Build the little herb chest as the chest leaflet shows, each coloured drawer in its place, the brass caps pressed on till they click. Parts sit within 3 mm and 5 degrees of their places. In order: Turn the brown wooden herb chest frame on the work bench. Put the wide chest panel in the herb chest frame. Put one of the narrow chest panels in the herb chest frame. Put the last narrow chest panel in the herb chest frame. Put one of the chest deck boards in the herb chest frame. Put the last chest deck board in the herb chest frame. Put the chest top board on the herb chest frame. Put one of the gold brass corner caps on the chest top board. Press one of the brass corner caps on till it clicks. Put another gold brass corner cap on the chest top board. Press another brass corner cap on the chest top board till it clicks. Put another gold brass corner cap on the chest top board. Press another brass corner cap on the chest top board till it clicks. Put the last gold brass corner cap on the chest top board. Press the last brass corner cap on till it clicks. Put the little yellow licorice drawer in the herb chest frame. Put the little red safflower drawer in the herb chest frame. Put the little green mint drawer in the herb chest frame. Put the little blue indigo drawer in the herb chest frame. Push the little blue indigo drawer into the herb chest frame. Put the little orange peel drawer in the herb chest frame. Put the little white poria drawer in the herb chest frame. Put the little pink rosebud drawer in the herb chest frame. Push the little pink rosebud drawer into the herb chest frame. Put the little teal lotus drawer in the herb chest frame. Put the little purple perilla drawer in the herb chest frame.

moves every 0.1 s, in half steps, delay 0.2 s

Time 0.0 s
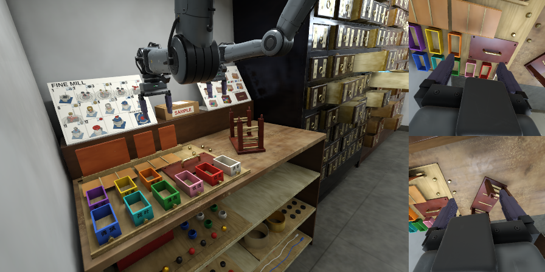C519 R516536527500600500581500559094e573480457 L450538442500600500581500559094e494493364

hold
B499505500
B498517500
B496532500
B494545500
B492551500
B492552500
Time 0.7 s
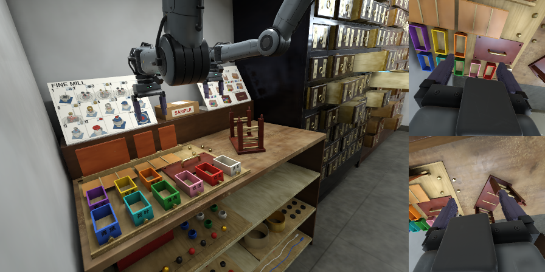C519 R512535523500600500581500559094e568480452 L445538437500600500581500559094e489493359

B494546500
B496535500
B497520500
hold
hold
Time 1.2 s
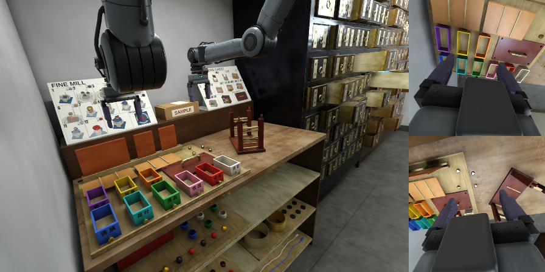C519 R491536503500600500581500559094e549481434 L424538418500600500581500559094e470493341

hold
hold
hold
hold
R520504499500490500500
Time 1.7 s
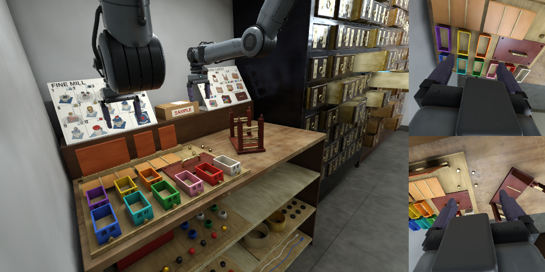C519 R492536503500600500581500559094e549480432 L425538418500600500581500559094e470493339

R542508496500480500500
R560512492500472500500
R569512493500466500492
R574514491500464500500
R576514492500464500500
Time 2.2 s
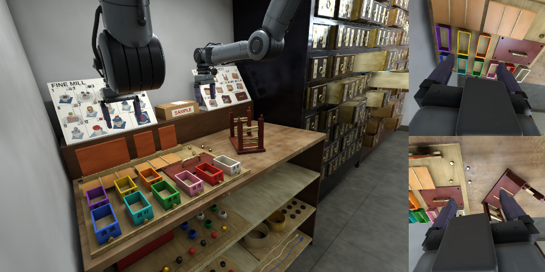C519 R502537502500600500569500572094e554484429 L425538418500600500581500559094e470493339

R576514492500462500500
R575514494500462500500
R576514492500464500500
R576514492500464500500
R574514491501464498500
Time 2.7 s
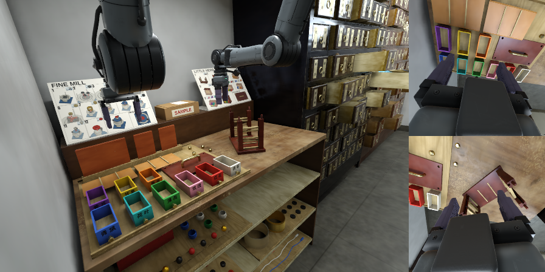C519 R523541500499600500539500592086e563490421 L425538418500600500581500559094e470493339

R573514493501464498500
R573514493498464499500
R569516493498466499500
R551524493500474500500
R532528495500484500500
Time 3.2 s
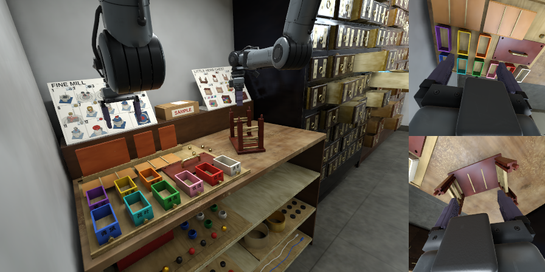C519 R543545498500600500505500600086e569493414 L425538418500600500581500559094e470493339

R515518499
R504506501
hold
hold
R500526500
R500552500
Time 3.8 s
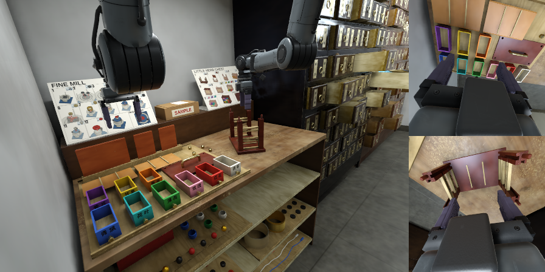C519 R549550497500600500495500600086e572493412 L425538418500600500581500559094e469493339

R500570500
R499576502
R500578500
R498578499
R498580499502498501500
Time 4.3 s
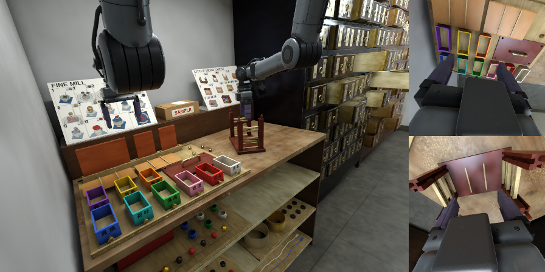C519 R549564498500600499495501600086e578493416 L425538418500600500581500559094e469493339

R499578502
R500576500
R500570500
R502556501
R499540502
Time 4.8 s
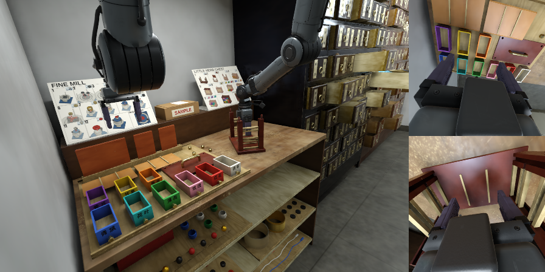C519 R549586498500600500494500600086e580490425 L425538418500600500581500559094e469493339

R498528499
R501518498
hold
hold
R500500500500500500468
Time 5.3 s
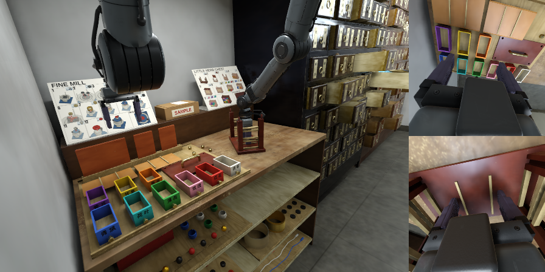C519 R549597497500600500494500600086e577487432 L425538418500600500581500559094e469493339

hold
hold
hold
hold
hold
hold
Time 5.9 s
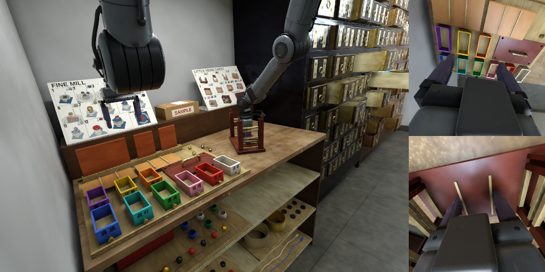C519 R549597497500600500494500600068e577487432 L425538418500600500581500559094e469493339

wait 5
R499500504
hold
hold
R499500502500510500500
R499500502500522500500
R499500502500536500500
R499500502500548500500
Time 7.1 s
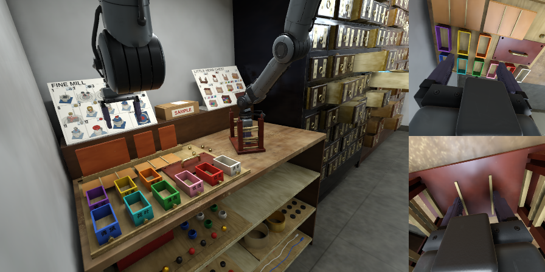C519 R549597497500600500494500600068e576487432 L425539418500600500581500559094e469493339

R499500502500550500500
R500500500500550500500
R500498500503552499500
R498498499501554498500
R498498499500554500500
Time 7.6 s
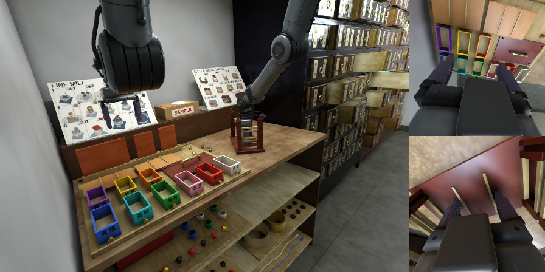C519 R549597497500600500520500598076e574488430 L425538418500600500581500559094e469493339

R498498499500554500500
R500498500500554500500
R499496502499554502500
R497496501502554501500
R497496501502554501500
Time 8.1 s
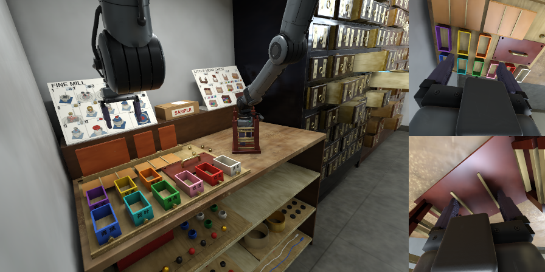C519 R549598497501600500557500582086e571489428 L425538418500600500581500559094e469493339

R499496502500552500500
R499496502500552500500
R499496502500552500500
R499496502500554500500
R499496504502556501500
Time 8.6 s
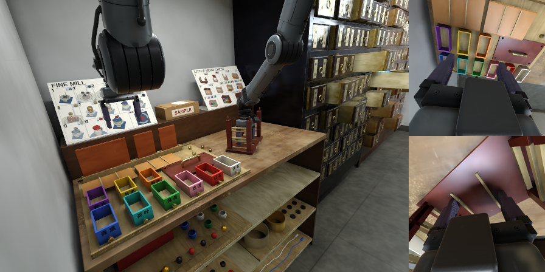C519 R549598497500600500583500555090e567489426 L425538418500600500581500559094e469493339

R497496503502554501500
R499496504500554500500
R499496504501554498500
R499496502501556498500
R500496500500554500500
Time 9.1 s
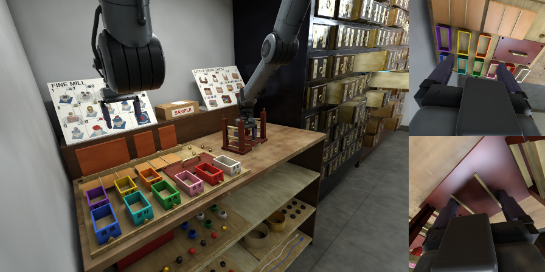C519 R548598497500600500597500523094e564488426 L425539418500600500581500559094e469493339

R499496502500552500500e475492506
R499496504503546499500
R499496504502528501500
R500496504500510500510
R500496504500506500500
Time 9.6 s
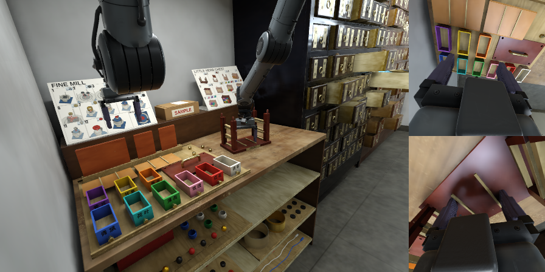C519 R548598496500600500599500489093e559487427 L425538418500600500581500559094e469493339

hold
hold
R500498500
hold
hold
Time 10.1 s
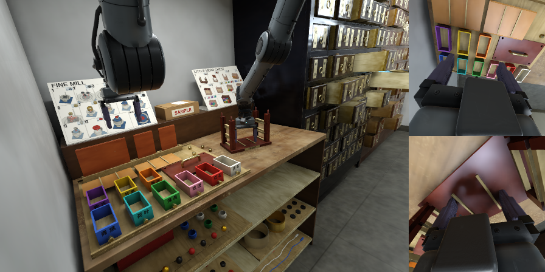C519 R549597497500600500599500488094e559487427 L425538418500600500581500559094e469493339

hold
hold
hold
R499500502e518506496
Re533510493
Re533508493
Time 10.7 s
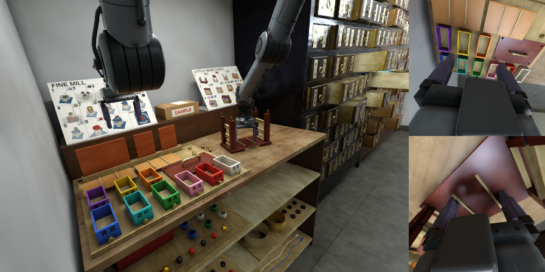C519 R548597497500600500599500485094e559487427 L425538418500600500581500559094e469493339

Re531506497
Re530504500
Re531502503
Re530500507
Re528498510
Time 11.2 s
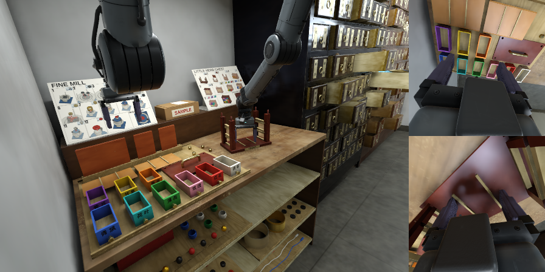C519 R548597497500600500599500485094e567489426 L425538418500600500581500559094e469493339

Re527496514
Re523494517
Re523492519
Re520490522
Re516488525
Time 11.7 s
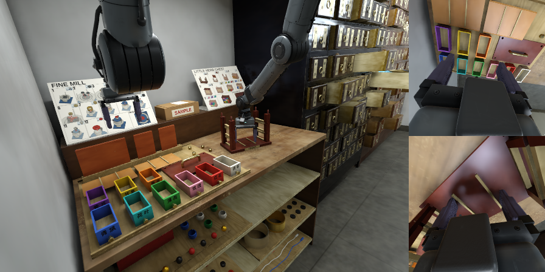C519 R548597497500600500599500485094e575488429 L425538418500600500581500559094e470493339

Re516486527
Re513484528
Re509484529
R500500500e504482529
Re502482529
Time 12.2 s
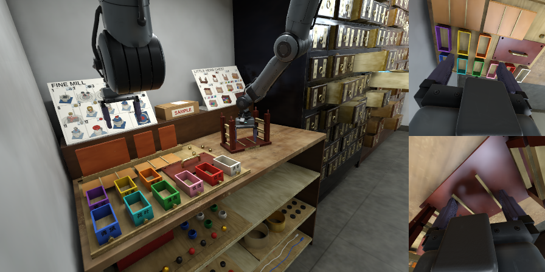C519 R548597497500600501599500485094e579485436 L425538418500600500581500559094e469493339

Re500482528
Re497482526
Re493482525
Re491482524
Re490482522
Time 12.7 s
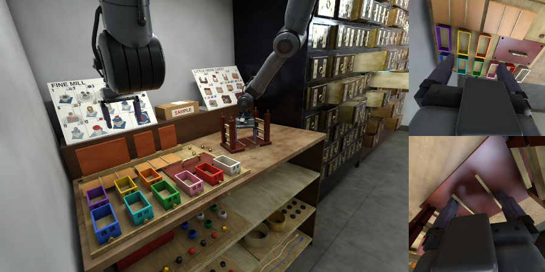C519 R548597497500600500599500485094e579480444 L425538418500600500581500559094e469493339

Re489484519
R500492500500498500500e503486516
R500474500500492500500e534490511
R500460500500482500500e553492507
R503460497500472500500e550490508
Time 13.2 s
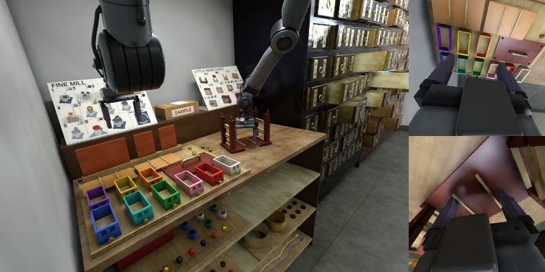C519 R548597497500600500599500485094e578476450 L425538418500600500581500559094e469493339

R500462496498466499500e539486510
R498462499498462499500
R499458502500462500500
R501452498500464500500
R501438496500470500500
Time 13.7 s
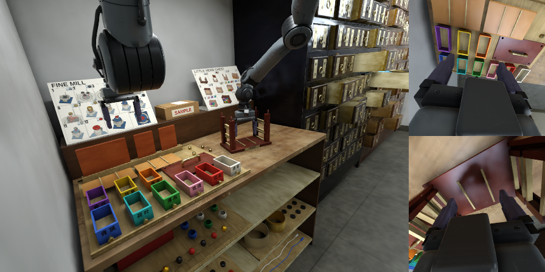C519 R548587496500600500600500509094e590472452 L425539418500600500581500559094e470493339

R500414500499484502500
R499396502e546460521
R499390502498500499500e538456525
R499388502498500499500e530458522
R500390500e526448527
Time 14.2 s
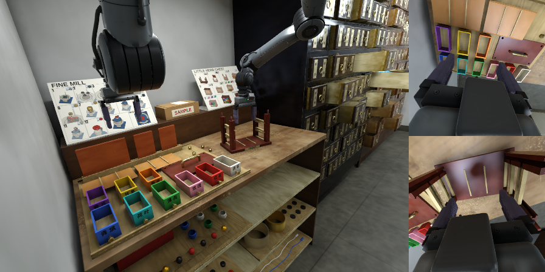C519 R548565496500600501594500534094e603464456 L425538418500600500581500559094e470493339

R500400500e522440532
R499424502e514448526
R500450500e506464517
R498478499
hold
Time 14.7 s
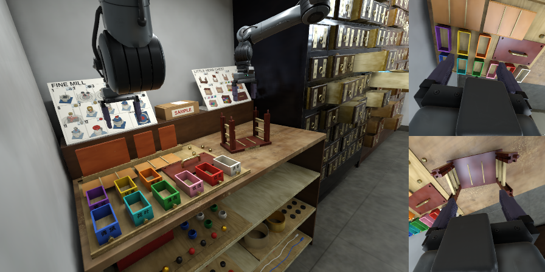C519 R549538496500600501594500534094e610450463 L425538418500600500581500559094e470493339

hold
hold
B500499499
B502498492
B504497482
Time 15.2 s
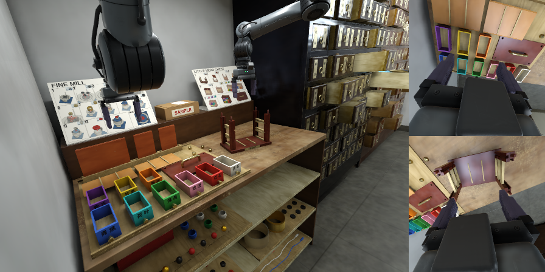C519 R548535496500600500594500534094e611448464 L425538418500600500581500559094e469493339

B506496472
B507494462
B509492453
B510491445
B512490438
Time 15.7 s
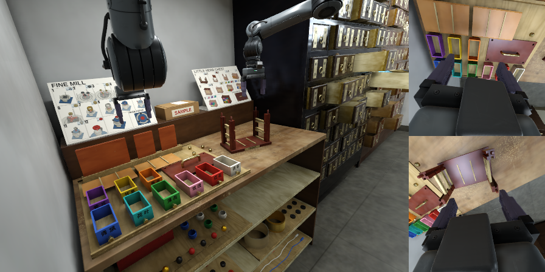C519 R563535498500600500597500524094e620448461 L432538432500600500586500551094e469493348

B513489432
B514488428
B514487425
B514487422
B514487422
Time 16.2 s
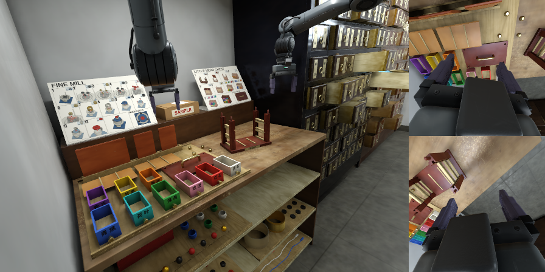C519 R597535496500600500600500501094e645448445 L455538461500600500595500530094e472493373

B515487423
B514487426
B513488430
B512489435
B511491441
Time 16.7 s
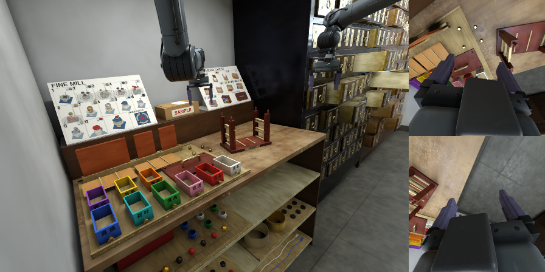C519 R639535482500600500596500472094e670448419 L493538491500600500600500500094e483493401

B510492449
B508493458
B507494466
B505496476
B503498487
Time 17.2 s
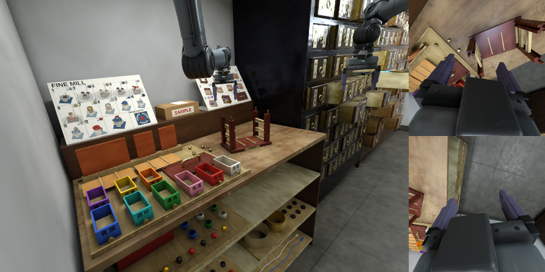C519 R666535464500600500588500452094e683448396 L525538504500600500598500479094e496493419

R498500499
hold
hold
hold
hold
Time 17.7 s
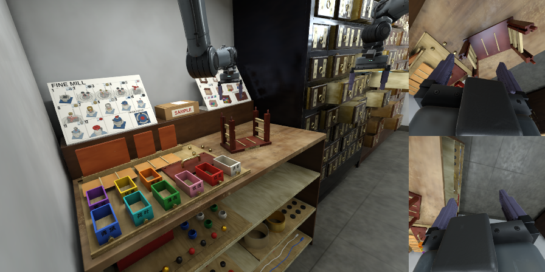C519 R671535460500600500585500448094e685448391 L532538506500600500597500474094e499493422

hold
L499500504502502501500
L495498509504506501500
L490494515507512505500
L486492520512516507500
L484490526514522507500
L480488531517528511500
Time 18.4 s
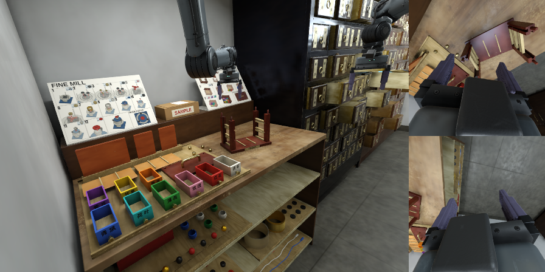C519 R671535460500600500585500448094e685448391 L531538508499600502596502471094e498493423

L480484537520532514500
L477482538520538514500
L477480538522544517500
L477480538522548521500
L477480538523552525500
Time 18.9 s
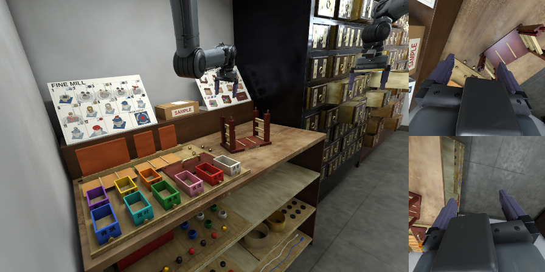C519 R671535460500600500585500448094e685448391 L526535516491598519584518449094e487492426

L479480535522558527500e427480518
L481482527521562531500e429476514
L482486519519564535500
L482488515517568536500
L479496505513570539500e420458515
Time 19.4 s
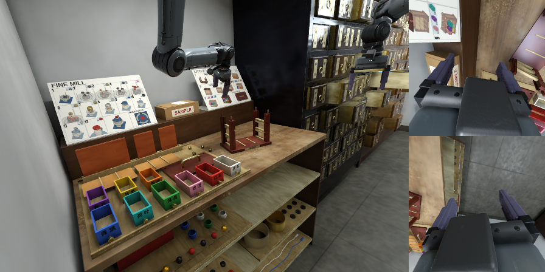C519 R671535460500600500585500448094e685448391 L520529527486587547536549421094e468487432

L477504492510572542500e419452511
L473512481507574543500e420444509
L465518472505574544500e421436507
L457524461502572546500
L449530449498572546500
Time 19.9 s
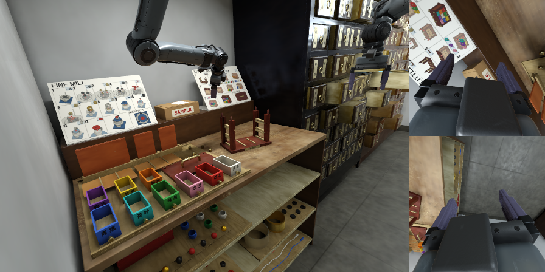C519 R671535460500600500585500448094e685448391 L513528526493576565460557429094e446474436

L437534440493570547500
L428536429490568545500
L419536419487566542500e441410493
L409532413484564539500e447404493
L400526408482560536500e454406487
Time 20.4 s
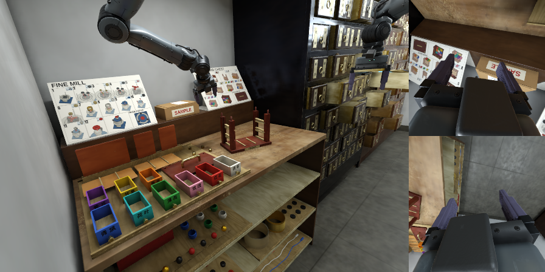C519 R671535460500600500585500448094e685448391 L500536513504577564409528471094e426453436

L396520400479556533500e460408481
L396512395478550530500e466406481
L396502395477546528500
L398494394476542523500
L404488392476538519500
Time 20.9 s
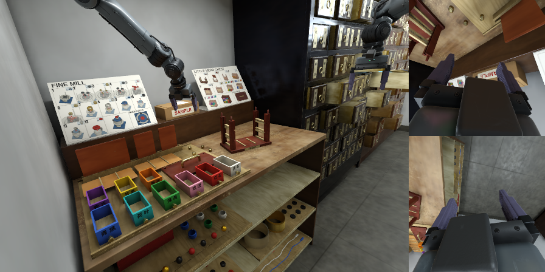C519 R671535460500600500585500448094e685448391 L473543487507589546404494527094e414426432

L410482396475534514500
L419476402476530513500e495428473
L428472407479526509500e498436470
L440470414483522506500e502440473
L448470421483518506500e504444478
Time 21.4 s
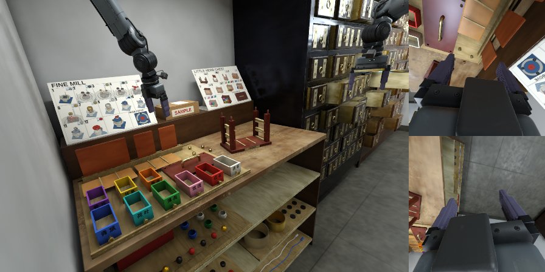C519 R671535460500600500585500448094e685448391 L445539455502598521425488565094e410403425

L455472430483514505500e505456476
L465474438487512501500e506460479
L473476447489510500500e506466483
L479480458491506501500e505472487
L485484471494504500500e505482491
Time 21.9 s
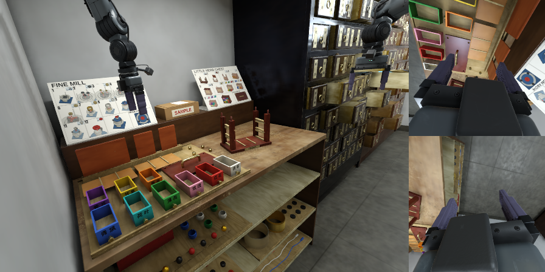C519 R671535460500600500585500448094e685448391 L431531433500600505437496578094e411389418

L492490482496504500500e504488495
L495496490
hold
hold
hold
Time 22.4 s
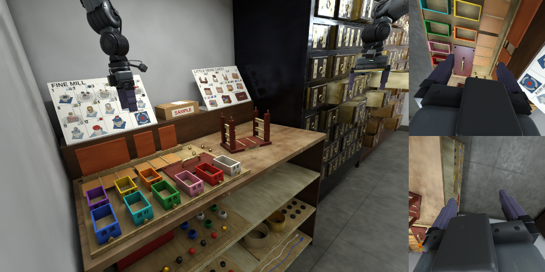C519 R671535460500600500585500448094e685448391 L428527426500600500441500581094e412384416

L483510511
L463520520500500500460
L447532529500500500460
L434540535500500500460
L428544539
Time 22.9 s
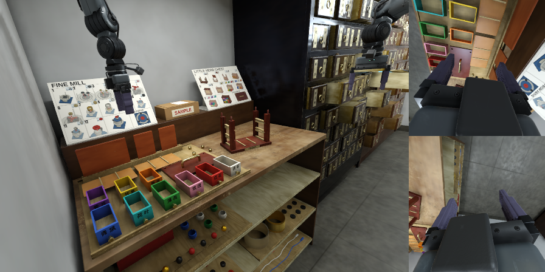C519 R671535460500600500585500448094e685448391 L424529428500600500441500581094e412385416

L425544541
L427544541500500500461
L428544539
L430544538
L436544536
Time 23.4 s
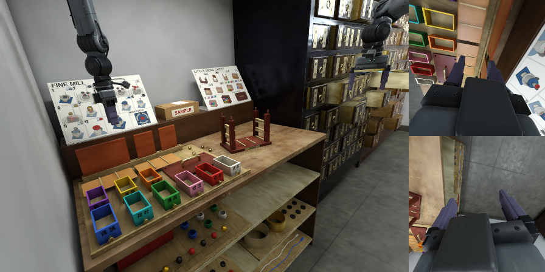C519 R671535460500600500585500448094e685448391 L402543440500600500441500581043e410398421

L457540525
L479534511
L492520504
hold
hold
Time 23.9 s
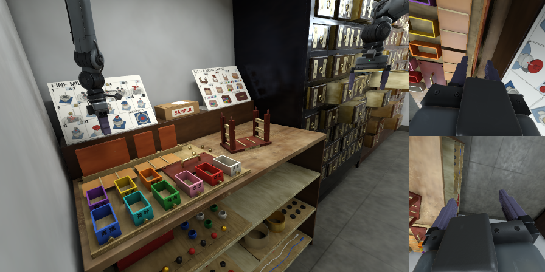C519 R671535460500600500585500448094e685448391 L390553446500600500441501581040e410412426

hold
L487516489
L472536479
L470550476
L478556485
L488548491
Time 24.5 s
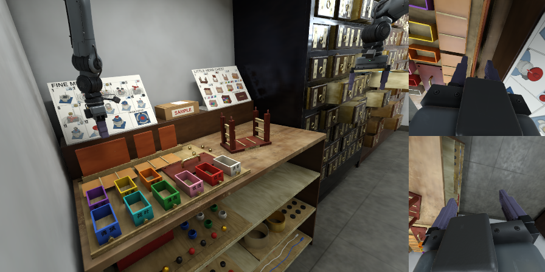C519 R671535460500600500585500448094e685448391 L387557444500600500441500580040e411417427

L497534497
L497516501
hold
L500500500
L502500501500500500460
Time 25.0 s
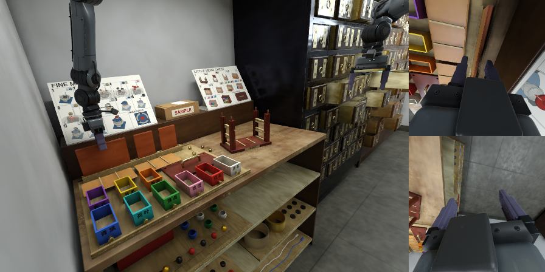C519 R671535460500600500585500448094e685448391 L384568441500600500441500580040e413429428

hold
L500500500
hold
hold
hold
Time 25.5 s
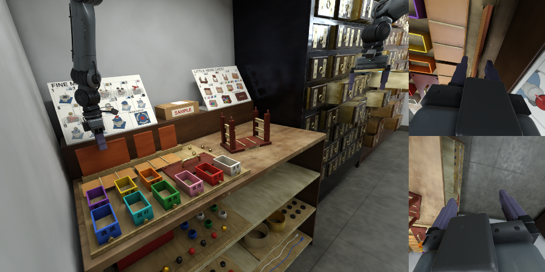C519 R671535460500600500585500448094e685448391 L384568442500600500441500580037e413429428

hold
hold
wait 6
L500480500
L501456498
L505430498
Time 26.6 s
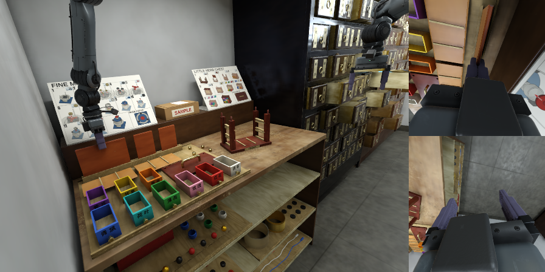C519 R671535460500600500585500448094e685448391 L384568441500600500441500581005e413429428

L520418497500502500500
L555438495
L588466492500504500500
L606478496
L603474504500504500500e497472484
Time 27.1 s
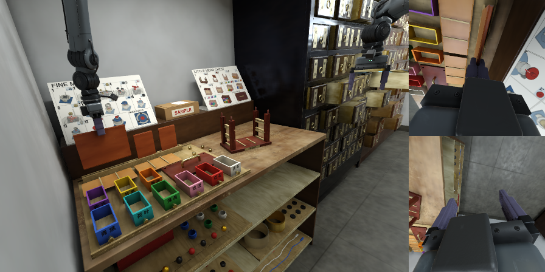C519 R671535460500600500585500448094e685448391 L389552441499600500441499581005e410410425

L601470514501506498500e499478487
L601470520499506497500
L597468527498504499500
L595466537500504500500
L593464537500506500500
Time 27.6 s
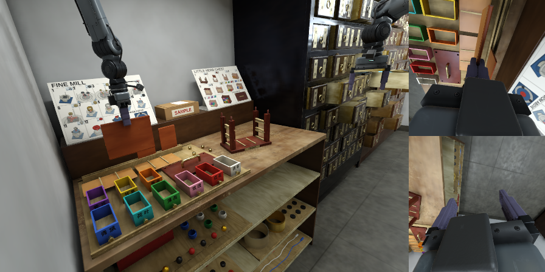C519 R671535460500600500585500448094e685448391 L418544443499600500445500584005e410402423

L594464539501506498500
L594466539501504498500
L594466539500504500500
L592464538500504500500
L594464539500504500500
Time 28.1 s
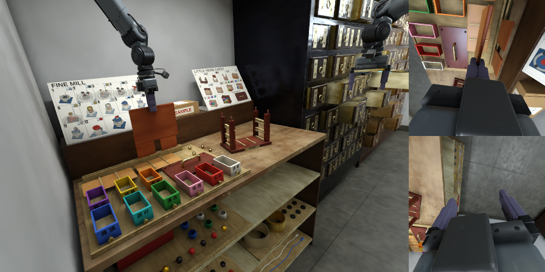C519 R671535460500600500585500448094e685448391 L444534454499600500449499586005e410404424

L594466539498506499500
L595466537498506499500
L592464538500504500500
L592464538500504500500
L594466539500506500500e553556575
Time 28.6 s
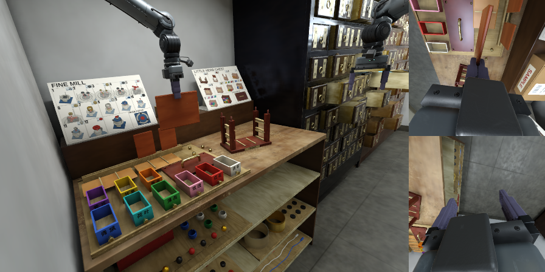C519 R671535460500600500585500448094e685448391 L470525465499600500454500589005e414419435

L594470541500506500500e564536586
L594476545500504500500e572514593
L593484549500504500500e579496593
L591488553500506500500e583484588
L590494557500506500500e585474581
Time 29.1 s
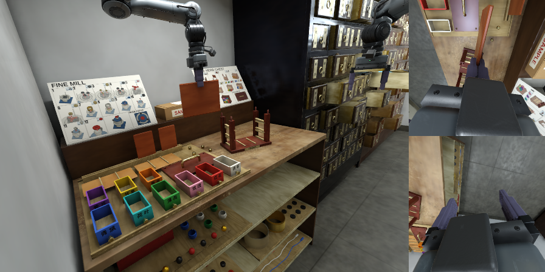C519 R671535460500600500585500448094e685448391 L496516476500600500457500590005e429432456

L589500559500506500500e589470571
L590506563501504498500e594466563
L588508562501504498500e597460555
L586508562501506498500e600456548
L584508561502506501500e602468536
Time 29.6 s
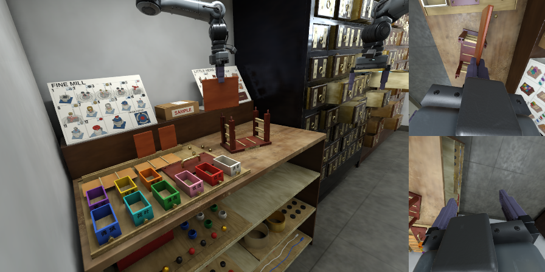C519 R671535460500600500585500448094e685448391 L521515492499600499462500593005e454425478

L579508557502504501500e595492525
L558518540e566506512
L528528521501502498500
L510530508
L503528503
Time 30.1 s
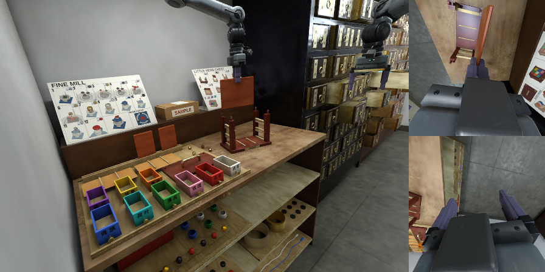C519 R671535460500600500585500448094e685448391 L542518507499600500466500594005e480420487

L500518500
hold
hold
hold
L499510497
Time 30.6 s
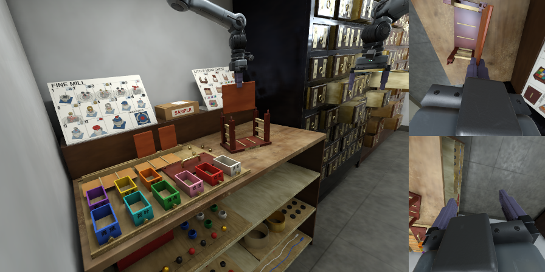C519 R671535460500600500585500448094e685448391 L544525509500600500467500594005e482423487

L499522497
L499526497
L498522499
hold
hold
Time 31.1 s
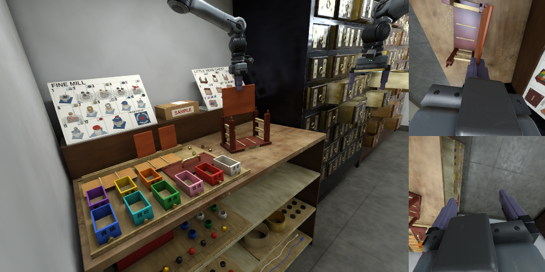C519 R671535460500600500585500448094e685448391 L544529509500600500466500594005e482425487

L502500501
hold
L500504500
L500524500
L500552500
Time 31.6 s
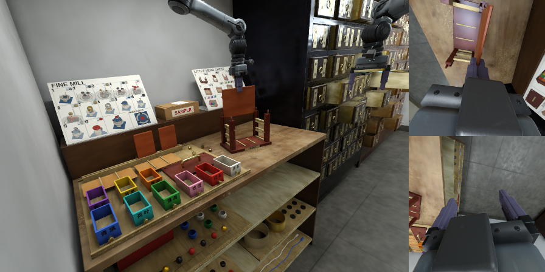C519 R671535460500600500585500448094e685448391 L544530509500600500466500594005e483426487

L500570500
L500578500
L500582500498500499500
L502582501
L500576500
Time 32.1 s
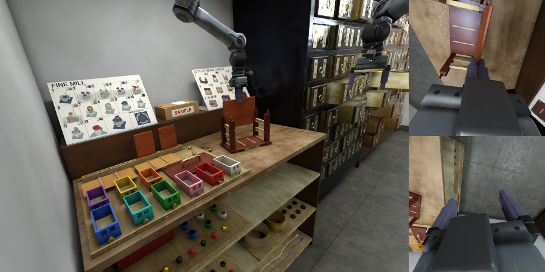C519 R671535460500600500585500448094e685448391 L544545509500600500467500594005e487434485

L501566498
L500548500
L500530500500500500516
L501514498
hold
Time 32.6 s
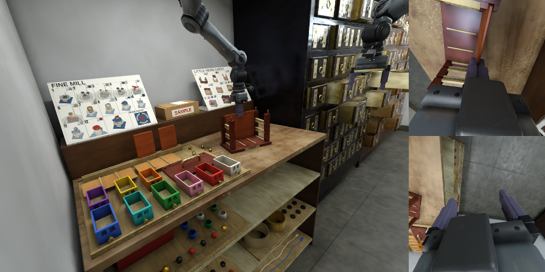C519 R671535460500600500585500448094e685448391 L544565509500600499466501594005e495446481

hold
hold
L499500502
hold
hold
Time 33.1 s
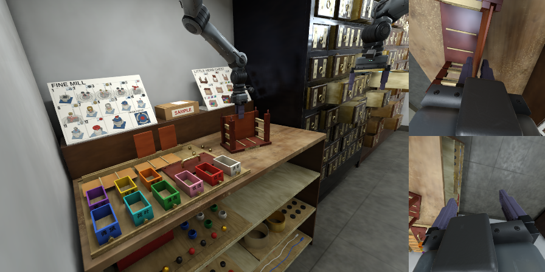C519 R671535460500600500585500448094e685448391 L544566509500600499466501594022e496447480

L500474500
L496446499
L481430499500498500500
L460434492500496500500
L433454486500494500500
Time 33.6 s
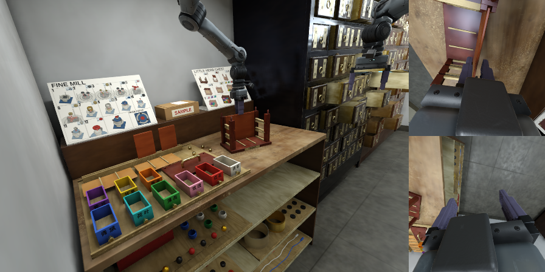C519 R671535460500600500585500448094e685448391 L543558509500600500466500594022e493444482

L409474481500492500518
L398484477500492500500
L398486477498492499500
L398490477498492499500
L398494477500492500500e415476471
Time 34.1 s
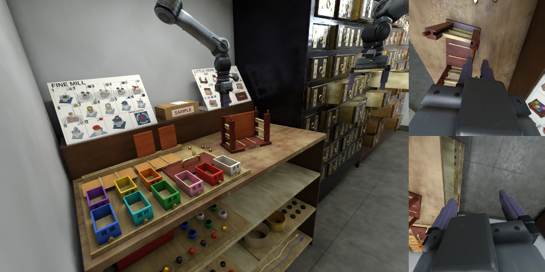C519 R671535460500600500585500448094e685448391 L521548504500600500460500592028e469435482

L398500477499490502500
L397504479499490502500
L398508477500492500500
L398510477500492500500
L398508477500492500500
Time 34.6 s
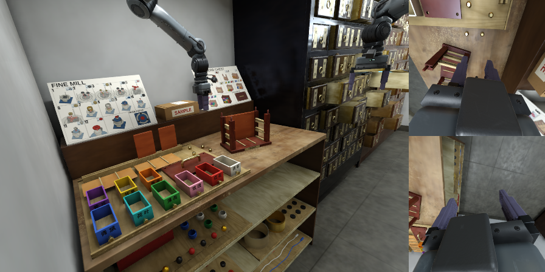C519 R671535460500600500585500448094e685448391 L495547498500600500453500588040e446429472

L397508479500492500500
L396508476500490500500
L398508477500490500500
L401508480500492500500
L407510481500492500500
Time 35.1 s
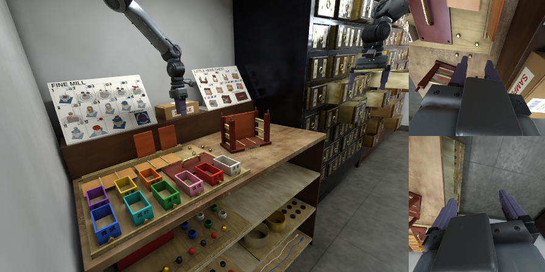C519 R671535460500600500585500448094e685448391 L467550491500600500446500584040e428426458

L432518483500494500500
L459526491
L484518498
hold
L500500500
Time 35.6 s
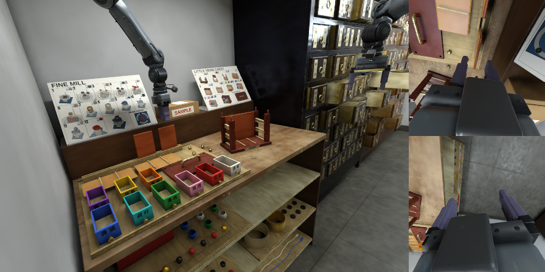C519 R671535460500600500585500448094e685448391 L445555486500600500441500581040e421424449

L500500500
L500504500
L499518502500498500500e512506515
L500536500
L503548503
L500550500
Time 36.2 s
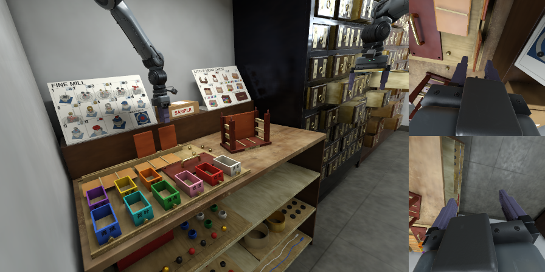C519 R671535460500600500585500448094e685448391 L445558486500600500440500580040e422425450

L500538500
L500524500
L500512500
hold
hold
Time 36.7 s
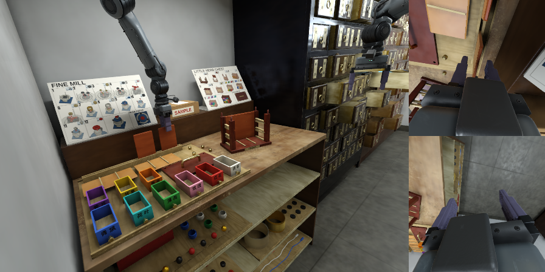C519 R671535460500600500585500448094e685448391 L445568487500600500440500580040e428432455

L500500500502500501460
hold
hold
hold
hold
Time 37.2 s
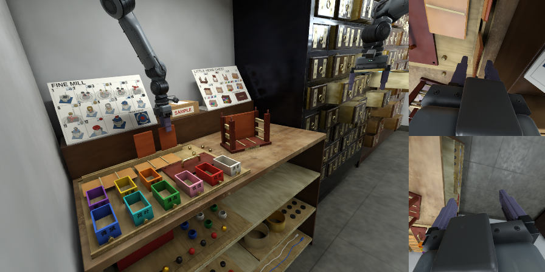C519 R671535460500600500585500448094e685448391 L445568487500600501440499580037e428432455

hold
hold
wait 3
L500478500
L502452501
L508428503498498499500
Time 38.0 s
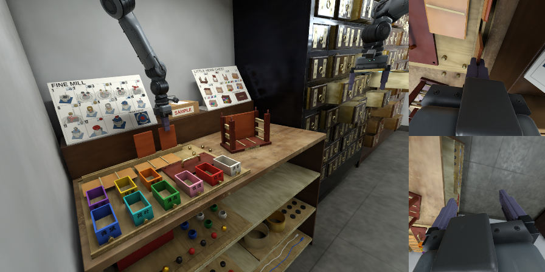C519 R671535460500600500585500448094e685448391 L445568487500600500440500580005e428432455

L521414508498494499500
L551422517500484500500
L582440526500476500500
L596450529500474500500
L596452529500472500500e531494543
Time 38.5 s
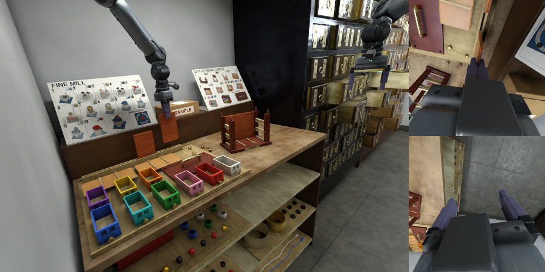C519 R671535460500600500585500448094e685448391 L451549488500600501435500576005e422423449

L594450528498472499500
L595450531498472499500
L596450529500472500500
L594450528499472502500
L594450528500472500500
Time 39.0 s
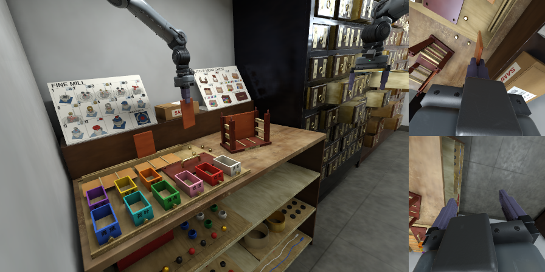C519 R671535460500600500585500448094e685448391 L474537496500600500419500559005e430422460

L596450529500472500500
L594452528500472500500e569488551
L596452529500472500500
L598454530500472500500
L600462524500472500500
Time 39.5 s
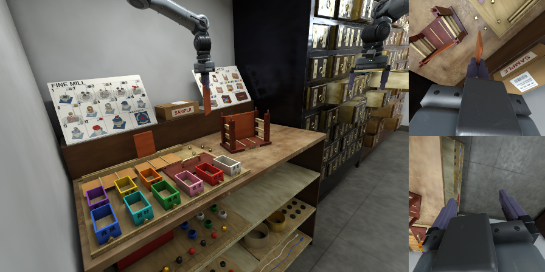C519 R671535460500600500585500448094e685448391 L501523504500600500406500535005e445420474

L604476517500470500500e591484538
L607490512500470500500e596488533
L608502502501470498500e597502525
L609510489501470498500e597504519
L611512483502470501500e602500512
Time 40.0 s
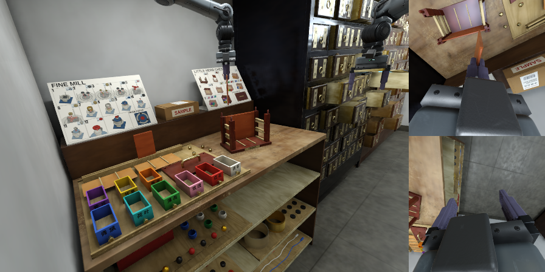C519 R671535460500600500585500448094e685448391 L529513511499600500400499508005e469417486

L609512483502470501500e603510504
L607512482500472500500e601518497
L600514484500474500500
L571522486500480500500
L541528492501488498500
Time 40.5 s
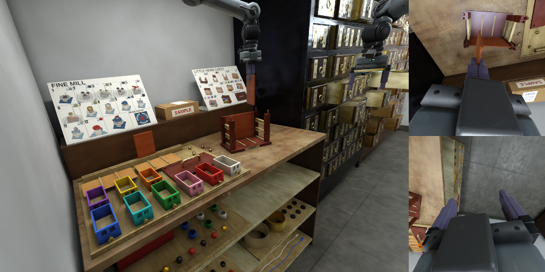C519 R671535460500600500585500448094e685448391 L562516508499600500403499477005e498420488

L516532497501494498500
L504530500
L500518500
hold
hold
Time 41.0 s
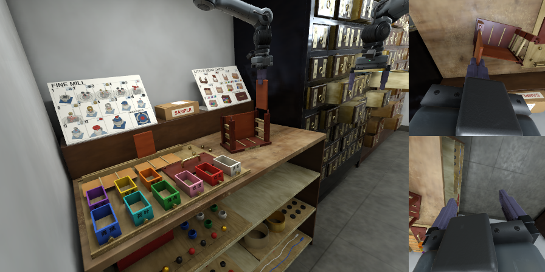C519 R671535460500600500585500448094e685448391 L573524506500600500406500466005e509426486

hold
hold
L500510500
L500522500
L500524500
L500520500
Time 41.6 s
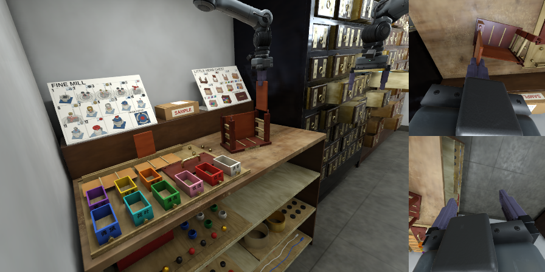C519 R671535460500600500585500448094e685448391 L573525506500600500406500466005e509427486

L500512500
hold
hold
L500526500
L500556500
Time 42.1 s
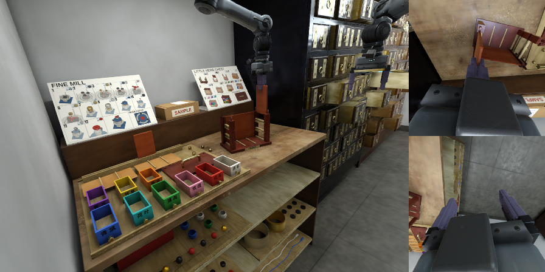C519 R671535460500600500585500448094e685448391 L573530506500600500406500466005e510429485

L501574498
L500578500
L500582500
L500582500
L501576498
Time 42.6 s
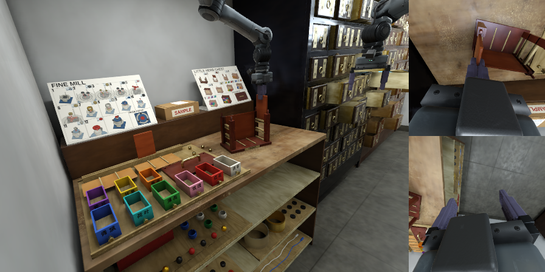C519 R671535460500600500585500448094e685448391 L573542506500600500406500466005e515438481

L500568500502498501500
L500550500
L500530500500500500515
L499514502
hold
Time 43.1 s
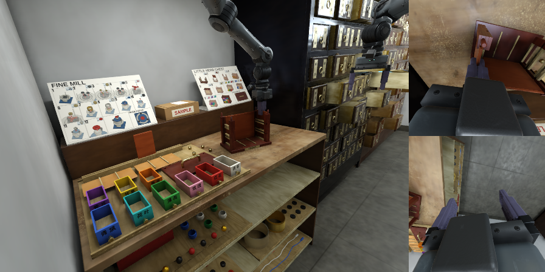C519 R671535460500600500585500448094e685448391 L573564505500600500406500466005e524450472

hold
hold
hold
hold
hold
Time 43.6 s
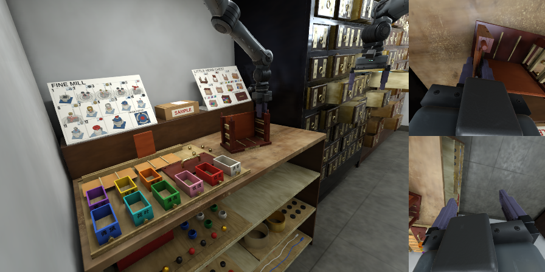C519 R671535460500600500585500448094e685448391 L573566506500600500406500466020e526451470

hold
L500494500
L500470500
L496446500
L476434495500506500500e436450551
L454438487500512500500
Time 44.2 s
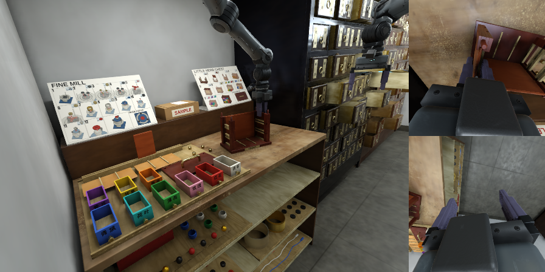C519 R671535459500600500585500448094e685448391 L573563505500600500406500466020e524449473

L421458482500518500500
L402480477497522501500
L393488473497526501500
L393490473498526499500
L393490473500526500500e402472504
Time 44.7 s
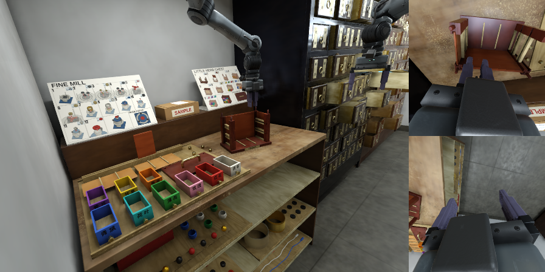C519 R671535460500600500585500448094e685448391 L560550503500600501403500476020e500438484

L393490473499526502520e407468498
L393492473497526501500e405468491
L392496475498526499500
L394498476500526500500
L393502473500526500500e407490463
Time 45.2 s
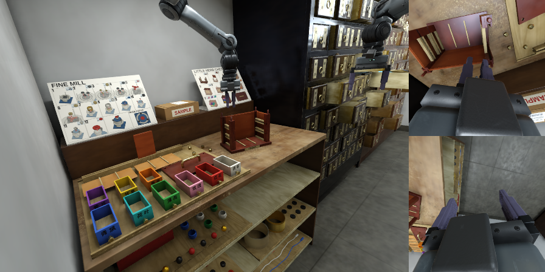C519 R671535460500600500585500448094e685448391 L527547494499600500400499503020e472430484

L393504473499526502500e404496454
L392506475499526502500e410494450
L394506476500526500500e411494441
L392506475500526500500e417490437
L393506473500526500500e421492430
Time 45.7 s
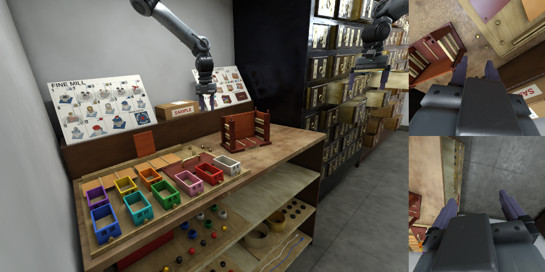C519 R671535460500600500585500448094e685448391 L500547487499600501403499526040e445427473

L394506476500526500500e427492426
L391506472499526502500
L392504475500526500500
L394506476500526500500
L392506475500526500500
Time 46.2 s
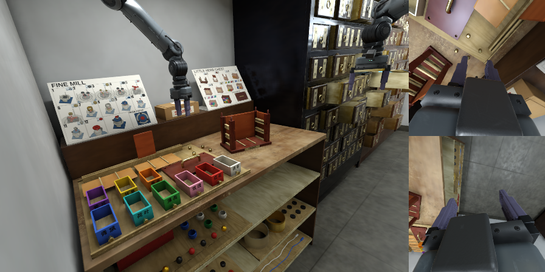C519 R671535460500600500585500448094e685448391 L470549480499600501413499549040e425424454

L392506475500526500500
L392506475502526501500
L395506474502526501500
L400508476500524500500
L425518483499518502500
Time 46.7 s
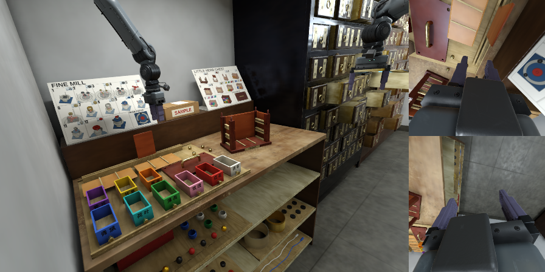C519 R671535460500600500585500448094e685448391 L437550472499600501429498571040e414419436

L457524490499512502500
L482518498500506500500
hold
hold
hold
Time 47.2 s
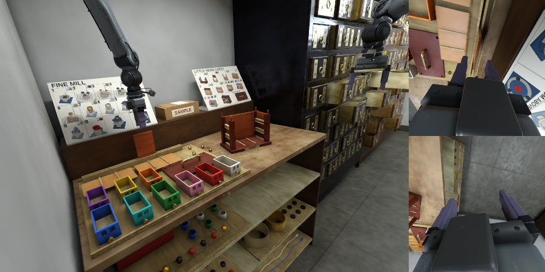C519 R671535460500600500585500448094e685448391 L420555468499600501441498581040e413418432

L500518500
L500538500
L503550499e517532528
L502548501
L499540497
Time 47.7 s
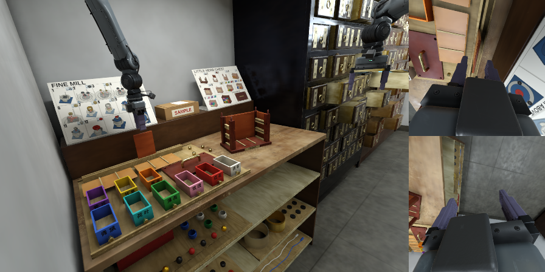C519 R671535460500600500585500448094e685448391 L420559468499600501441498580040e414421436

L501524503
L500512500
hold
hold
L500498500500500500460
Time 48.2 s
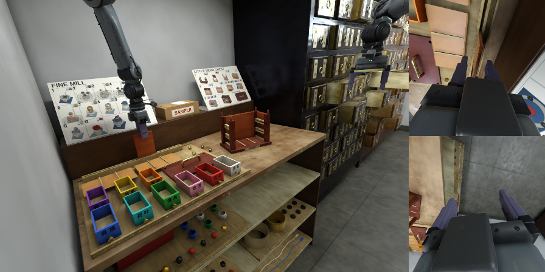C519 R671535460500600500585500448094e685448391 L420568468499600501441498580040e418427440

hold
L500500500
hold
hold
hold
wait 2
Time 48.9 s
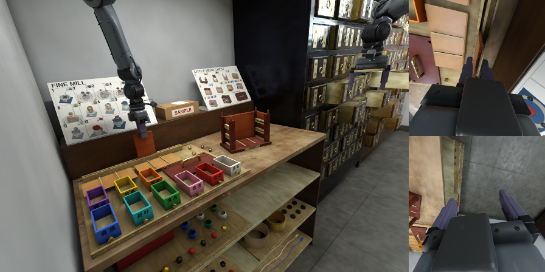C519 R671535460500600500585500448094e685448391 L420568468499600501441498580013e418427440

hold
hold
L500480500
L500456500
L504430501500498500500
L518416504500494500500
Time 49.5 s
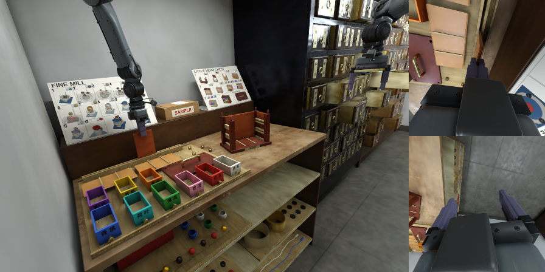C519 R671535460500600500585500448094e685448391 L420565468499600501441498580005e417426439

L550430510500482500500
L584454514500470500500
L602464518500464500500
L599464520498464499500
L597462519499466497500
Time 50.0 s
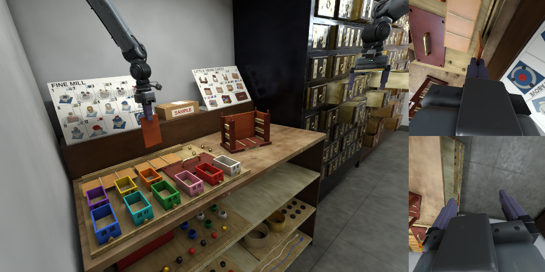C519 R671535460500600500585500448094e685448391 L431548470498600502430497572005e412417431

L600462518501466498500
L598464517500464500500
L599462520498464499500
L599462520498464499500
L597462519500464500500e538510563
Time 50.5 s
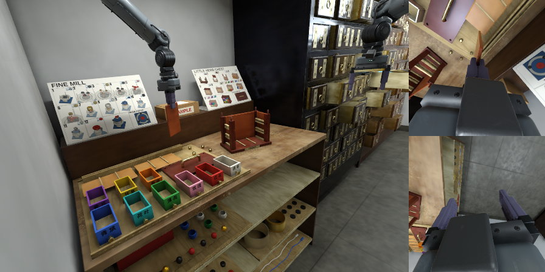C519 R671535460500600500585500448094e685448391 L461537475498600501409498541005e416419439

L598462517500464500500
L597462519500464500500
L598464517499466497500
L598464517501464498500
L600466518500464500500
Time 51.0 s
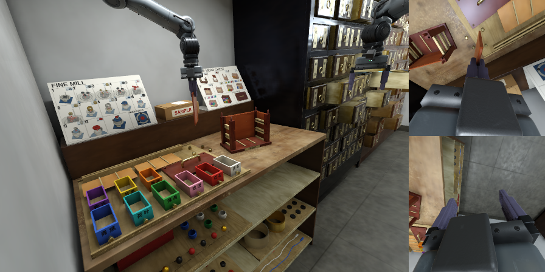C519 R671535460500600500585500448094e685448391 L488526481499600500400499509005e427423456

L602470518500464500500e582492571
L599476520500464500500e590484567
L593486519500466500500e589480559
L566506512499476497500e565490537
L534522506501486498500
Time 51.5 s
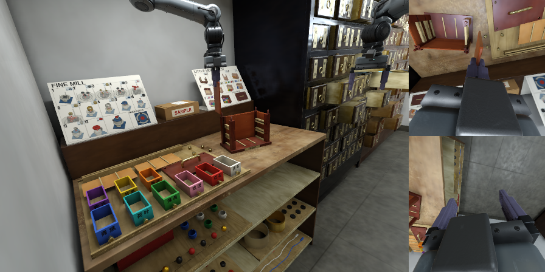C519 R671535460500600500585500448094e685448391 L516518486499600500403499475005e447423475

L510530502
L503528499
L500516500
L499506502
hold
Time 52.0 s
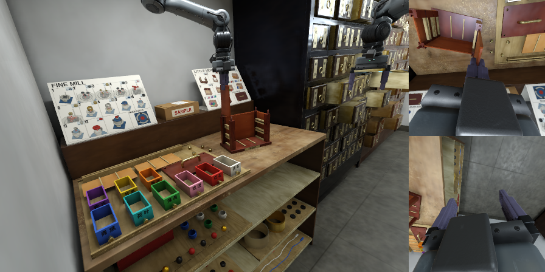C519 R671535460500600500585500448094e685448391 L523524488500600500406500466005e457424480

hold
hold
L501510498
L501522498
L499526497
L500520500
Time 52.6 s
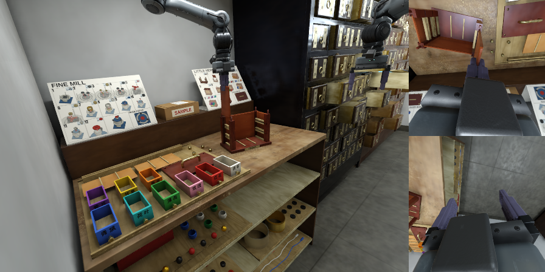C519 R671535460500600500585500448094e685448391 L523525488500600500406500466005e457425480

L500512500
hold
hold
hold
L500526500
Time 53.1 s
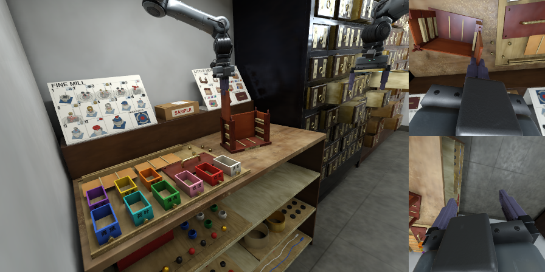C519 R671535460500600500585500448094e685448391 L523530487500600500406500466005e458428480

L500554500498498499500
L501572498
L500580500500500500500
L500582500e527538497
L500580500e527536497
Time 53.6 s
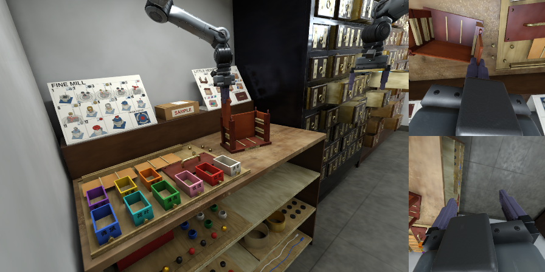C519 R671535460500600500585500448094e685448391 L523542488500600499406500466005e460433479

L500576500
L501568498
L500548500
L500530500500500500515
L500514500
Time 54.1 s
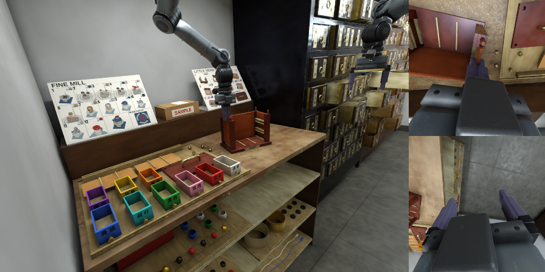C519 R671535460500600500585500448094e685448391 L523563487500600500406500466005e467444478

hold
hold
hold
hold
hold
hold
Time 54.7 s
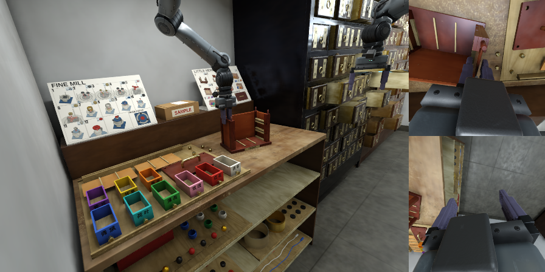C519 R671535460500600500585500448094e685448391 L523566487500600499406500466020e469447477

L500472500
L498442499
L484426496500498500500
L466424488500496500540
L437440475500494500540e427456484
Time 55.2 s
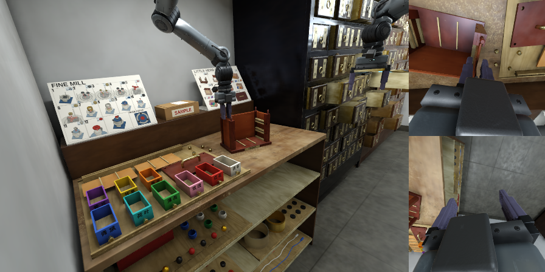C519 R671535460500600500585500448094e685448391 L523557487500600500406500466020e466443478

L413462464500492500540e416462469
L403482458497490501540
L400494459498490499540
L400510459500492500539
L400522459500492500500
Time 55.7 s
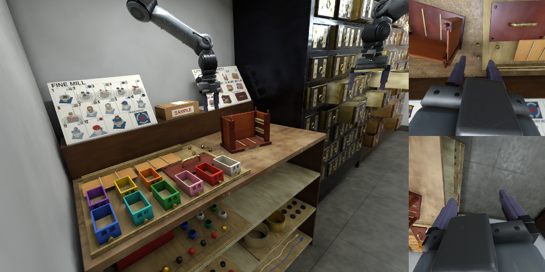C519 R671535460500600500585500448094e685448391 L502545479500600500409500459054e445433471

L408534462500490500500
L409544462500492500500
L411552463500492500500
L413554466500492500500
L415556464500492500500
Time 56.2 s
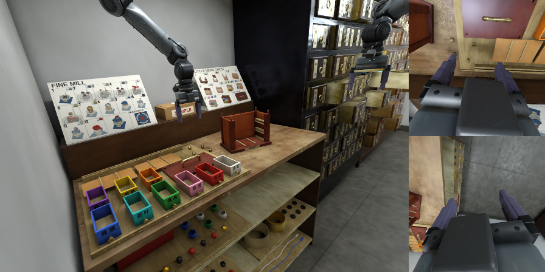C519 R671535460500600500585500448094e685448391 L478553469500600500412500452086e427430454

L415556464502492501500e487504478
L415556464502492501500e492508482
L416556469500492500500e490516475
L417556465500492500500
L423556467500492500500
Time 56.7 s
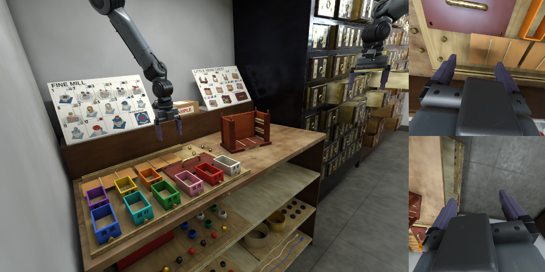C519 R671535460500600500585500448094e685448391 L452570457500600500417500445086e422431446

L444550477
L470542489502498501500
L489524496
hold
hold
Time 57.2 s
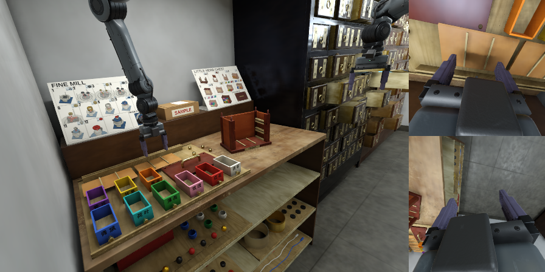C519 R671535460500600500585500448094e685448391 L437583451500600500419500441086e423439443

hold
L500528500
L500554500
L505554498498500499500
L502538501
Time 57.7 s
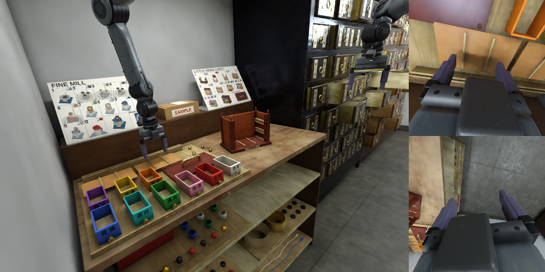C519 R671535460500600500585500448094e685448391 L437588451500600500419500441086e424442444

L499518502
L500506500
hold
L500500500500500500468
hold
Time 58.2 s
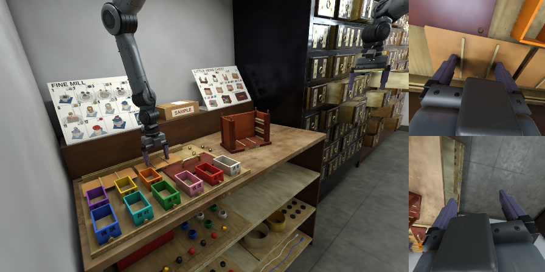C519 R671535460500600500585500448094e685448391 L437595451500600499419500441086e430450445

hold
hold
hold
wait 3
L500478500
L504458500500498500500
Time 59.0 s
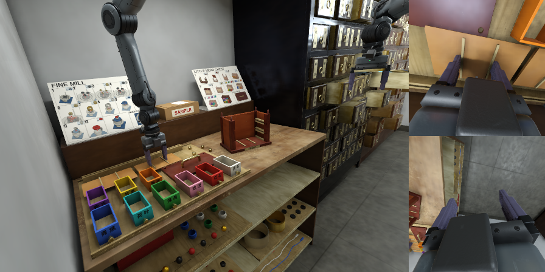C519 R671535460500600500585500448094e685448391 L437595451500600499419499441067e430450445

L516450497500488500500
L535456492501476498500
L549468488500468500500
L556480487500464500500e499492504
L558486487500464500500
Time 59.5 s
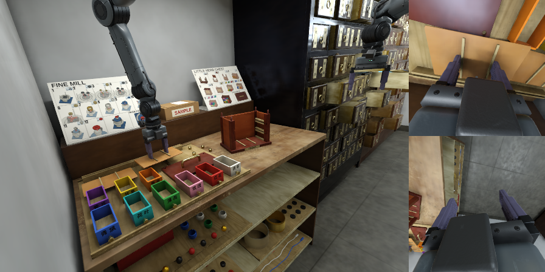C519 R671535460500600500585500448094e685448391 L441585450500600500425500434067e424442443

L557486485500464500500
L557484485500464500500
L559484485500464500500
L559486485498462499500
L558486487498462499500
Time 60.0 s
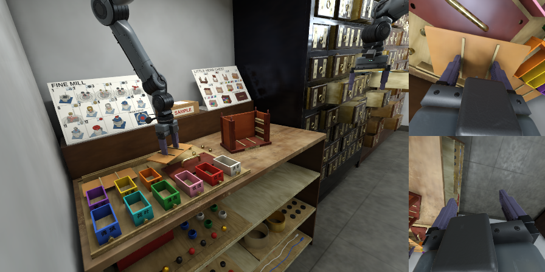C519 R671535460500600500585500448094e685448391 L457580447500600500453500412067e424441444

L557486489500464500500
L557490491500464500500
L556492493500462500500
L556492497500462500500e520520514
L556496499500464500500e524522515
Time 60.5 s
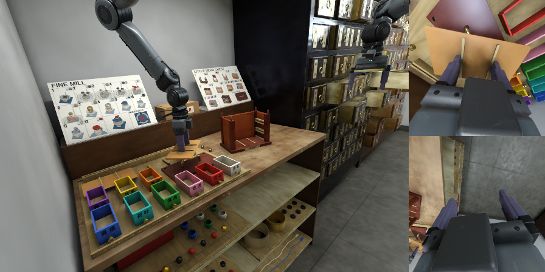C519 R671535460500600500585500448094e685448391 L471577444500600500483500401067e426445445

L556498504500464500500e525526513
L556500504500464500500e526528512
L556500504500462500500e528528510
L556498504500462500500
L556500506500464500500
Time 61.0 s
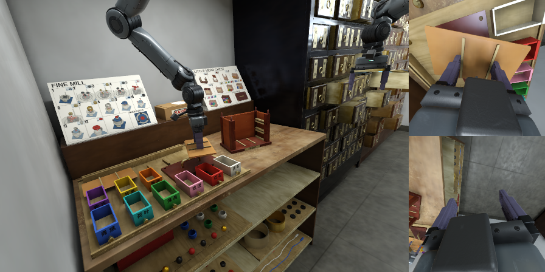C519 R671535460500600500585500448094e685449391 L489576444500600500522500402067e433452448

L556500506500464500500
L556500506500462500500
L556500504500462500500
L556500506500464500500
L556500504500464500500
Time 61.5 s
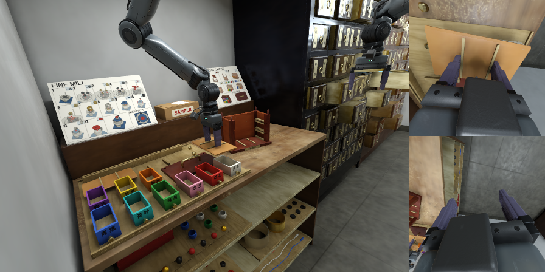C519 R671535460500600500585500448094e685448391 L503575445500600500552500415067e441460450

L556500506500462500500e539528504
L556498506500462500500
L556498506500464500500
L556500504500464500500
L558500504500462500500
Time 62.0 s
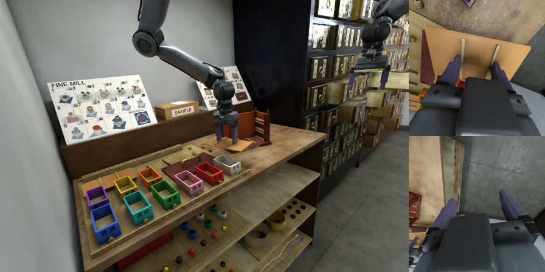C519 R671535460500600500585500448094e685448391 L518576447500600500579500439067e452468451

L556500506500462500500
L556500506500464500500
L555500507500464500500e546524496
L556504510500462500500e549522495
L555508518500462500500e550520493
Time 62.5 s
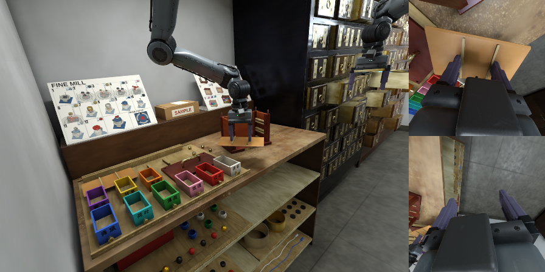C519 R671535460500600500585500448094e685448391 L534576448500600500596500471067e464477448

L555512525500464500500
L554516533503464499500
L552520538503464499500
L550524544500464500500
L545524546500468500500
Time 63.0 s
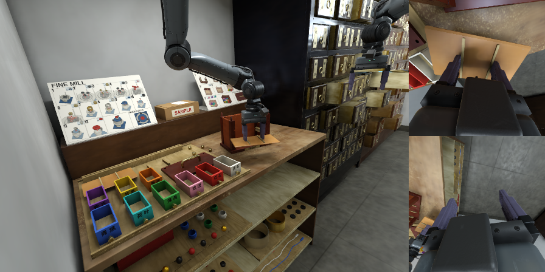C519 R671535460500600500585500448094e685448391 L550578454500600500600500510067e478482447

L526518544500480500500
L506510536501490498500
L496504522
hold
hold
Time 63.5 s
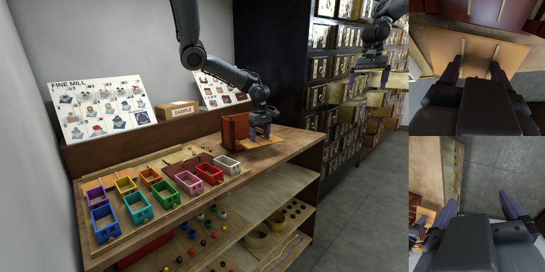C519 R671535460500600500585500448094e685448391 L559584465500600500594500533067e490483447

hold
hold
L497498509501500503500
L492498521
L493498525e503490516
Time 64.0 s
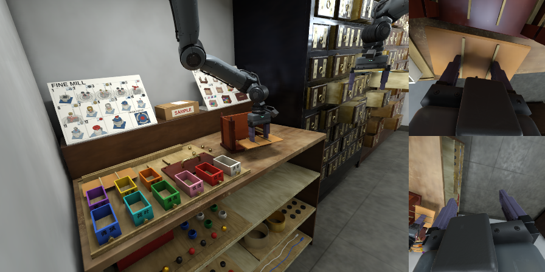C519 R671535460500600500585500448094e685448391 L559584467501600500594499534067e490483447

L492498523
L495498513
hold
hold
hold
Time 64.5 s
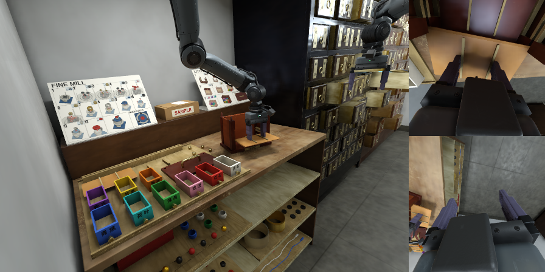C519 R671535460500600500585500448094e685448391 L557584472500600501594500534067e490482450

L493500525
L483500551
L477498568500500500500
L477498568
L478500566
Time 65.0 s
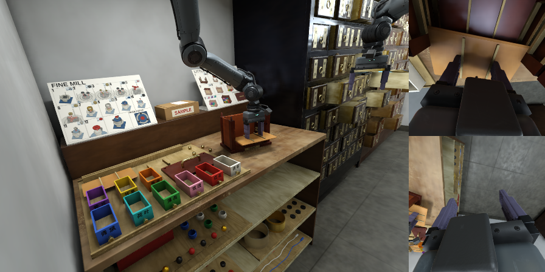C519 R671535460500600500585500448094e685448391 L555584477500600501594500534067e491480452

L479500563
L485498548
L489500530500500500511
L495500513
hold
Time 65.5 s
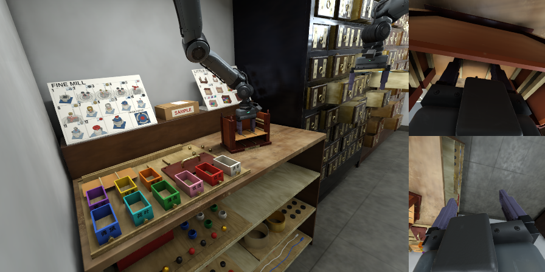C519 R671535460500600500585500448094e685448391 L549584494500600501594500534067e494476457

hold
hold
hold
L505476487
L509448476e463498503
L504420482e456490509
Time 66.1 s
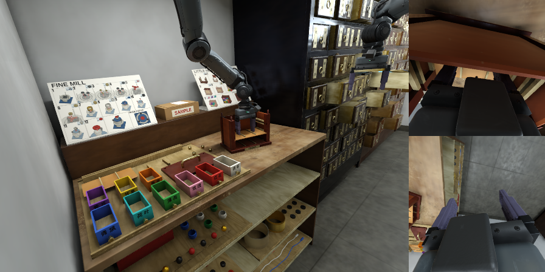C519 R671535460500600500585500448094e685448391 L549584496500600501594500534078e494476458

L500400494e461486513
L494390498500504500500e467484515
L485394494500510500508e468480518
L462410486500520500500e452466527
L444428477497528501500e432448534
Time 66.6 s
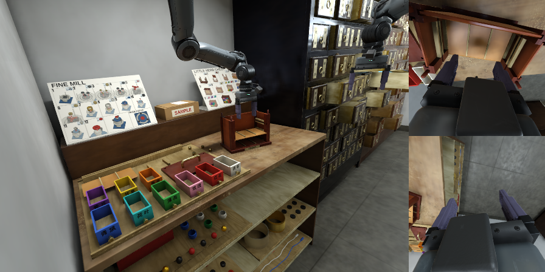C519 R671535460500600500585500448094e685448391 L549558491501600501595499531078e484473460

L430458470497534501500e424444527
L427484467497538501500e422450514
L426498464497538501500e424464498
L427500467498538499500
L427500467498538499500
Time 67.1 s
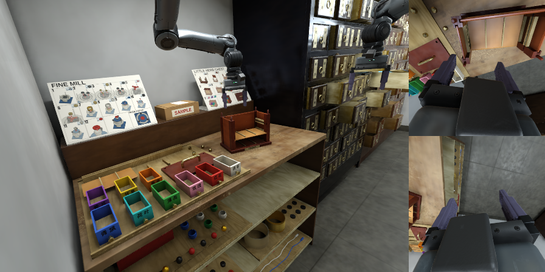C519 R671535460500600500585500448094e685448391 L532545484501600501600499502086e465461466

L427500467499538502500
L429500467500538500500
L429500467500538500500
L427500467500538500500
L428500469500538500500
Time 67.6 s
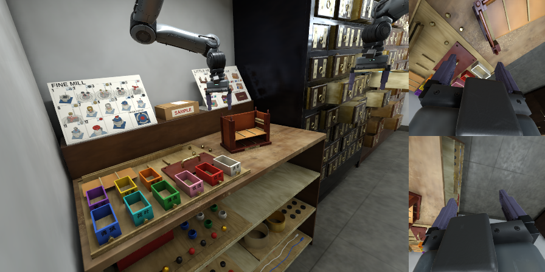C519 R671535460500600500585500448094e685448391 L512545474501600500594499465086e446455459

L426502469500538500500
L427504467500536500500
L429508467500536500500
L429512467500538500500
L429516467500538500500
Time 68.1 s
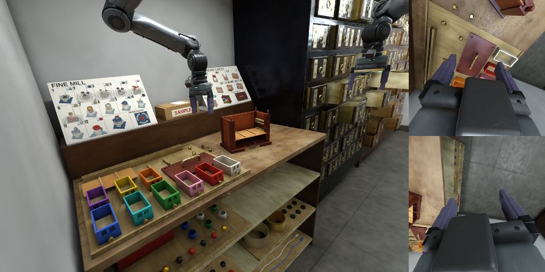C519 R671535460500600500585500448094e685448391 L494545466501600500578500437086e429444449

L429518467500538500500
L428522469500538500500
L426526469500538500500
L427526467500538500500
L427526467500538500500
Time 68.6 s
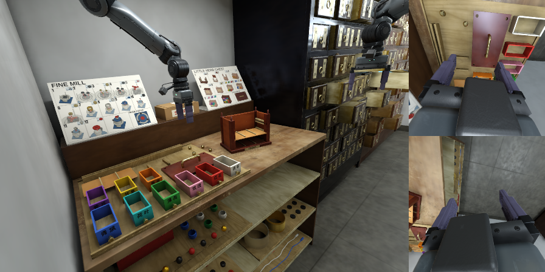C519 R671535460500600500585500448094e685448391 L474550457500600500550500414086e418433438

L428526469500538500500
L428526469500540500500
L429526467500538500500
L427526467500538500500
L429526467500538500500
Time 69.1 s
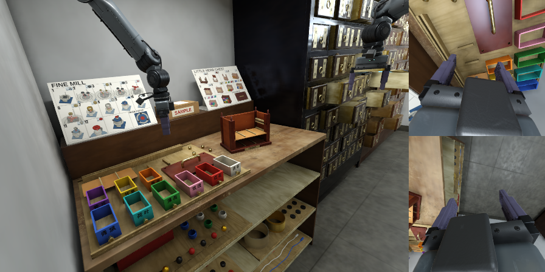C519 R671535460500600500585500448094e685448391 L454558448500600499515499401086e413425432

L429526467500538500500
L427526467502538501500
L427526467502538501500
L428526469500538500500
L428528469500538500500
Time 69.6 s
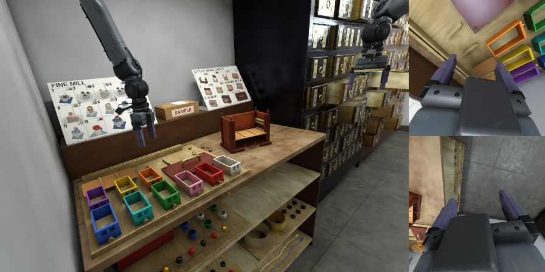C519 R671535460500600500585500448094e685448391 L432566437500600500476500403086e412423429

L429528467500538500500
L429526467500538500500
L429526467500538500500
L429526467500536500500
L429526467500536500500
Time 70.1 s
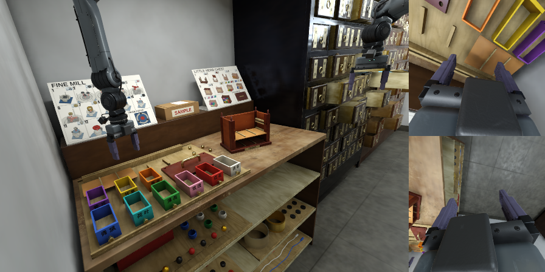C519 R671535460500600500585500448094e685448391 L414573429500600500445500416086e412427427

L432526471501536503500e510536497
L449532477501526503500e513544499
L472534490500516500500
L488522493
hold
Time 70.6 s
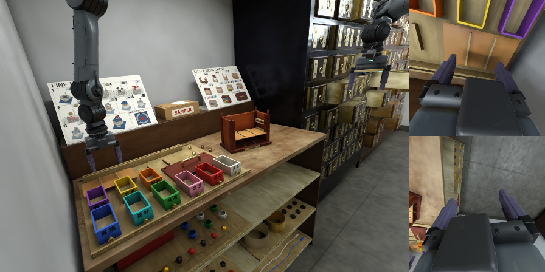C519 R671535460500600500585500448094e685448391 L396581421500600500420500439086e415437426

hold
hold
L502528501
L500556500
L504556500
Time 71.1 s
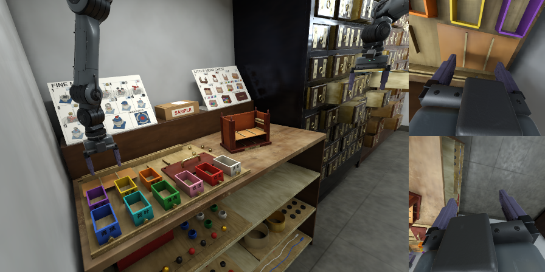C519 R671535460500600500585500448094e685448391 L395583420500600500419500441086e416440425

L500540500502500501500
L497520501
hold
hold
L498500499500500500468
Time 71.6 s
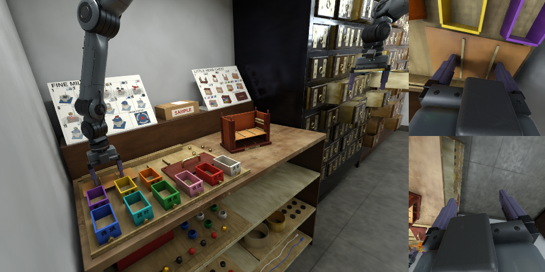C519 R671535460500600500585500448094e685448391 L395595420500600500419500441086e422453423

hold
L500500500
hold
hold
hold
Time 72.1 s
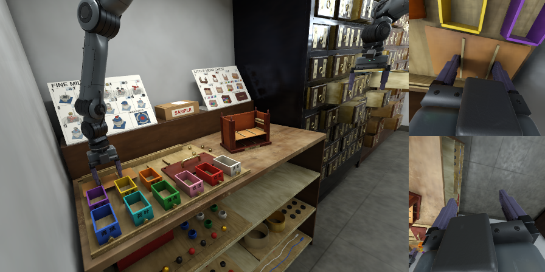C519 R671535460500600500585500448094e685448391 L395595420500600500419500441075e422454423

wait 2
L500478500
L504458500
L523450502500488500500
L551456502500476500500
L568468500500470500500
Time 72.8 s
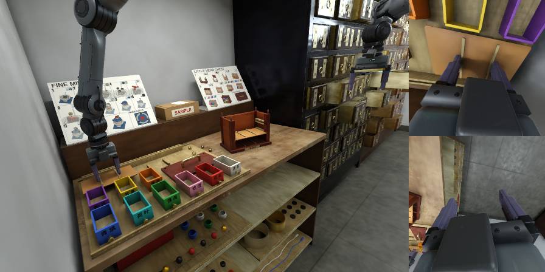C519 R671535460500600500585500448094e685448391 L395590420499600500419500441067e419448424

L577480501499466497500
L581486500499462497500
L581486500500462500500
L579484499500464500500
L578486501500464500500
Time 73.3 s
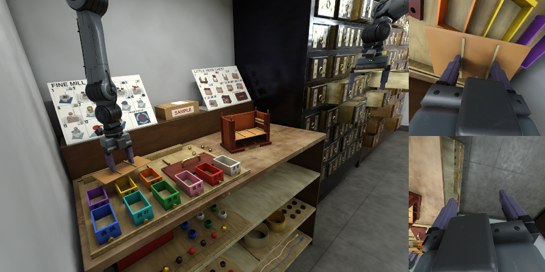C519 R671535460500600500585500448094e685448391 L411582420500600500437500422067e415437426

L579486499500462500500
L580486502500462500500
L578486501500464500500
L579488506501464498500
L578492508501462498500e508516512
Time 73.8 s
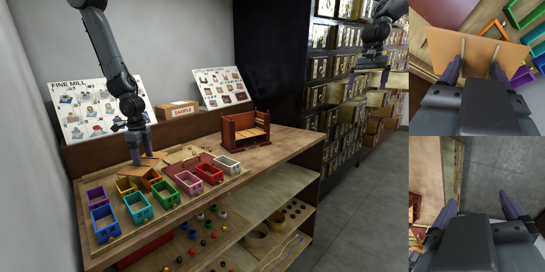C519 R671535460500600500585500448094e685448391 L435578421499600500473500404067e414435427

L577494511500462500500
L577494516500464500500
L575494515498464499500
L575496517500464500500
L577498518500464500500
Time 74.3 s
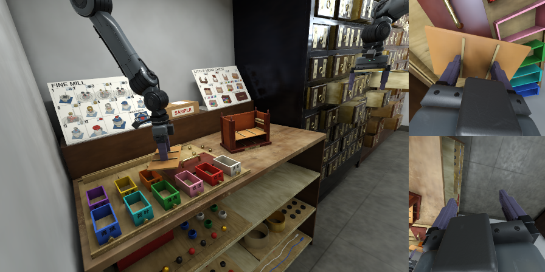C519 R671535460500600500585500448094e685448391 L457575424500600500508500400067e417440429

L577498518500462500500
L574496519500462500500
L574496519500462500500
L576498520500464500500
L576498520500464500500
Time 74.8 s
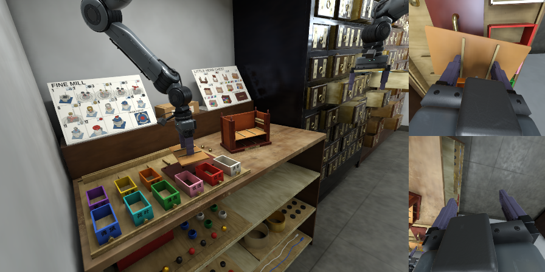C519 R671535460500600500585500448094e685448391 L478574429500600500543500410067e422449431

L574498519500462500500e538544512
L575496517500462500500e543544512
L576496520500462500500
L575498517500462500500
L575498517500464500500
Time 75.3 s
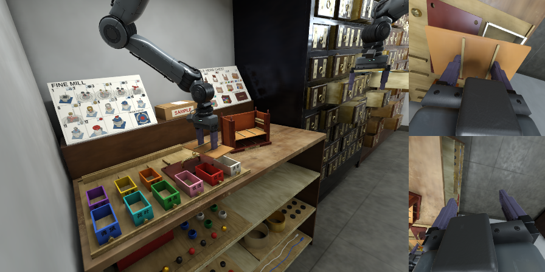C519 R671535460500600500585500448094e685448391 L499574434500600500572500431067e432462434

L575498517500464500500
L576496520500462500500
L576496520500462500500
L576496520500464500500e566542499
L573498521500464500500
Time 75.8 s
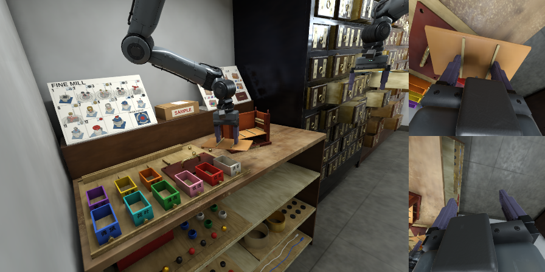C519 R671535460500600500585500448094e685448391 L520573440500600500592500461067e447476433

L573496527500462500500
L572496531500462500500
L572496537500464500500
L569494545500464500500
L566492552500462500500
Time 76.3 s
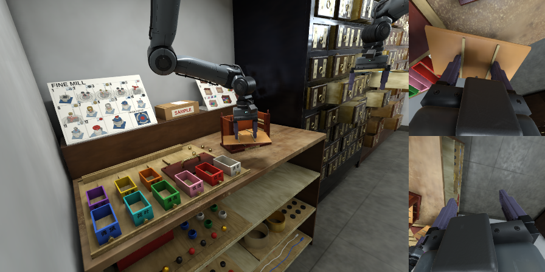C519 R671535460500600500585500448094e685448391 L540572447500600500600500496067e466486432

L563492555502464501500e569506515
L556494557502468501500e563498521
L533496550501480498500e539496521
L509500540501490498500
L497502520
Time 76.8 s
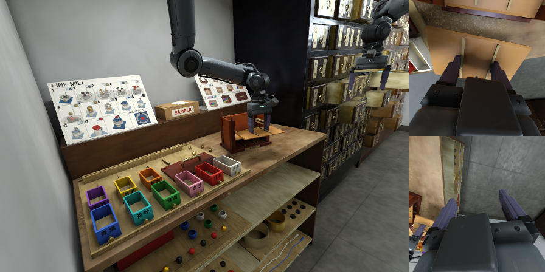C519 R671535460500600500585500448094e685448391 L557571459499600500596501527067e486489434

L500500506
hold
hold
L497500508
L493498514
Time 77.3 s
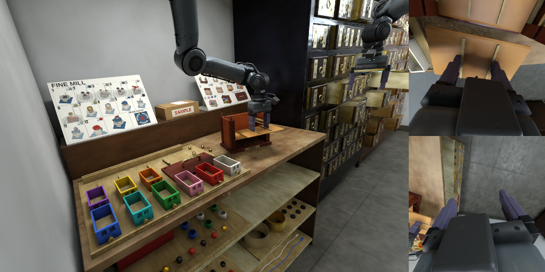C519 R671535460500600500585500448094e685448391 L559571466500600500594500534067e488489437

L491498518
L494500517
L496500516
L494500515
L497500509
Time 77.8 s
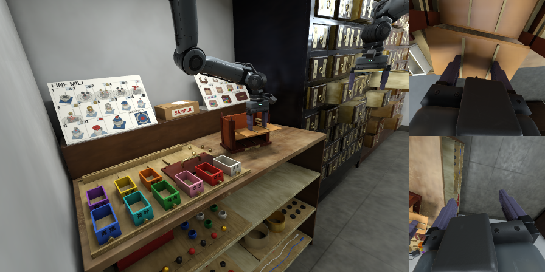C519 R671535460500600500585500448094e685448391 L557571470500600500594500534067e488488438

hold
hold
hold
L493498525
L484498549
L476498566
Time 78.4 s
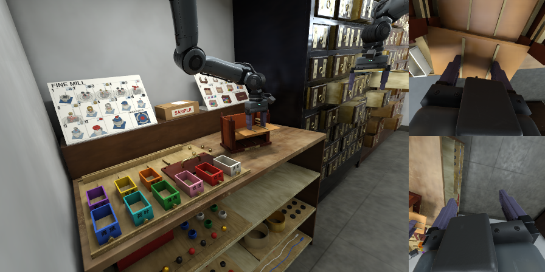C519 R671535460500600500585500448094e685448391 L557571472500600500594500534067e488488439

L477500568
L478500566
L480498561
L483500545
L489500530500500500511
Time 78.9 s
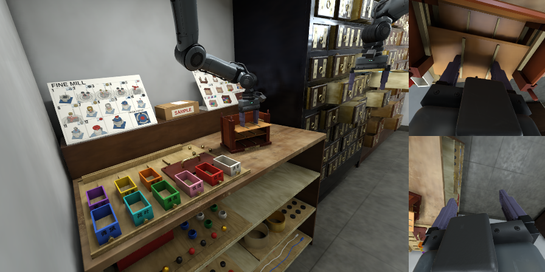C519 R671535460500600500585500448094e685448391 L551571488500600500594500534067e488483447

L495500513
hold
hold
hold
L500500500
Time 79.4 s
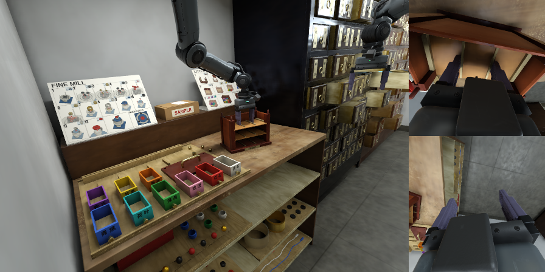C519 R671535460500600500585500448094e685448391 L548571495500600500594500534067e489481451

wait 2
L507480481e495502496
L512462455500504500500
L515468425500510500500
L514480399499516502466
L503486388499524502500
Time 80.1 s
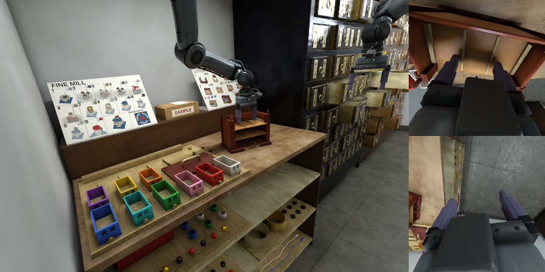C519 R671535460500600500585500448094e685448391 L550566491500600500594500533078e488482449

L488488393498530499500
L462494407498534499500e447508463
L443498423499536502500
L427502443499538502500
L420506456498538499500
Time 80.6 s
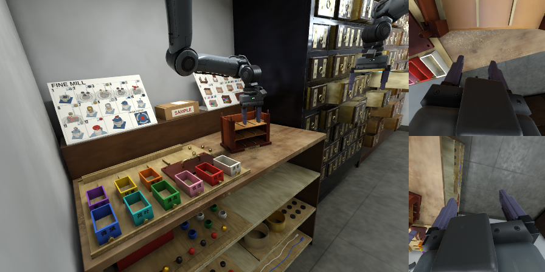C519 R671535460500600500585500448094e685448391 L548562463500600500600500509048e479488436

L412512467498538499500
L408518472500540500500
L405520480500538500500
L402522483500538500500
L402524487500538500500
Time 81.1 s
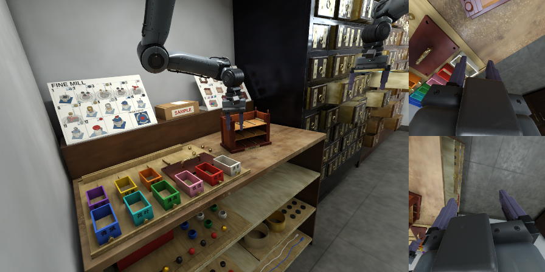C519 R671535460500600500585500448094e685448391 L526564451500600500596500472044e454481430

L402526487500538500500
L400526487500540500500
L400526487500540500500
L400526487500538500500
L406526489501536498500
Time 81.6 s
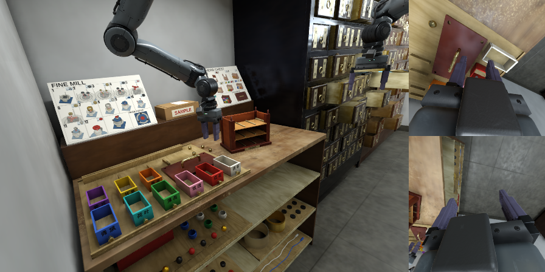C519 R671535460500600500585500448094e685448391 L501571447499600500582500443044e432465428

L431530491501526498500
L459532496500516500500
L484522498
L496506500500502500500
hold
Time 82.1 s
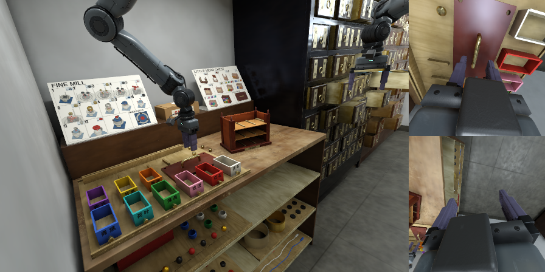C519 R671535460500600500585500448094e685448391 L477579444500600500560500420044e424456426

L500500500
L500504500
L501520498e509510505
L501536498
L502546501
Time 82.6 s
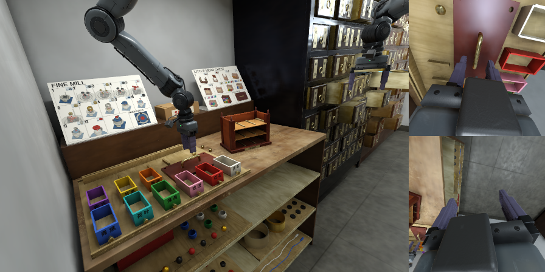C519 R671535460500600500585500448094e685448391 L477581444500600500559500419044e424456426

L501548498
L500538500
L500524500
L500512500
L500504500
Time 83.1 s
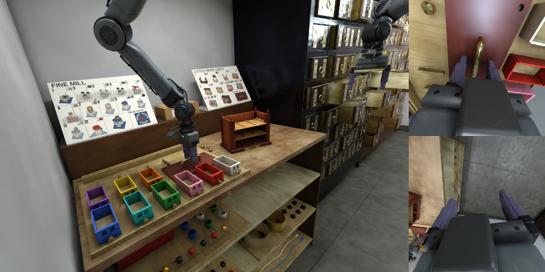C519 R671535460500600500585500448094e685448391 L477592443500600500559500419044e430463426

hold
L500500500500500500460
L500500500500500500460
L500500500500500500460
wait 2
L500500500500500500468
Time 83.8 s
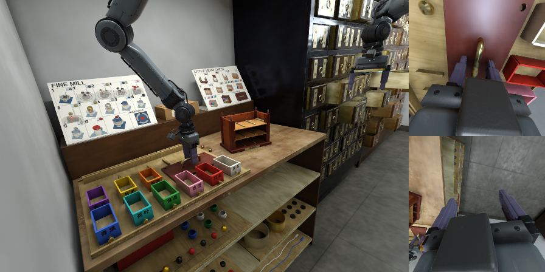C519 R671535460500600500585500448094e685448391 L477593443500600500559500419044e430464426

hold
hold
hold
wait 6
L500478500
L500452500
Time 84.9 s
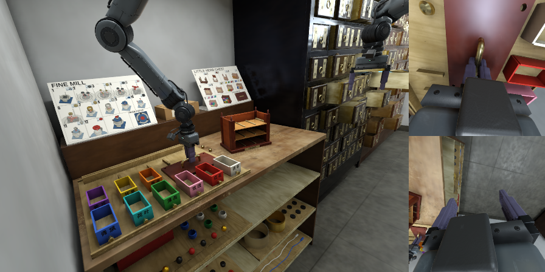C519 R671535460500600500585500448094e685448391 L477593443500600500559500419011e430464426

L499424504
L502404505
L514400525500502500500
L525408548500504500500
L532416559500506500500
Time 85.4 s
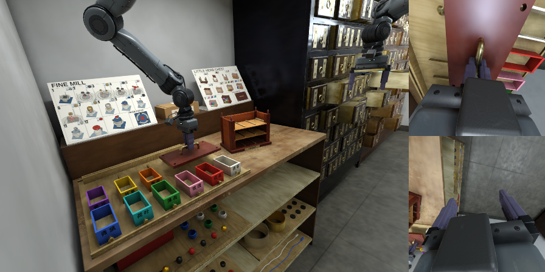C519 R671535460500600500585500448094e685448391 L477575444500600500559500419012e424455427

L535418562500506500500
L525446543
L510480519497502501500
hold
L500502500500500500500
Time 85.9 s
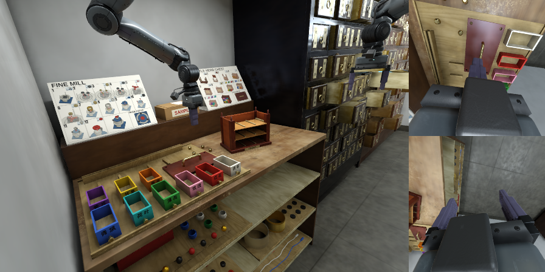C519 R671535460500600500585500448094e685448391 L484556458500600501555501417000e422448434

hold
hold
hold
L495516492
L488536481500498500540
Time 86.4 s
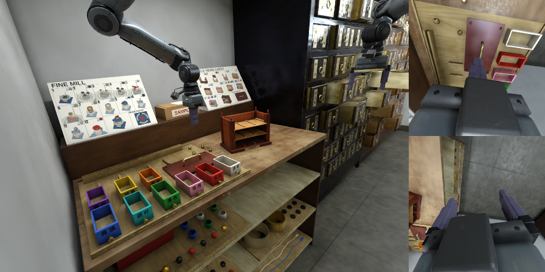C519 R671535460500600500585500448094e685448391 L484556458500600500555500417000e423449434

L482556468500498500540
L478568462500498500540
L476572461501498498540
L477568464501498498540
L485554477500498500535
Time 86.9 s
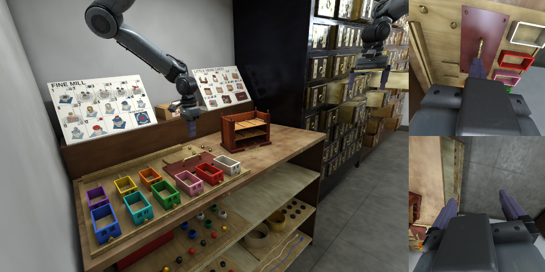C519 R671535460500600500585500448094e685448391 L480569450500600500557500417002e423452430

L495538492
L501520498
hold
hold
hold
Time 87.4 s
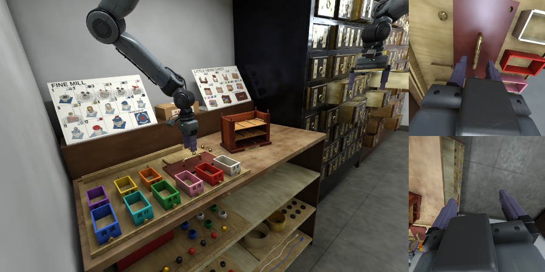C519 R671535460500600500585500448094e685448391 L477580446500600500557500418044e425457427

hold
L499518502
L497538501502500501500
L501548498
L501548498
L499538502
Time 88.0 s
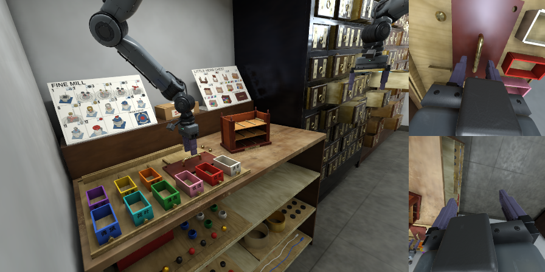C519 R671535460500600500585500448094e685448391 L477584446500600500557500418044e427459426

L499524502
L500512500
hold
hold
L500500500500500500460
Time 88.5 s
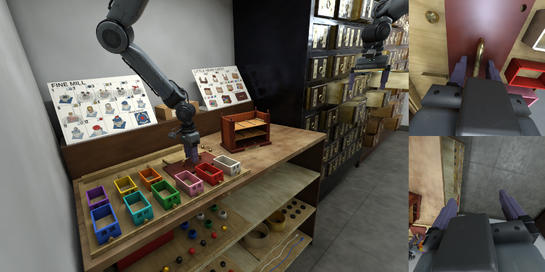C519 R671535460500600500585500448094e685448391 L477593446500600501557501418044e431465425

L500500500500500500460
L500500500500500500460
hold
L500498500500500500463
hold
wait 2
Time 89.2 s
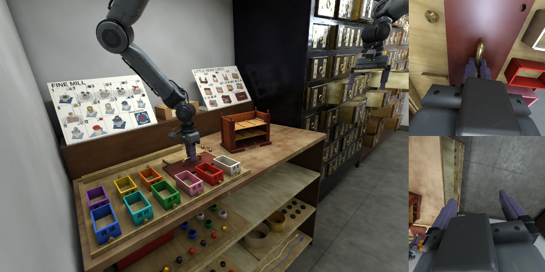C519 R671535460500600500585500448094e685448391 L477593446500600501557501418012e431465425

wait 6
L499478502
L499452502
L497424501
L503402503
L519396513500502500500
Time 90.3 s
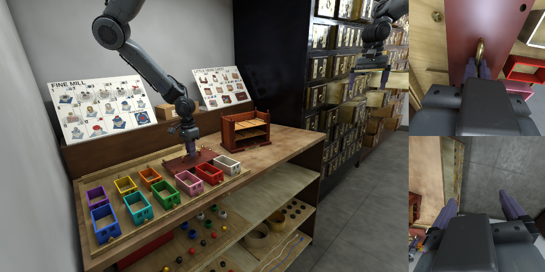C519 R671535460500600500585500448094e685448391 L477588446500600501557501418011e429462426

L537402527500504500500e488464527
L548406533501506498500
L549408535500506500500
L549410535498504499500
L553410537500504500500
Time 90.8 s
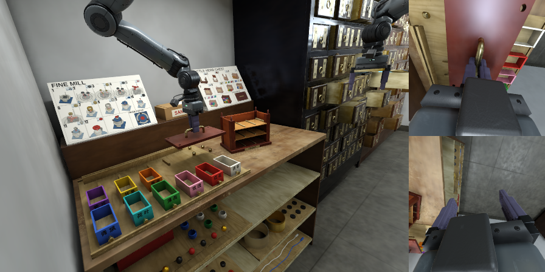C519 R671535460500600500585500448094e685448391 L485559452500600501555501416011e422450431

L556412540500506500500e531508554
L561422542500508500500e543502574
L572448552500508500500e562506585
L585478559500508500500e578510589
L592498562500510500500e587504588
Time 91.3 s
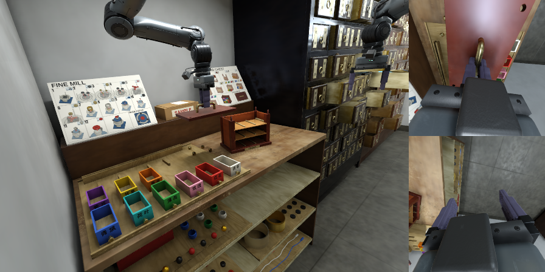C519 R671535460500600500585500448094e685448391 L500536463500600501550501413011e429451444

L592506564501510498500e589492582
L592508564501510498500e591482576
L590508563500510500500e595476571
L590508563500510500500e597468566
L588508562501510498500e600462558
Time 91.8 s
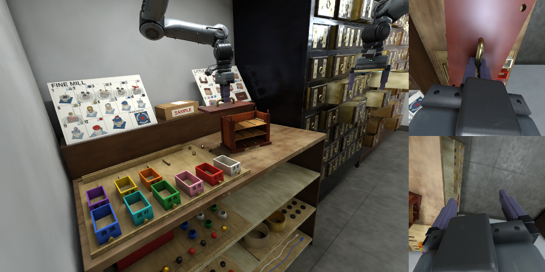C519 R671535460500600500585500448094e685448391 L525537480500600500542501409011e453451467

L584508561503508499500e595468544
L574510553502508501500e585488523
L546518532e555504507
L517524511e524510498
L501518503
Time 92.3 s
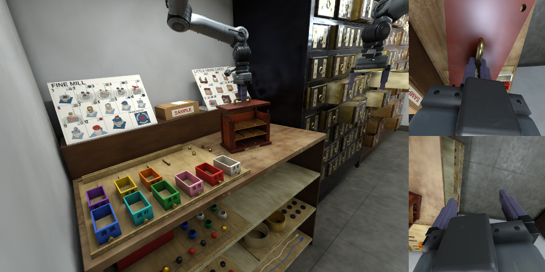C519 R671535460500600500585500448094e685448391 L546540495500600501534501406011e479443481

hold
L500498500
hold
hold
hold
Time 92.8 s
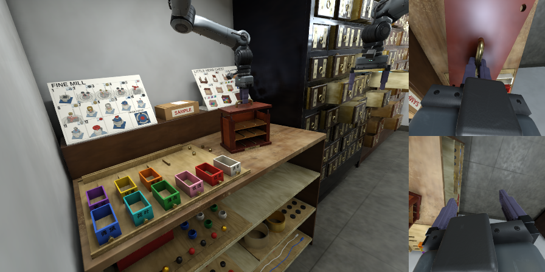C519 R671535460500600500585500448094e685448391 L548544497500600501534501406011e483445481

L502506501499502497500
L502516501
L500518500
L502516501
L502516501
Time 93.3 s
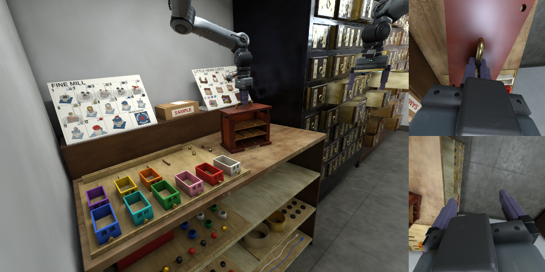C519 R671535460500600500585500448094e685448391 L548546497501600501533500406011e483446480

L500516500
L500516500
L501516503
L502510501
hold
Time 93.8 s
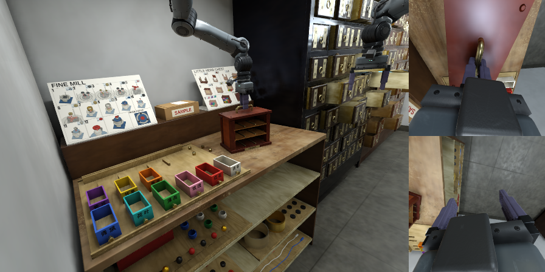C519 R671535460500600500585500448094e685448391 L548552497501600501533500406011e484448479

L500498500
hold
L500500500500500500521
hold
hold
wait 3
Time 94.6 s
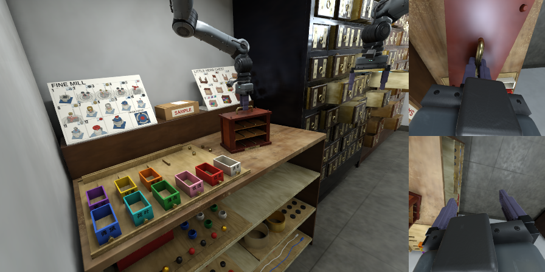C519 R671535460500600500585500448094e685448391 L548552497501600500533500406011e485449479

hold
hold
L500474500
L498444499
L494420500
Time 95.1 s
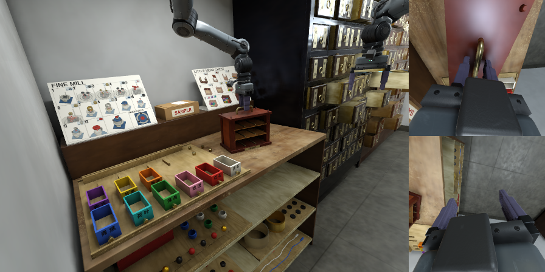C519 R671535460500600500585500448094e685448391 L548552497501600500533500406032e485449479

L488408498498498499500e473442522
L480402497498496499500e471416528
L470402495500494500497e468404524
L452412491499492502500e455408513
L435426486497490501500e440414501
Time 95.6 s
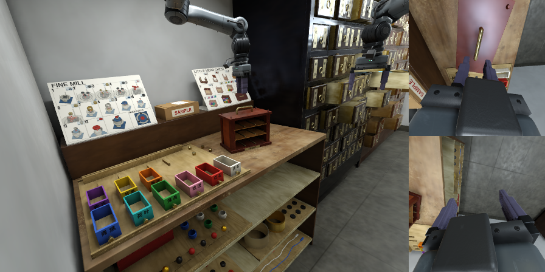C519 R671535460500600500585500448094e685448391 L545528496501600501535500406032e478436484

L417448482497486501500e426434487
L405468480499484502500e412462472
L401486480500484500500e406484461
L401502480500482500500
L403522479497484501500
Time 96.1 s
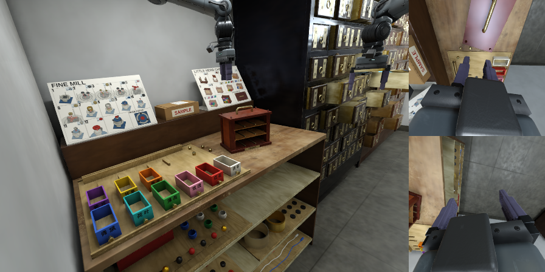C519 R671535460500600500585500448094e685448391 L524512491501600501546500411032e459416482

L413542483499486502500
L432566488500488500500
L454586492500492500500
L478598496
L494602498
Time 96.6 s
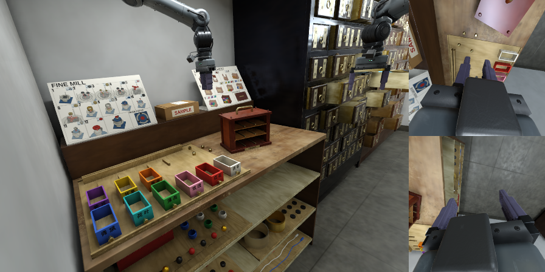C519 R671535460500600500585500448094e685448391 L501524487500600500558500419029e439419469

L498602499
L500604500
L502602501e535548509
L502602501
L501602503
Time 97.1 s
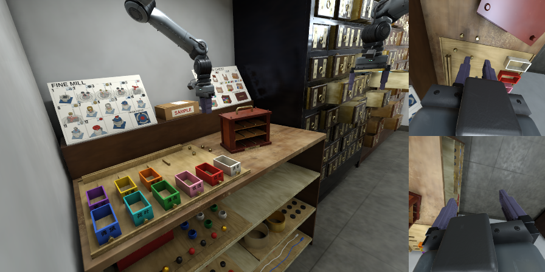C519 R671535460500600500585500448094e685448391 L499550486500600500559500419029e444433470

L500604500
L500600500e550558497
L500594500
L500574500
L499550497
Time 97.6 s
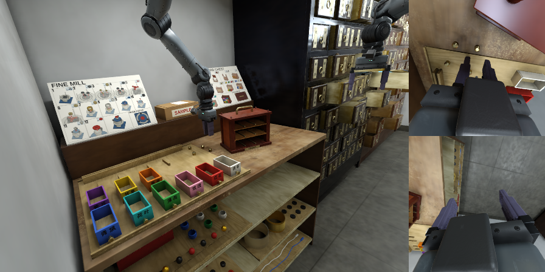C519 R671535460500600500585500448094e685448391 L499581487500600500558500419029e456449470

L499524502
hold
L500500500
hold
hold
hold
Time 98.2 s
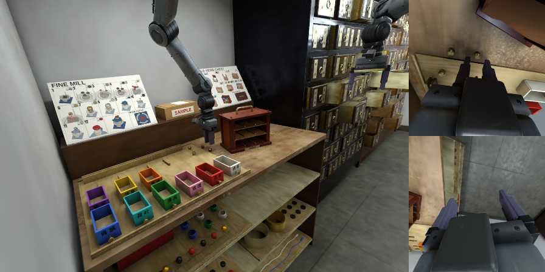C519 R671535460500600500585500448094e685448391 L499591487500600500558500419029e463457468

L500526500500498500500
L500550500
L501550496
L500536500
L499518502
hold
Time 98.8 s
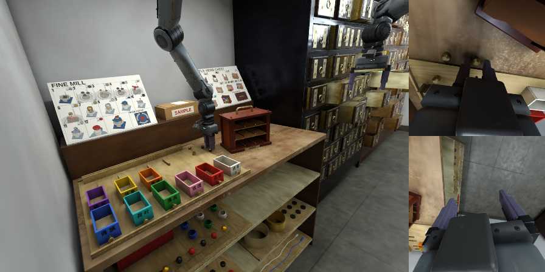C519 R671535459500600500585500448094e685448391 L499598486500600500559500419029e468463466

L500500500
L500500500500500500478
hold
hold
hold
hold
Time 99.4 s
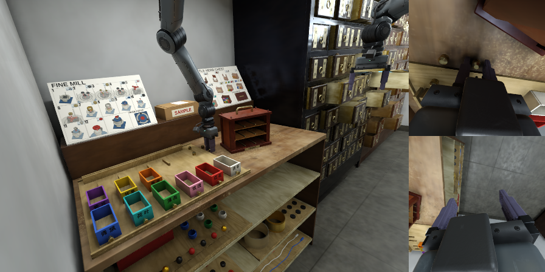C519 R671535460500600500585500448094e685448391 L499601486500600500559500419029e470465465

hold
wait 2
L500478500
L500454500e469462521
L497426501e454444526
L498406499e440434523
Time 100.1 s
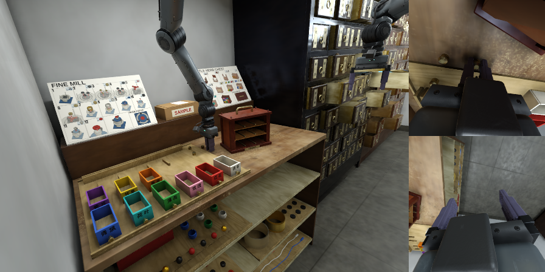C519 R671535459500600500585500448094e685448391 L499600486500600500559500419017e469464465

L500394500e439432516
L500390500e445432511
L500390500e450434507
L500392500e454438502
L502392501e460442498
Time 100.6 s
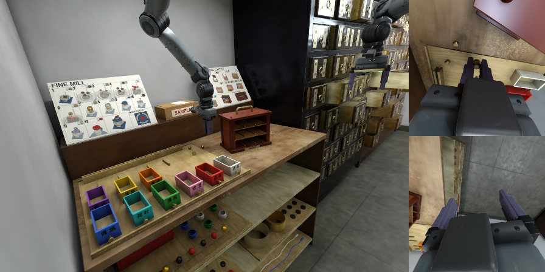C519 R671535460500600500585500448094e685448391 L499574486500600501559500419017e453446471

L508392503e470444500
L522398510
L542410520497504501500
L568438529497508501500
L590466540500508500500
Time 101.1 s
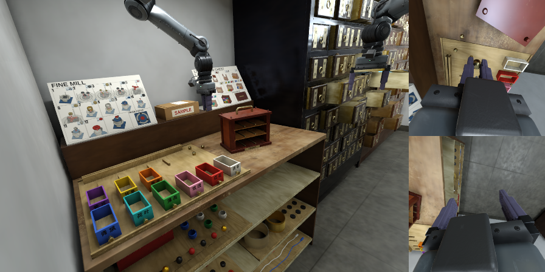C519 R671535460500600500585500448094e685448391 L501544487500600501559500419017e443430471

L599490545500508500500
L599504545500508500500e600510541
L599514545502510501500e603512534
L599518545502510501500e604514526
L599522543500508500500
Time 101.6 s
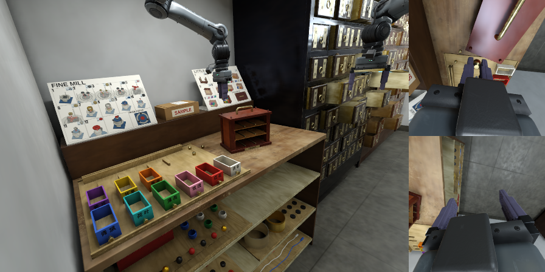C519 R671535460500600500585500448094e685448391 L522535497500600500554500416017e463429481

L597524544501508498500
L597526544501510498500
L595528544502510501500
L589528541502508501500
L579528535502506501500
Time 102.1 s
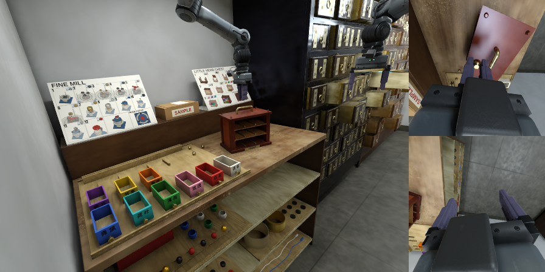C519 R671535460500600500585500448094e685449391 L552542511500600500545499411017e494435485

L549528524
L519530511501502498500
L500520506
hold
hold
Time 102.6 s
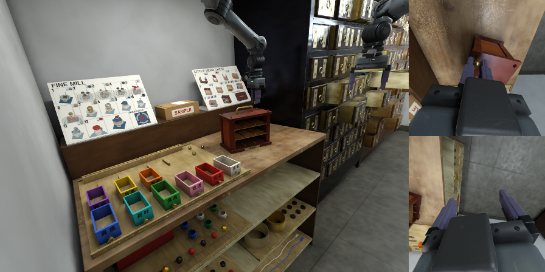C519 R671535460500600500585500448094e685449391 L569550518500600500540500408017e520442478

hold
hold
L500508500
L501516498501498503500
L501520496
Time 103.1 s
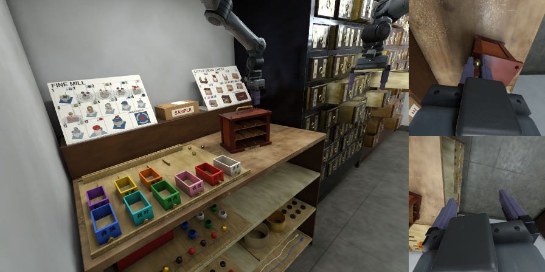C519 R671535460500600500585500448094e685449391 L568551519501600500540500408017e520442478

L501518498
L497518501
L500516500
hold
hold
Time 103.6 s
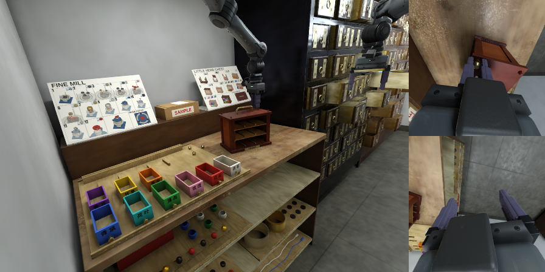C519 R671535460500600500585500448094e685449391 L568555518500600500541501409017e524446474

L500500500
hold
hold
hold
L500500500500500500510
hold
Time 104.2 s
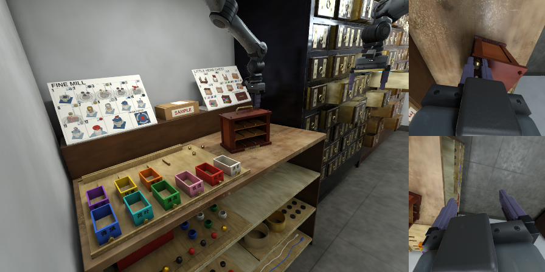C519 R671535460500600500585500448094e685449391 L569555519499600500541501409017e525446474

hold
hold
hold
L500486500
L498470499500500500473
L497472501
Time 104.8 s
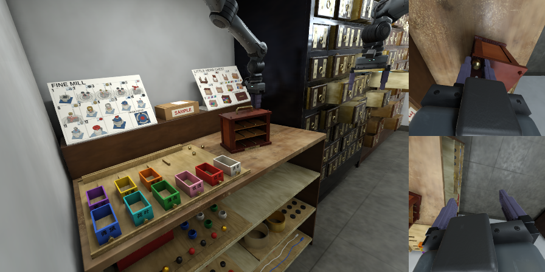C519 R671535460500600500585500448094e685449391 L569555519499600500541501409027e525446474

L500488500
hold
hold
hold
hold
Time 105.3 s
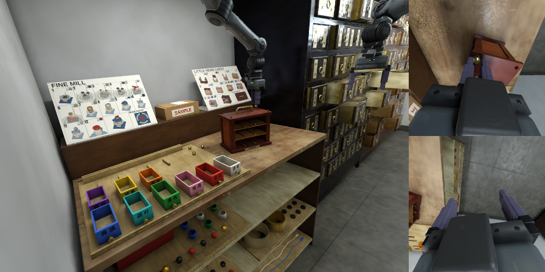C519 R671535460500600500585500448094e685449391 L568551518499600500541501409017e521443477

L500508500
L500516500
L501520498
L500520500
L501522498
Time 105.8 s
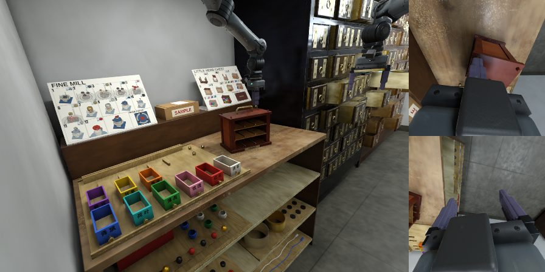C519 R671535460500600500585500448094e685448391 L568552519499600500541501409000e522444476

hold
hold
hold
L500494500
L492470497
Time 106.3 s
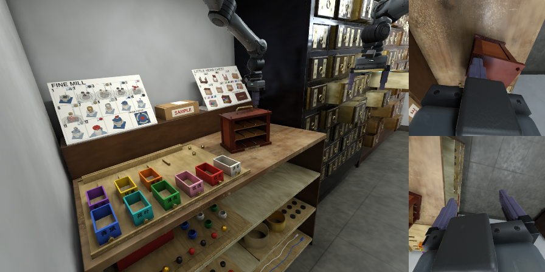C519 R671535460500600500585500448094e685449391 L568552519499600499541500409000e524444476

L456464492501496498500
L418478485501490498500
L398494477500488500500e373486526
L396500474500488500500e382486514
L395502478500488500500
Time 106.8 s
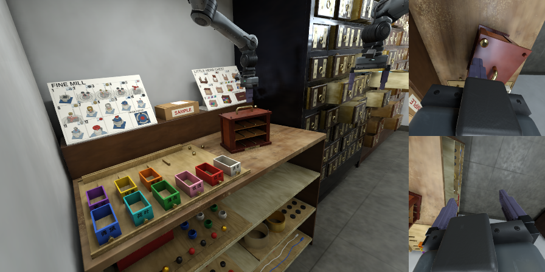C519 R671535460500600500585500448094e685449391 L559547517500600500544501410000e506440483

L393502478498488499530
L394502476498488499500
L394502476500488500500
L396504476500488500500e406486476
L396506476498488499500e414484473
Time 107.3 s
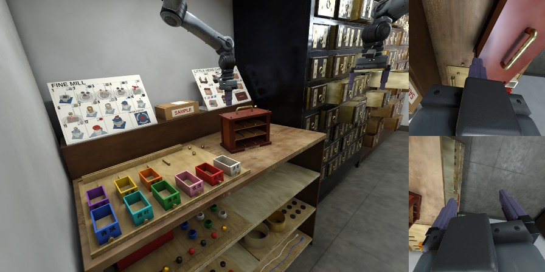C519 R671535460500600500585500448094e685448391 L527547509500600500555500417006e474438482

L401518478498490499500
L408538479500490500500
L427564484500492500500
L445586488500494500500
L463600491500496500500e515546488
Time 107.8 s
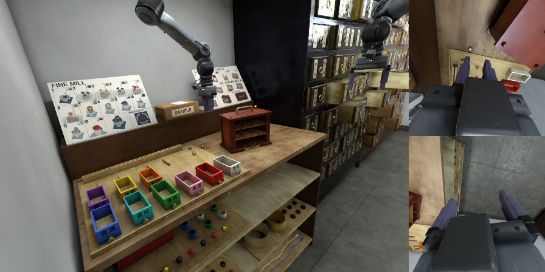C519 R671535460500600500585500448094e685448391 L500553502500600500564500423030e451436474

L470602493500496500500e529552491
L476602495e538558490
L479596494502498501500e543560488
L486578497
L492554499
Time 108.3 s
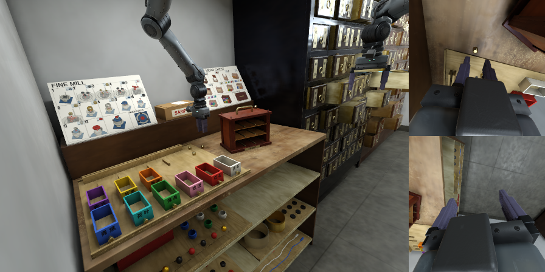C519 R671535460500600500585500448094e685449391 L490581500500600500566500425030e456449470

L496526500
L500508500
hold
hold
L501524498
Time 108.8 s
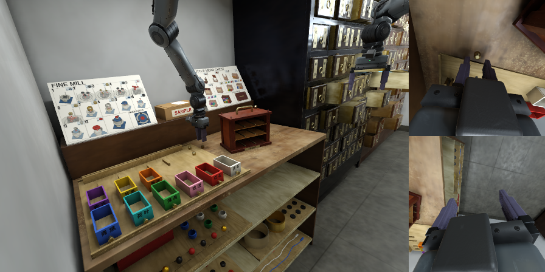C519 R671535460500600500585500448094e685448391 L489591500500600500567500425030e463458468

L500548500498498499500
L505550498
L502536501
L497518501
hold
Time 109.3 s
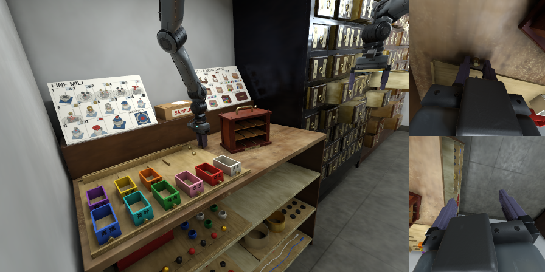C519 R671535460500600500585500448094e685448391 L489600500500600499567499426030e471465466

hold
L500500500500500500477
hold
hold
hold
hold
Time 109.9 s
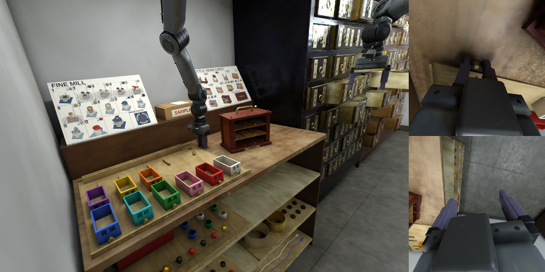C519 R671535460500600500585500448094e685448391 L489601500500600500567500426030e473467464

hold
hold
hold
L500480500
L502456501
L501426503e439438526
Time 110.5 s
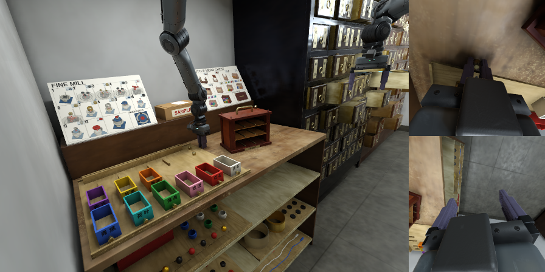C519 R671535460500600500585500448094e685448391 L489601500500600499567499426017e473467464

L509406499500502500500
L515396499
L520394497498502499500
L522394498e457436512
L524394498500502500500e466438511
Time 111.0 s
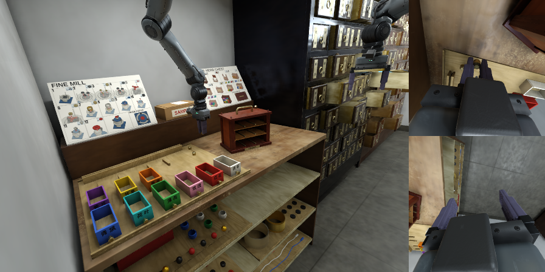C519 R671535460500600500585500448094e685448391 L491580500500600501567500425017e457451470

L529396498499504502500
L537400497497504501500
L557414496498506499500
L577430494500508500500
L595454490500510500500e555488535
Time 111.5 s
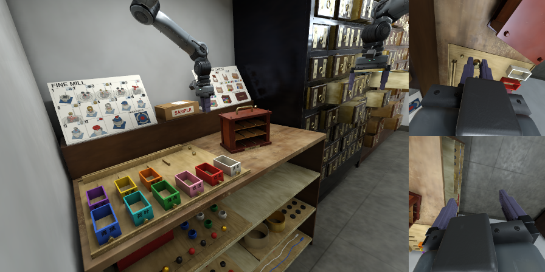C519 R671535460500600500585500448094e685448391 L500549499500600500564500423017e447435472

L605474492498510499500
L608490491497510501500
L608498491500512500500
L609500489500512500500
L609500489500510500500
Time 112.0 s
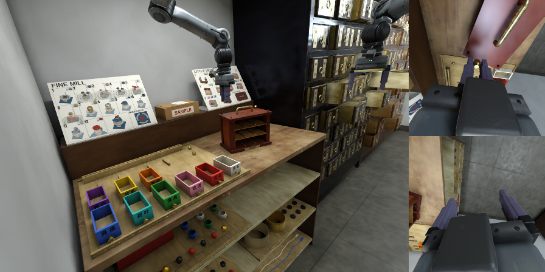C519 R671535460500600500585500448094e685448391 L527540497500600499556500417017e463434480

L608502491502510501500e602510512
L608504491502512501500e604506507
L608510491501512498500e603510498
L604518489501510498500
L595530492500510500500
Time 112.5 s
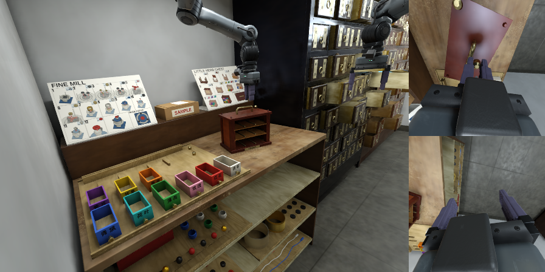C519 R671535460500600500585500448094e685449391 L558540495500600500547500412017e490437485

L581538494500508500500
L549538495
L515532499
L499520502500502500500
hold
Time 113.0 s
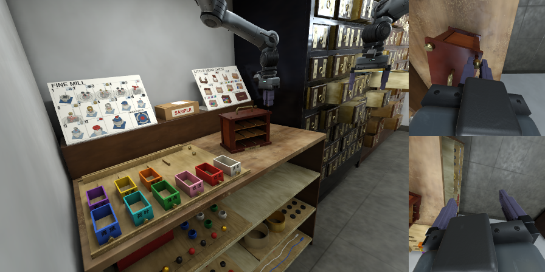C519 R671535460500600500585500448094e685448391 L578549493500600500541500409017e515443479

hold
hold
L498508499
L498518499503500499500
L499520497
L498518499
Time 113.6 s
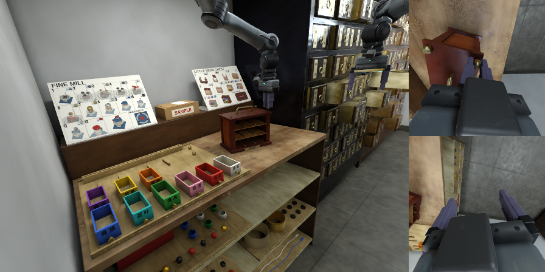C519 R671535460500600500585500448094e685448391 L578552493500600500540500408017e516445478

hold
L500504500
hold
hold
L500502500500500500510
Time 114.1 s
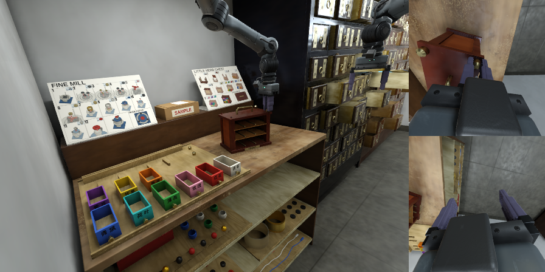C519 R671535460500600500585500448094e685448391 L578555493500600501540501408017e517447477

hold
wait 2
L500496500
L500480500
L499468502
L500476500
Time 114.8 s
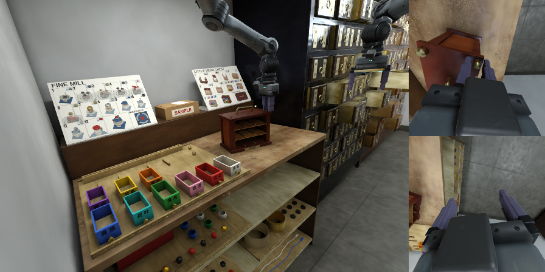C519 R671535460500600500585500448094e685448391 L578555493500600501540501408027e517447477

hold
hold
L500500500500500500473
hold
hold
hold
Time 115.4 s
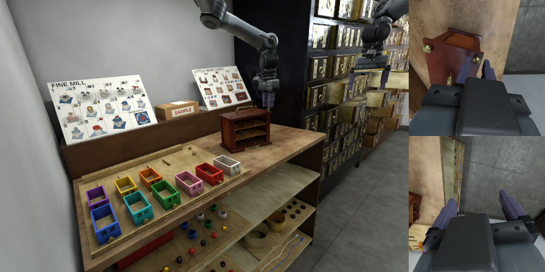C519 R671535460500600500585500448094e685448391 L578550493500600501540501408027e515445478

hold
hold
L500502500
L500508500
L500516500
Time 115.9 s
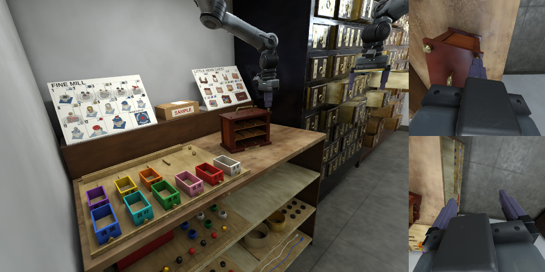C519 R671535460500600500585500448094e685448391 L578550493500600501540501408000e515445478

L500520500
L500520500
hold
L498522499
hold
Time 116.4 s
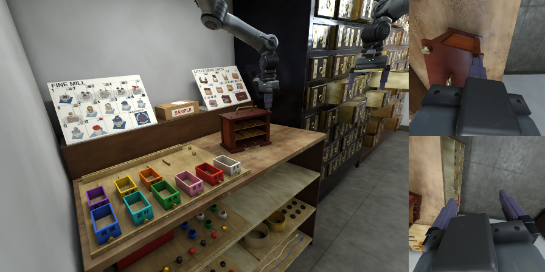C519 R671535460500600500585500448094e685448391 L578552493500600501540500408000e516446478

hold
L498524499
L500526500
L500528500
hold
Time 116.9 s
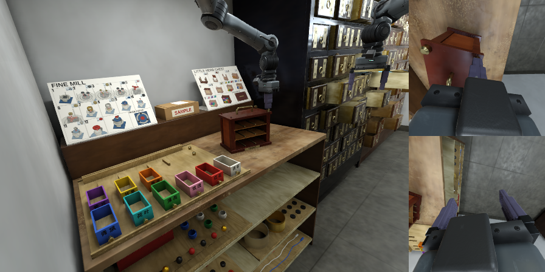C519 R671535460500600500585500448094e685448391 L578552493500600500540500408000e516446478

hold
L500500500e500494504
L492474497501498498500
L462462486501496498500
L426468475500492500500
L405486463500492500500
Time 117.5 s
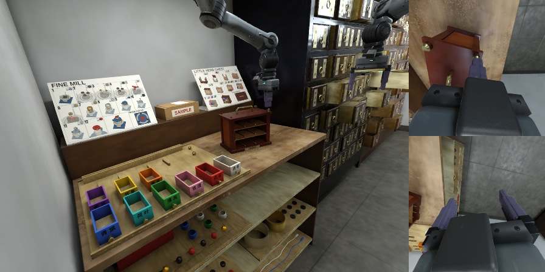C519 R671535460500600500585500448094e685449391 L576549492500600500541500409000e515444479

L400496459500492500500
L398500458500490500500e399494503
L398500460500490500500
L397498462497490501500
L398500460497490501530
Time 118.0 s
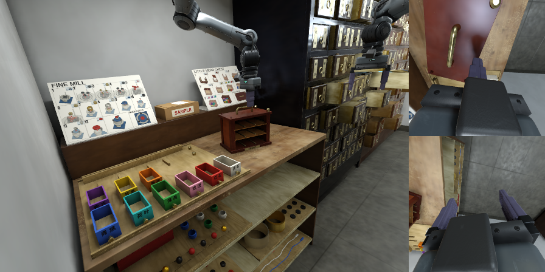C519 R671535460500600500585500448094e685448391 L550546481500600501549501413000e487442483

L399500461500490500500
L397502462500490500500e404484471
L396508470500490500500
L399516480500492500500
L407542491498492499500
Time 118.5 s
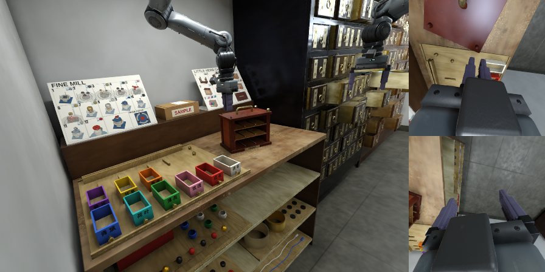C519 R671535460500600500585500448094e685448391 L521546471500600501557500418019e459440477

L419566506500492500500
L425578513500494500500e474514473
L431582515500494500500
L432584516500494500500
L433584514500494500500
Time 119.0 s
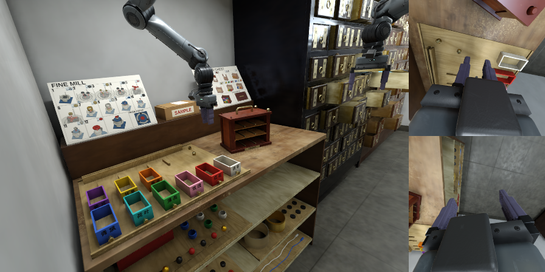C519 R671535460500600500585500448094e685448391 L497561470500600500563500422030e442440466

L435584514500496500500
L439580514500496500500e514532492
L458566510
L476548506502498501500
L490526503
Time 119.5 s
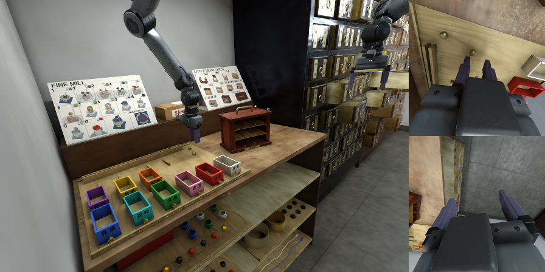C519 R671535460500600500585500448094e685448391 L480584474500600500566500425030e443448462

hold
hold
hold
L502526501
L501552503
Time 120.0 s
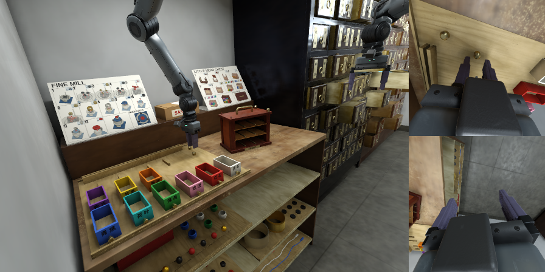C519 R671535460500600500585500448094e685448391 L478589474500600500567500425030e445452461

L504552500499500497500
L502536501
L498518499
hold
hold
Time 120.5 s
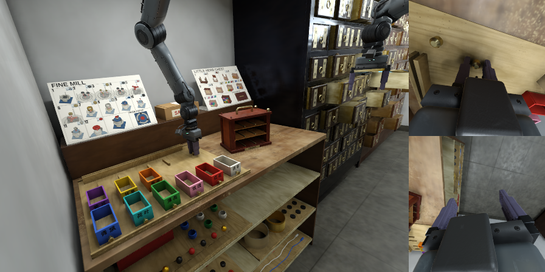C519 R671535460500600500585500448094e685448391 L478599475501600500567499426030e451460460

L499500502500498500477
hold
hold
hold
hold
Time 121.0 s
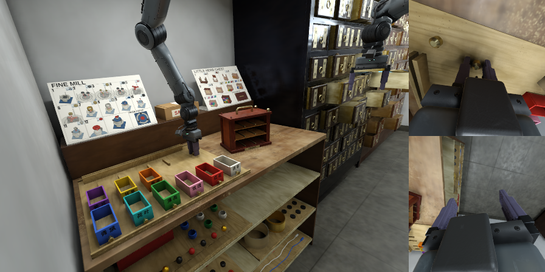C519 R671535460500600500585500448094e685448391 L478600475501600500567499426030e452460460

hold
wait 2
L500478500
L502454501499502502500e476464513
L511432510499504502500e472450517
L527418519500506500500e472446517
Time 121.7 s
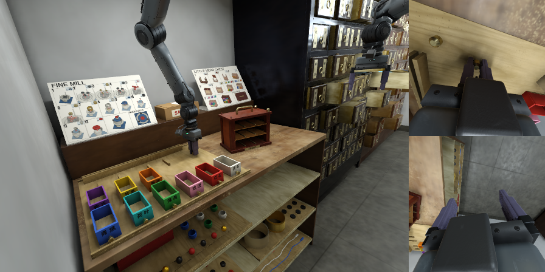C519 R671535460500600500585500448094e685449391 L478598474501600500567499426017e450459460

L543414527500508500500e483450522
L556418533500512500500e499458525
L561418537500514500500e507460528
L558416539500514500500
L558418539500514500500
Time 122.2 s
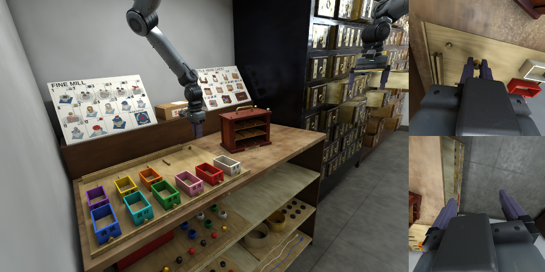C519 R671535460500600500585500448094e685448391 L487576480500600500562500421017e445445465

L563420538500514500500
L570428541497514501500
L574438547497516501500
L576456547500516500500e561484537
L569478543500516500500e563492532
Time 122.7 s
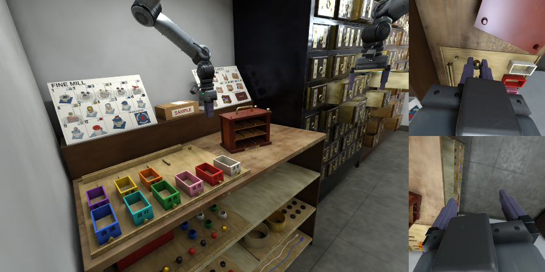C519 R671535460500600500585500448094e685448391 L502556490500600500552500414017e450436473

L545504527500510500500e548502520
L519522511
L504520501
hold
hold
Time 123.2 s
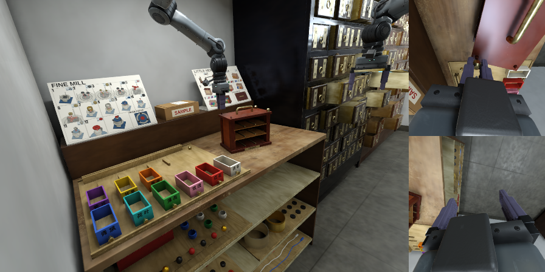C519 R671535460500600500585500448094e685449391 L519549501500600500541500409017e464436480

hold
L500506500500502500500
L499514502
L500516500502502501500
L501514498
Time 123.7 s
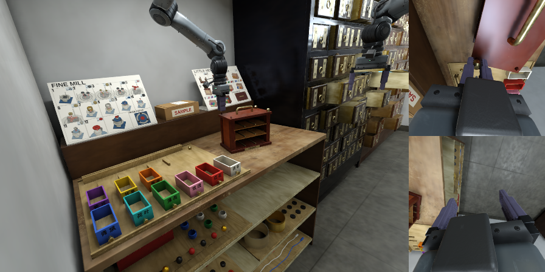C519 R671535460500600500585500448094e685448391 L519552501500600500540500408017e464436480

L500514500
L499512502
hold
hold
L500502500
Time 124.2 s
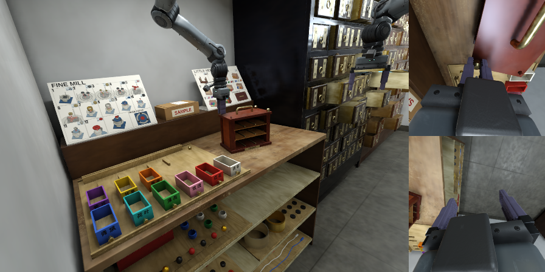C519 R671535460500600500585500448094e685448391 L519555501500600501540501408017e466439480

hold
L500502500500500500510
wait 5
L500496500
L498480499
L498466499
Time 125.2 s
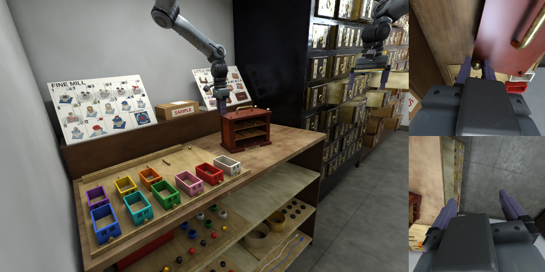C519 R671535460500600500585500448094e685449391 L519556501500600501540501408027e466439480

L497474501
hold
hold
L500500500500500500473
hold
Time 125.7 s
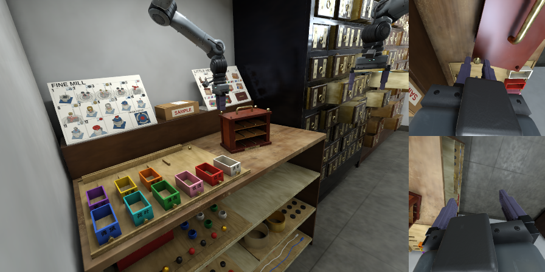C519 R671535460500600500585500448094e685448391 L518551501500600501540501408027e463436480

hold
hold
hold
hold
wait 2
L500502500
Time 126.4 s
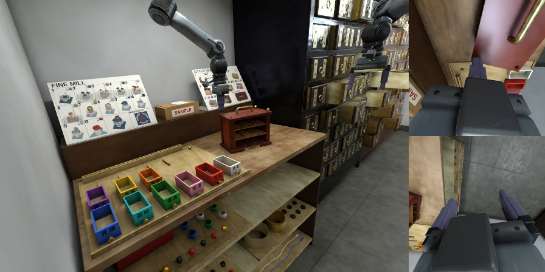C519 R671535460500600500585500448094e685448391 L518551501500600501540501408000e463436480

L500512500
L501520498
L501522498
L500526500
L500528500
hold
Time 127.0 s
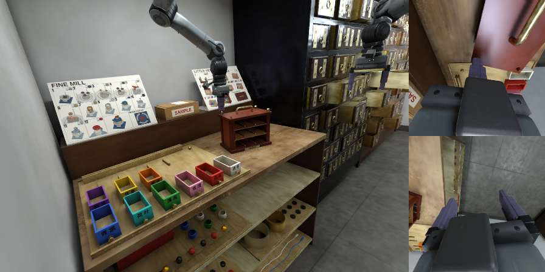C519 R671535460500600500585500448094e685448391 L518552501500600501540501408000e464437479

hold
L500504500
L494482498
L470468495501494498500e460476492
L439472497501488498530e442472483
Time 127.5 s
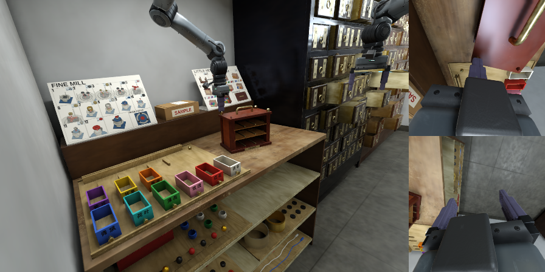C519 R671535460500600500585500448094e685449391 L518552501500600500540500408000e464437479

L422504492500484500500e443486477
L418536491500484500500
L421556490500486500500
L426566492500486500500
L434574493500486500500
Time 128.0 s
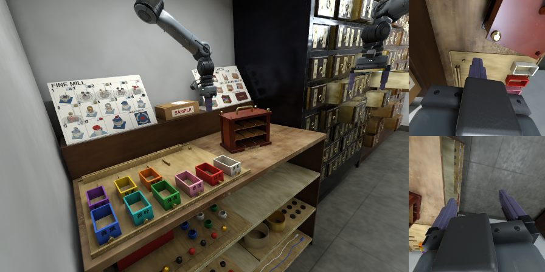C519 R671535460500600500585500448094e685449391 L500553499500600500551500414000e451434474

L437576492500488500500
L439576492500488500500
L438576494500488500500e507532488
L438572494500488500500
L440566495502488501500
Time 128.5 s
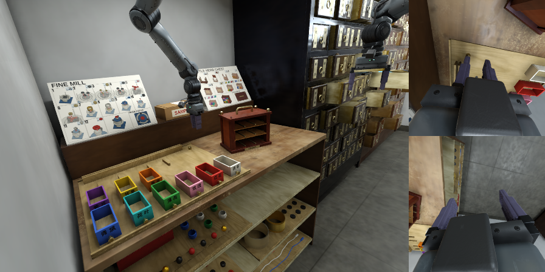C519 R671535460500600500585500448094e685448391 L482574496500600500561500421030e447443468

L460556494502492501500
L480540497500496500500
L495520502
L497506501
hold
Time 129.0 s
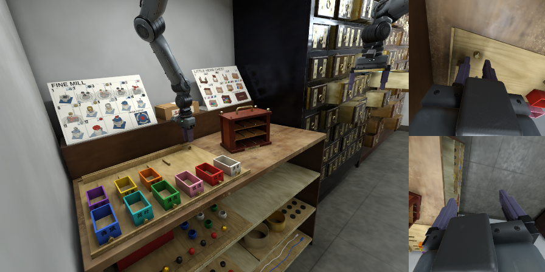C519 R671535460500600500585500448094e685448391 L471589495500600500567500426030e451453465

hold
L503526499
L504550500
L505552498
L500536500
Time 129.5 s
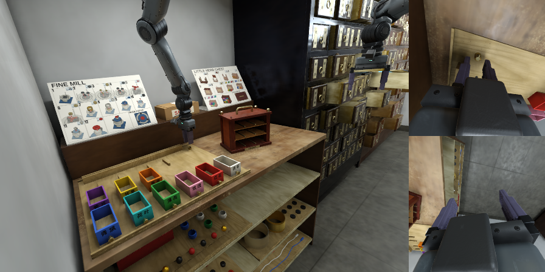C519 R671535460500600500585500448094e685448391 L471593495500600500567500426030e453455464

L497518501
hold
hold
L500500500502500501477
hold
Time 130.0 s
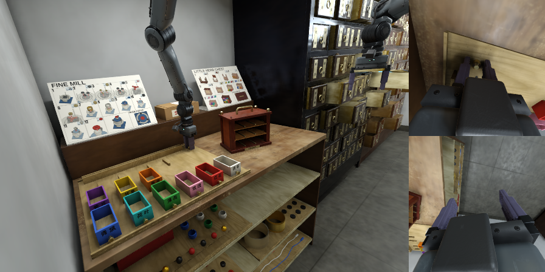C519 R671535460500600500585500448094e685448391 L471599495500600500567500426030e460463463

L500500500500500500500
L500500500
hold
hold
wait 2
L500480500
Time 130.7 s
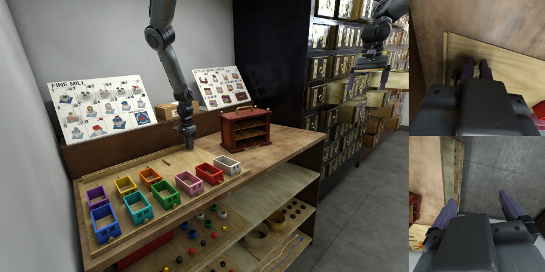C519 R671535460500600500585500448094e685448391 L471599495500600500567500426017e460462463

L503458499
L511436498500502500500e454444515
L529422490498504499500e453436517
L550422480498508499500e464444512
L567428476500512500500e479456511
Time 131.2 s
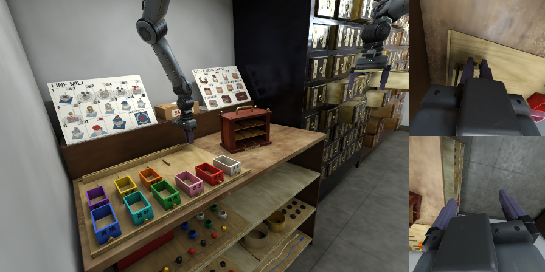C519 R671535460500600500585500448094e685448391 L472591495500600501566501425017e453455464

L574430472500512500500e489462513
L572428473498512499500
L569426474498512499500
L572426473500510500500
L574430472500512500500
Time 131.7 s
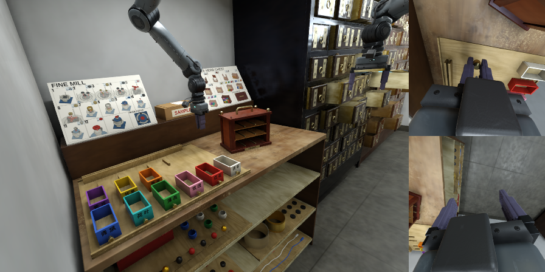C519 R671535460500600500585500448094e685448391 L490570488500600501558500419017e446442468

L578436473498512499500e529484526
L585446472498512499500e544490531
L588456469499514502500e557500532
L587472466499514502500e568510529
L579488472500514500500e566514524
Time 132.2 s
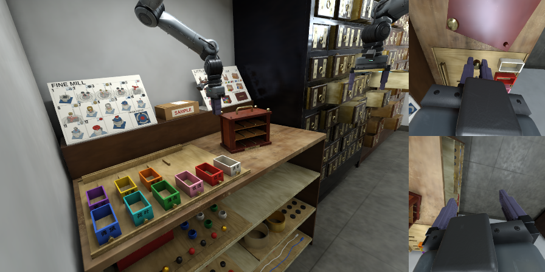C519 R671535460500600500585500448094e685449391 L514550480500600500548500412017e451437473

L549510482e545516512
L520524492
L503518497
hold
L497500501500502500500
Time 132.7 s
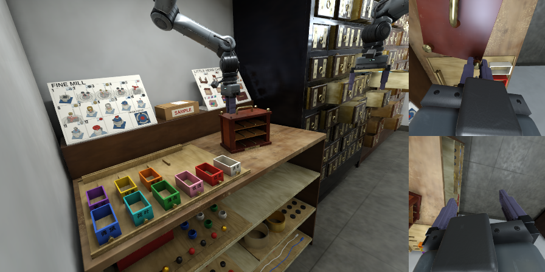C519 R671535460500600500585500448094e685448391 L528551475500600500541500409017e465441478

hold
L500500500
hold
L500502500
L500508500
L503514499
L503514499
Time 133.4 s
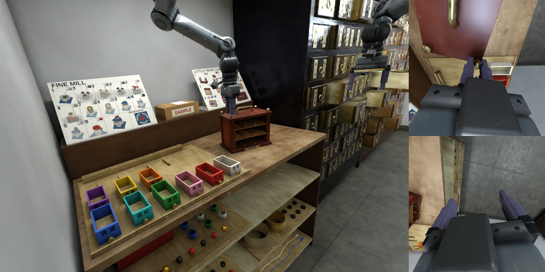C519 R671535460500600500585500448094e685448391 L528551475500600500540500408017e465441478

L502514501
L500514500
L500512500
hold
L500502500
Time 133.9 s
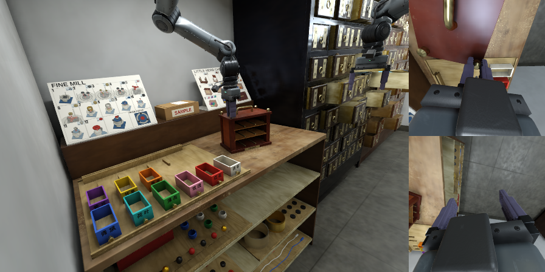C519 R671535460500600500585500448094e685448391 L528555475500600500540500408017e466444478

hold
hold
L500500500
hold
hold
hold
L500500500500500500510
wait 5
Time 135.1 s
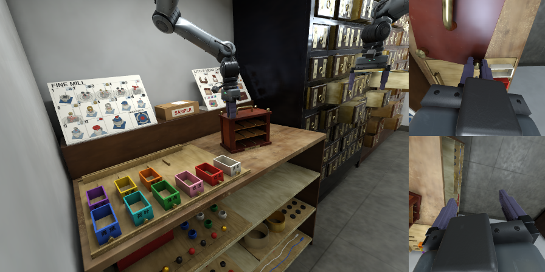C519 R671535460500600500585500448094e685448391 L528555475500600500540500408022e466444478

L500494500
L500476500
L498470499500498500500
L498482499
hold
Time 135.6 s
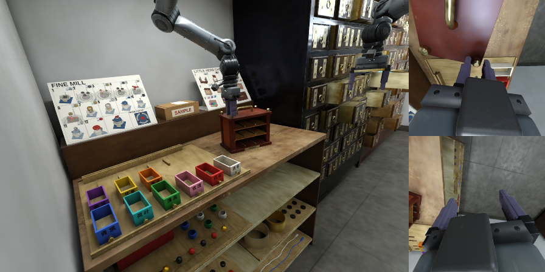C519 R671535460500600500585500448094e685448391 L528552475500600500540500408027e466443478

hold
L500500500500500500473
hold
hold
hold
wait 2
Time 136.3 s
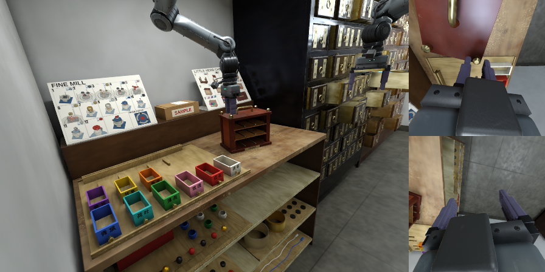C519 R671535460500600500585500448094e685448391 L528551475500600500541500409023e465442478

hold
hold
L500504500
L500512500
L500520500
L500524500
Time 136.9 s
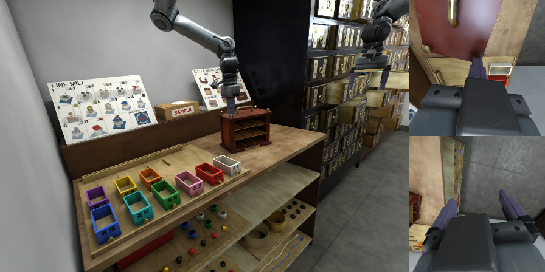C519 R671535460500600500585500448094e685448391 L528551475500600500541500409000e465442478

L500528500
L500528500500500500500
hold
hold
hold
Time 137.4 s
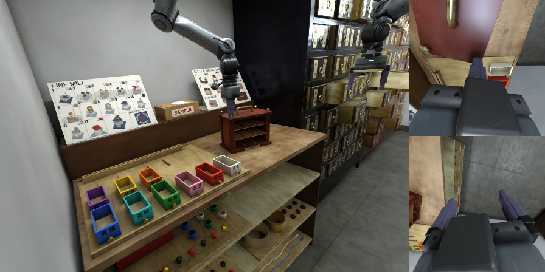C519 R670535460500600500585500448094e685448391 L528552475500600500540500409000e465443478

L500504500
L500478500
L502440501e488466508
L501416503e485452512
L500430500e488462508
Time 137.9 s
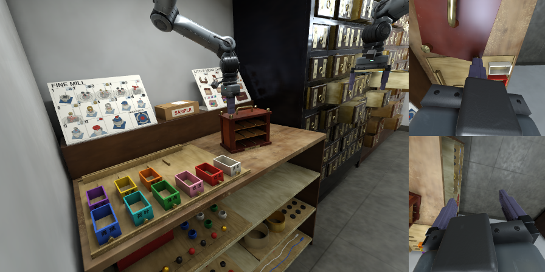C519 R671535459500600500585500448094e685449391 L528549475500600500541500409000e465442478

L498454499e492474505
L500476500
L500492500
hold
hold
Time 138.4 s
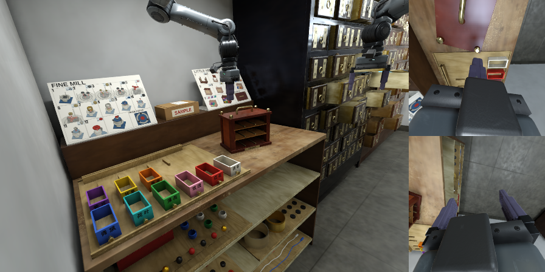C519 R671535460500600500585500448094e685448391 L528535475500600500541500409000e462433480

L500500500 B500499501
B500492509
B499478524
B499462540
B500451551
B500446557
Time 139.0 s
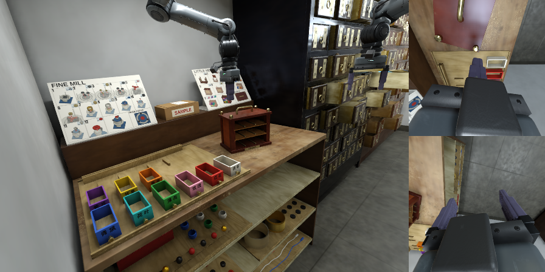C519 R672535463500600500587500451094e689448394 L528534473500600500544500410000e462433476

B500446558
B500451553
B500461542
B500475527
B500490511
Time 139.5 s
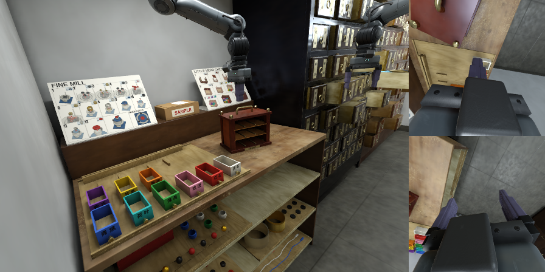C519 R680535480500600500595500470094e710448417 L537535461500600500561500421000e472433450

hold
hold
hold
hold
hold
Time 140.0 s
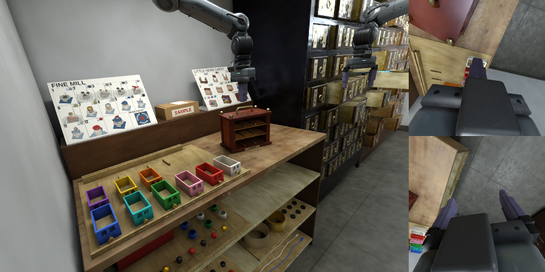C519 R681535485500600500597500475094e714448423 L539535458500600500565500424000e475433444

L479508488503492499500
L455518473504482495500
L434528459507474494500
L423532454509470493500
L416534450509468493500
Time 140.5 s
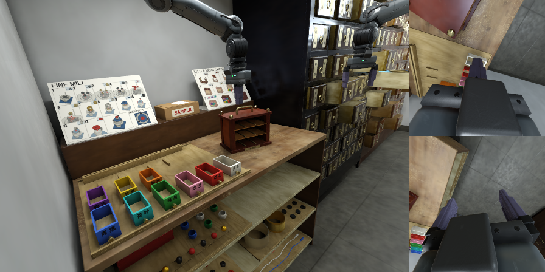C519 R681535485500600500597500475094e714448423 L535537455501600502570500429000e469434439

L414534449509468493540
L416534452511468493540e441480399
L416534452511468493540
L416534452510468495540
L414534451510468495540
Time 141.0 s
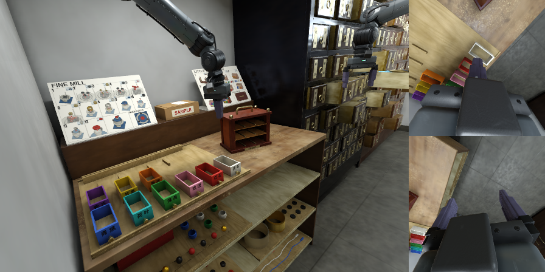C519 R681535485500600500597500475094e714448423 L512546442506599512588500453000e450432412

L416534452512468496540
L413534453511468498537
L413534453511468498500
L413534453513466499500
L414534451513466499500
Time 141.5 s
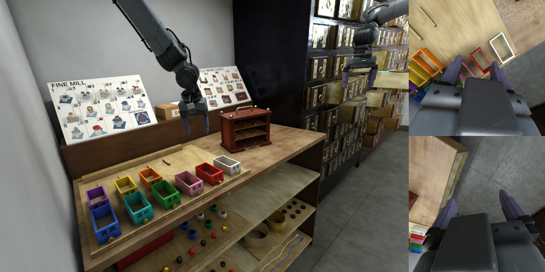C519 R681535485500600500597500475094e714448423 L486557427503597524599500485071e443426391

L414534451513468500500
L413532453512468502500
L414534451512468502500
L412534450512468502500
L412532450512468502500
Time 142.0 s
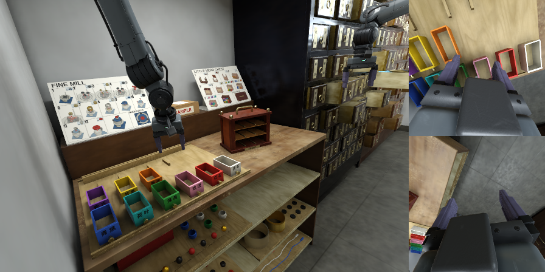C519 R681535485500600500597500475094e714448423 L462566413493594535599501517072e443427385

L412532450511466504500
L412534448511466506500
L412534450511468506500
L417534452509470505500
L442536466505478504500
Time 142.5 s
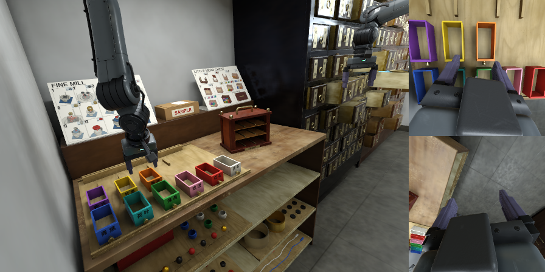C519 R681535485500600500597500475094e714448423 L437575398478589540588500547072e445438384

L468534482503488503500
L488522493
hold
hold
hold
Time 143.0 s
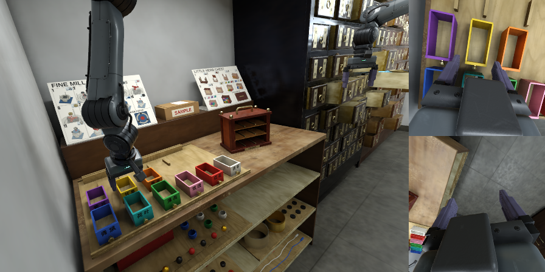C519 R681535485500600500597500475094e714448423 L426583391471587540581500559072e450449382

hold
hold
L500518500500498500500
L501538503
L504548501
L500546500
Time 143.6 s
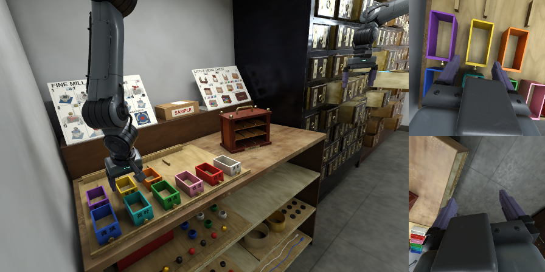C519 R681535485500600500597500475094e714448423 L426583392470587540581500559072e451451382

L501536498
L500524500
hold
L500502500
hold
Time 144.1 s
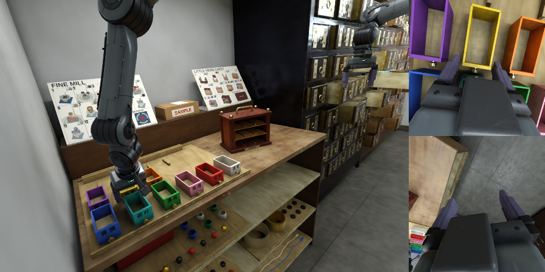C519 R681535485500600500597500475094e714448423 L426595392470587540581500559072e458462381

L500500500500500500470
hold
hold
hold
hold
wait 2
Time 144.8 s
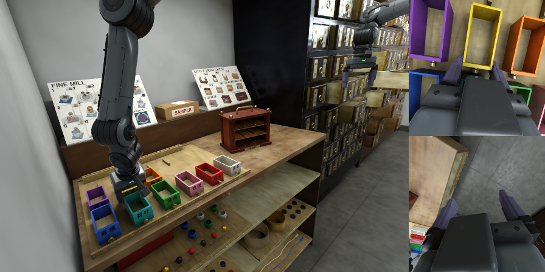C519 R681535485500600500597500475094e714448423 L426596392470587540581500559056e459462380

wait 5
L499500502
hold
hold
hold
L500480500
L500454500
L501426503
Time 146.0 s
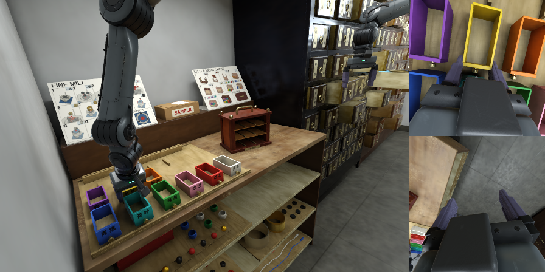C519 R681535485500600500597500475094e714448423 L426595392470587540581500559055e459462380

L517416506500502500500
L552442521500504500500e471440510
L589478537500506500500e492478516
L607498546501506498500e502502518
L604500543501506498500
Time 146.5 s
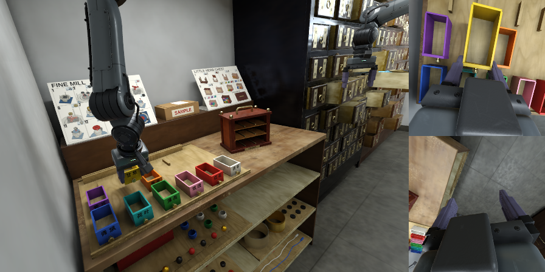C519 R680535485500600500597500475094e714448423 L433578395471587540582501558055e448444382

L602498542502508501500
L606498543502508501500
L605498545500506500500
L601498544500506500500e516528525
L601498544501508498500e521532529
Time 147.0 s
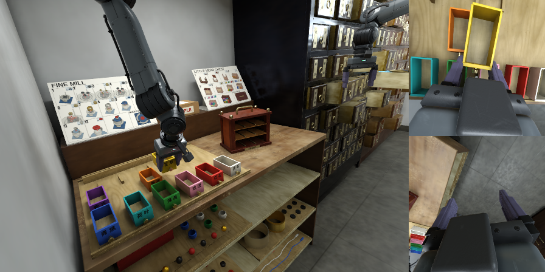C519 R681535485500600500597500475094e714448423 L463578408473586543585501552055e449447386

L603498544501508498500e524534528
L604498543500506500500
L604500543500506500500
L603500544500506500500
L603498544500508500500e541542534
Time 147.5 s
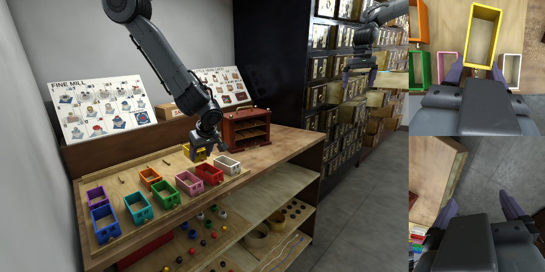C519 R681535485500600500597500475094e714448423 L491577420476587544588500547055e455456393

L604498543500508500500e546540538
L602500542500506500500e551542536
L601508544500506500500e555544529
L602516542501508498500e561546525
L598528541501506498500e568548519
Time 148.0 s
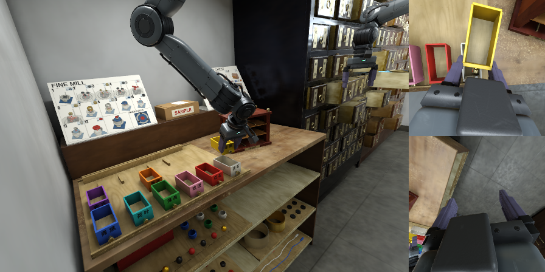C519 R681535485500600500597500475094e714448423 L520577433479587545591500541055e467467403

L592542538500506500500e574550513
L587552536500506500500e579548506
L573554533500504500500
L542540530500504500500
L513522528
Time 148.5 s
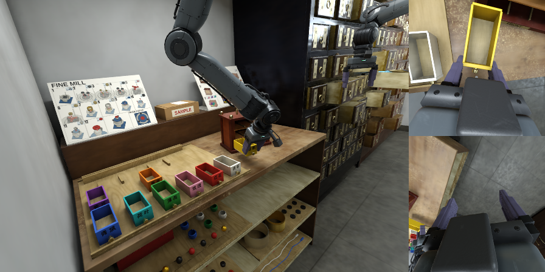C519 R681535485500600500597500475094e714448423 L545588444482586547593500536055e487481407

L496510518
L498502506
hold
hold
hold
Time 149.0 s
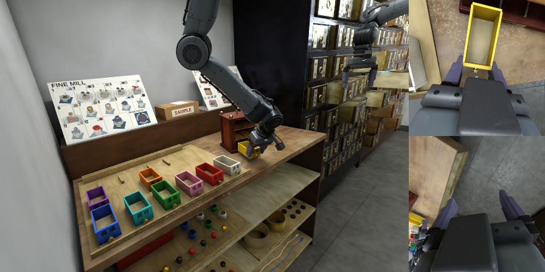C519 R681535485500600500597500475094e714448423 L548593449483587547594500534055e494484407

hold
L496500516
L493498531
L488498534
L483500528
L488500521
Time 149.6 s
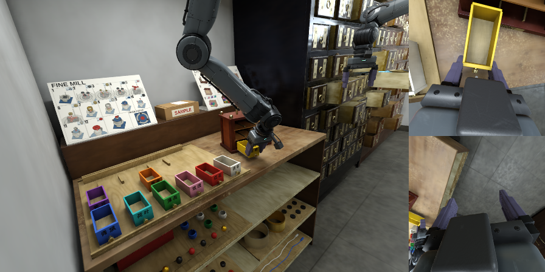C519 R681535485500600500597500475094e714448423 L548593452483586547594500534055e494484408

L494498515
L499498508
hold
hold
hold
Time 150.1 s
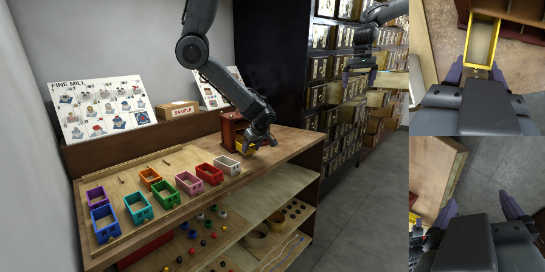C519 R681535485500600500597500475094e714448423 L545592457483586547594500534055e493483408

hold
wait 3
L494500521e500496511
L485500546e501494515
L482500561e503494514
L481500557e505496515
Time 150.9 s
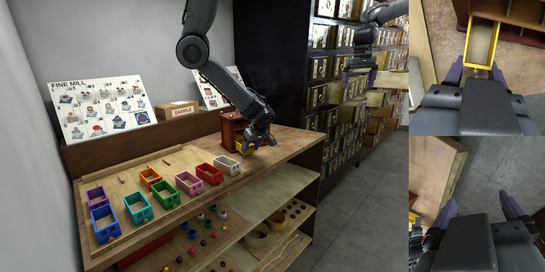C519 R681535485500600500597500475094e714448423 L545593459483586547594500534055e493483409

L485500546
L488500532501500498510
L494500515500500500509
hold
hold
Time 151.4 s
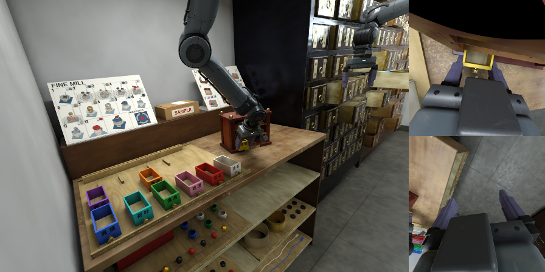C519 R681535485500600500597500475094e714448423 L540593473483587547594500534055e494482412

hold
hold
L501500498
L505500487
L509500476
L509502471
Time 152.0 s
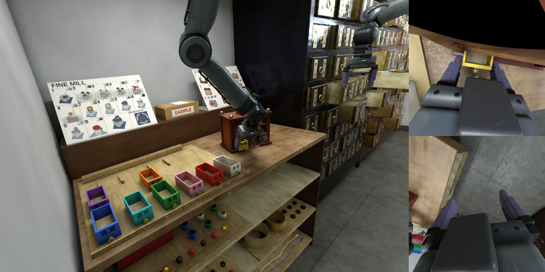C519 R681535485500600500597500475094e714448423 L540593473483587547594500534064e494482412

L507500475
hold
L501500496
hold
L503500499501500498468
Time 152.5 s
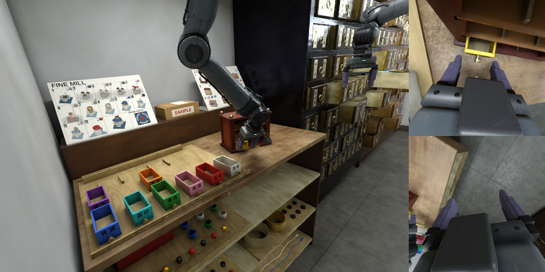C519 R681535485500600500597500475094e714448423 L542593467483587547594500534064e494483411

hold
L500500500
hold
hold
hold
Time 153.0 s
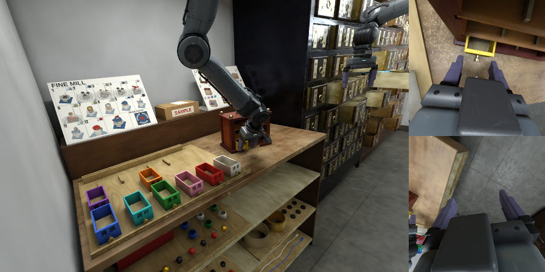C519 R681535485500600500597500475094e714448423 L542593467483586547594499534050e493483410

L497500509
L492500523
L490500533
L488500534
L491500524
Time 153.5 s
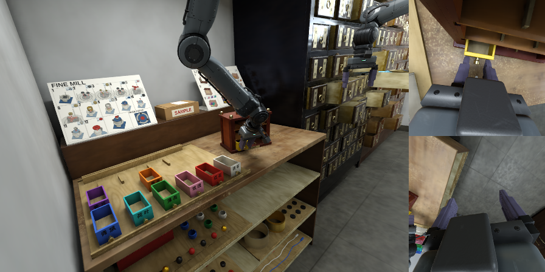C519 R681535485500600500597500475094e714448423 L541593469483586547594499534032e494483411

hold
hold
hold
L507496475e492498499
L513490447e484496492
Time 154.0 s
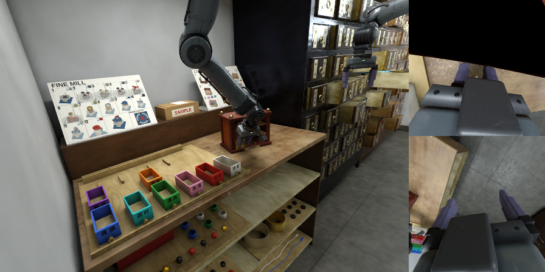C519 R681535485500600500597500475094e714448423 L540593474483586547594499534032e494482412

L497480427499498502500e465492480
L477468417499494502540e448484474
L455462415500490500500e436474472
L445460418500488500500e435468474
L439470418500488500500e443470477
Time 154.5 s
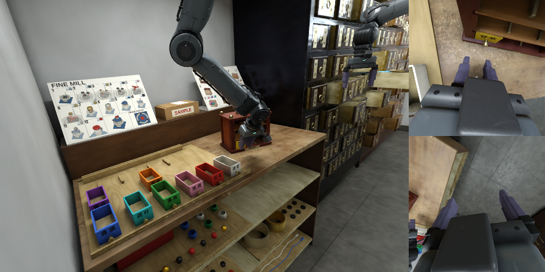C519 R681535485500600500597500475094e714448423 L540589462482586547594500535032e487480408

L438482415500488500500e453474478
L435490412499486502500e462478477
L435494412499486502500e470480478
L437496411500488500500
L436498413500488500500
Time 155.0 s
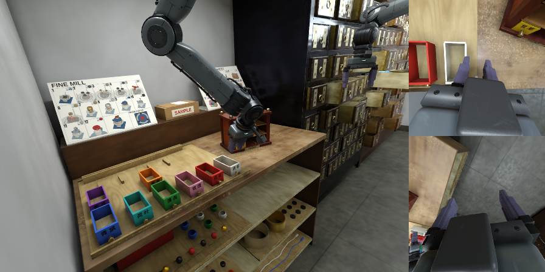C519 R681535485500600500597500475094e714448423 L523581436477587544588500547033e472473402

L436498413499488502500
L441500418500488500500e484492475
L456510439502490501500
L475520465
L491516484500498500500
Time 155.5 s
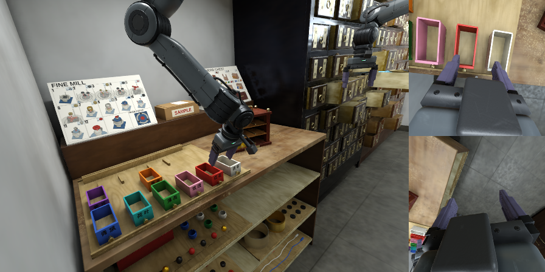C519 R681535485500600500597500475094e714448423 L506580411472587540582500557072e465469394

hold
hold
hold
L501518503
L501538503
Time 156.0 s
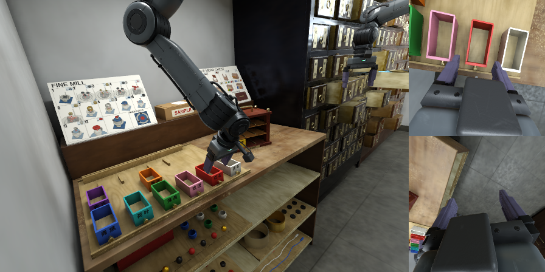C519 R681535485500600500597500475094e714448423 L502583406470587540581500559072e466470392

L504548501
L503546499
L500536500
L498522499
L500510500
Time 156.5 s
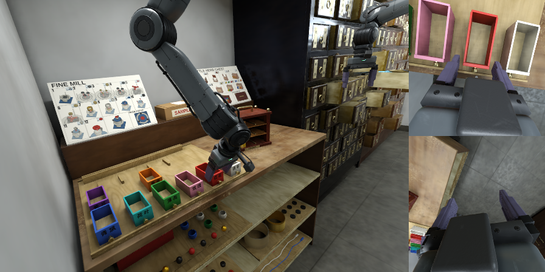C519 R681535485500600500597500475094e714448423 L503591407470587540581500559072e470474390

Le502500507
hold
L499500502498500499470
hold
hold
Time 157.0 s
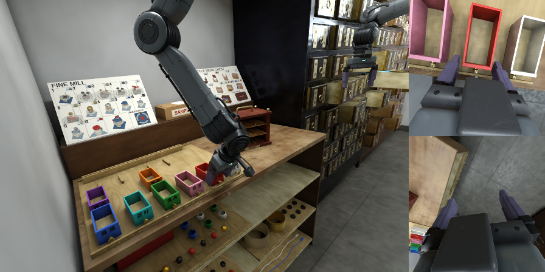C519 R681535485500600500597500475094e714448423 L503596406470587540581500559072e472475390

hold
hold
hold
hold
hold
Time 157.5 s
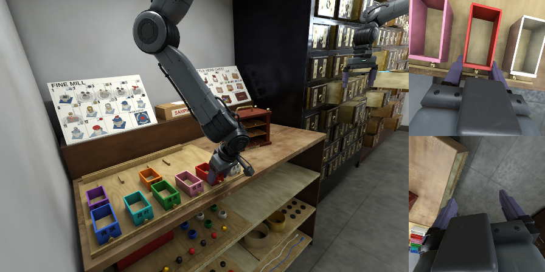C519 R681535485500600500597500475094e714448423 L503596407470587539581501559056e472475390

L500480500
L500458500
L499432502
L509418505e473470520
L538438525502504501500
L570470547502508501500
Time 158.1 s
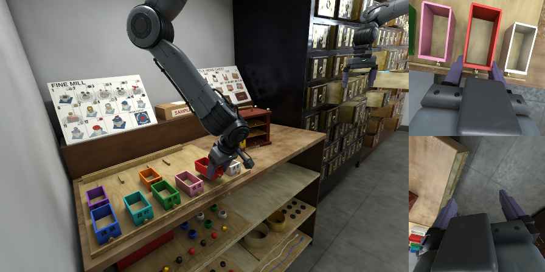C519 R681535485500600500597500475094e714448423 L503589407471587539581501559055e467471391

L590488557502510501500
L592492557500510500500e546530536
L588496556500510500500e546526536
L588500556500510500500e549526529
L589510554500510500500
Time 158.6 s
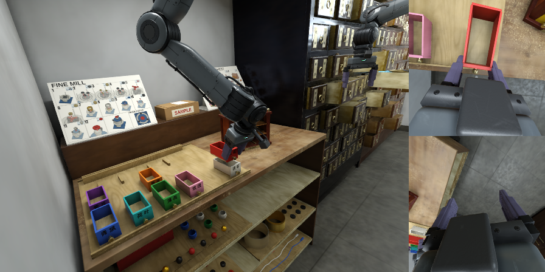C519 R681535485500600500597500475094e714448423 L521577418473587542585501553055e472474399

L589520554500508500500
L587524553500508500500
L587524553501510498500
L585526553501510498500
L585528553500510500500e571526509
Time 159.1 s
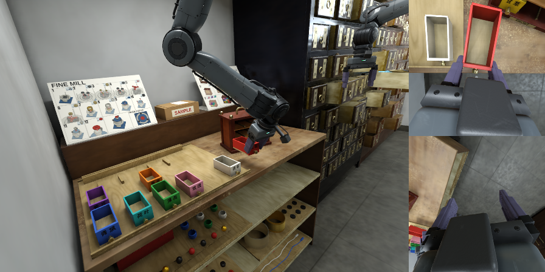C519 R681535485500600500597500475094e714448423 L545581434476587544589501546055e488483403

L587526553500510500500e577522511
L584526555501510498500e579518510
L582526549499508497500e582514509
L572522548500508500500
L542516541500506500500
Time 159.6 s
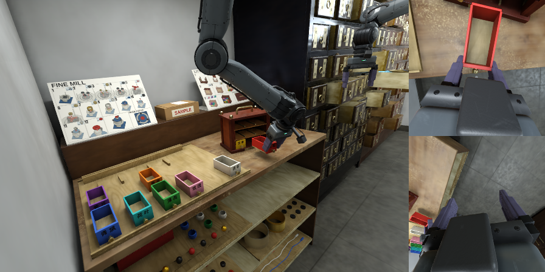C519 R681535485500600500597500475094e714448423 L566588448481587546592501538055e509490406

L512510532
L496504518
L498500506
hold
hold
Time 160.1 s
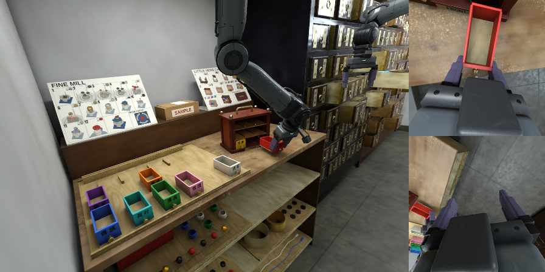C519 R681535485500600500597500475094e714448423 L578593459483587546594500534055e521491408

hold
L491500518
L485498535
L487498540
L496500533
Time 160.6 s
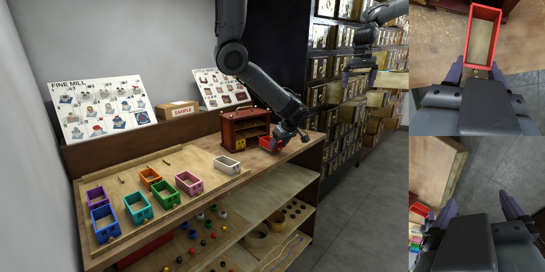C519 R681535485500600500597500475094e714448423 L578593460483587547594500533055e521490408

L498500523
L494498515
hold
L499500502
hold
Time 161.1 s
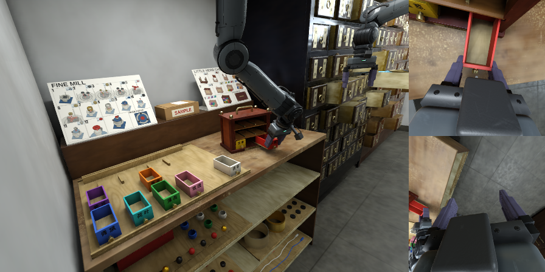C519 R681535485500600500597500475094e714448423 L575593469483587547594500534055e521490410

hold
L492500521
L483500545
L478500558
L479500556
L486500544e504490523
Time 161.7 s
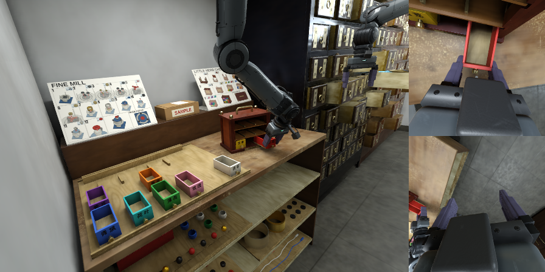C519 R681535485500600500597500475094e714448423 L573593473483587547594500534055e522489411

L490500528498500499510e502492518
L494500515500500500509
hold
hold
L499500497
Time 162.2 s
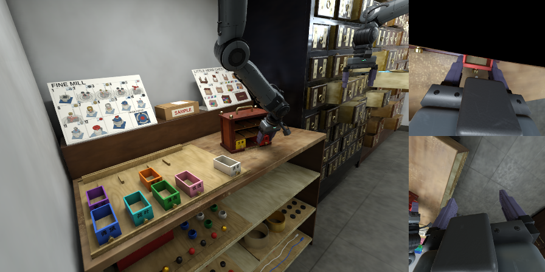C519 R681535485500600500597500475094e714448423 L569593484483587546594500533055e523487416

L503500486
L508500473
L509500469
L509500476503500499500
L507500488
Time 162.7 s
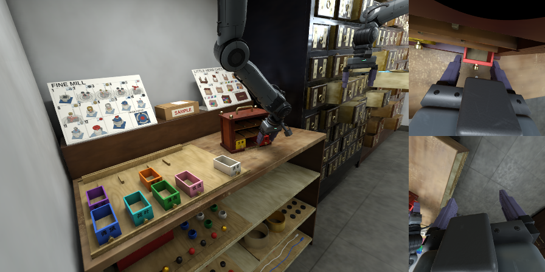C519 R681535485500600500597500475094e714448423 L570593481483587546594500533065e522488415

L502500494
hold
L500500500499500502468
hold
hold
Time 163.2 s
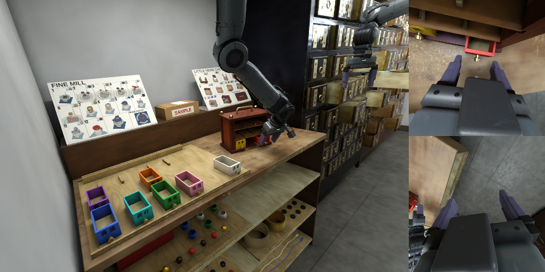C519 R681535485500600500597500475094e714448423 L572593477484587547594499533064e521489413

hold
L499500502
L494500515
L489500530
L489498536
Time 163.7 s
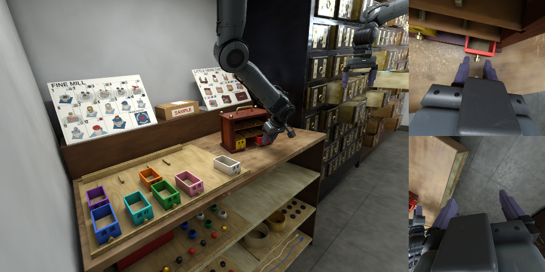C519 R681535485500600500597500475094e714448423 L572593477483587547594500533032e522488413

L491498531
L494500517
hold
hold
hold
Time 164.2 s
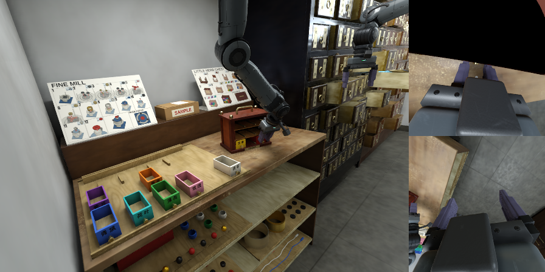C519 R681535485500600500597500475094e714448423 L569593485483587547594500533032e523487416

L510496474
L513492447
L488488427500498500500
L458480425500496500500e418500474
L434478424500494500500
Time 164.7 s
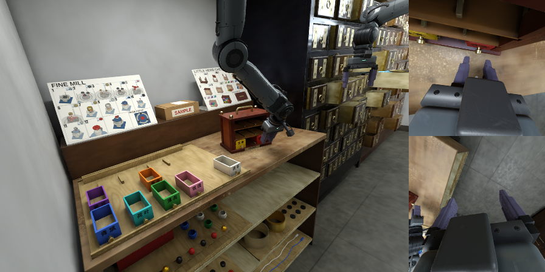C519 R681535485500600500597500475094e714448423 L571592479483587547594500533032e521488413

L424478429500494500500
L419478430500494500500
L417476431500494500540
L417480431500494500500e420470481
L418484429500494500500
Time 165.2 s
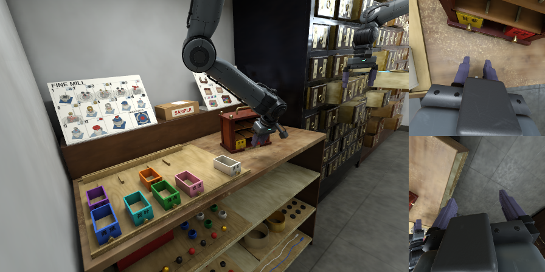C519 R681535485500600500597500475094e714448423 L552585456481587546592500538032e497486405

L417488431502492501500
L418494429499494502500
L418498429499494502500
L417498431500494500500e453470476
L418498429500494500500e455468477
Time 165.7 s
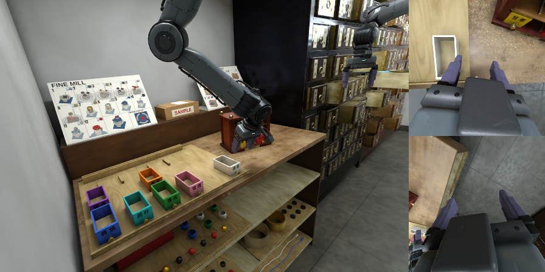C519 R681535485500600500597500475094e714448423 L532582438479587545590500543064e478478398

L417498431500492500500e461470473
L419500430500494500500e464472470
L420500428500494500500e467470469
L418498429500494500500e469470469
L418498429500494500500e471470470
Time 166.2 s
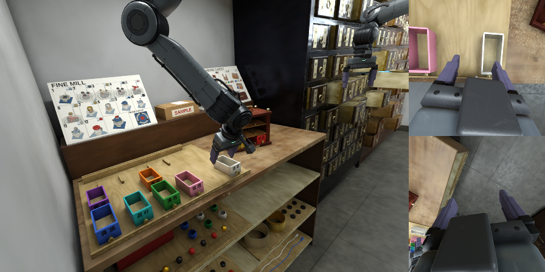C519 R681535485500600500597500475094e714448423 L507581416476587543587500549072e465469390

L418498429499494502500e474472471
L418498429499494502500e476472472
L419498430500494500500e480474473
L419498430500494500500e484476475
L419498430500494500500e486478475
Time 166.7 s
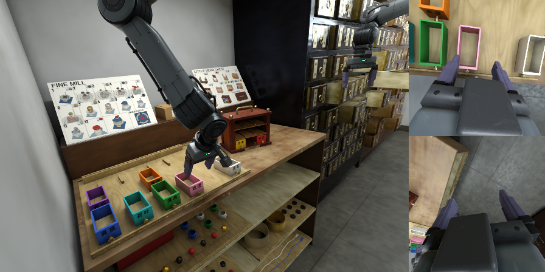C519 R681535485500600500597500475094e714448423 L486580398473587542584501554072e457461382

L424502434500494500500e489484477
L443512451500494500500e500500483
L466522470
L488516487
L497506497
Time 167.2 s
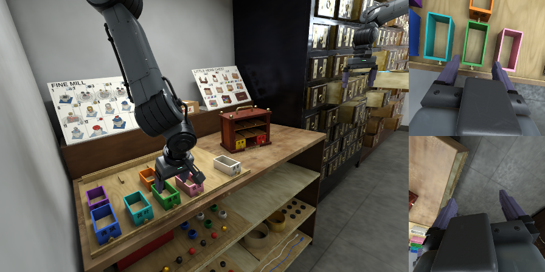C519 R681535485500600500597500475094e714448423 L466581380471587540581500559072e454456376

hold
hold
L502528501
L502556501499500502500
L504558501
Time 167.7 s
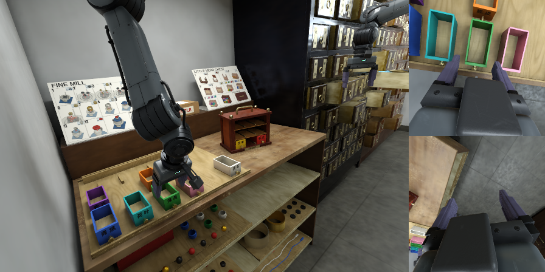C519 R681535485500600500597500475094e714448423 L464584379471587540581500559072e455457375

L500542500
L498522499
hold
hold
L500500500500500500470
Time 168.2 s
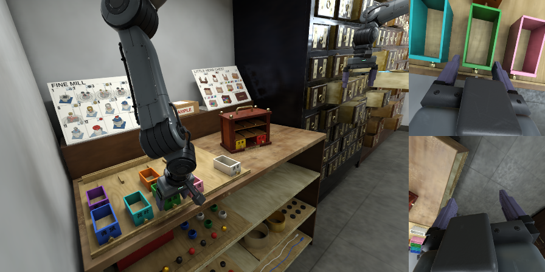C519 R681535485500600500597500475094e714448423 L465596379470587540581501559072e462466374

L500500500
hold
hold
hold
hold
hold
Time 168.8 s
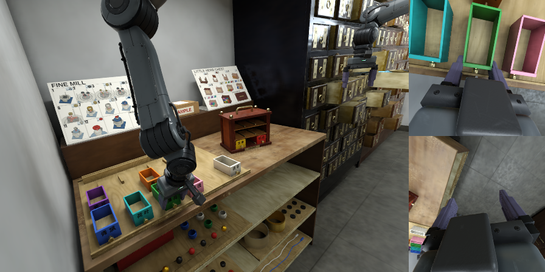C519 R681535485500600500597500475094e714448423 L465595379470587540581501559056e462466374

hold
L500478500
L500452500e472468511
L501428503
L515416512
L546442532502504501500
L577478556502506501500
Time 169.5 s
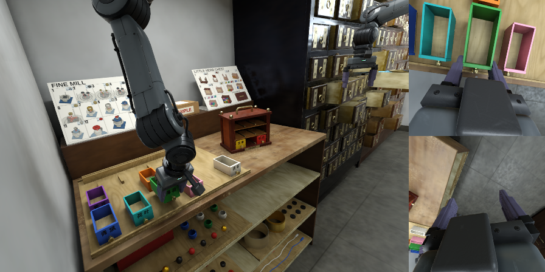C519 R681535485500600500597500475094e714448423 L465586379470587540581501559055e457459375

L595496567501508498500e516526525
L593498566500508500500
L591498566500508500500
L592500562501508498500
L592498564503508499500e532538529
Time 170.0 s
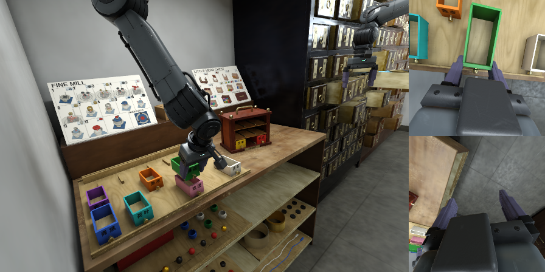C519 R681535485500600500597500475094e714448423 L484578393472587542584501554055e456459380

L591498566502508501500e537538533
L591498566500508500500e539538532
L590498563500506500500e540536530
L590498561500508500500e544536531
L592500564500508500500e548534533
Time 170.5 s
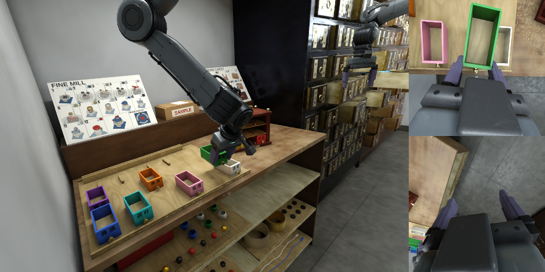C519 R681535485500600500597500475094e714448423 L510577411476586544588500548055e465469388

L591504566500508500500e552534532
L590512563500508500500e556534527
L589522560501508498500e561536520
L587532560501506498500e565536515
L585538559500506500500
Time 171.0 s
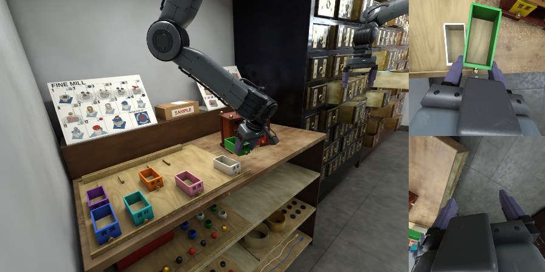C519 R681535485500600500597500475094e714448423 L535579429479586546591501541055e479479396

L585540559500508500500
L582538556501508498500
L572534552501506498500
L544526544500504500500
L513514535
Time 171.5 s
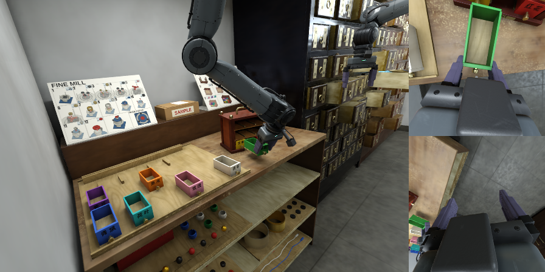C519 R681535485500600500597500475094e714448423 L558589446482586547594500535055e500489400

L497506520
hold
hold
hold
hold
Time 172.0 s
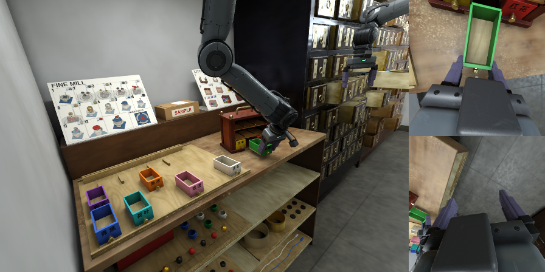C519 R681535485500600500597500475094e714448423 L563593454483586548594500534055e508491401

hold
L494498517
L488496534e491494514
L485496539
L488498532498502499500
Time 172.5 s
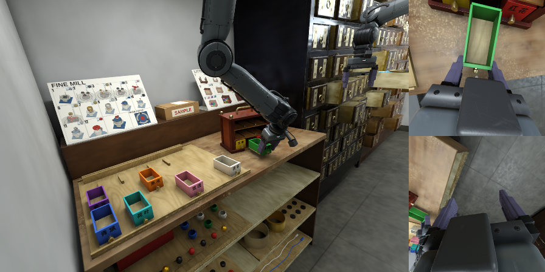C519 R681535485500600500597500475094e714448423 L563593455483586548594500533055e508491402

L492502521
L494500515500500500500
hold
hold
hold
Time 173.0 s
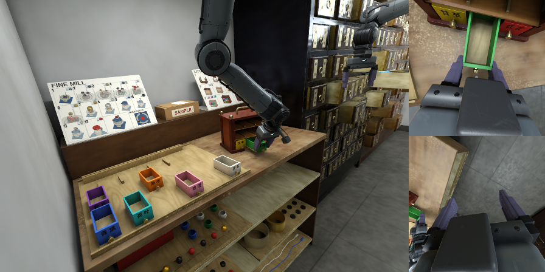C519 R681535485500600500597500475094e714448423 L560592463483587547594500533055e507490404

L492500523
L485500546
L480498559502500501500
L481498557
L483500545
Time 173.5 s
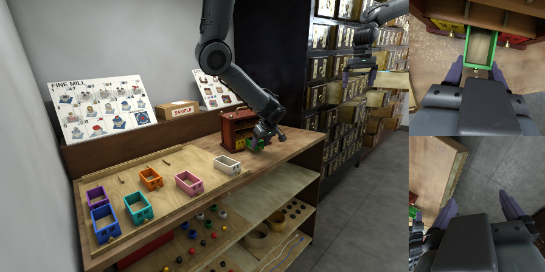C519 R681535485500600500597500475094e714448423 L558593469483587547594500533055e507489405

L491500531500498500510
L495500513500498500509
L499500504
hold
hold
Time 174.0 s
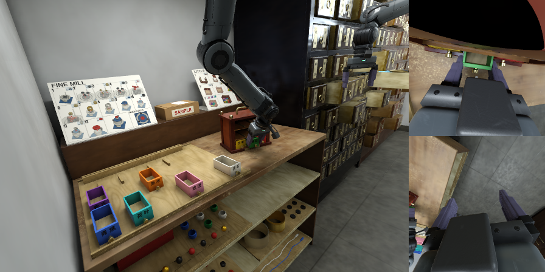C519 R681535485500600500597500475094e714448423 L555593478483586547594500534055e509489408

hold
L501500498
L505500487e496498500
L510500474e492498497
L510500472
L508500477
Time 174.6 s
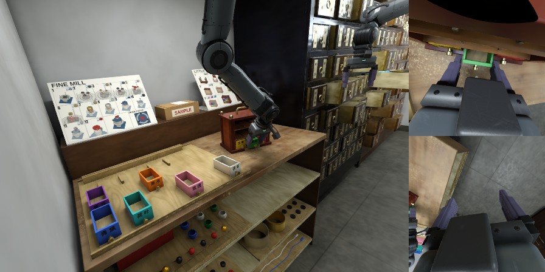C519 R681535485500600500597500475094e714448423 L555593477483586548594500534064e508489408

L505500487
hold
hold
L500500500501500498468
hold
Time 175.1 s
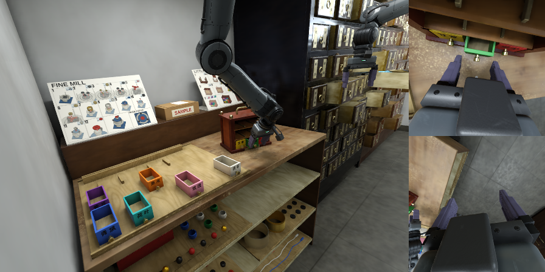C519 R681535485500600500597500475094e714448423 L557593472483586548594500534064e508489407

hold
hold
hold
hold
L499500504
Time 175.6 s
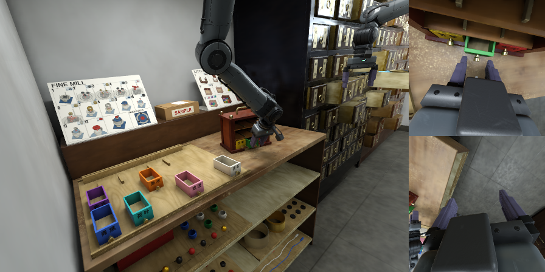C519 R681535485500600500597500475094e714448423 L557593472483586548594499534035e507489407

L494500517
L489500530
L488500532
L490500528
L496500518
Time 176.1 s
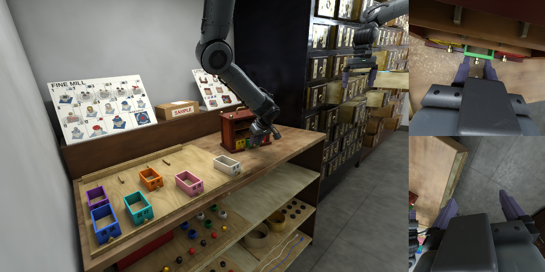C519 R681535485500600500597500475094e714448423 L555593476483586548594500534032e508489408

hold
hold
hold
L509494476
L513490447
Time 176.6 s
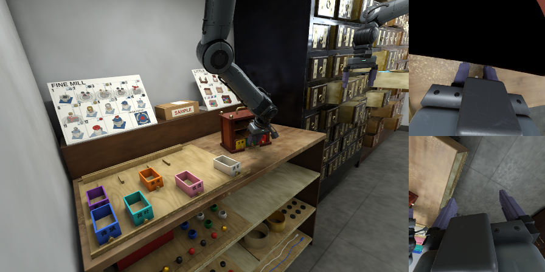C519 R681535485500600500597500475094e714448423 L554593479483586548594499534032e509488409

L490486428497498501500
L460478423499496502500e434488471
L437474428500496500500e419480472
L428474429500496500500e416474469
L423472431500494500500e417470469
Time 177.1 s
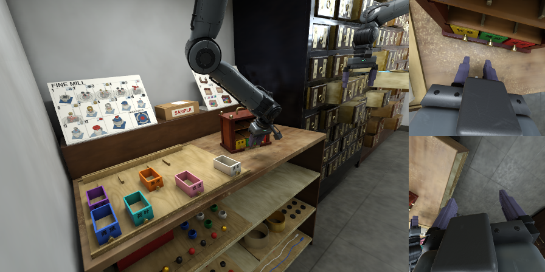C519 R681535485500600500597500475094e714448423 L550588463482586547594500535032e500488403

L422472433e422464469
L421472432500496500500e428460471
L421472432500494500540
L421476430500494500500
L421480430500496500500
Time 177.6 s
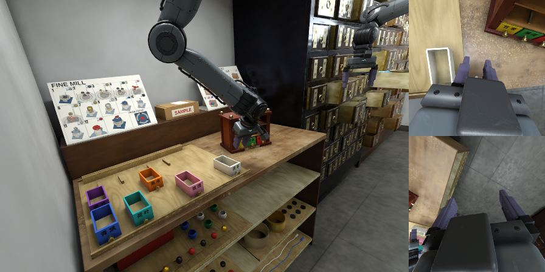C519 R681535485500600500597500475094e714448423 L529580444481587546592500539032e478479395

L419486432500496500500
L419492432501494503500e458460474
L421498430501494503500e466464477
L421502430500494500500e467464473
L418504427500494500500e470464472
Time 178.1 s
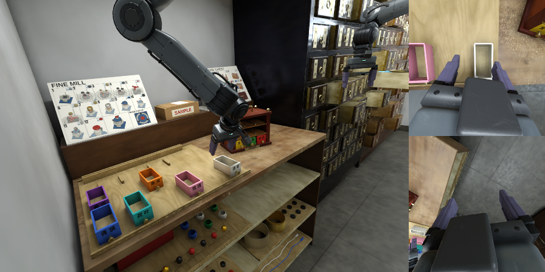C519 R681535485500600500597500475094e714448423 L508576424478587545590500544072e463467386

L419504430500496500500
L421504430500496500500
L419504430500494500500
L420504428500494500500
L421504430500496500500
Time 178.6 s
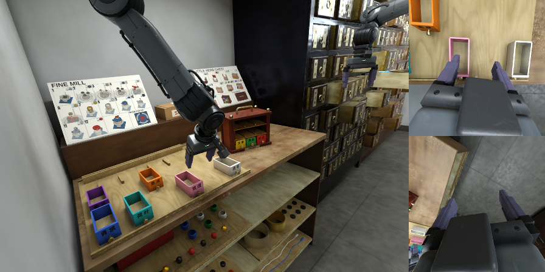C519 R681535485500600500597500475094e714448423 L485577404476587544588500548072e455457378

L421502430500496500500
L420502428500494500500e492484486
L420504428499494502500
L421504430499494502500
L421504430500494500500
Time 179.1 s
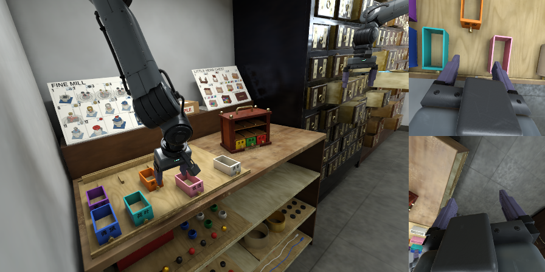C519 R681535485500600500597500475094e714448423 L463578384474587543585500553072e451451372

L419504430500496500500
L420504428498496499500
L422502428498494499500
L421502430500494500500
L426506434500496500500e521526472
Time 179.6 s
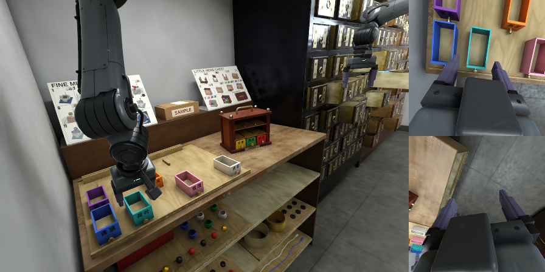C519 R681535485500600500597500475094e714448423 L441579364472587541582500557072e452450366

L447516453499496502500
L469524474
L488518487
hold
hold
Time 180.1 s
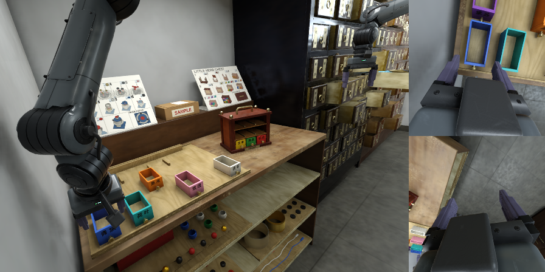C519 R681535485500600500597500475094e714448423 L427583351471587540581500559072e458457358

hold
L502520501
L501538503
L504548501501500498500
L500548500
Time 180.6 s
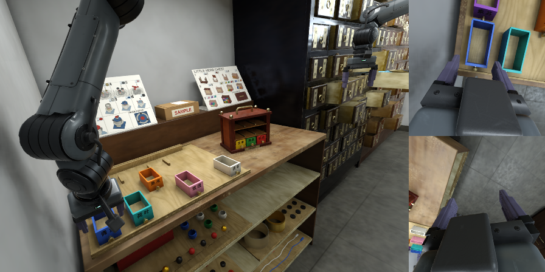C519 R681535485500600500597500475094e714448423 L426586351470587540581500559072e460459357

L501538498
L502524501
L498510499
L498504499
hold
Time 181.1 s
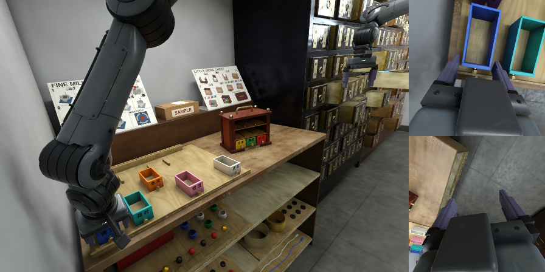C519 R681535485500600500597500475094e714448423 L427595351471587540581499559072e474472351

L500500500500500500470
hold
hold
hold
hold
hold
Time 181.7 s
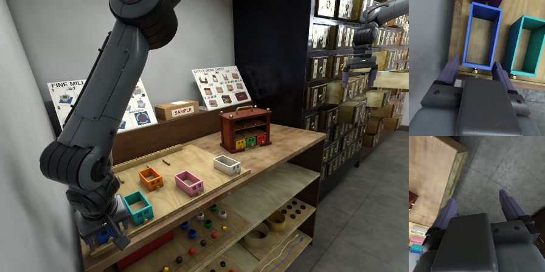C519 R681535485500600500597500475094e714448423 L427596351471587540581500559072e476472351

hold
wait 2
L499480502
L499458502
L495432502
L507418505e421420541
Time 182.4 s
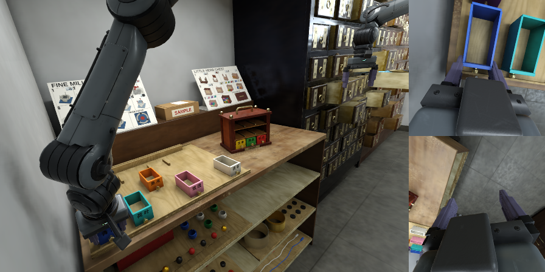C519 R681535485500600500597500475094e714448423 L427595351471587540581499559055e472470352

L533438525500502500500
L563472549500504500500
L585494564502506501500
L586500566502508501500
L585500564501506498500
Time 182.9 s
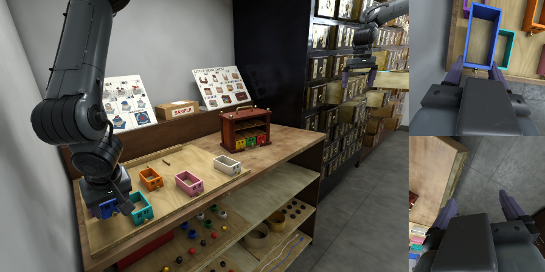C519 R681535485500600500597500475094e714448423 L434579357471587540581500558055e454452363

L585500564501506498500e497502526
L585500565500506500500
L586502566500506500500
L585502564500506500500
L585500564500506500500
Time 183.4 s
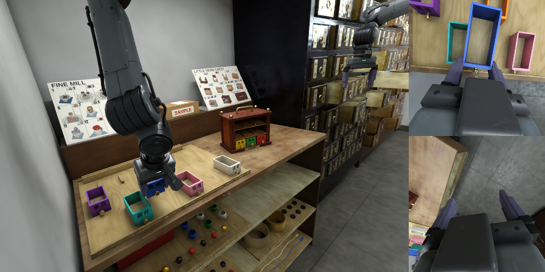C519 R681535485500600500597500475094e714448423 L455578373473587542584500554055e452451370

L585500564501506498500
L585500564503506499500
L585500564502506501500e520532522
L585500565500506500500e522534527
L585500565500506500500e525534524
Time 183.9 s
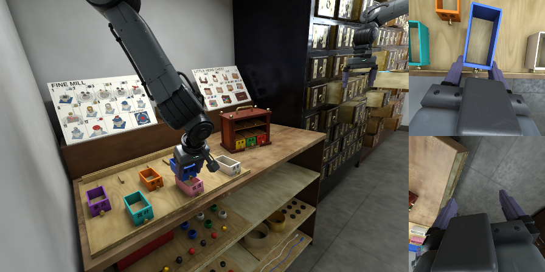C519 R681535485500600500597500475094e714448423 L479579391476587543587500549055e455457373

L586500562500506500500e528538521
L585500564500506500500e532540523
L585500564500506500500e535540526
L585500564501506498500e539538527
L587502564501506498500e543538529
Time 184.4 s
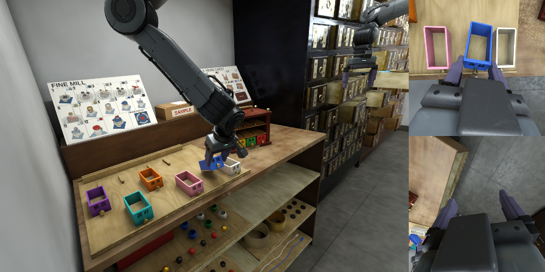C519 R681535485500600500597500475094e714448423 L505579411478587545590500543055e462467380

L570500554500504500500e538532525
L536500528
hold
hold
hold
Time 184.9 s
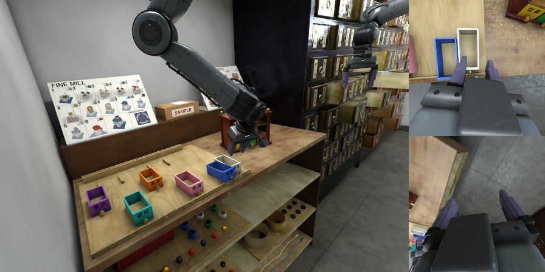C519 R681535485500600500597500475094e714448423 L524579426480587546592500540042e472475387

L499500497500498500530
L487498476496492499500
L474496454494484498500
L460494430492476497500
L456496422491472497500
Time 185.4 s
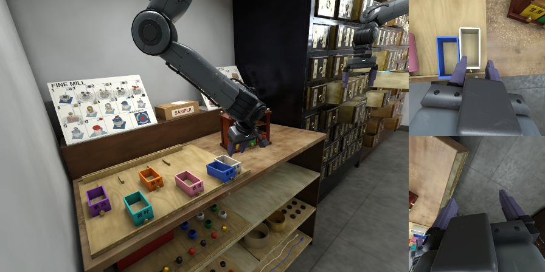C519 R681535485500600500597500475094e714448423 L523579424480587544591500542042e471475386

L466510441492480497500
L483522470496490499500e497496490
L495516490498496499500e502500501
hold
hold
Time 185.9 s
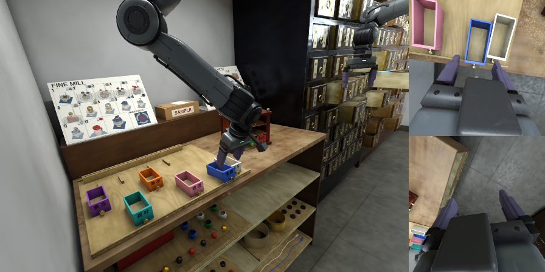C519 R681535485500600500597500475094e714448423 L514580408474590534581501558072e467472378

hold
L500518500
L500538500
L502548501501500498500
L500548500
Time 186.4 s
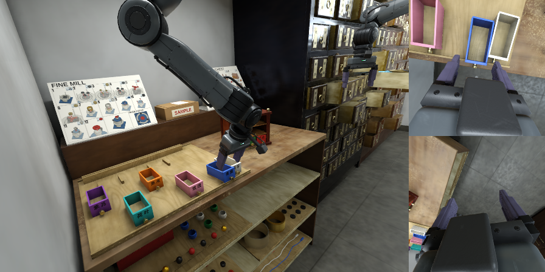C519 R681535485500600500597500475094e714448423 L514582407474590534581501559072e468472378

L500536500
L501524498
hold
L500502500
L500500500500500500470
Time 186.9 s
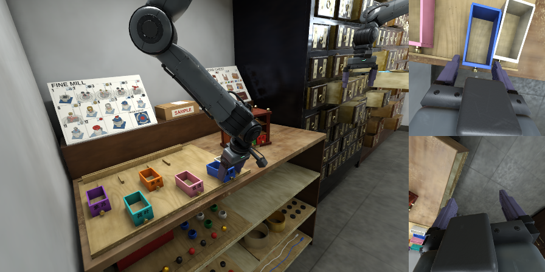C519 R681535485500600500597500475094e714448423 L514593407475590534581500559072e473477377

hold
hold
hold
hold
hold
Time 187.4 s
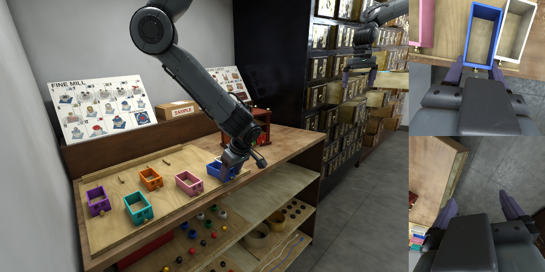C519 R681535485500600500597500475094e714448423 L514594407475590534581500559056e473477377

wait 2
L500478500
L502454501e475482510
L502428505e467474515
L512414515502502501500
L538444542503510503500
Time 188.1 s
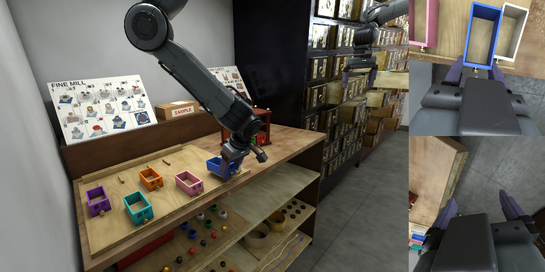C519 R681535485500600500597500475094e714448423 L514587407475591534581500559055e471475378

L566486569505516504500
L582504584506516502500e549538541
L580504583504516501500e550534544
L578504582504518501500e549530541
L579504580506518502500
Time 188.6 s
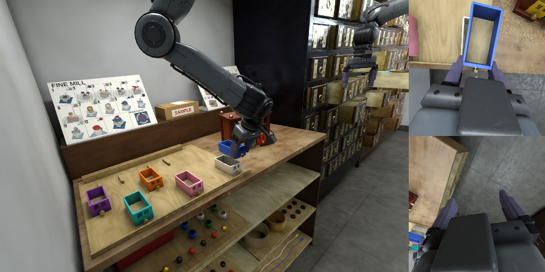C519 R681535485500600500597500475094e714448423 L529577423477589540587500549055e473477385

L575504579506516500500
L567504572504514500500
L539504557502510501500
L511504540
L497504520
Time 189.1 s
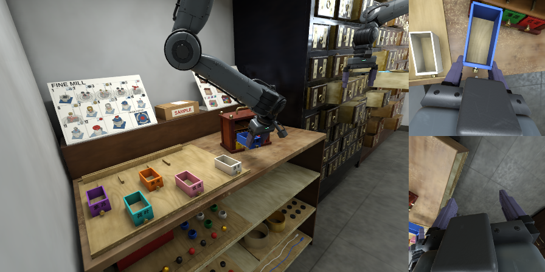C519 R681535485500600500597500475094e714448423 L548579444483587546593499536055e487484395

hold
hold
hold
hold
L498498518502502501500
L494498534
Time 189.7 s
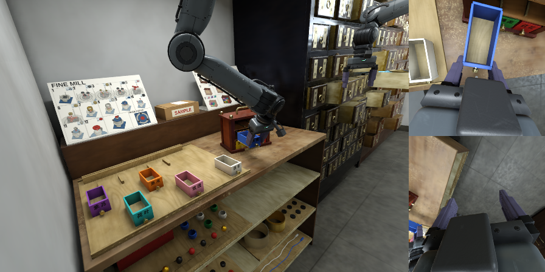C519 R681535485500600500597500475094e714448423 L548580448483587547594500535055e489485396

L488498538e493496508
L483500528e490494505
L485500522
L495500513
L500500506
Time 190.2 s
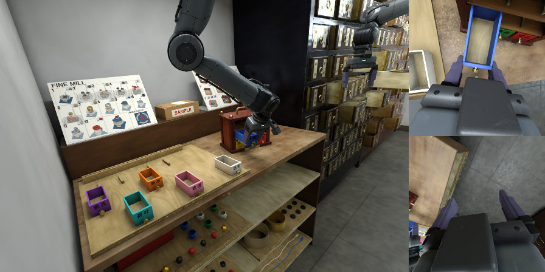C519 R681535485500600500597500475094e714448423 L546579456483586547594500534055e488484397

L501500503
hold
hold
L492500523
L485500546
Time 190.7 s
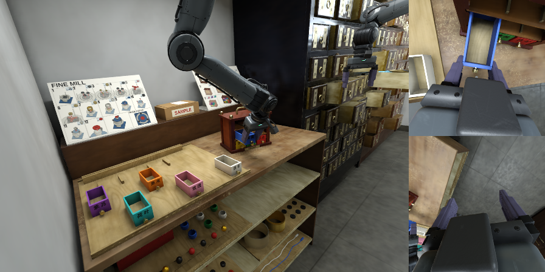C519 R681535485500600500597500475094e714448423 L545579457483586547594500534055e488484397

L480498559497500501500
L481500557
L485500546
L491500529500500500510
L495500513500500500509
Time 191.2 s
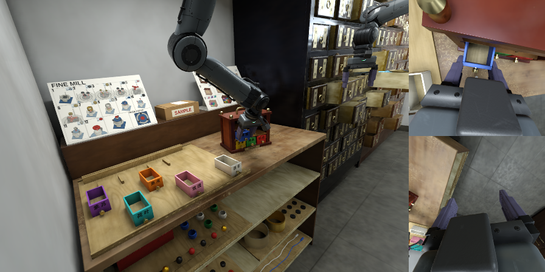C519 R681535485500600500597500475094e714448423 L541580470483587546594501534055e489485398

hold
L498500499
L499500497
L505500487
L509500476e494496500
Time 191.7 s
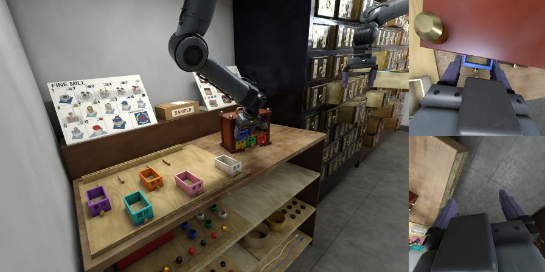C519 R681535485500600500597500475094e714448423 L540579473483587546594501534064e490485399

L509500471
L506498479503502499500
L507500488
L502500494500500500500
L500500500
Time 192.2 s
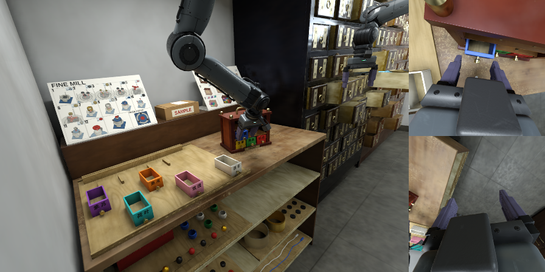C519 R681535485500600500597500475094e714448423 L542579468483587547594500533064e488484398

L500500500500500500468
hold
hold
hold
hold
hold
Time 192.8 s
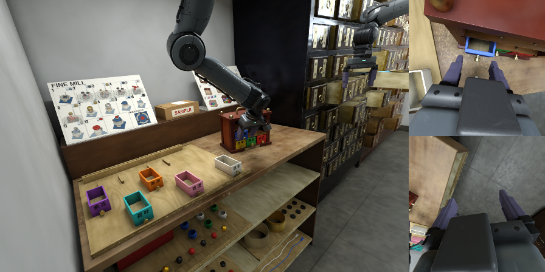C519 R681535485500600500597500475094e714448423 L542579467483587547594500533059e488484398

L499500504
L494500515
L491500529
L489500534
L491500531
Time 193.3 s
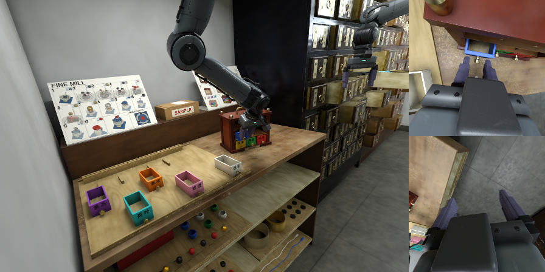C519 R681535485500600500597500475094e714448423 L542579468483587547594500533032e488484398

L494500517
hold
hold
L508496473
L512492445
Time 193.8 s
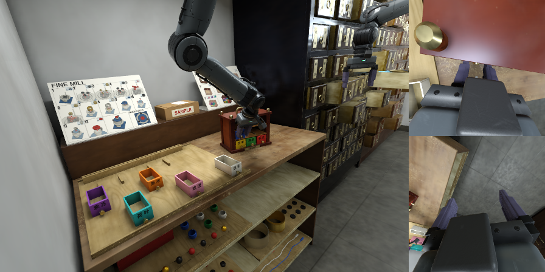C519 R681535485500600500597500475094e714448423 L540579474483587547594500533032e489484400

L481496429500496500500e465486480
L445498430500494500500
L417498437499494502500
L407502440500492500540
L401502444500490500500
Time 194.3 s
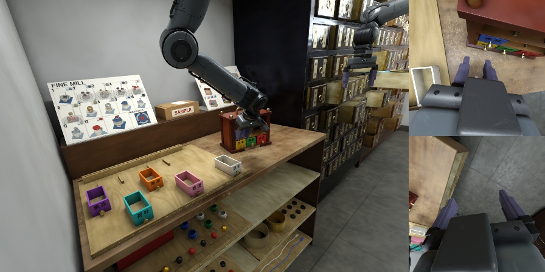C519 R681535485500600500597500475094e714448423 L538578462483587547594500535032e482481395

L401502444500492500500e442456468
L404502443500492500500e446452472
L402502442500492500500e452454469
L402502442499492502500e455454471
L401502444499492502500e460454475
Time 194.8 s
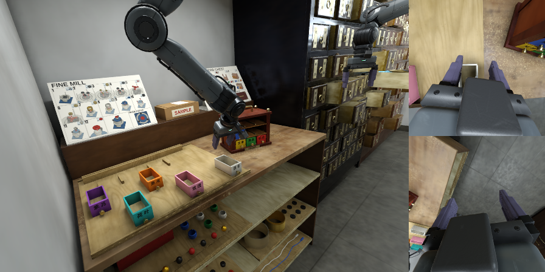C519 R681535485500600500597500475094e714448423 L512578446479587545591500542059e466470384

L403502445500492500500e465452479
L404502443500492500500
L402502442500492500500
L402502442500492500500
L403502445500490500500
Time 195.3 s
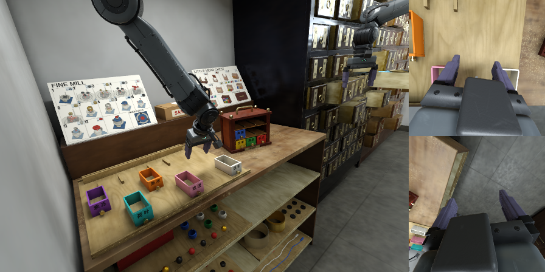C519 R681535485500600500597500475094e714448423 L485579430475587543587500549072e455457377

L403502445500490500500
L403502445499492502500
L409504445499492502500
L434514461
L460524477500496500500
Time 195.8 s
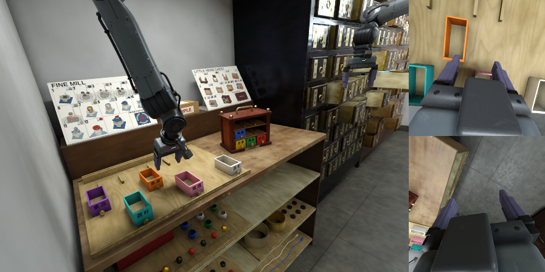C519 R681535485500600500597500475094e714448423 L455580412471587541582501557072e450447373

L485518490
L497506497
hold
hold
L502530501498502499500e512526507
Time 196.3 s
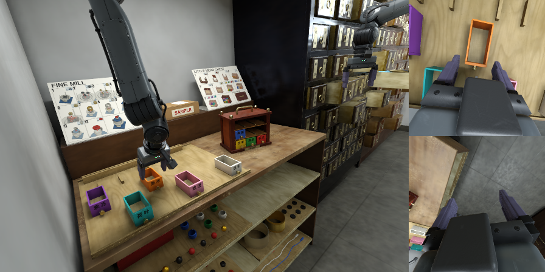C519 R681535485500600500597500475094e714448423 L445583406470587540580501559072e450448371

L500558500
L504558501
L501542498
L498522499
hold
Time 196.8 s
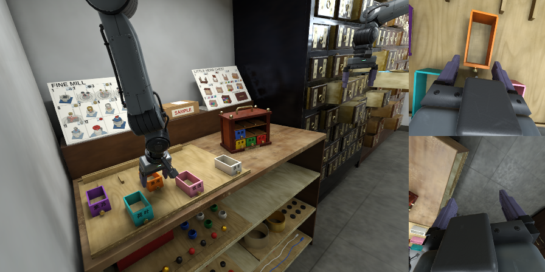C519 R681535485500600500597500475094e714448423 L445593406471587539581501559072e455457371

hold
L500498500500500500470
hold
L500500500
hold
hold
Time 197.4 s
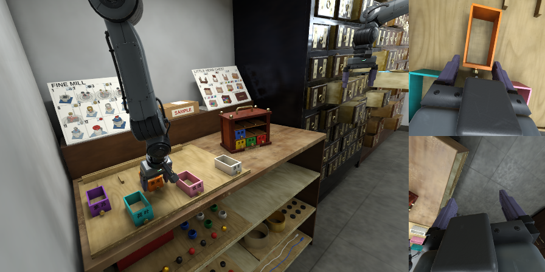C519 R681535485500600500597500475094e714448423 L445595406470587539581501559072e457459371

hold
hold
hold
L500480500
L500456500
L499428502
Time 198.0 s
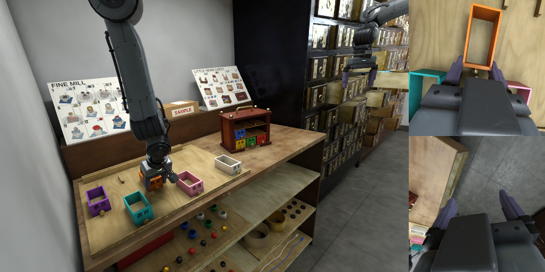C519 R681535485500600500597500475094e714448423 L445595406470587539581501559055e457459371

L512416502
L550442504500502500500
L592478506500506500500
L612498507503506499500e513528500
L610500509502506501500
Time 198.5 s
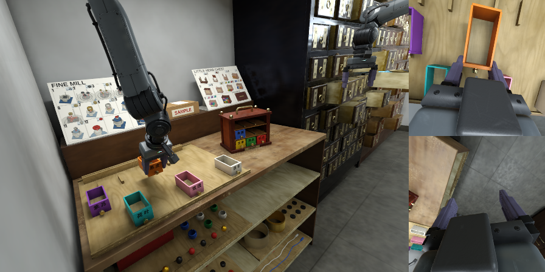C519 R680535485500600500597500475094e714448423 L449579406471587539581501558055e449445372

L607500510500506500500
L610502509500506500500
L608502512500506500500
L606500518500506500500
L602500529502506501500e540554508
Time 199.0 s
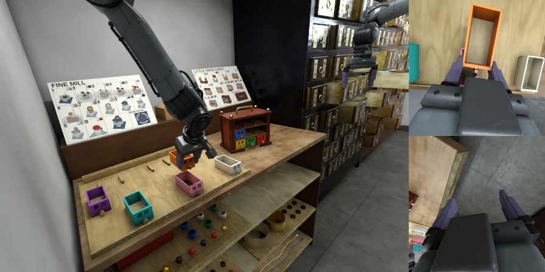C519 R681535485500600500597500475094e714448423 L480578409473587541585501553055e454455370

L601500537502506501500
L599500545500506500500
L598500547500506500500
L596500551500506500500
L596500551501506498500e557548532
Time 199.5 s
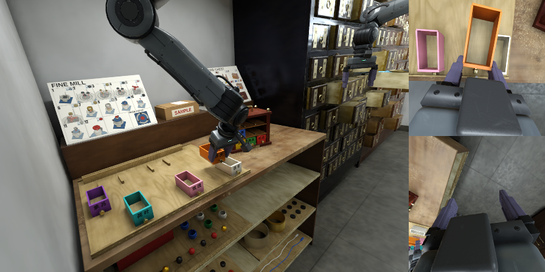C519 R681535485500600500597500475094e714448423 L508578417475587543588501548055e466470372

L595500550501506498500
L594500552500506500500
L596500551500506500500
L596500551500506500500e573536540
L596500551500506500500e574530542
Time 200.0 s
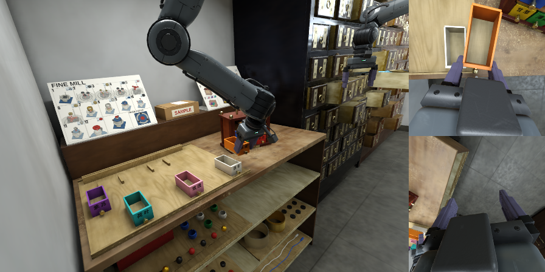C519 R681535485500600500597500475094e714448423 L535579432478587544590501543055e482483380

L596498552500508500500e575526539
L596498551500508500500e579522535
L595500550500506500500e579518534
L591500549501504498500e580512532
L581500547501506498500
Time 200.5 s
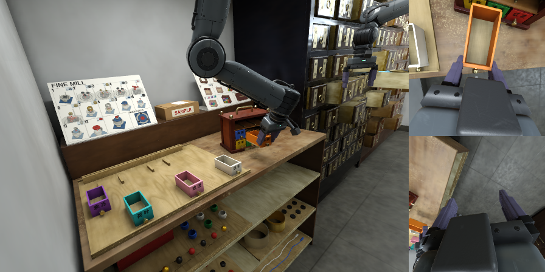C519 R681535485500600500597500475094e714448423 L559578445480587545593501538055e503492391

L549502541
L515504533
L499502519
hold
hold
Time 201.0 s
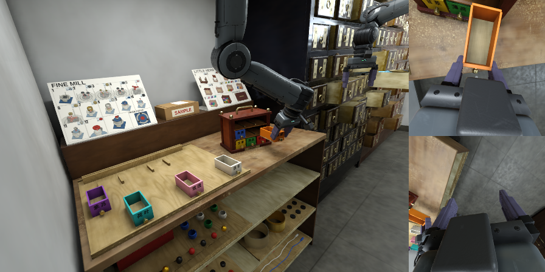C519 R681535485500600500597500475094e714448423 L578579459483587546594501534055e519493397

hold
hold
L492500516501500503500
L484500531
L489498536
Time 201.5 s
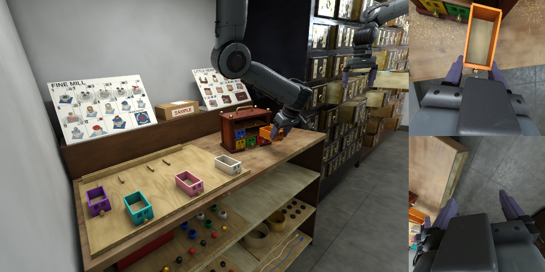C519 R681535485500600500597500475094e714448423 L578579459483587546594500534055e519493397

L496500533
L497500525
L494500515
L495498507
hold
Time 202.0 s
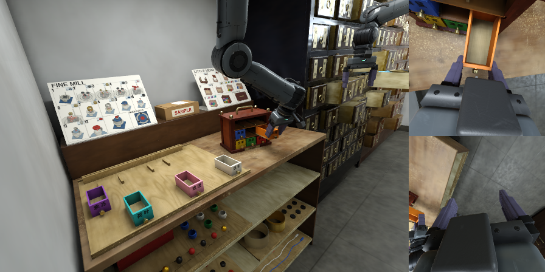C519 R681535485500600500597500475094e714448423 L576579467482587546594501534055e520493399

L500500500
hold
L499500504
L492500523
L484500543
L481498557
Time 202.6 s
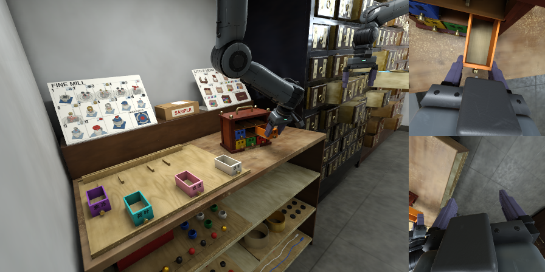C519 R681535485500600500597500475094e714448423 L575579469482587547594501534055e520493399

L481500557498500499500
L483500545
L489500530500500500510
L495500513500500500509
L499500504
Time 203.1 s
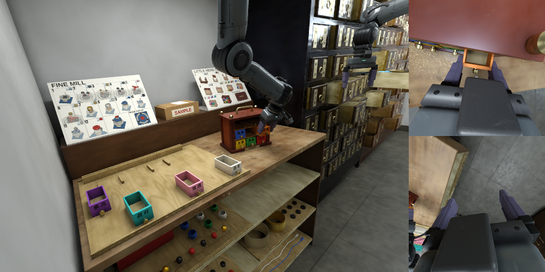C519 R681535485500600500597500475094e714448423 L570579483482587546594501534055e521492403

hold
L501500498
L505500487503500499500
L510502474
L509502469e490502492
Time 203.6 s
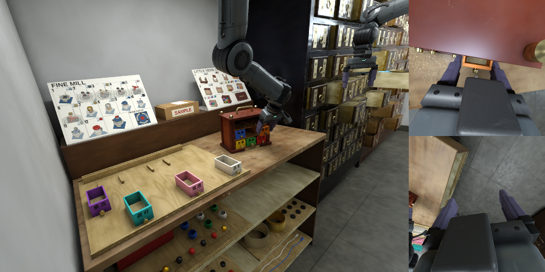C519 R681535485500600500597500475094e714448423 L570579483482587546594501534064e521492404

L509500476
L503500486
L502502494501500498500
L500500500
L499500502500500500468
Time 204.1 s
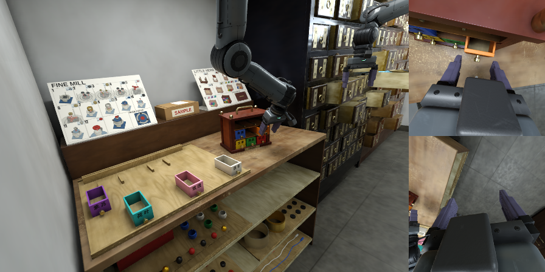C519 R681535485500600500597500475094e714448423 L572580477483587547594500534064e520492402

hold
hold
hold
hold
hold
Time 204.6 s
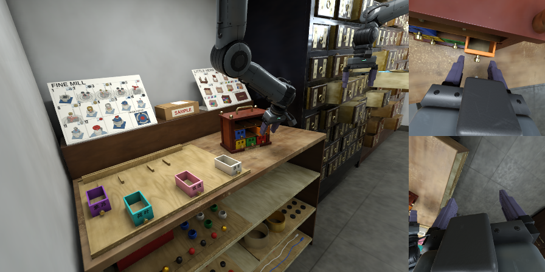C519 R681535485500600500597500475094e714448423 L572580477483587547594500534046e520492401

L499500502
L494500515
L490498528
L488498534
L490500528
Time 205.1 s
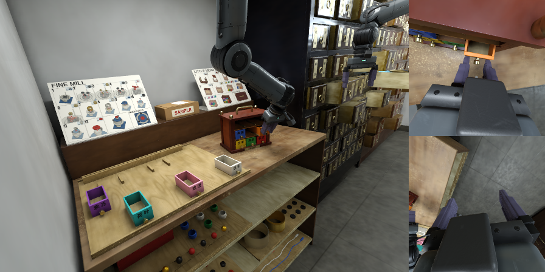C519 R681535485500600500597500475094e714448423 L571580479483587547594500534032e520492402

L496500518
hold
hold
L500500500
L501500496
L508496473
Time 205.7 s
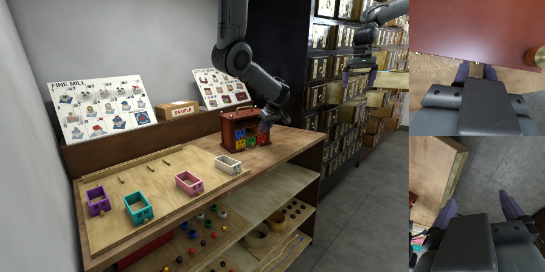C519 R681535485500600500597500475094e714448423 L569579485483587547594500534032e521492404

L511494447
L491496426500498500500
L462498418502494501540e443500464
L437500417500490500500e430496464
L427502420500490500500
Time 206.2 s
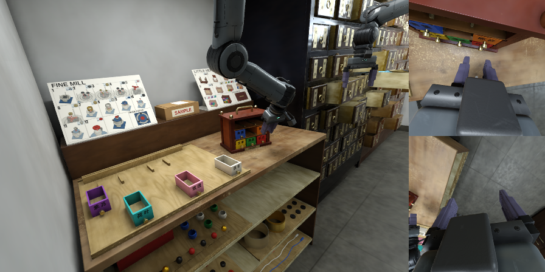C519 R681535485500600500597500475094e714448423 L569578472483587547594500535032e517493399

L425504419500490500500
L424504418500488500500
L423502420500488500500
L422502422499490502500
L424502423499490502500e442474461
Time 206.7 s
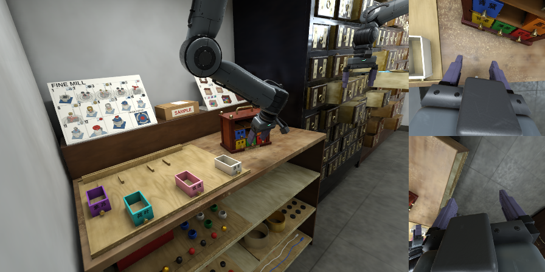C519 R681535485500600500597500475094e714448423 L549579449478587545590499545068e498490387

L425502421500490500500e444472462
L425502421500488500500e447470459
L428506424500490500500e454470462
L447516446500494500500
L469524469500496500500
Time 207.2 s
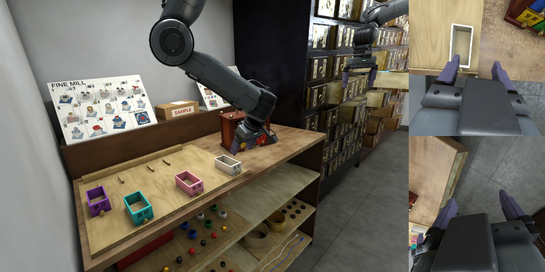C519 R681535485500600500597500475094e714448423 L528579427474587542585500553072e482483375

L488518487
hold
hold
hold
hold
L504518501500498500500
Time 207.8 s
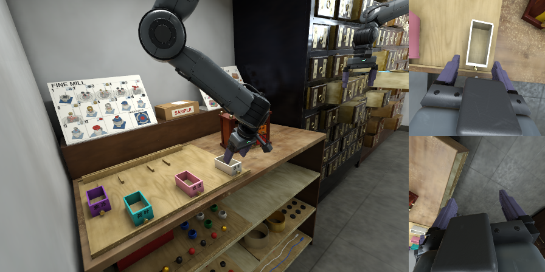C519 R681535485500600500597500475094e714448423 L522583421473587542583500555072e478480370

L506536502500496500500
L506546500500496500500
L502546501
L500538500
L500524500
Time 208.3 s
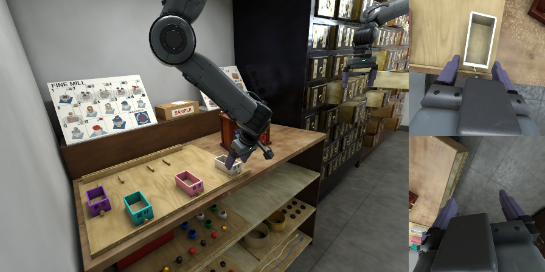C519 R681535485500600500597500475094e714448423 L523591421472587541582499557072e483483370

L501512498
hold
hold
L499498502500500500470
hold
L500500500
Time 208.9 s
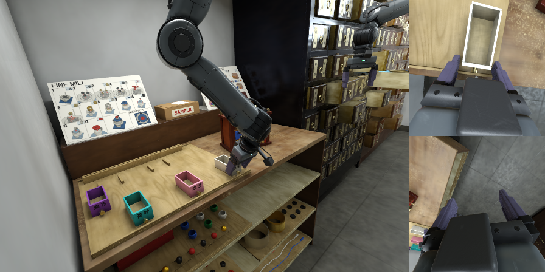C519 R681535485500600500597500475094e714448423 L523596421472587541582500557072e487485370

hold
hold
hold
hold
hold
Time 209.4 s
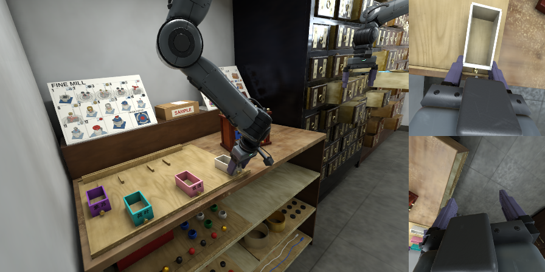C519 R681535485500600500597500475094e714448423 L523595421472587541582500557055e487485370

L500478500
L500454500e473486505
L501428503e462480510
L513414511499502502500e470482512
L544442531499508502500e504504523
L577482556502514501500e543528535
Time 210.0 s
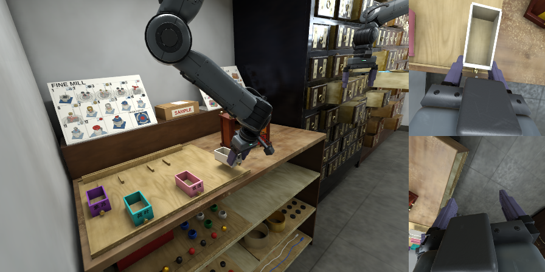C519 R681535485500600500597500475094e714448423 L523583421472587541582500557055e481482371

L595500567502516501500e559536541
L595500565500518500500e561532542
L592500564500518500500e560528539
L592500564500518500500e562524540
L590500561500516500500e560518539
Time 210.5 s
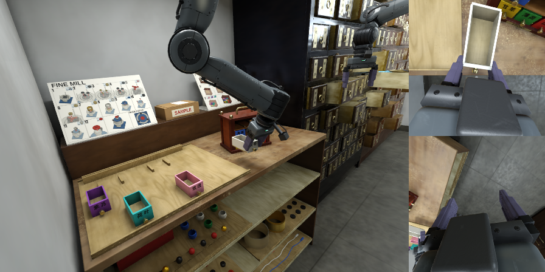C519 R681535485500600500597500475094e714448423 L545579437478587545589500545055e491488380

L579500557503514499500
L547502547502510501500
L514504537500506500500
L499504521
hold
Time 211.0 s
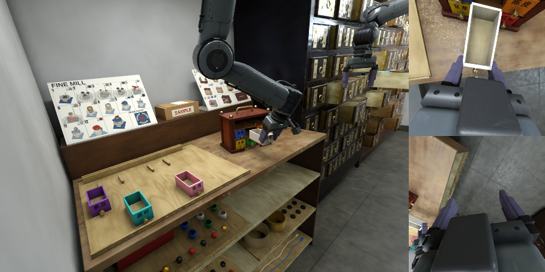C519 R681535485500600500597500475094e714448423 L564579452483586548594501533055e506492390

hold
hold
hold
L494498517
L488496532498498499500
L488496538
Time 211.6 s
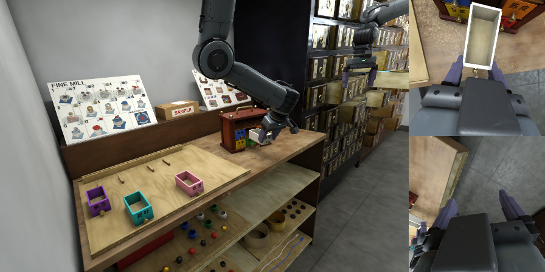C519 R681535485500600500597500475094e714448423 L563580454483586548594500533055e506492390

L491500531500500500500
L492500523
L494498515
L497500508
hold
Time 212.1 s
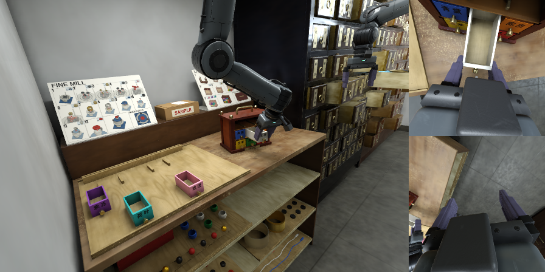C519 R681535485500600500597500475094e714448423 L560579462483587547594500533055e506492391

hold
hold
L494500523
L485500546
L480498559
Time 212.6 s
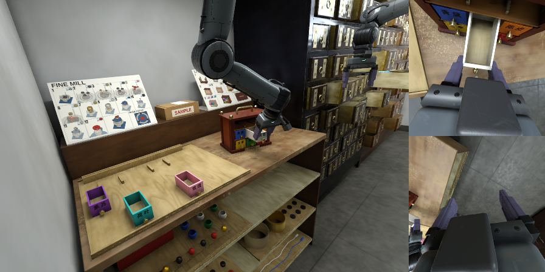C519 R681535485500600500597500475094e714448423 L560579463483587547594500533055e506492391

L481498557
L483500545
L489500530500500500510e500498517
L494500515500500500509
hold
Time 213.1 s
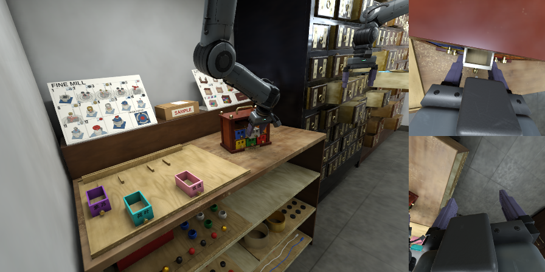C519 R681535485500600500597500475094e714448423 L555579477483587547594500533055e508492395

hold
hold
hold
L501500498
L505500487
L510500474
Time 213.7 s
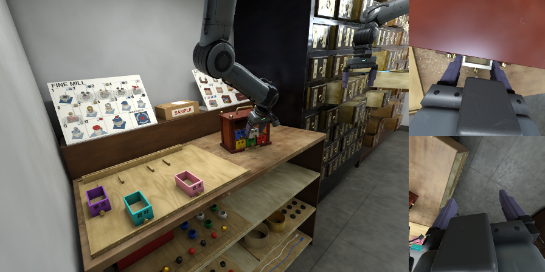C519 R681535485500600500597500475094e714448423 L555579478483587547594500533064e507492397

L509502469
L506502477
L504500489
hold
L501500498
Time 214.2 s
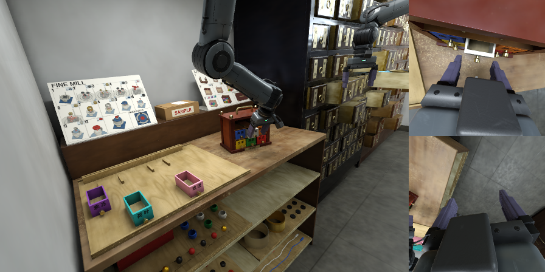C519 R681535485500600500597500475094e714448423 L557579472483587547594500533064e507492395

L500500500500500500468
L500500500
hold
hold
hold
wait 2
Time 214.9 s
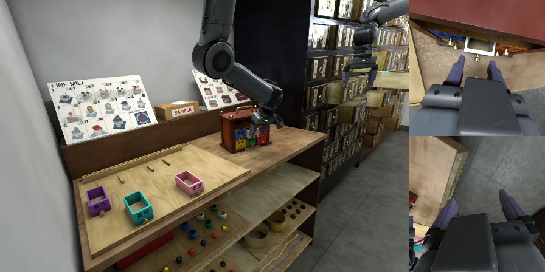C519 R681535485500600500597500475094e714448423 L557579472483587547594500533045e507492394

hold
L499500502
L494500515
L489500530
L489500534
L491500531
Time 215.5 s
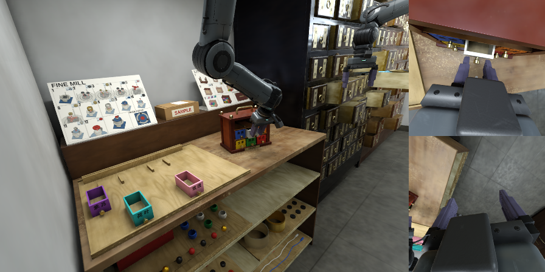C519 R681535485500600500597500475094e714448423 L556579474483587547594500533032e507492395

L494498517
hold
hold
hold
L509498476
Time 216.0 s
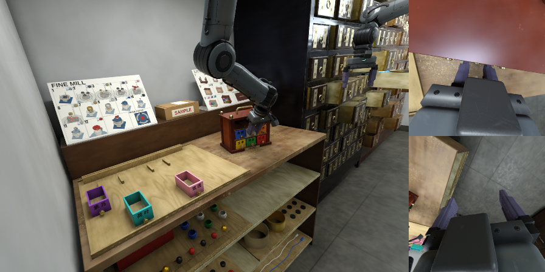C519 R681535485500600500597500475094e714448423 L554579479483587547594500533032e508492397

L513494447
L493494427500498500500
L463496420500494500500e449490466
L443500419500492500500
L430502423500492500540
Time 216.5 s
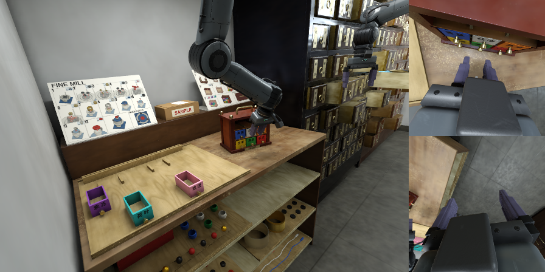C519 R681535485500600500597500475094e714448423 L554578467483587547594500535032e504492392

L426502424500492500500
L424502423500492500500
L425504425499492502500e442472460
L425504425499492502500e446468463
L425502425500492500500e449464460
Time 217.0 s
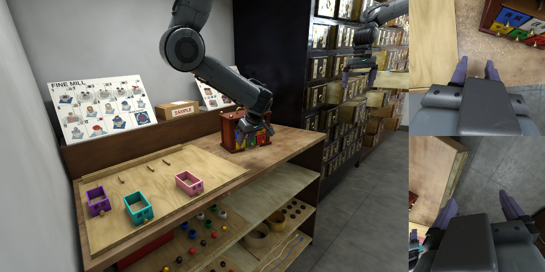C519 R681535485500600500597500475094e714448423 L534578445479587545591500542048e487486379

L424502423500490500500e453462461
L423502425502490501500e456462464
L425502425500492500500
L426502424500492500500
L425502425499492502500
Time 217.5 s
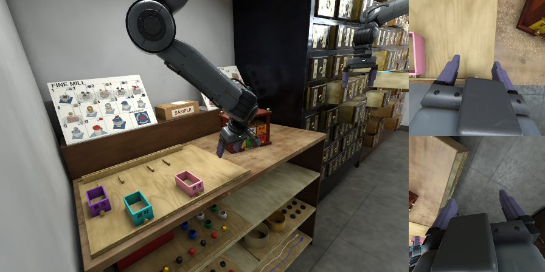C519 R681535485500600500597500475094e714448423 L516579426476587544587500549072e473476368

L426502424499492502500
L425502425500492500500
L425504425500492500500e471460487
L430506429500492500500
L449514449500494500500
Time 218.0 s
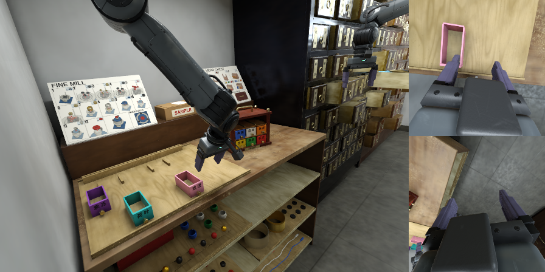C519 R681535485500600500597500475094e714448423 L495579405472587541583501555072e463464360

L471524468
L490518488500498500500
hold
hold
hold
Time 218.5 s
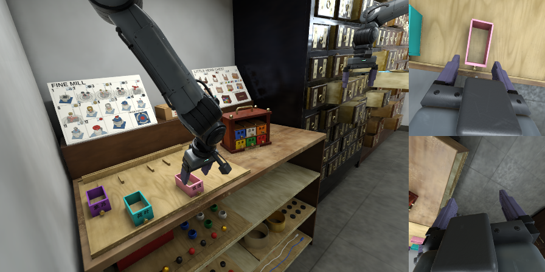C519 R681535485500600500597500475094e714448423 L483583393470587540581500559072e461460358

L500530500
L500558500
L504556501
L502540501
L500522500
hold
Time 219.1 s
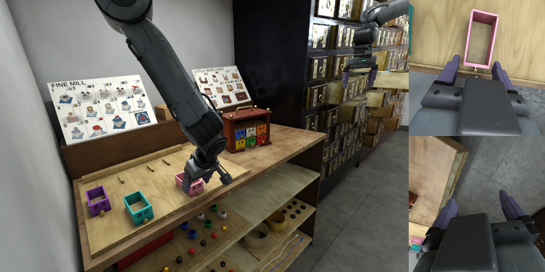C519 R681535485500600500597500475094e714448423 L484591392470587540581500559072e466466357

hold
L498500499499500502470
hold
hold
hold
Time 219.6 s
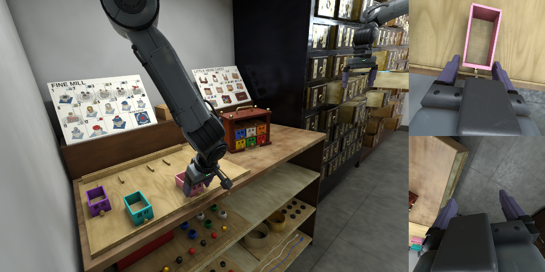C519 R681535485500600500597500475094e714448423 L484595393470587540581501559072e468468357

hold
hold
hold
hold
hold
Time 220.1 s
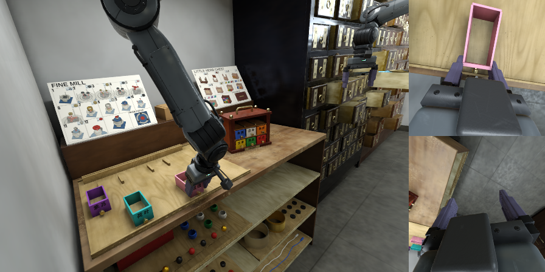C519 R681535485500600500597500475094e714448423 L484595392470587540581501559055e469468357

hold
L500480500
L500454500e467470507
L501428503
L508416512500502500500
L539436532500506500500
L569464555502508501500
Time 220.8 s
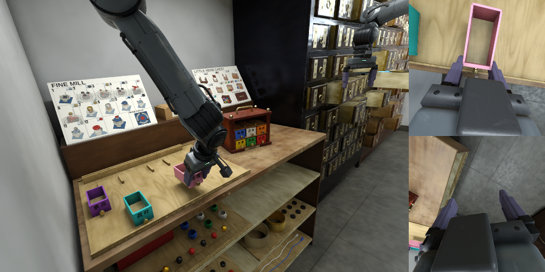C519 R681535485500600500597500475094e714448423 L484583393470587539581501559055e462462358

L586480566502510501500
L586482566500510500500
L584484567500510500500e533542521
L586484568502510501500e536546524
L586484568502510501500
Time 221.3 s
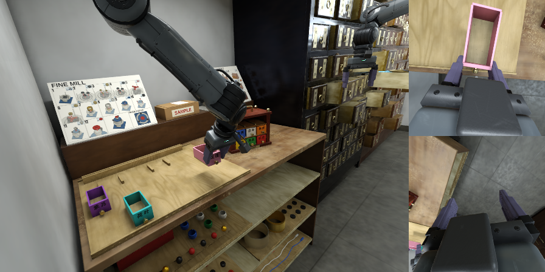C519 R681535485500600500597500475094e714448423 L503574408473587542585501552055e464465360

L585484564500510500500
L585484565500512500500
L584484567502512501500
L585484565502510501500e555542542
L585484564500510500500
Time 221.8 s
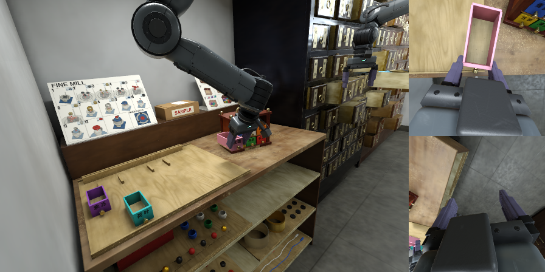C519 R681535485500600500597500475094e714448423 L527570427477586545590501543055e476478367

L580484566500510500500
L572486559500508500500
L541492549501506498500
L512500536
L497502520
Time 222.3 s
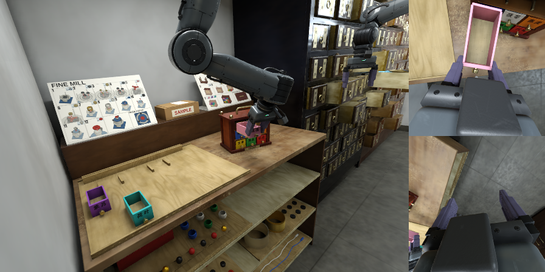C519 R681535485500600500597500475094e714448423 L548566445482586547594501535055e492488378

hold
hold
hold
hold
hold
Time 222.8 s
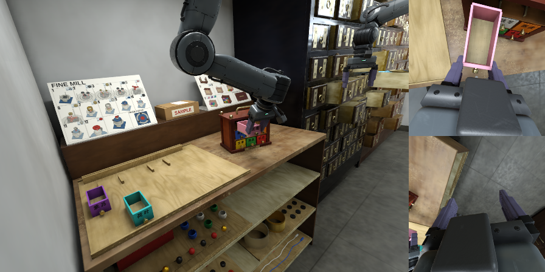C519 R681535485500600500597500475094e714448423 L548566449482586547594501534055e493489380

L496500516
L492500533
L486498538
L483500528
L487500519
L494500515
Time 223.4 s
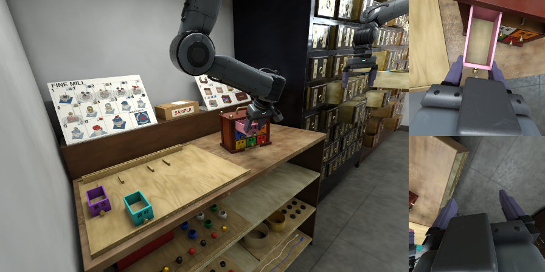C519 R681535485500600500597500475094e714448423 L547566454482586547594501534055e493489381

hold
hold
hold
L494500523e500500513
L485498548499498502500
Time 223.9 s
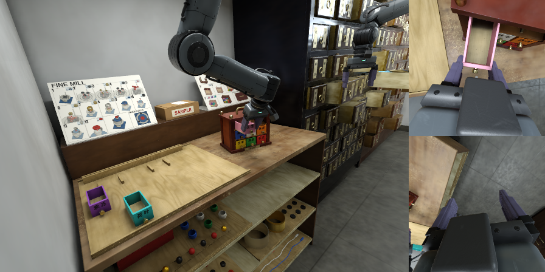C519 R681535485500600500597500475094e714448423 L545566457482586547594501534055e492488381

L480496561
L481500557
L485500546
L489500530500500500510
L494500515500500500509
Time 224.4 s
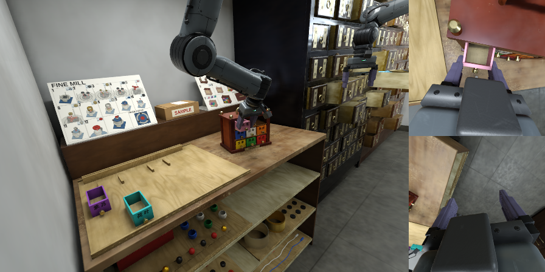C519 R681535485500600500597500475094e714448423 L542566467481586547594502534055e494489384

hold
hold
hold
hold
L501500498
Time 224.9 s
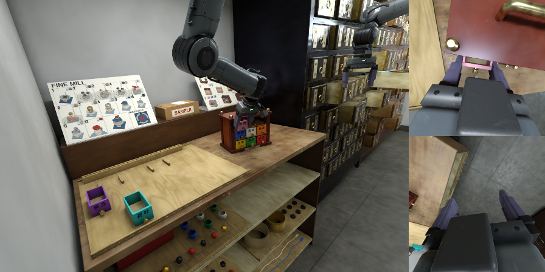C519 R681535485500600500597500475094e714448423 L540566473481586547594502535059e495489385

L505500487
L510500474501502498500
L511502470
L507500475
L505498487
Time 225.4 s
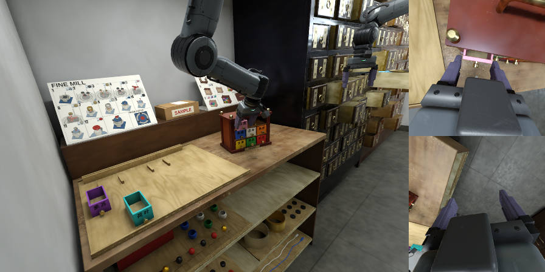C519 R681535485500600500597500475094e714448423 L541566469482586547594501534064e494489383

L501500496
hold
L500500500500500500468
L500500500
hold
hold
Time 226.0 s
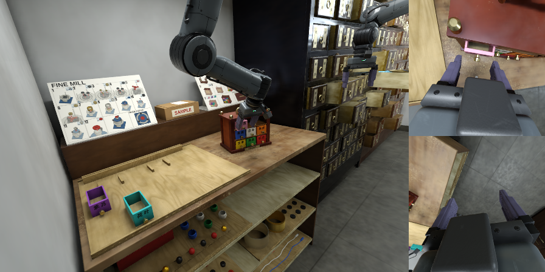C519 R681535485500600500597500475094e714448423 L542566467482586547594501534064e493489382

hold
hold
L499500502
L494500515
L491500531
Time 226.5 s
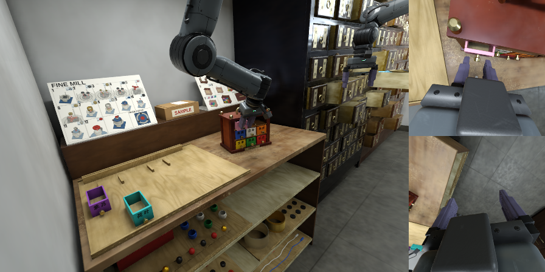C519 R681535485500600500597500475094e714448423 L542566467482586547594501534032e494489382

L489500534
L490500528
L494498517
hold
hold
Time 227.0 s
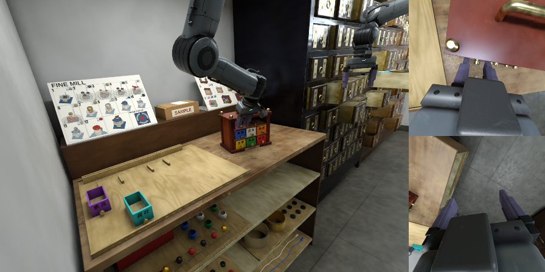C519 R681535485500600500597500475094e714448423 L539566474482586547594501534032e495489384

hold
L509498476e489496496
L513494447e479492488
L493498427499498497500e465486472
L465502421500496500540
L442508421500494500500
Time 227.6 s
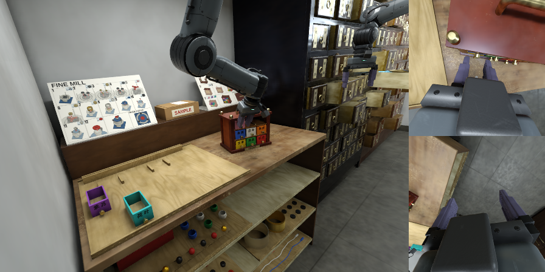C519 R681535485500600500597500475094e714448423 L541565469483586547594501534032e493489383

L432510424500494500500
L427512426500494500500
L425512425500494500500
L425512425500494500500
L426510428500494500500e450450467
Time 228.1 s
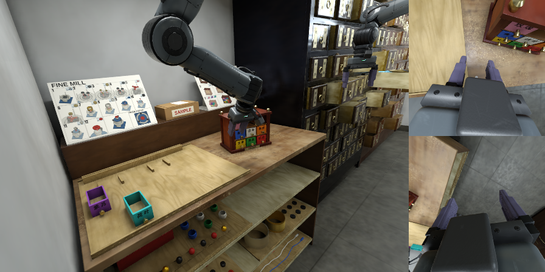C519 R681535485500600500597500475094e714448423 L526567447481587546592500538052e479481369

L425512427500494500500e452448474
L425512427500494500500
L425512425500492500500
L427510426500494500500
L425512425500494500500
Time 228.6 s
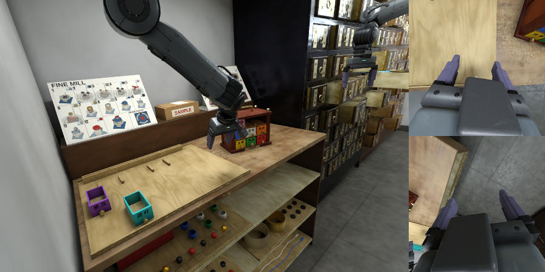C519 R681535485500600500597500475094e714448423 L507570428478587545590500543072e466467359

L425512425499494502500
L425512425499494502500
L427512426500494500500
L425510425500494500500e480466497
L425510425500494500500
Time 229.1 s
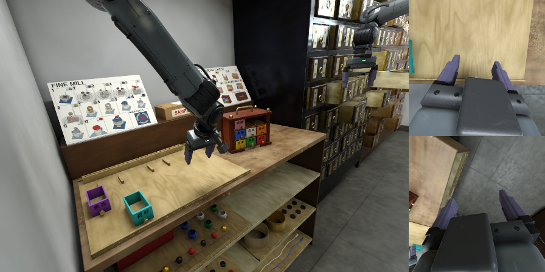C519 R681535485500600500597500475094e714448423 L485574405475587544587500549072e458454354

L425512425500494500500
L428512424498494499500
L427510426500494500500
L425510427499494502500
L427514426499492502500
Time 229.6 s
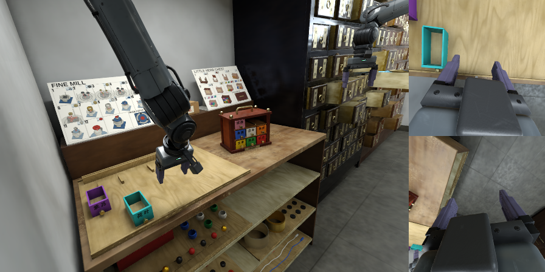C519 R681535485500600500597500475094e714448423 L465577384473587542584500554072e454446352

L431514432500494500500
L452520450500496500500
L472526473
L491520490
L497506497
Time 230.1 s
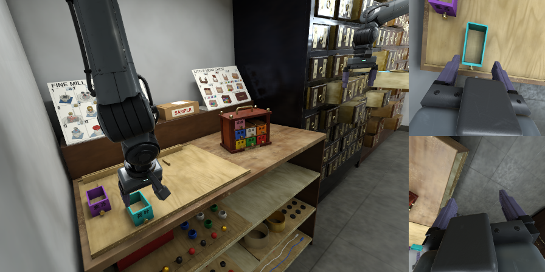C519 R681535485500600500597500475094e714448423 L447580366471587541581500558072e457447347

hold
hold
L503530503498498499500
L504558506
L509558505
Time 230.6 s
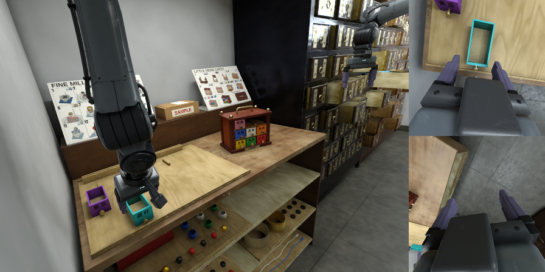C519 R681535485500600500597500475094e714448423 L445583364471587541581500559072e458449346

L503542499
L498522499
hold
hold
L500500500500500500470
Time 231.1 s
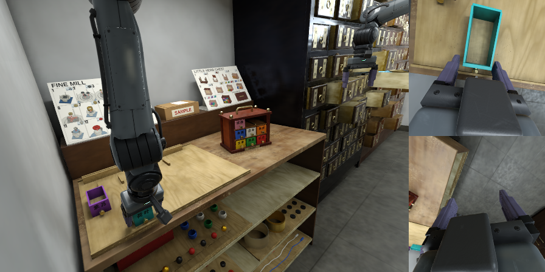C519 R681535485500600500597500475094e714448423 L446595365470587540581500559072e467460345

hold
L500500500
hold
hold
hold
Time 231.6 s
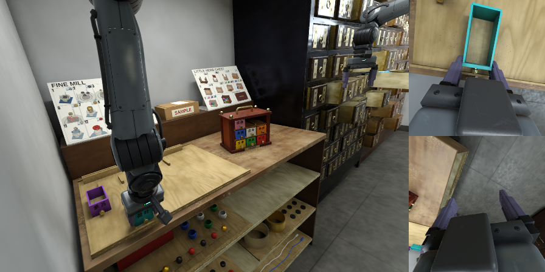C519 R681535485500600500597500475094e714448423 L446595365471587540581500559058e467460345

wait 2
L500478500e480480508
L500454500
L501426503
L514414509
L544438531500504500500
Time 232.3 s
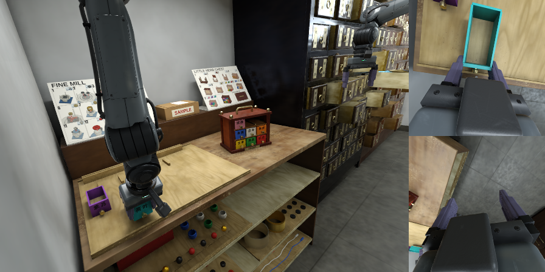C519 R681535485500600500597500475094e714448423 L446588365470587539580500559055e463456346

L579474553
L594490563502506501500
L594492563502506501500
L592492564500506500500e510524508
L592492562501506498500
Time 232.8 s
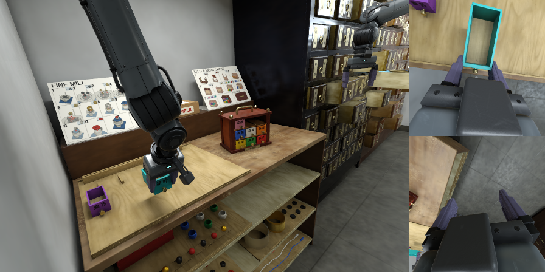C519 R681535485500600500597500475094e714448423 L463577376472587540583501556055e455445349

L592492562501506498500
L591492559500506500500
L592490564502506501500
L592490562502506501500
L593492560500506500500
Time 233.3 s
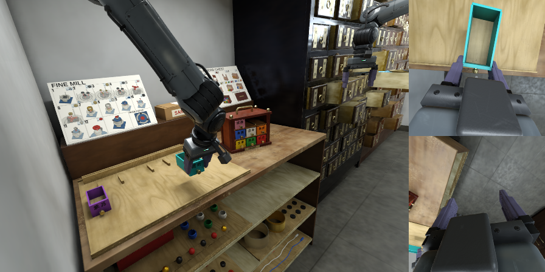C519 R681535485500600500597500475094e714448423 L488574394474587542586500552055e460454350

L592492562500506500500e544556508
L592490562502506501500e548558514
L592490562502506501500
L591492559500506500500
L590492561500506500500
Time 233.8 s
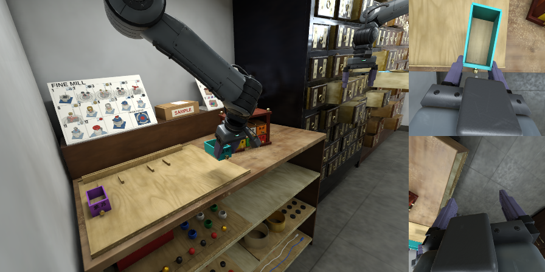C519 R681535485500600500597500475094e714448423 L511572410476587544588501547055e472468351

L590492561500504500500
L593492560500504500500e572552535
L593490560500506500500e574548542
L592490564500506500500e578542544
L592492562500506500500e581538545
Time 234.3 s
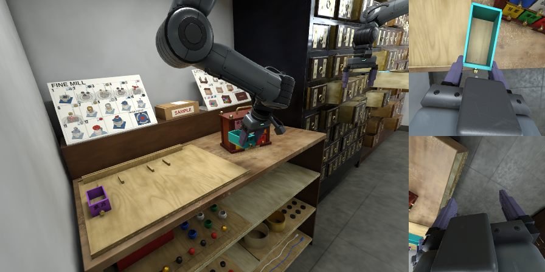C519 R681535485500600500597500475094e714448423 L537570427478587545590501543055e491484357

L592492562500506500500e580530549
L591490559500506500500e581524551
L590490561503506499500e581518551
L587492558501504498500e579512551
L580492555500504500500
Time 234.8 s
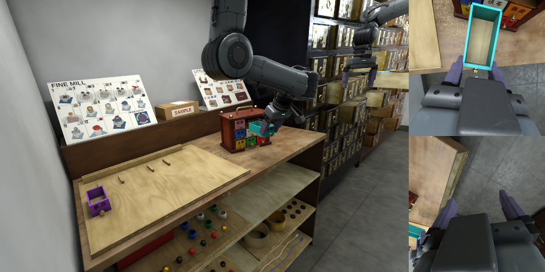C519 R681535485500600500597500475094e714448423 L565567446481587546593501537055e513494371

L548496548500504500500
L517502536
L497504520
hold
hold
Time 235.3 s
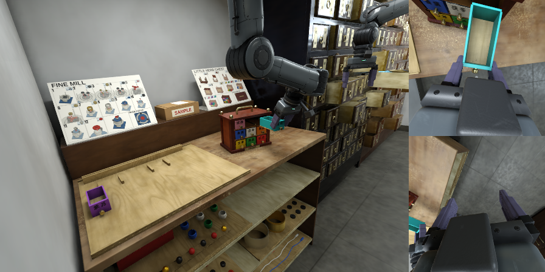C519 R681535485500600500597500475094e714448423 L578566459483587547594500534055e529495382

hold
hold
L493498514
L485496529
L489496534500502500500
L496498533
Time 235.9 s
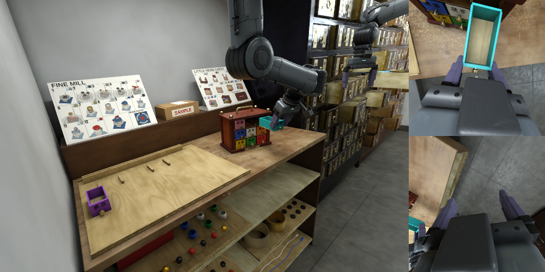C519 R681535485500600500597500475094e714448423 L578567460483587547594500534055e529495382

L497500525
L494500515
L495500507
hold
hold
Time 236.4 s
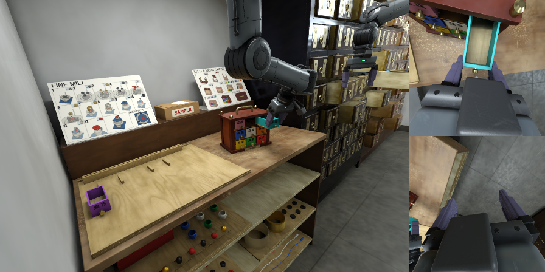C519 R681535485500600500597500475094e714448423 L575566468483587547594500534055e528495385

hold
L492500523
L483500545
L480498559
L481498557
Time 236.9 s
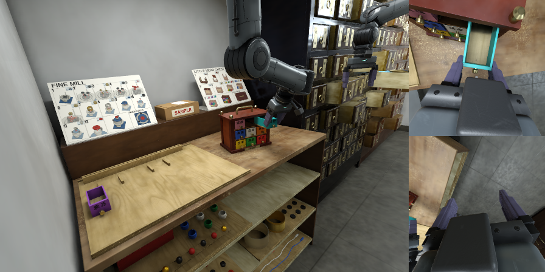C519 R681535485500600500597500475094e714448423 L574566471483587547594500533055e528495386

L483500545500498500500
L489500530500498500510
L495502513500500500509
L499500504
hold
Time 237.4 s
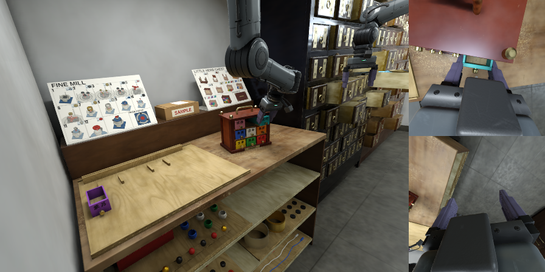C519 R681535485500600500597500475094e714448423 L569566483483587546594501534055e529494392

hold
hold
L501500498
L505500487e492500497
L510500474
L509500471
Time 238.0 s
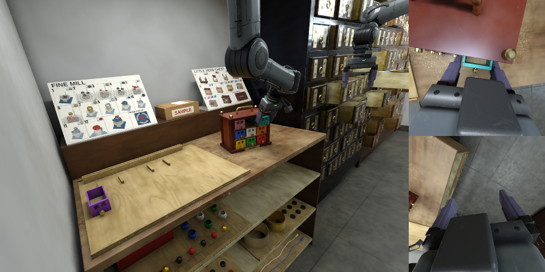C519 R681535485500600500597500475094e714448423 L570566483483587547594500534064e529494392

L509500476
L505500487
hold
L500500500
L500500500500500500468
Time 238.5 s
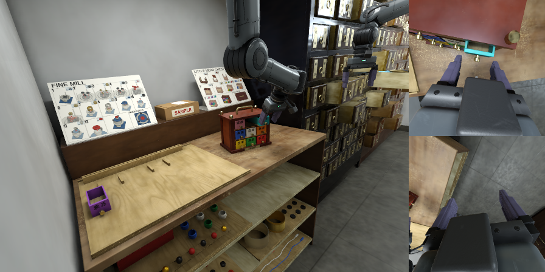C519 R681535485500600500597500475094e714448423 L572566477483587547594500534064e528495390

hold
hold
hold
hold
hold
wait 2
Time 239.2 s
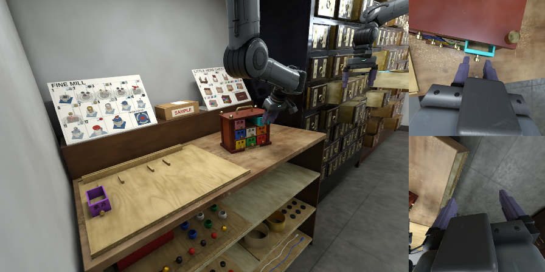C519 R681535485500600500597500475094e714448423 L572566477483587547594500534033e528495390

L499500502
L494500515
L489500530
L488500534
L490500528
L496500516
L500498506
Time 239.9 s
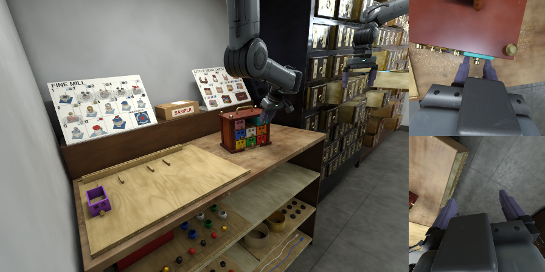C519 R681535485500600500597500475094e714448423 L570566482483587547594500534032e529494392

hold
hold
L507496475
L511494448
L484498432
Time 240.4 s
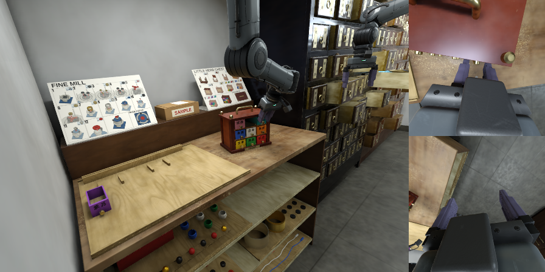C519 R681535485500600500597500475094e714448423 L569566485483587547594500534032e529494393

L450502433502498501500e441504451
L423506437502496501500e428498446
L412508444500494500500e426492441
L406508448
L406510448500496500500
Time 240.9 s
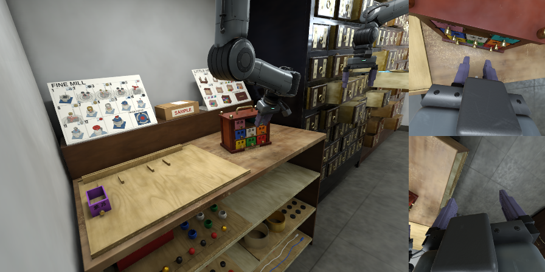C519 R681535485500600500597500475094e714448423 L558566466482586547593500536032e517495381

L407510446500494500500
L409508447
L407508446500496500500
L404510448500494500540e434458448
L406510448e436454455
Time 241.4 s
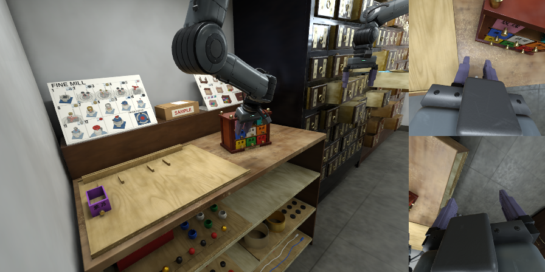C519 R681535485500600500597500475094e714448423 L532568451480587546592500540032e498489363

L408508449500496500500e440452454
L407508446500494500500e445450458
L407508446e447446465
L407508446500496500500e449444471
L407510446500496500500e453446476
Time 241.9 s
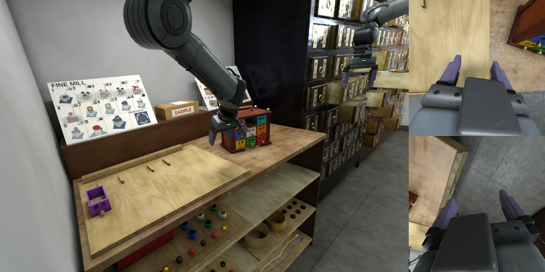C519 R681535485500600500597500475094e714448423 L509570438478587545590500544066e481476349

L406510448500496500500e456446481
L406508448500494500500e459448485
L407508446500494500500
L407508446500496500500
L408508449500496500500
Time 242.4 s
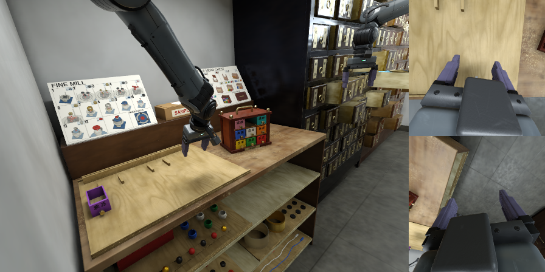C519 R681535485500600500597500475094e714448423 L481573421476587544588500548072e468461343

L406508448500496500500
L407508446500496500500
L407508446500494500500e482470504
L409508447
L408508449499496502500
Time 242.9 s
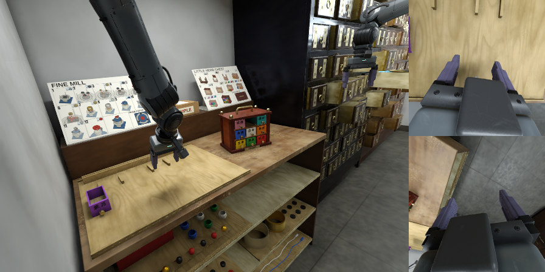C519 R681535485500600500597500475094e714448423 L457575408475587543586499551072e461449341

L408510444499494502500
L407508446500494500500
L407508446
L407508446500496500500
L408510449500494500500
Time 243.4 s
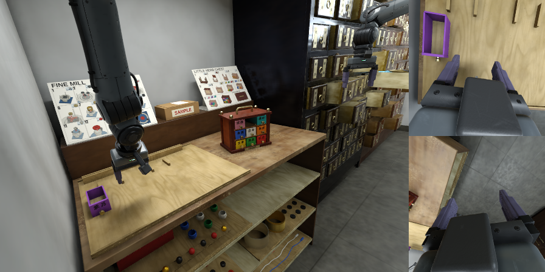C519 R681535485500600500597500475094e714448423 L429578391473587542583499555072e459445341

L416512452
L437518464499496502500
L463526478
L486520491
hold
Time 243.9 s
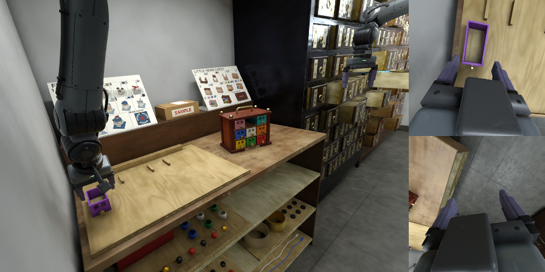C519 R681535485500600500597500475094e714448423 L408582378471586541581500558072e462452344

hold
hold
L499530502
L499556502499498497500
L505558504
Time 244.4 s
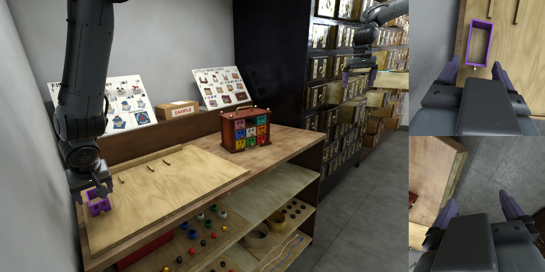C519 R681535485500600500597500475094e714448423 L406584378471586541581500558072e463455345

L502542501
L501524498
L500508500
hold
L498498499499500502470
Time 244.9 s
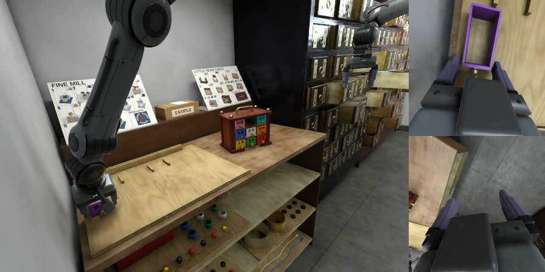C519 R681535485500600500597500475094e714448423 L407595378472587540581499559072e471471357

hold
L500500500500500500500
hold
hold
hold
hold
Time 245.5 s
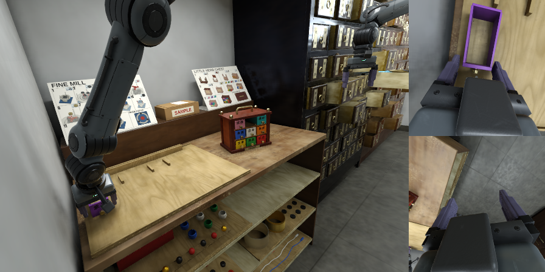C519 R681535485500600500597500475094e714448423 L407595378471587540581500559072e471471357

hold
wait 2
L500480500
L500454500
L500426500e444404437
L512414507
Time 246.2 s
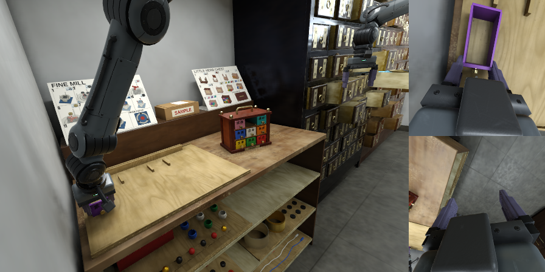C519 R681535485500600500597500475094e714448423 L407594378471587540581500559055e470468354

L547438522503504499500
L585472540503506499500
L603490549
L602492548500504500500
L600492546500508500500e497492497
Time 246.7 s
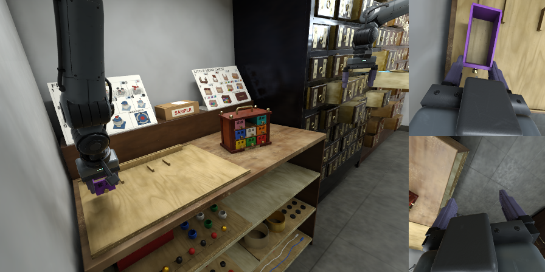C519 R681535485500600500597500475094e714448423 L417577382472587540582500558055e459445342

L603492544e501498498
L600492546502506501500e506506496
L600494546500506500500
L600492546501506498500
L600492546501506498500
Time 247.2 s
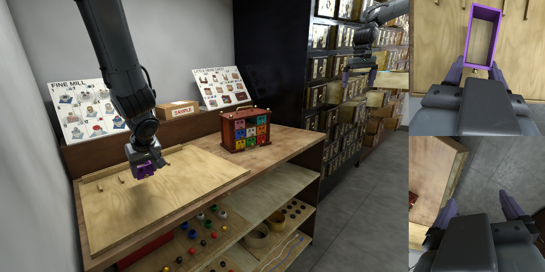C519 R681535485500600500597500475094e714448423 L445575395473587542584500554055e459443340

L600492546500506500500
L600492546502506501500
L600492546e530542500
L600492546500504500500
L600492548500506500500
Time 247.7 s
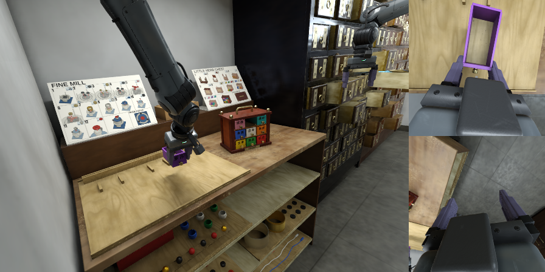C519 R681535485500600500597500475094e714448423 L472573408476587543587500549055e465452338

L601492544500506500500
L599492543502506501500
L600490546503506499500
L600492546501504498500e554558520
L599492545500504500500
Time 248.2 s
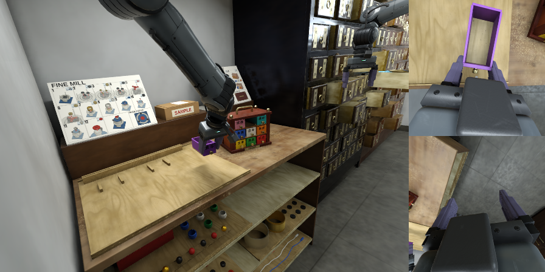C519 R681535485500600500597500475094e714448423 L500571421478587545589500545055e477466339

L599492545500506500500
L601492544500506500500
L600492546500506500500
L600490546500504500500
L600490546500504500500e577542552
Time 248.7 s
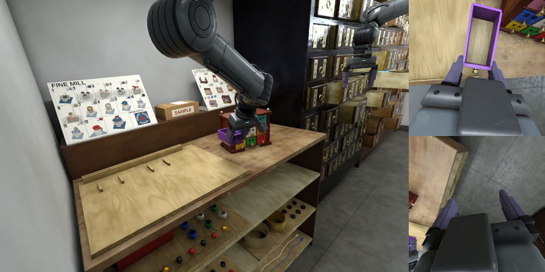C519 R681535485500600500597500475094e714448423 L528568434481587546592499540055e494482346

L601492544500506500500
L595492544502506501500
L589492541500504500500
L558498539
L521502535500502500500
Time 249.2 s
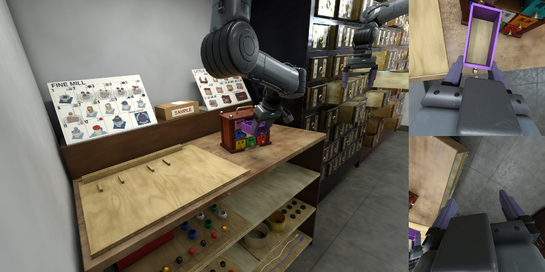C519 R681535485500600500597500475094e714448423 L553566446483587547593499536055e516492360

L499502521
hold
hold
hold
L500500500
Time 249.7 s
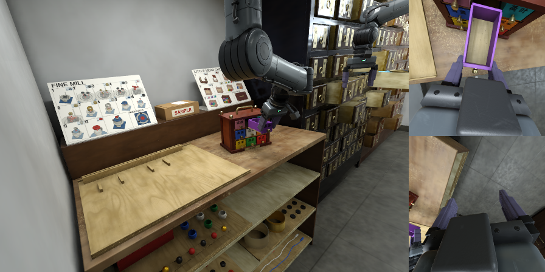C519 R681535485500600500597500475094e714448423 L563566454483587547594500534055e523494366

hold
L499500502
L495500513
L490500528
L488500534
L489500530
L492500523
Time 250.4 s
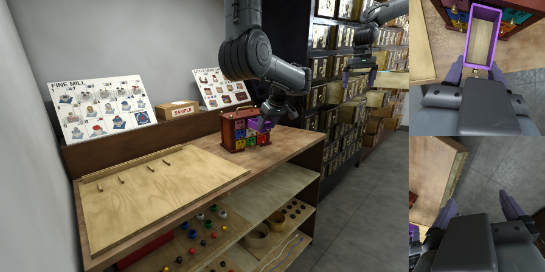C519 R681535485500600500597500475094e714448423 L562566456483587547594500534055e523494368

L494500517
L497500508
hold
hold
L494500523499500502500
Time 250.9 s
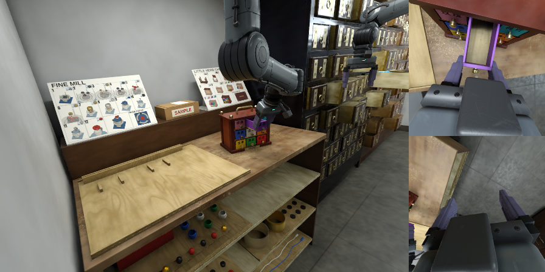C519 R681535485500600500597500475094e714448423 L560566463483587547594500534055e523495370

L485500546e498502533
L482498560
L479498556
L485500546
L490500533500500500510
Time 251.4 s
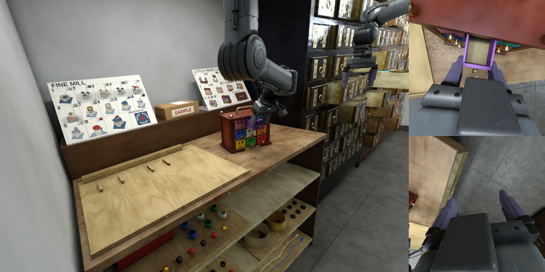C519 R681535485500600500597500475094e714448423 L557566471483587547594501534055e523495376

L495500513500500500509
hold
L498500499
hold
hold
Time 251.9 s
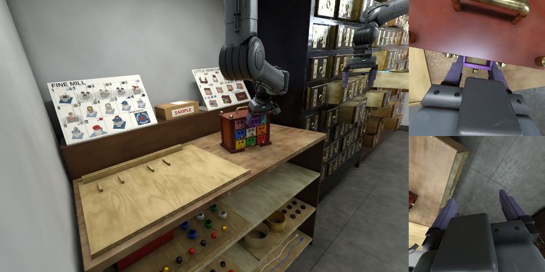C519 R681535485500600500597500475094e714448423 L555566478483587546594500534062e524495380

L501500498
L505500487
L510500474
L511500470
L510500474
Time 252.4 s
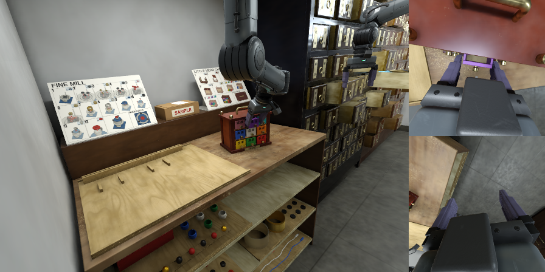C519 R681535485500600500597500475094e714448423 L555566477483587547594500534064e524495379

L505500487
hold
hold
L500500500500500500468
hold
hold
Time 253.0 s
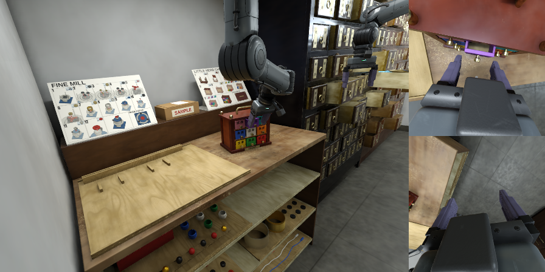C519 R681535485500600500597500475094e714448423 L557566472483587547594500534064e523495376

hold
hold
hold
hold
hold
L497500508
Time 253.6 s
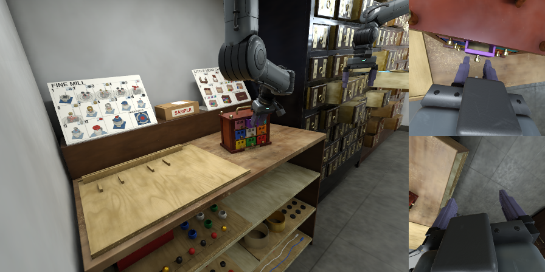C519 R681535485500600500597500475094e714448423 L557566472483587547594500534032e523495376

L492500523
L490500533
L489500534
L491500524
hold
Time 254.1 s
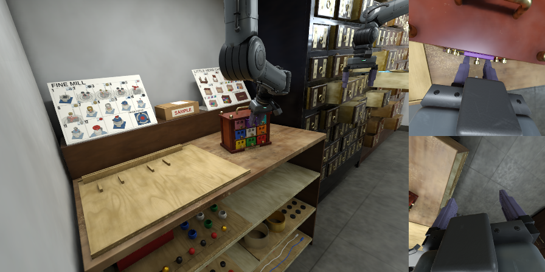C519 R681535485500600500597500475094e714448423 L555566477483587547594500534032e524495379

hold
hold
L510494472
L521486444500500500538
L526468424e481498465
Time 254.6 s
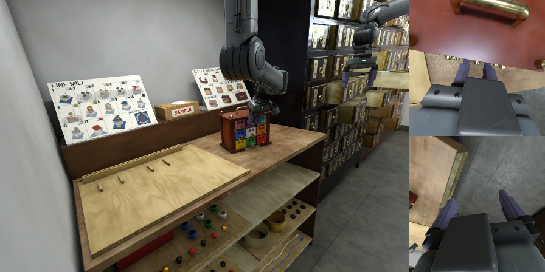C519 R681535485500600500597500475094e714448423 L554566479483587547594500534032e524495381

L527446422
L527432422
L528428425e526496458
L520440439e547494447
L514458456e545494453
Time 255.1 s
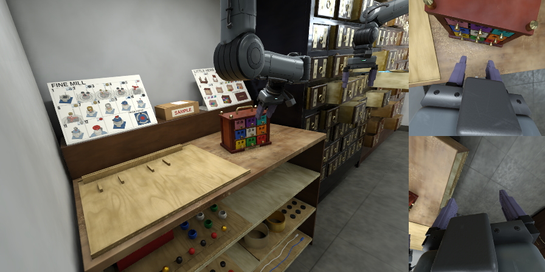C519 R681535485500600500597500475094e714448423 L562553458483587547594500534052e521495372

L505478481e529496474
hold
hold
hold
hold
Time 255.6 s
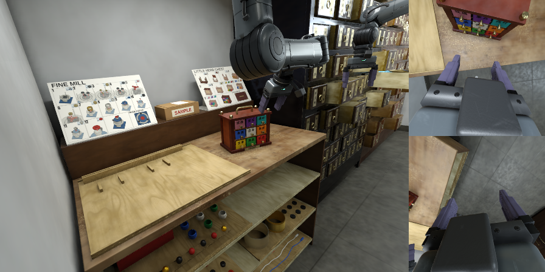C519 R681535485500600500597500475094e714448423 L565545450483587547594500534070e529493363

hold
hold
hold
hold
hold
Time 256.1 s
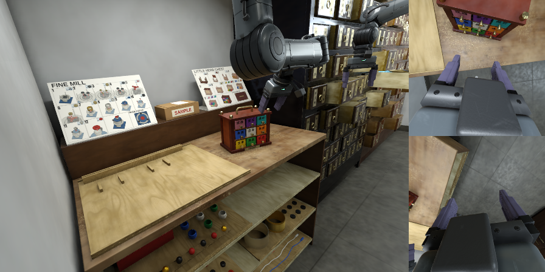C519 R681535485500600500597500475094e714448423 L564545451483587547594500534070e529493363

hold
hold
hold
hold
hold
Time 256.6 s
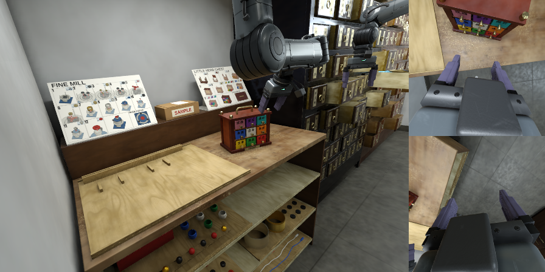C519 R681535485500600500597500475094e714448423 L565545451483587547594500534070e529493363

done
